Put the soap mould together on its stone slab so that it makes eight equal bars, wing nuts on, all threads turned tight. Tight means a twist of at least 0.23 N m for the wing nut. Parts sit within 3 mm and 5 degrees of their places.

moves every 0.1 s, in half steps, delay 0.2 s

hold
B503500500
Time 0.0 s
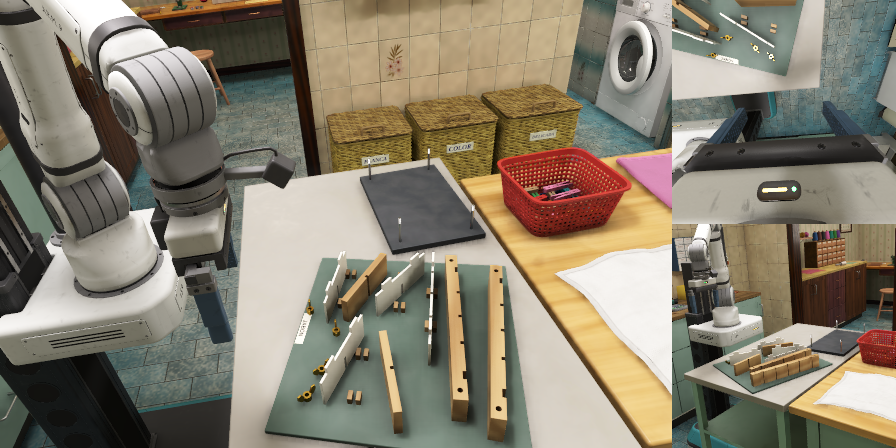C534 R461591348500600500513499401110e398500409

B511500500
B516500500
B513500500
hold
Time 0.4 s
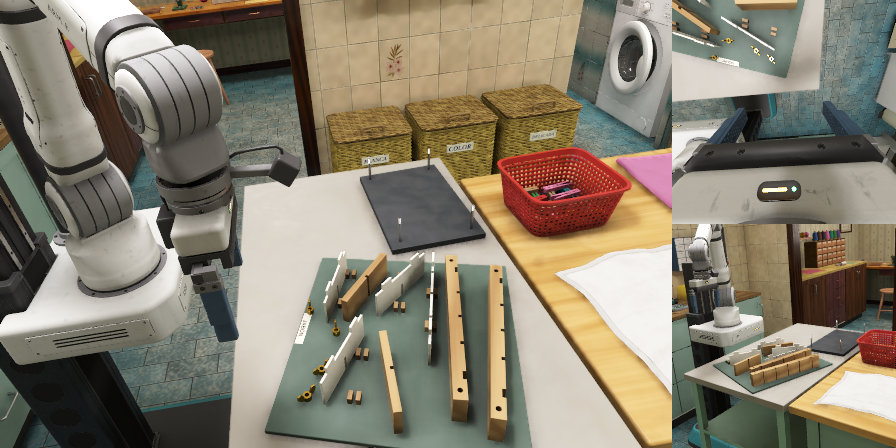C534 R464591348501600500513499401110e400500410

hold
hold
hold
hold
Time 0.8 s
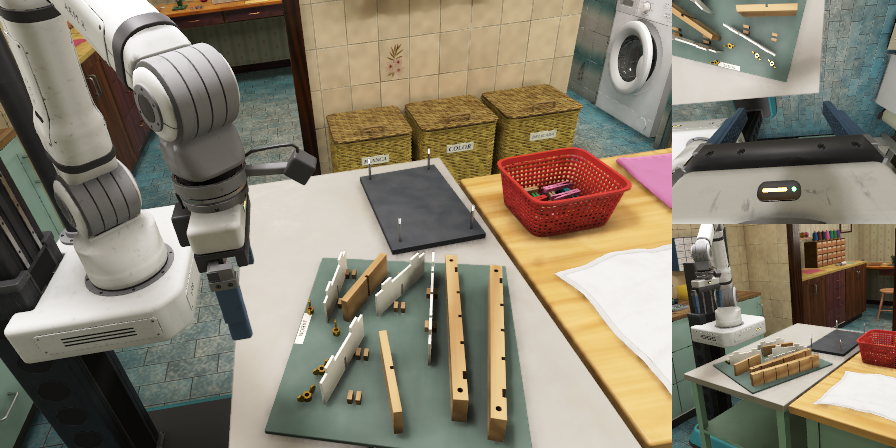C534 R466591349501600500513499401110e404500410

hold
R521500508500488500460
R546500519500474500460
R571500530500462500460
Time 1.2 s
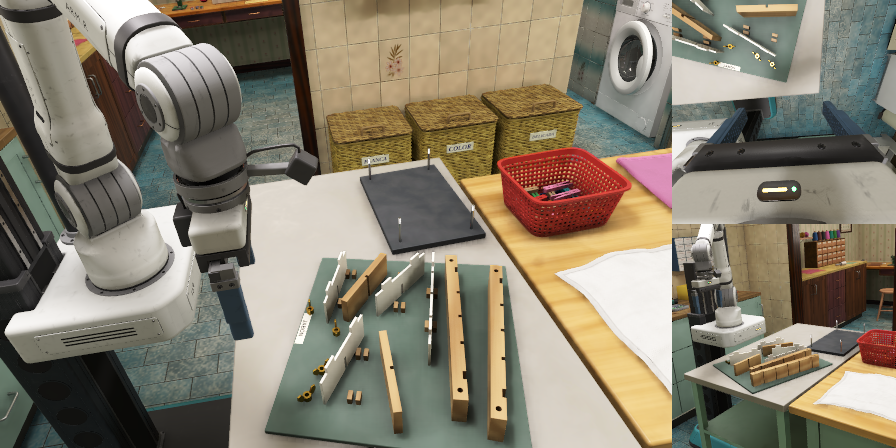C534 R466591349501600500514499401110e404500410

R586500538500452500460
R594500540500448500460
R598500541500448500460
R598500541500446500460
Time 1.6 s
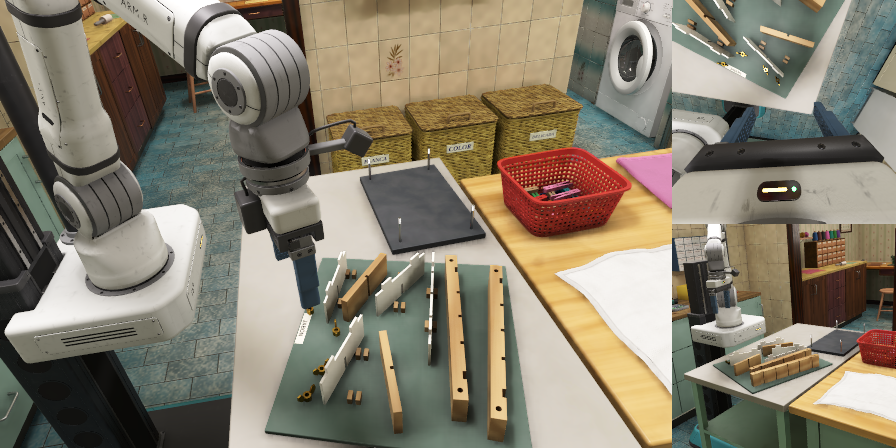C534 R483591356500600499544499410079e411501408

R596500541500446500465
R596500541502446498500
R598500541502446498500
R598500541500448498500
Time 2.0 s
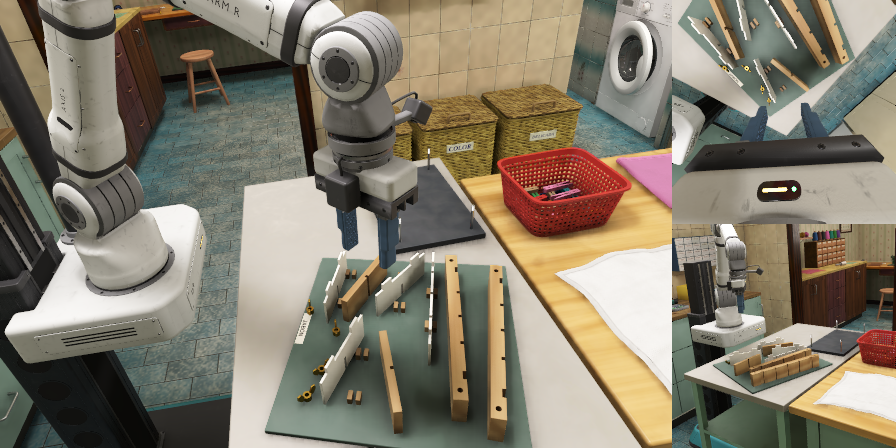C534 R504591365500600499576500435043e423506406

R596502541500448500500
R588516538500452500500
R575538530500458498500
R542568519500476498500
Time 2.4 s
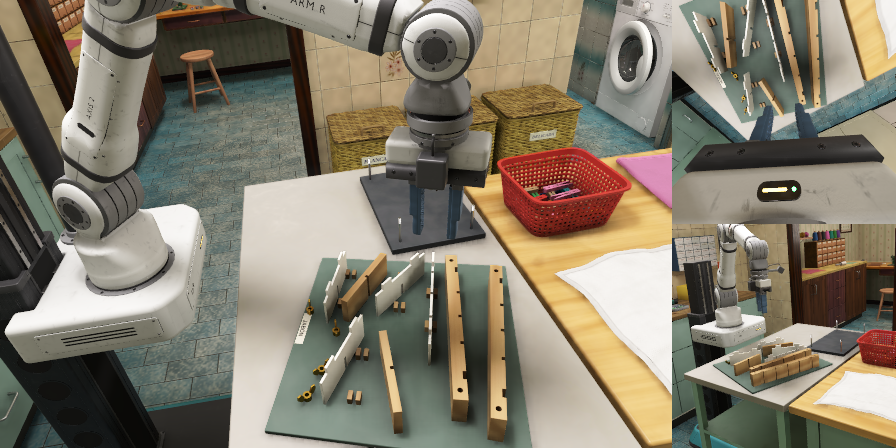C534 R526591373500600499595500470031e439513406

R513592507500492498500
R500604500
R498606498
R498604498
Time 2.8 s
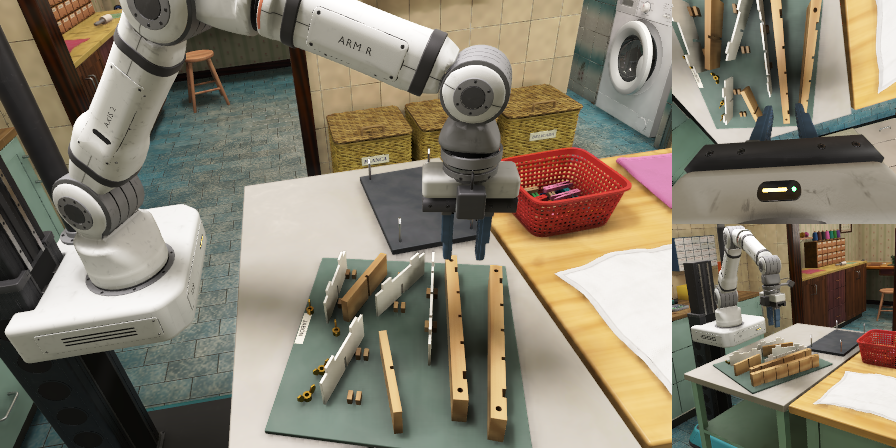C534 R534608377500600499599500485031e449521406

R498596500
R500572500500500500500
R500548500
R498526500
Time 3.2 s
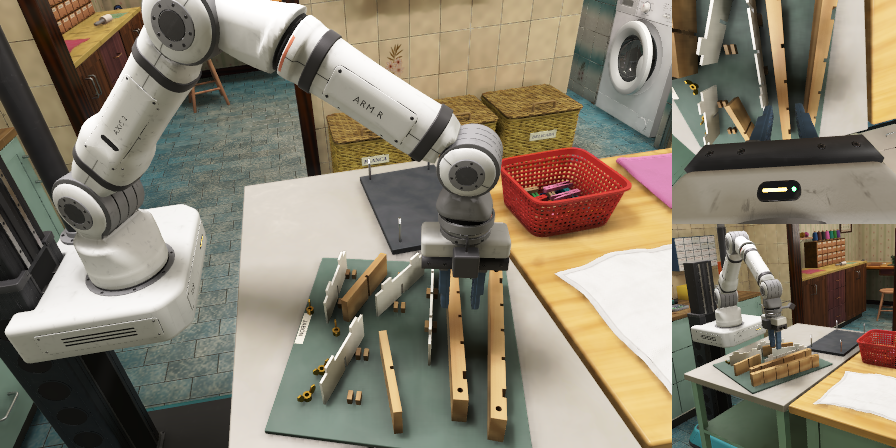C534 R533630377500600500599500485031e455526403

R498512500
R500504500
hold
hold
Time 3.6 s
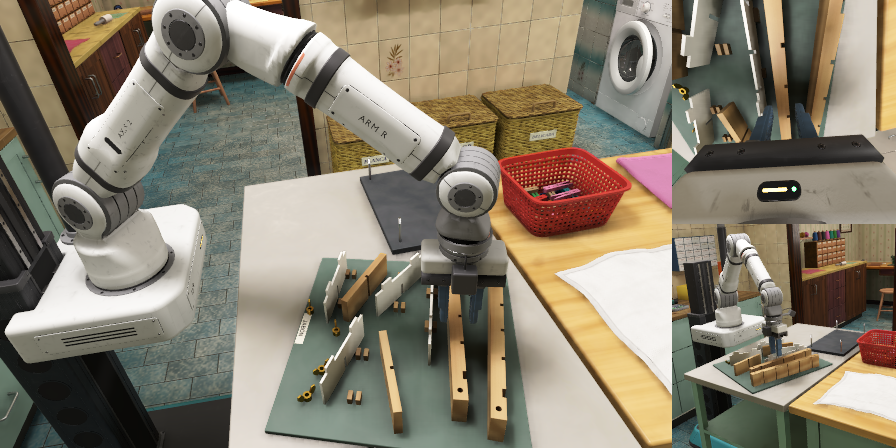C534 R533635377500600500599500485031e457529403

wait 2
R498514504
R495530506
R496540504
R498542502
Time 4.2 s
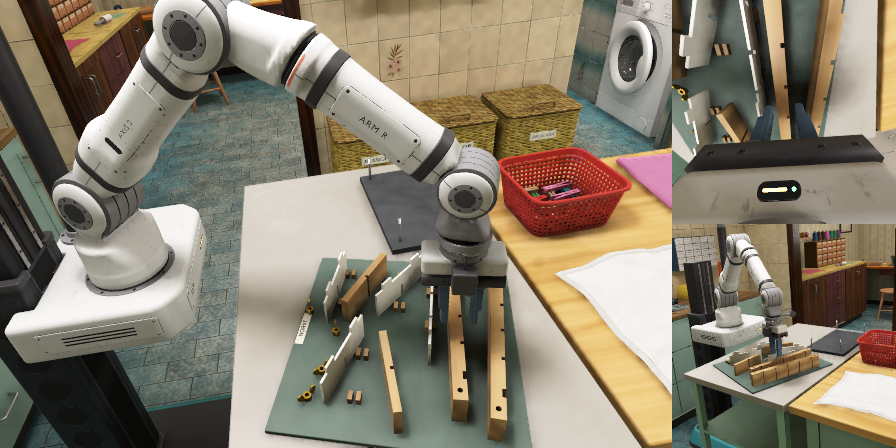C534 R533636377500600500599500485031e458529403

R500536500
R500528500
R500516500
hold
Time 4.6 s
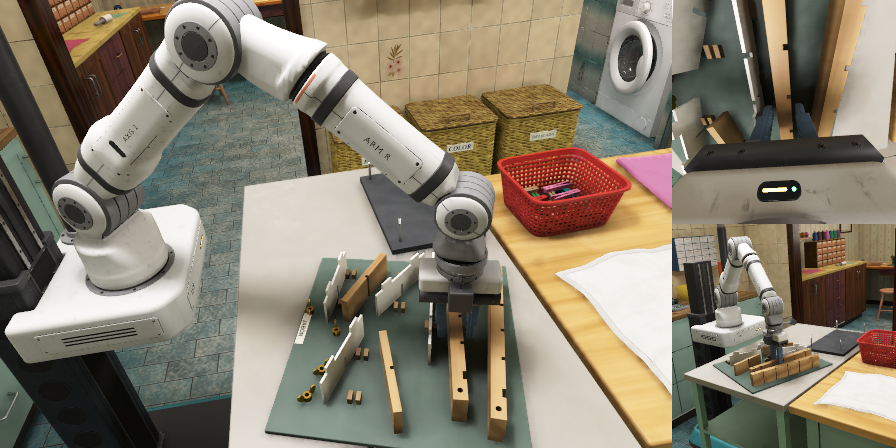C534 R533645377500600500599500485031e460533402

hold
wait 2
R500500500502500500479
hold
R500500500500500500500
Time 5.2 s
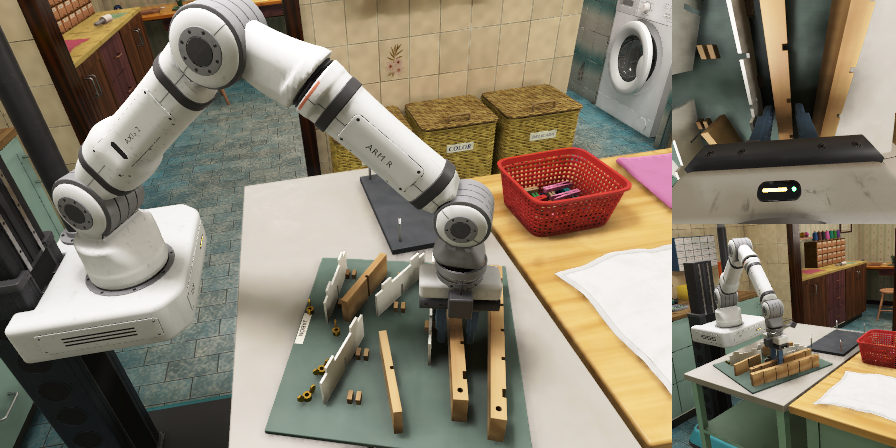C534 R533647377500600500599500485031e461534402

hold
hold
hold
hold
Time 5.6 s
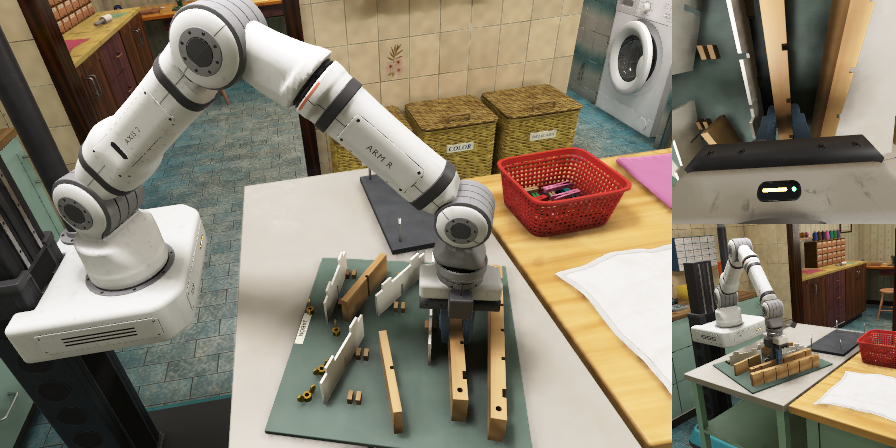C534 R533647378500600500599500485019e461534401

hold
R500474500
R500448500
R500418500
R498400504
R496400522500498500500
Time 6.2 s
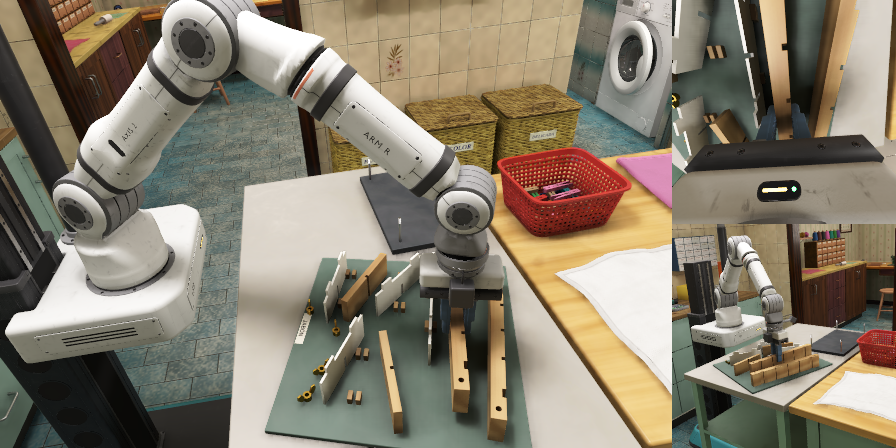C534 R533640378500600500599500485019e459531402

R491418545500496500500
R486452575500494500500
R481482597500490500500
R478498606500490500500
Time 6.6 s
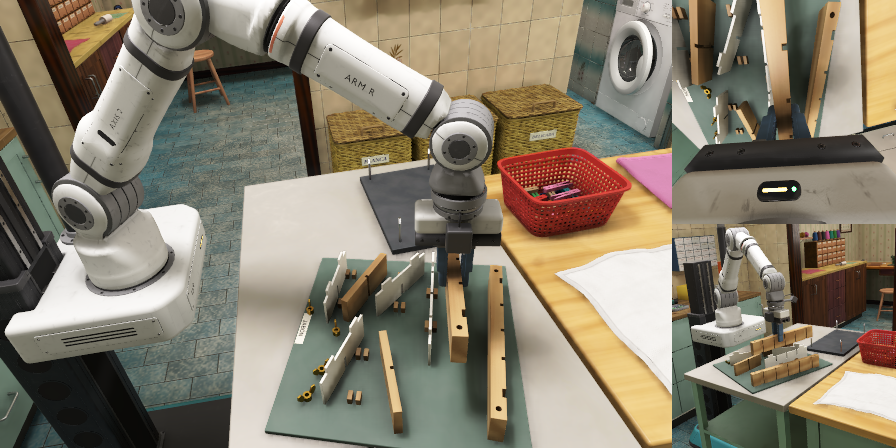C534 R532620384501600500599499487019e452523407

R478498606502490500500
R478498606502490500500
R478498606502490500500
R478498606500490500500
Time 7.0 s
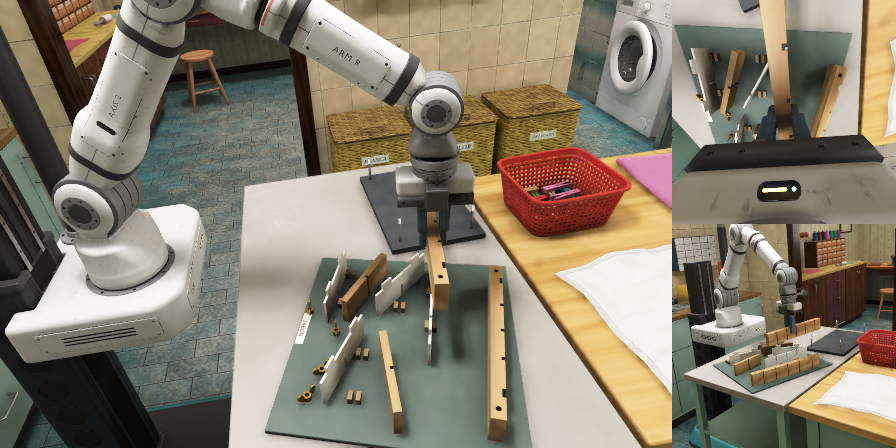C534 R528620407501600500600499495019e447517417

R478498606500490500500
R478498606502490500500
R478498606502490500500
R479500604502490500500
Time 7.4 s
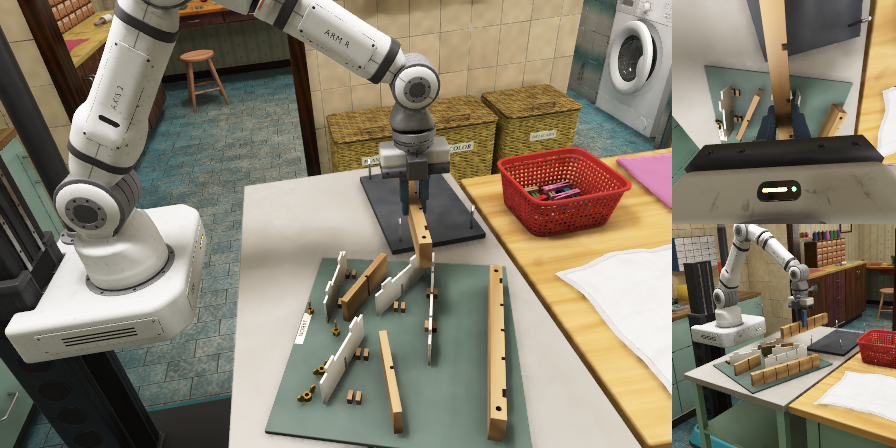C534 R523620431501600499600499502019e443514427

R479498604502490500500
R480498607500490500500
R480500607500490500500
R481510601502490500500
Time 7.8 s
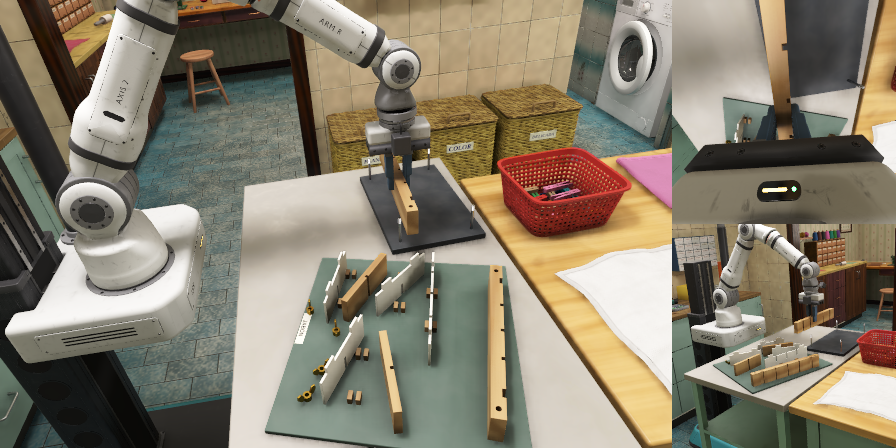C534 R519620454501600500600499510019e441513436

R483520587502492500500
R488530553502494500500
R496534520
R498526500
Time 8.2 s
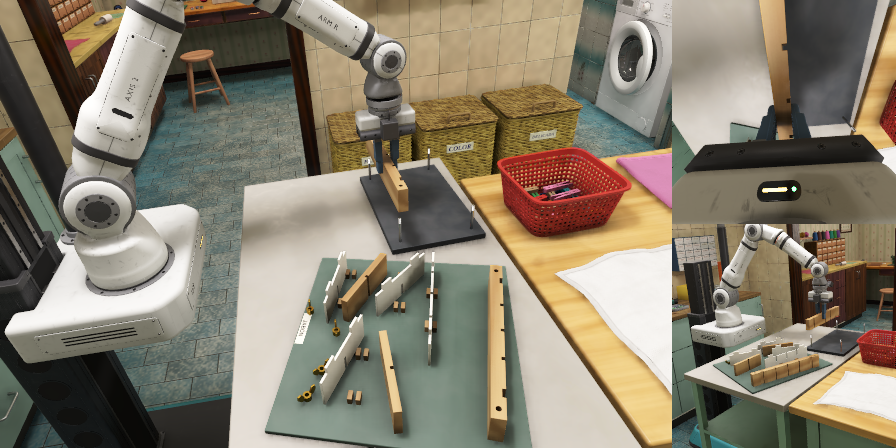C534 R515623475501600500599499516019e441515446

R500514498
hold
R500500500
hold
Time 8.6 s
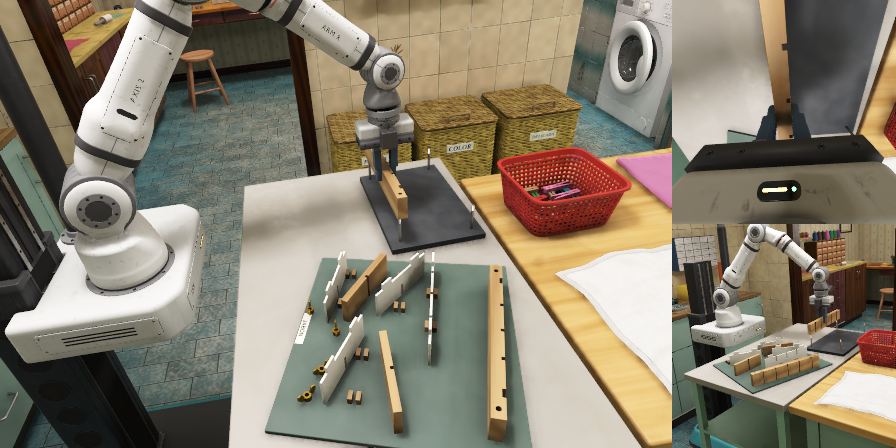C534 R515628476501600500599499517019e443516448

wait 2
R498502502
R496506502
R496510502
R498510502
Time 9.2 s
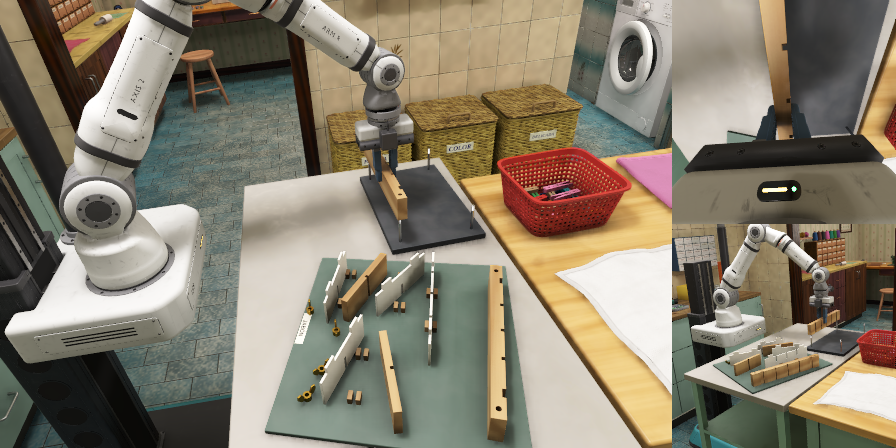C534 R514629476501600500599499517019e443517448

hold
R500500500
hold
hold
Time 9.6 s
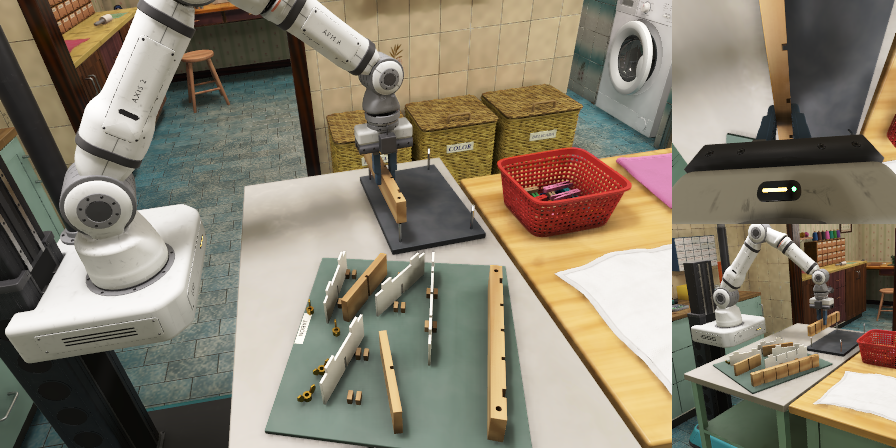C534 R514631476501600500599499517019e444517448

R500514500
R500530500
R500540500
R498540500
R498536500
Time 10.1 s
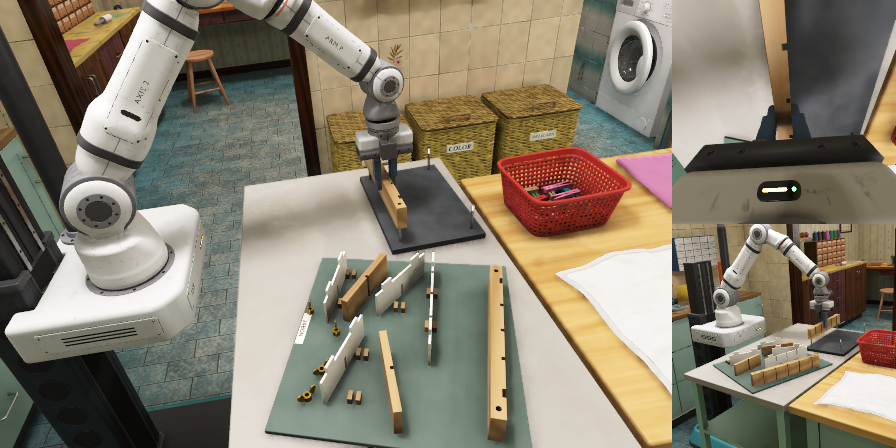C534 R514635476500600500599499517019e445519449

R500530500
R500524500
R498516500
hold
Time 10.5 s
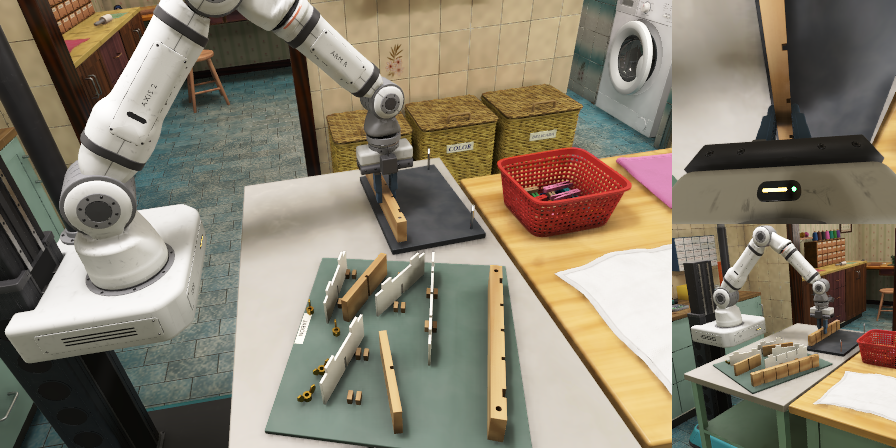C534 R514643476500600500599499517019e449522450

R500500500
hold
hold
R498500500500500502511
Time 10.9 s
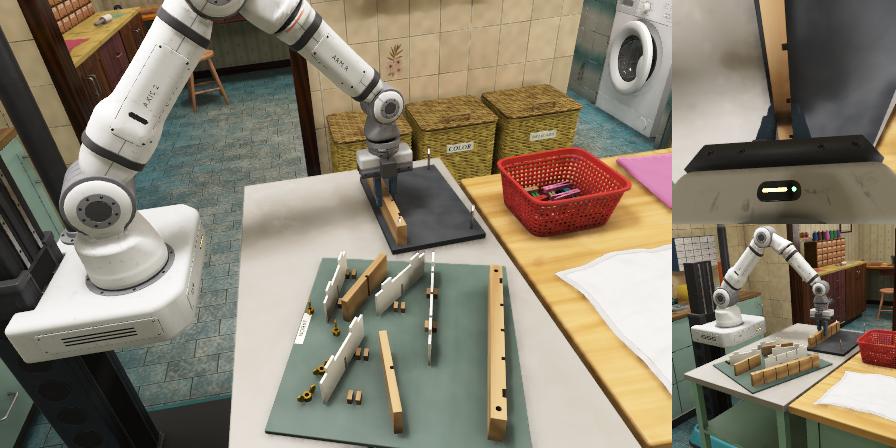C534 R514645476501600501599499517019e450523451

hold
hold
hold
hold
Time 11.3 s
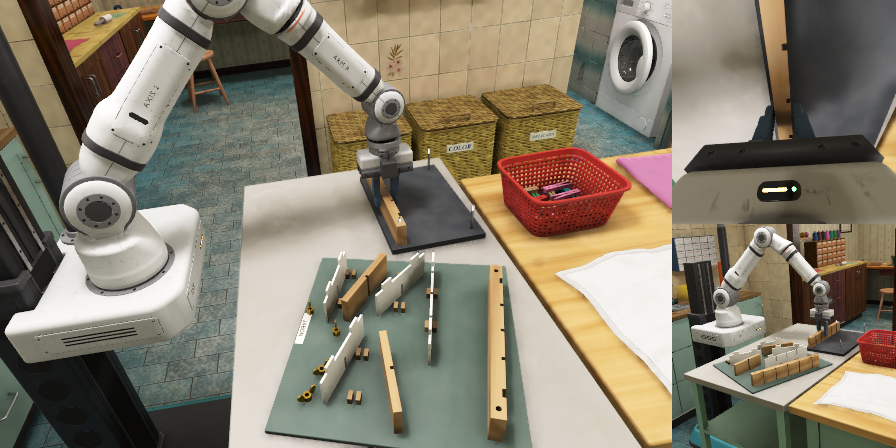C534 R514645476500600500599500517030e450523451

hold
R500474500
R502448496500500498505
R504426484500502498500
R507420469500504500500
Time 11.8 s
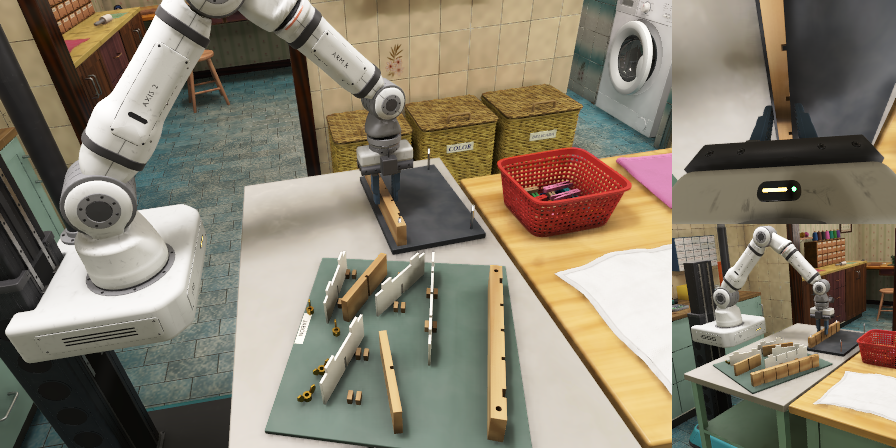C534 R514641476500600500599500517030e449522450

R519444438500508502500
R530478411500510500500
R535498397500512500500
R534500395498512500500
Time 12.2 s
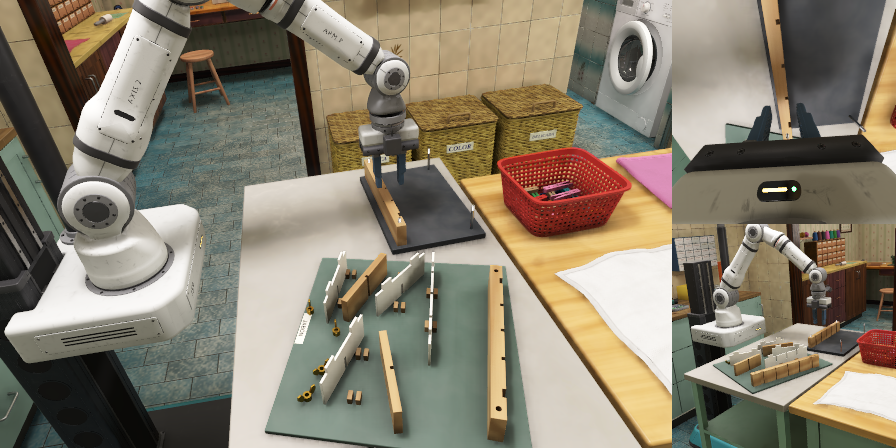C534 R517628466500600501599500513035e444516445

R531500397498512500500
R531500397500512500500
R532502395500512500500
R532500395498512500500
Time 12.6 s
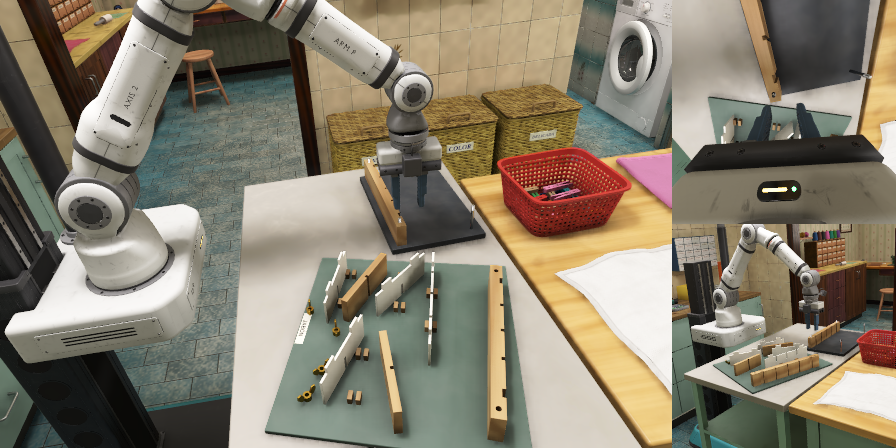C534 R524628443500600500600500504035e447517435

R531500397498512500500
R531500397500512500500
R533500397500512500500
R533500397498512500500
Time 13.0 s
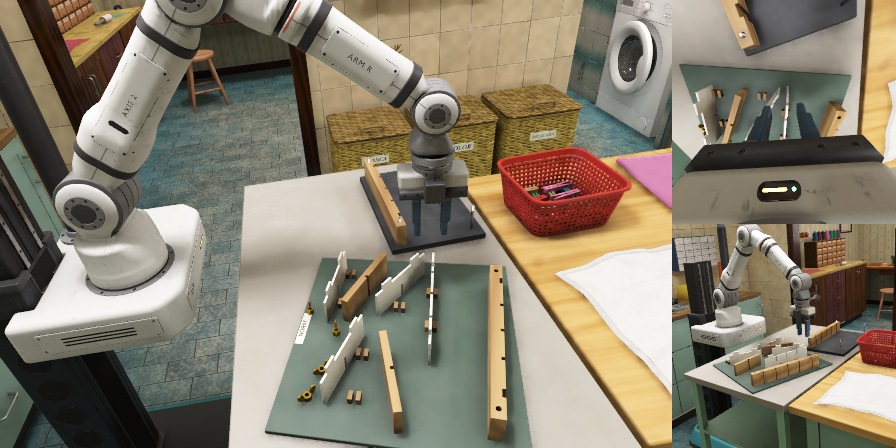C534 R531628420500600500600500495035e451520425

R531500397498512500500
R531500397500512500500
R533500397500512498500
R533500397498512498500
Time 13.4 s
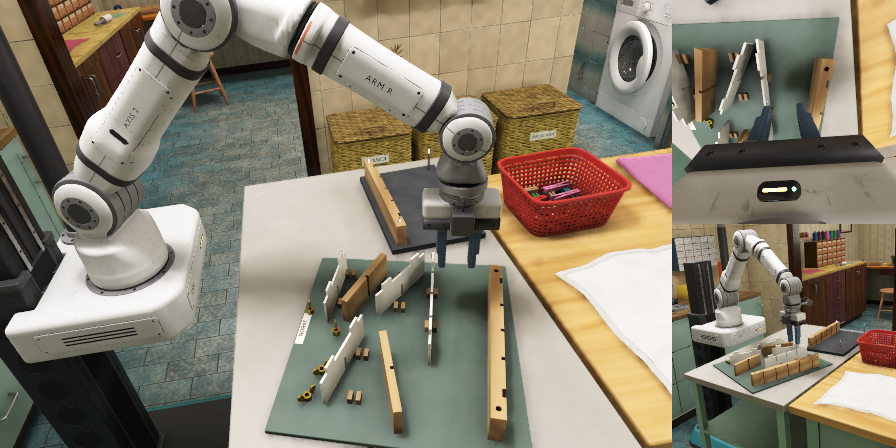C534 R538628397500600500599500486035e456525414

R531504399498512500500
R528514408500510500500
R519526440500506500500
R509532475
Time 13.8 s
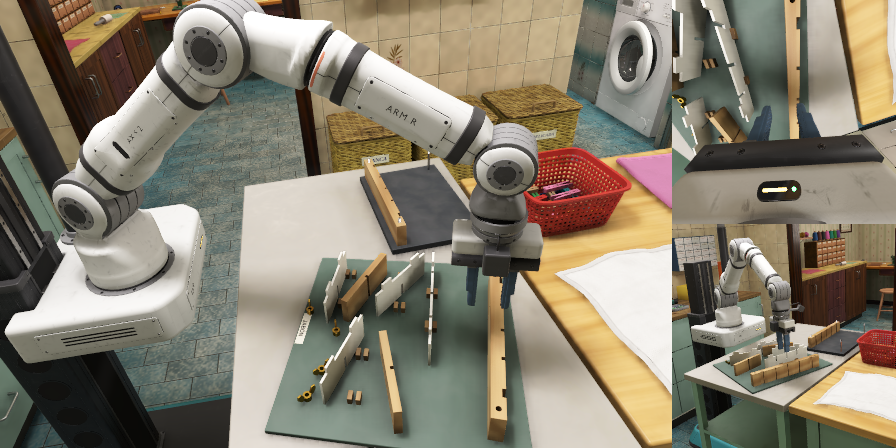C534 R545629375500600500597500477035e462534403

R503524494
R500514500
hold
R500502502
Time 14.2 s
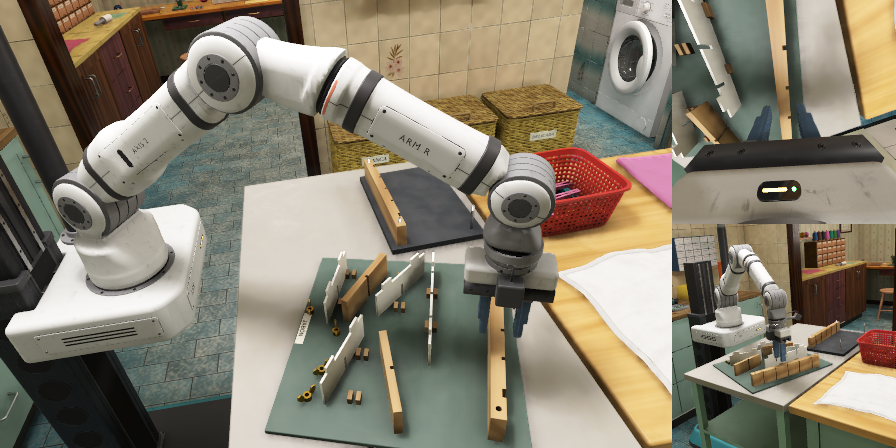C534 R547635369500600500597500475035e466541398

R500500500
hold
hold
hold
R500514500
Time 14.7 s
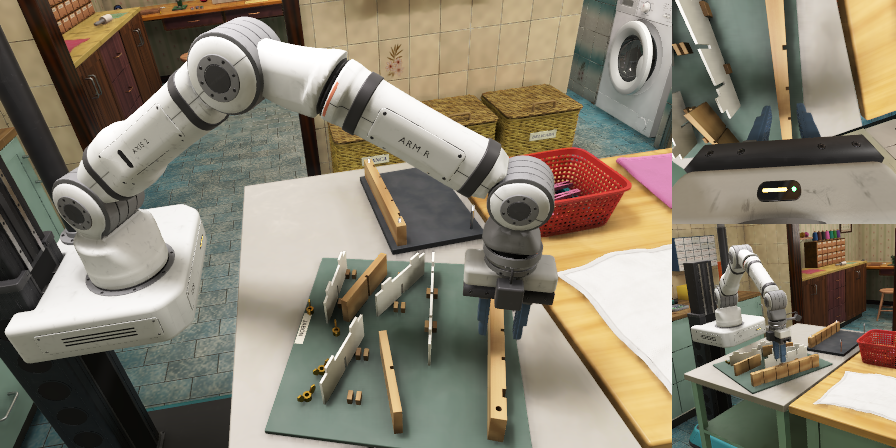C534 R547635369500600500597500475035e466541398

R498530500
R498540500
R498542500
R500538500
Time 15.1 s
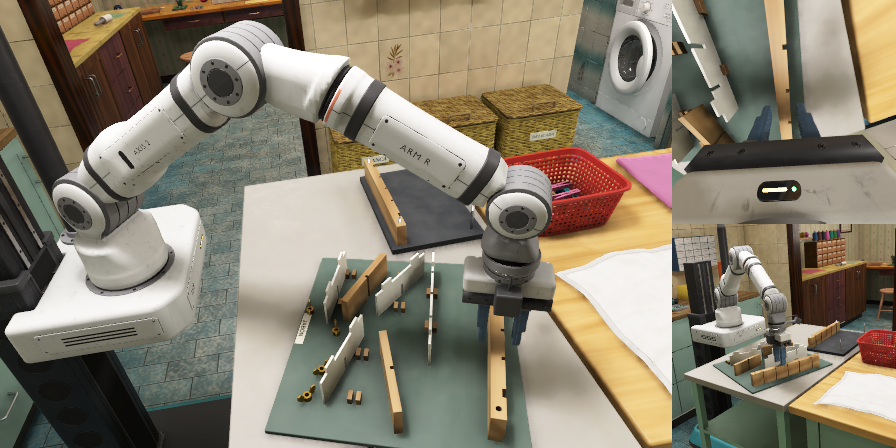C534 R546639369500600500597500475035e466542398

R500528500
R500514500
hold
R500500500
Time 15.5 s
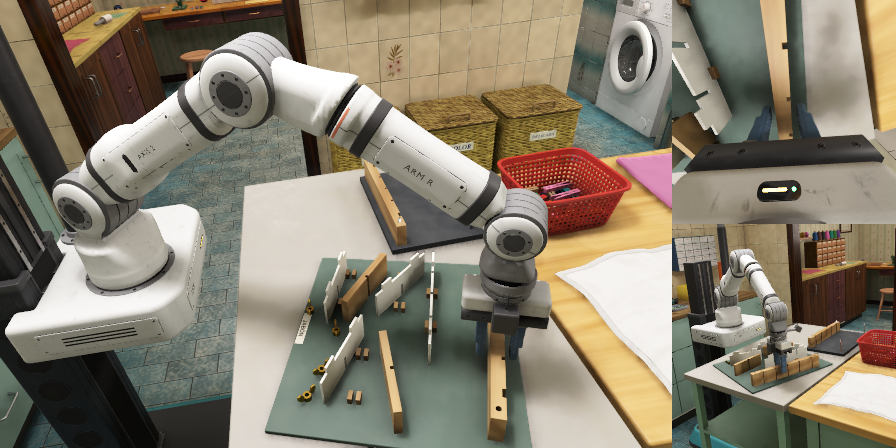C534 R546647369500600500597500475035e468545397

hold
R500500500500502500475
hold
hold
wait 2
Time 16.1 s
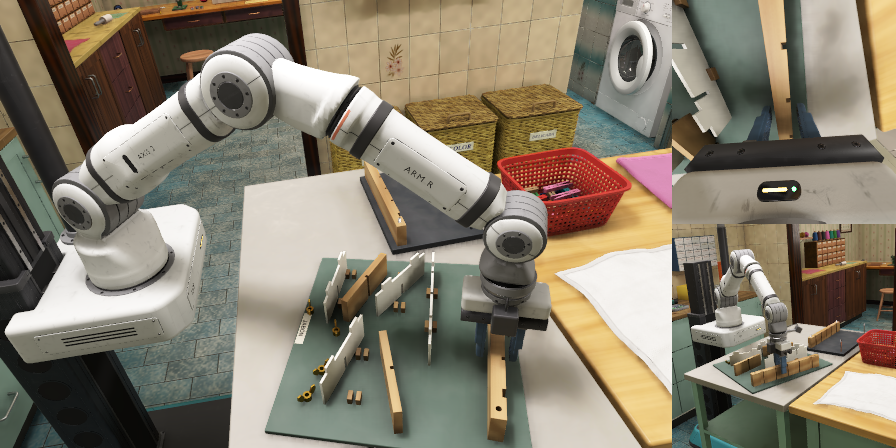C534 R546647369500600500597500474032e469546397

hold
hold
hold
R498474500
R500446500
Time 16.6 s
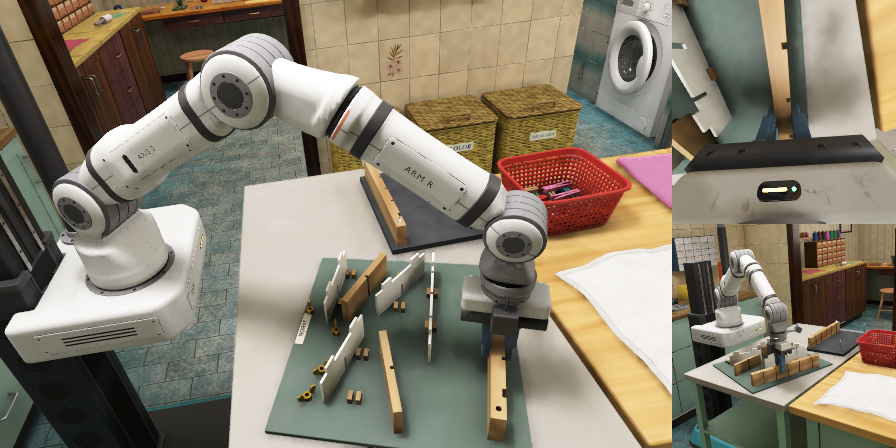C534 R547647369500600500597500474019e469546397

R500414500
R500398504500502500500
R499402524500514500500
R501418550500530500500
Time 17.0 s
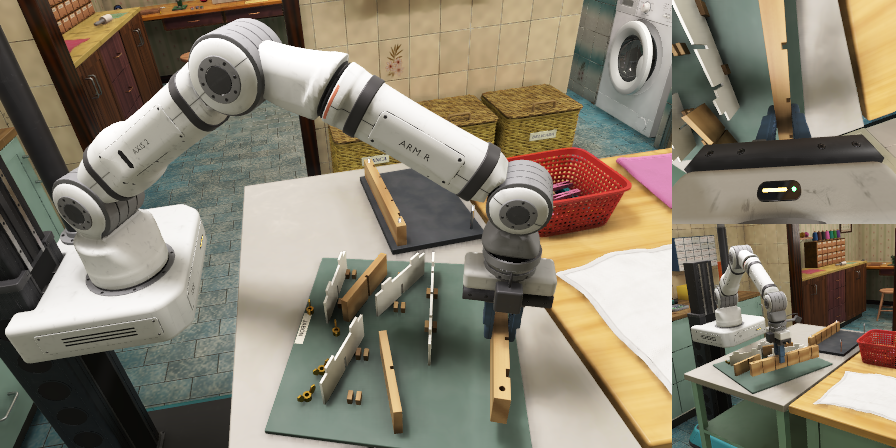C534 R547634369500600500597500474019e466541398

R502452579500548500500
R501482601500562500500
R502498611500566500500
R502500611500568500500
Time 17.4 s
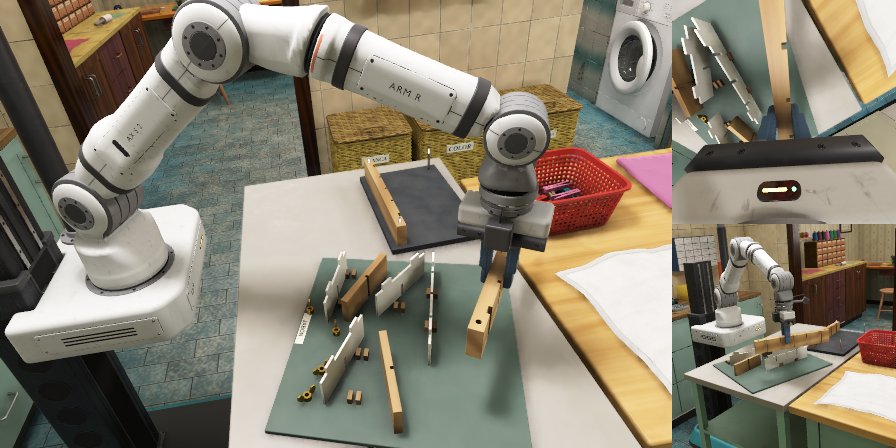C534 R547620382500600500586499449019e461533404

R502498609502568500500
R500498609502568500500
R500498611500568500500
R502498611500570500500
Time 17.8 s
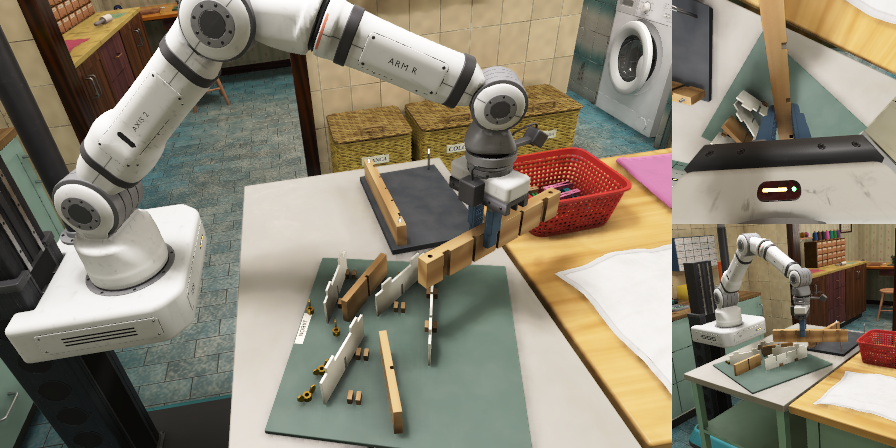C534 R548620406500600500549500413019e461529416

R502498611500570498500
R502498609500568498500
R502498609502568500500
R502498609502568500500
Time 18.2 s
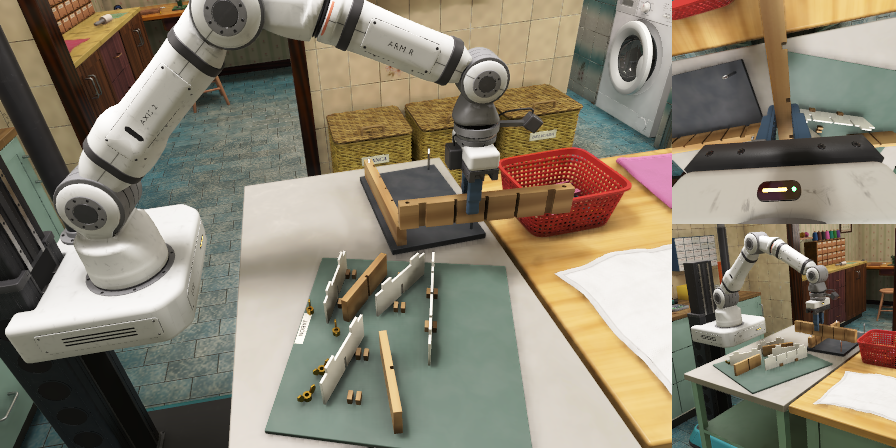C534 R548620431500600499499499400019e461529427

R502500611500568500500
R502498611500568498500
R502498611500570498500
R500498609500570500500
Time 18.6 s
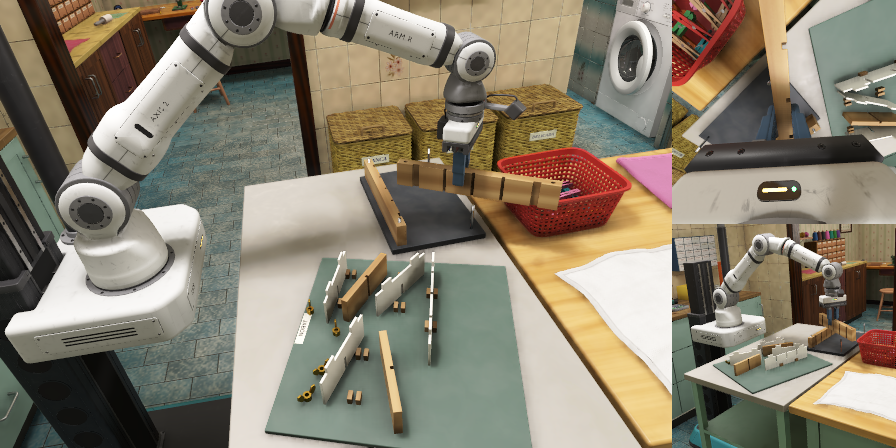C534 R549620455500600500450500414019e462531438

R502500609500568500500
R502502609500568498500
R501508605500564498500
R500518593500558500500
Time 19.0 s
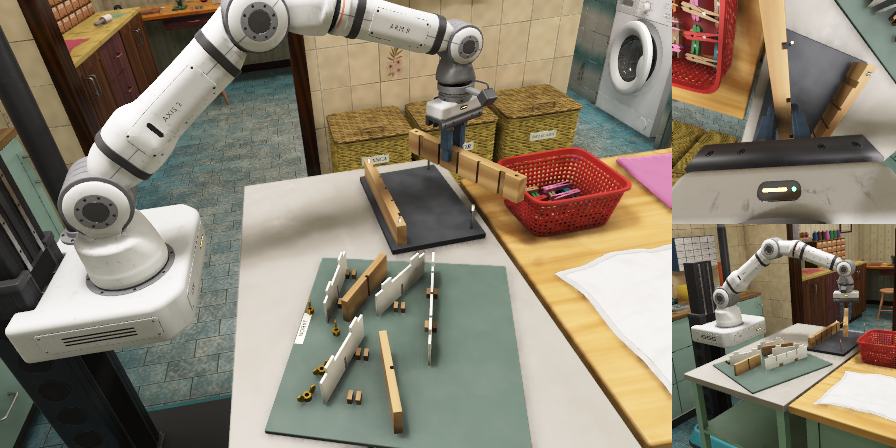C534 R550620479500600500413500450019e464537450

R502532557502536500500
R502538520502514498500
R500524500
R498510500
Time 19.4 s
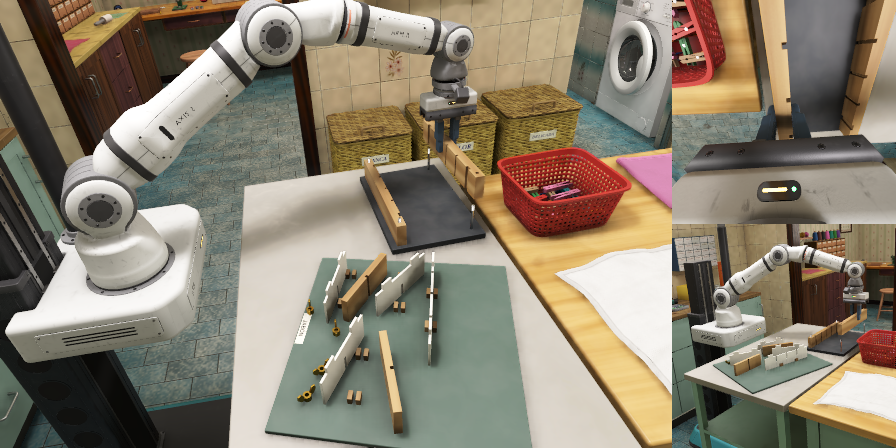C534 R550625495500600500401500483019e466545460

R498504500
hold
R500498498
hold
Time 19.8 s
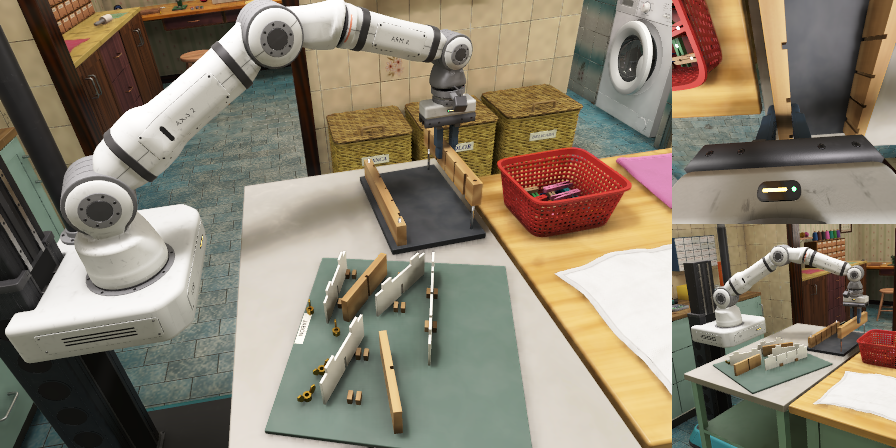C534 R550628495500600501401501483019e467546460

hold
R500504500
R500508500
R500512500
R498510500
hold
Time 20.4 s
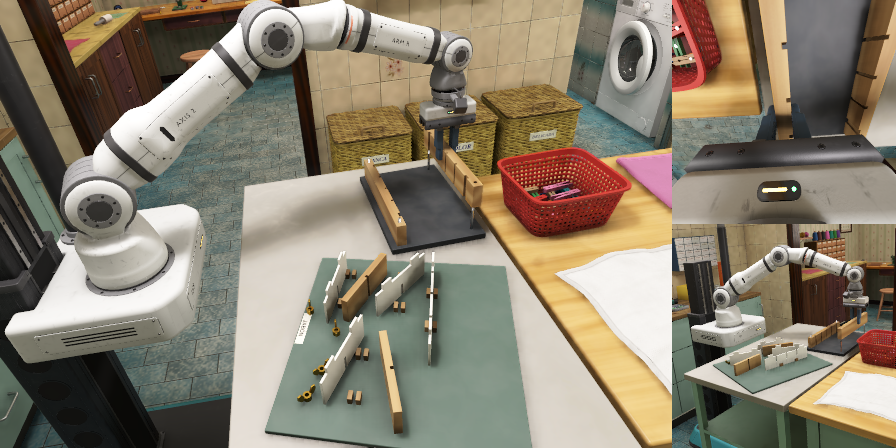C534 R550629495501600501401501483019e467546460

R500500500498500500500
hold
hold
R498516500
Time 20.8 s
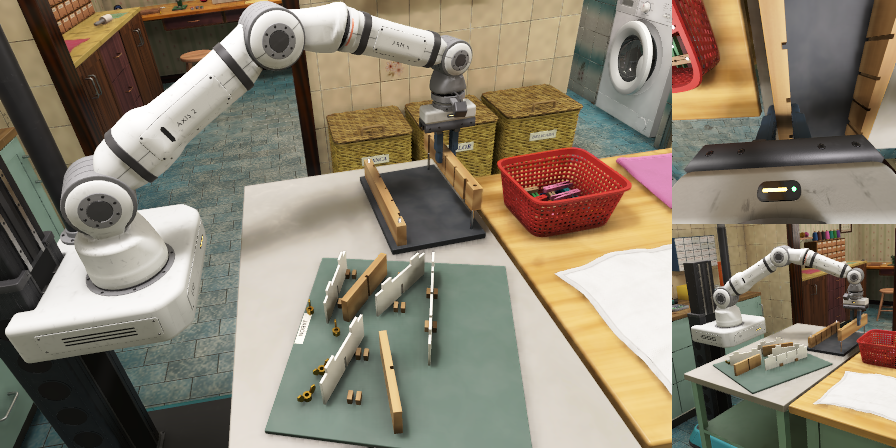C534 R550631495501600500401501483019e467547460

R498532500
R500540500
R500540498
R498536498
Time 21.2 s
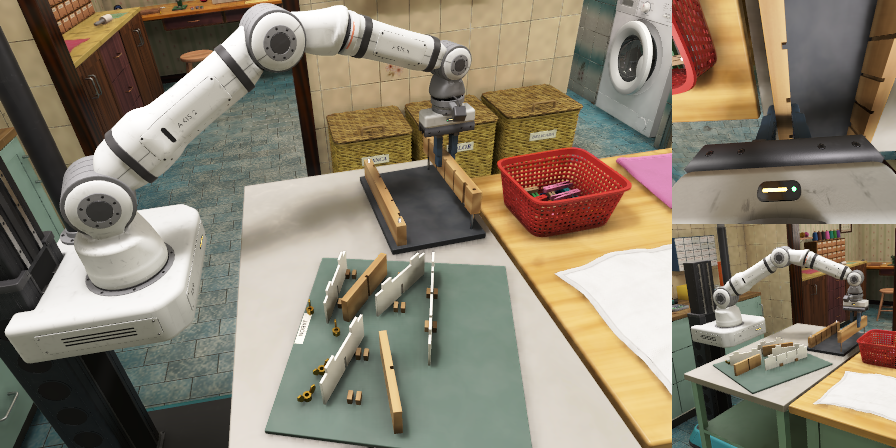C534 R550635495501600500401501483019e468548461

R500530500
R500522500
R500516500
hold
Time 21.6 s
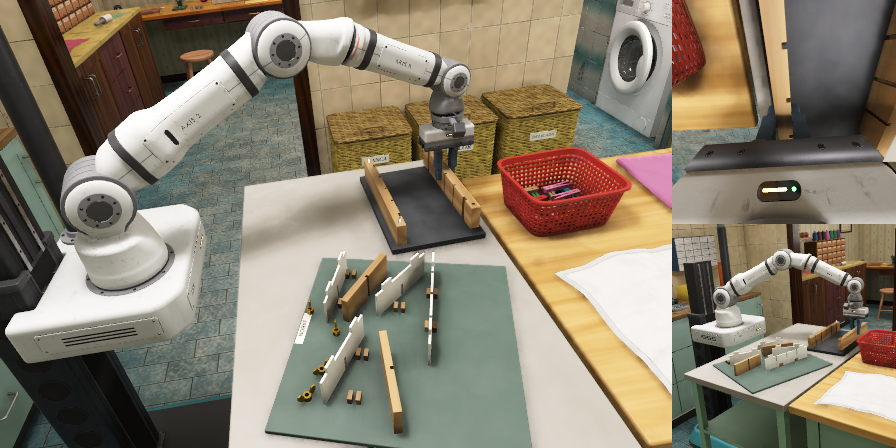C534 R550643495500600500401500483019e469551461

hold
R498500500500500500510
hold
hold
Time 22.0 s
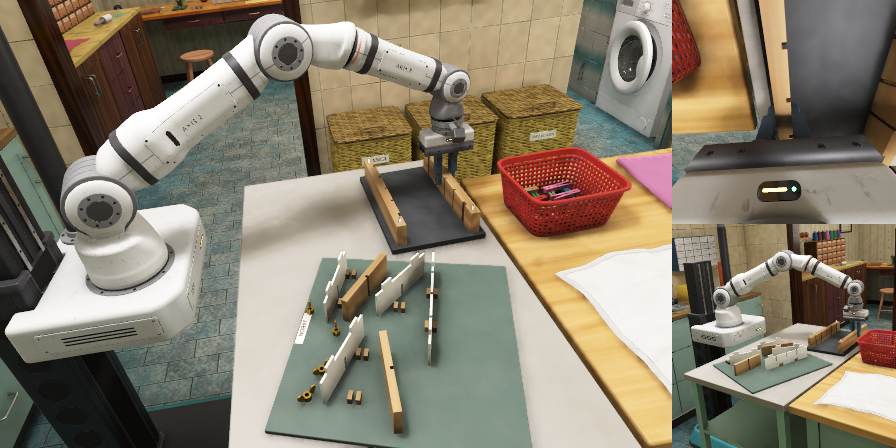C534 R550645495501600500401501483019e470552461

R500500500
hold
hold
R500476500
R498450498
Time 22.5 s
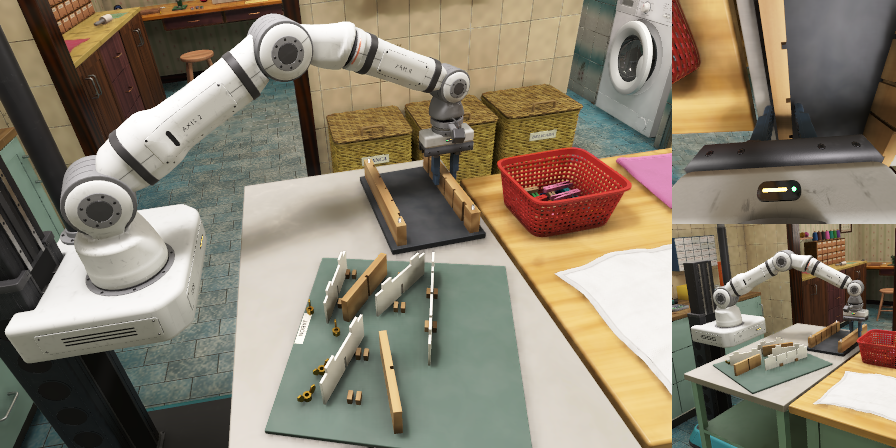C534 R550645495501600500401501483029e470552461

R493424489500502500500
R486418476500506500500
R471442449500514500500
R454476423500520502500
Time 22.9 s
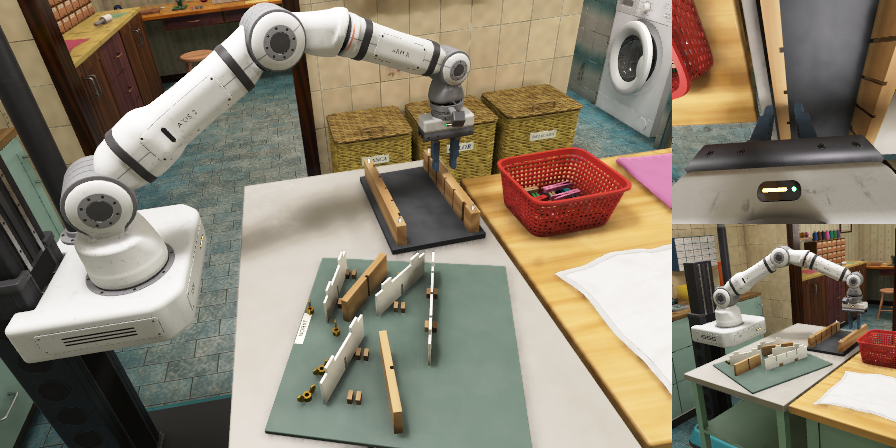C534 R549633494501600500401501484029e468547460

R445494410500522502500
R446498408500524500500
R445498410500524500500
R445500410500524500500
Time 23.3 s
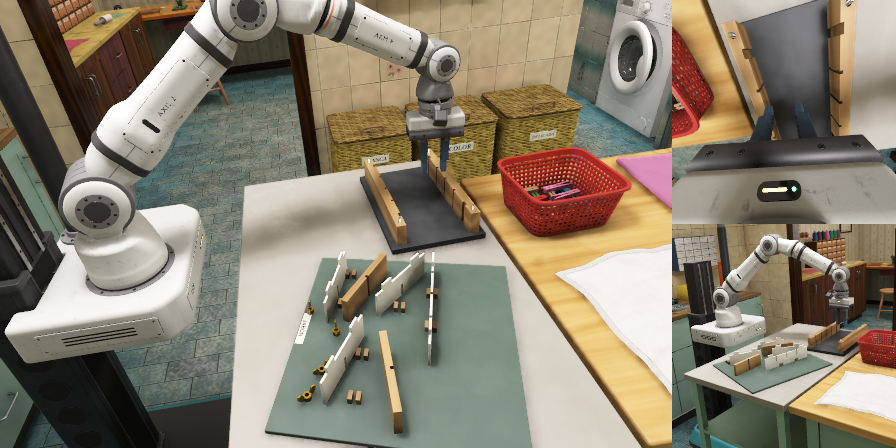C534 R539628477500600500400500499029e460533451

R446500408498524500500
R446498408498524502500
R447498410500522502500
R447500410500522500500
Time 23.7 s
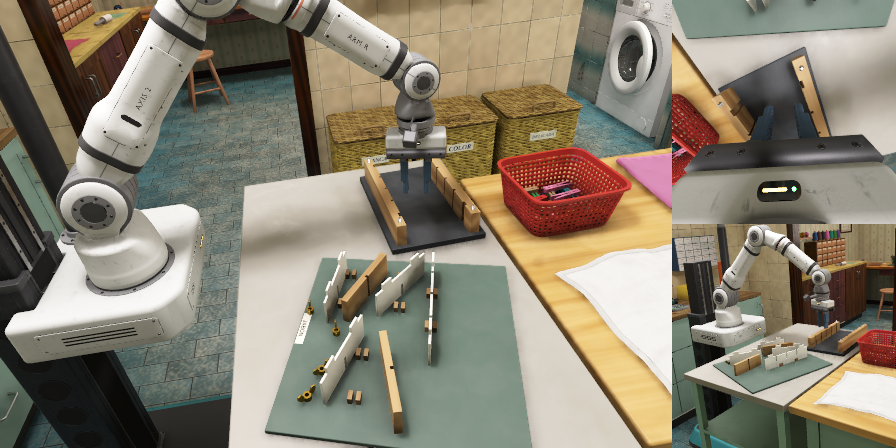C534 R527628457501600500402501517029e451521441

R446500408500524500500
R446498408498524500500
R447498410498524500500
R447500410500524502500
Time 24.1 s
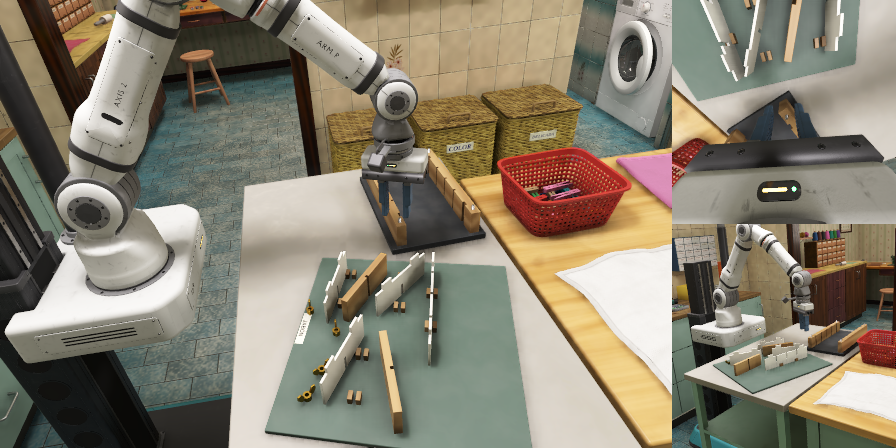C534 R515628437501600501406501535029e442513432

R447506412500522502500
R452514420500520500500
R469524450498512500500
R488532479
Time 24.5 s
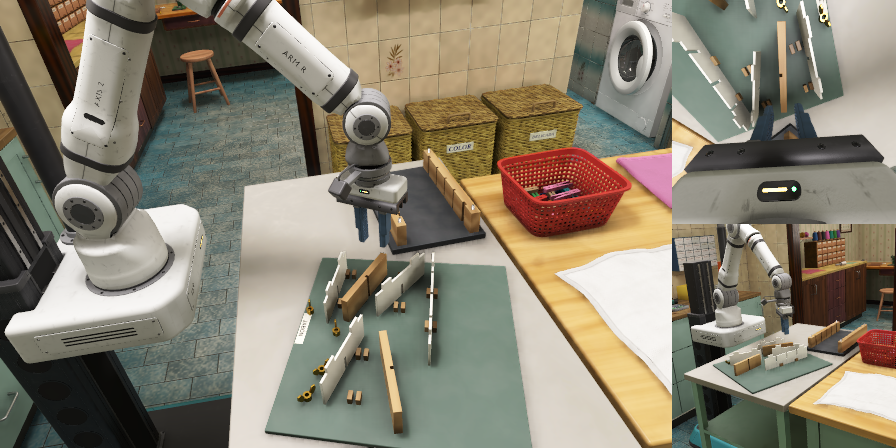C534 R504629418501600501414500550029e435509424

R498526496498502502500
R500514500
R500504500500500500500
hold
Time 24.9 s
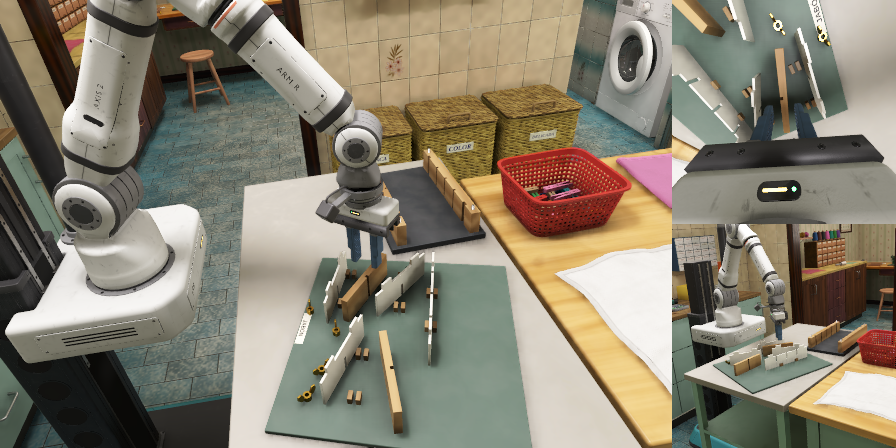C534 R501635413500600500416500554029e436509421

hold
R500500500
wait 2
R498514500
R498530500
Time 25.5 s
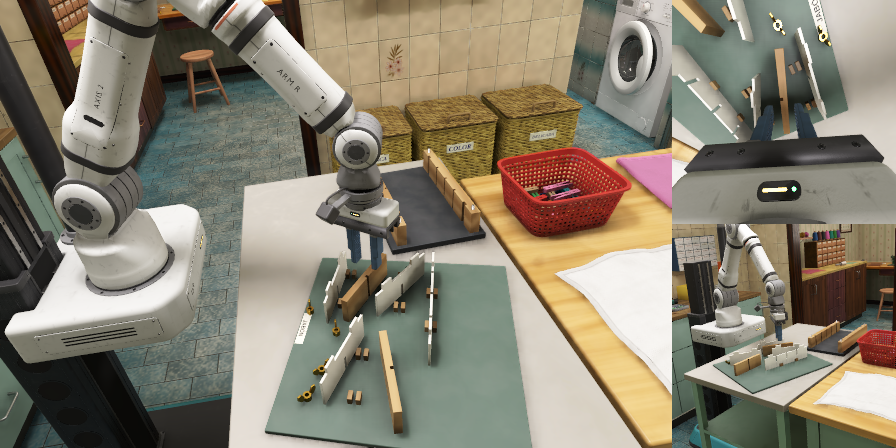C534 R501635413500600500416500554029e436510421

R498540500
R500542500
R500536500
R500528500
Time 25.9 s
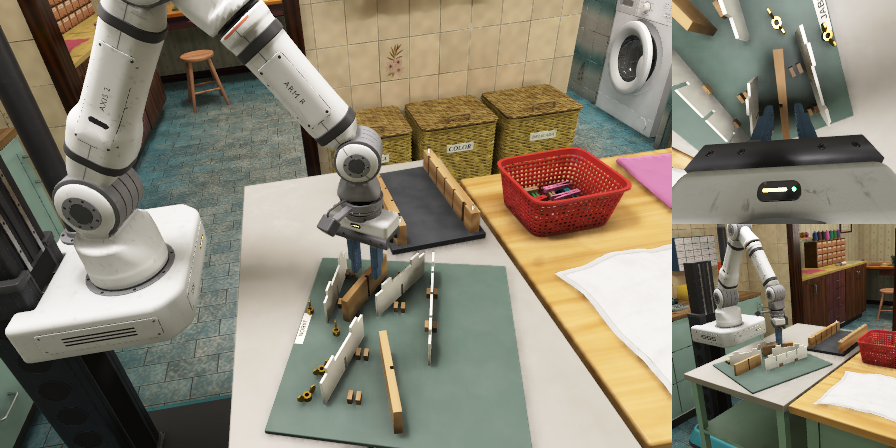C534 R501642413500600500416500554029e440512420

R498516500
hold
hold
hold
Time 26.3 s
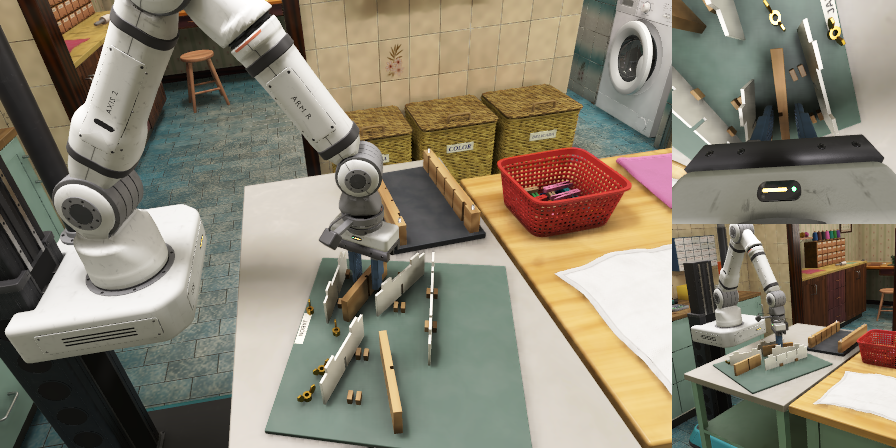C534 R501647413500600500416500554029e444515420

R500500500500500500470
hold
hold
hold
hold
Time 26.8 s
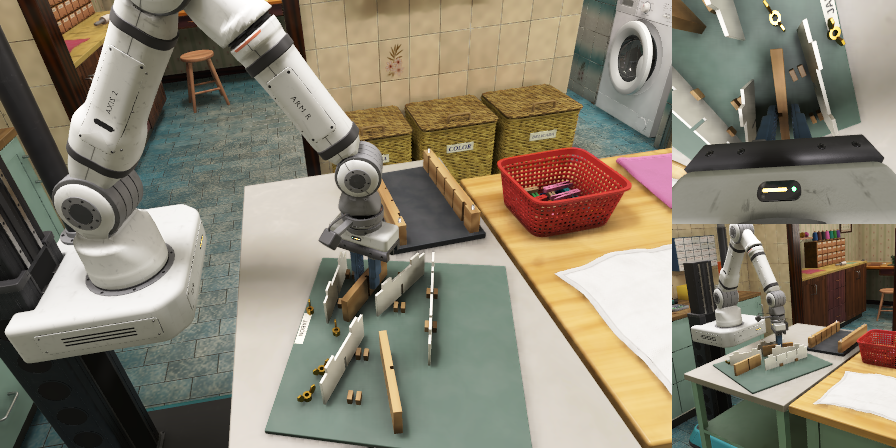C534 R501647413500600500416500554015e444515420

hold
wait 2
R500474500
R500446500
R500418500
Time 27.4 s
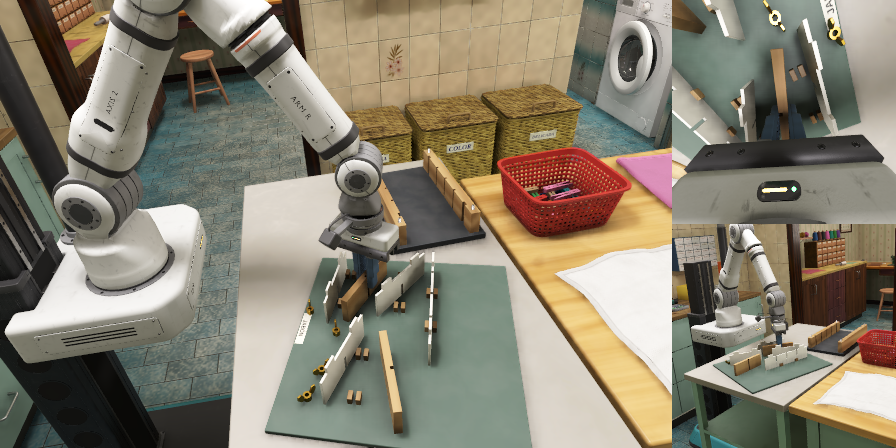C534 R500646413500600500416500554011e444515420

R502404504500496500500
R514414520500472500500
R526438535500448500500
R537468544500432500500
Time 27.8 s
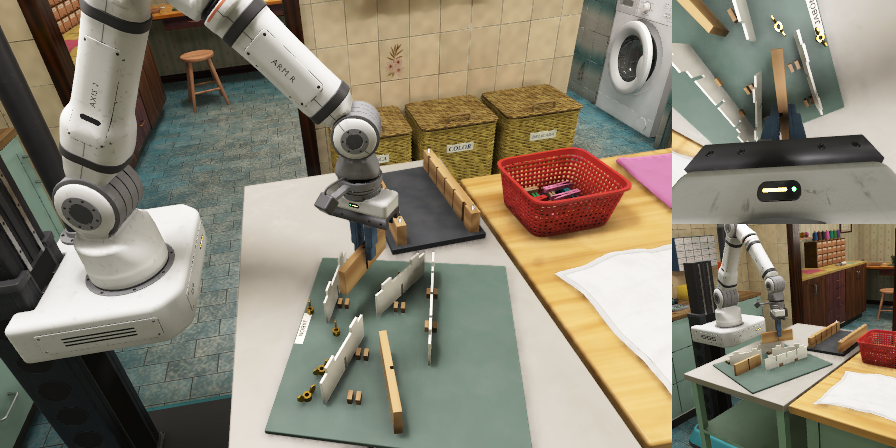C534 R501628414501600500414501551011e433508421

R541490551500426500500
R539500552500424500500
R539500552500422500500
R539500550502422500500
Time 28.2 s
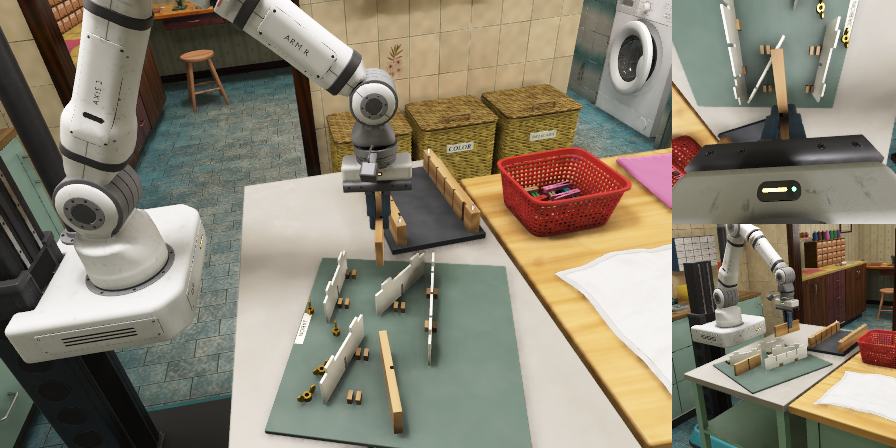C534 R509622424501600499400501501011e433508425

R541500551502422500500
R541500553500422500500
R539498552500422500500
R539498552500422500500
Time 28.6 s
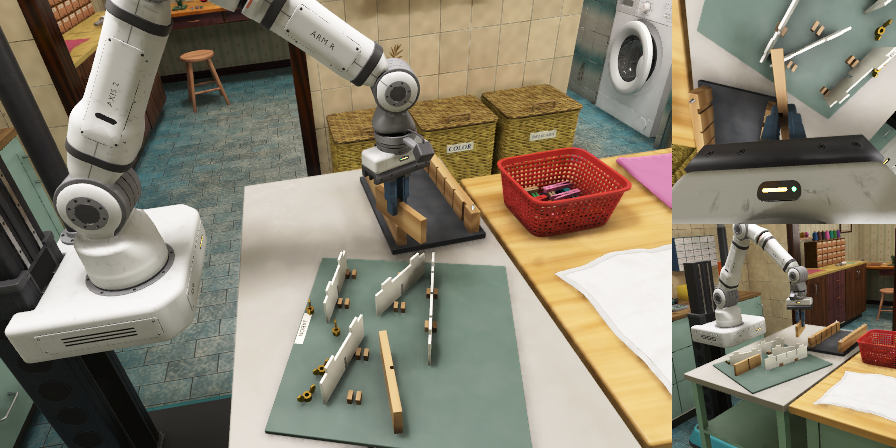C534 R518622435501600500416500445011e439512429

R539500550500424500500
R541500553500424500500
R539502552502422500500
R539510550502424500500
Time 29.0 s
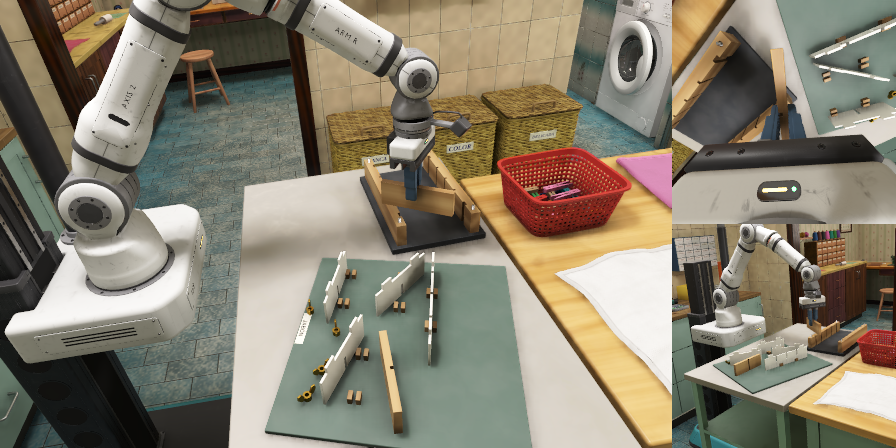C534 R526622447500600499461500408011e446516434

R535520546500430500500
R523532531500454500500
R509538511500482498500
R500526500
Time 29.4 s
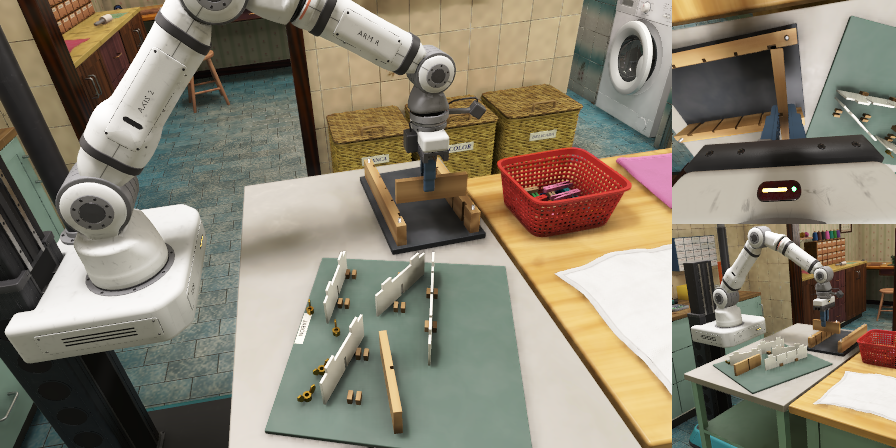C534 R535626457500600500513500401011e453523440

R498512500500500500500
hold
R500502500
hold
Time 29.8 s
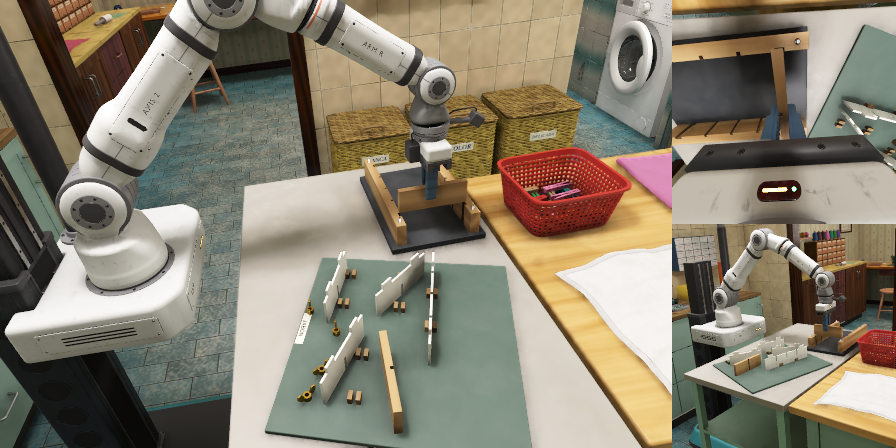C534 R535631458500600500517500401011e456525441

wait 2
R500504500
R500510500502500498500
R500512500
R500510498
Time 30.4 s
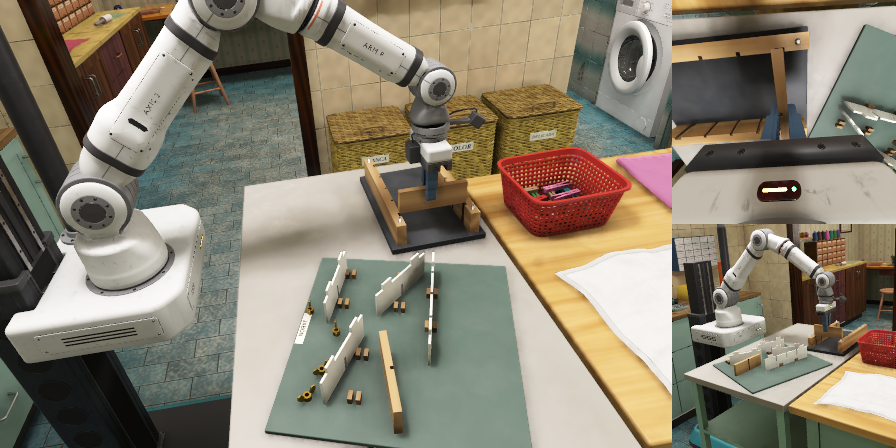C534 R535631458500600500517500401011e456526441

R500506500
hold
hold
hold
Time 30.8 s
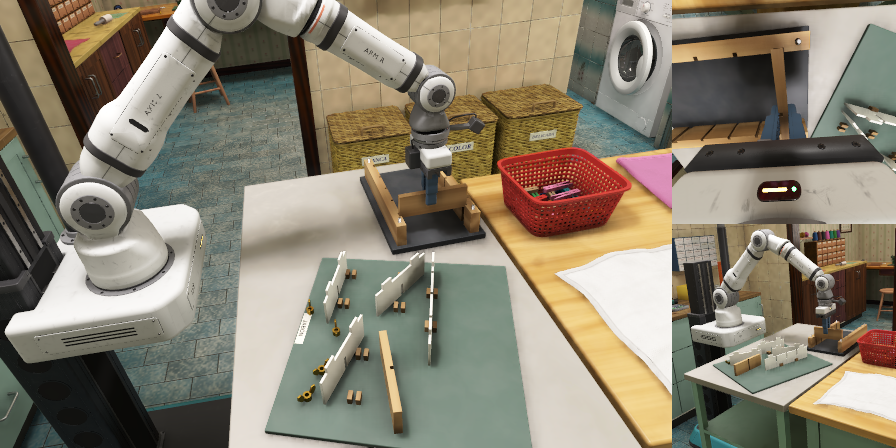C534 R535634458501600501517500401011e457526441

R500512500
R500526500
R500534500
R498536500
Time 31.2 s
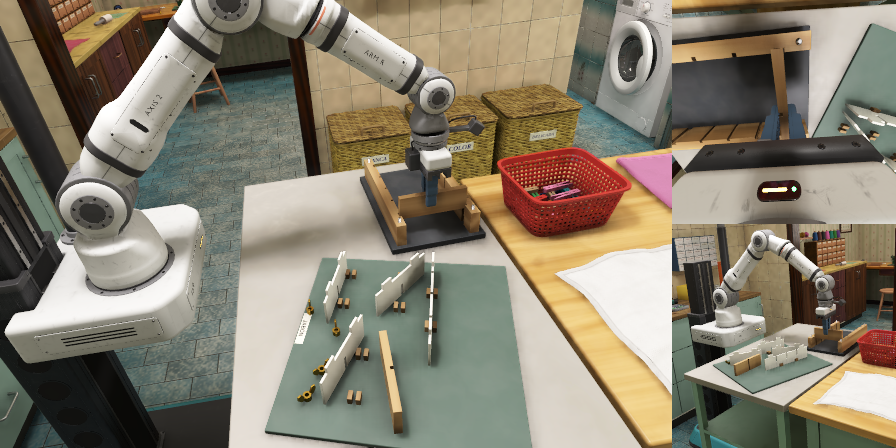C534 R535635458501600501517500401011e457527441

R498532500
R500524500
R500518500
R498512500
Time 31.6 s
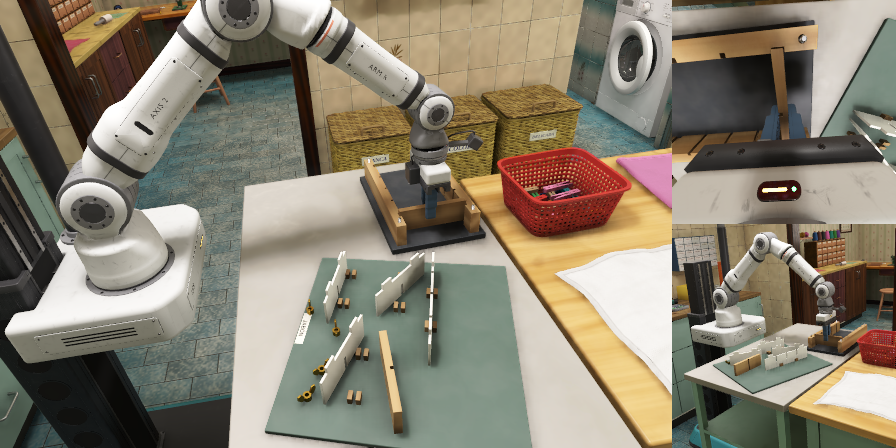C534 R535643458501600501517500401011e460530442

R500506500
R500502500
hold
hold
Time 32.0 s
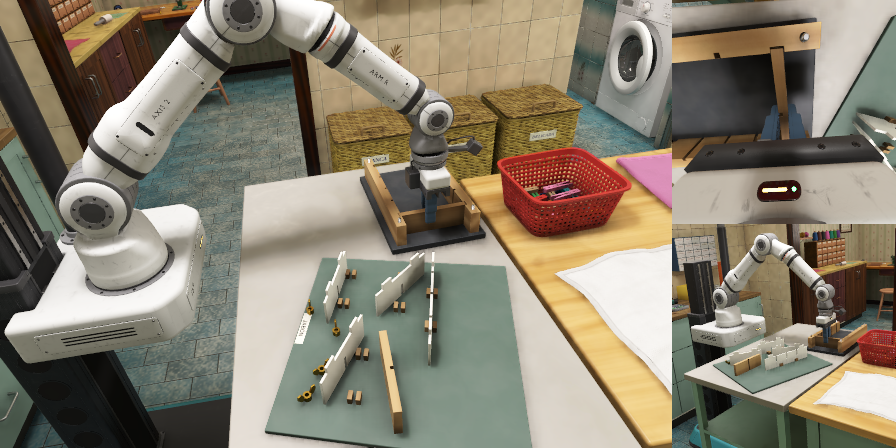C534 R535645458501600500517500401011e461531442

R500502500500500500511
hold
hold
hold
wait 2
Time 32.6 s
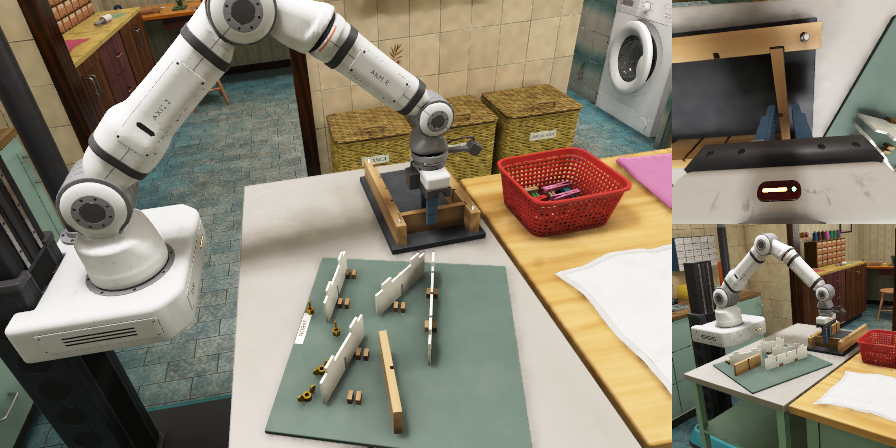C534 R535645458501600500517500401022e461531442

R500478500
R500452498500498500506
R497426492500496500500
R492420479500492500500
R486442446500478500500
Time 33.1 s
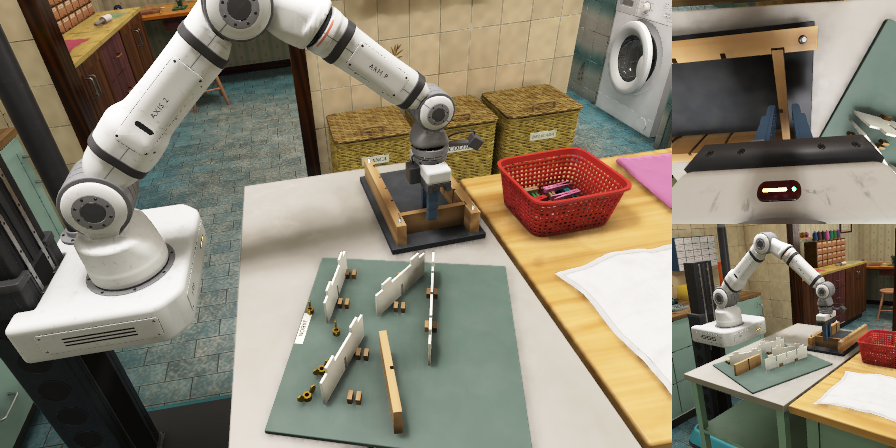C534 R535640458501600500518500402022e459529441

R477474417500466502500
R472494402500460502500
R473498400500458500500
R471500400498458500500
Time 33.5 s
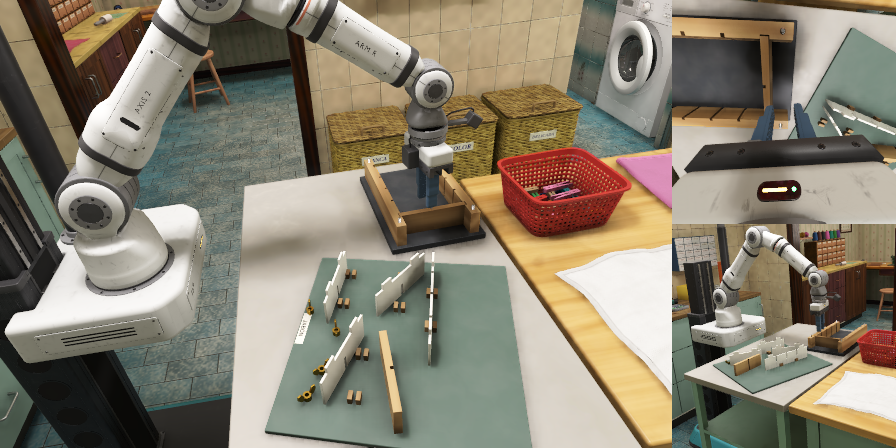C534 R532628447501600501532500405028e453522435

R471500400498458500500
R472500402500458500500
R472498402500458500500
R471500400498458500500
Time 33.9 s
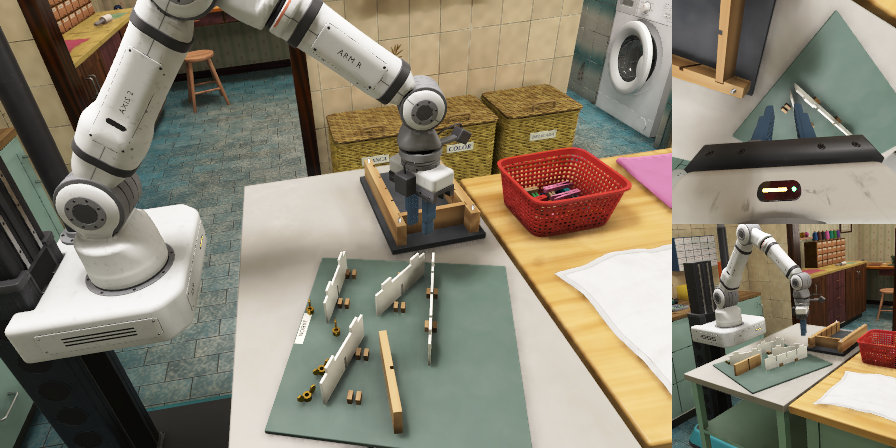C534 R526628425501600500560500420028e448517426

R473500400498458500500
R472500402500458502500
R472500402500458502500
R472500402498458500500
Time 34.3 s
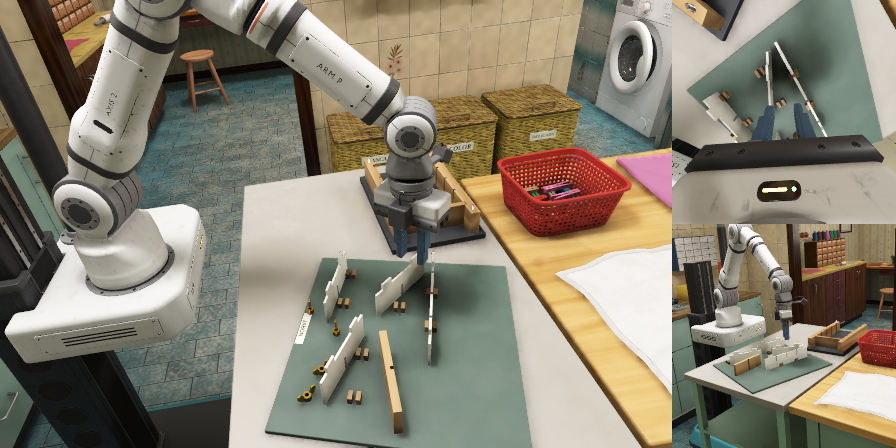C534 R519628403501600500582499443028e444515416

R470498402498458500500
R471498400500458500500
R473502400500458500500
R474508407500460500500
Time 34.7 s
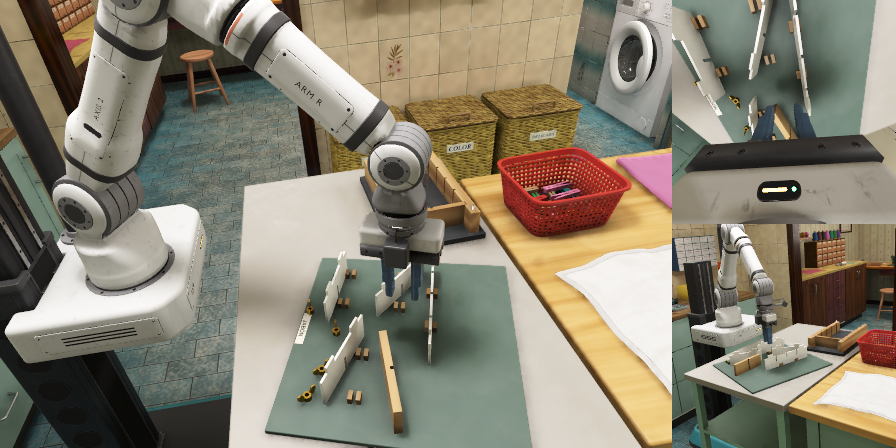C534 R513628382500600500596500472028e442515407

R477514417498464500500
R486524446498476500500
R494532477
R498524496500498500500
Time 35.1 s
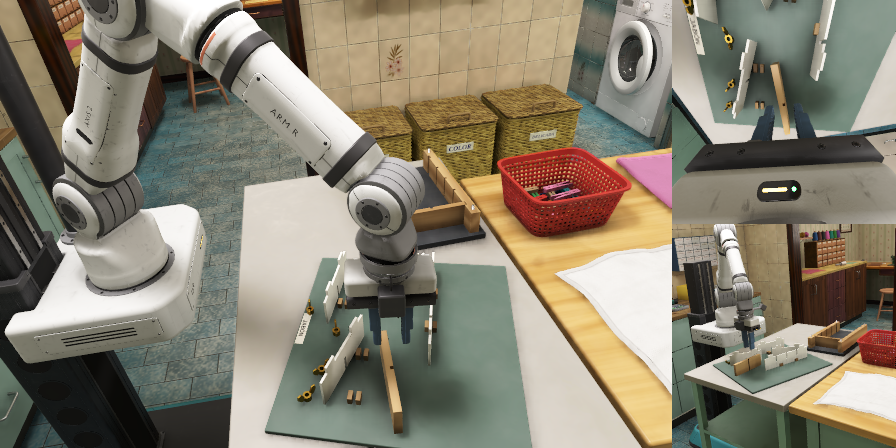C534 R507630361500600500600500501028e440517397

R500512500
R498504500
R500502500
hold
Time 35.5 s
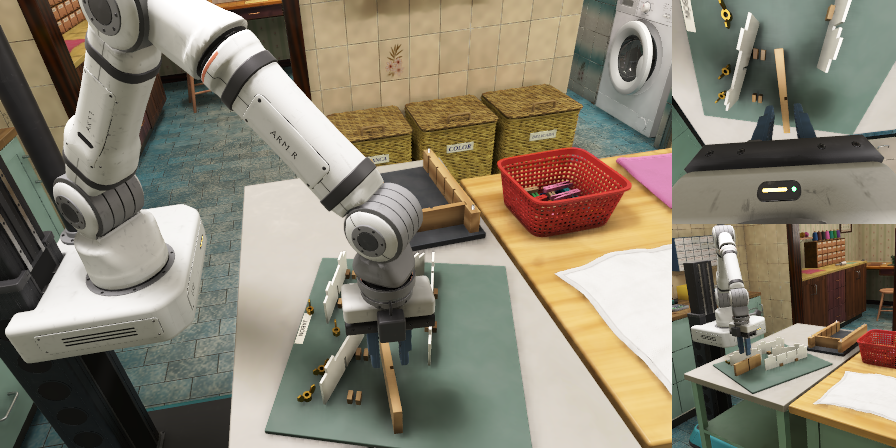C534 R506635358501600500600499506028e442519395

hold
hold
R500514500
R500530500
R500542500
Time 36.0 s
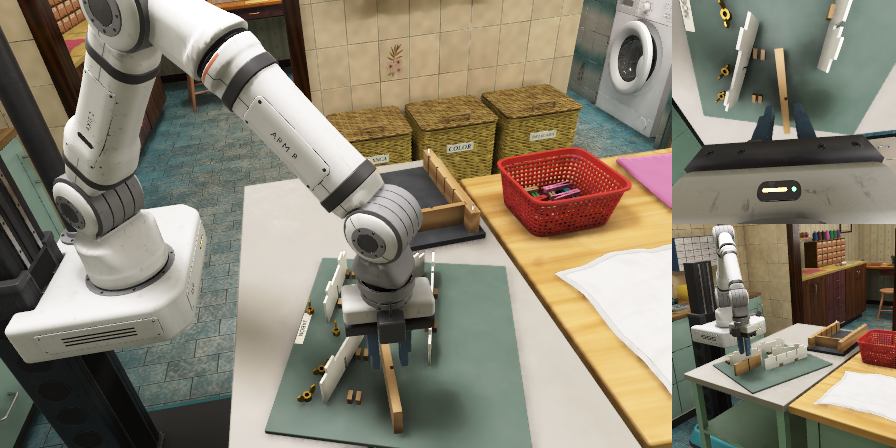C534 R506635358500600500600500506028e442519395

R500542500
R500536502
R500528500
R500516500
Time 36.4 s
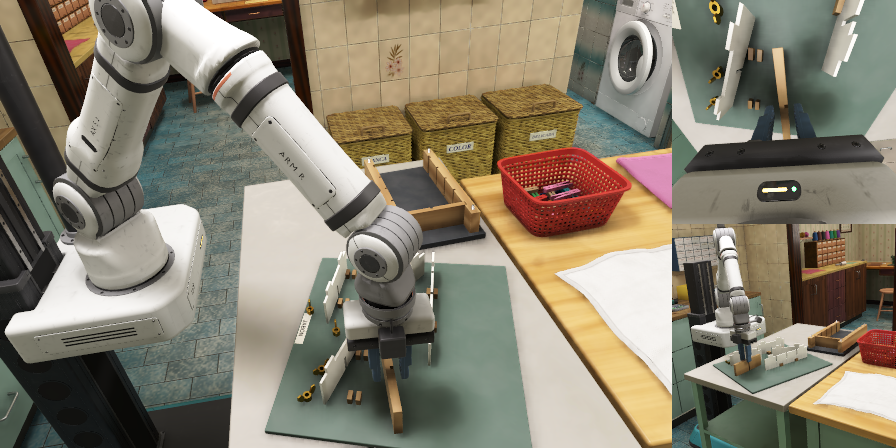C534 R506643358500600500600500506028e446523393

hold
hold
hold
hold
R500500500500500500472
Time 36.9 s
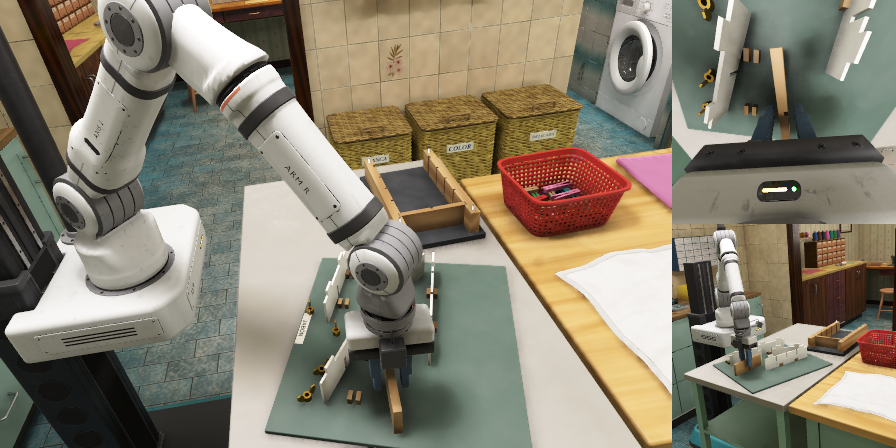C534 R506647358500600500600500506028e447524392

hold
hold
hold
hold
hold
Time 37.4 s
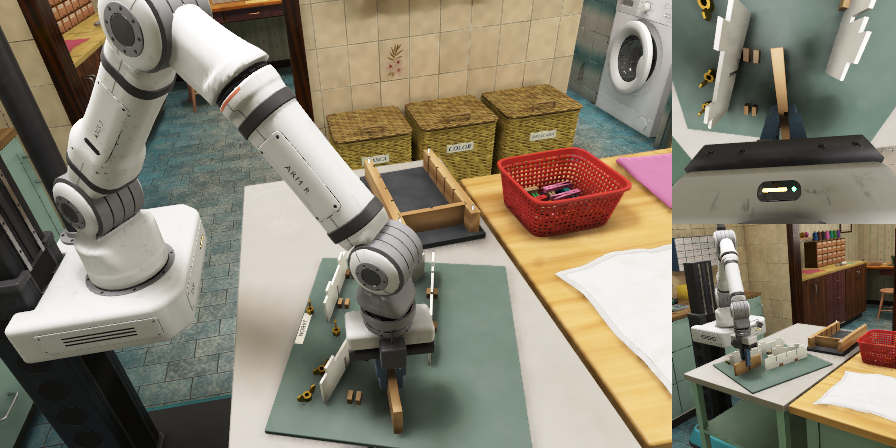C534 R506647358500600500600500506011e447524392

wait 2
R500476500
R500450500
R500422500
R500408504
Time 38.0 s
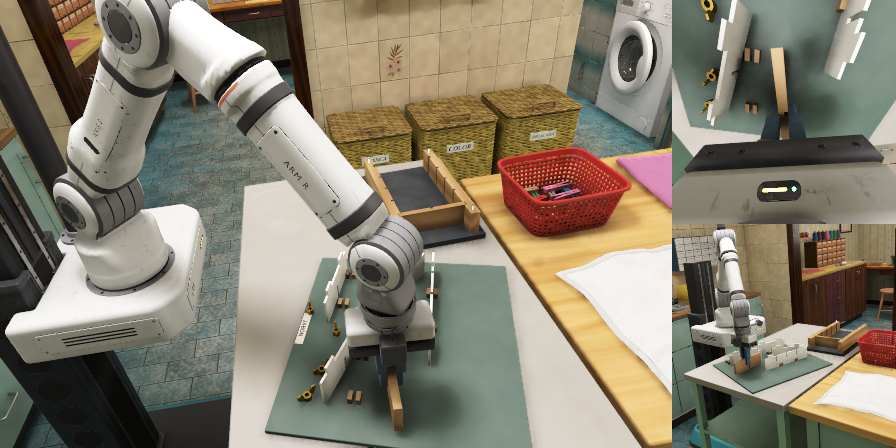C534 R507643358500600500600500506011e447524392

R501412526500506500500
R506430555500514500500
R509460581500522502500
R511488598500526502500
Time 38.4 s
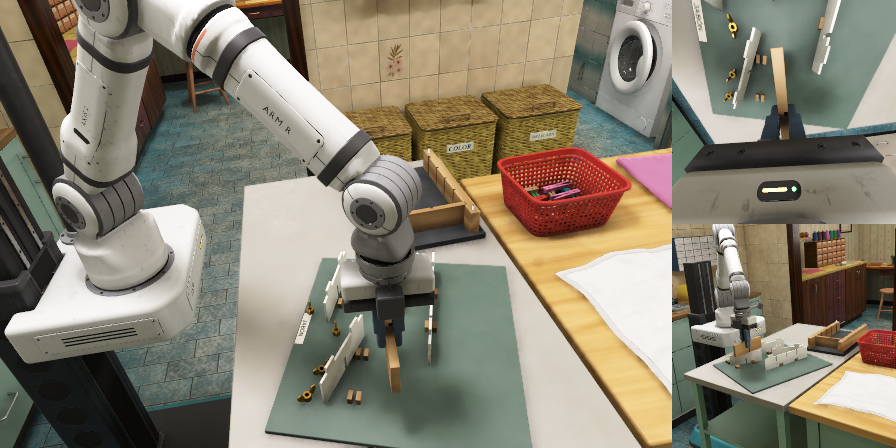C534 R507625362501600500600499502011e439516398

R511500604500528500500
R513500604500528498500
R511500604502528500500
R511500604502528500500
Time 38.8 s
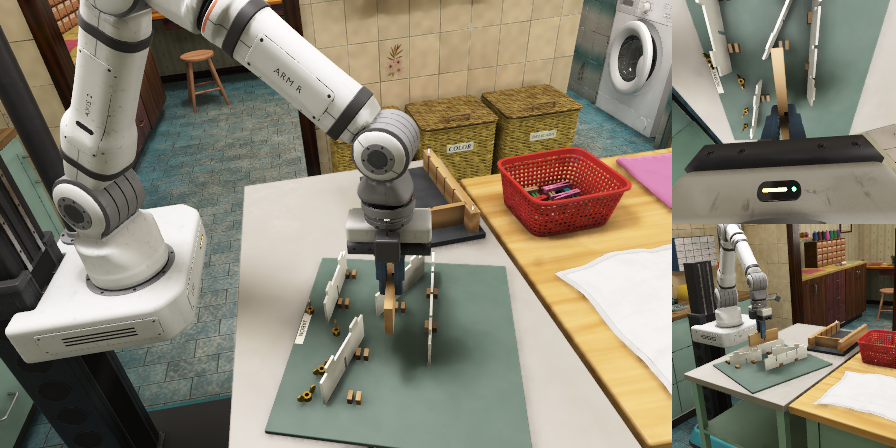C534 R509622384500600499598499483011e436512408

R513498604500528500500
R511498604500530500500
R511500604502530500500
R513500604502528500500
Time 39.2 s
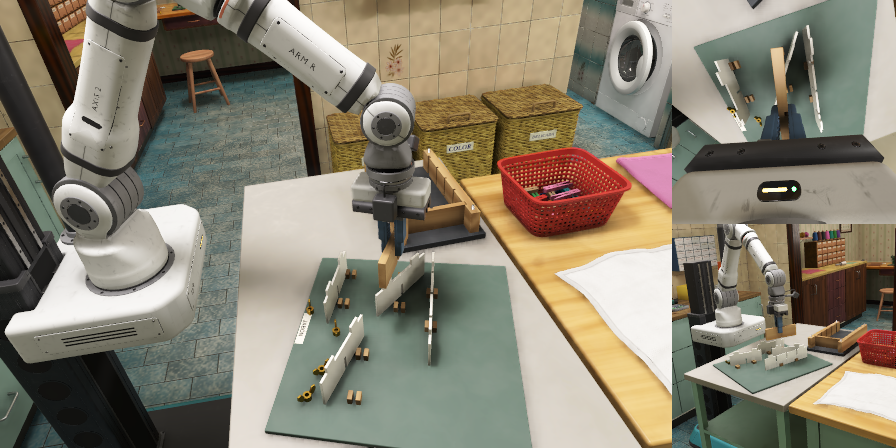C534 R512622406500600499592499462011e437510417

R513500604500528500500
R511500604500528500500
R511500604502528498500
R511498604502528498500
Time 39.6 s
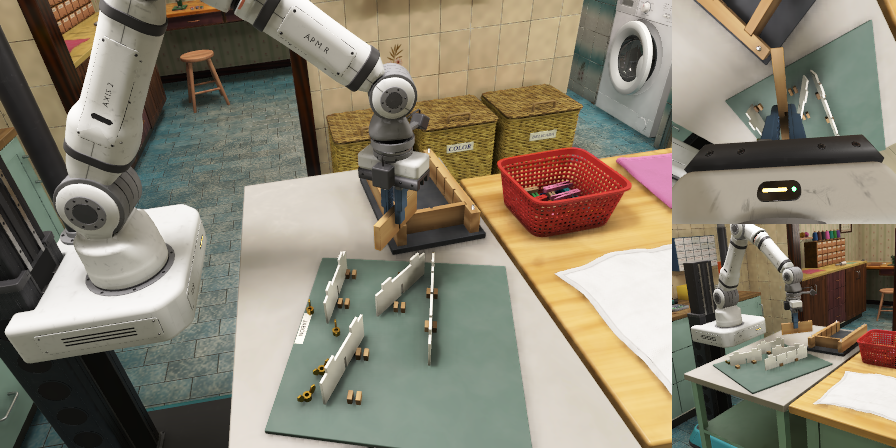C534 R515622429500600499582499443011e438511426

R511500604500528500500
R513500604500528500500
R513500604502530500500
R511498602502530500500
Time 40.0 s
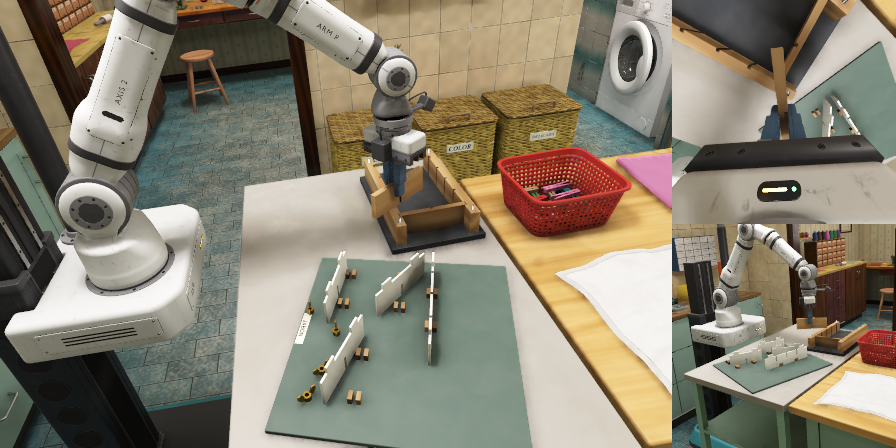C534 R518622452500600499568499427011e440513436

R511498602500528500500
R513500604500528500500
R513500606502528498500
R511500604502528498500
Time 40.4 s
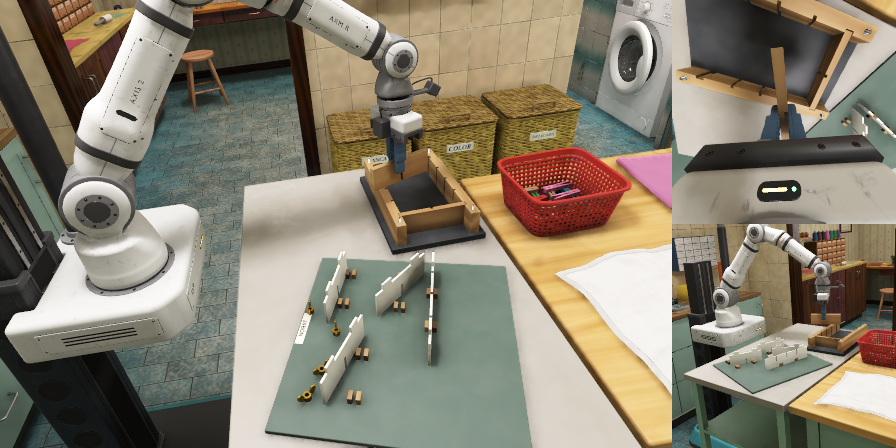C534 R520622475500600499550499414011e444517446

R511500604500528500500
R513502602500528500500
R512512596502526498500
R509522583502524498500
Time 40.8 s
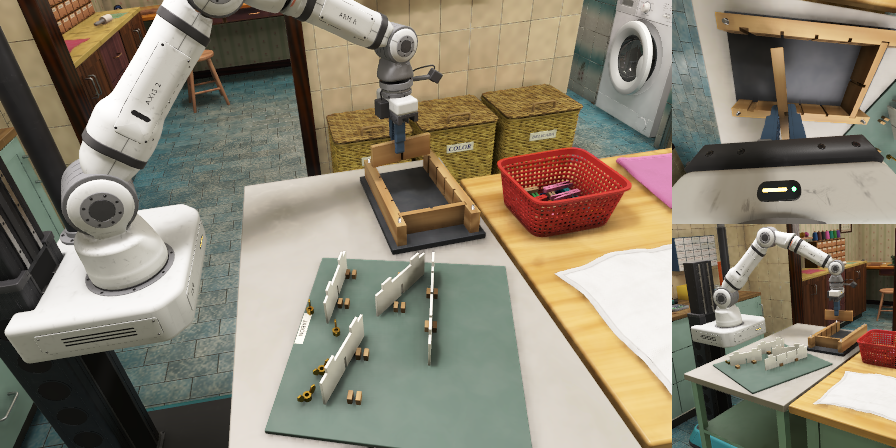C534 R523622498500600499531499405011e448524457

R505532551500514500500
R502536518
R502524500
R500512498
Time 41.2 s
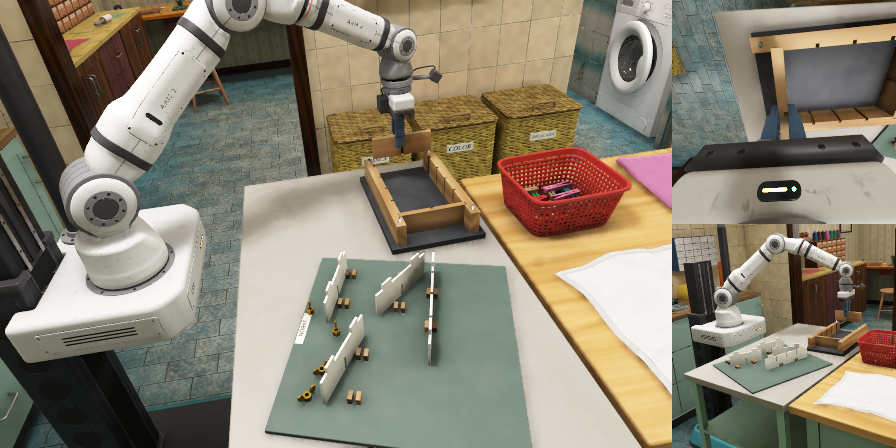C534 R525628513500600499517499402011e452532467

hold
R498502500
hold
hold
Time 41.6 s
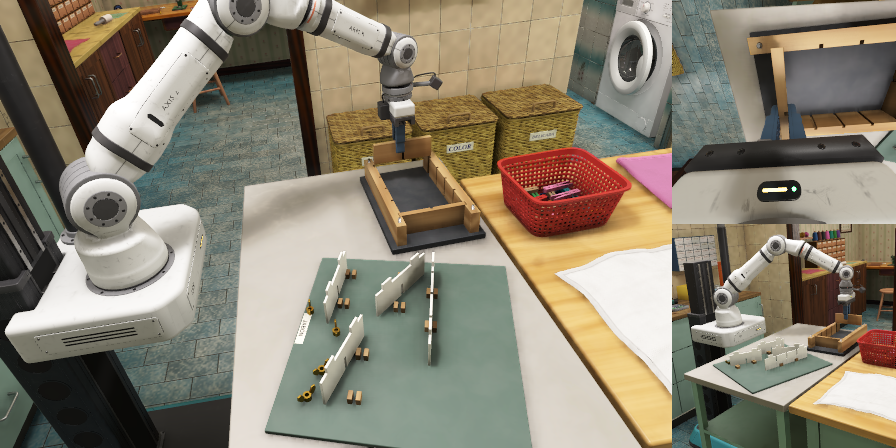C534 R525631513501600500517500402011e453534468

hold
R500504500
R498508500502500498500
R498512500
R498510498
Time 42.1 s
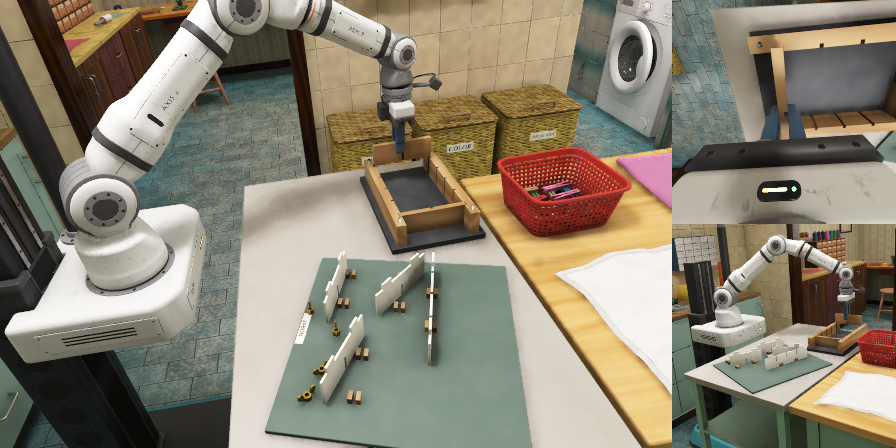C534 R525632513501600500518500402011e453534468

R500506500
R500502500
hold
hold
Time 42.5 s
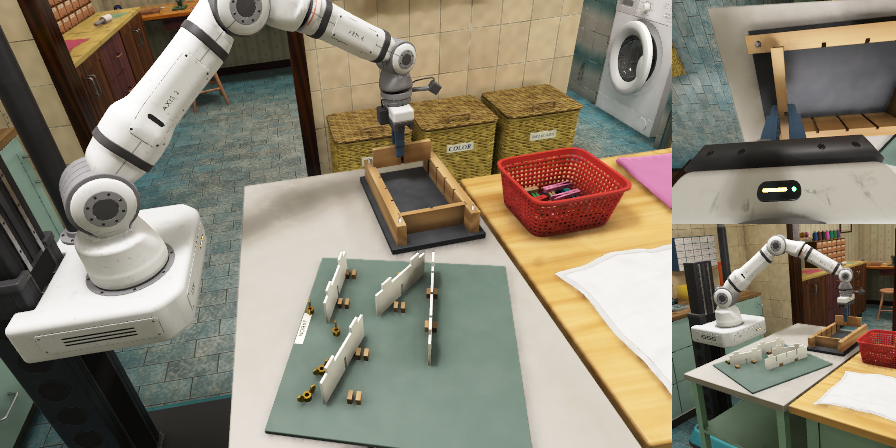C534 R525633513501600501517501402011e453534468

R500514500
R500528500
R500534500
R500534500
R500530500
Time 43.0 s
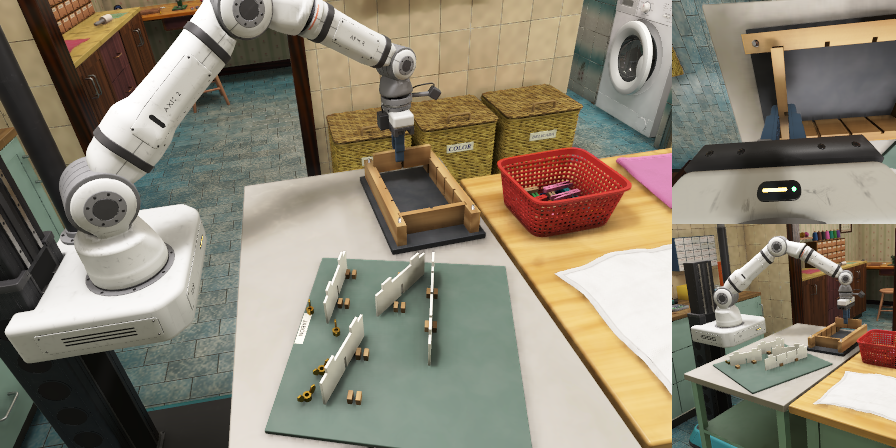C534 R525638513501600501517500402011e454535468

R500526500
R498518500
R498512500
hold
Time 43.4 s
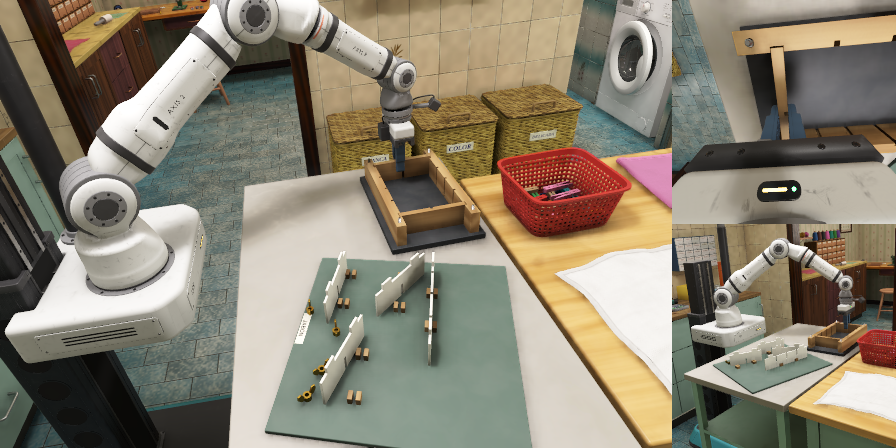C534 R525644513501600501517500402011e456538469

hold
R500502500500500500511
hold
hold
hold
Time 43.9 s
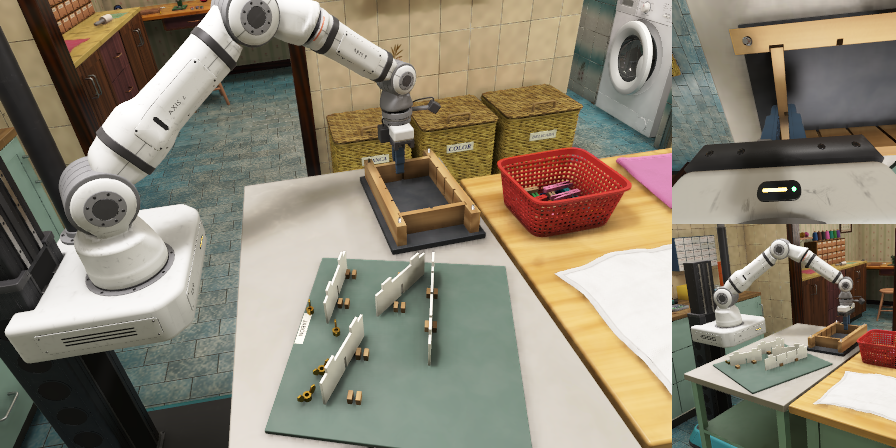C534 R525645513501600501518500402011e456539470

hold
hold
hold
hold
hold
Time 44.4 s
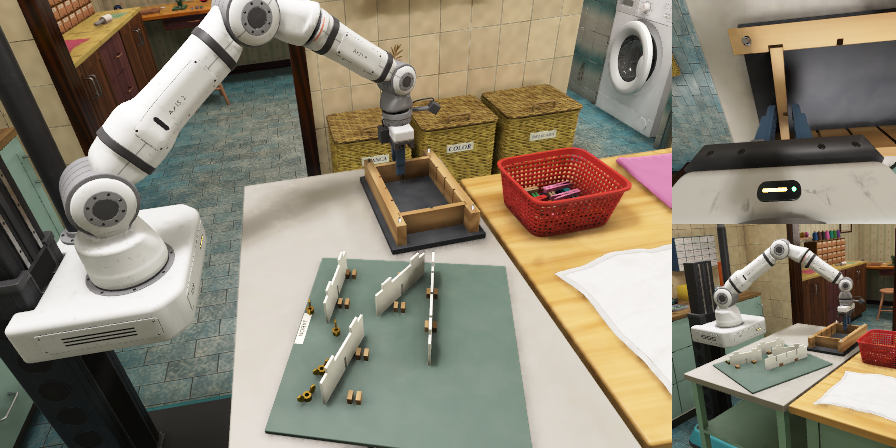C534 R525645513501600501518500402022e456539470

R500476500
R500450498500500500497
R499426488500498500500
R501418472500492500500
R503442440500482500500
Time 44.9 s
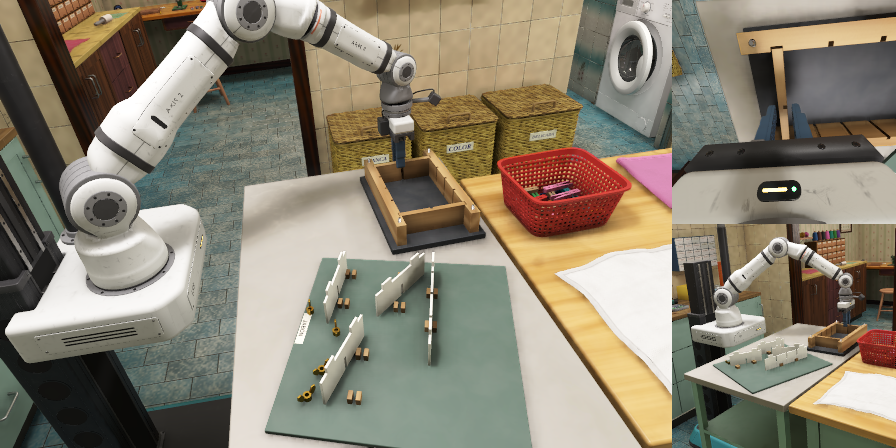C534 R525638512501600501518500402019e455537469

R502476410500474502500
R501496396500470502500
R502500394498470500500
R502500394498470500500
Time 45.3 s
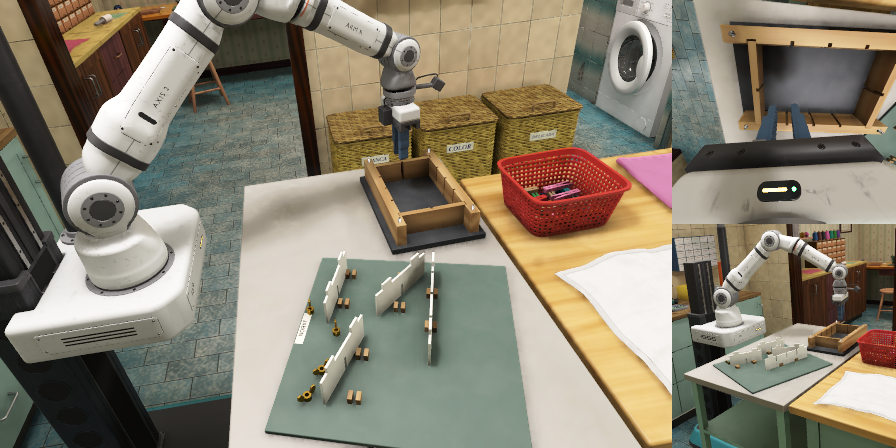C534 R525628497501600501532501405019e451528460

R502498394500468500500
R502498394500468500500
R501500396498470500500
R501500396498470500500
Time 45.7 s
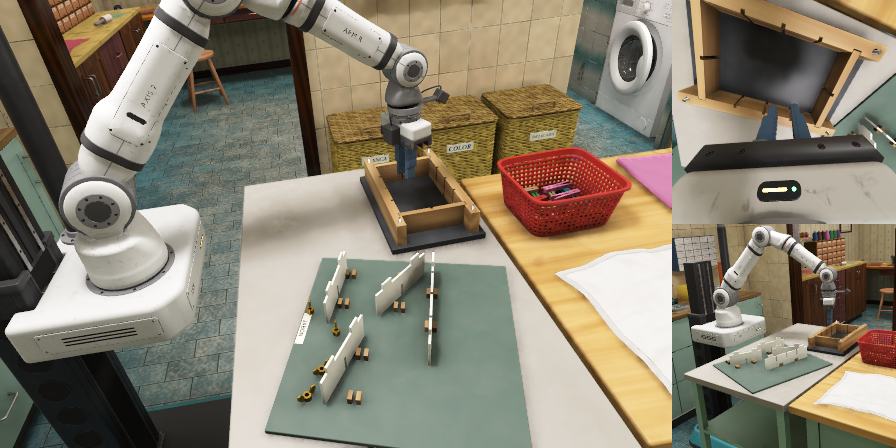C534 R525628474501600501554500416019e450522449

R501500396500468500500
R502498394500468500500
R502500394498470502500
R503500396498470500500
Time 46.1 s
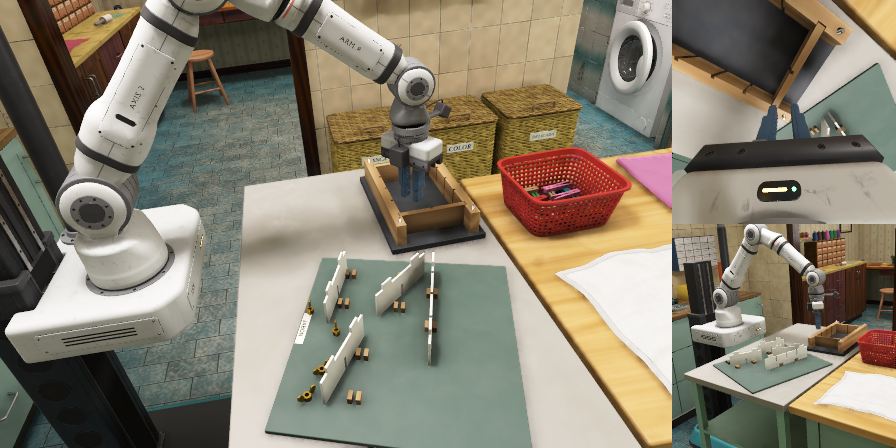C534 R526628451501600501572500431019e449519438

R501500396498468500500
R502498394500468500500
R502498394500470500500
R502500394498470500500
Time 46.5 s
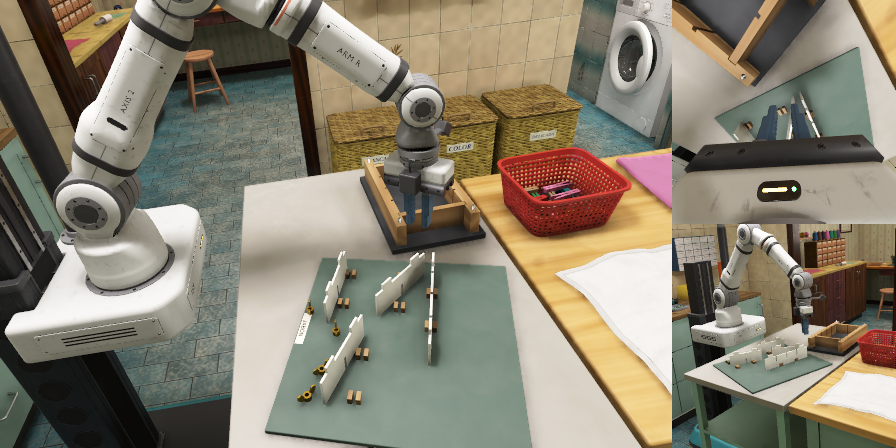C534 R526628428501600500586500449019e448518428

R501502396498468500500
R503506400500470500500
R504514410500474500500
R500526442498482500500
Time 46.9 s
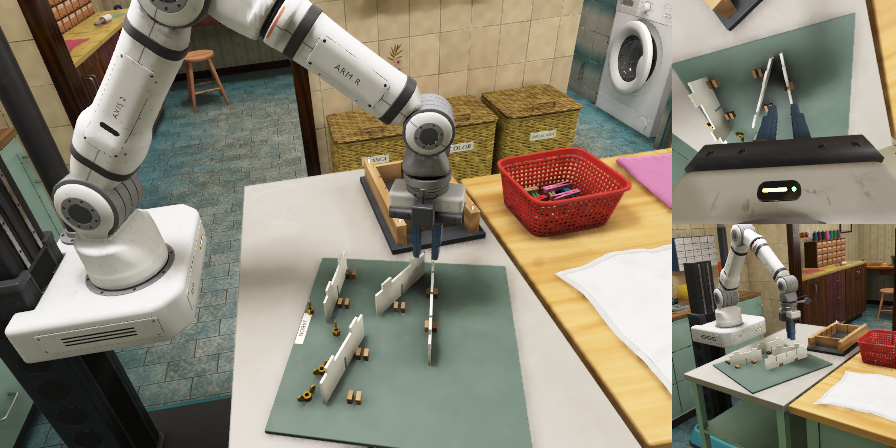C534 R526628405501600500596500471019e449518418

R501532474498492500500
R501524494
R500512498
R498504500
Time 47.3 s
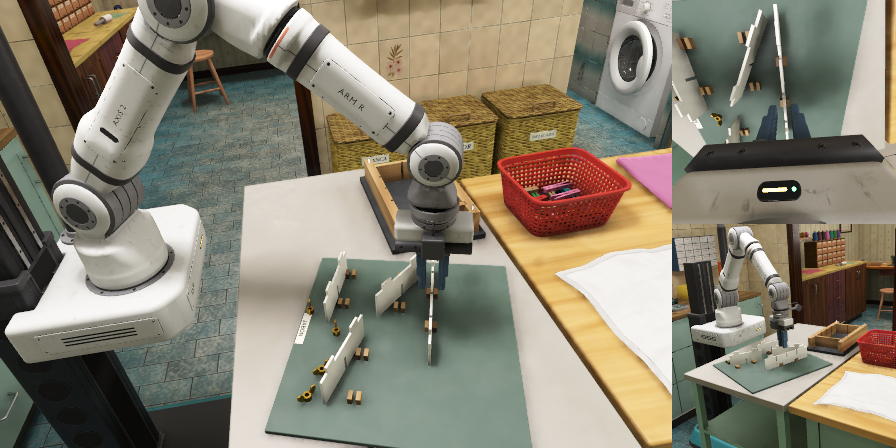C534 R526634394500600500598500481019e452522411

hold
hold
hold
R500500500
hold
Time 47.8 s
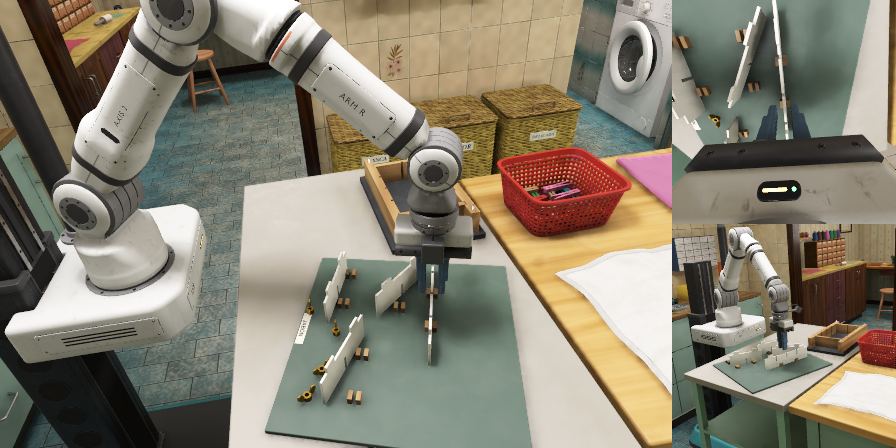C534 R526635394500600500598500481019e452522411

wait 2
R500514502
R500530502
R500542500
R498542500
R498536500
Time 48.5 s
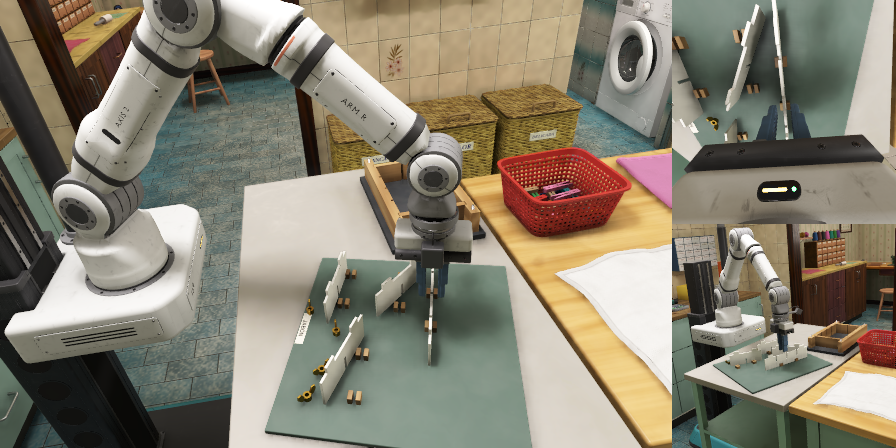C534 R526638394500600500598500481019e454524411

R500528500
R500516500
hold
hold
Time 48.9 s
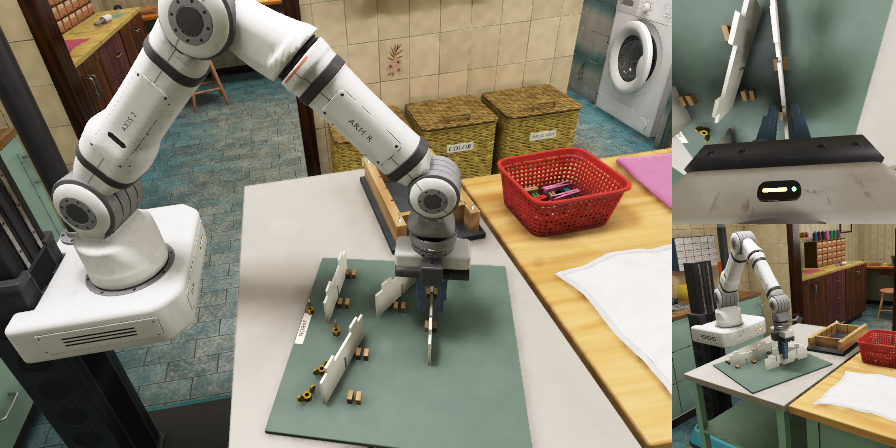C534 R526646394500600500598500481019e457527410

hold
R500500500500500500481
hold
hold
hold
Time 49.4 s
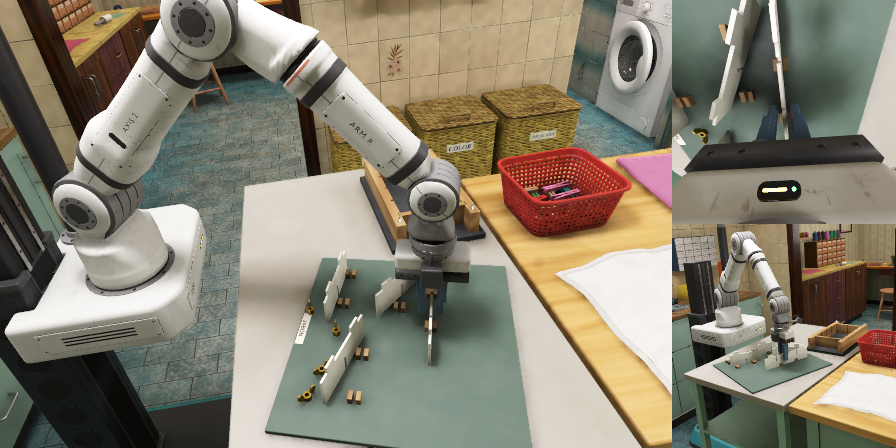C534 R526647394500600500598499481019e458527410

hold
hold
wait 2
R500476500
R500448500
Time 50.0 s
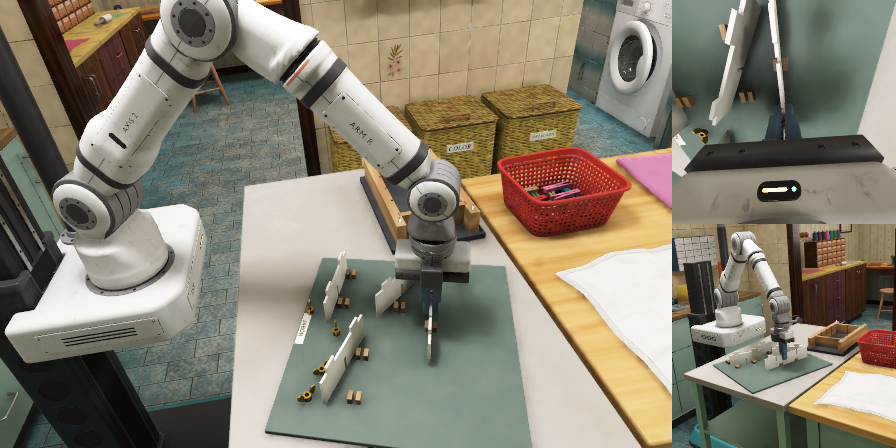C534 R526647394501600500598499481003e458527410

R500420500
R500406504
R503412528500496500500
R504432559500492500500
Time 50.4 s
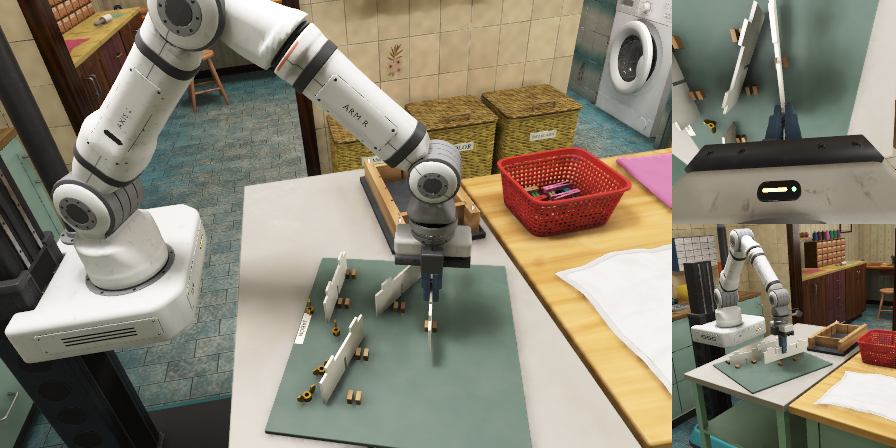C534 R526637394501600500598499481003e453523411

R507462585500490500500
R507488599500488500500
R507500605502488500500
R506502607502488500500
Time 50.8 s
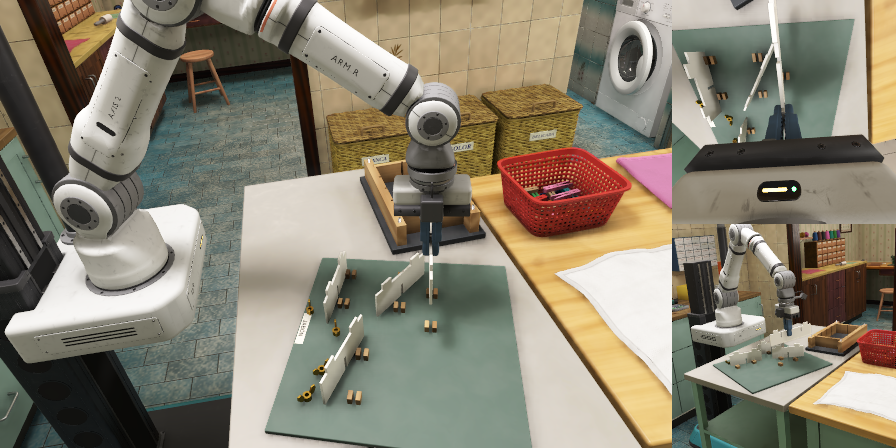C534 R527622405501600500599499486003e447517417

R506500607500488500500
R506500607500486500500
R506500607502486500500
R507500605502488500500
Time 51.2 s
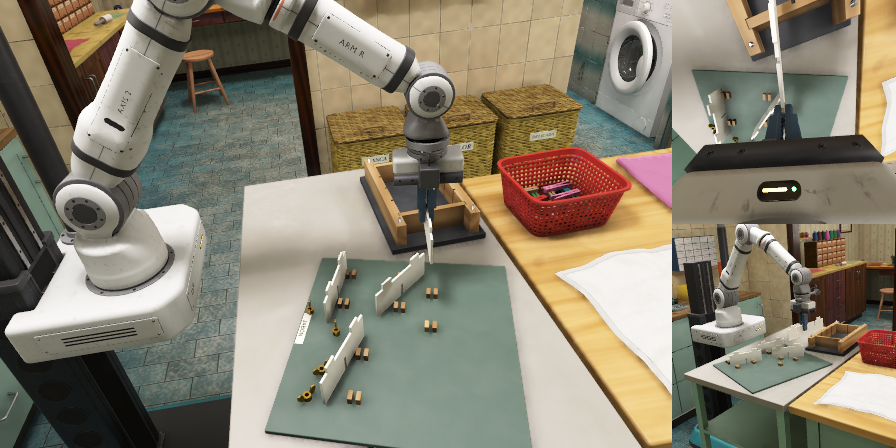C534 R529622429501600500600499495003e448517427

R507498605500488500500
R507500605500488500500
R507500605500488500500
R507500605502488500500
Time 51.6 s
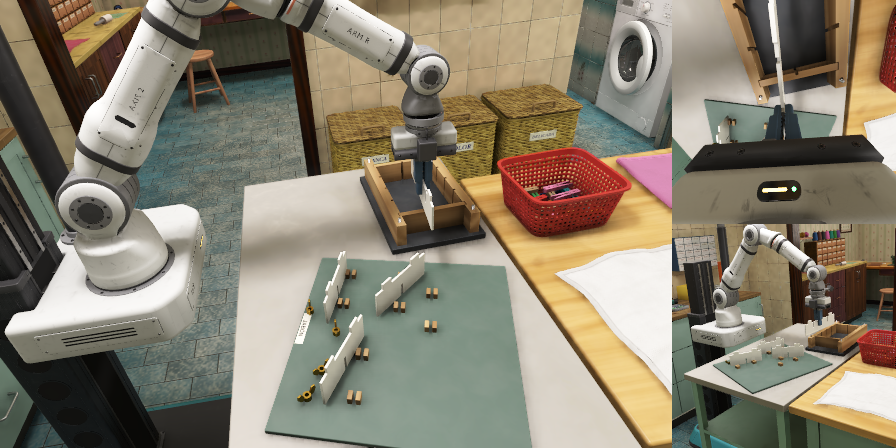C534 R531622452500600500600500505003e450520438

R505510599502488500500
R507522587502490500500
R504534553500494500500
R500536518
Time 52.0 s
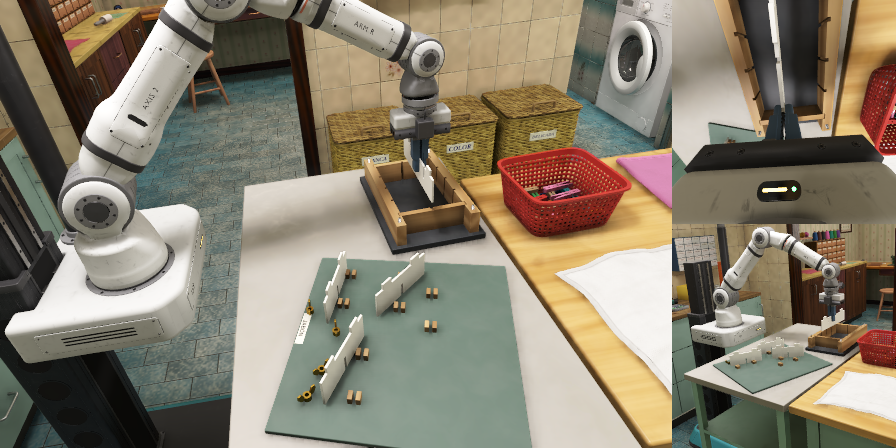C534 R532623475500600500599500514003e453524448

R500524502
R500512498
R500506500
hold
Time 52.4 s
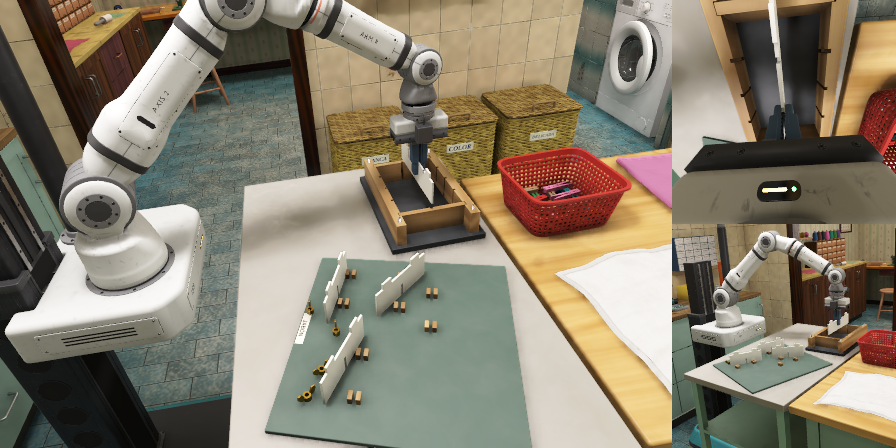C534 R533630482500600500599500517003e456529452

hold
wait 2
R498504500
R498510502
R498512502
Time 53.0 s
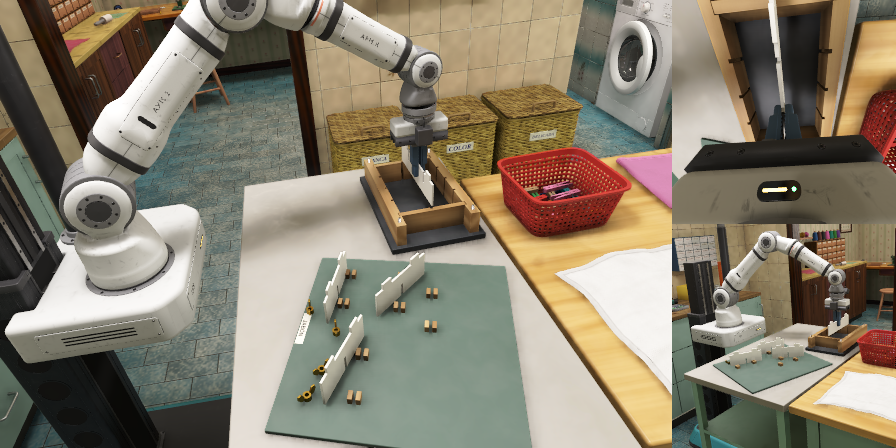C534 R533631482500600500599500517003e456529453

R500510500
hold
R498502500
R498500500
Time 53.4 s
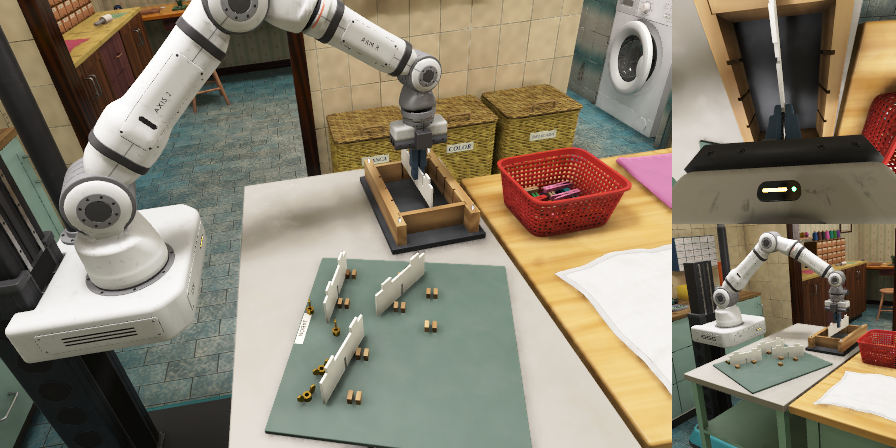C534 R533633482500600500599500517003e456530453

hold
R500502500
R500514500
R500526500
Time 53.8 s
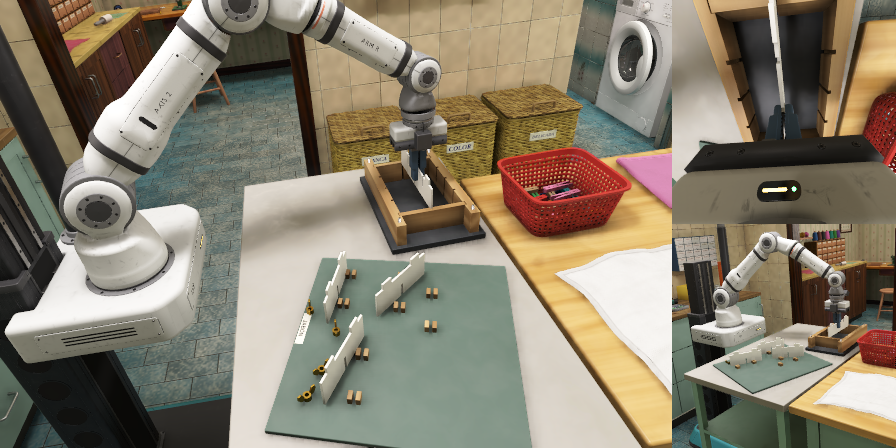C534 R532634482500600500599500517003e456530453

R500534500
R500534500
R500530500
R500524500502500498500
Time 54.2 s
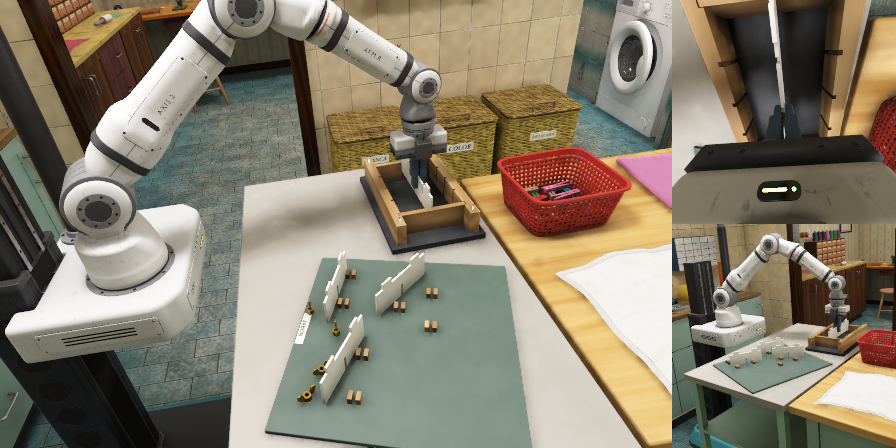C534 R532640482500600500599500517003e458532454

R500518500
R500512500
hold
hold
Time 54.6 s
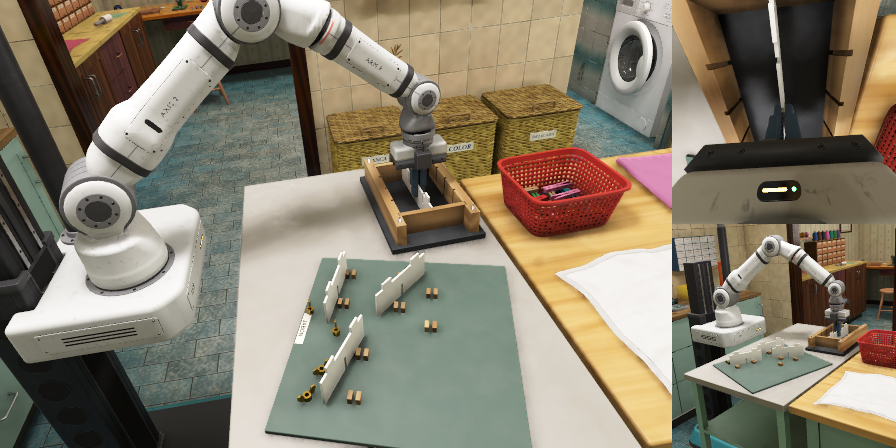C534 R533645482501600501599499517003e460534454

hold
R498502500500500500517
hold
hold
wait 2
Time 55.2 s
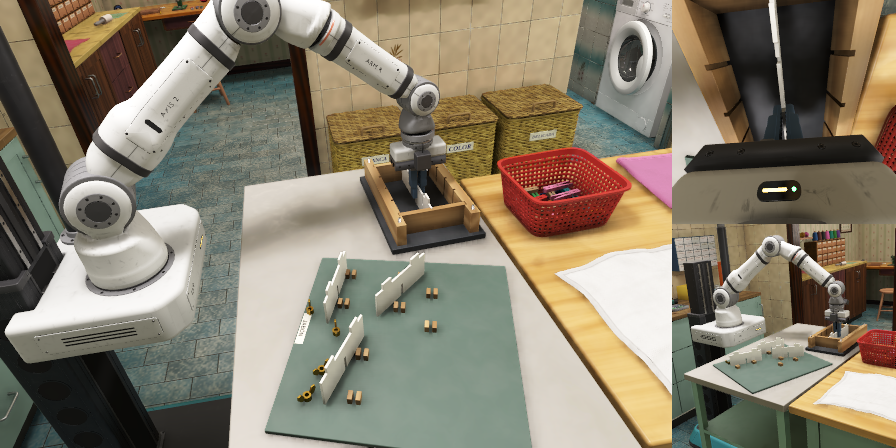C534 R532645482501600500599499517010e460534454

hold
hold
hold
R500474500
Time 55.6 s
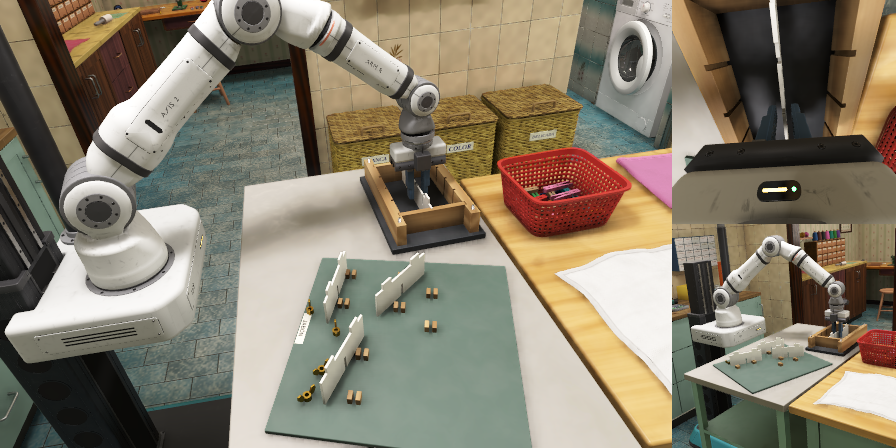C534 R532645482501600500599499517020e460534454

R500446498
R496422485500504500500
R492418467500512500500
R485444436500524500500
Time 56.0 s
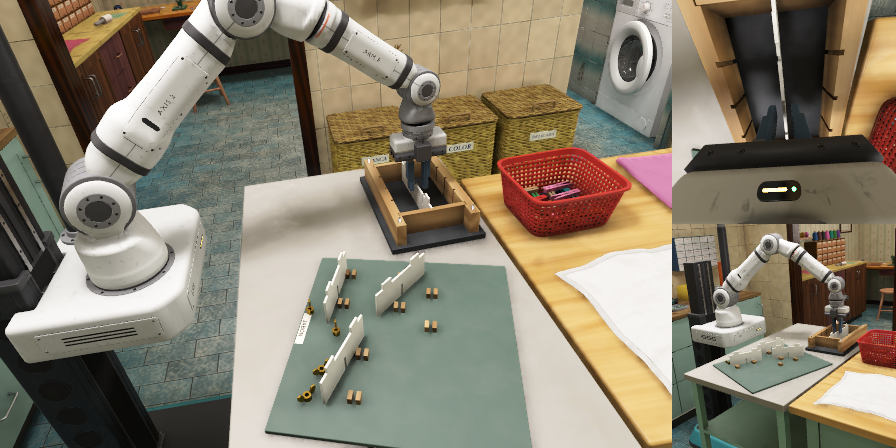C534 R532638482501600500599499516020e458532453

R476478407500532502500
R471496394500536502500
R471500392500538500500
R471500394500538500500
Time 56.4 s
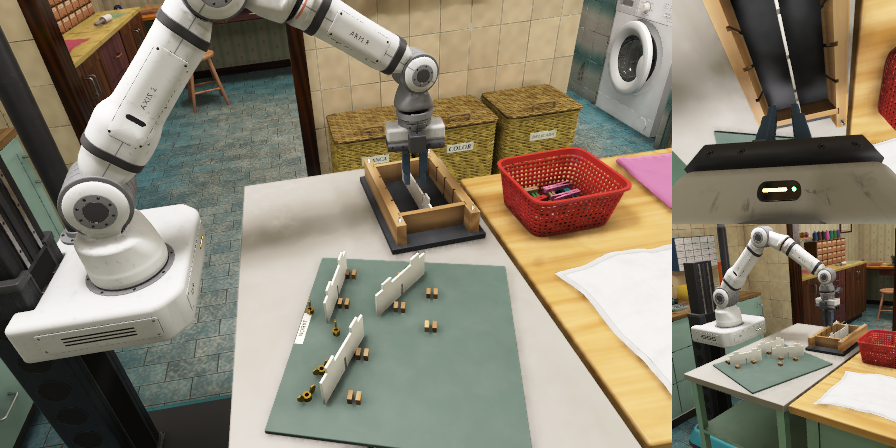C534 R528628466501600501600499497020e452523445

R471500394498538502500
R471500392498538502500
R471498392500538500500
R473498394500538500500
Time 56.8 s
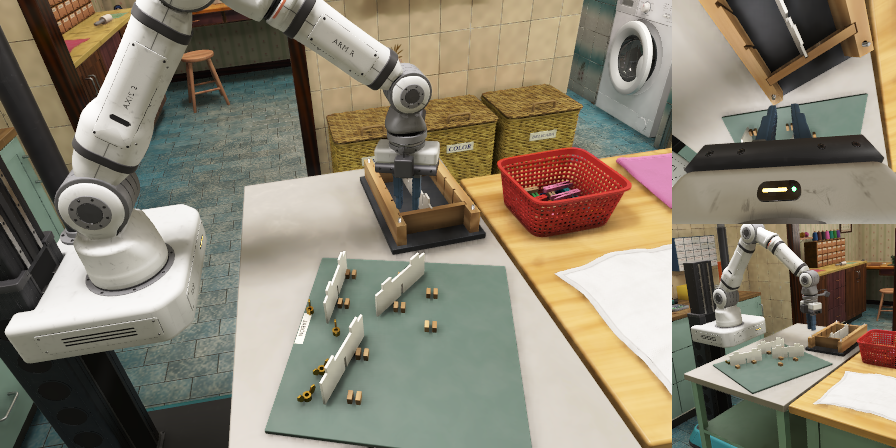C534 R522628443500600500595500469020e447517435

R473500394498536500500
R473506396498536500500
R474512405500534502500
R483524438500522502500
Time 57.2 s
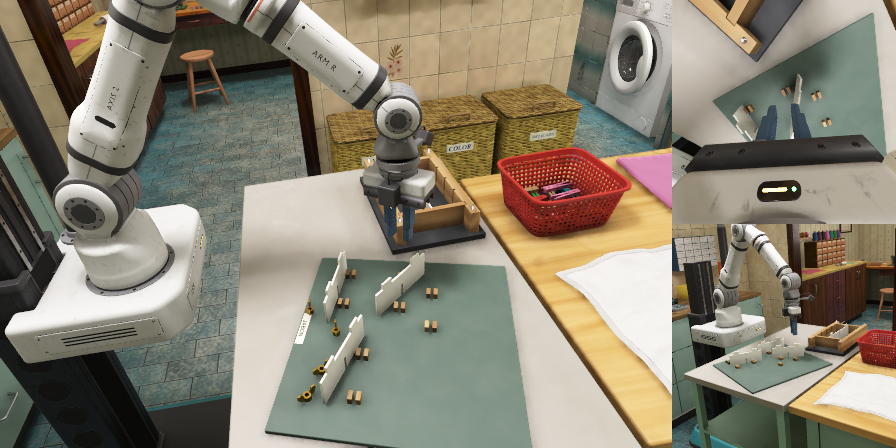C534 R516628419501600500582499443020e442513424

R493534473498510500500
R499528494
R500514500
R500504500
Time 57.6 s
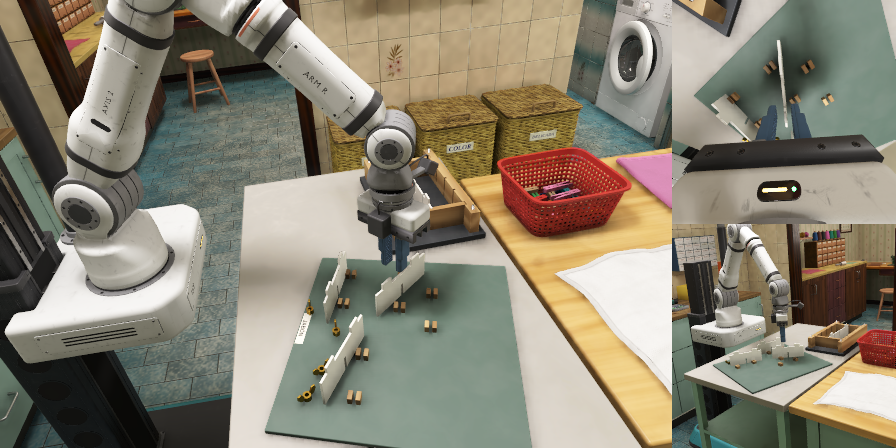C534 R513634408500600500573500432020e442514418

hold
hold
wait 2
R500514502
R500530502
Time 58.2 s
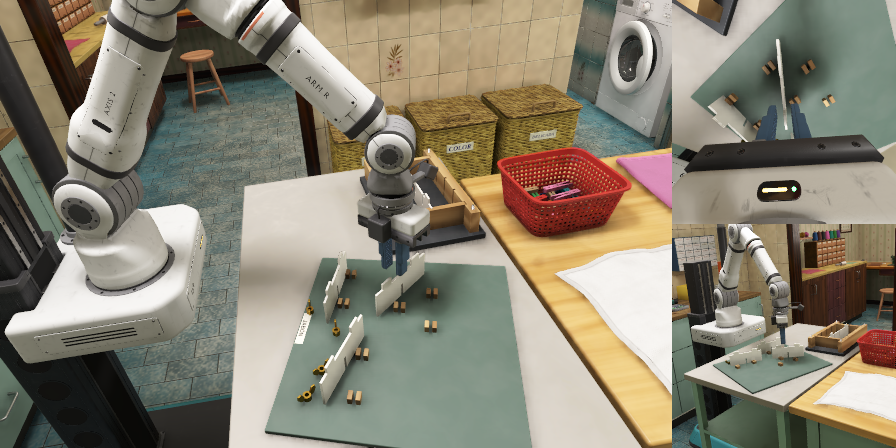C534 R513635408500600500573500432020e444515418

R500540500
R500542500
R500536500
R498528500
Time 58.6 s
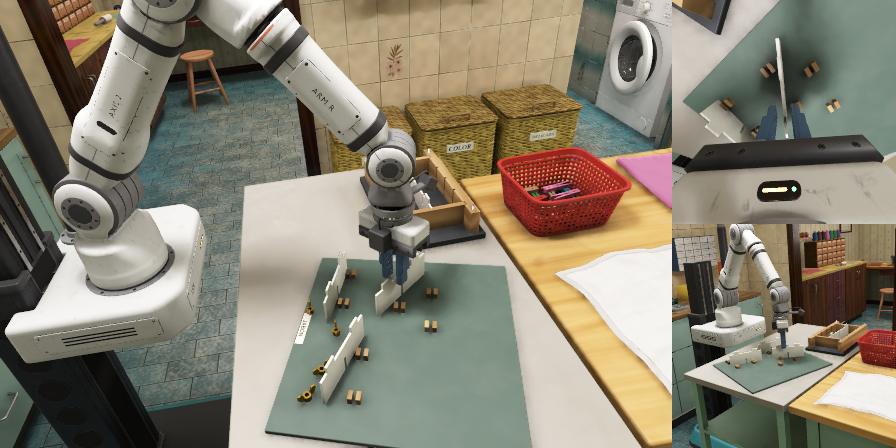C534 R513642408500600500573500432020e447517418

R498516500
hold
hold
R500498500
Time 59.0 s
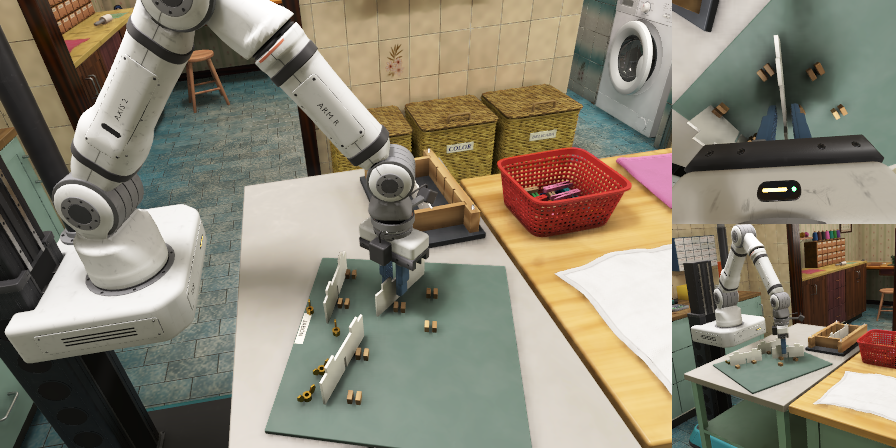C534 R513647408500600500573500432020e450519417

hold
hold
R500500500500500500480
hold
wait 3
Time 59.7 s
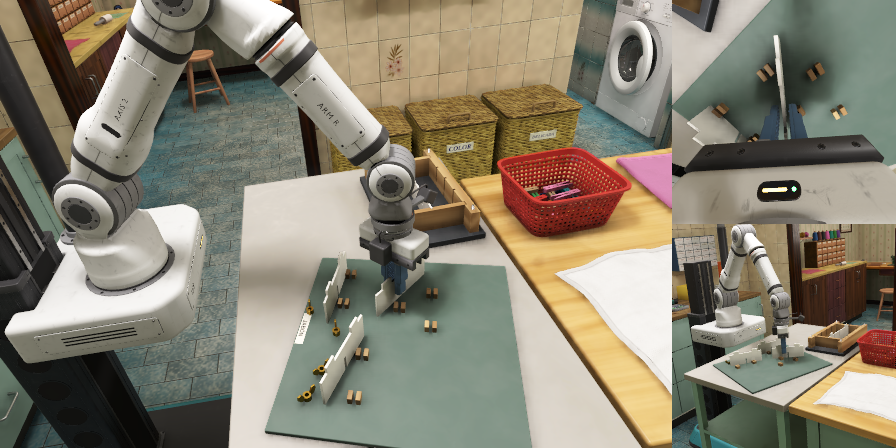C534 R513647408500600500573500432008e450519417

hold
hold
hold
R500476500
R500448500
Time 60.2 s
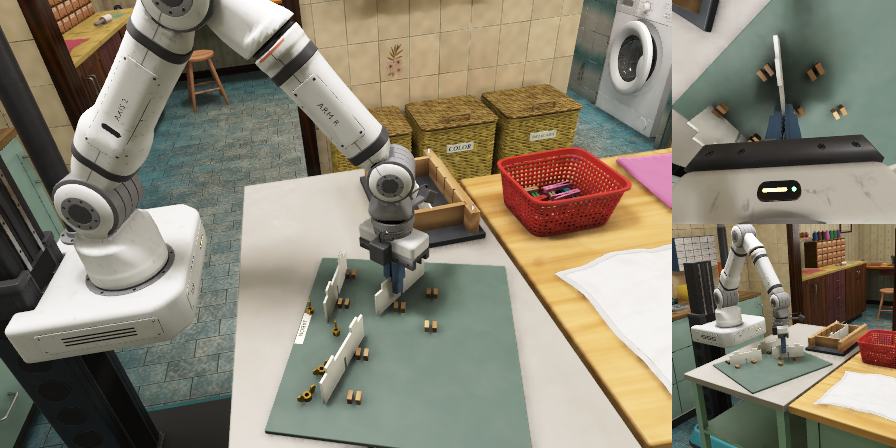C534 R513647408500600500573500432003e450519417

R500420500
R502404504
R507412529500508500500
R514434560500518500500
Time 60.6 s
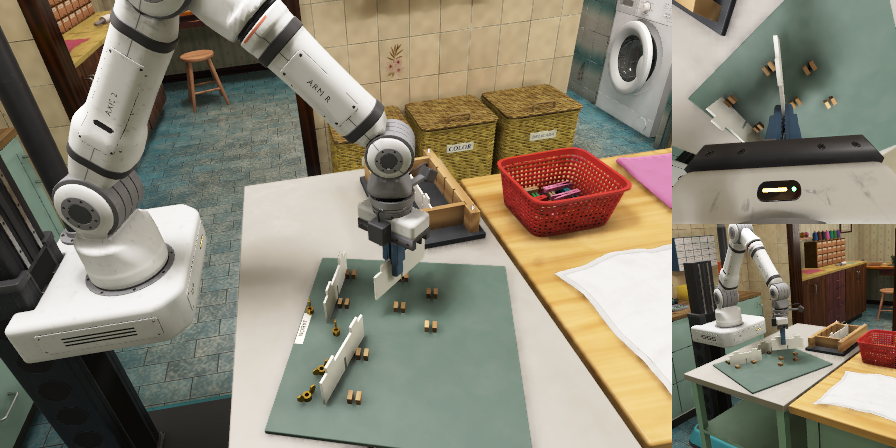C534 R513634408501600500573499432003e444515418

R523466585500524502500
R528490598500528502500
R529500604500530500500
R527500604502532498500
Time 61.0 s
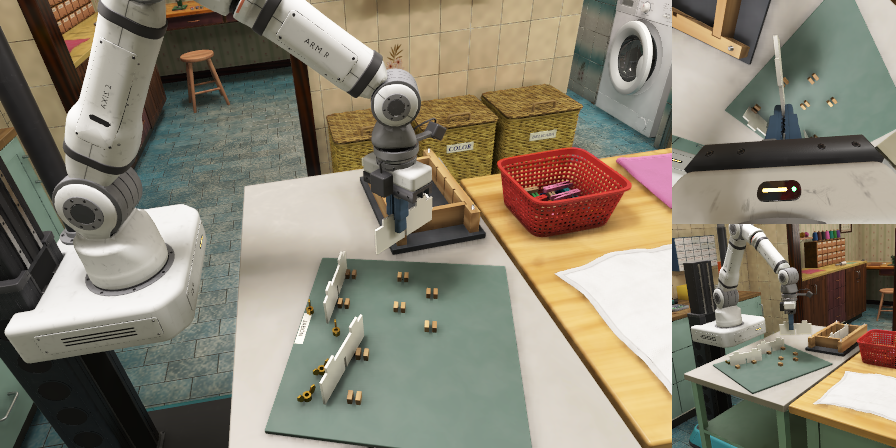C534 R516622422500600499563500423003e439511424

R527500604502532498500
R527500604502530500500
R527500606500530500500
R527502604500532500500
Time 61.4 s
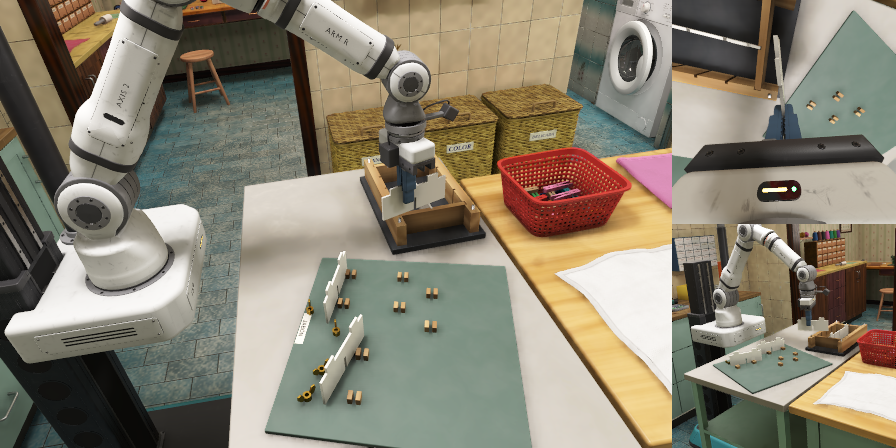C534 R523622445500600500543500410003e443514433

R526510597502530498500
R523522585502526498500
R514532552500516500500
R504536519
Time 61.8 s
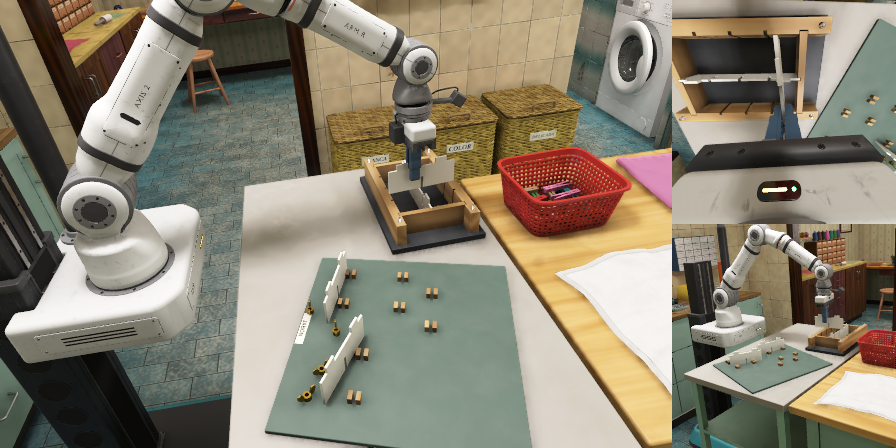C534 R529624467501600500522500402003e449520443

R500526502
R500512500
R500506500
hold
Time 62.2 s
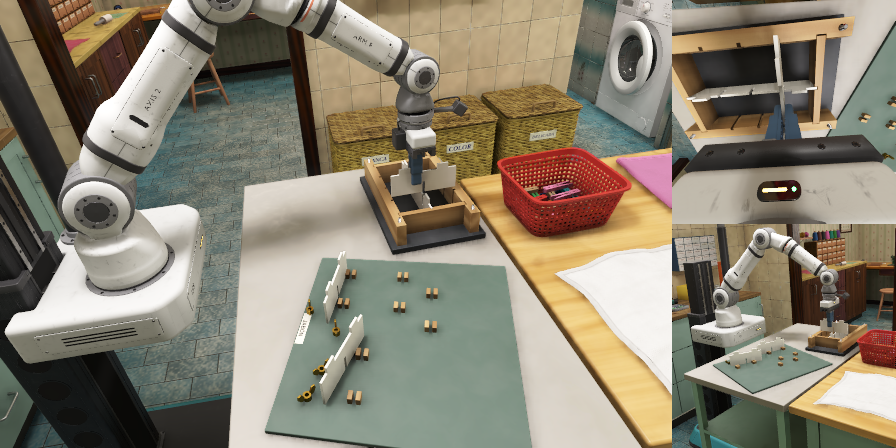C534 R530630472500600500517500401003e453524447

hold
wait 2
R500504500
R502510500
R502512500
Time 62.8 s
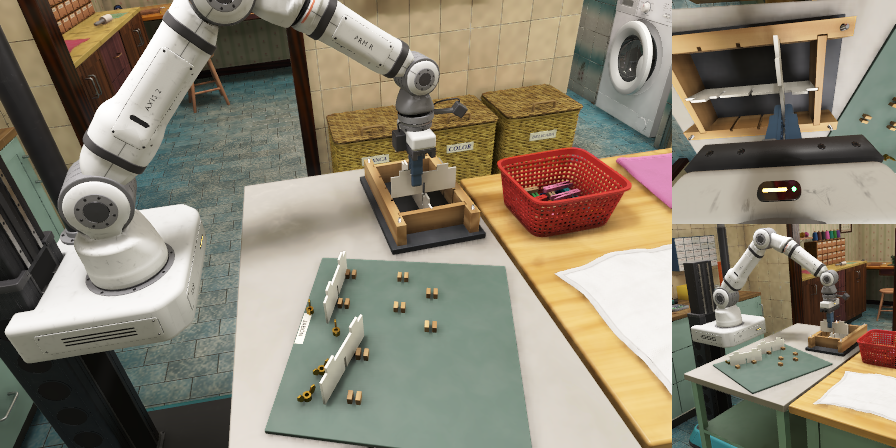C534 R530631472500600500517500401003e453525447

R502510500
R500506498
hold
hold
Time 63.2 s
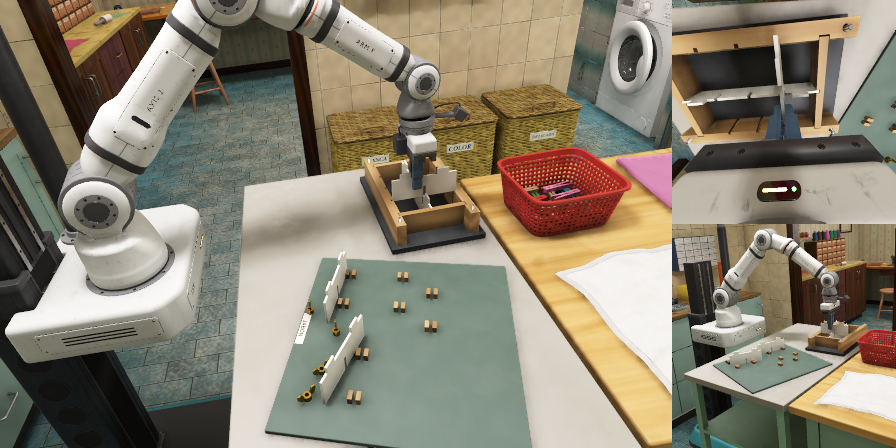C534 R530633472500600500517500401003e455526448

hold
R498512500
R498522500
R498524502
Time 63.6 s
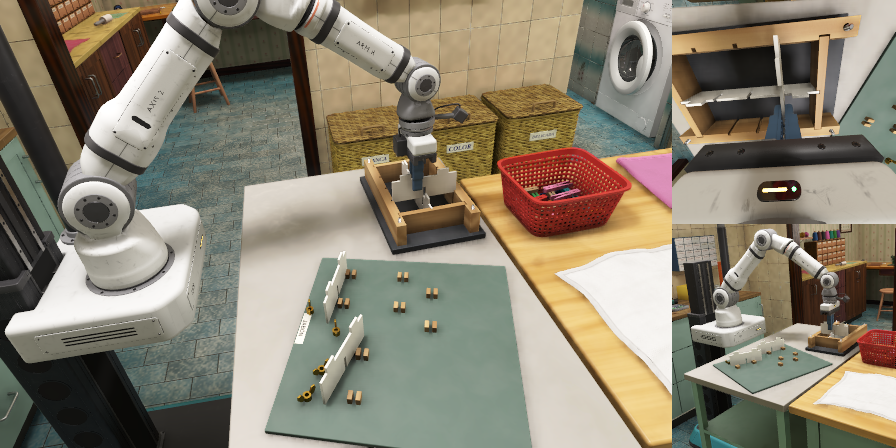C534 R530634471500600500517500401003e455526448

R500518502
R500514500
R500512500
hold
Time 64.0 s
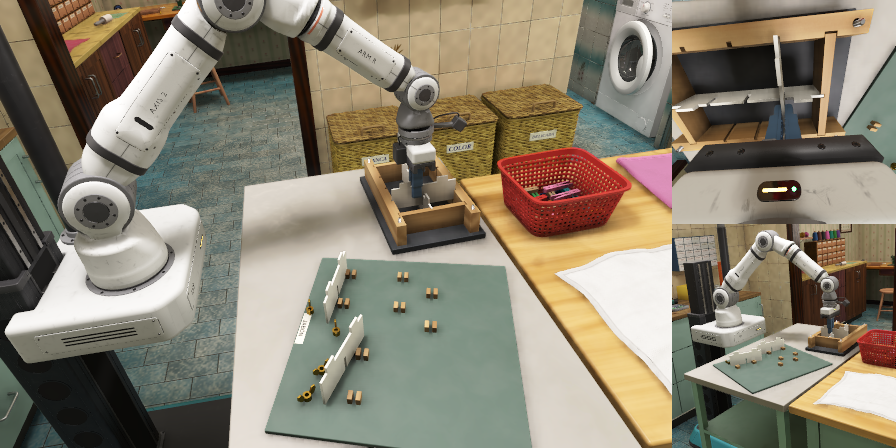C534 R530639472500600500517500401003e456528448

hold
hold
hold
R500514500
R500526500
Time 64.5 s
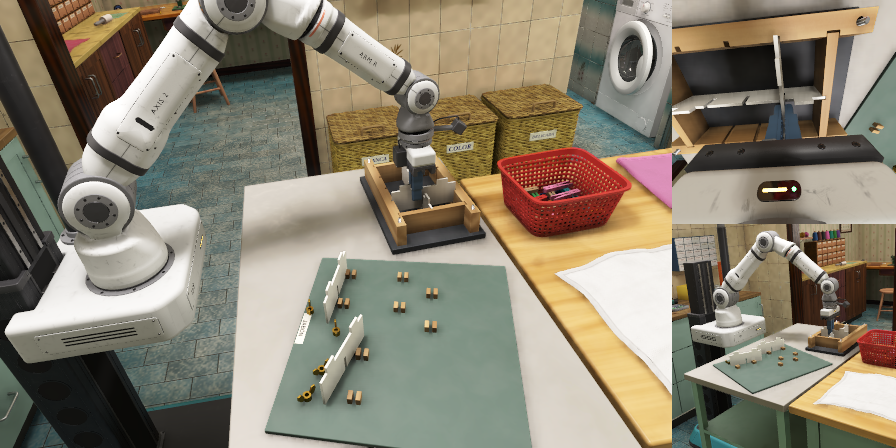C534 R530640472500600500517500401003e457528448

R500526500
R498516500
R498508500
hold
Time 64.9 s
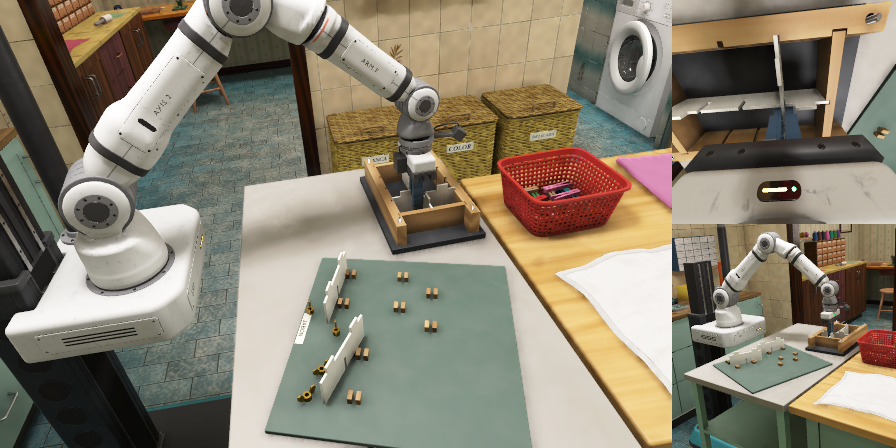C534 R530644472500600500517500401003e458530449

R500502500502500500500
hold
hold
R500502500500500500517
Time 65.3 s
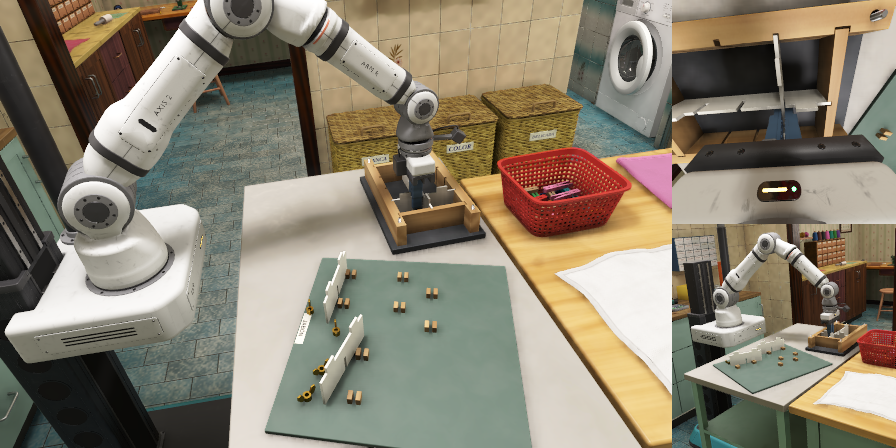C534 R530645472500600500517500401003e459530449

hold
hold
hold
hold
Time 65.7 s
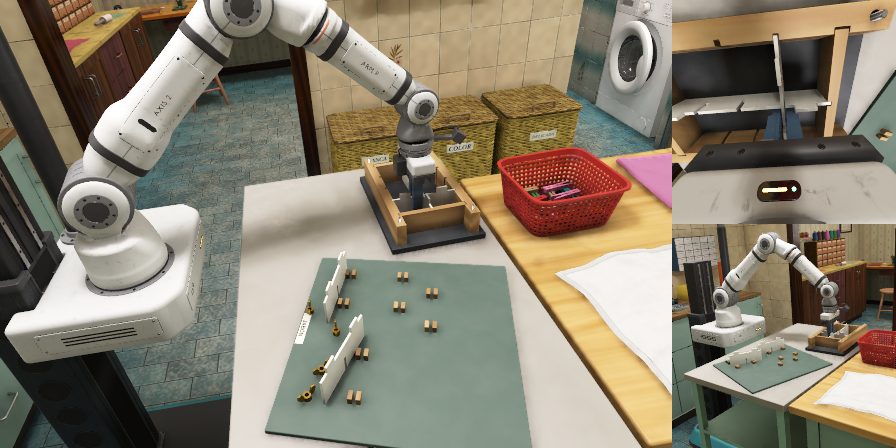C534 R530645472500600501517501402010e459530449

hold
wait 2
R500474500
R498446498
R489424487500494500500
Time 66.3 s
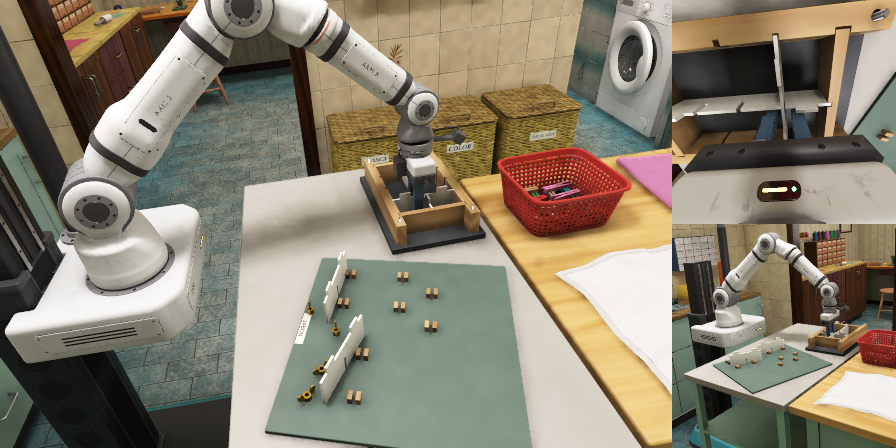C534 R530645472500600501517501402020e459531449

R481418472500486500500
R462444444500472500500
R444478421498458500500
R435496410498454500500
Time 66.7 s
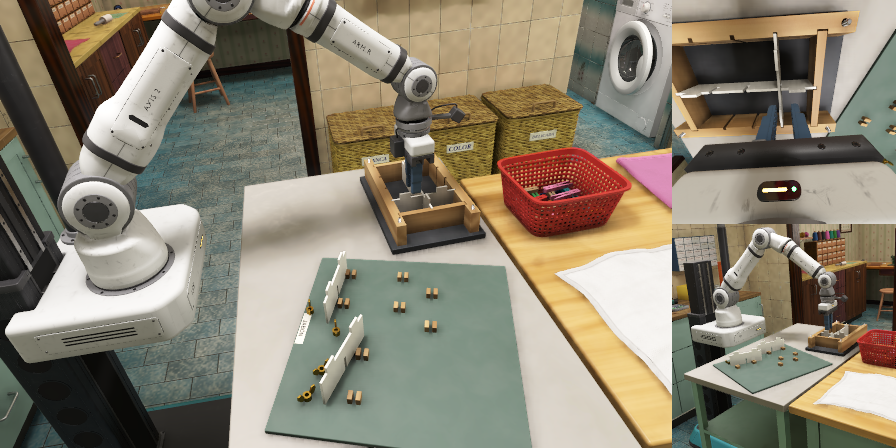C534 R528631469501600501522501402020e452523446

R436500408500452500500
R436500408500452500500
R438500409500454502500
R437500411498454502500
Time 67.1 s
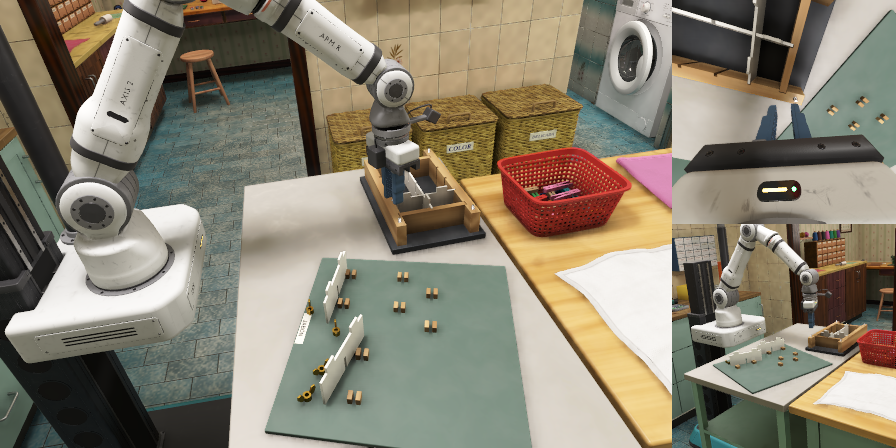C534 R515628450501600501553500415020e441513436

R435500410498452500500
R435498410500452500500
R438500409500452500500
R439506411498454502500
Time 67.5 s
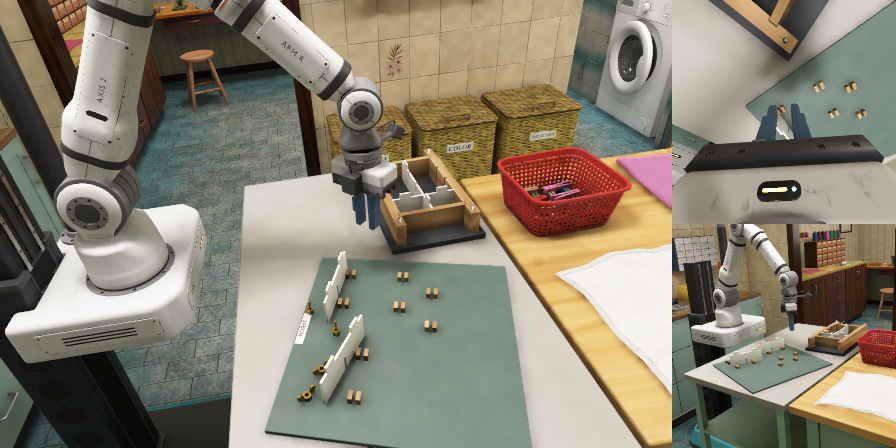C534 R501628431501600500579500439020e431507428

R444512420498458502500
R463524448498472500500
R484532476500486500500
R497526494
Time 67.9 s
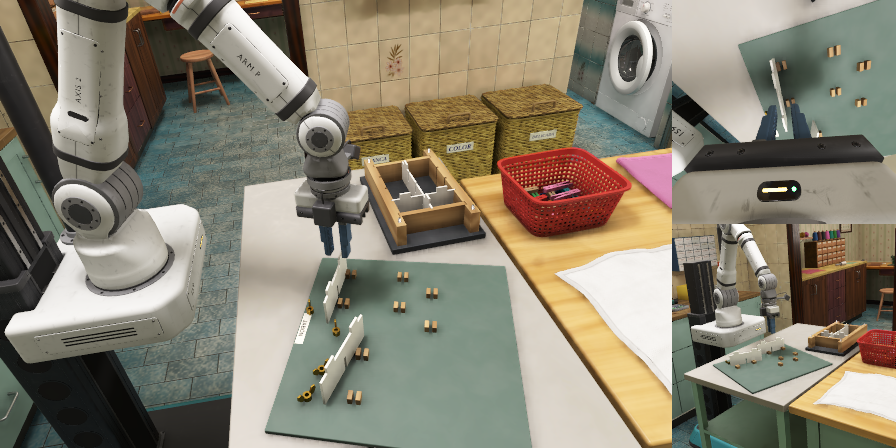C534 R487629412500600500595500469020e423504421

R500514498
R498506500
hold
hold
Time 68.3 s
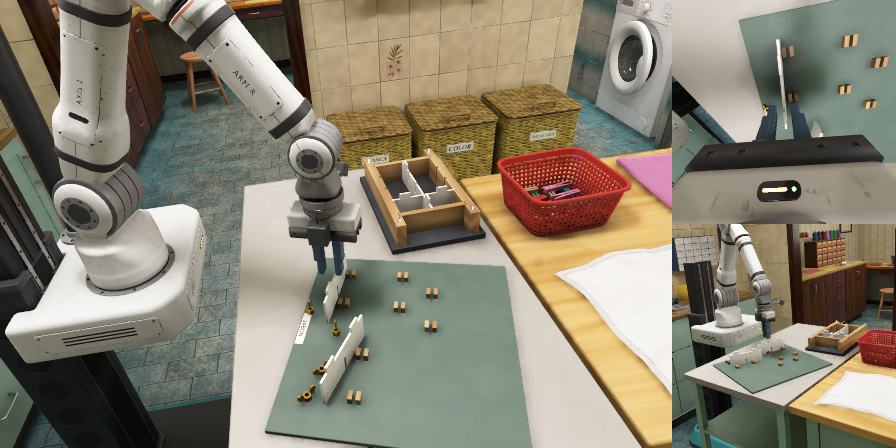C534 R485635408500600501597500475020e426505419

hold
hold
R500516502
R500530502
R502540500
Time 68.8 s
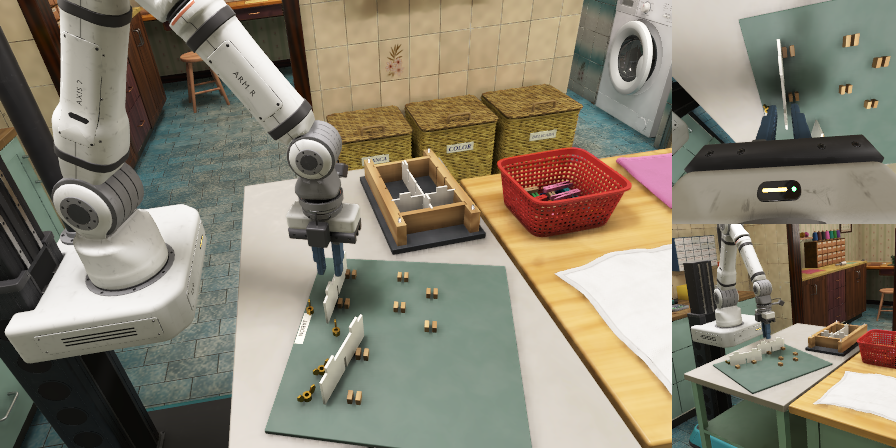C534 R485635408500600500597500475020e426505419

R500542500
R500538500
R500528500
R500514500
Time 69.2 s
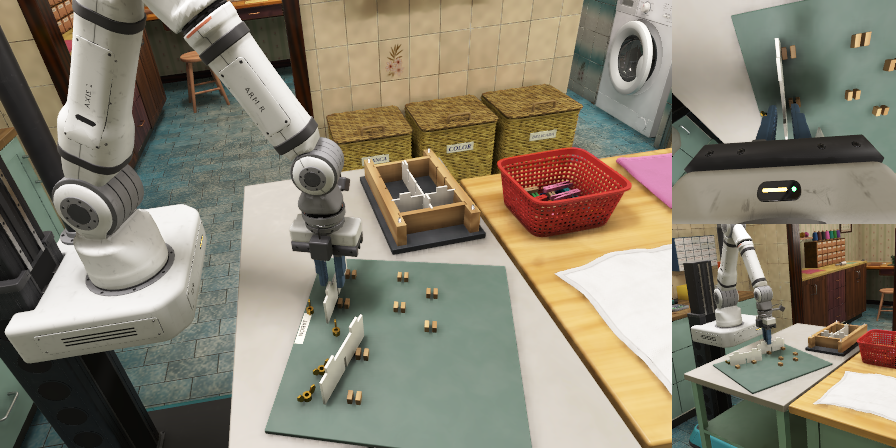C534 R485643409500600500597500475020e433508418

R500504500
hold
hold
R500500500500500500480
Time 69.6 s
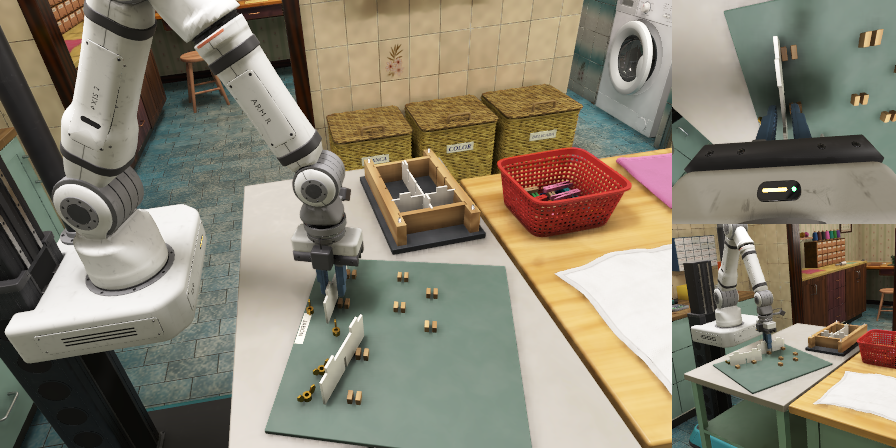C534 R485647409500600500597500475020e436510417

hold
hold
hold
hold
hold
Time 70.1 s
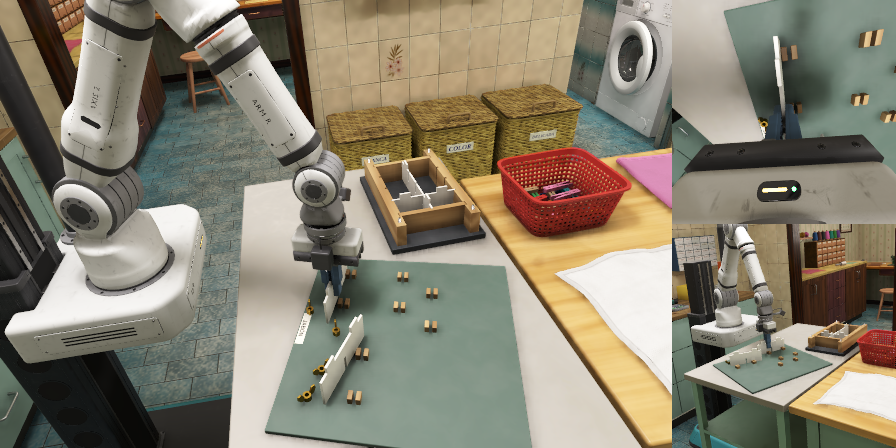C534 R485647409500600500597500475003e436510417

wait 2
R498476500
R500450500
R500422500
R502406504500502500500
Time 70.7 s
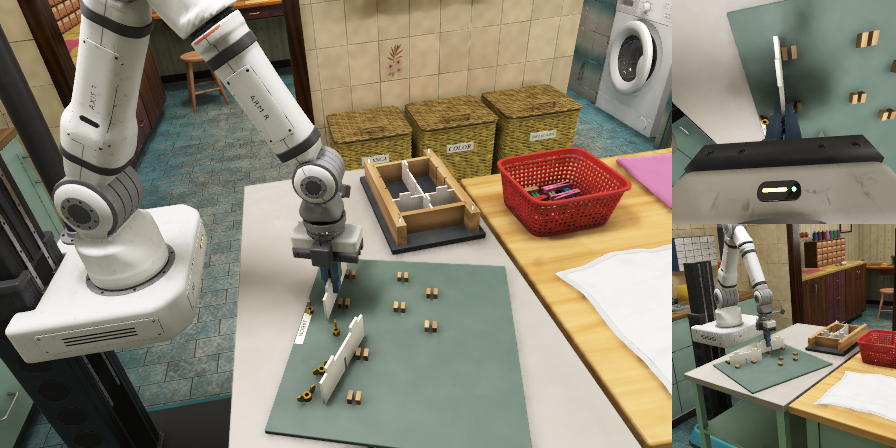C534 R485644409500600500597500475003e434509418

R514412524500510500500
R527432549500522500500
R542464573500532500500
R549488586500536500500
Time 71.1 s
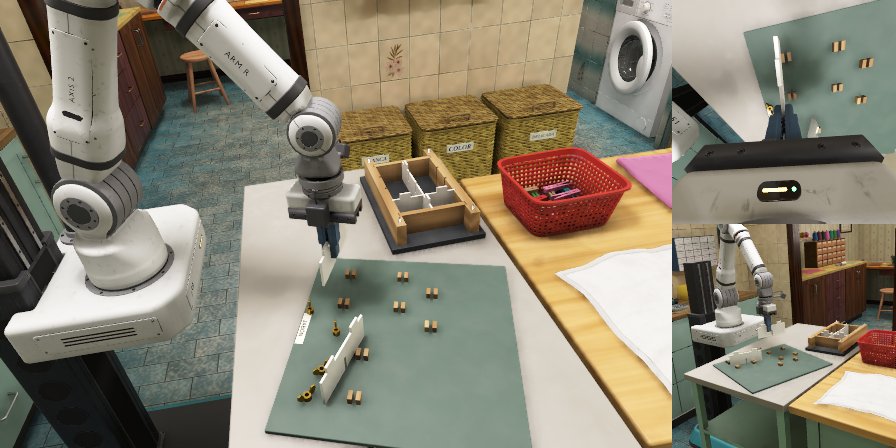C534 R487625412501600500595499469003e421503421

R550500592500538500500
R552502594502540500500
R552502594502540500500
R550500592502540500500
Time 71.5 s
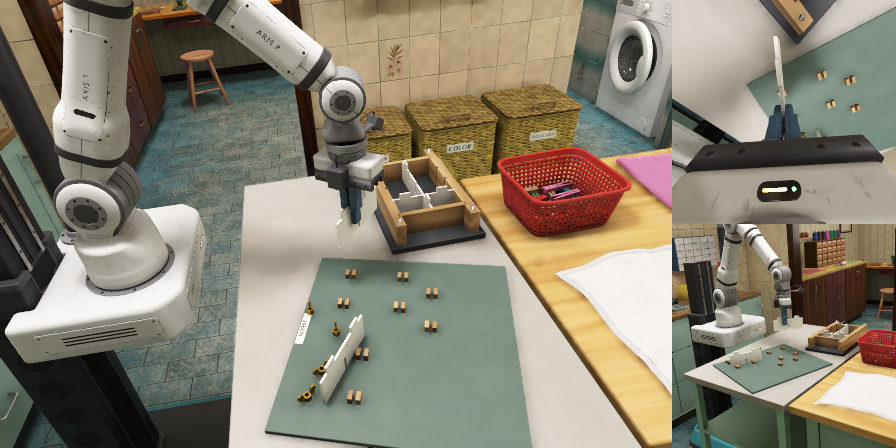C534 R498622431501600499583499445003e424504427

R550500592500540498500
R550500592500540498500
R552500592502540500500
R552500592502540500500
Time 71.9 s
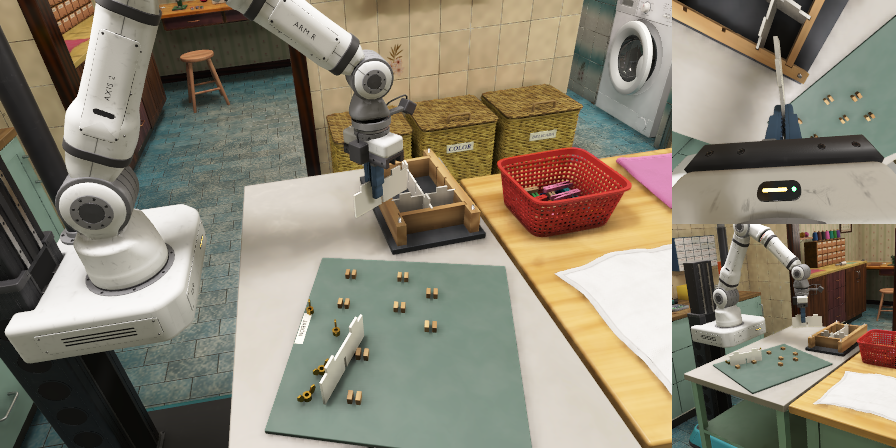C534 R509622451501600499563499422003e433509435

R550500592500540498500
R548502592500540498500
R547512586502538498500
R542524575502534500500
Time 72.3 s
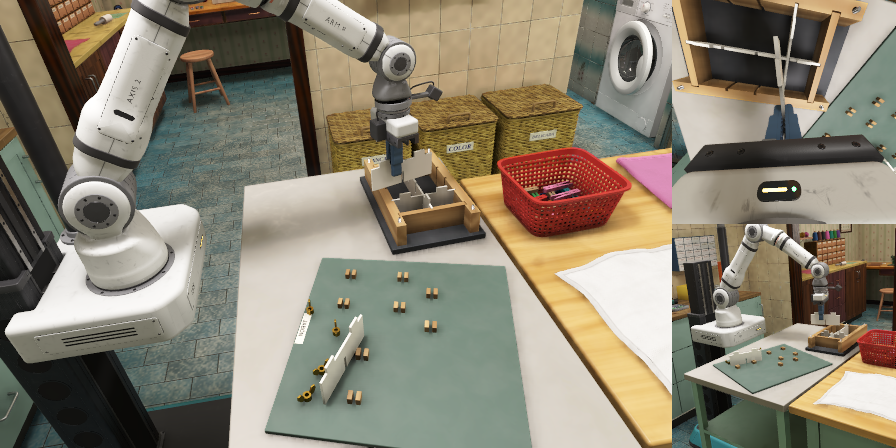C534 R520622472501600500537499407003e443516444

R525532545500520500500
R510534517
R502524500502502498500
R498514498
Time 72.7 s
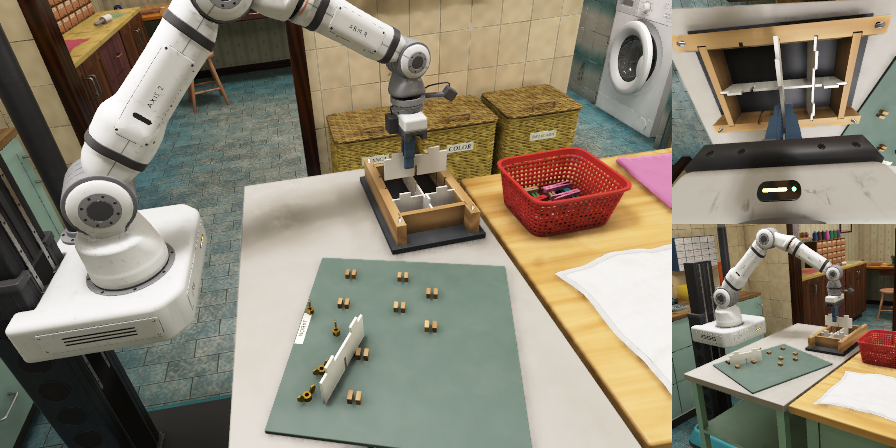C534 R528628485500600500518500402003e451525453

hold
hold
R500500500
hold
hold
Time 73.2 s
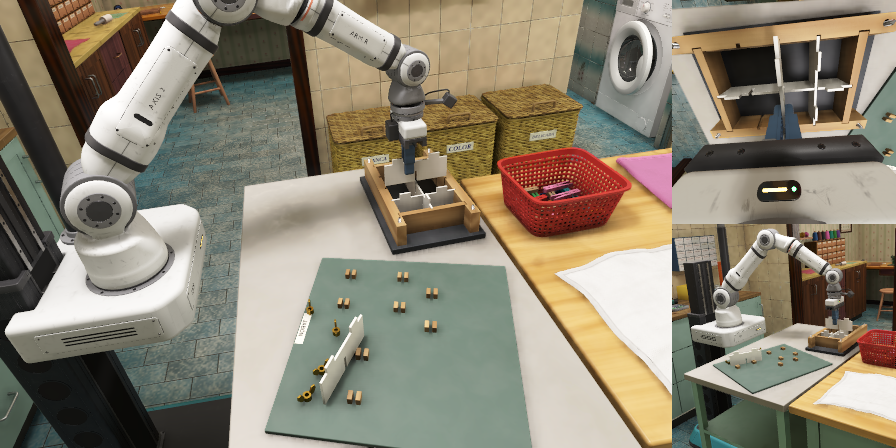C534 R528631485501600501517500401003e453526453

hold
R500502500
R500506502
R500508502
R500508500
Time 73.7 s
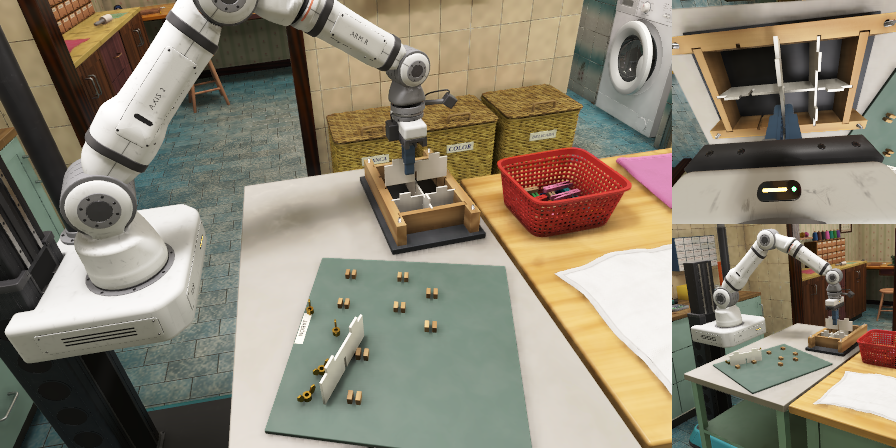C534 R528631485501600501517500401003e453526453

R500508498
R498508500
R498506500
hold
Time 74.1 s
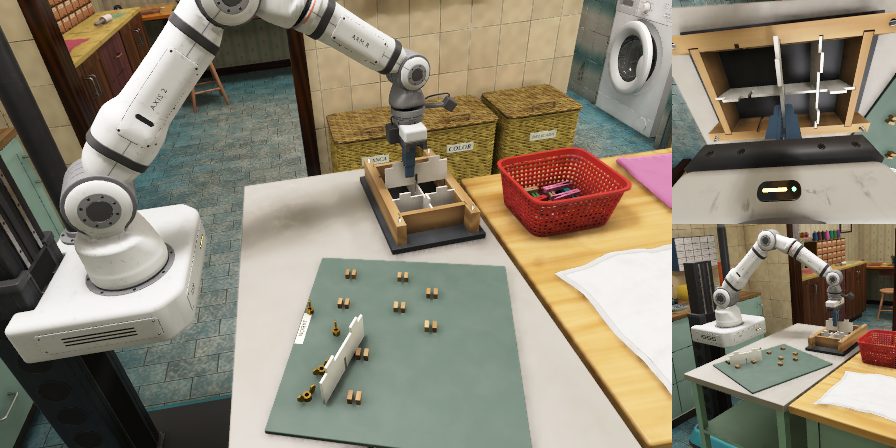C534 R528633485501600501517500401003e453527454

hold
hold
R500510500500498500500
R500522500
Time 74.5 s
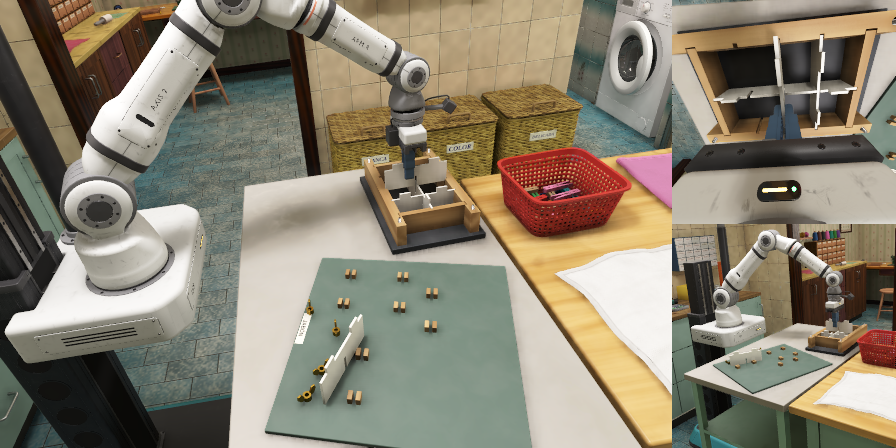C534 R528634485501600501517500401003e454527454

R500524500
R500518500
R500514500
R500512500
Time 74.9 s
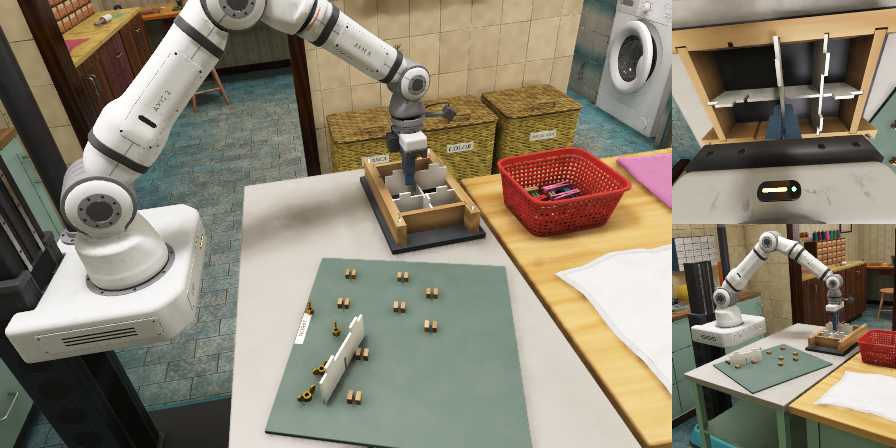C534 R528638485501600500518500402003e455529454

hold
hold
hold
hold
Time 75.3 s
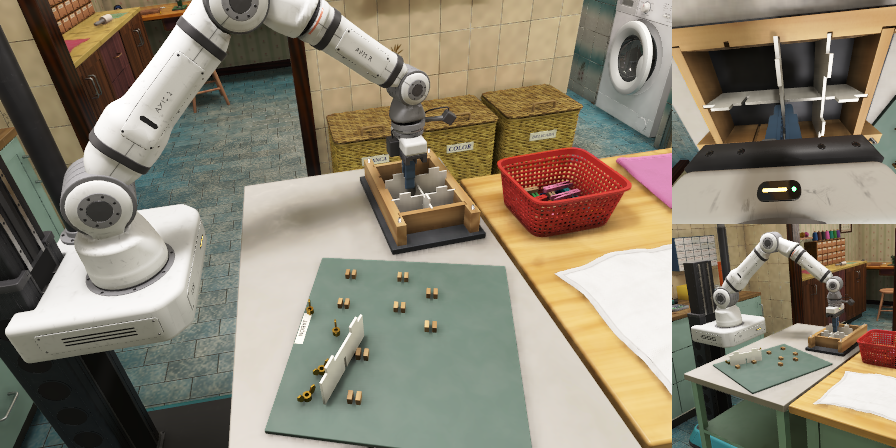C534 R528640485501600501518500402003e456530455

R500514500
R500526500
R500526500
R500516500
hold
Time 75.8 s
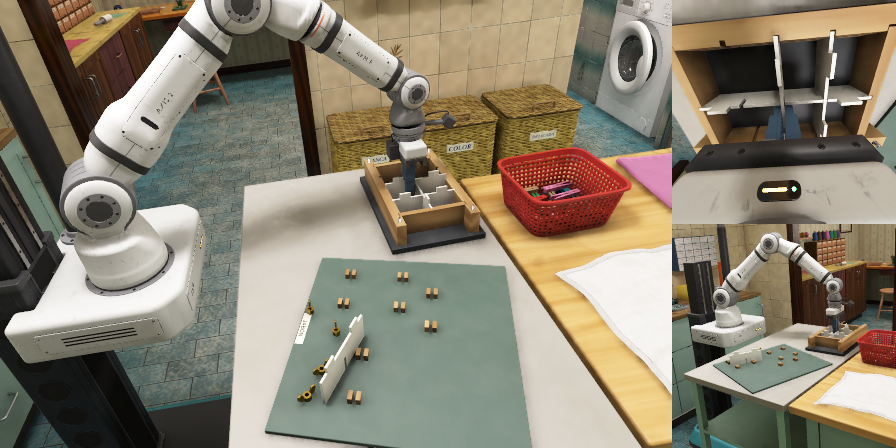C534 R528643485501600500518500402003e457531455

hold
hold
R500502500500500500517
hold
hold
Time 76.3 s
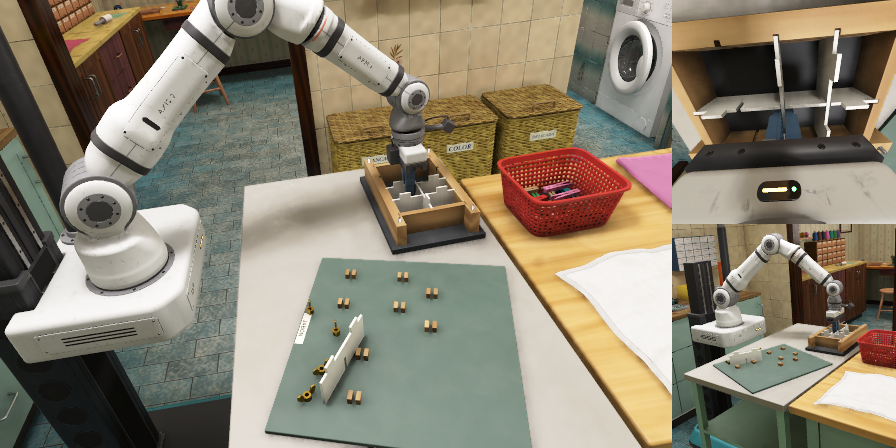C534 R528645485501600501518500402003e458532456

hold
hold
hold
hold
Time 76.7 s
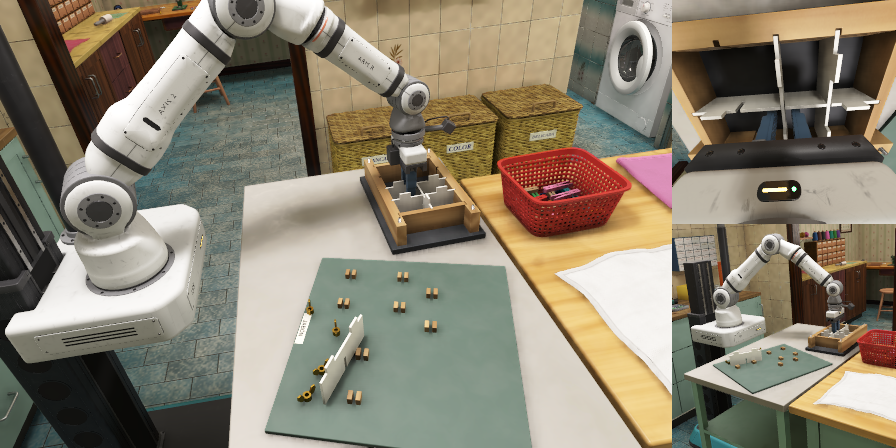C534 R528645485501600501518500402020e458532456

hold
R500476500
R498448498
R493422487500498500500
R489416471500494500500
R481444438500486500500
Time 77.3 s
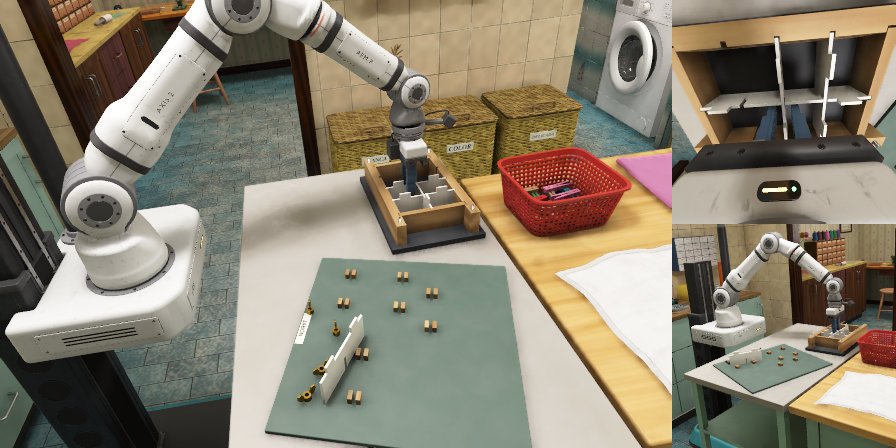C534 R528640485501600501518500402020e456530455

R470480410500480500500
R465496398500476500500
R465498396498476500500
R465500396498476502500
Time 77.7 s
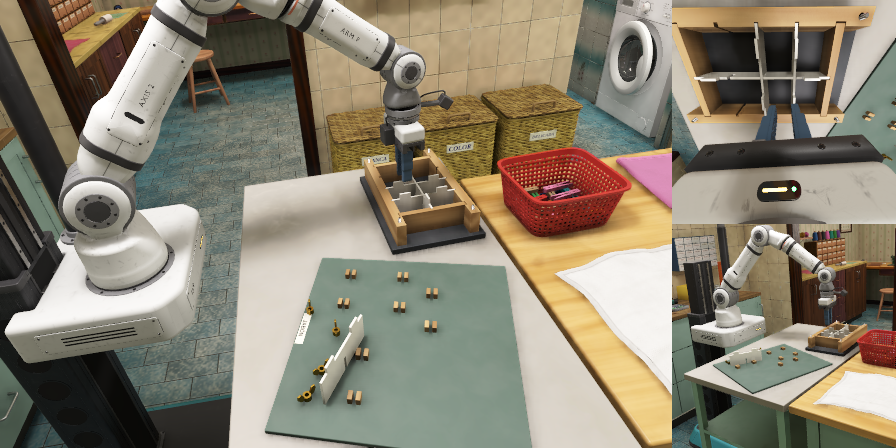C534 R523628472501600501527500404020e448520447

R465500396500476502500
R465500396500476500500
R463500395498476500500
R463500397498476500500
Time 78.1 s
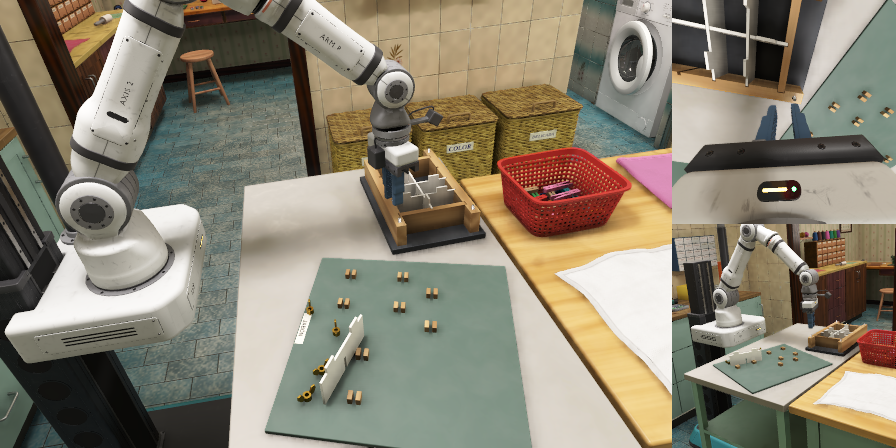C534 R516628450501600501544500410020e442514436

R465500398498478500500
R465498396500478502500
R465498396500476502500
R465500398498476500500
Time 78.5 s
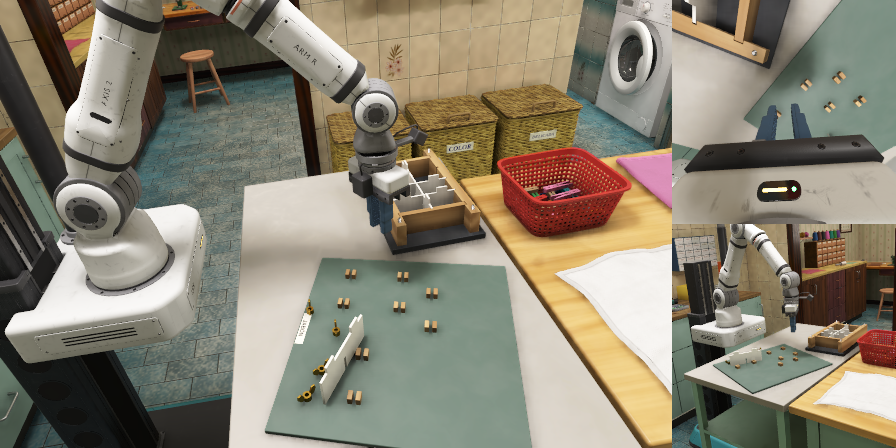C534 R508628427501600500560500420020e436509426

R467500398498476500500
R465500396498476500500
R465500396500476500500
R465500398500476502500
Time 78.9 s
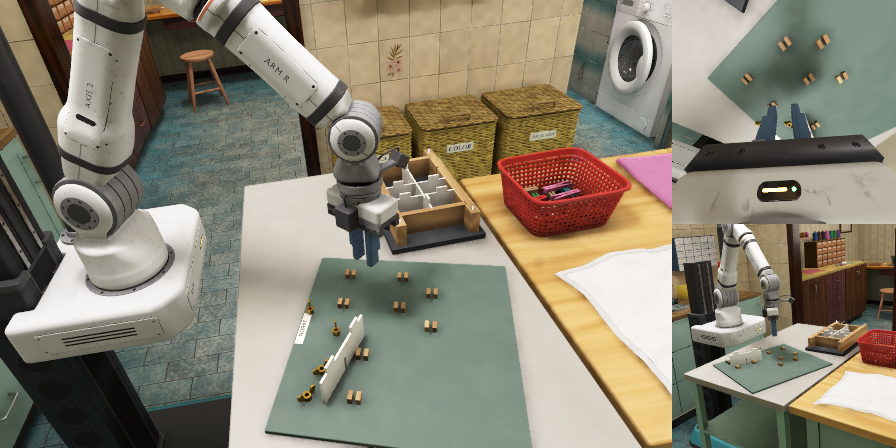C534 R500628404501600500573500432020e431508417

R467500398498476502500
R469506400498478500500
R470512408498480500500
R480524440498486500500
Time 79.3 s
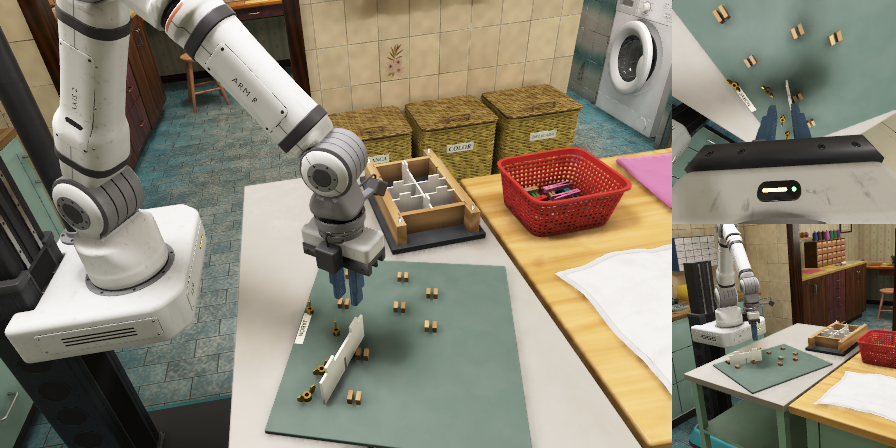C534 R492628381500600500584500446020e428507409

R493534473
R499528494500498500500
R500512498
R498504500
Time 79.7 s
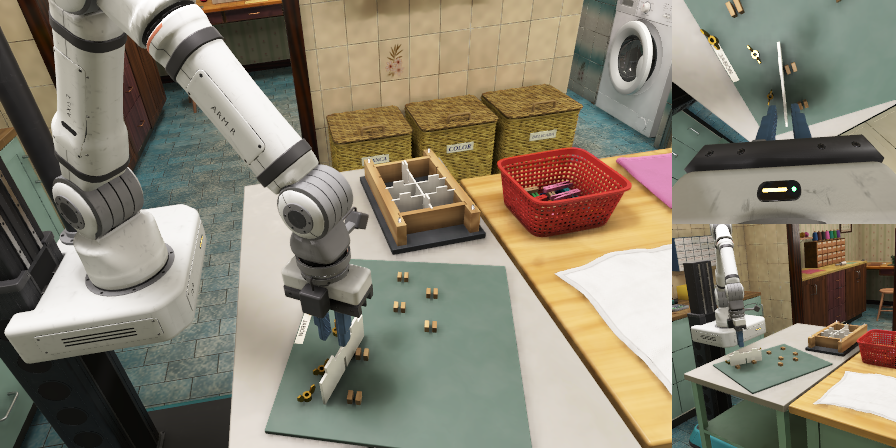C534 R487633368501600500589499455020e430510401

hold
hold
hold
hold
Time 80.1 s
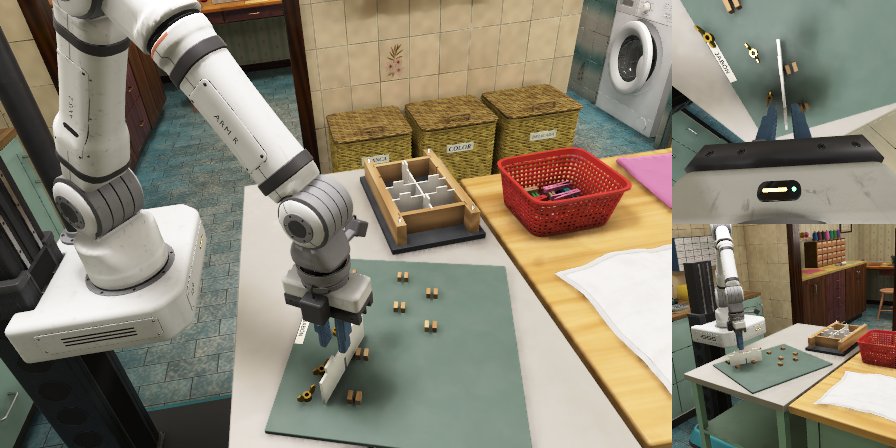C534 R487635367501600500590499455020e430510401

R500514500
R500530500
R500540500
R500542502
R500538502
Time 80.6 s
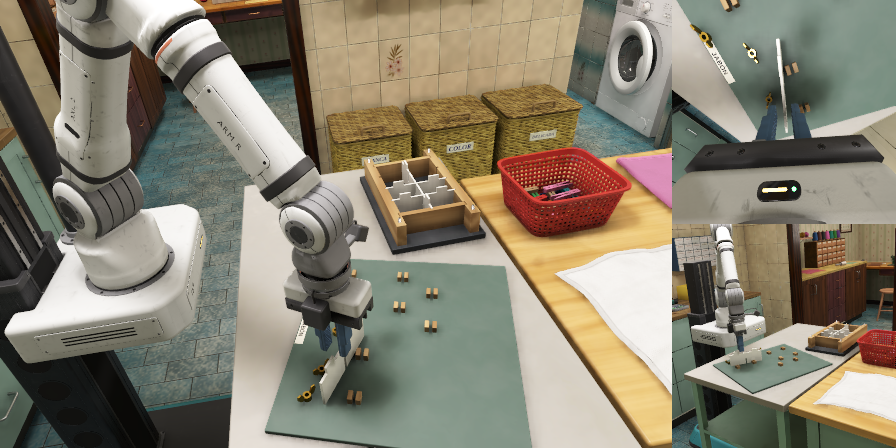C534 R487638367501600500590499455020e432512400

R500528500
R500514500
hold
hold
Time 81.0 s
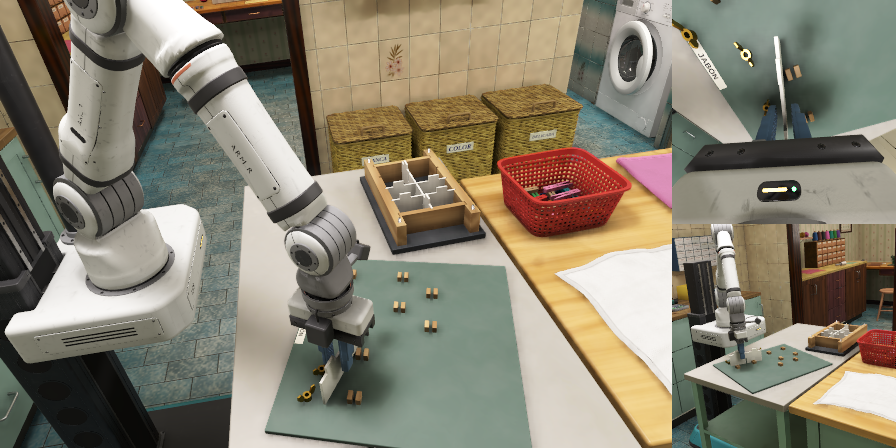C534 R487646368501600500590500455020e437515397

R500500500500500500480
hold
hold
hold
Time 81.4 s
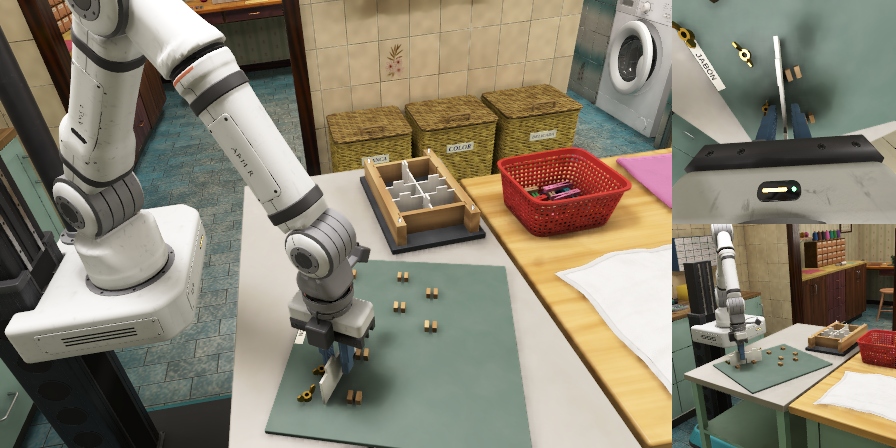C534 R487647368501600500590499455018e437515397

hold
hold
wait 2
R500476500
R500448500
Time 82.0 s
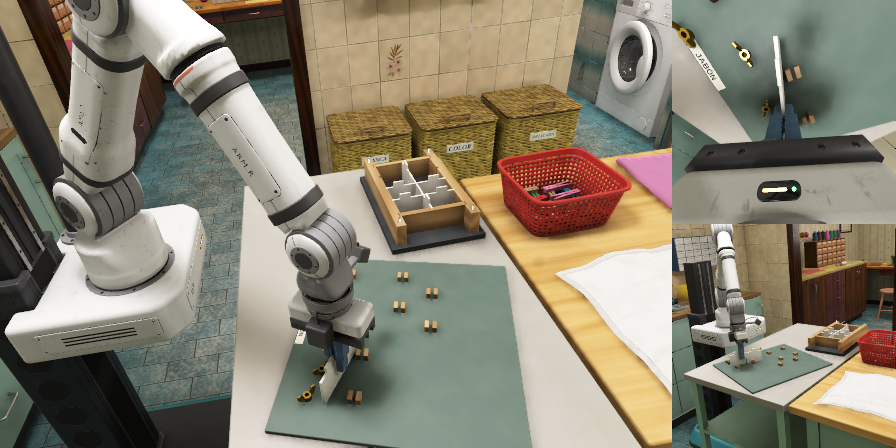C534 R487647368501600500590499455003e437515397

R498420500
R500406504
R509414529500506502500
R518434558500512502500
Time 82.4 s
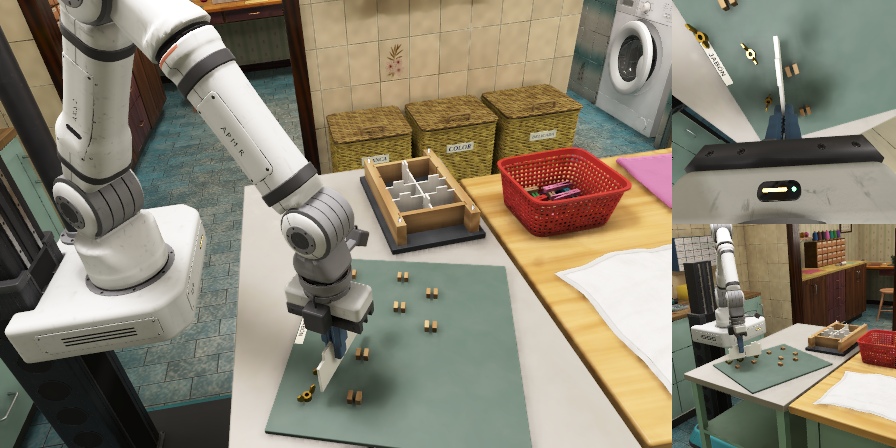C534 R487637368501600500590499455003e431511400

R523464581500516500500
R526488595500520500500
R529500602502522500500
R531500604502522500500
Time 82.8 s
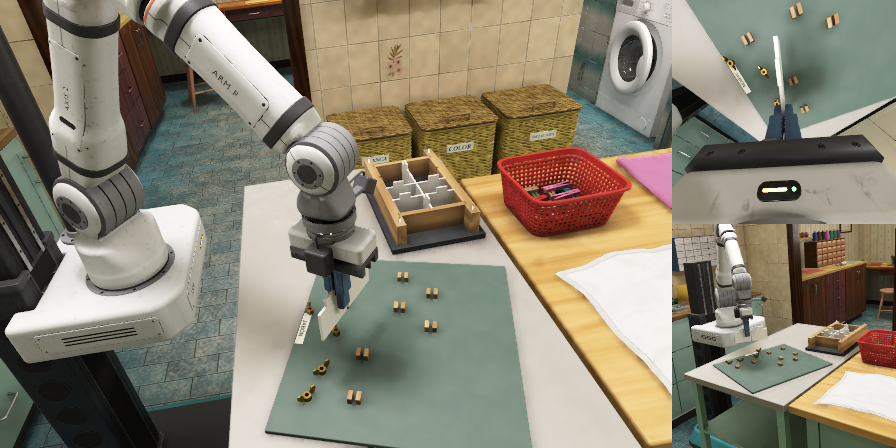C534 R491622379500600499586499449003e424506409

R529500604500522498500
R529500604500520498500
R529500604502520500500
R529500602502522500500
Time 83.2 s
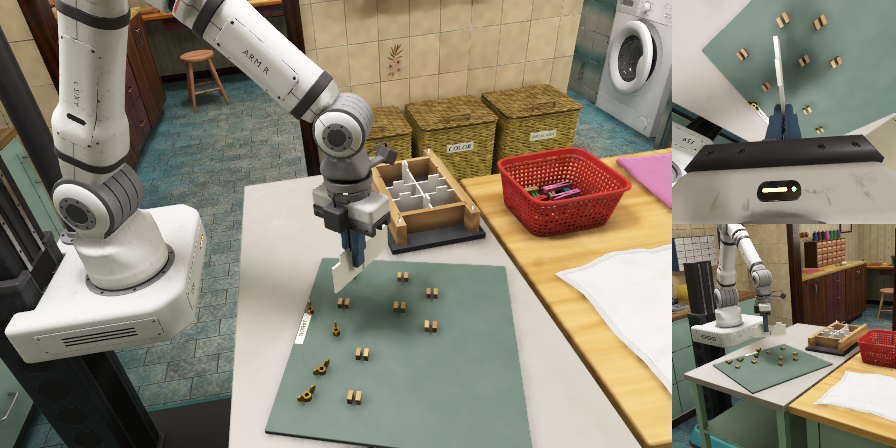C534 R497622401500600499576499435003e426505417

R529500602502522500500
R529500604502520500500
R529500604500520498500
R529500602500522498500
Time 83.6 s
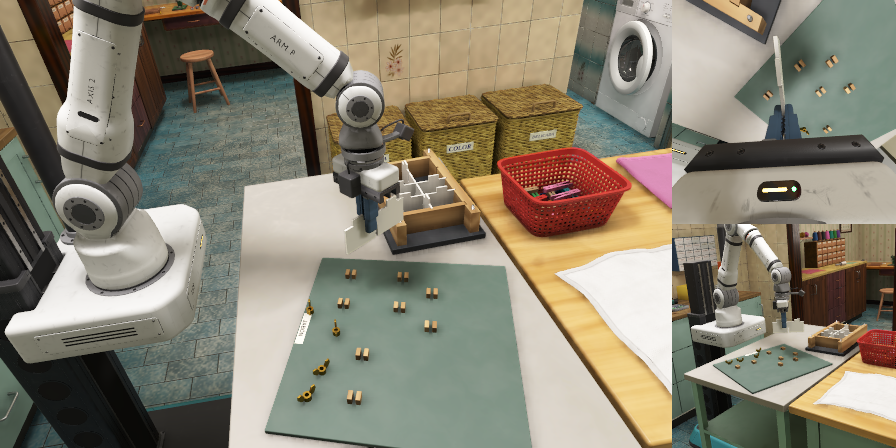C534 R504622424500600500565500424003e430506425

R529500602502522500500
R531500602502522500500
R529500604502520500500
R527500604500520500500
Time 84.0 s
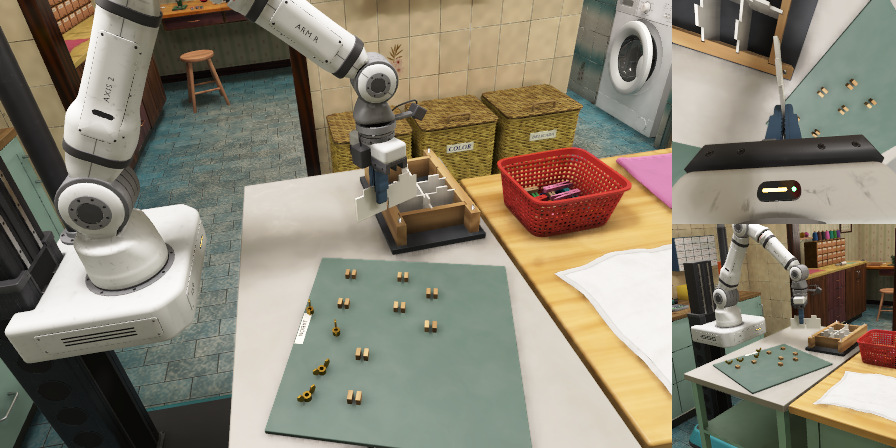C534 R510622447501600500552499414003e435510434

R529500602500522498500
R531500602502522498500
R529500602502520500500
R527502602500520500500
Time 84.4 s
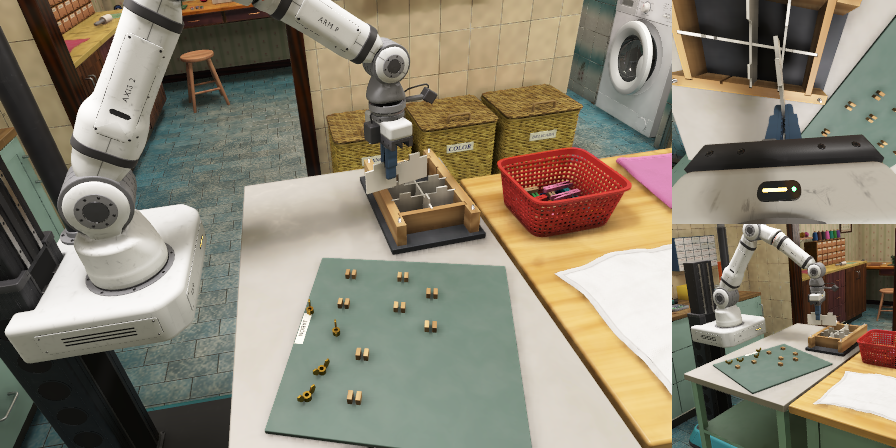C534 R517622469501600500537499407003e441515444

R528512598500520498500
R525522585502518498500
R514532552502510500500
R504536519
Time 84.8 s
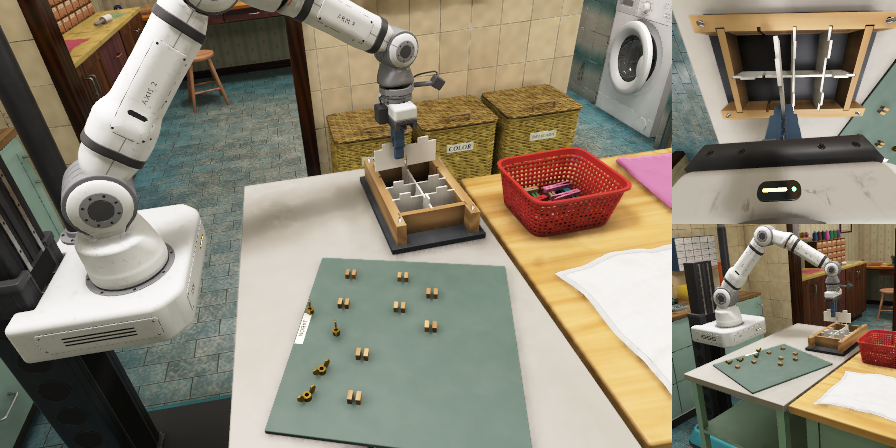C534 R523623491501600500522499402003e448523455

R500524502
R500512498
R500506498
hold
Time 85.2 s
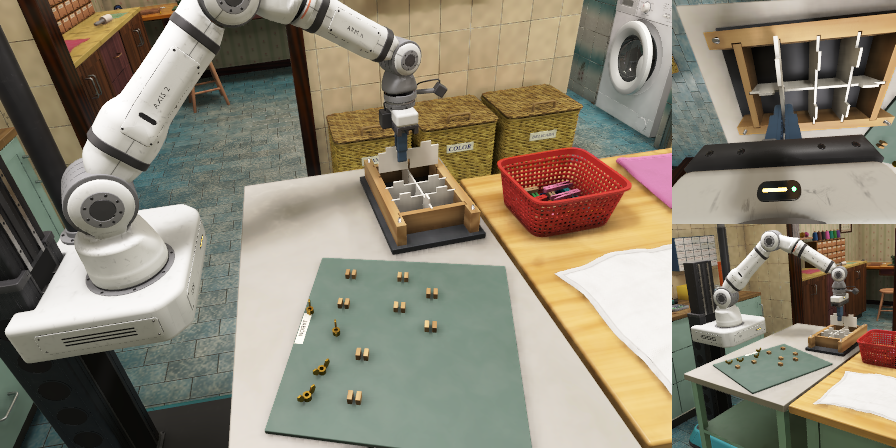C534 R525630498501600500518500402003e452528460

hold
hold
hold
R500504500
R500510502
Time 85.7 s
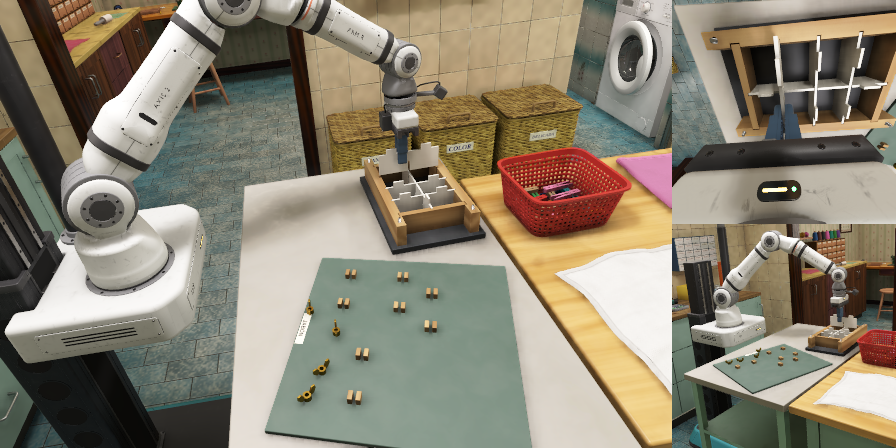C534 R525631498501600500518500402003e452528460

R500512502
R498510500
R498506500
hold
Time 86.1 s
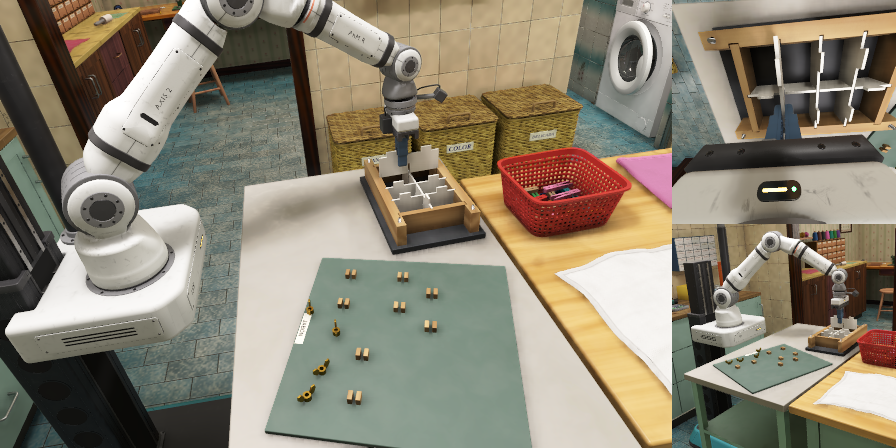C534 R525633498501600500518500402003e453529460

R500500500
hold
R500502500
R502512500
R502522500
R502524500
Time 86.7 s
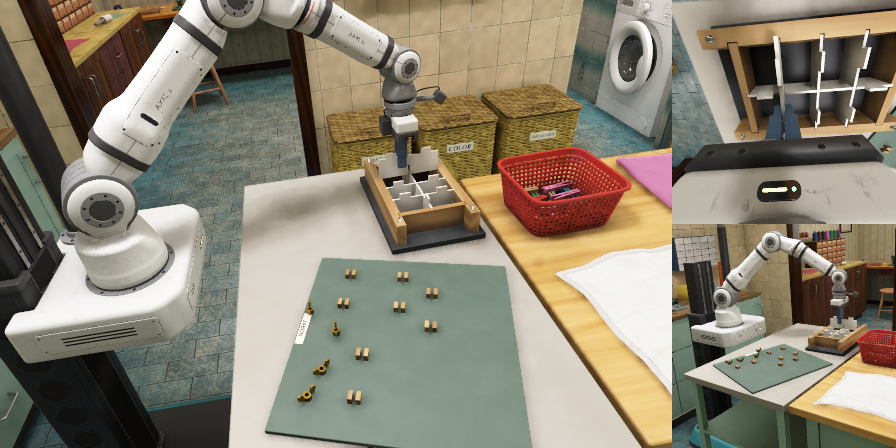C534 R525634498501600500518500402003e453529460

R500518500
R500514500
R500512500
hold
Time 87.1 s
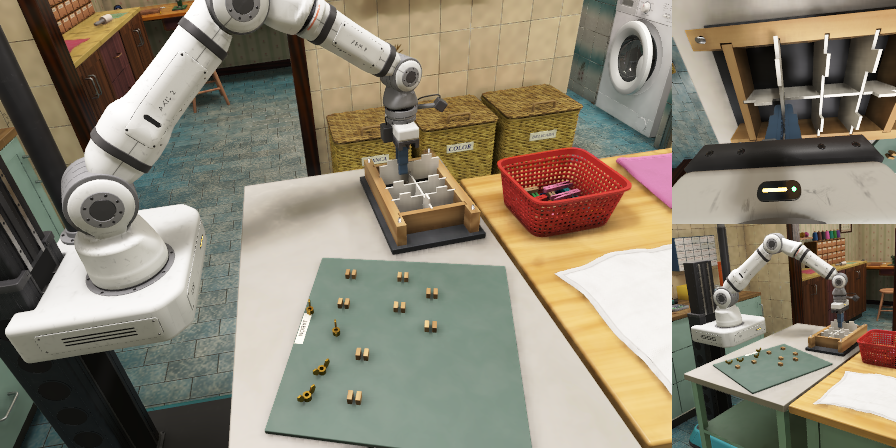C534 R526638498501600500518500402003e455532461

hold
hold
hold
R498514500
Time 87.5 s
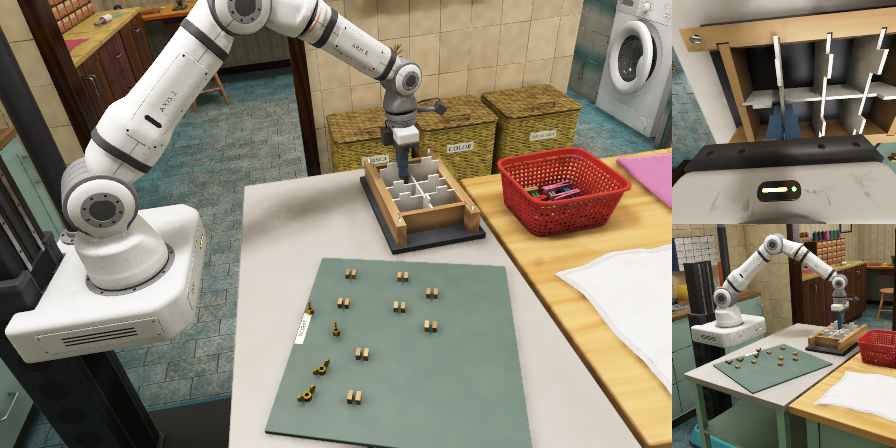C534 R526640498501600500518500402003e455532462

R498526500
R500526502
R502516502
R500506500
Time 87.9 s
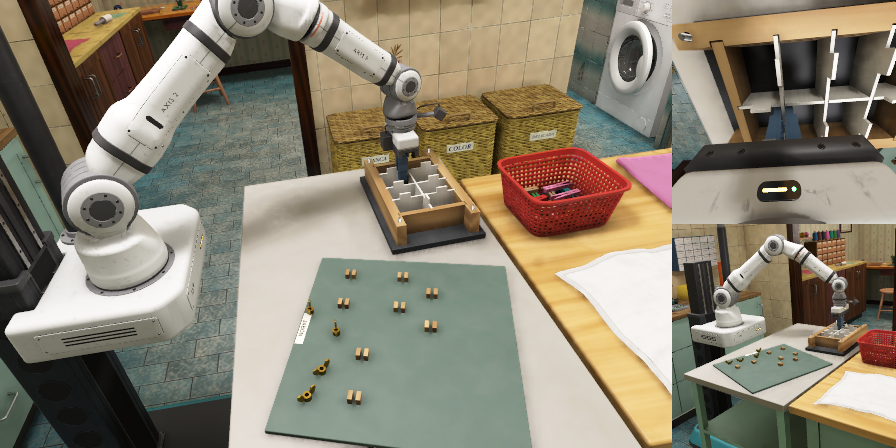C534 R525644498500600500518500402003e456533462

hold
hold
R498504500500500500517
hold
hold
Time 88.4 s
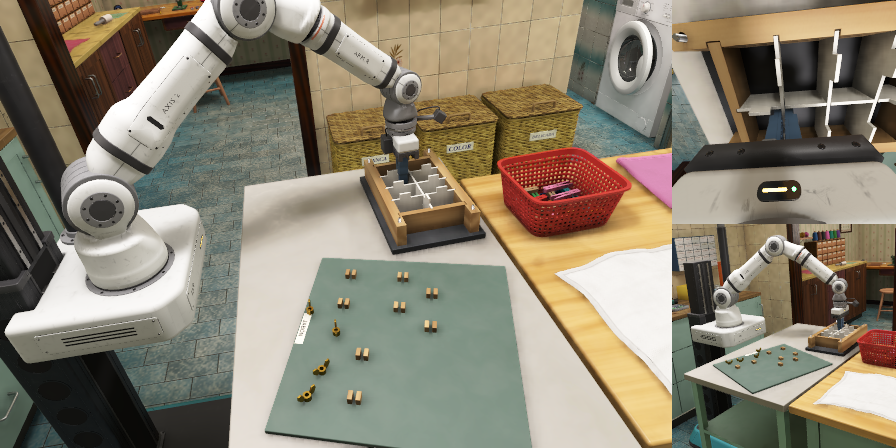C534 R526645498501600500518500402003e457534462

hold
R500498500
hold
hold
hold
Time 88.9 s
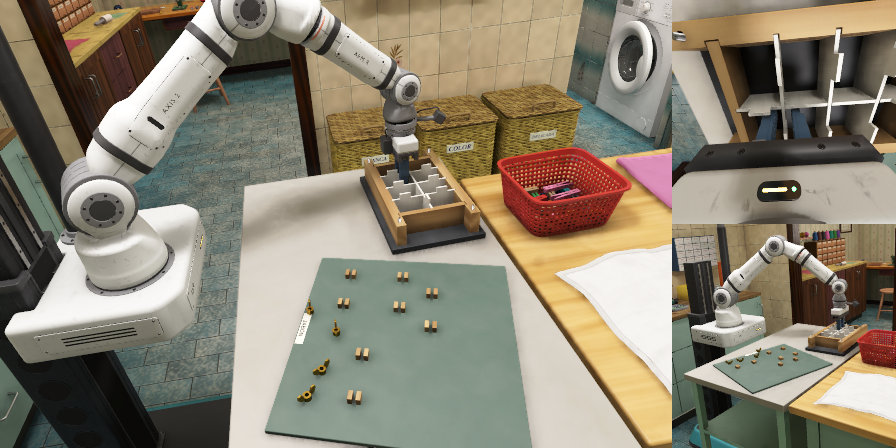C534 R525645499501600500518500402020e457534463

R500474500
R498448498500502500503
R492428485500510500500
R484426466500520500500
R468452438500540500500
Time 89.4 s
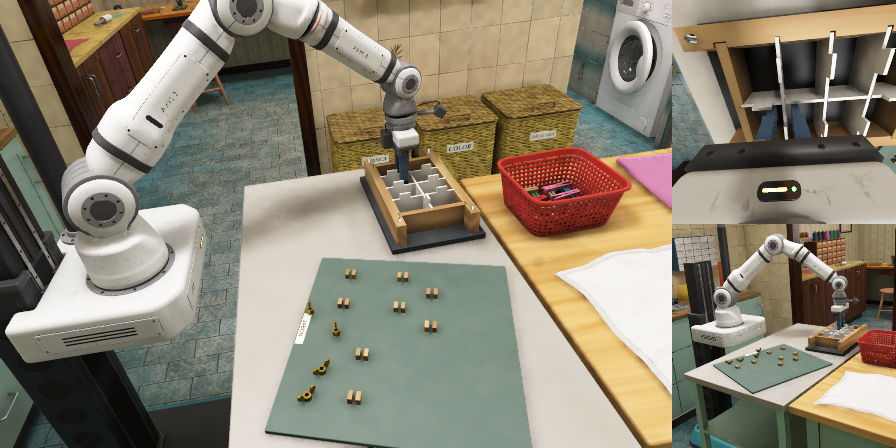C534 R525640498501600500517500401021e455532462

R453484414500556500500
R448498402500564500500
R448498402500566502500
R448500402500566502500
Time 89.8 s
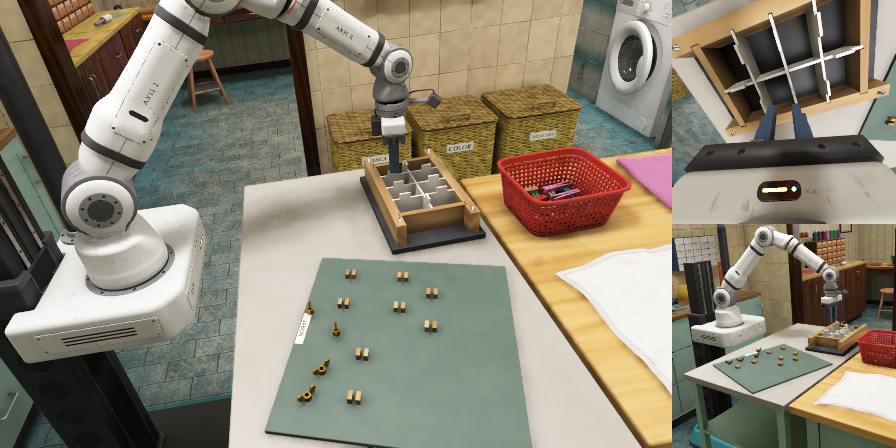C534 R519630486501600501489501401023e447521453

R448500402500564500500
R448500402500564500500
R448498404498564502500
R448498404498564502500
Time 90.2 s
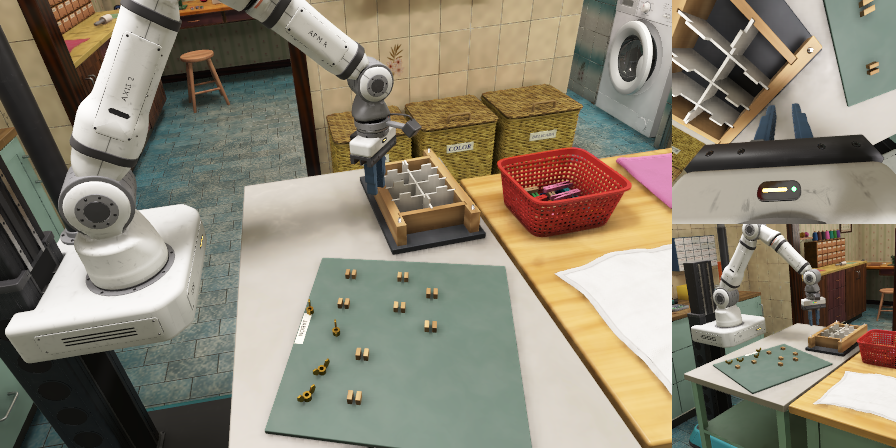C534 R507630464501600501443501418023e438512442

R448500402500564500500
R446500402500566500500
R448498402498564502500
R450500404498564502500
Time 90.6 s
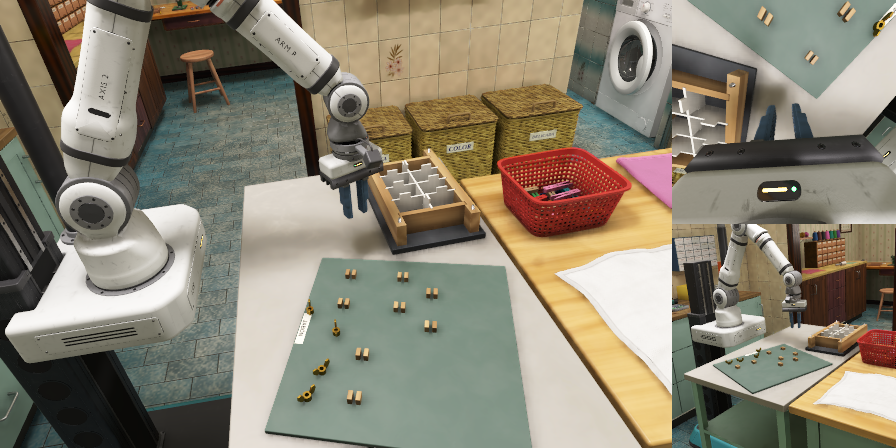C534 R496630443501600501411501455023e429506432

R450502404500564500500
R448506402500564500500
R452516406498562502500
R460544423498550502500
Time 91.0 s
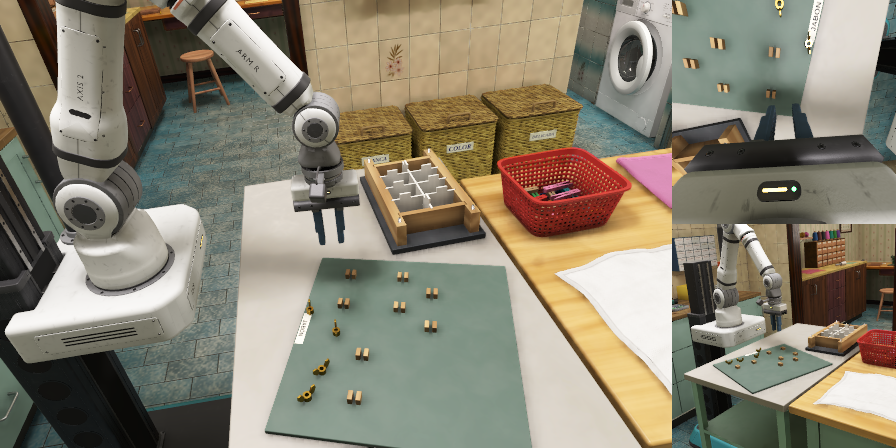C534 R484630422501600501400501503023e421503424

R472568443498536500500
R485566468498520500500
R495550489
R498528500500502500500
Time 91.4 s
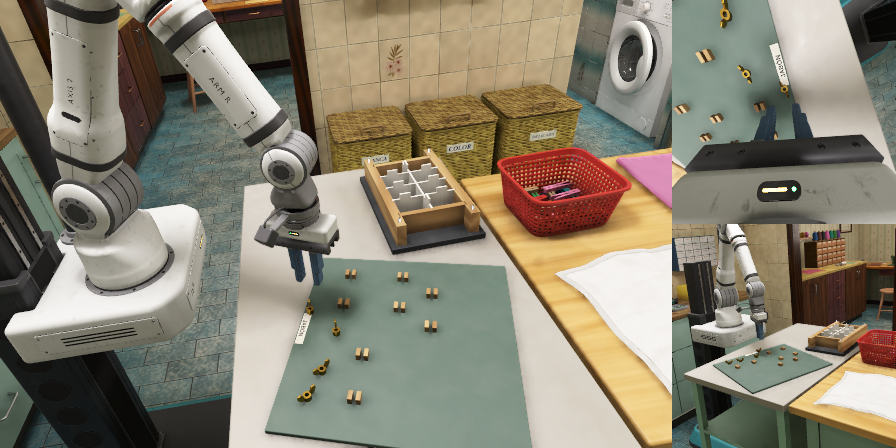C534 R475639405501600500408501540023e423504417

R500514500
hold
R500502500
hold
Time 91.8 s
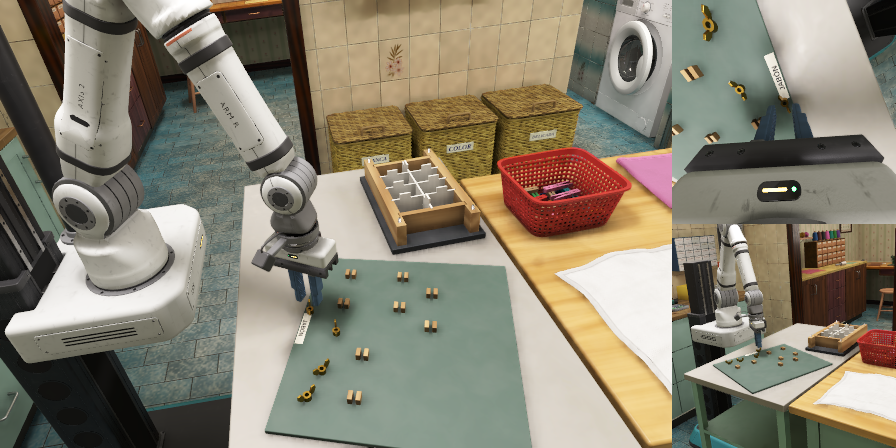C534 R475646403501600500410501544023e429507415

hold
hold
R498508500500484500500
R496516500500472500500
R496524500500480502500
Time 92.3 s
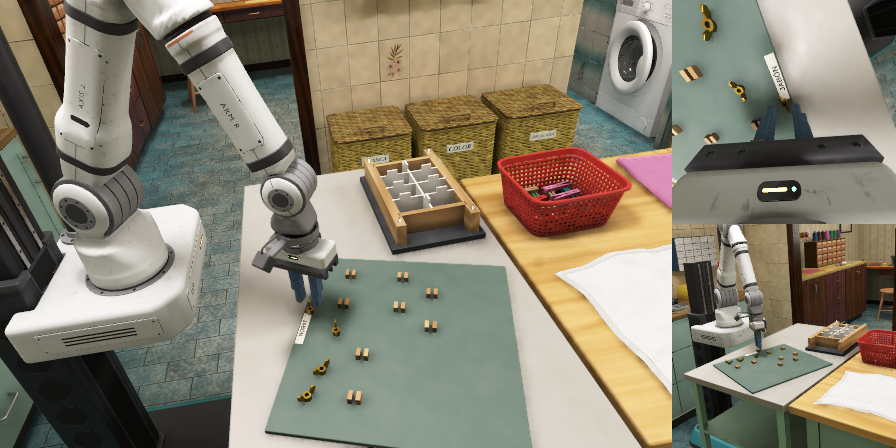C534 R475647403501600500410501544023e430507415

R500526500
R500516500
hold
hold
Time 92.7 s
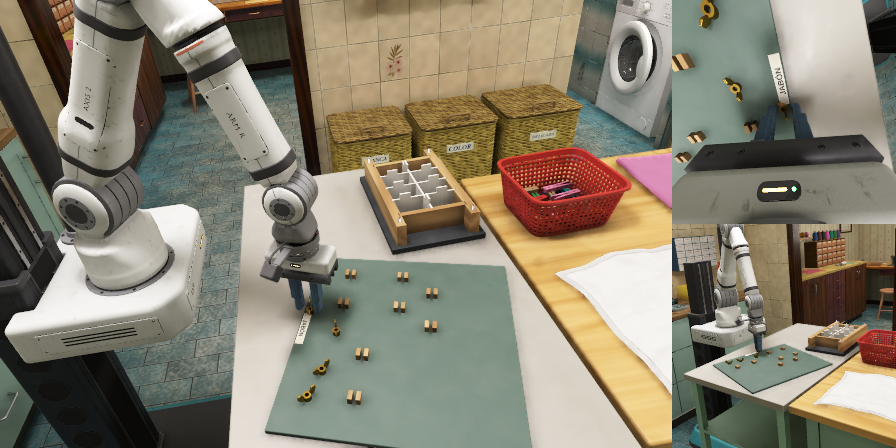C534 R474651403500600500405500531023e434509414

hold
R502500500500500500477
hold
R500500500
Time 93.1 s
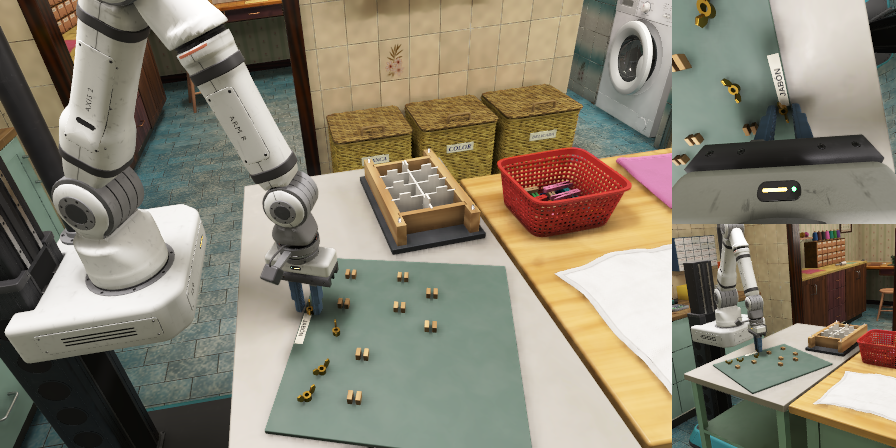C534 R474652403500600500405500531023e435510414

hold
hold
hold
hold
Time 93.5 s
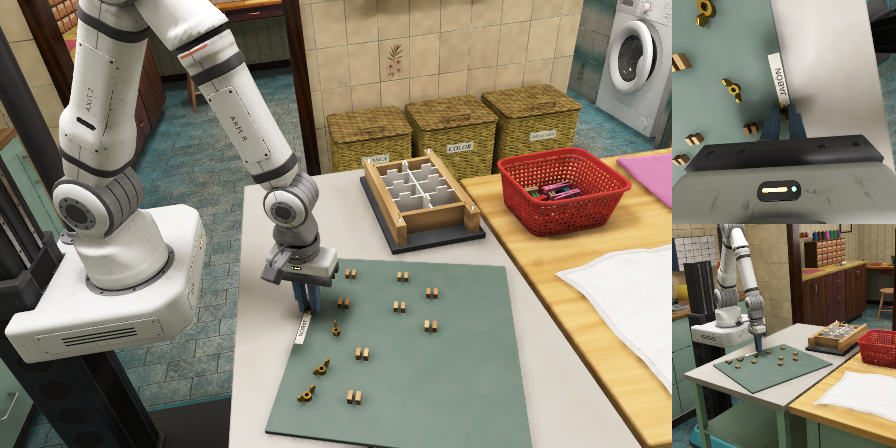C534 R474652403500600500405500531011e435510414

hold
R500478500
R500454500
R500426500
R504410504500498500500
R520414522500492500500
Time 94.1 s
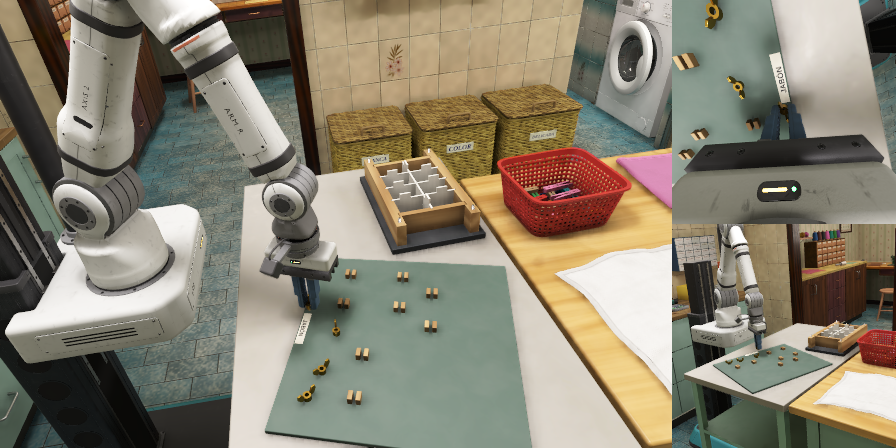C534 R474647403500600500405500531011e430507415

R540432543500484500500
R558460559500476500500
R567486568500472500500
R571498572500470500500
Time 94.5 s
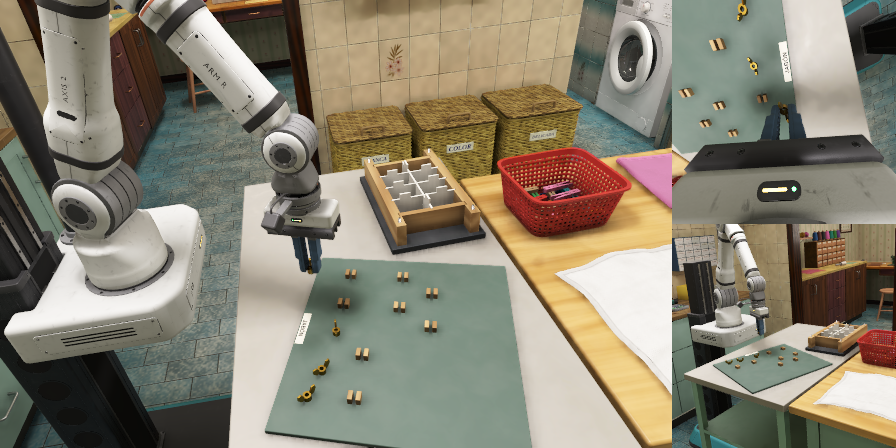C534 R479629408501600500403501525011e417502420

R572500574502470500500
R572500574502470500500
R570502574502470498500
R570502574500470498500
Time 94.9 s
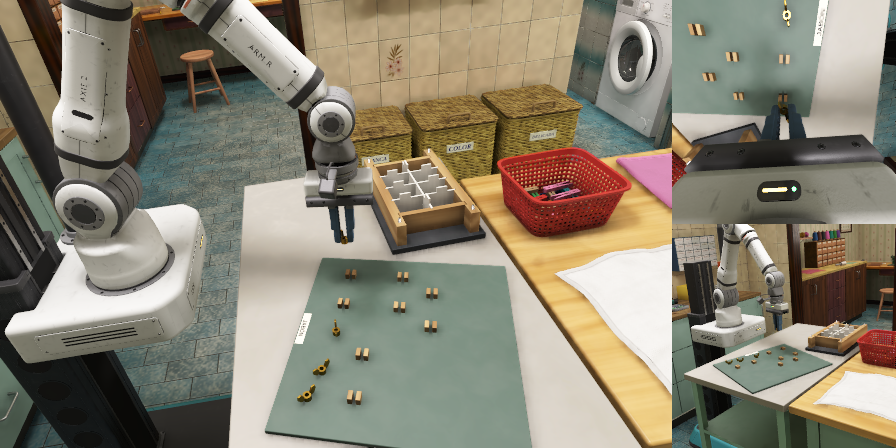C534 R494627424500600500400500503011e426505425

R571500572500470500500
R569504570502470500500
R562510563502474498500
R540520543500484498500
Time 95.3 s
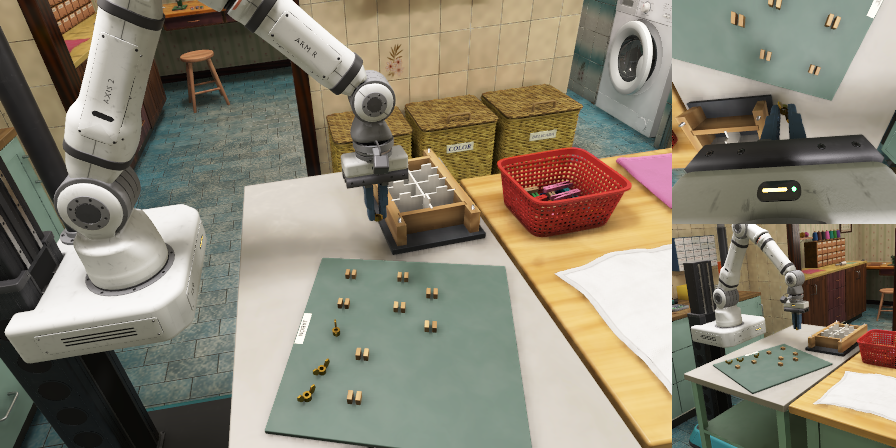C534 R509627440500600499402500480011e437511432

R518528518500492498500
R506522505
R500512500
hold
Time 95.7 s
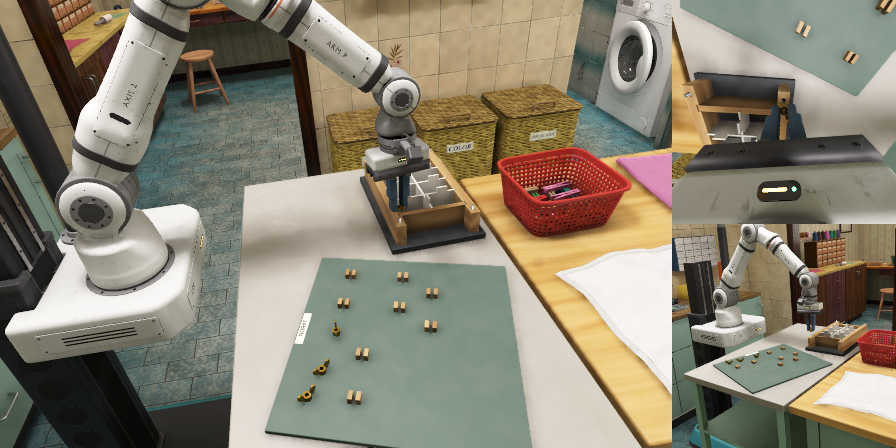C534 R519632449501600500406501467011e446516436

R498502498
hold
R500500500
hold
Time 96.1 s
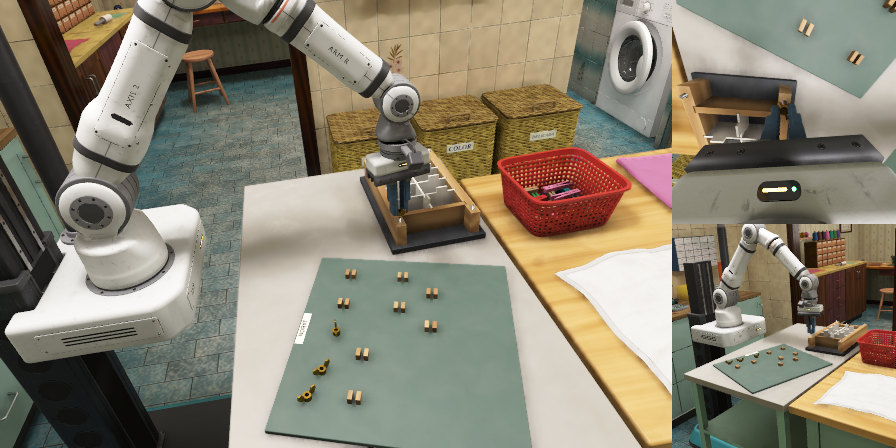C534 R519633449501600500406501467011e446517437

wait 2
R500504498500510500500
R500506498500522500500
R500508498500530500500
R500508498500536500500
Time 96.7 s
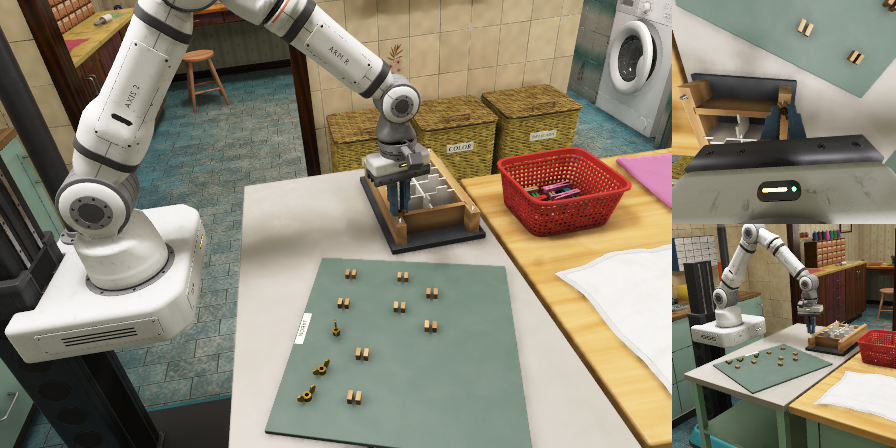C534 R519634449501600500405501470011e447517437

R500508498500538500500
R500508500500534500500
R500504500500520500500
hold
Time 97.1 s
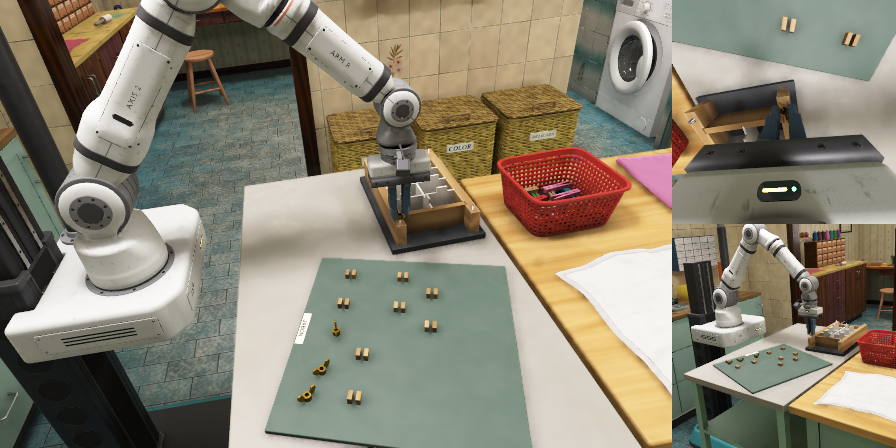C534 R519636449501600500400501495011e448518437

hold
R500502500500502500500
R500504500500510500500
R500504500500534500500
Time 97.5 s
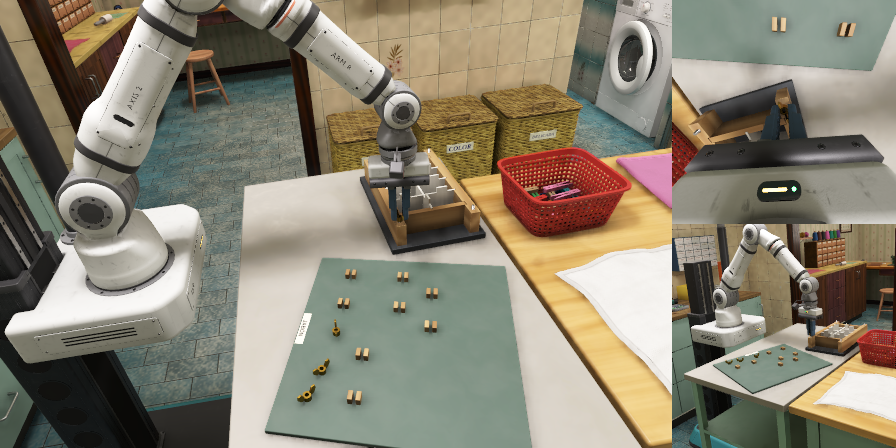C534 R519636449501600500400501504011e448518437

R500504500500560500500
R500504500500584500500
R500504500500600498500
R500504500500594498500
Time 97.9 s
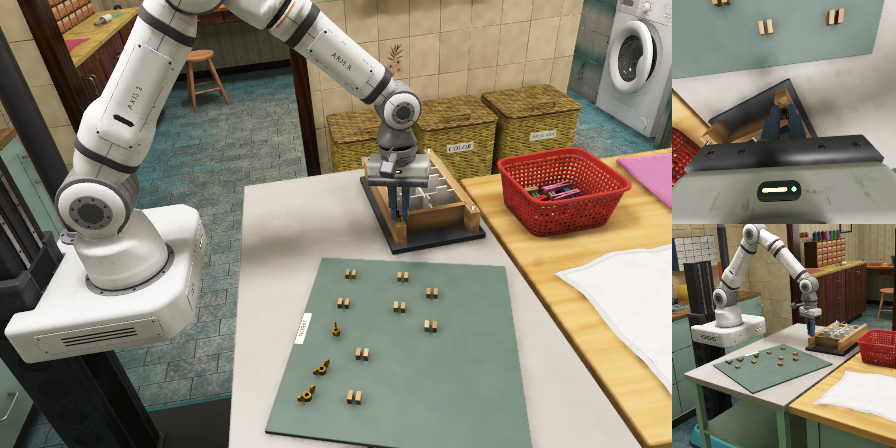C534 R519636449501600500404501528011e448518437

R500504500500574500525
R498504502500544500500
hold
hold
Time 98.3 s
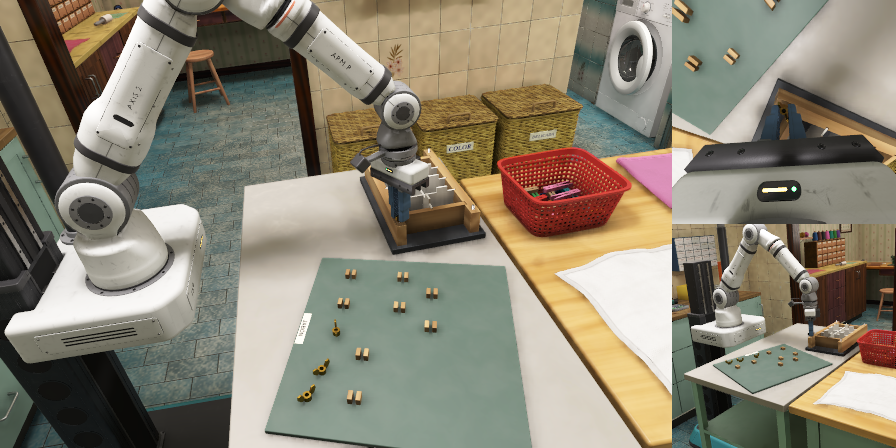C534 R519636449501600500441501581011e448518437

hold
hold
R496498498
R478492496500494500500
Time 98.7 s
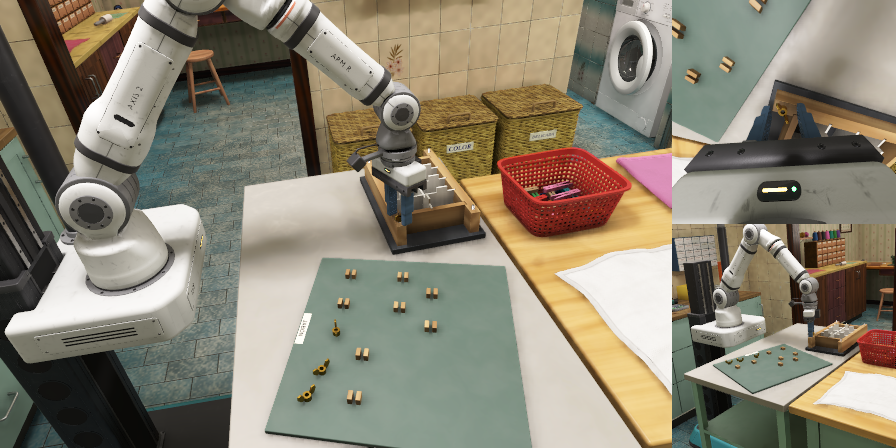C534 R519637449501600500447501585036e448518437

R458484495500488500500
R453488509500486500500
R463496526500486500500
R486500541500486502500
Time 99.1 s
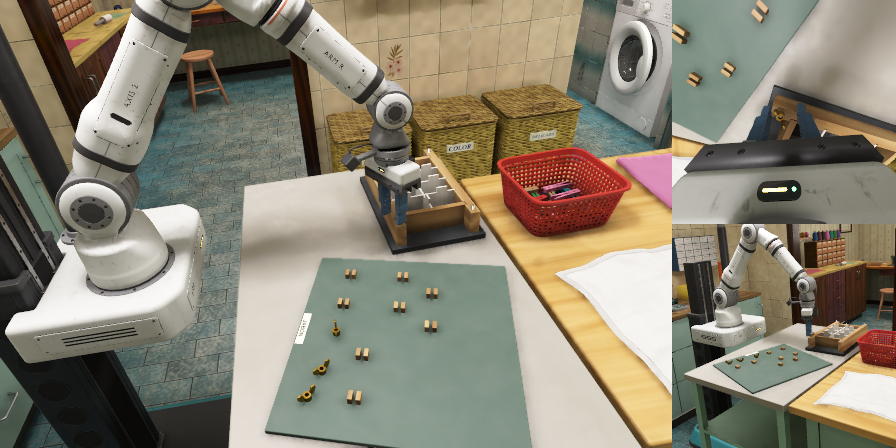C534 R514635448501600500443501582036e445515436

R507500547500486502500
R530500537500486500500
R546500523502486500500
R545502497502486500500
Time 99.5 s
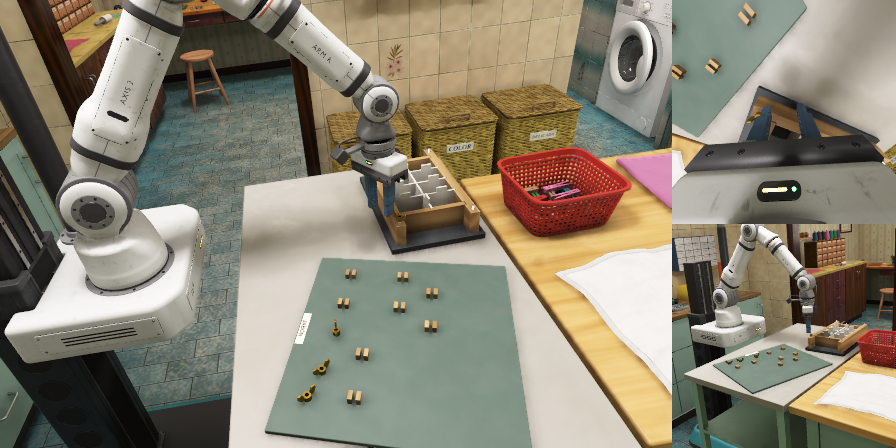C534 R511635456501600500435501576036e443515439

R537500472500486500500
R515500455500486500500
R493500449500486500500
R469500454500486500500
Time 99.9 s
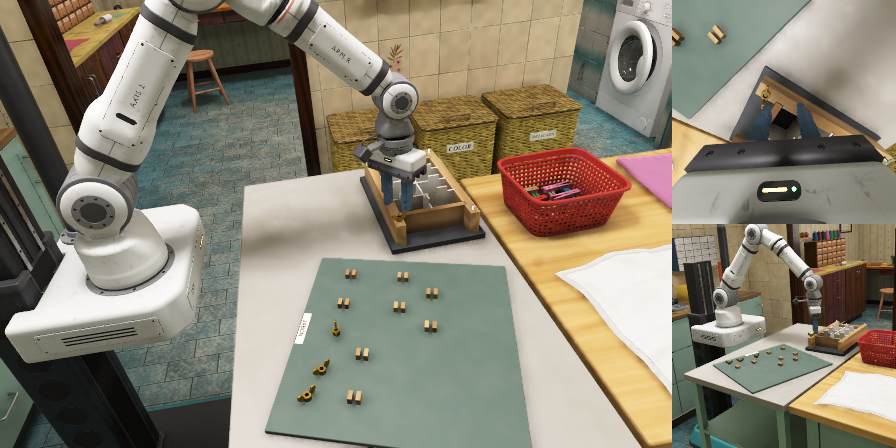C534 R519635456500600500427500569036e448519440

R455500467500486500500
R451500493500486500500
R456500517500486500500
R476500538500486500500
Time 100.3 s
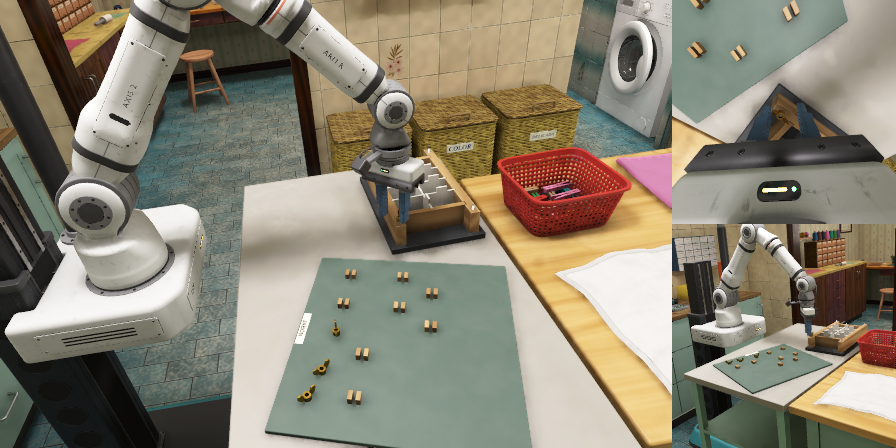C534 R515635446501600500420500560036e445515435

R497500548500486500500
R521500545500486500500
R537500534500486500500
R543500509500486500500
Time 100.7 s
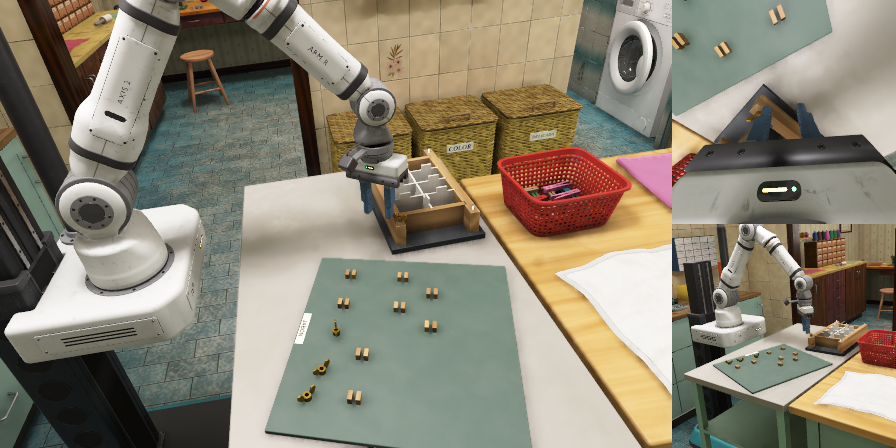C534 R509635453501600500414501552036e442514438

R542500482500486500500
R529500459500486500500
R508500449500486500500
R482500448500486500500
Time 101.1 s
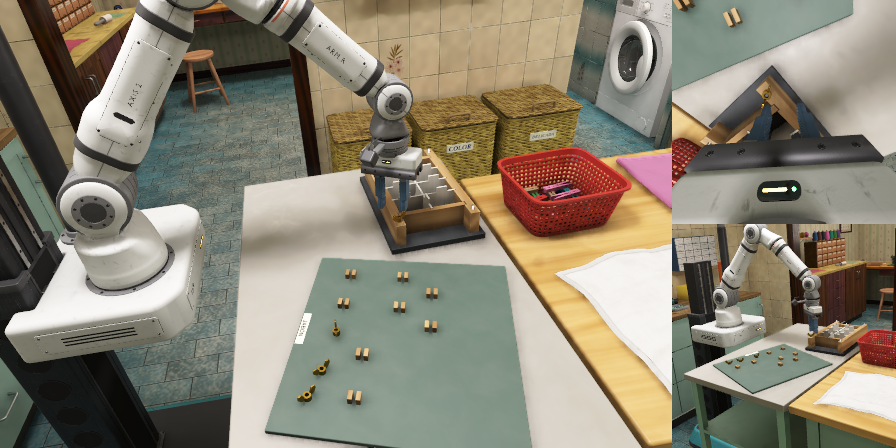C534 R517635455501600500409501542036e447518440

R462500458500486500500
R454500483500486500500
R455498507500486500500
R466500531500486500500
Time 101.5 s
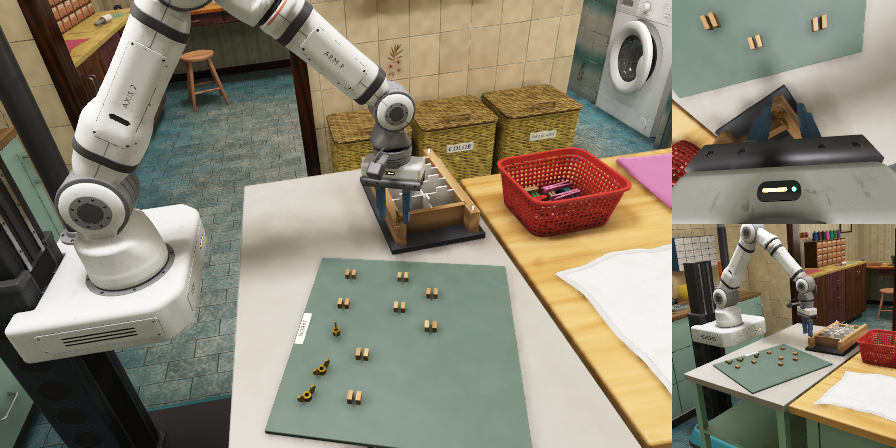C534 R515635445501600500405501532036e445516435

R485500545500486500500
R511500549500486500500
R528500541500486500500
R540500516500486500500
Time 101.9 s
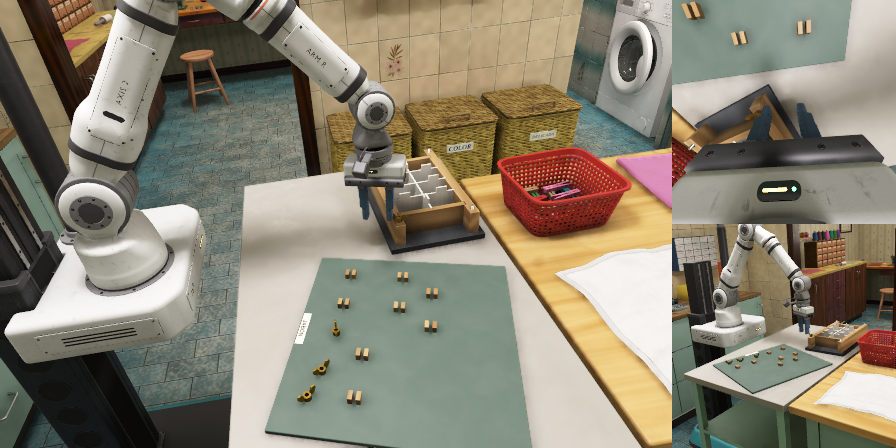C534 R508635450501600500402501522036e441513437

R545500493500486500500
R536500468500486500500
R519500452500486500500
R496500445500486500500
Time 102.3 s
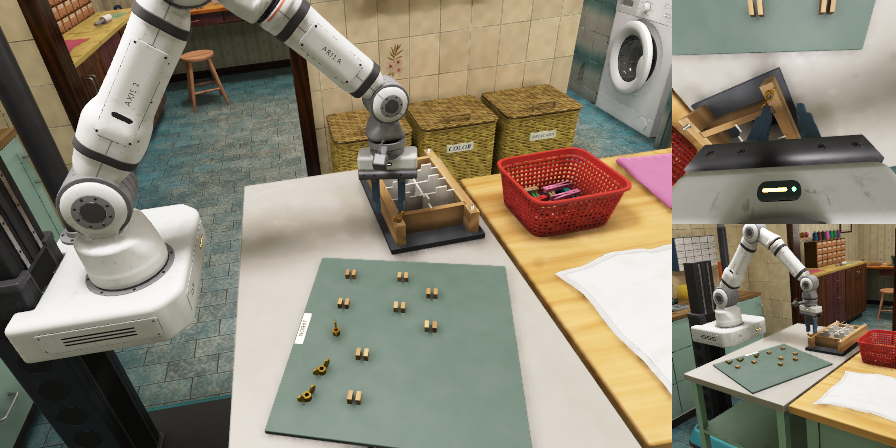C534 R516635454501600500401501511036e446517439

R477500451500486500500
R461500472500486500500
R454500495500486500500
R461500522500486500500
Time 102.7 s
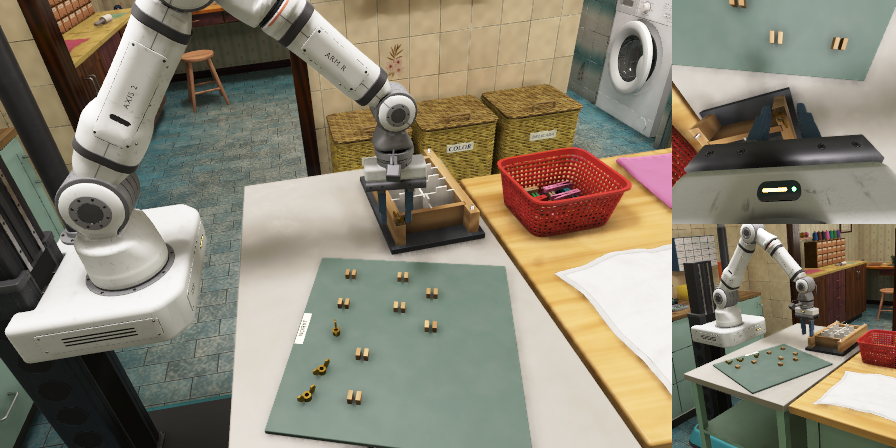C534 R516636444501600500400501500036e446516434

R473498541500486500500
R497500550500486500500
R517500546500486500500
R535500526500486500500
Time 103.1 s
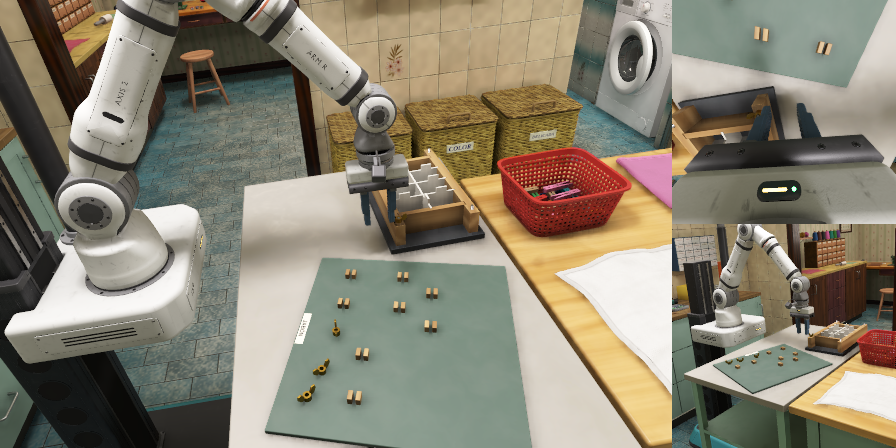C534 R508636447501600500401501490036e441513435

R544500503500486500500
R539500470500486500500
R526502448500486500500
R517506472
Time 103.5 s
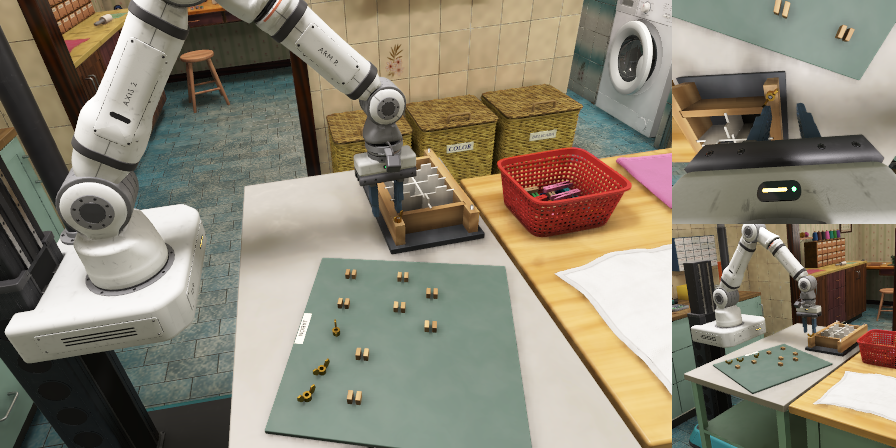C534 R514636453501600500402501479036e445516438

R511510505
R506508517500500500500
hold
hold
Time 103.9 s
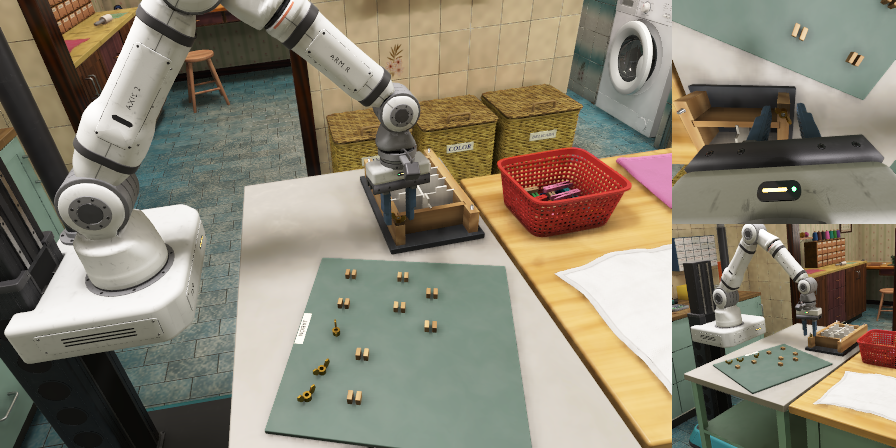C534 R519637448501600500404501473036e448518436

R498498502500500500472
R500500502
hold
hold
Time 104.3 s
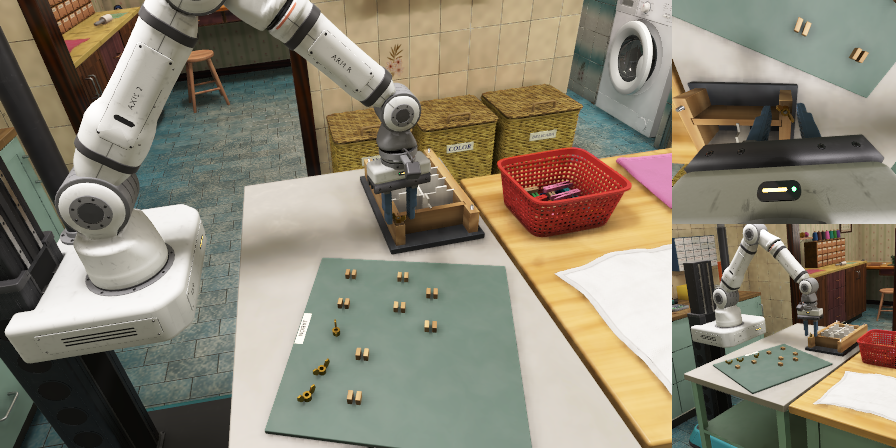C534 R519637449501600500404501473036e448518437

hold
hold
hold
hold
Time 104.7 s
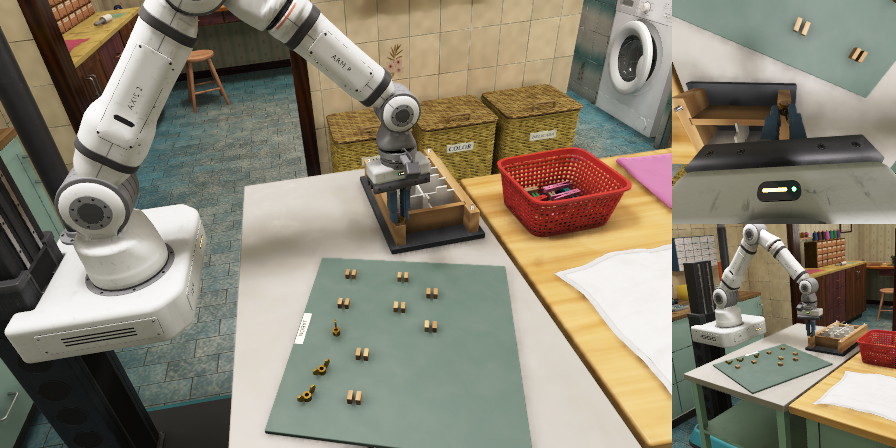C534 R519637449501600500404501473011e449518437

R502498500500530500500
R502498500500562500500
R502498500500586498500
R502498500500600498500
R502498500500594498500
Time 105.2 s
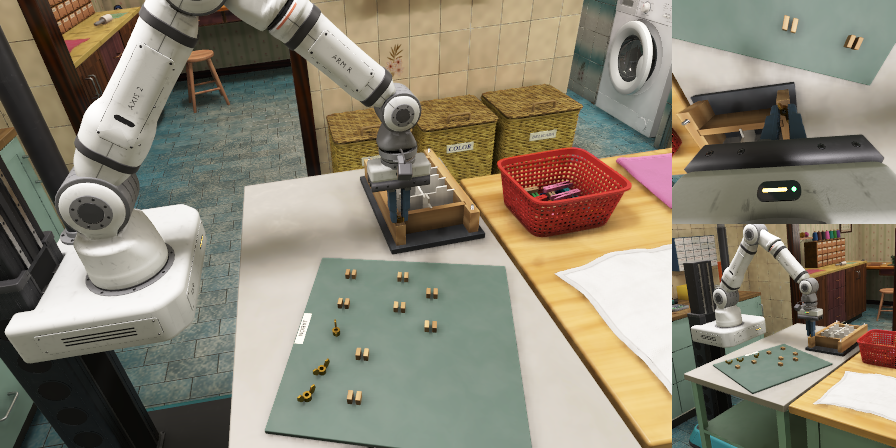C534 R519637449500600500400500495011e449519437

R502498500500576500500
R502498500500546500500
hold
hold
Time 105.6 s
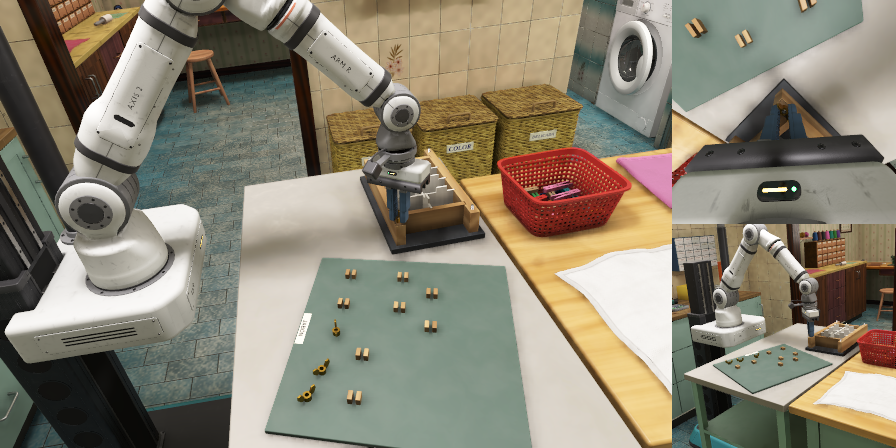C534 R519637449500600500417500556012e449518437

hold
R502498500500502498510
hold
hold
hold
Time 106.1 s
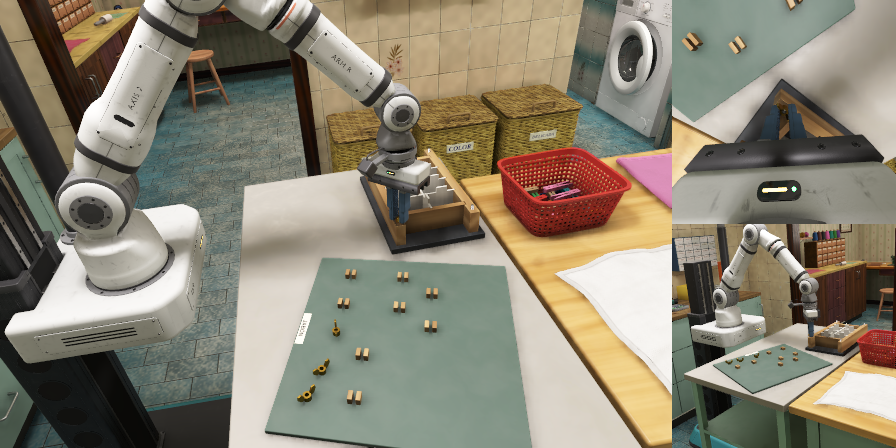C534 R519637449501600500421500562012e448518437

R500500500500502500500
hold
hold
hold
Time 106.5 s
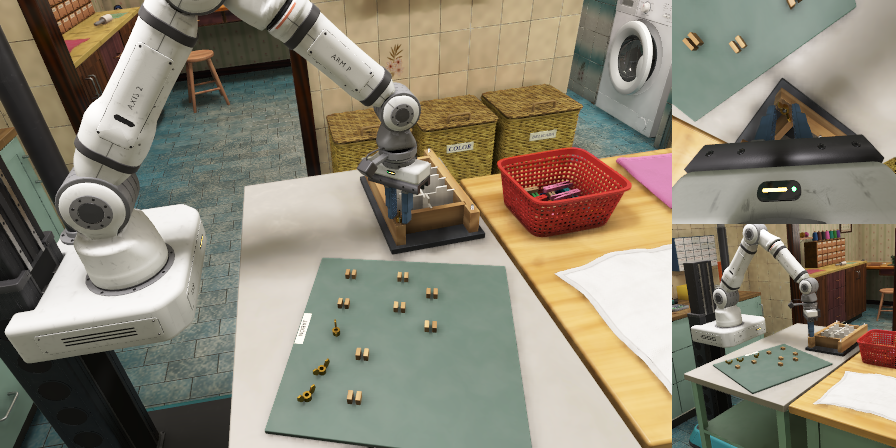C534 R519637449501600500422501563022e448518437

R498476498
R493454489500498500500
R475460457500492500500
R456480423500488500500
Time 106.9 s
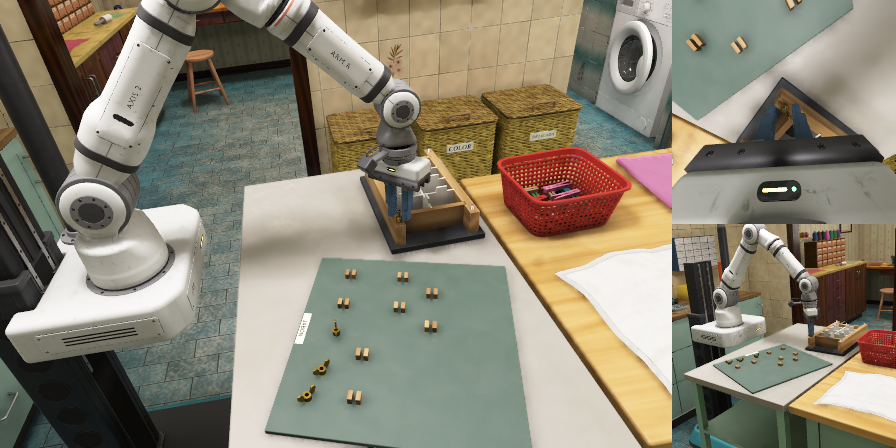C534 R519634448501600500422501563022e447518436

R448494406500484500500
R446498404500484502500
R446500404500484502500
R446500402498484502500
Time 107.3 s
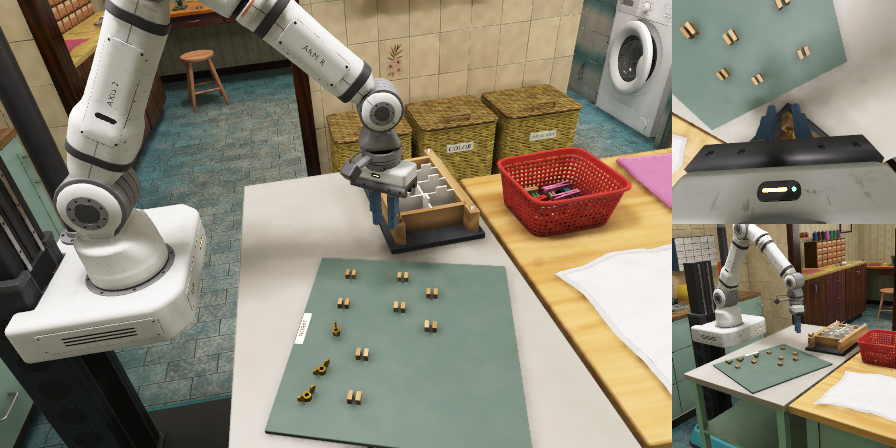C534 R509630432501600501416501555022e439511429

R446498402498484500500
R446500404500484500500
R446506406500484500500
R450518408498484502500
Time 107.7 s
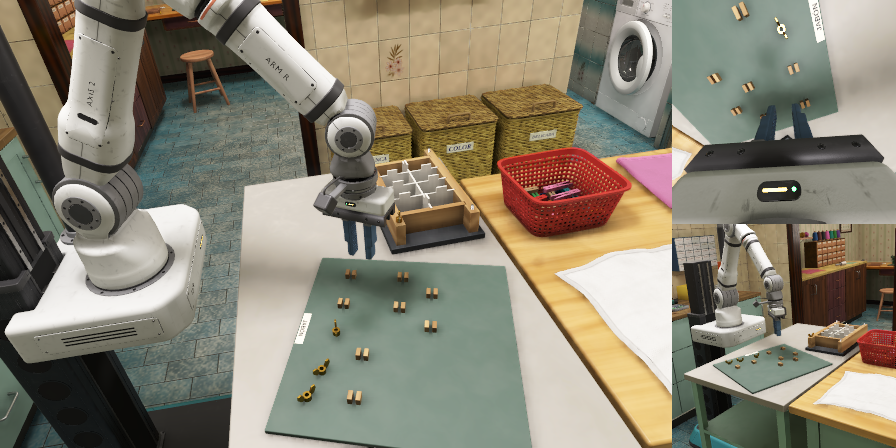C534 R498630411501600500410501544022e431507421

R458544425498486502500
R470568444498490500500
R483566468
R493550489
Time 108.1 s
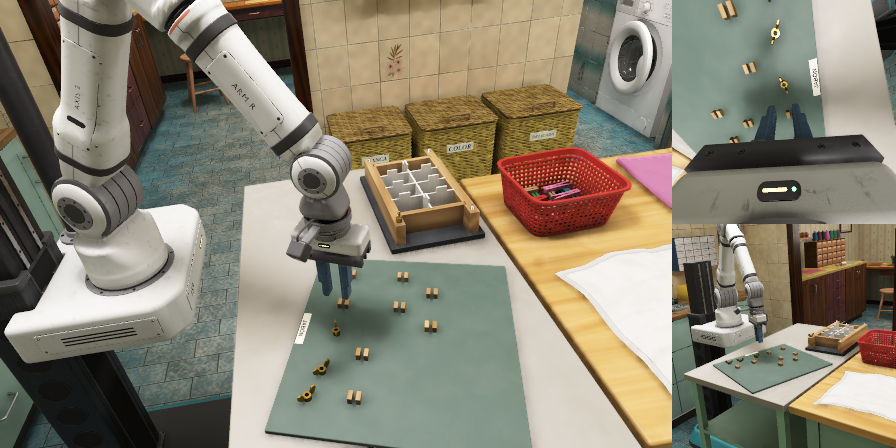C534 R487637393501600500406501534022e429507413

R498528498500500500500
R500514500
hold
R500502500
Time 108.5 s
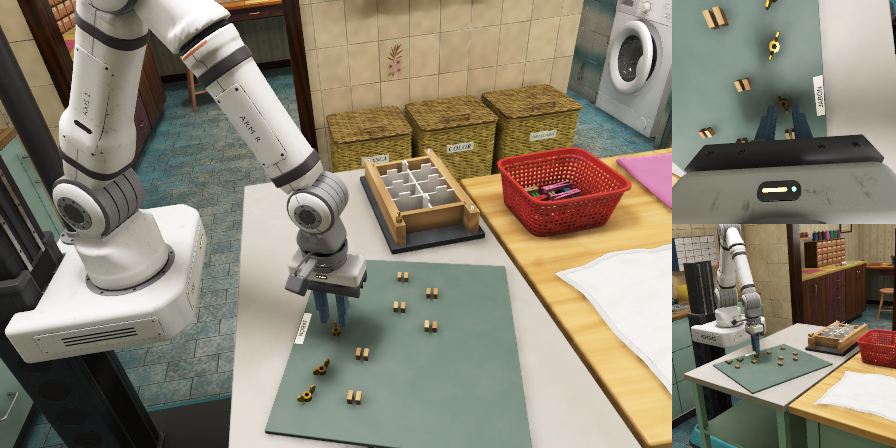C534 R486646390501600500406501533022e435511408

hold
R500500500
hold
hold
R500510500500498500500
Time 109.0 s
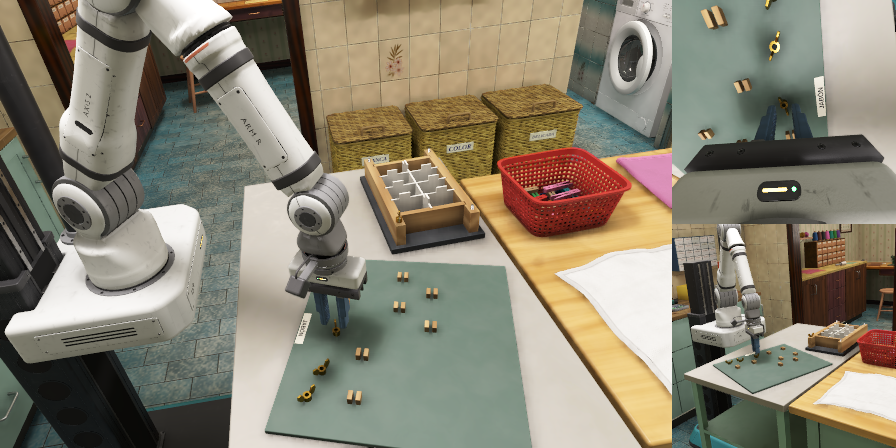C534 R486647390501600500406501533022e436511408

R500522500500494500500
R500526500
R500522498
R498512500
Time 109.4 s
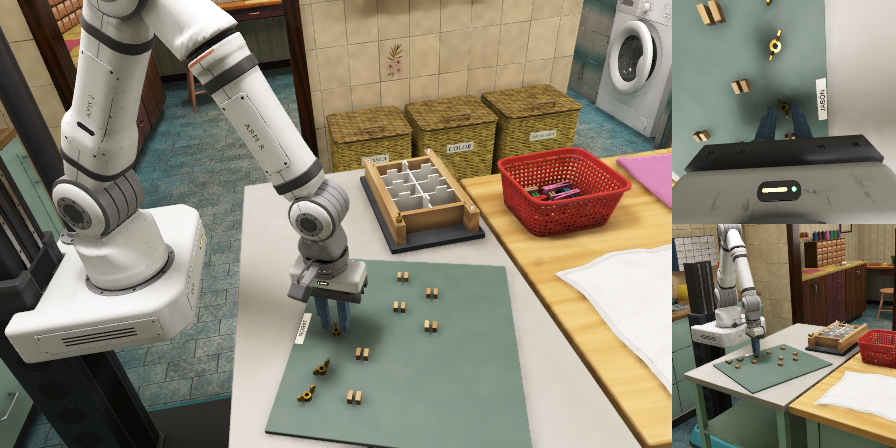C534 R486650390501600500405501531022e438512408

R500504500
hold
R500500500
R500500500500500500478
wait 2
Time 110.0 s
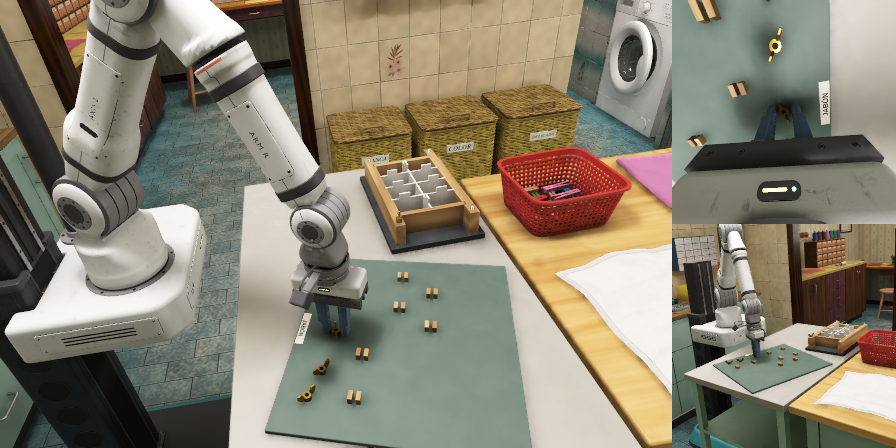C534 R486652390501600500405501530022e440514407

hold
hold
hold
hold
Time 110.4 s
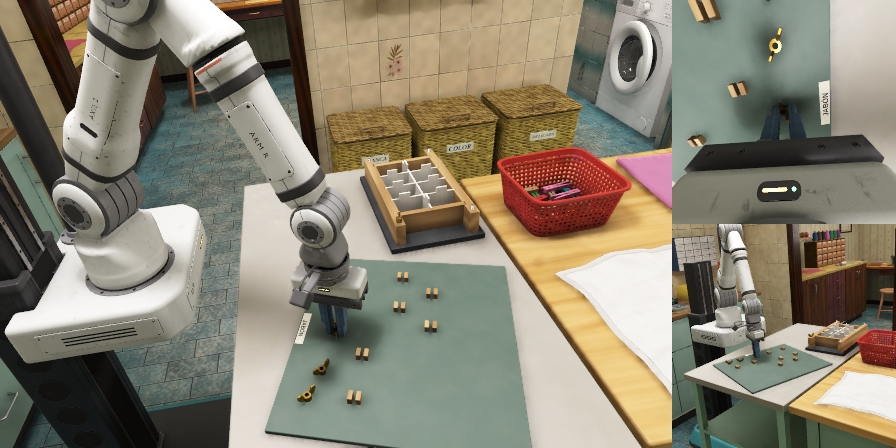C534 R486652390501600500405501530011e440514407

hold
R500474500
R500446500
R500418502
R507404507500498500500
R531416528500492502500
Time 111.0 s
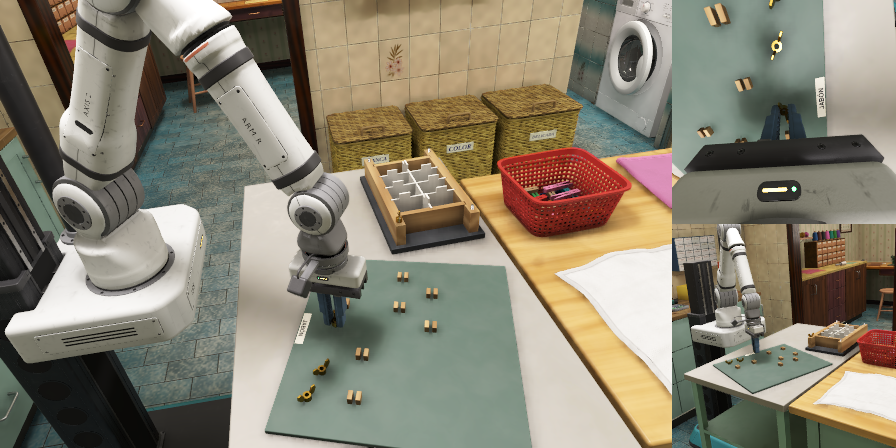C534 R486644390501600500405501530011e436511408

R555440552500486502500
R573470568500482500500
R578490575500480500500
R578500575502478500500
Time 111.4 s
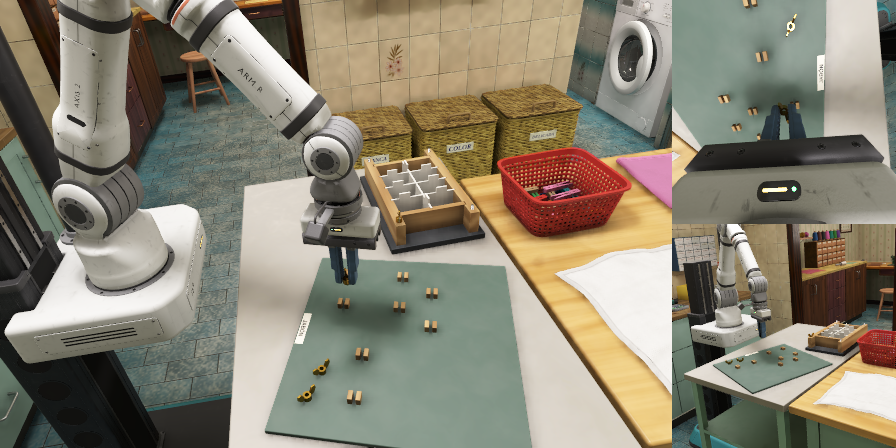C534 R495628398500600499403501523011e428506415

R580502575502478500500
R580500577500478498500
R580500577500478498500
R580500577502478498500
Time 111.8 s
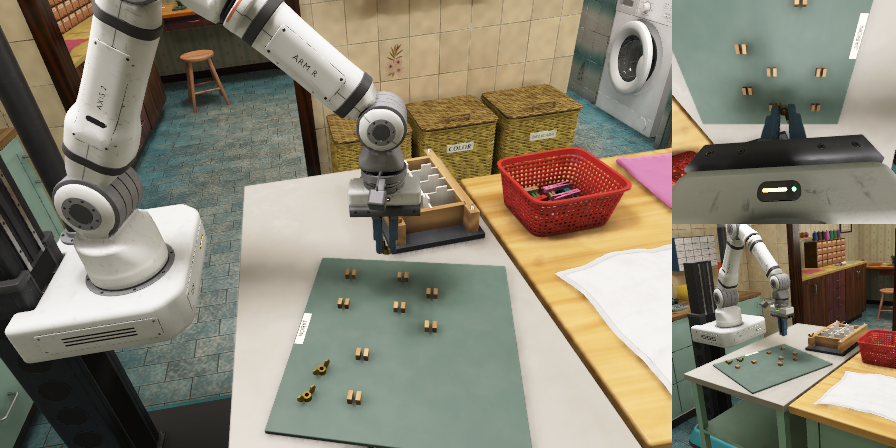C534 R512628414500600500400500507011e438511420

R580502575502480500500
R580500575500480500500
R580500577500478498500
R580500577500478498500
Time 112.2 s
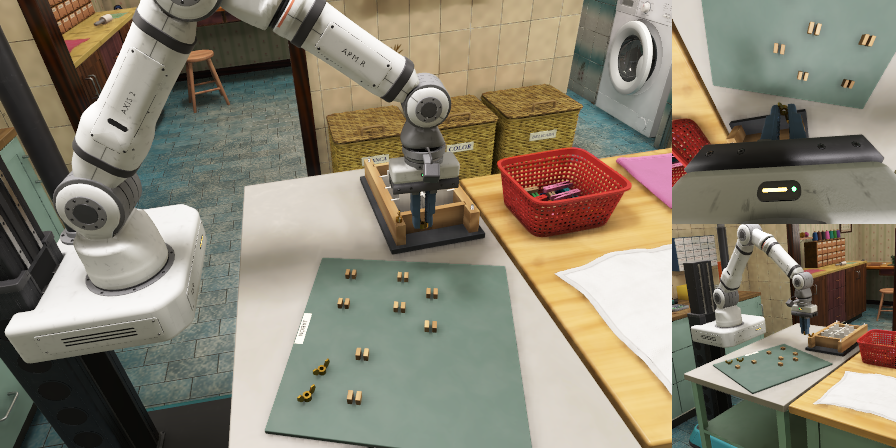C534 R530628431500600500400500491011e449518427

R578500575502478498500
R578502575502480498500
R571508568500482500500
R547522545500486500500
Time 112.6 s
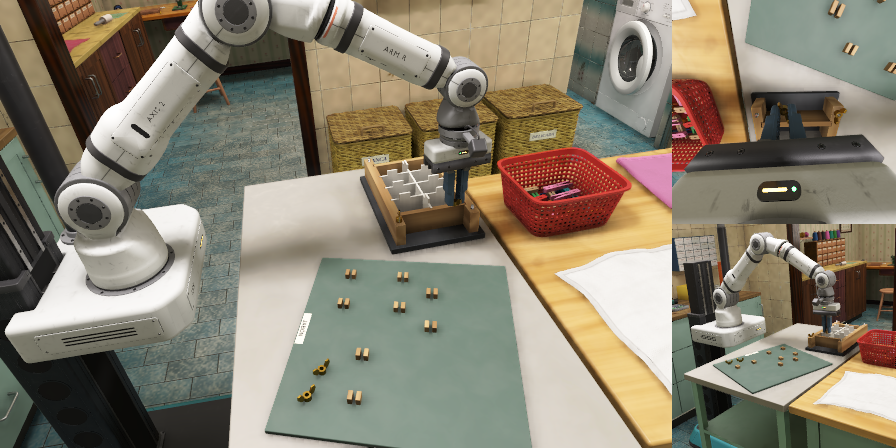C534 R547628447500600500403500475011e461530435

R524530523
R508522505
R500512500
hold
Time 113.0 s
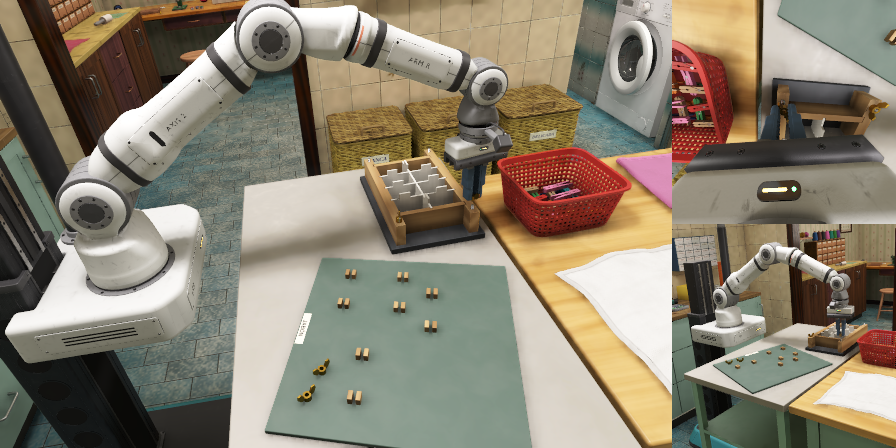C534 R556632456500600500406500467011e470542441

R500502500
hold
hold
hold
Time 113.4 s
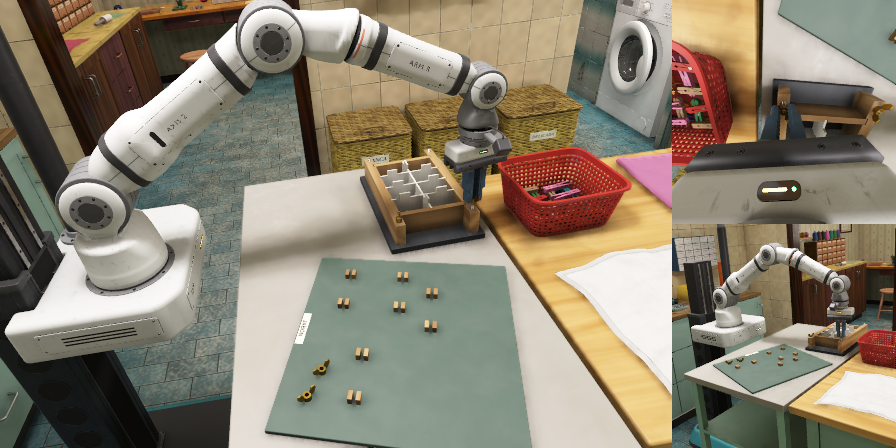C534 R556634456500600500406501467011e470542441

R498502498500510500500
R498506498500522500500
R500508496500532500500
R500508496500536500500
R500508498500536500500
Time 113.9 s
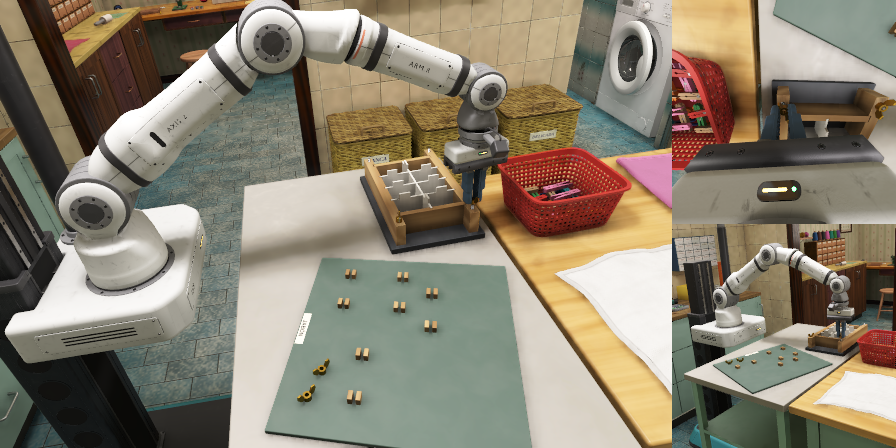C534 R556634456500600500403500475011e470543441

R500506500500534500500
R500502500500520500500
R500500500
hold
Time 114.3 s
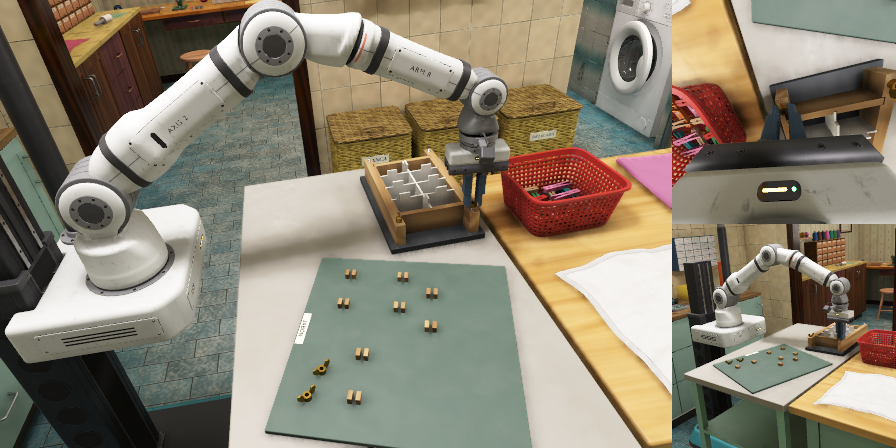C534 R556636455500600500400500502011e471543440

hold
R500498500500502500500
hold
R500502500500502500500
R500504500500508500500
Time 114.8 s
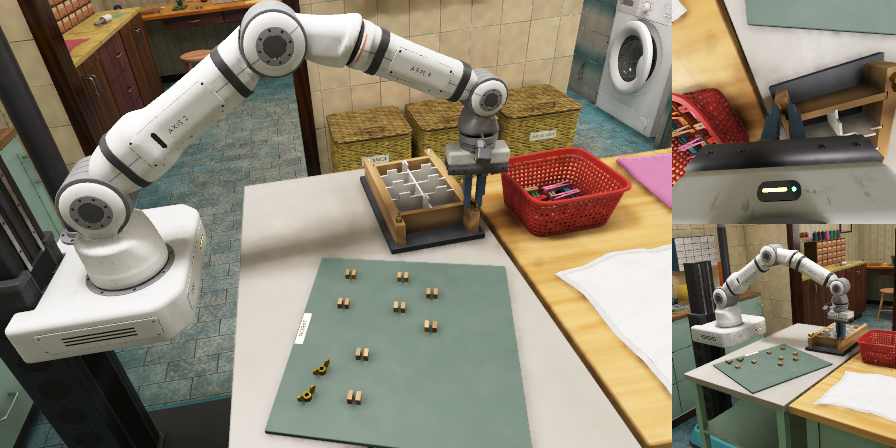C534 R557636455500600500400500505011e471544440

R500506500500532500500
R500506500500560500500
R500506500500586500500
R500506500500600500500
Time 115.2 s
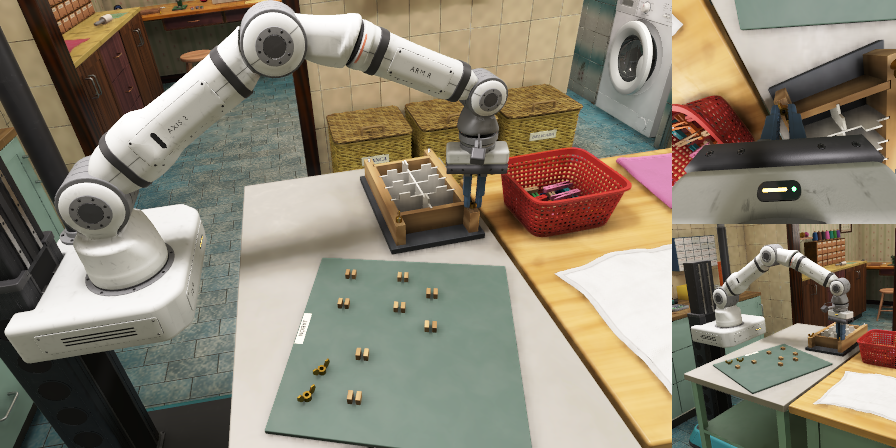C534 R557636455500600500402500521011e471544441

R500506500500594500500
R500506500498576500525
R500506500498544500500
hold
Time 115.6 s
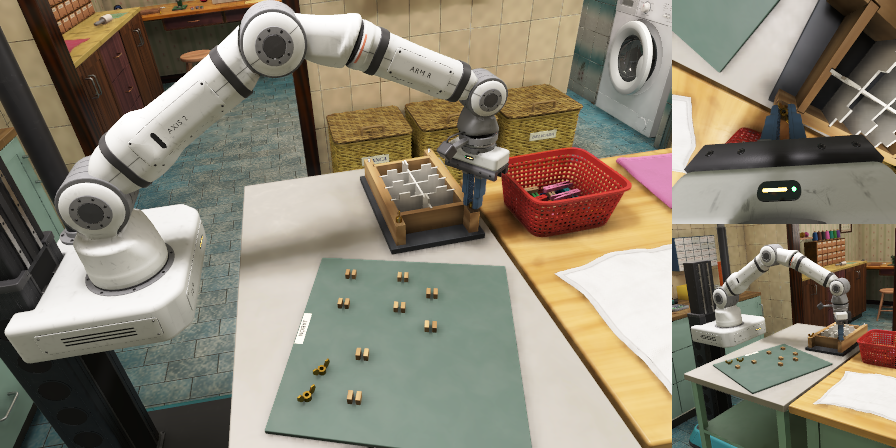C534 R557636455501600501437500578011e471544440

R498500500
hold
hold
R498498500
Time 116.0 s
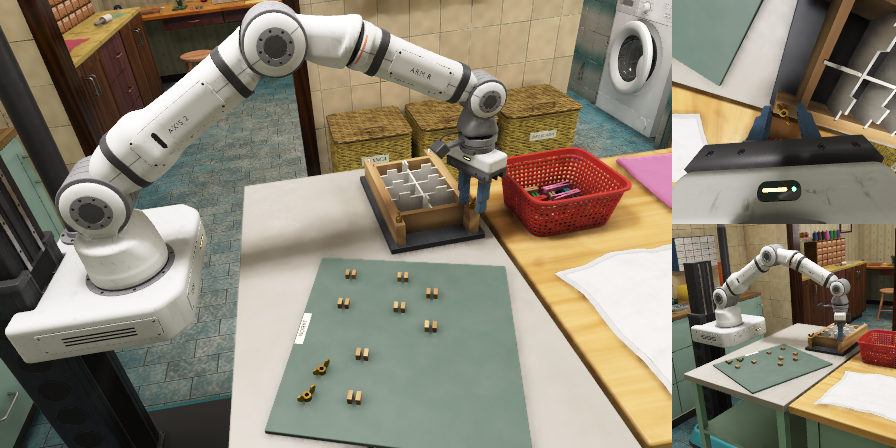C534 R556637455501600500447501585036e471544441

R478490496500494500500
R456484495500488500500
R451486509500486500500
R463494526500486500500
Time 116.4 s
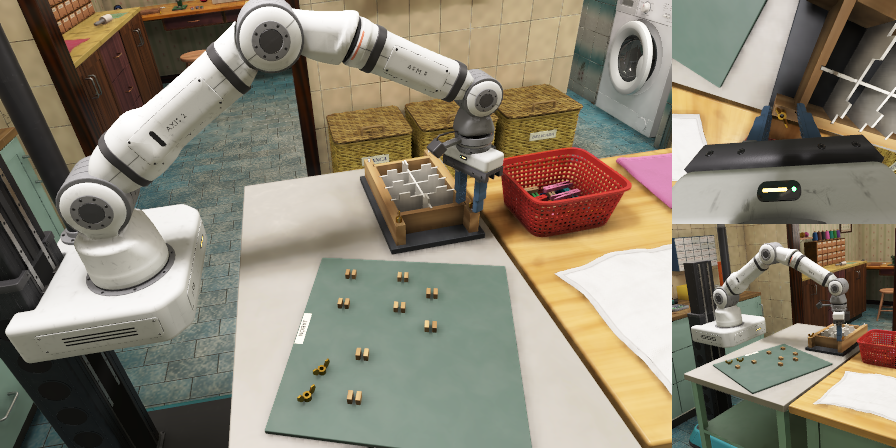C534 R553636455501600500445501583036e470542441

R488500541500486500500
R509500547500486500500
R530500537500486502500
R544502523502486502500
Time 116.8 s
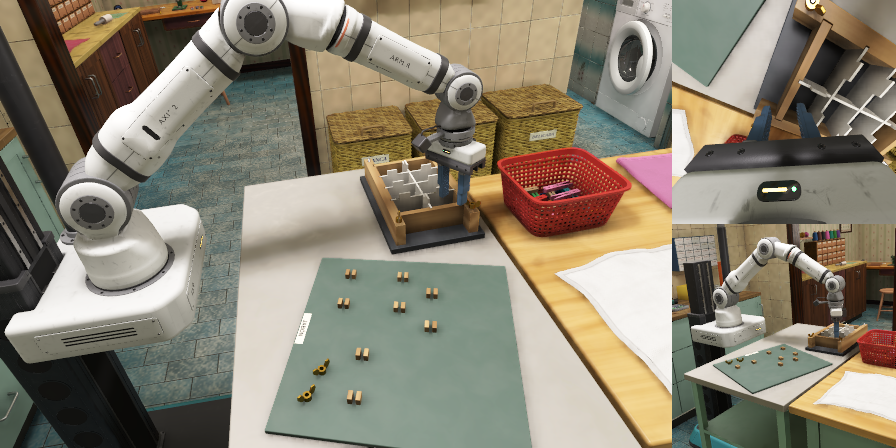C534 R548635461501600500436501577036e465536443

R545502497502486500500
R537500472500486498500
R515500455500486498500
R493500449500486500500
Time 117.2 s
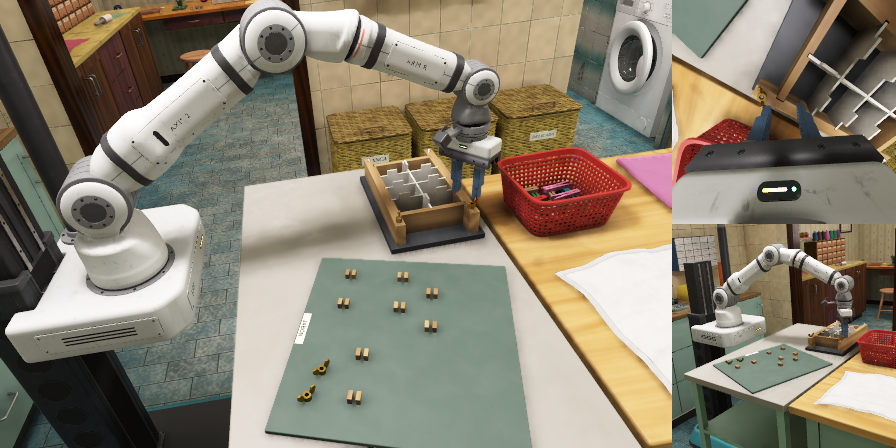C534 R556635463500600500428500570036e470544445

R469500454500486500500
R455498467500486500500
R451498493500486500500
R456500517500486500500
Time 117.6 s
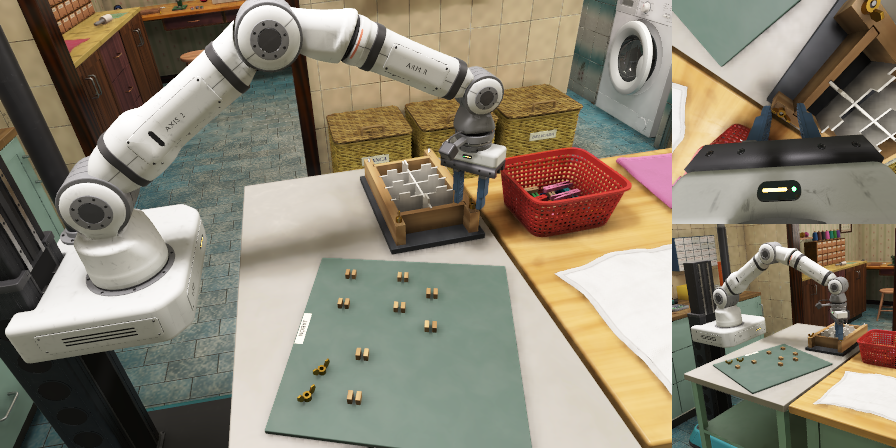C534 R553635454501600500421500562036e469541440

R476500540500486500500
R497500548500486500500
R521500545500486500500
R537500532500486502500
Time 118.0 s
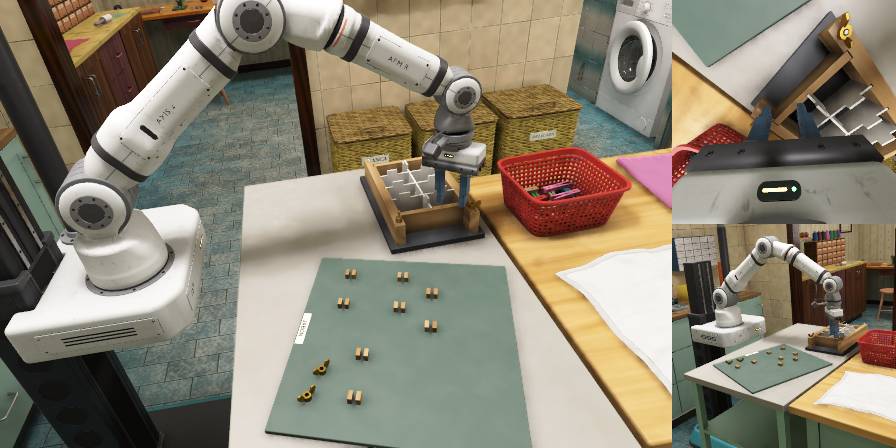C534 R546635458501600500415501553036e464535441

R544500507500486500500
R542502482500486500500
R526500461500486500500
R508500449500486500500
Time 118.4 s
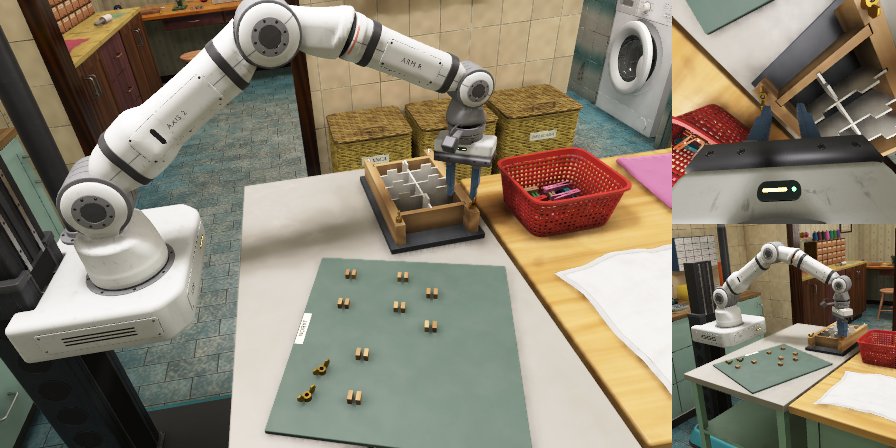C534 R554635463500600500410500544036e469541444

R482498448500486498500
R463498456500486498500
R454500481500486500500
R455500507500486502500
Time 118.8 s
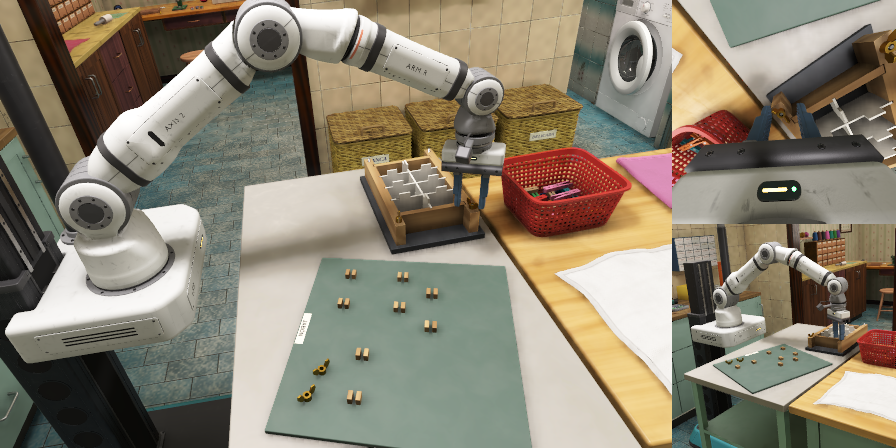C534 R554635453501600500406501534036e469541440

R468500533500486502500
R485500547500486500500
R509500549500486500500
R528500541500486500500
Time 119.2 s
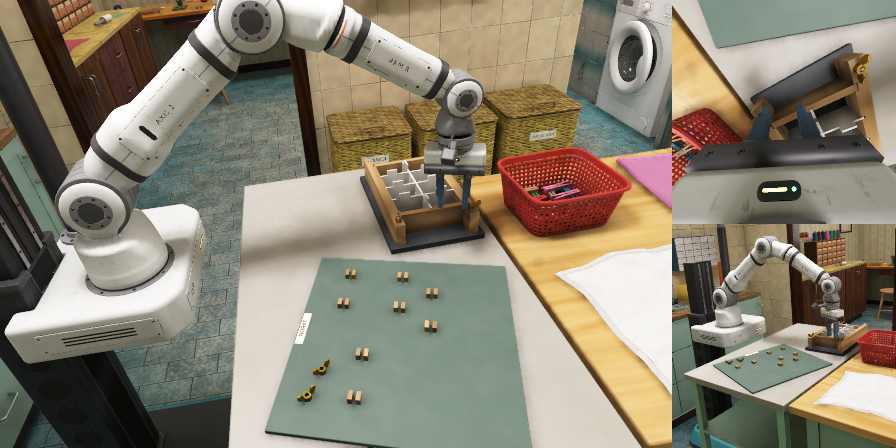C534 R546635455501600500403501523036e464534440

R540500516500486500500
R543500493500486500500
R536500468500486500500
R520500450500486500500
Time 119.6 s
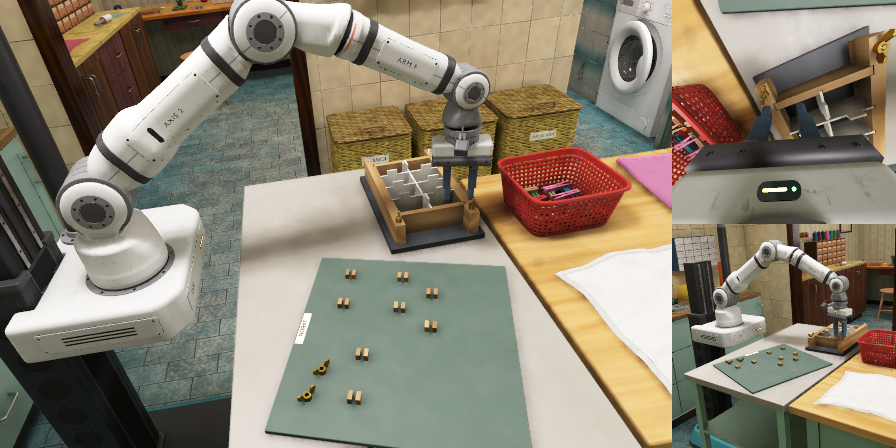C534 R552635462501600500401501513036e467539444

R496500443500486500500
R477500449500486500500
R461500474500486500500
R454498497500486500500
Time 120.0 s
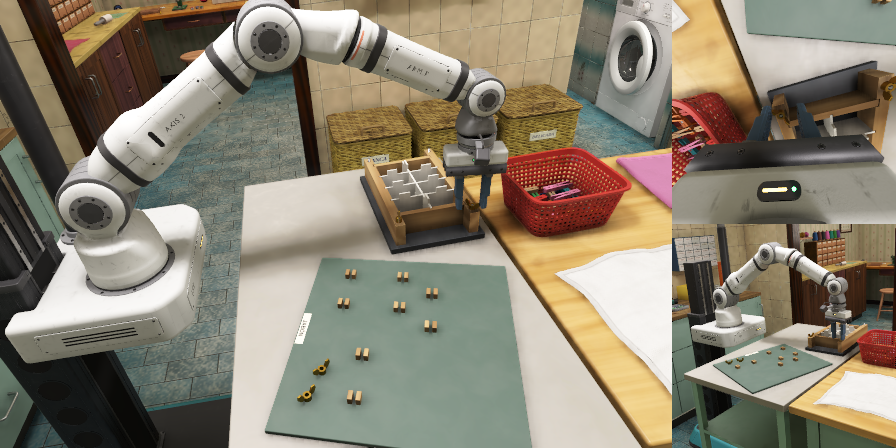C534 R554636451500600500400500502036e470541439

R459498522500486500500
R473500541500486500500
R497500550500486500500
R517500548500486500500
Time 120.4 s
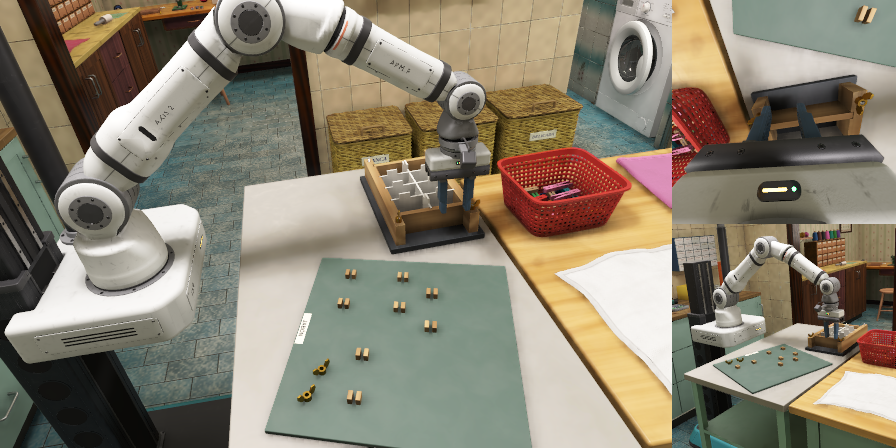C534 R546636452501600500400501491036e465534438

R535500526500486500500
R544500501500486500500
R537500470500486500500
R526502450500486500500
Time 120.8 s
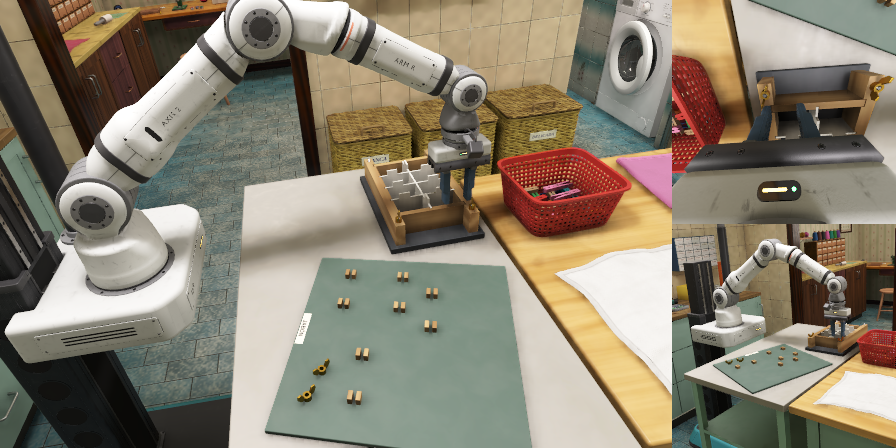C534 R551636460501600500402501481036e466538443

R515506469
R512510503
R506508517500500500500
R501502508
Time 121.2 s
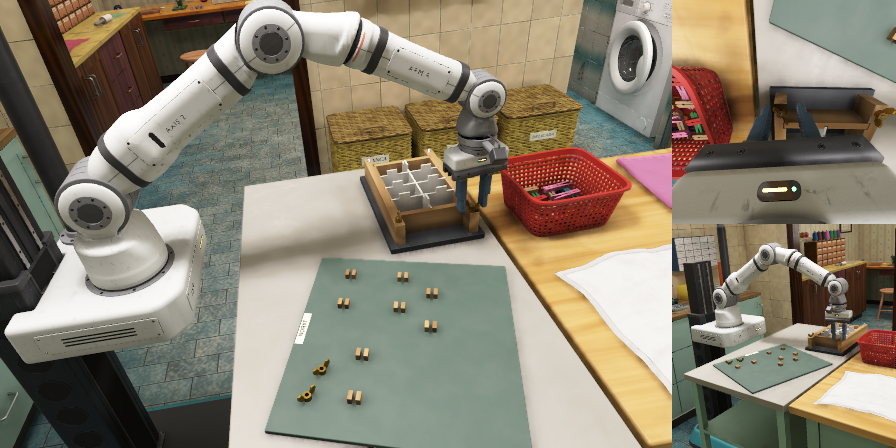C534 R556637453501600500404501473036e470542440

hold
R500498500500500500472
hold
R500500500
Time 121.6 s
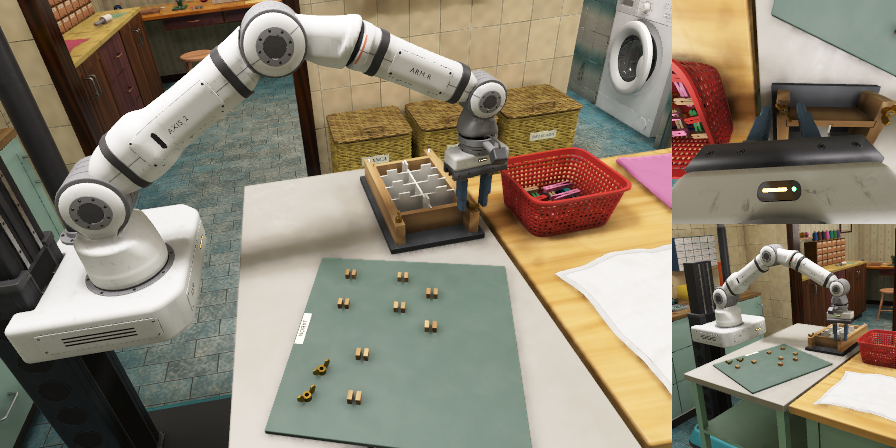C534 R556637455501600500404501473036e471544441

hold
hold
hold
hold
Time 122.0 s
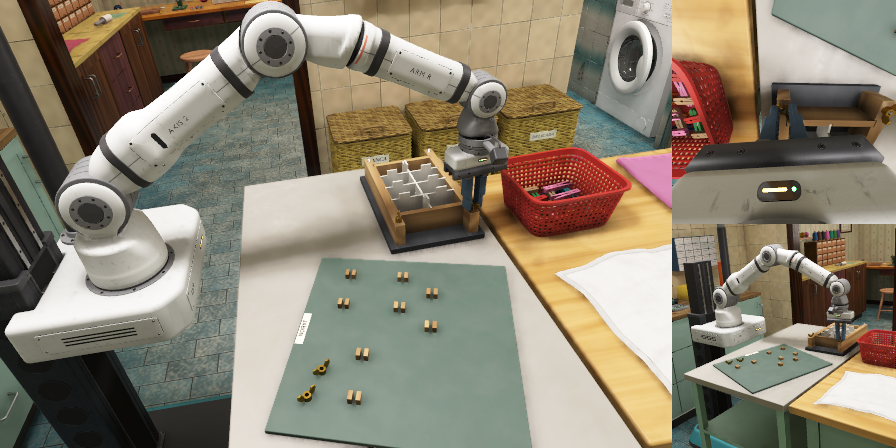C534 R556637455500600500404500473012e471544441

hold
R500500500500530500500
R500500500500562500500
R500500500500586500500
R500500500500598500500
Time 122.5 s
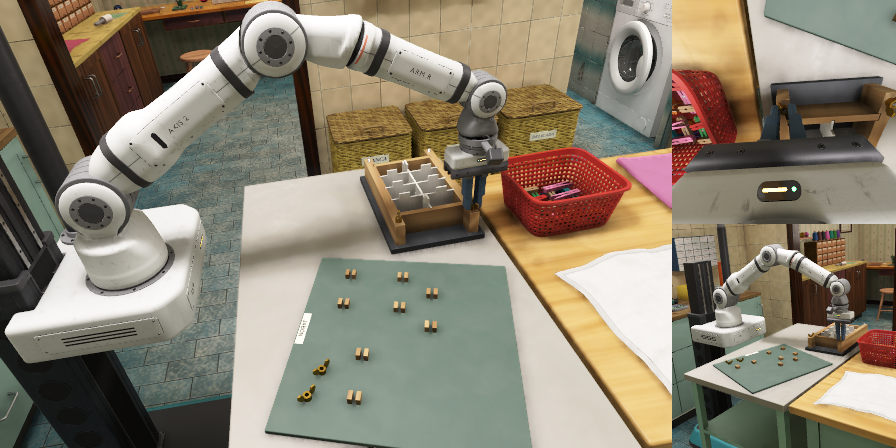C534 R556637455500600500401500488011e471544441

R500500500500592500500
R500500500500576500500
R500500500500546500500
hold
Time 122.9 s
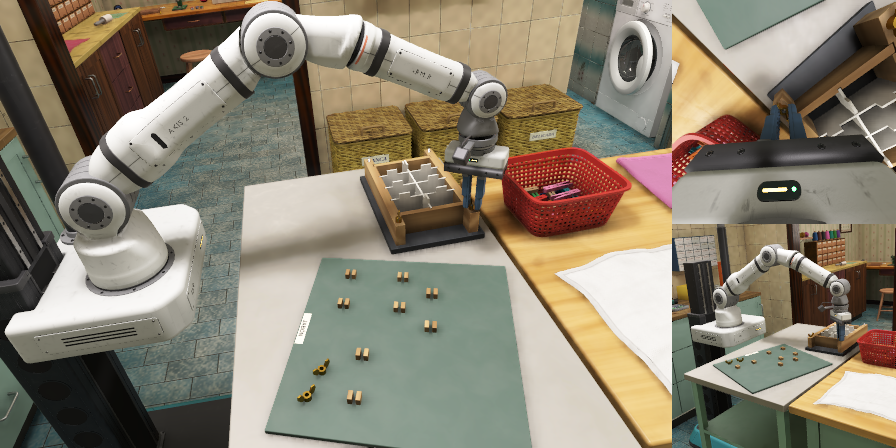C534 R556637455500600500414500552012e471544441

hold
hold
R500500500500502500510
hold
hold
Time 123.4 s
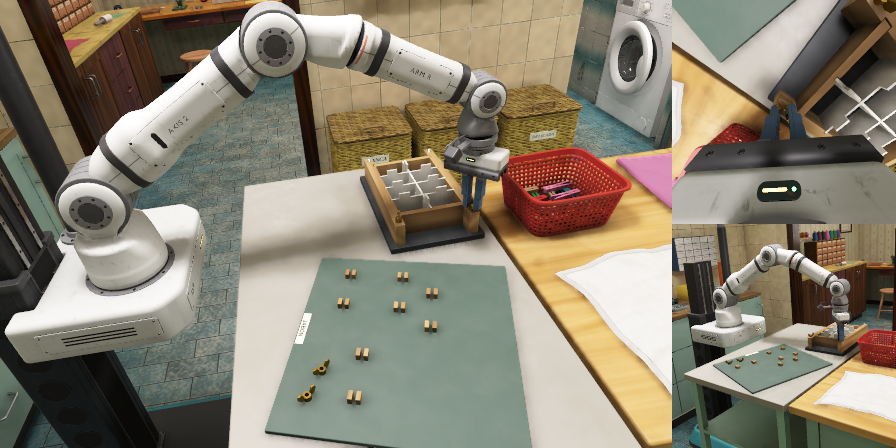C534 R556637455500600500421500562012e471544441

hold
R500498500500502500500
hold
hold
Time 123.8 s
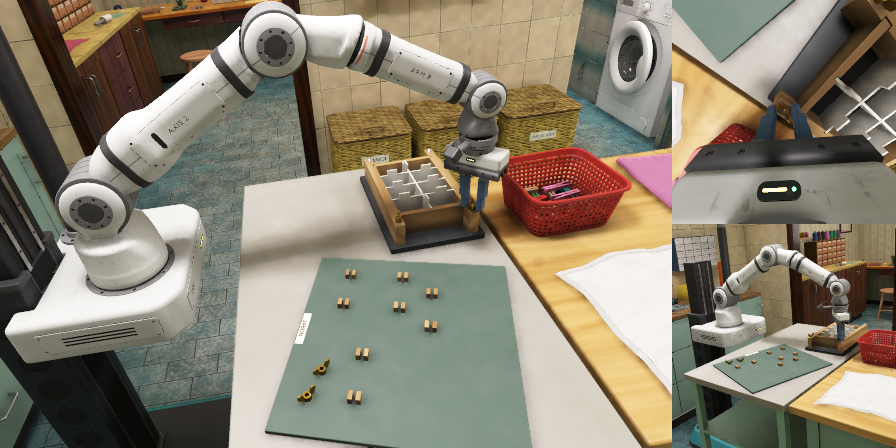C534 R557637455500600500422500562022e471544441

hold
R498478500
R493458493500494500500
R471458469500470500500
R448476442500444500500
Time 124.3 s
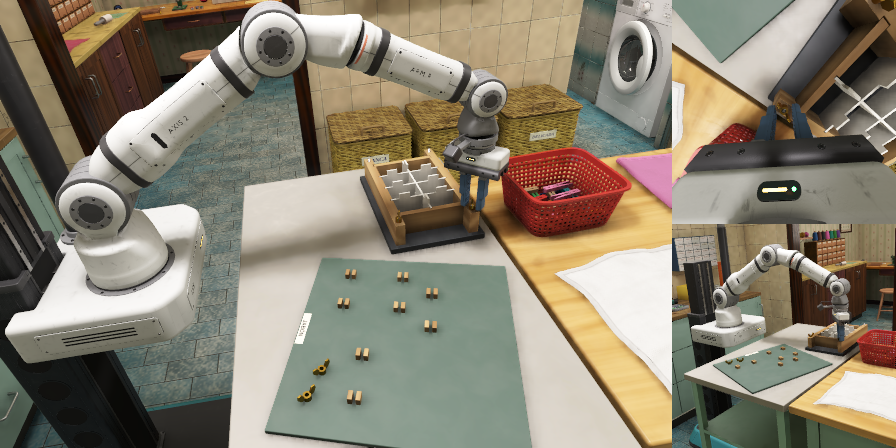C534 R557636455500600500422500563022e471543440

R437490429500430500500
R434496426500426500500
R434498426500426500500
R434498424500426500500
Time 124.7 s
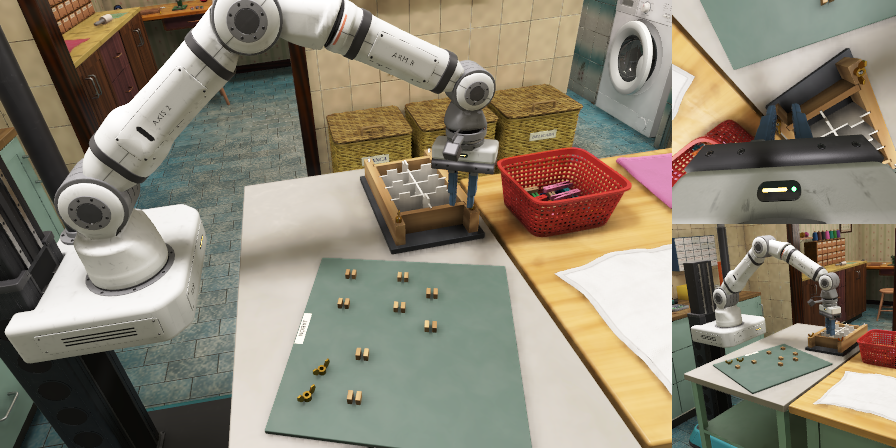C534 R547630445501600500405501532022e463532435

R434500424500424502500
R434500426498424502500
R434500426498426500500
R434498426500426500500
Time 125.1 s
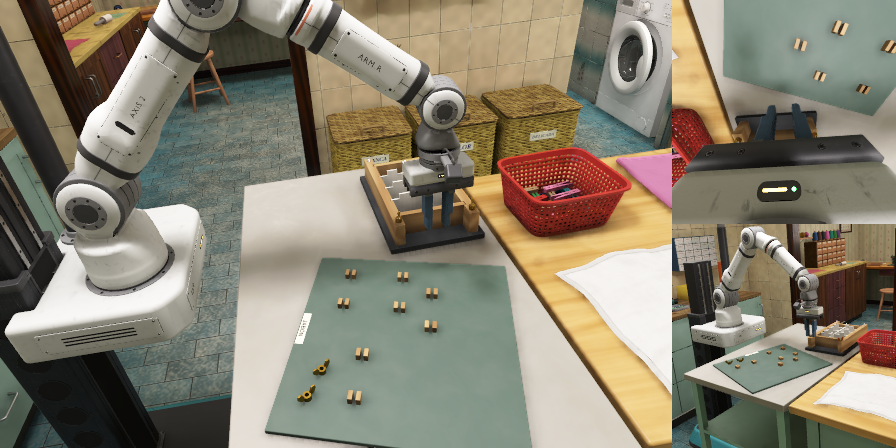C534 R533630429501600501403501476022e453522427

R434498424500424502500
R434500424500424502500
R434500426500426502500
R434498426500426500500
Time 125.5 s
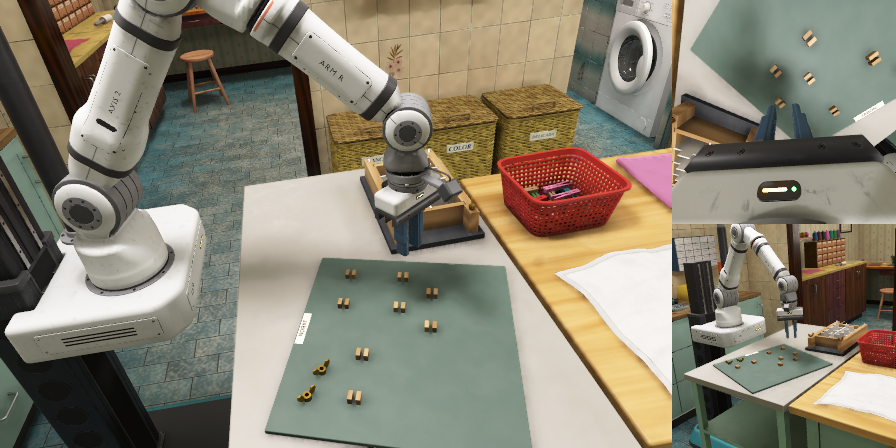C534 R518630412501600500431501428022e444515420

R434498426498424500500
R434500426498424500500
R434500426500426502500
R436502425500426502500
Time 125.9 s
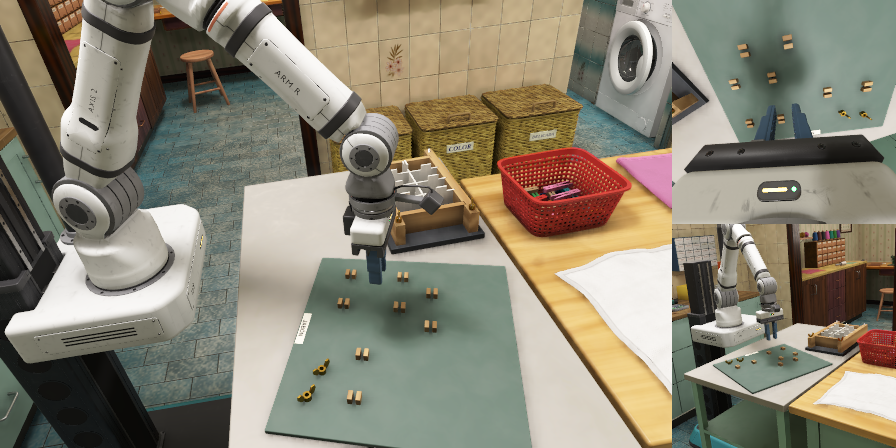C534 R503630396501600500480501402022e435510414

R436508427498426500500
R437520431498428500500
R448546442500440500500
R464568458500458502500
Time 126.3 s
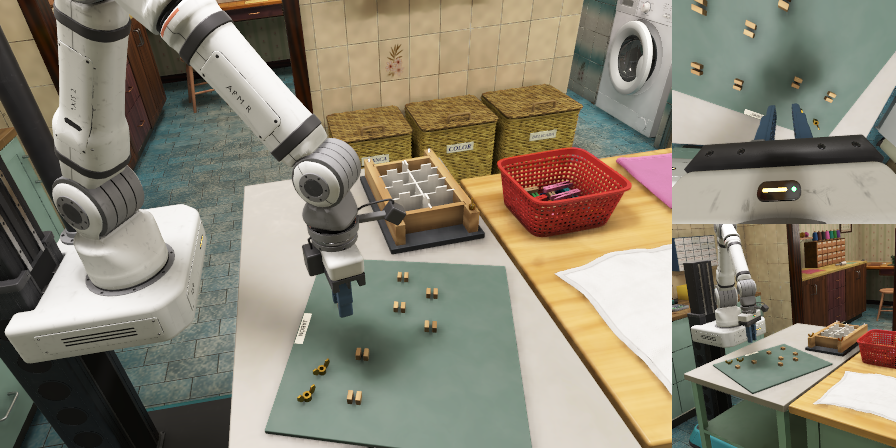C534 R489631380501600500535500406022e428507408

R482564478498476502500
R493546493
R498526500
R500512500500500500500
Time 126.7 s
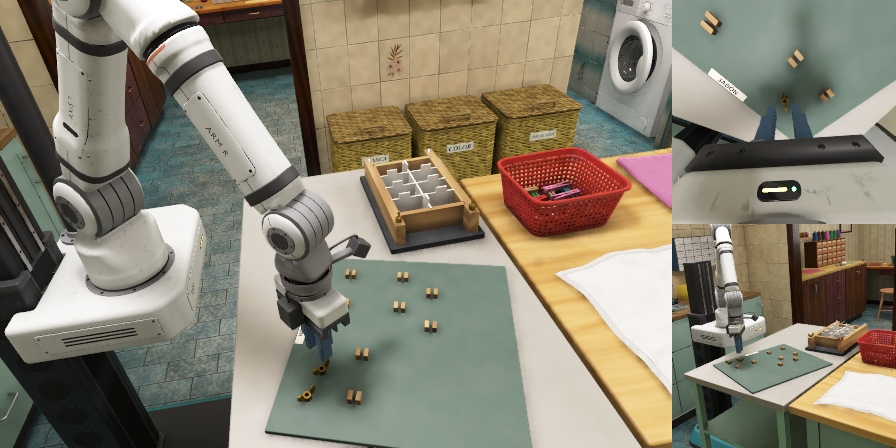C534 R480643370500600500564500423022e431511400

R500504500
R500502500
hold
hold
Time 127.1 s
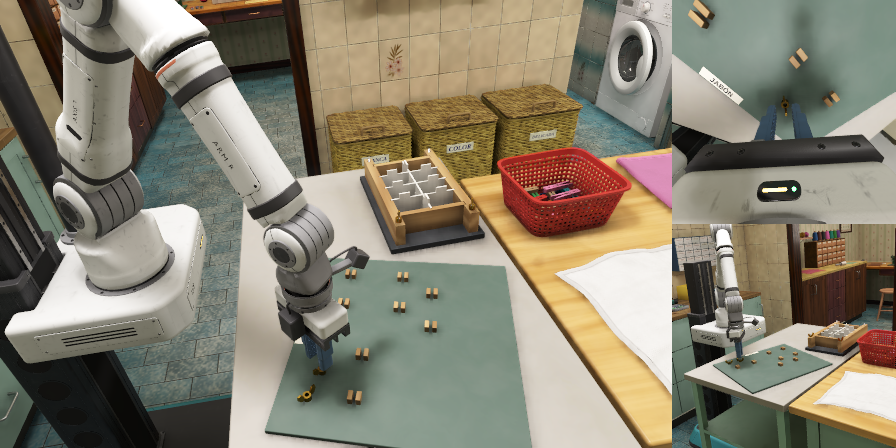C534 R480646370500600500565500424022e433512399

hold
R500500500500512500500
R500504498500524500500
R500506498500530500500
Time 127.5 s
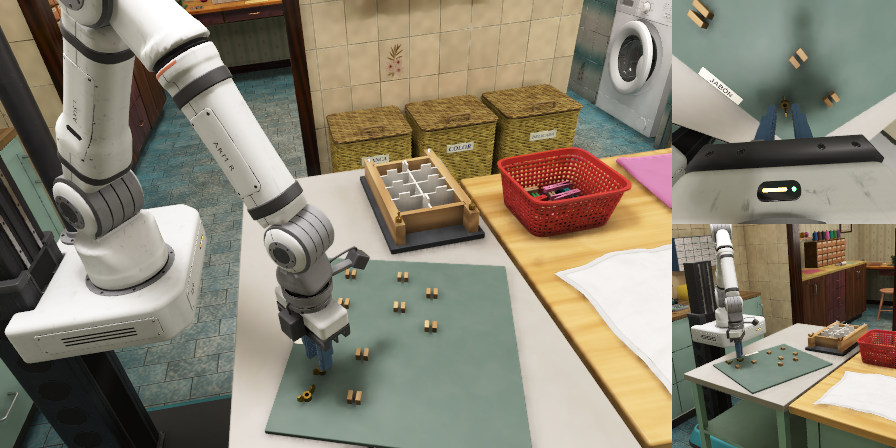C534 R480647370500600500564500423022e433512399

R502506498500530498500
R502510500500526498500
R500514500500520500500
R500518500500512500500
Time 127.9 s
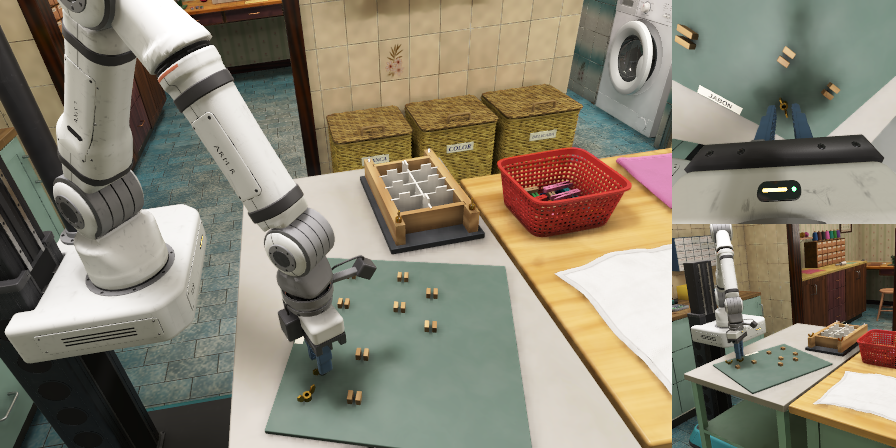C534 R480648370501600500546499411022e434513398

R500520500
hold
R500504500
hold
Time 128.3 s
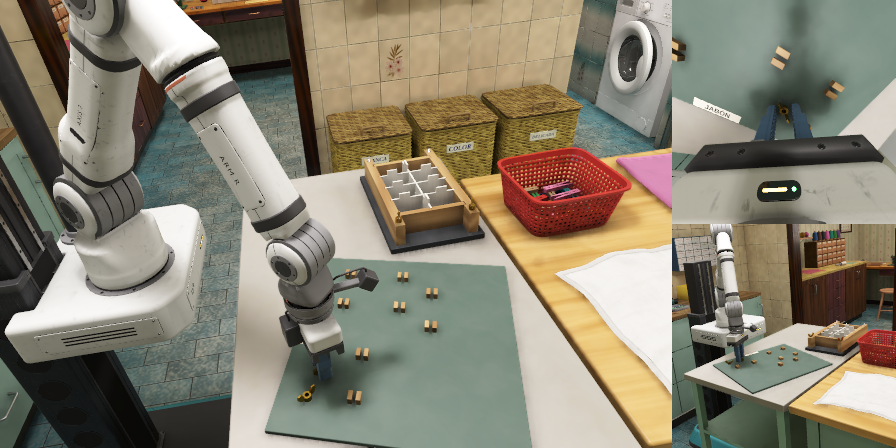C534 R480652370501600500539500408022e436515396

hold
R500500500500500502478
hold
hold
hold
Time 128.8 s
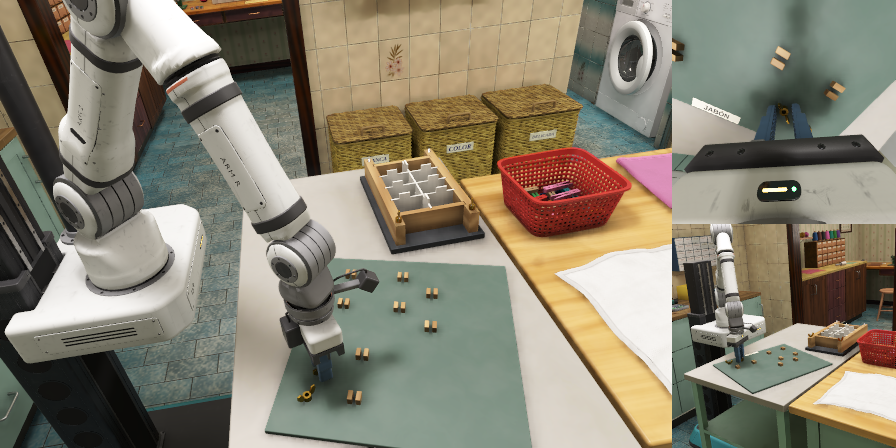C534 R480652370500600500539500408022e437515396

hold
hold
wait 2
R500476500
R500450500
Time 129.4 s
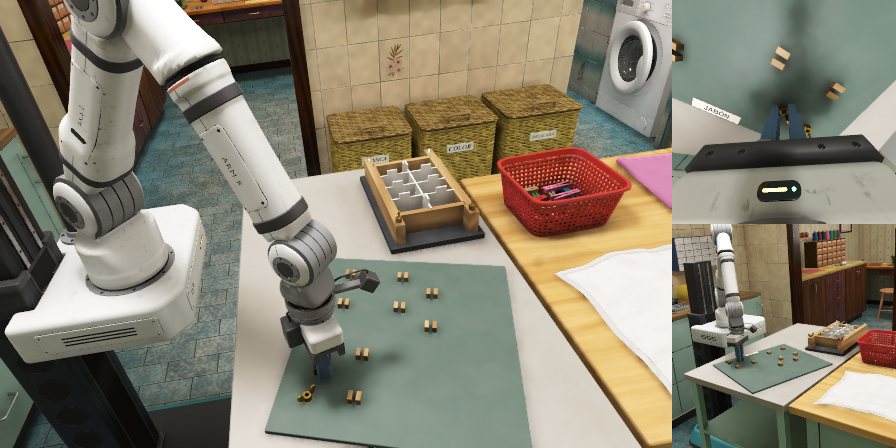C534 R481652370500600500539500408011e437515396

R500422502
R501408508
R504414533500496500500
R509432561500490500500
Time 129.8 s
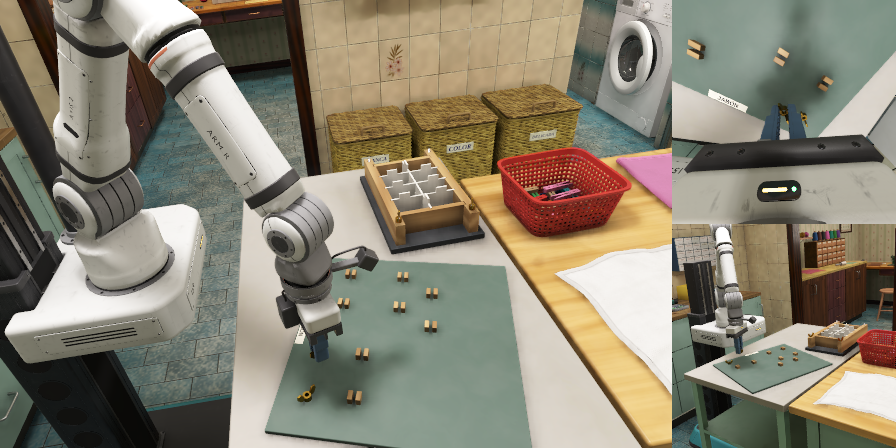C534 R481639370500600500539499408011e431511400

R515462586500486500500
R517486600502486500500
R519498605502486500500
R517502604502484500500
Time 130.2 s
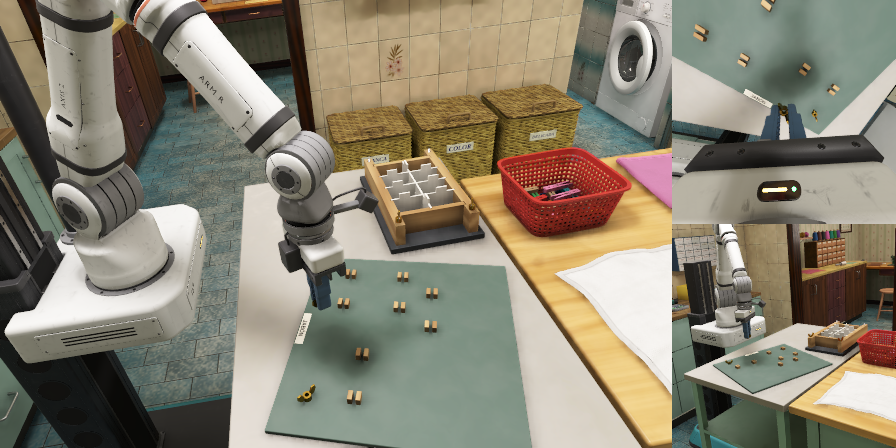C534 R483627385501600499546499411011e421504411

R517502604502484500500
R519500605500484500500
R519500605500486500500
R519502605502486498500
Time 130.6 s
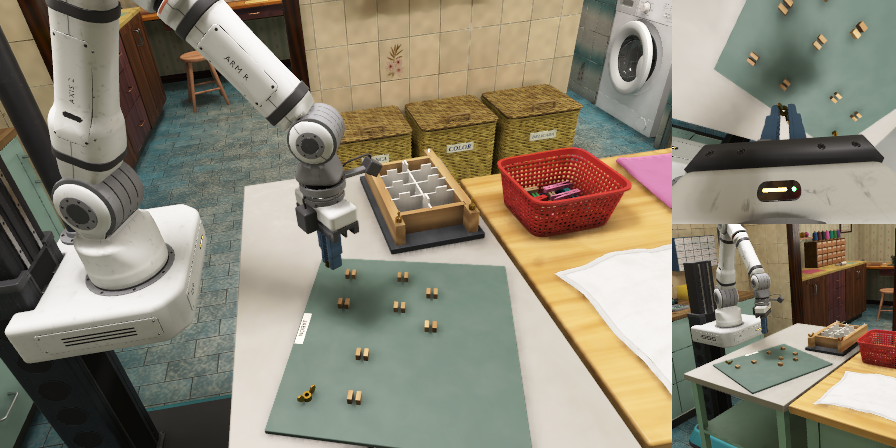C534 R487627408500600500556499417011e422503419

R519502603502484498500
R519500605502484500500
R519500605502484500500
R519502605502484500500
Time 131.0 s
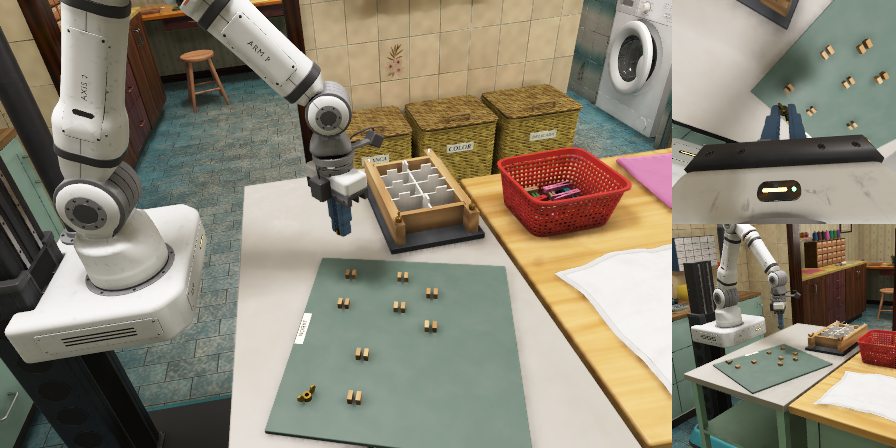C534 R491627431501600499565499424011e424504427

R519502605500486500500
R521500605500486500500
R519500605502484500500
R519500605502484500500
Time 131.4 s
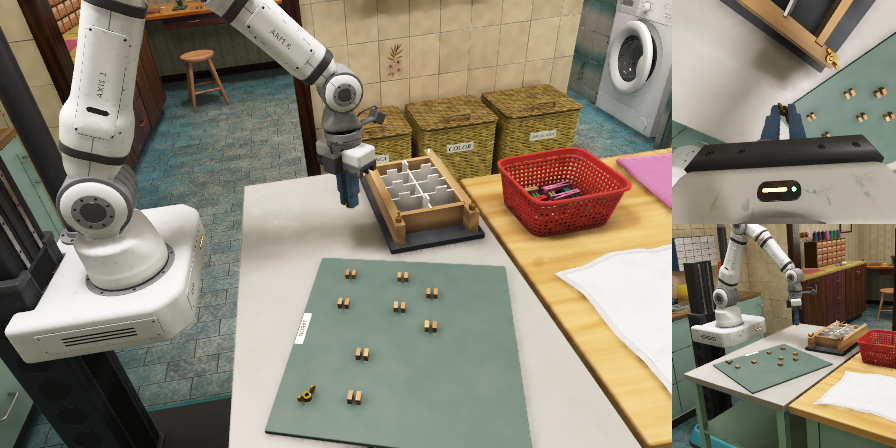C534 R495627454500600499573499432011e428506435

R519500605502486498500
R519500605502486498500
R517500602500484500500
R519502603500484500500
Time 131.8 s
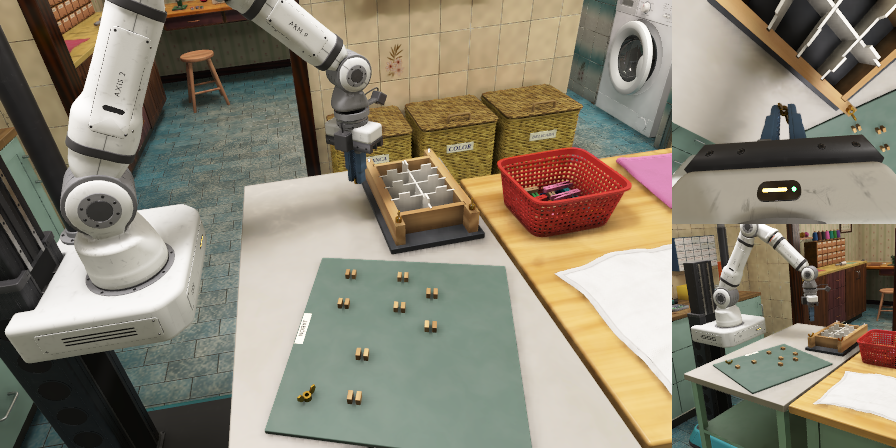C534 R499627477501600500581499441011e432510445

R519502605502484500500
R517500604502486500500
R517502600502486500500
R516508592500486498500
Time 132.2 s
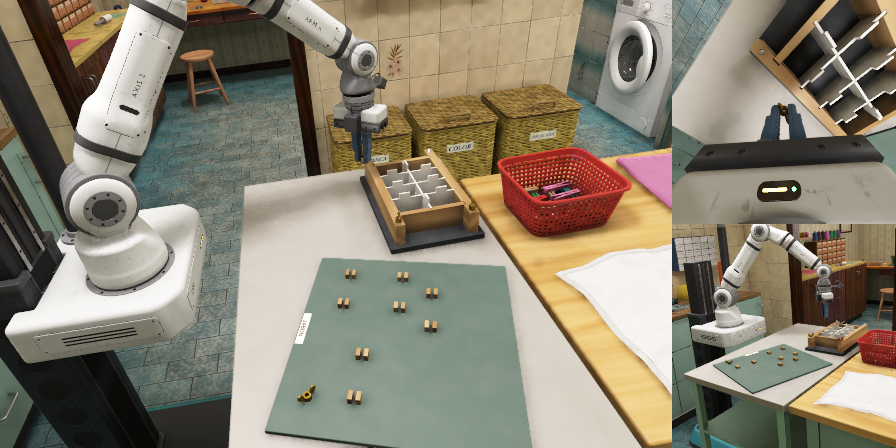C534 R504628499500600500587500451011e438516457

R509522561500490498500
R503530526
R501522506
R502512500
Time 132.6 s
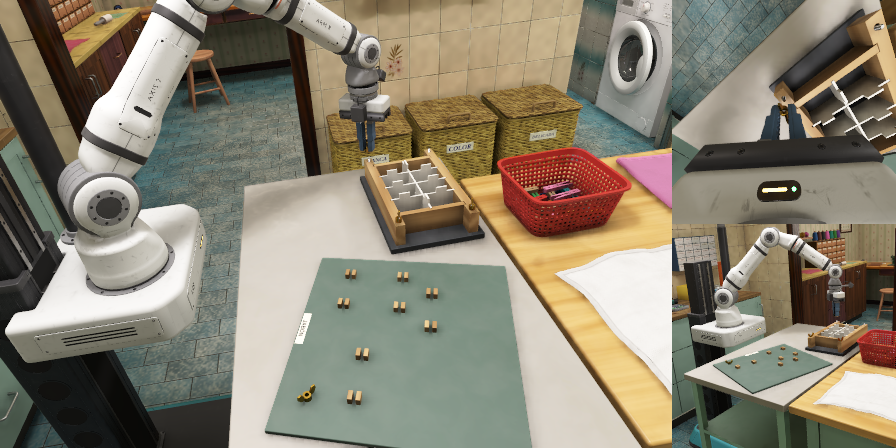C534 R506631516501600500591499458011e442524467

hold
R500502498
hold
hold
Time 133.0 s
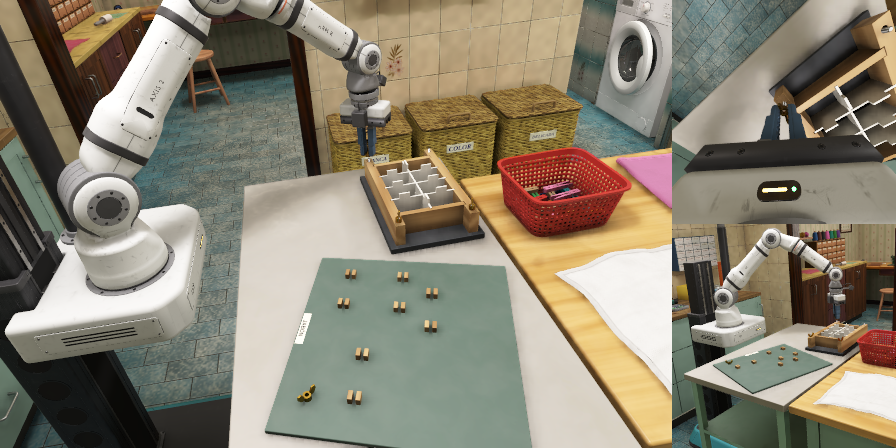C534 R507633516501600500591499458011e443525469

hold
R500504500500510500500
R502508500500522500500
R502508500500530500500
R502506502502536500500
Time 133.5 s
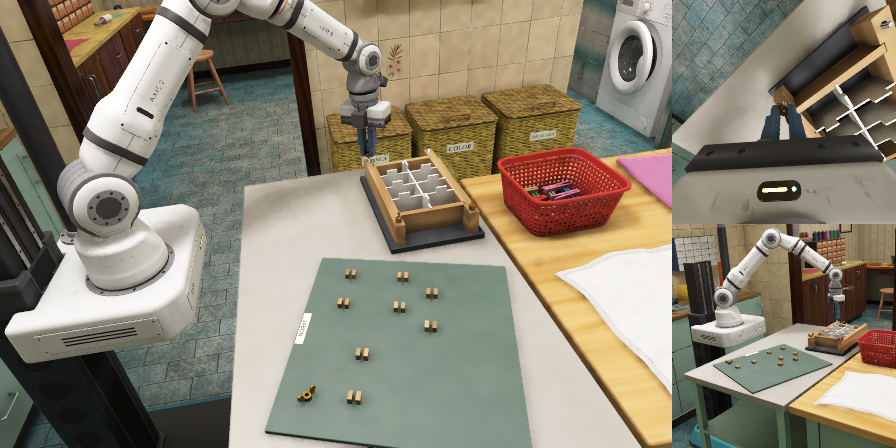C534 R507634516501600500589499453011e443526469

R502506502502538500500
R500506500500534500500
R500504500500520500500
hold
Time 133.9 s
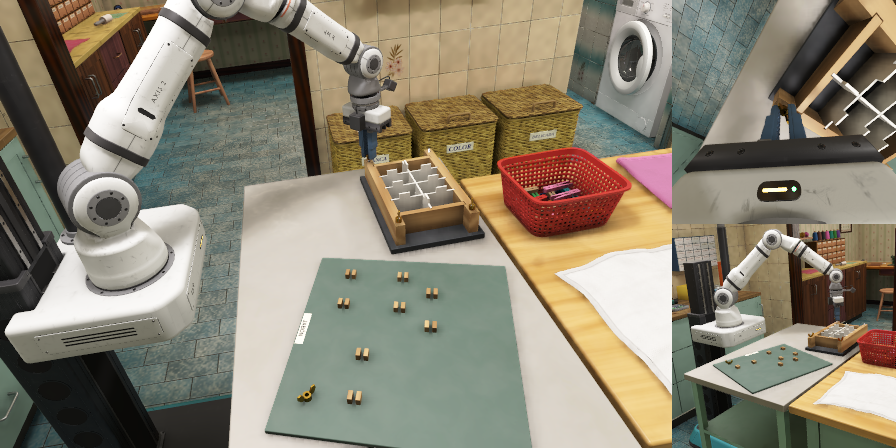C534 R507636517501600501573500432011e444527469

hold
R500502500500502500500
R500506500500510500500
R500504500500534500500
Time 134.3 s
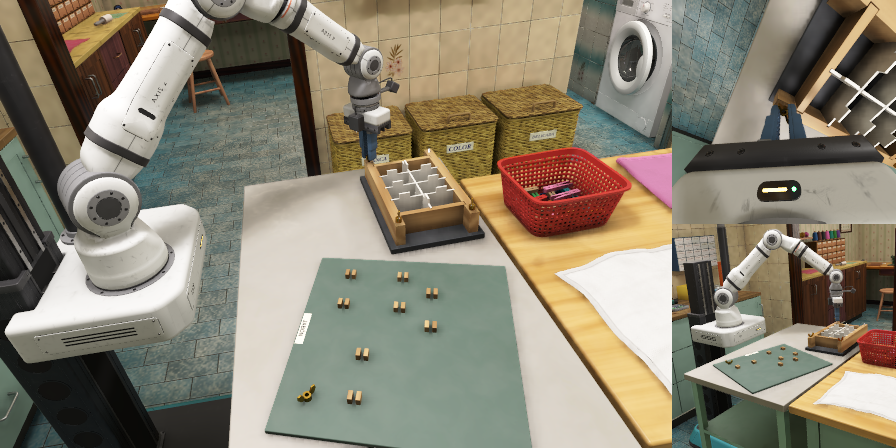C534 R507636517501600501569500428011e444527469

R500504500500560500500
R500504500500584500500
R500504500500598500500
R500504500500594500500
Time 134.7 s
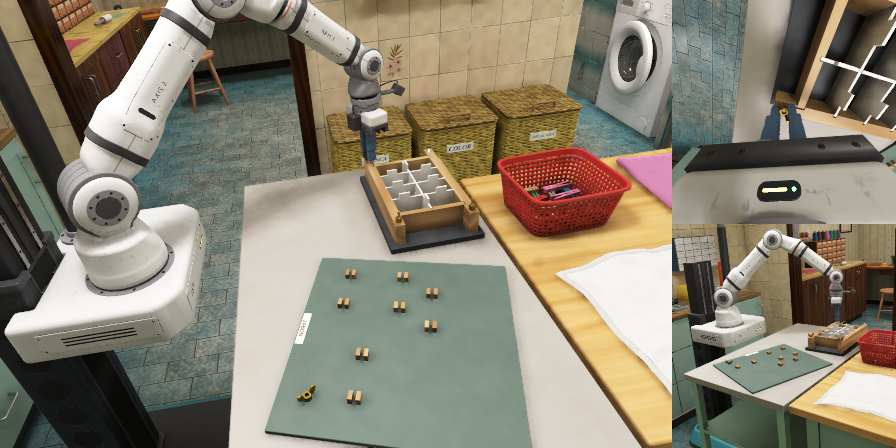C534 R507636517501600501542500409011e445527469

R500504500500576500525
R500504500500544500500
hold
hold
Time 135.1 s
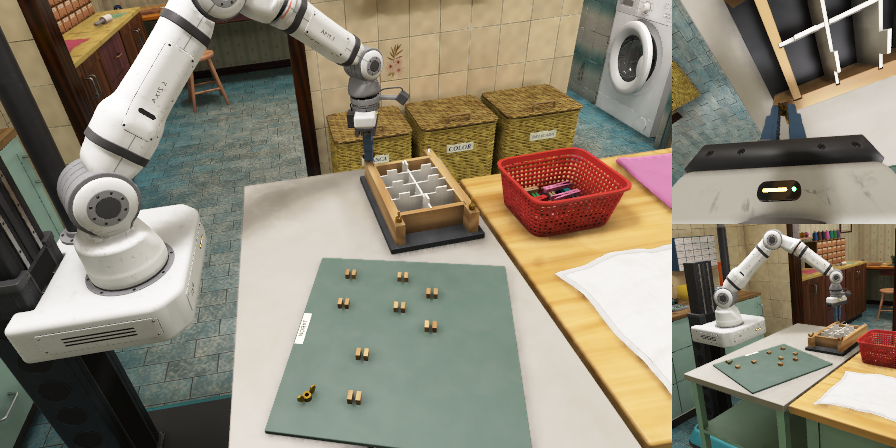C534 R507637516501600500482501402013e445527469

hold
hold
R502498498
R517490488500494500500
R533484473500488500500
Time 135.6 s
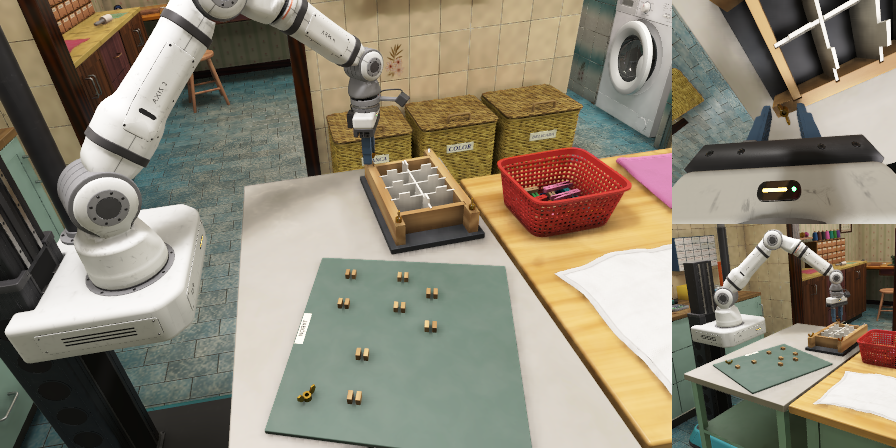C534 R507637517501600500480501402036e445527469

R526488461500486500500
R507496456500486500500
R480498462500486500500
R461498472500486500500
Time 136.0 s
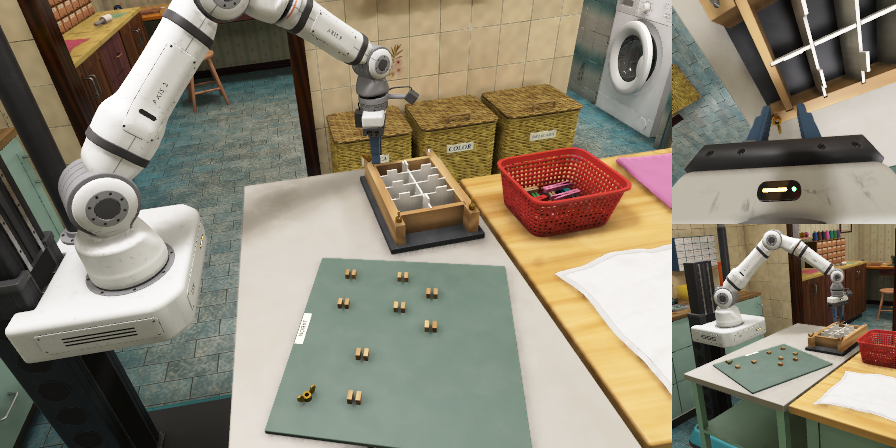C534 R512635511501600501487501401036e446527467

R451500493500486500500
R452500515498486500500
R470500533498486500500
R491500545500486500500
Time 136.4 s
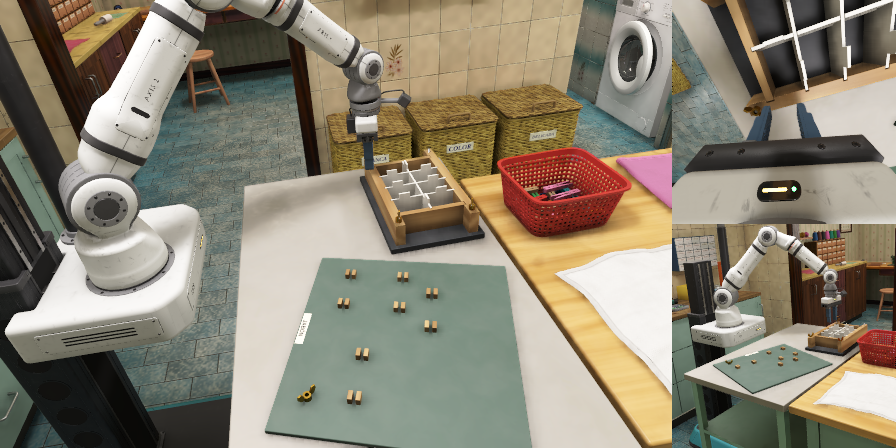C534 R505635506501600501497501400036e442522463

R520502542500486500500
R541500533500486500500
R553500512500486500500
R555500492502486500500
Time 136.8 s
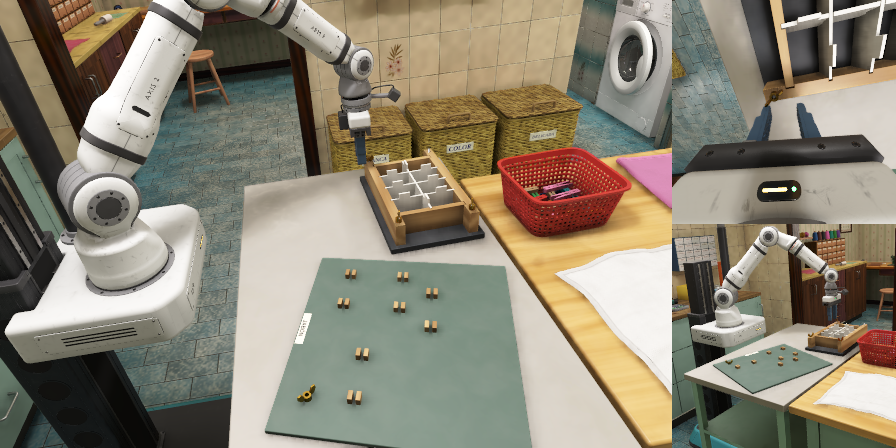C534 R503635514501600500508500400036e441524467

R539500470502486500500
R519500458500486500500
R491498457500486500500
R468500464500486500500
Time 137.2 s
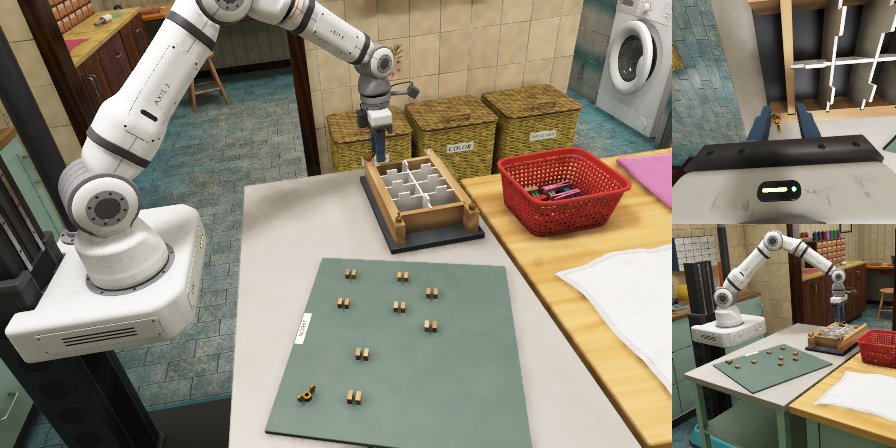C534 R513635513501600501518501402036e447528467

R452500483500486500500
R449500503498486500500
R463498526498486500500
R482500540500486500500
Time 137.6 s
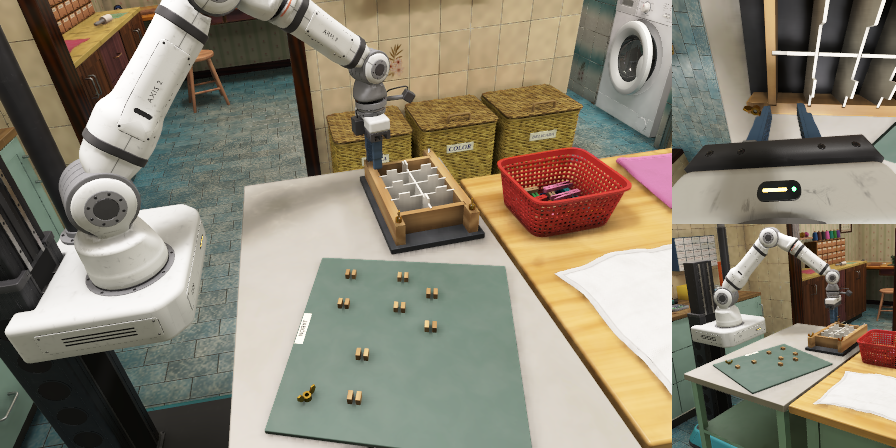C534 R508635506501600501529501404036e444523463

R509500545500486500500
R532500542500486500500
R549502527500486500500
R554502506500486500500
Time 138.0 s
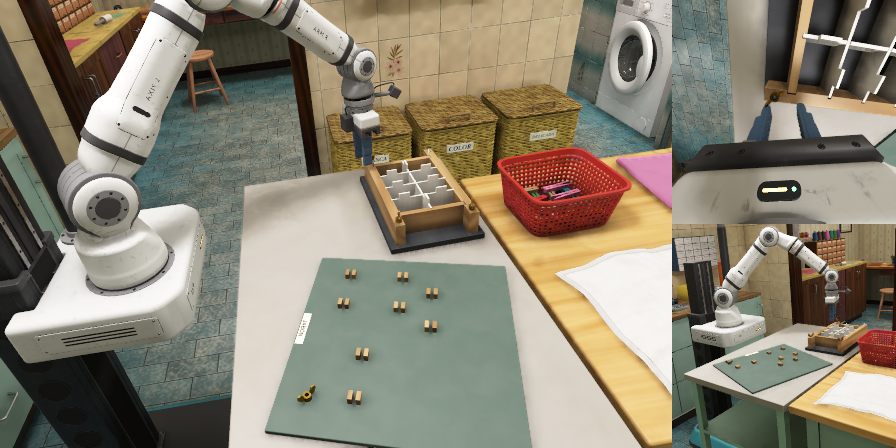C534 R504635513501600500539500408036e442524467

R544500481502486500500
R528498465502486500500
R501498456500486498500
R476500457500486498500
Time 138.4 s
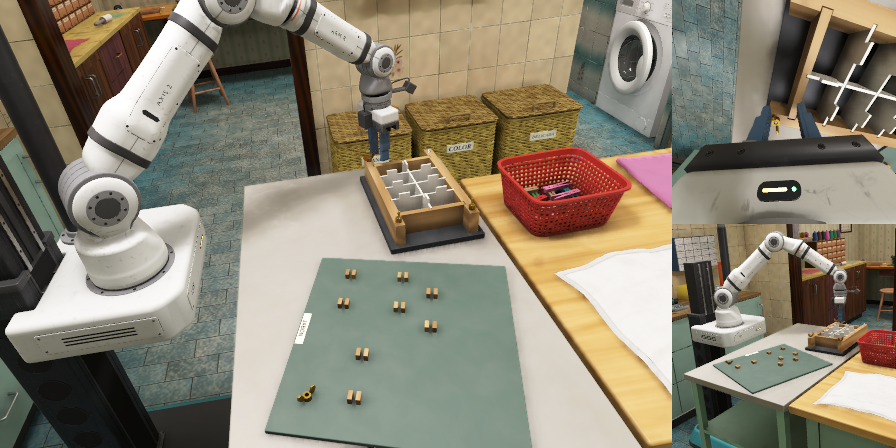C534 R514635515501600500549500413036e448530469

R459500471500486500500
R453500489498486500500
R458500516498486500500
R472498535500486500500
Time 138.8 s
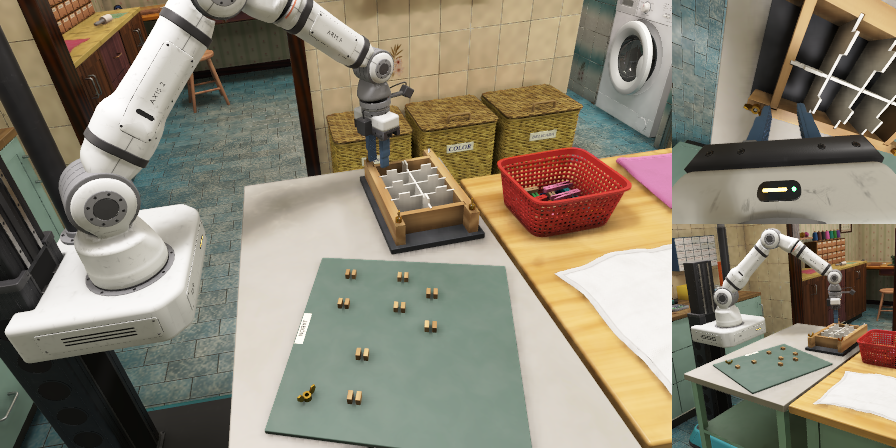C534 R511635507501600501558500418036e446525464

R497500546500486502500
R521500549500486502500
R540502541500486500500
R550500522500486500500
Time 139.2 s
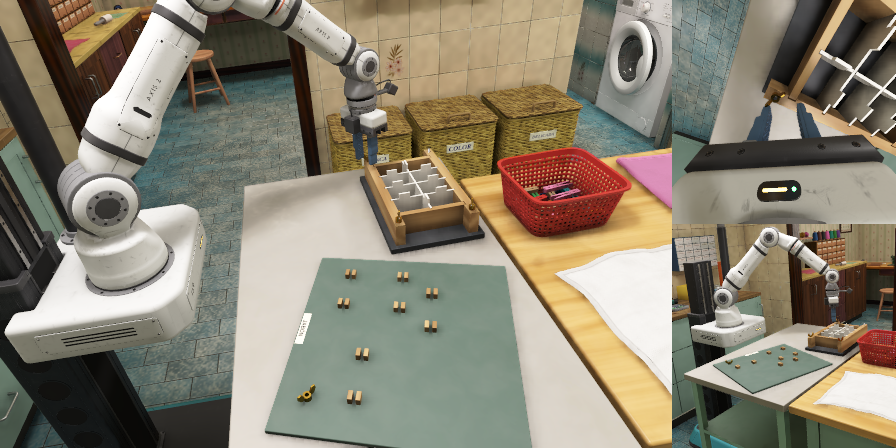C534 R506635513501600500566499425036e443525467

R545500493500486500500
R535500470502486498500
R513500457502486498500
R489498453500486500500
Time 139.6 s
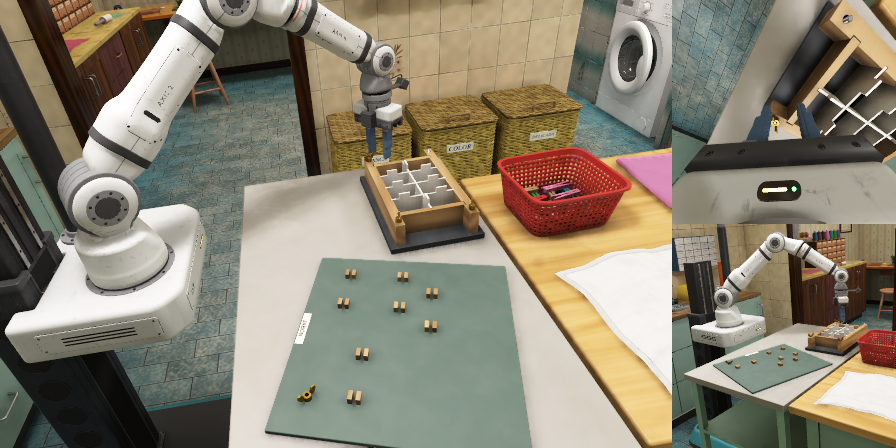C534 R515636517500600500574500433036e449531470

R468498462498486500500
R456500477500486500500
R455500505500486500500
R465500528498486500500
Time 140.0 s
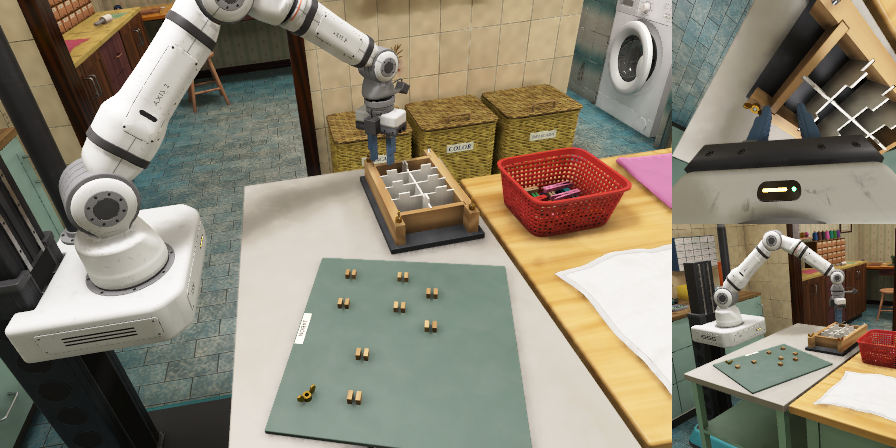C534 R514636508501600500581499441036e447527465

R493500548498486500500
R516502554500486500500
R509506531
R487510505
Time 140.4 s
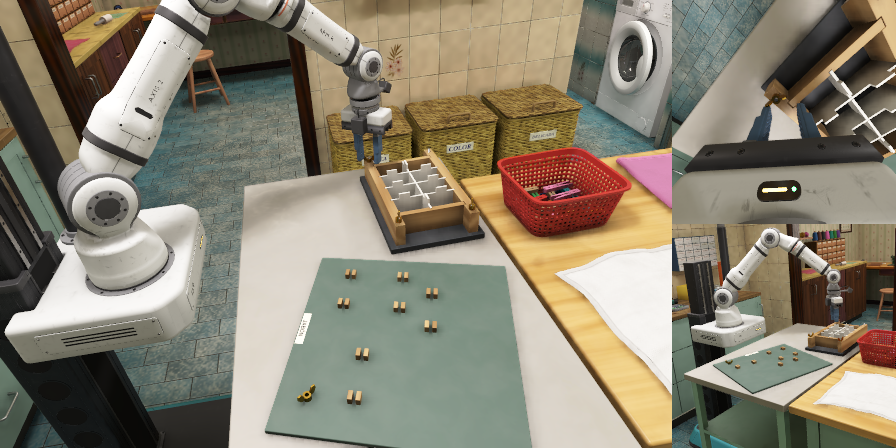C534 R507636513501600500586499450036e444526468

R485504492
R494502495
R500502500
R500500500500500500472
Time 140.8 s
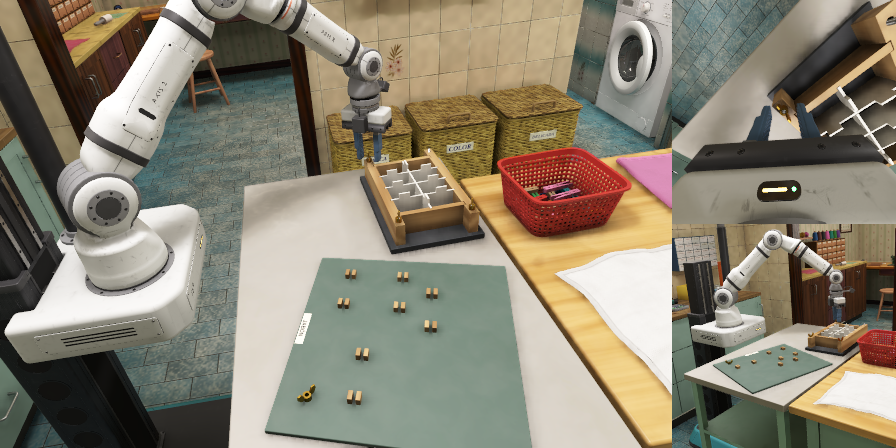C534 R507637517501600500588499453036e444527470

hold
hold
hold
hold
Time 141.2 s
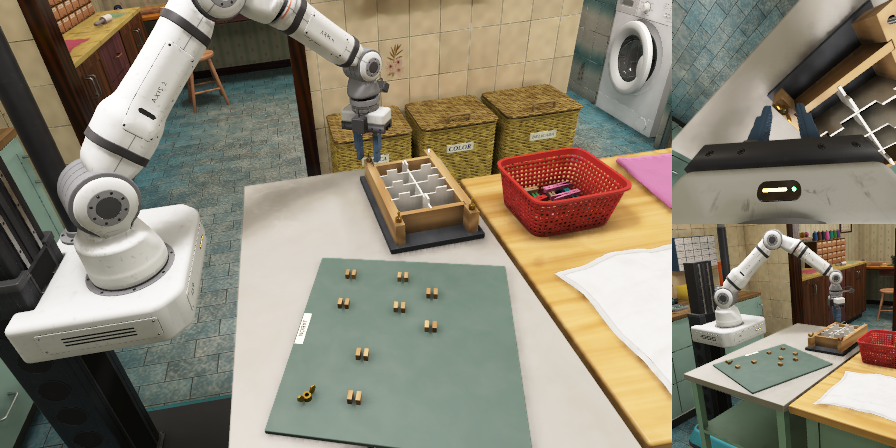C534 R507637516501600500588499453030e444527469

hold
hold
hold
R500498500500530500500
R500498500500562500500
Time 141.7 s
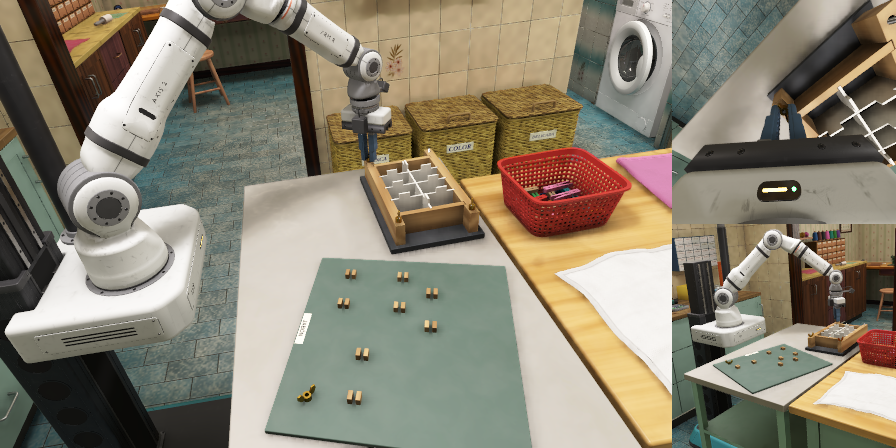C534 R507637517501600500588499453011e444527469

R500498500500586500500
R500498500502598500500
R500498500502592500500
R500498500500576500500
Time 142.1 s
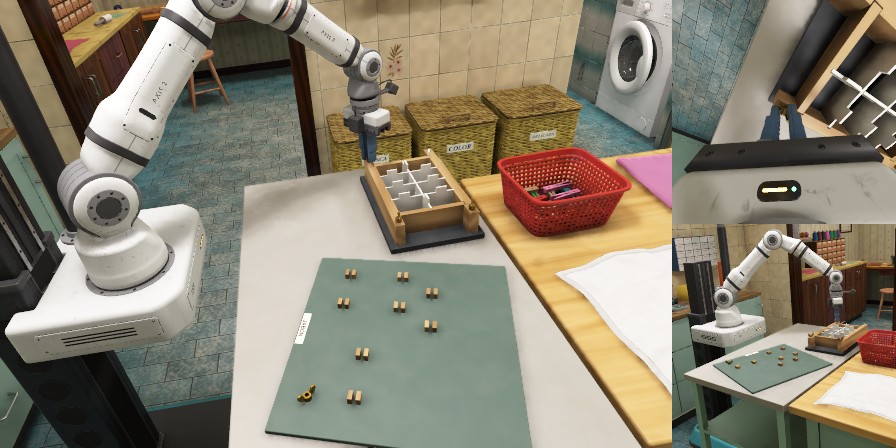C534 R507637517501600500563499422011e444527470

R500498500500546500500
hold
hold
hold
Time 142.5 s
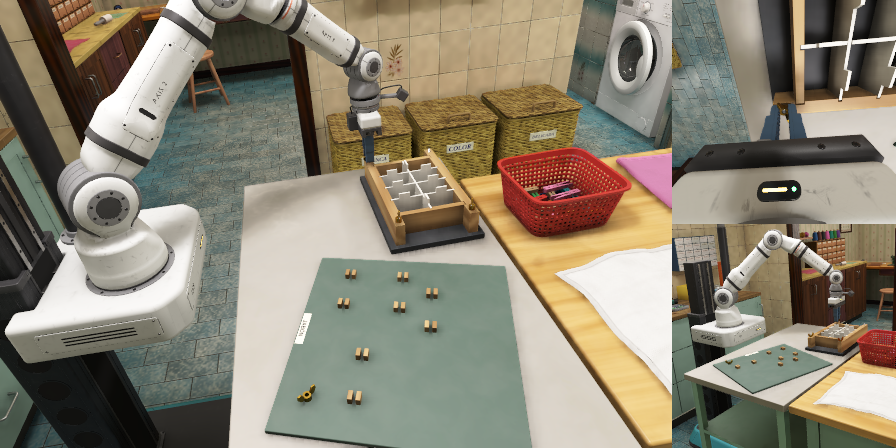C534 R507637517501600500515500401012e445527470

hold
R500498500500502500510
hold
hold
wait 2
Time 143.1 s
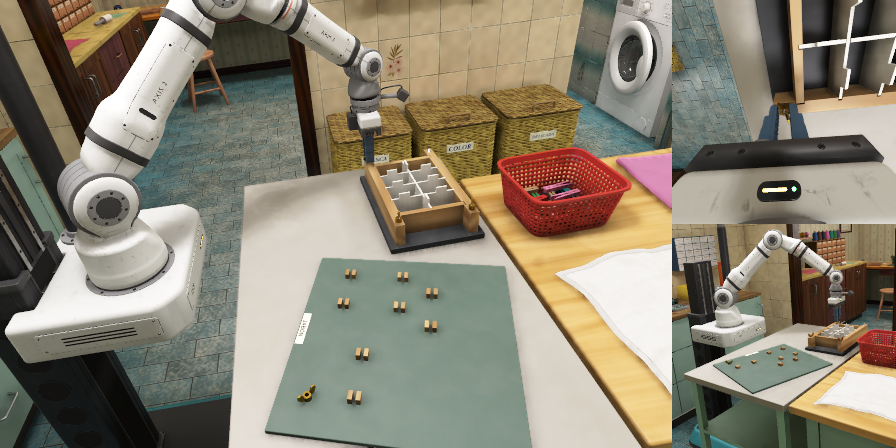C534 R507637517501600500514500401019e445527469

hold
R498478498
R497456490
R491460453500498500500
R483480416500496500500
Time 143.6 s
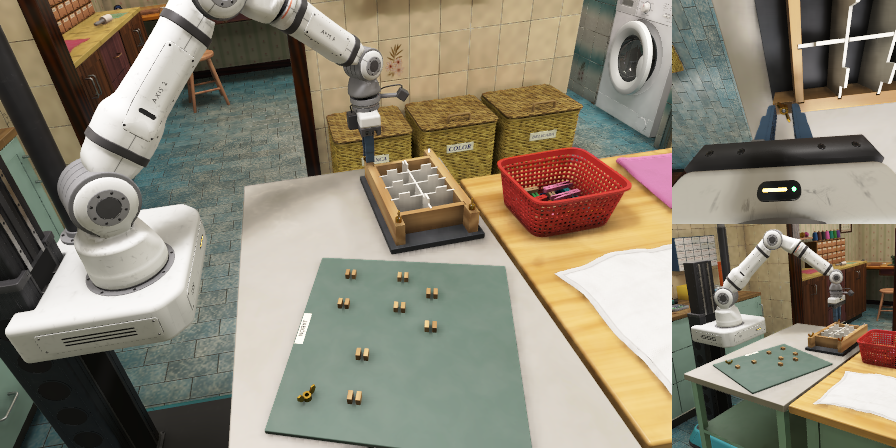C534 R507636516501600500513500401022e444526469

R481492397500496500500
R479496393500496500500
R477500393500494500500
R477500393500494500500
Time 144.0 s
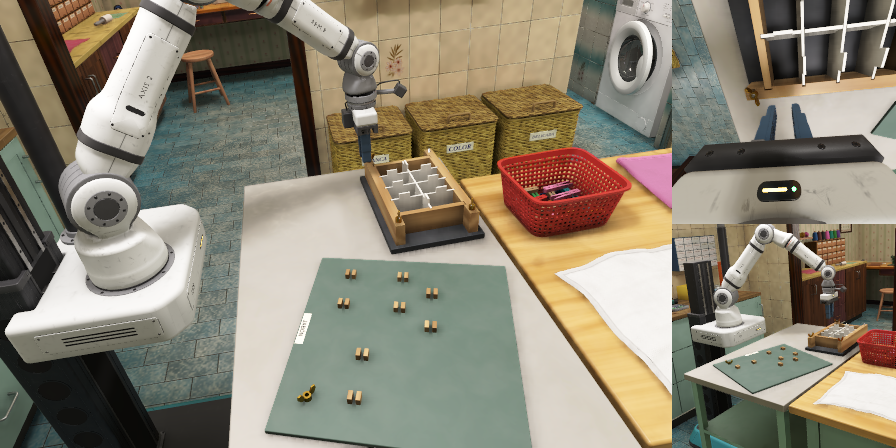C534 R504630501501600501515500401022e439518459

R479498395498496502500
R479498395498496502500
R479500393500494500500
R479500393500494500500
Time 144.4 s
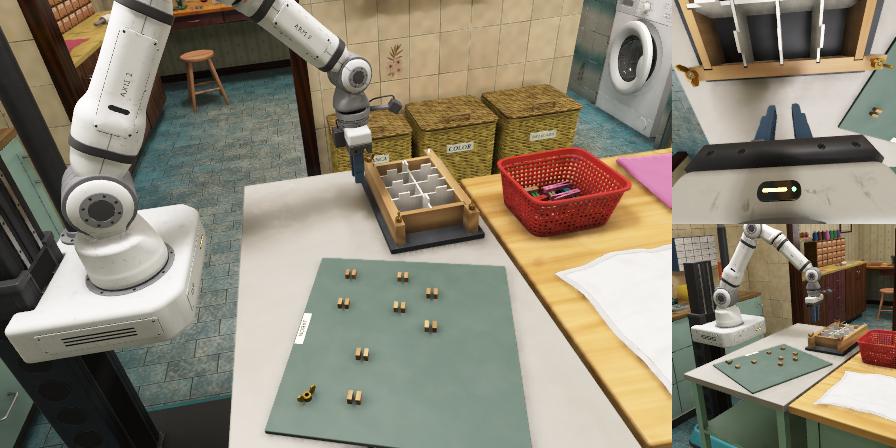C534 R499630478501600501519501402022e434511448

R479500393498496500500
R479500395498496500500
R479498395498494500500
R479498393498494502500
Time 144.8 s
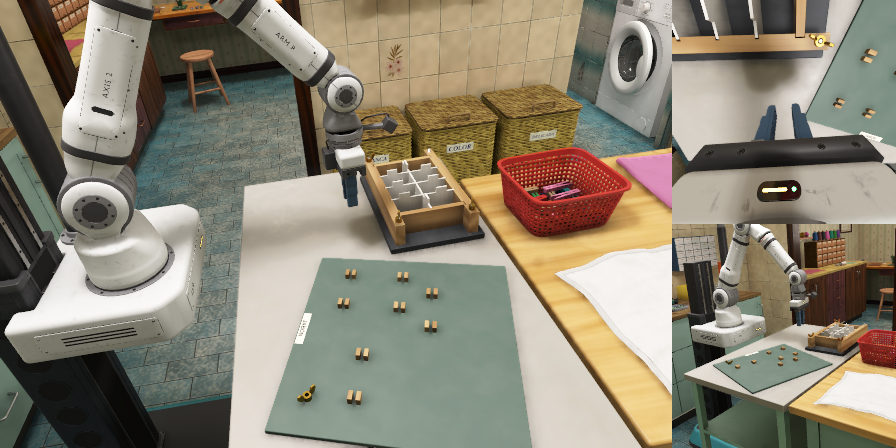C534 R495630454501600501523501403022e429507437

R481500393498496502500
R481500395500496500500
R479500395500494500500
R479500393498494500500
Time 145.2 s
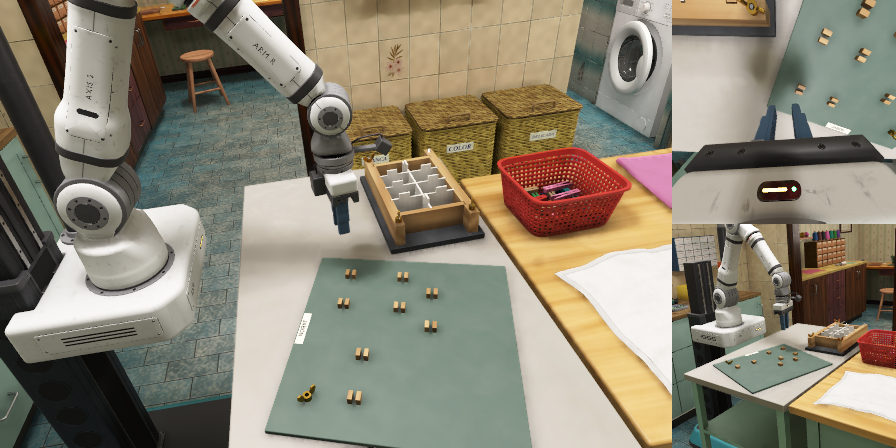C534 R490630431501600500527500404022e425504428

R481500393498496500500
R481500393498496500500
R479500393498494502500
R481500393498494502500
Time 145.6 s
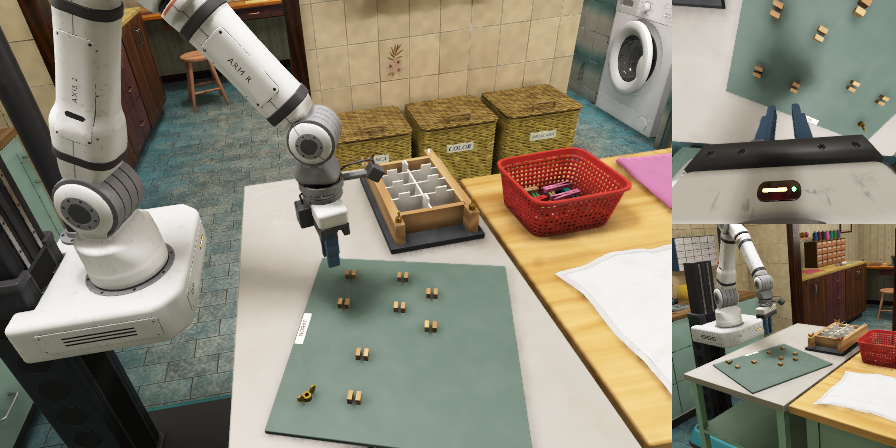C534 R485630408501600501530500405022e422503419

R481500393498496500500
R481500393500496500500
R481506393500494500500
R483518398498494500500
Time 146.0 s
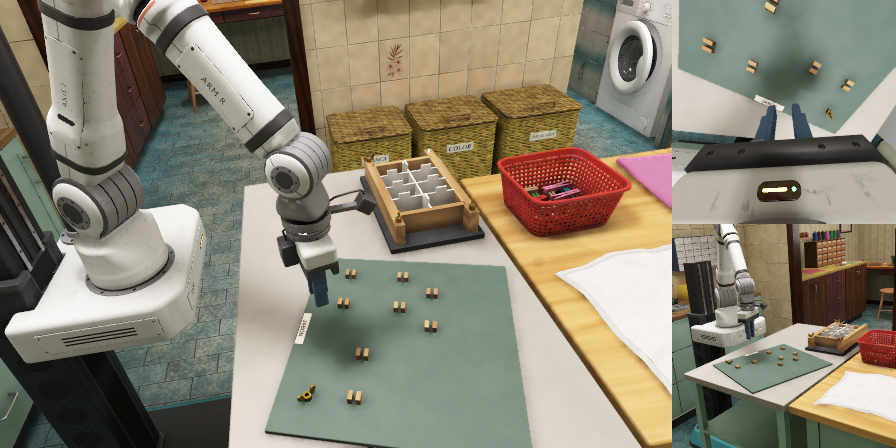C534 R481630385501600500534500406022e421504411

R487546416
R491568439498498502500
R496566465
R499548488
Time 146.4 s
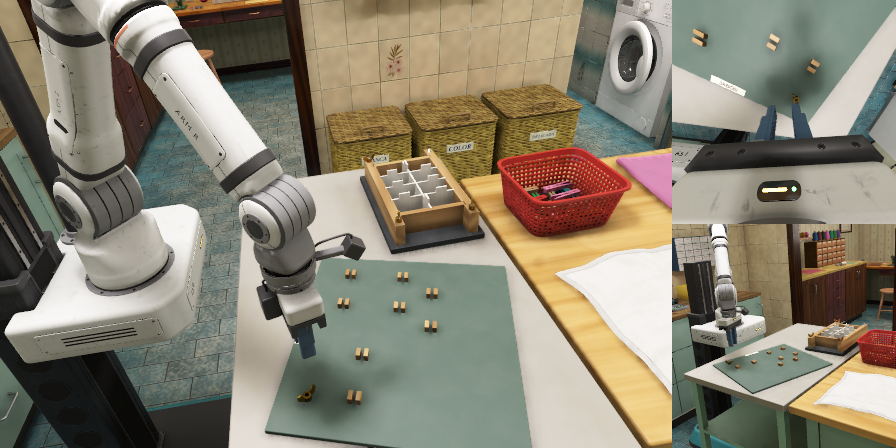C534 R476635364501600501537500407022e424508400

R500526500
R500514500
hold
R500502500
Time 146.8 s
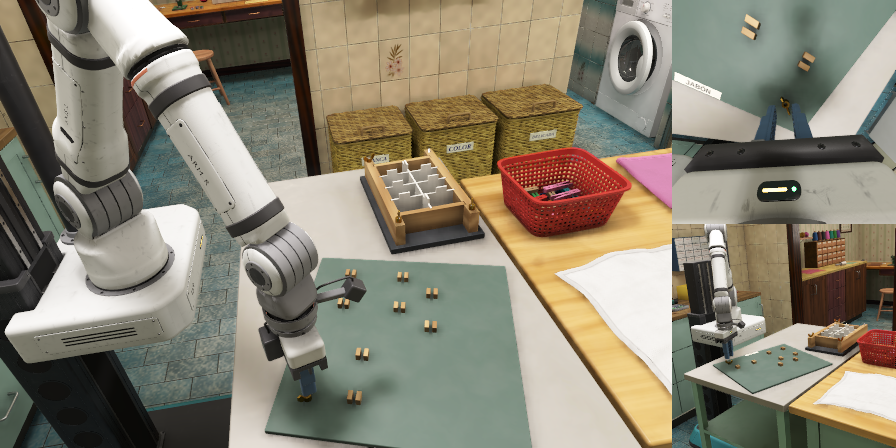C534 R476646359500600500538500407022e431513393

hold
hold
hold
R498510498
R498522496500502500500
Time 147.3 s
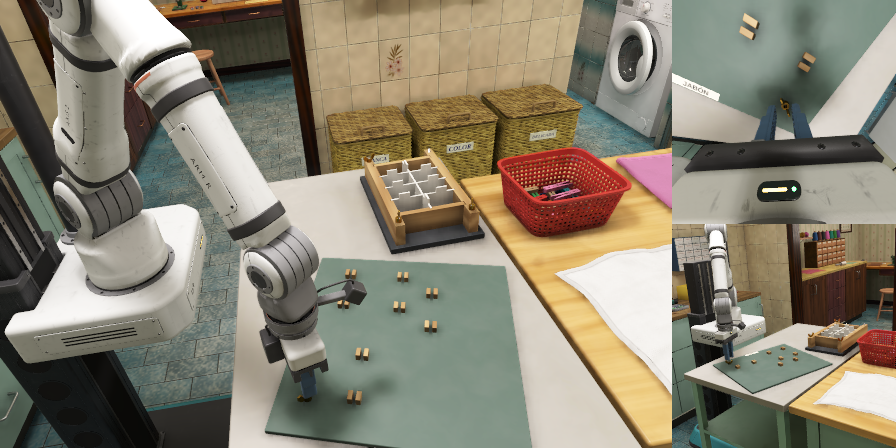C534 R476646359500600500538500407022e431513393

R498526496
R500522498
R498514500
hold
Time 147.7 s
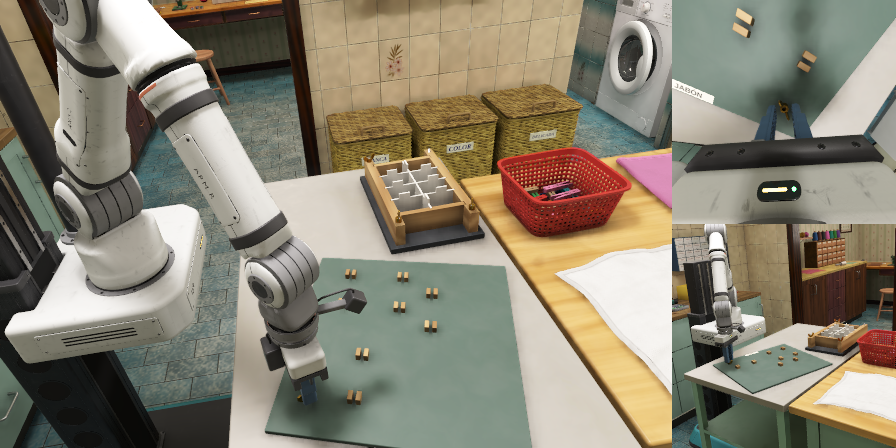C534 R475650358500600500537500407022e433515391

hold
hold
R502498500500500500478
hold
R500500500
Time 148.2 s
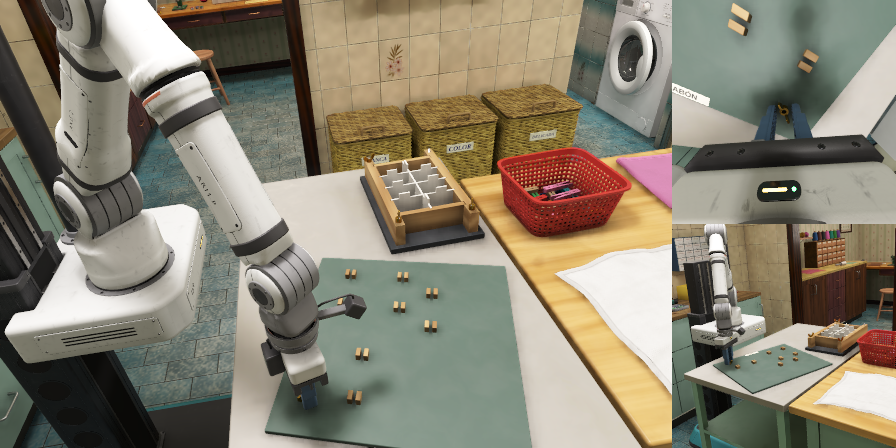C534 R475652358500600500537500407022e434516390

hold
hold
hold
hold
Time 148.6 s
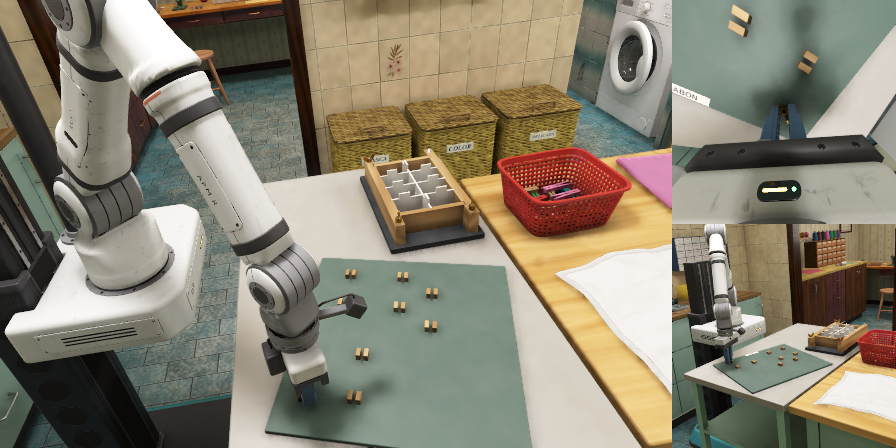C534 R475652358500600500537500407011e434516390

hold
R500476500
R500448500
R500420504
R503406510
R514414536500504500500
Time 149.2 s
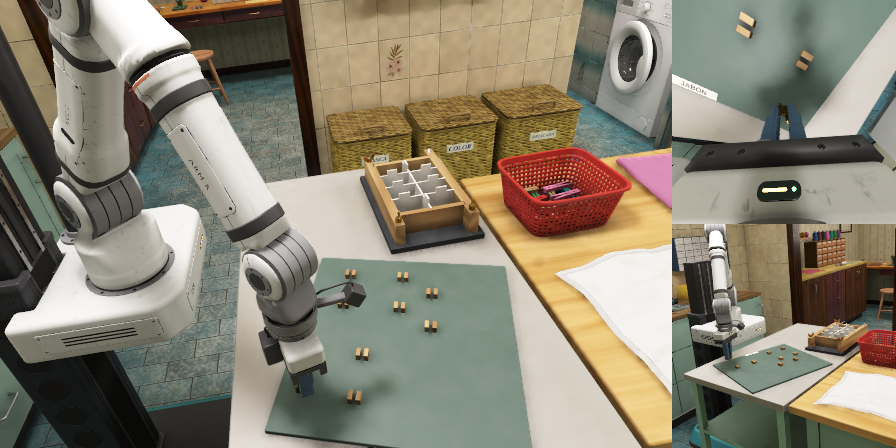C534 R475644359500600500537500407011e431513393

R527434563500506500500
R537464586500508500500
R540490597502508500500
R542500599502510500500
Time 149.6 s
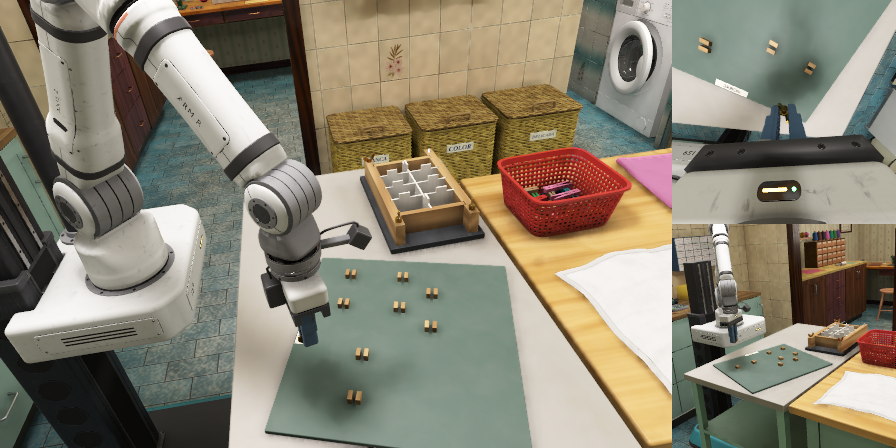C534 R480628368501600499534499406011e422506403

R541500601502510500500
R541500601500510498500
R543502601500510498500
R543502601502508500500
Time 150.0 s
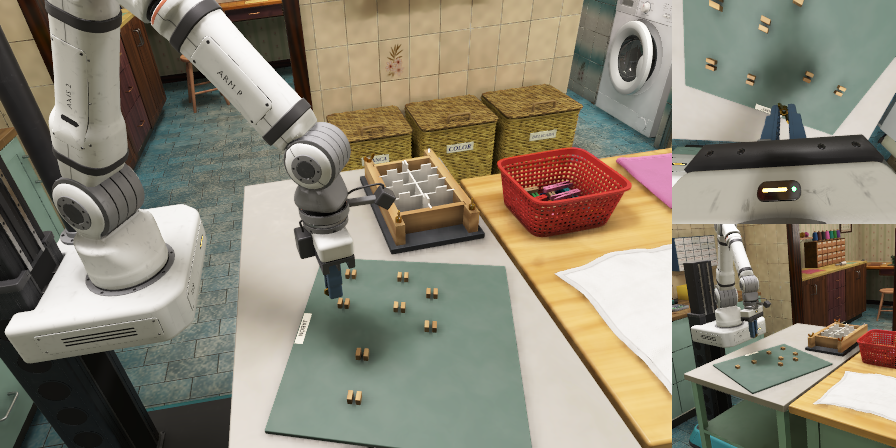C534 R489627390500600499527500404011e424505412

R543500601502508500500
R541500601502510498500
R541502601502510498500
R544502599500510500500
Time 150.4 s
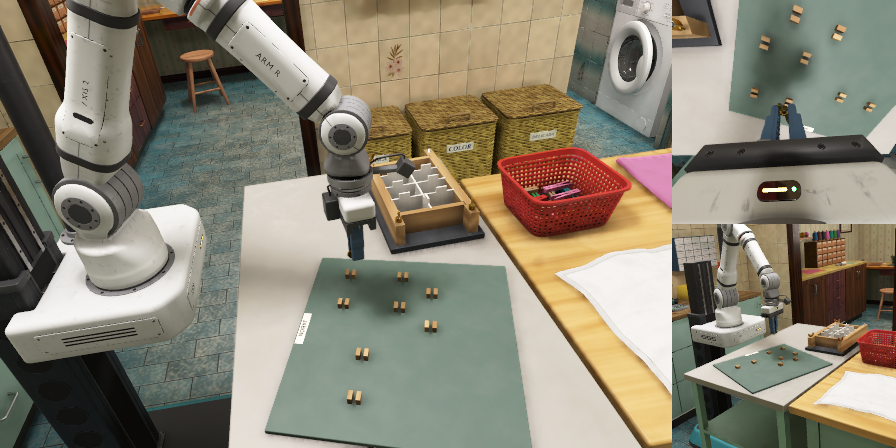C534 R498627412500600499520499402011e429506420

R544500599500510500500
R543500601502510500500
R541500601502508500500
R541500601500508498500
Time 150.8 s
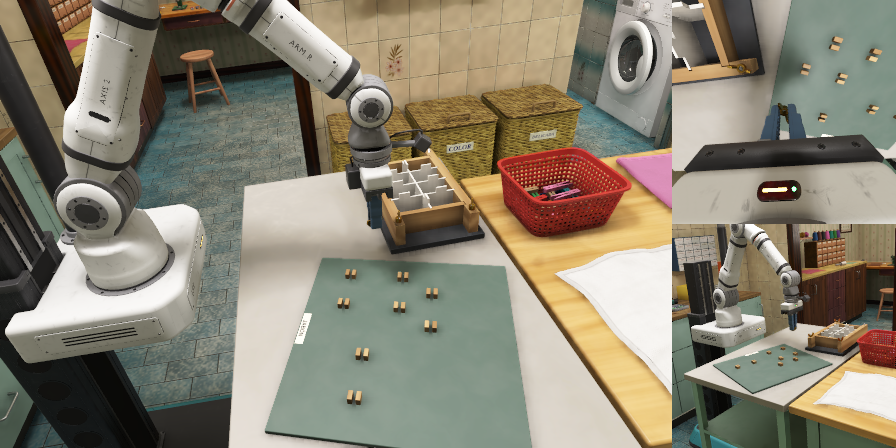C534 R507627434500600499513499401011e435509428

R543500601500510498500
R542500599502510500500
R542502599502510500500
R543502601502508498500
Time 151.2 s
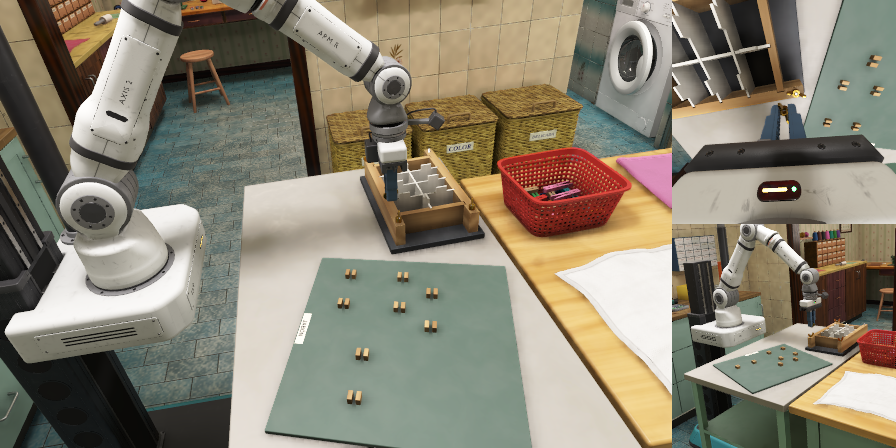C534 R517627457501600499506499400011e442514438

R541500601500508498500
R542500599500510500500
R542500599502510500500
R543500601502510500500
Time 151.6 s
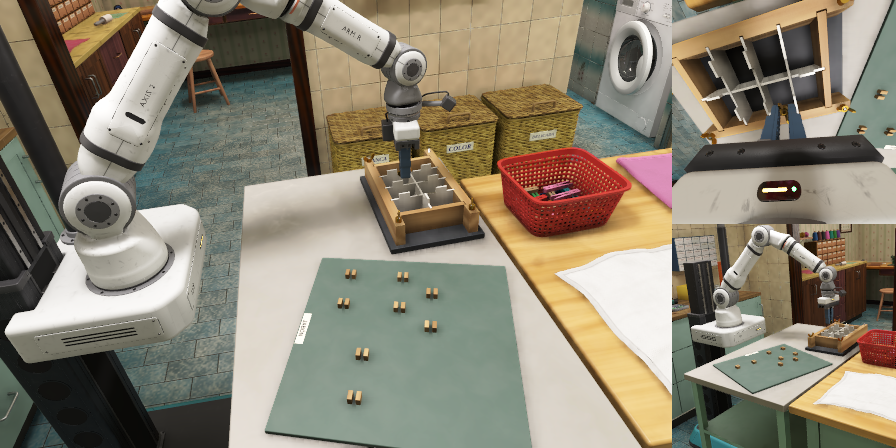C534 R526627479501600500499500400011e449522449

R541498601500510498500
R541500601500508498500
R542500599502508500500
R542504597502508500500
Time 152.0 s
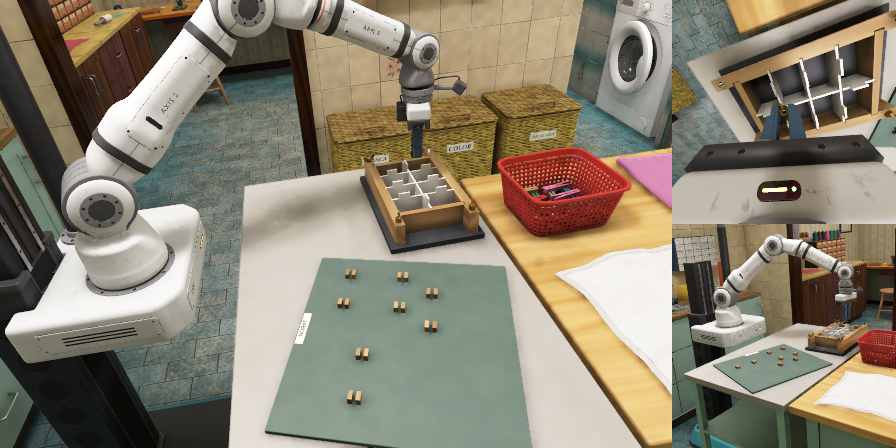C534 R535627501501600500491500400011e457533460

R538508591500508498500
R526520561500506498500
R513528530
R505522507
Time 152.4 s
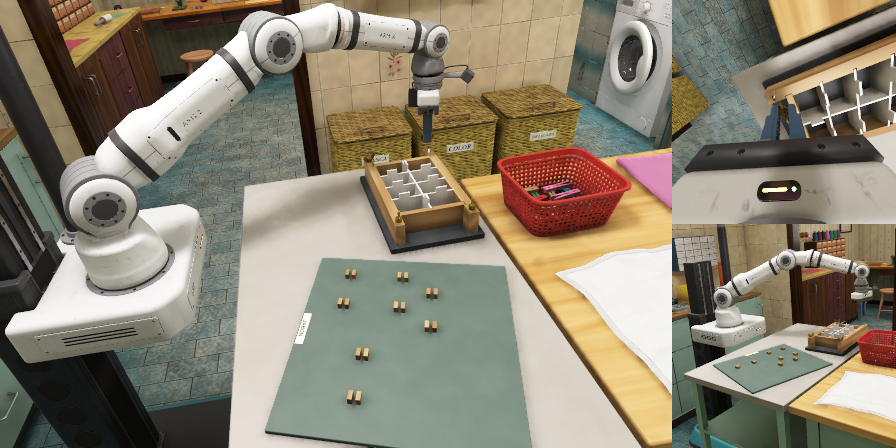C534 R544629521500600500485500401011e464552472

R500510502
R500504500
R500502498
hold
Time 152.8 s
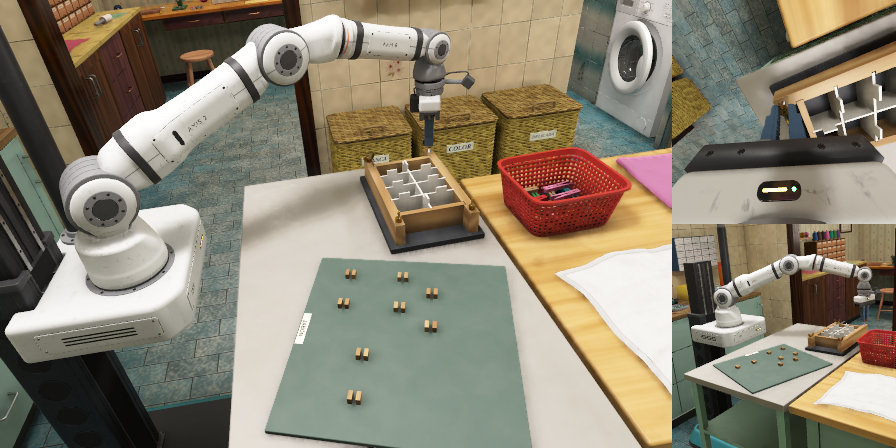C534 R545633523501600500485500401011e466559475

hold
hold
hold
R500502500500512500500
R498506500500522500500
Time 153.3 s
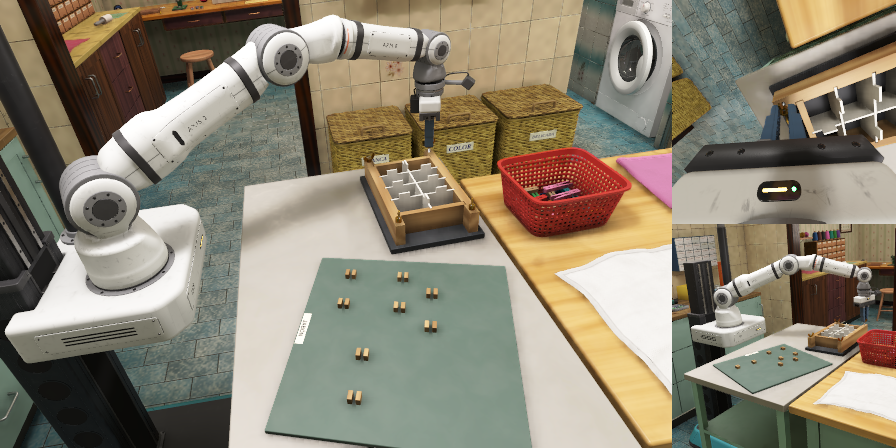C534 R545633523501600500485500401011e466559475

R500508500500530500500
R502506498500534500500
R502506498500536500500
R500506500500534500500
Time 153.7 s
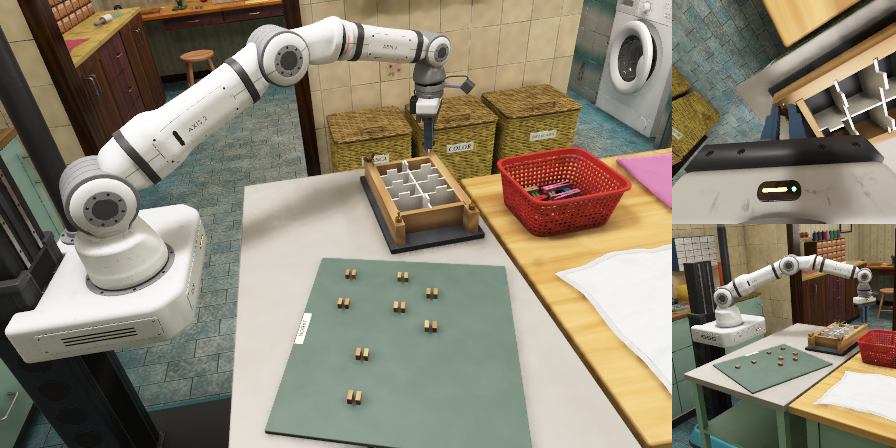C534 R545635523501600500467500405011e466559475

R498504500500522500500
hold
hold
hold
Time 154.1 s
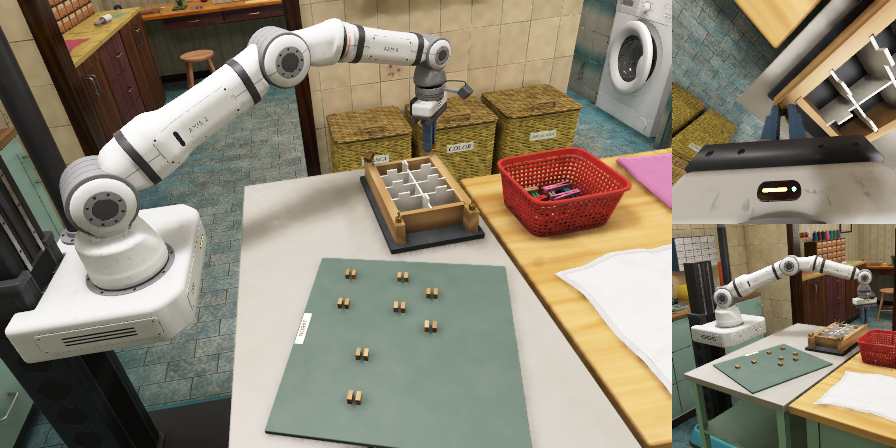C534 R545636523501600500449501414011e467560475

hold
R500502500500502500500
R500506500500508500500
R498506500500532500500
R498504500500560500500
R498504500500586500500
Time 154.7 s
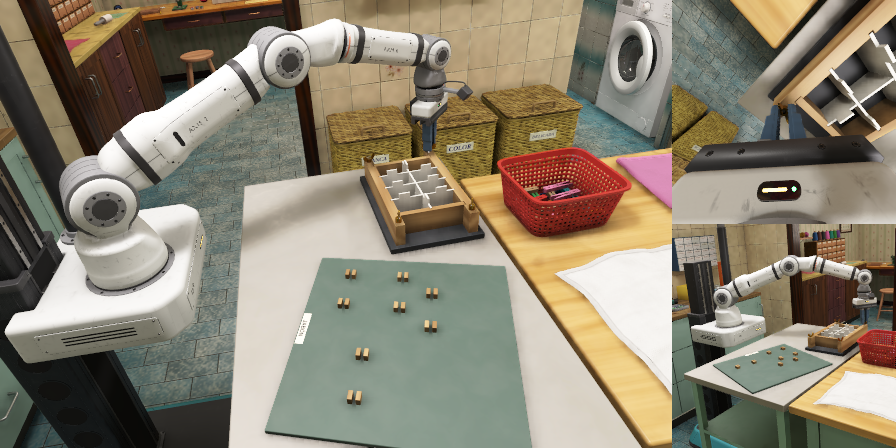C534 R545636523501600501445501417011e467560475

R498504500500600500500
R500504500500594500500
R500504500500576500525
R500504500500544500500
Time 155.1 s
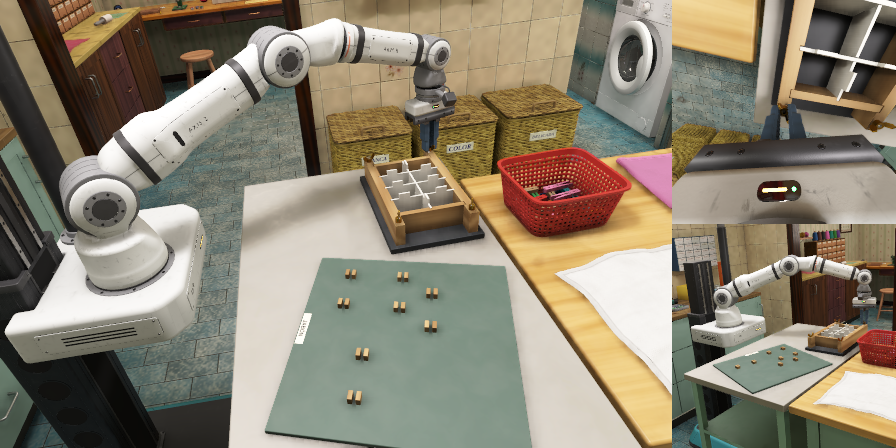C534 R545636523501600500406501466011e467560475

hold
hold
hold
hold
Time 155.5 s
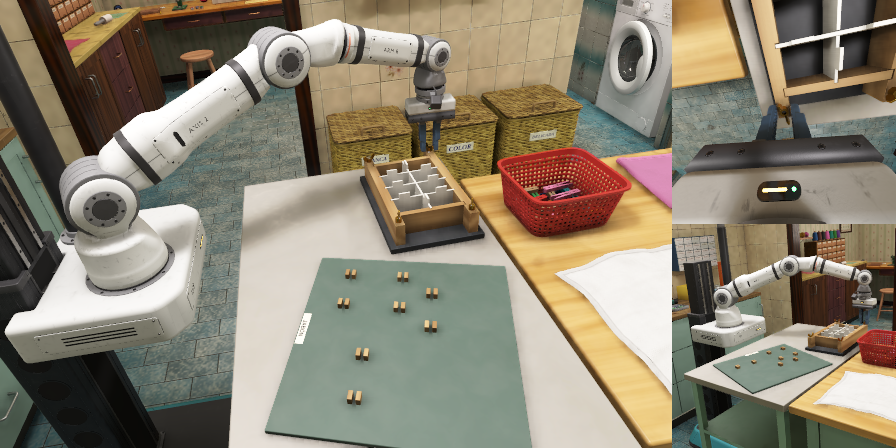C534 R545637523501600500400501493024e467560475

R498496496
R492490479500494500500
R482484460500488500500
R468488462500486500500
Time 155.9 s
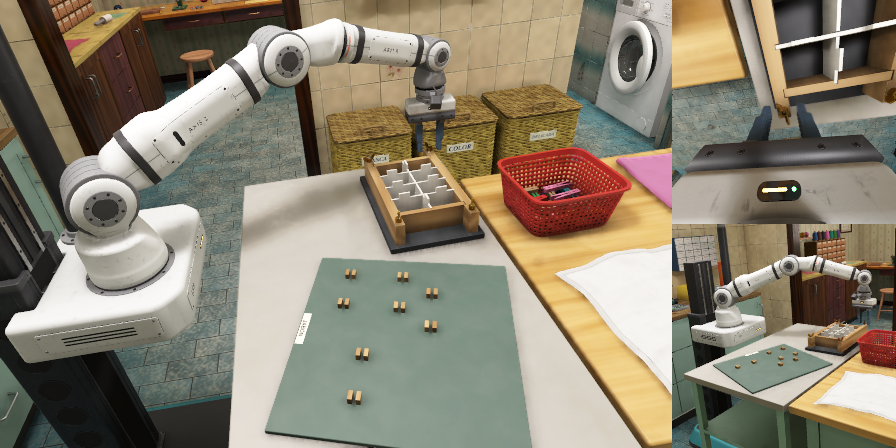C534 R545637522501600500400501492036e467559475

R458496481500486500500
R457500509500486500500
R463498530500486500500
R481498546498486500500
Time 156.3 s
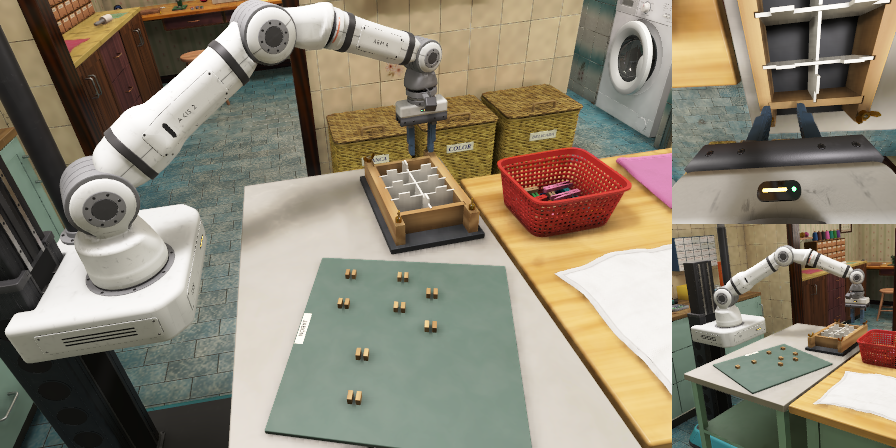C534 R538635516501600501402501482036e462547471

R501500550498486500500
R524502539500486502500
R540502518502486502500
R547502491502486500500
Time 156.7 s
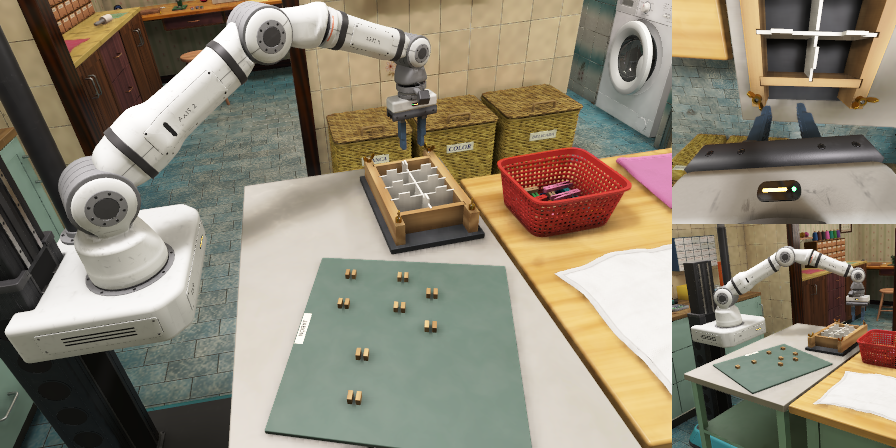C534 R535635526501600500404501471036e460548475

R544500469500486498500
R526500450500486500500
R506498444500486500500
R483498454500486500500
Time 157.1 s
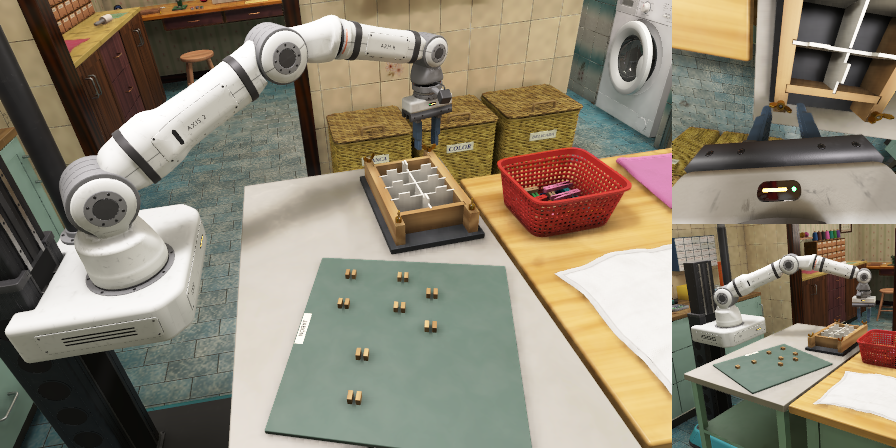C534 R544635522501600500408501461036e466558475

R465498472500486500500
R456500497500486500500
R456500519500486500500
R470500539500486500500
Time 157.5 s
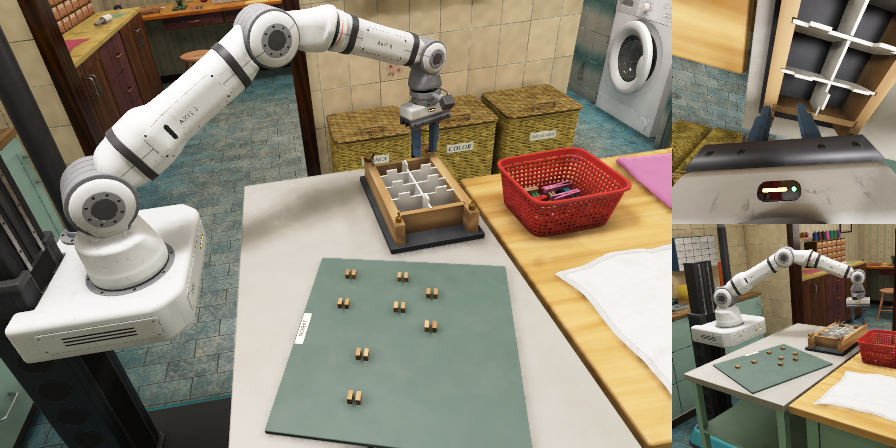C534 R540635514501600500412501452036e464549470

R487500549500486500500
R514500542500486500500
R535500530500486500500
R548500505500486500500
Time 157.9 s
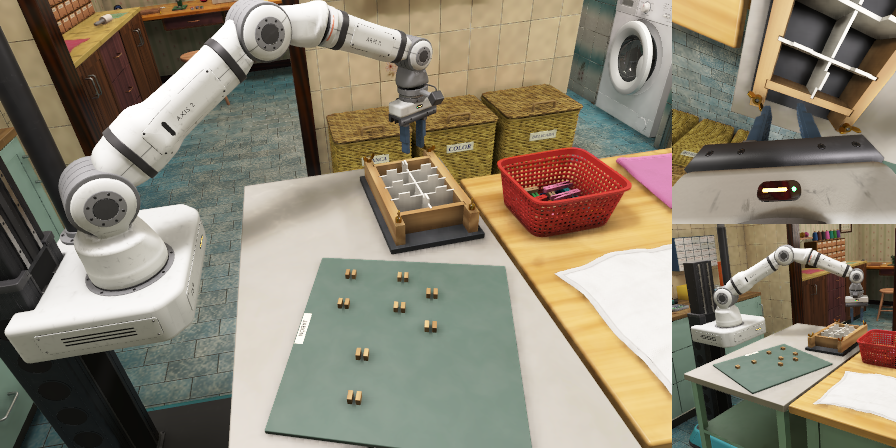C534 R535635522501600500418501443036e460547473

R548500481500486500500
R539500458500486500500
R522500448500486500500
R495500453500486500500
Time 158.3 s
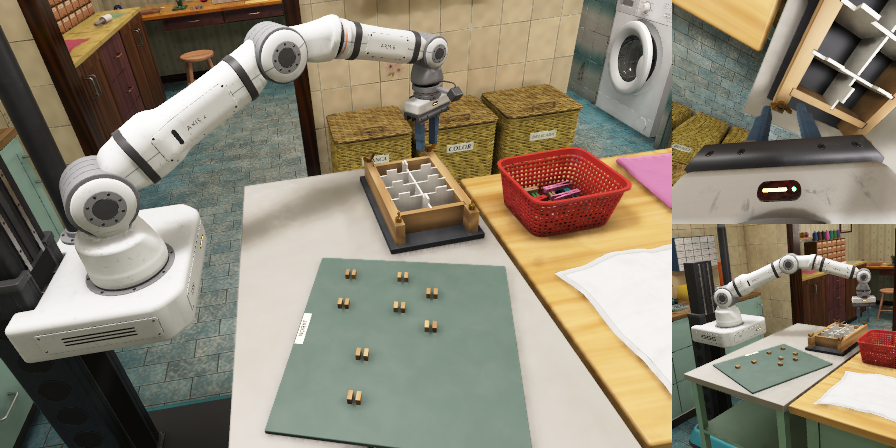C534 R544635522501600500425500434036e466557475

R472498465500486500500
R455498485500486500500
R451498507500486500500
R460500532500486500500
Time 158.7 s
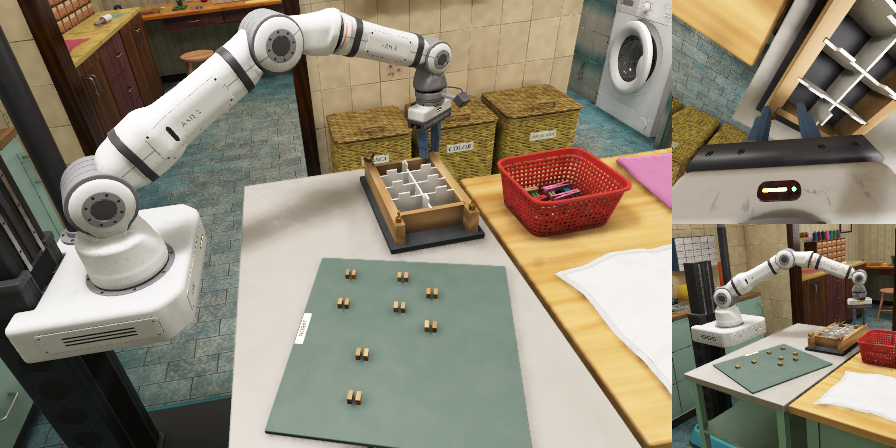C534 R542635513501600500432501426036e465551470

R477500544500486500500
R503500545500486500500
R526500535500486500500
R544502517500486500500
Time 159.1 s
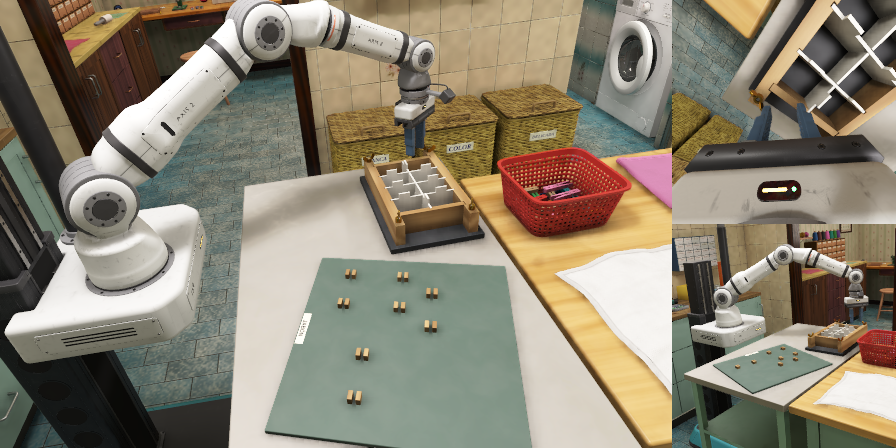C534 R536635520501600500440501420036e461546472

R553502496500486500500
R547500471500486500500
R533500455500486500500
R507500452500486500500
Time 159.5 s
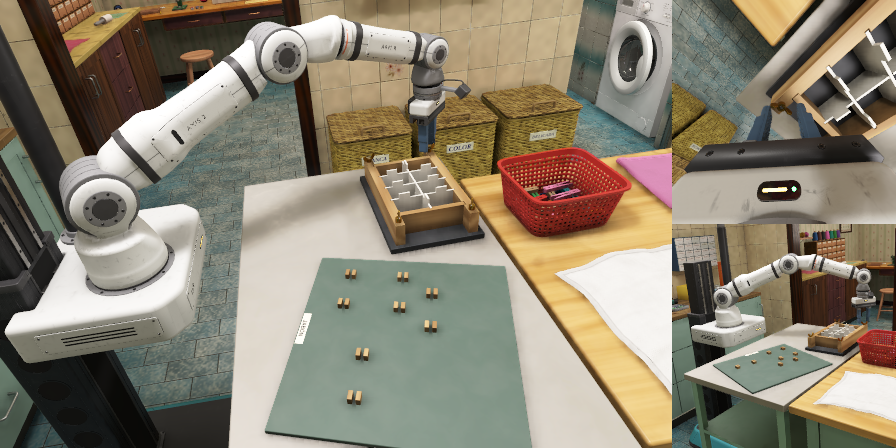C534 R545635522501600500449500414036e466558475

R482498458500486500500
R462498476500486500500
R450498497500486500500
R453500521500486500500
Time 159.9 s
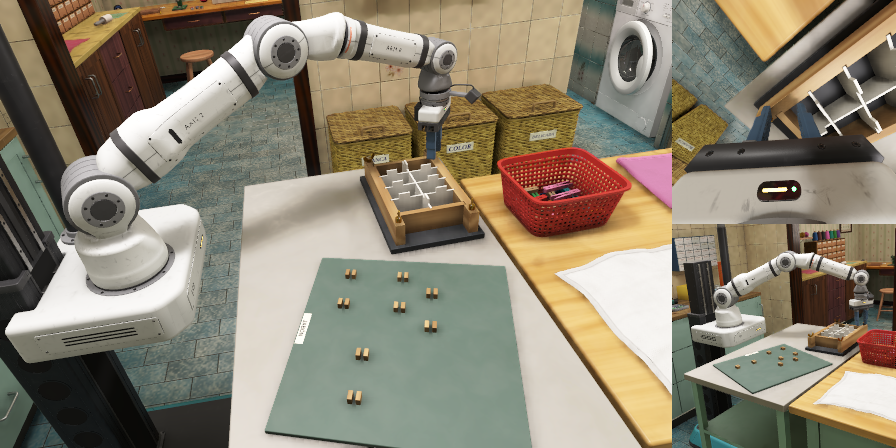C534 R545636512500600500459501409036e467554470

R466500537498486500500
R493500544498486500500
R518500540500486500500
R544500519502486500500
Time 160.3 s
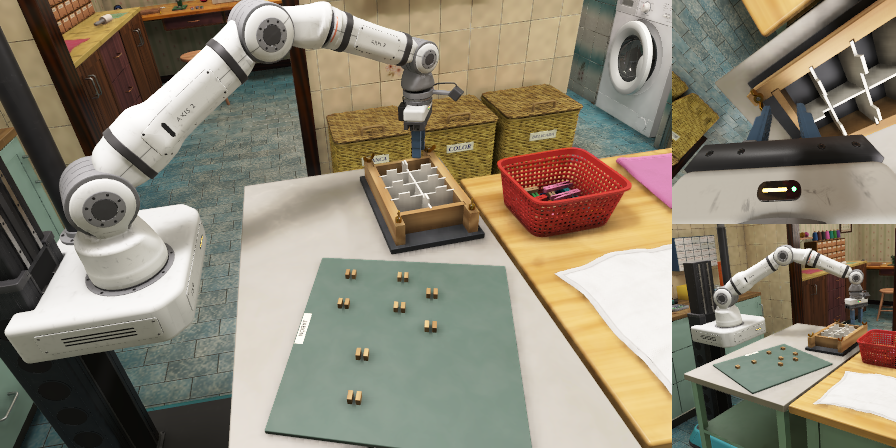C534 R537636517501600500469500405036e462547471

R557502498502488500500
R534506500500492500500
R501510512
R486506515
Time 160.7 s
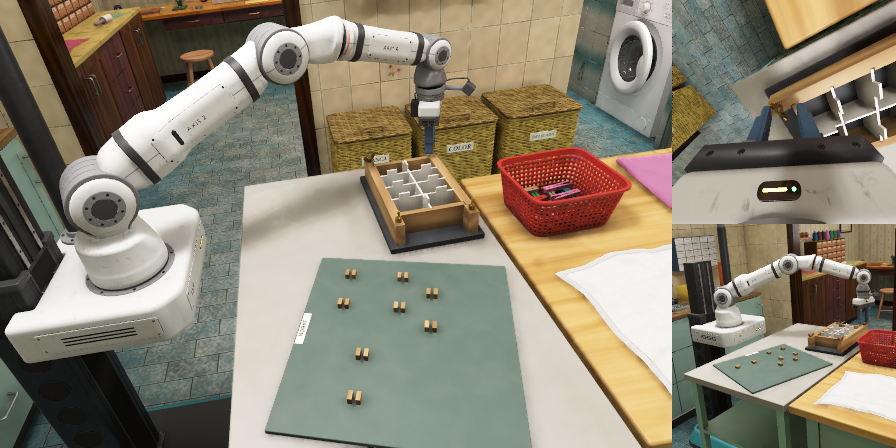C534 R546636521501600500478501402036e466558474

hold
hold
R500500500500500500472
hold
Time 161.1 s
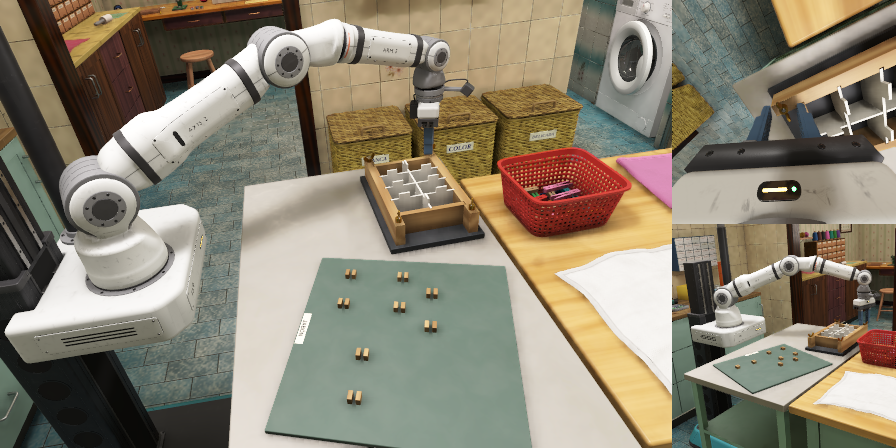C534 R545637523501600500479500402036e467560475

R500500500
hold
hold
hold
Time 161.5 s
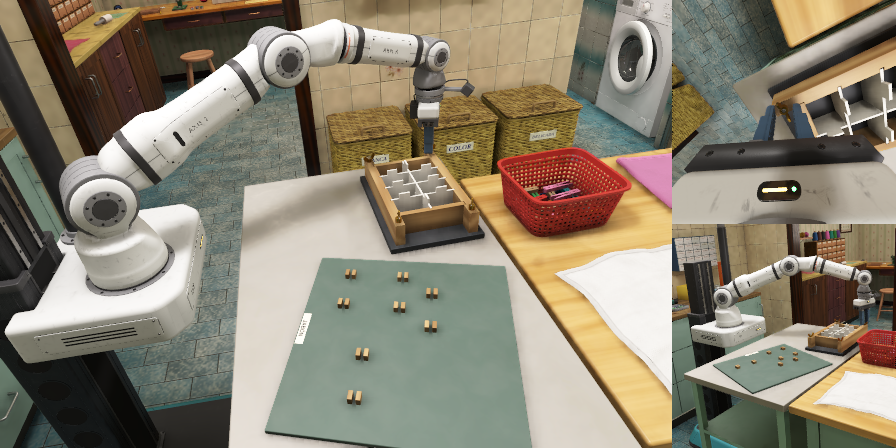C534 R545637523501600500479500402020e467560475

hold
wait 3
R500498500500530500500
R500498500500562500500
R500498500500586500500
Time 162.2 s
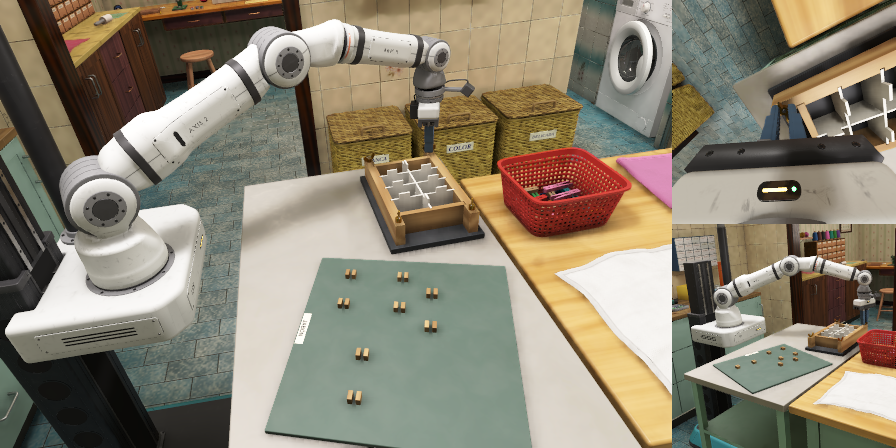C534 R545637523501600500479500402011e467560475

R500498500500600500500
R500498500500594500500
R498498500500574498500
R498498500500544498500
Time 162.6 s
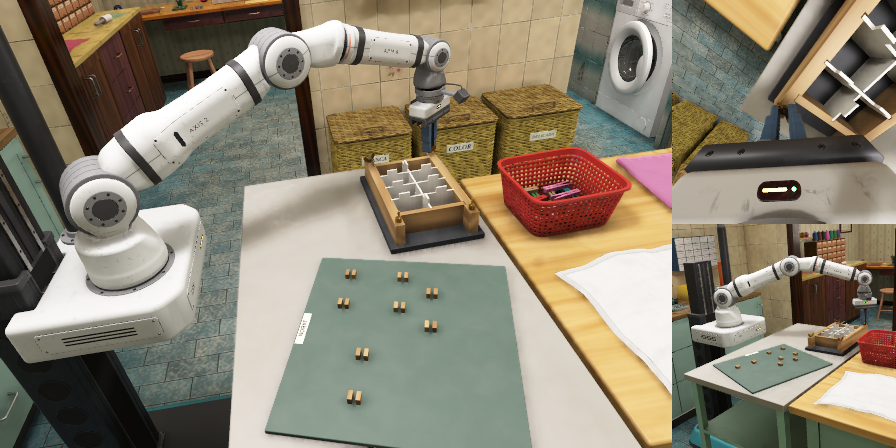C534 R545637523501600500428500431011e467560475

R498498500500518500500
hold
hold
hold
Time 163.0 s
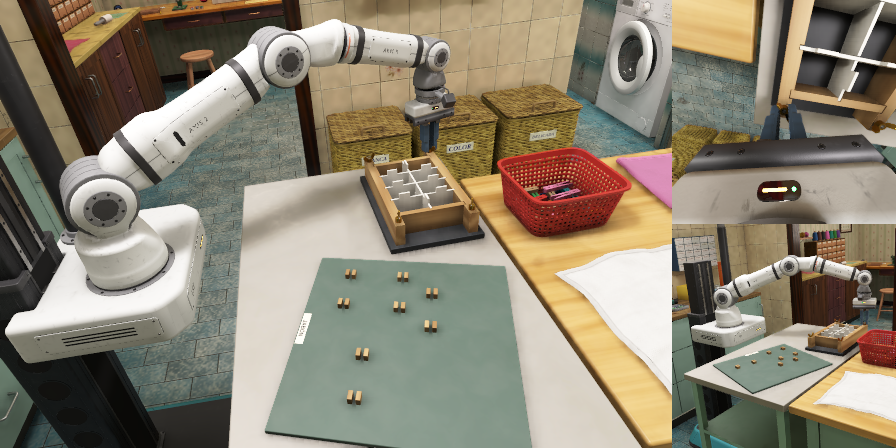C534 R545637523501600500409501459012e467560475

R498498500500514500500
R498498500500522500500
R498498500500518500500
hold
hold
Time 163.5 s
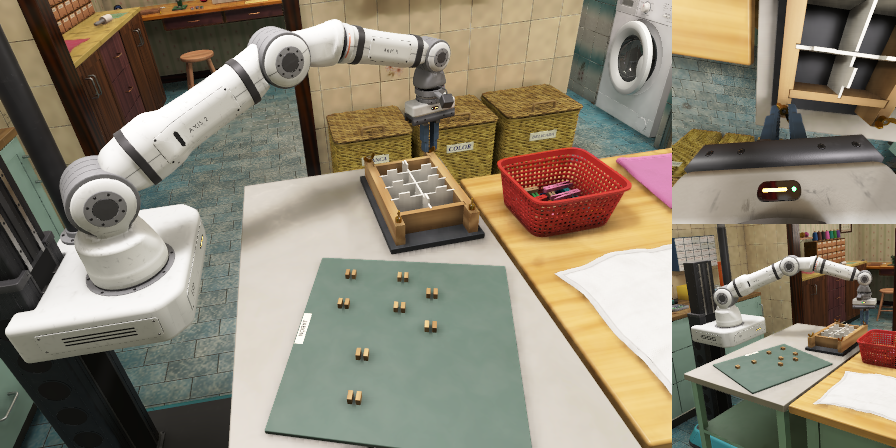C534 R545637523501600500406501466012e467560475

R498498500500504500510
hold
hold
hold
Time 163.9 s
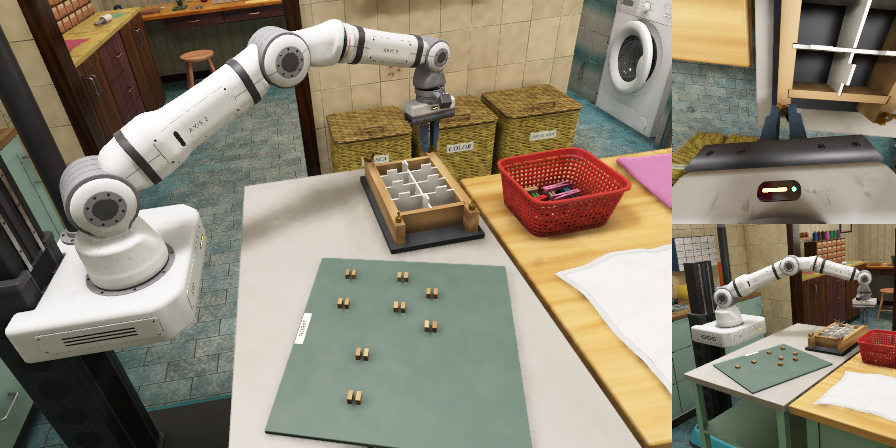C534 R545637523501600500405501469013e467560475

hold
hold
R500476498
R498450498
R487426491
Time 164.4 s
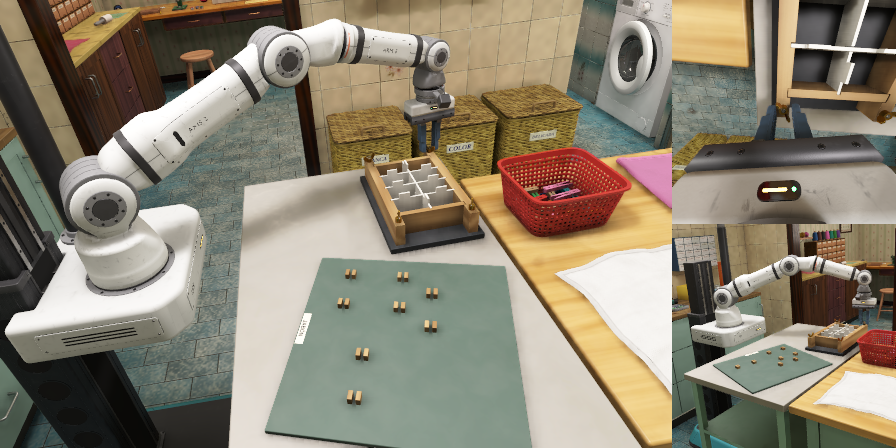C534 R545637523501600500405501470022e466560475

R474414483
R457412473
R445424466
R453444471
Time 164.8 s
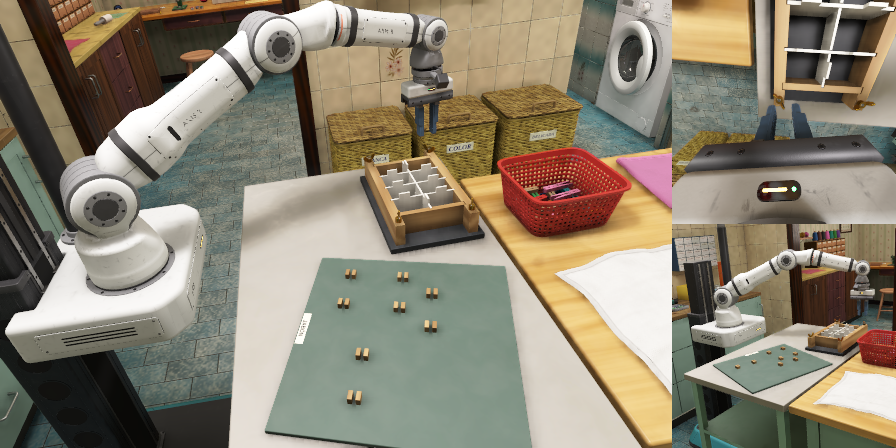C534 R542623521501600500405501470022e463550473

R470464481
R487486493
R496496498
hold
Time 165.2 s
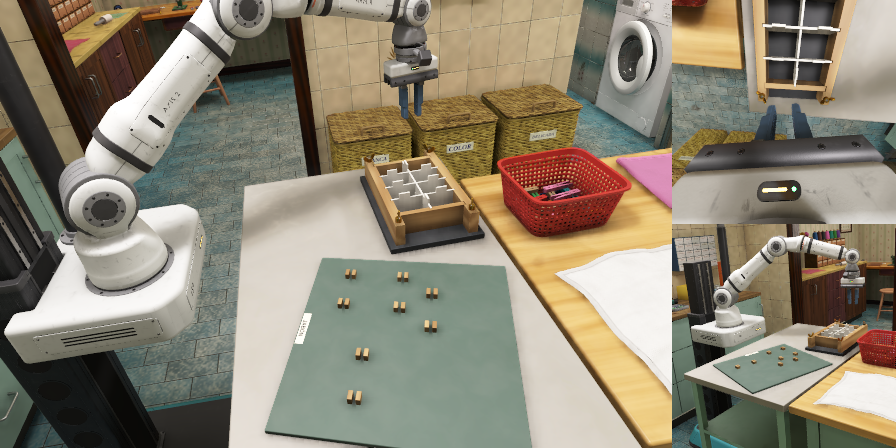C534 R533610515501600500405502470022e454534467

hold
hold
hold
hold
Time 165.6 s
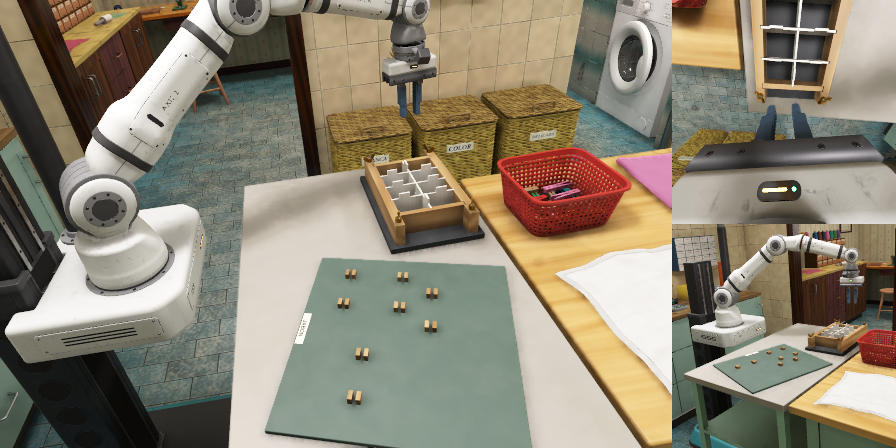C534 R532610515501600500405501470022e454534467

hold
hold
hold
hold
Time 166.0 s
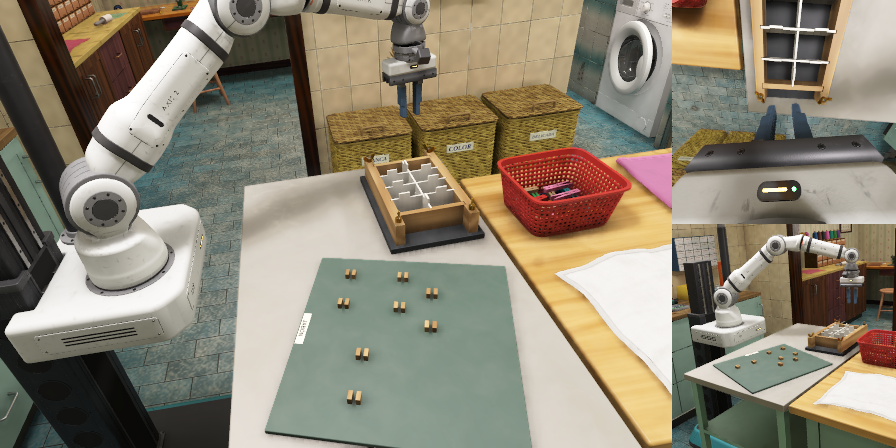C534 R532610515501600500405501470022e454534467

done
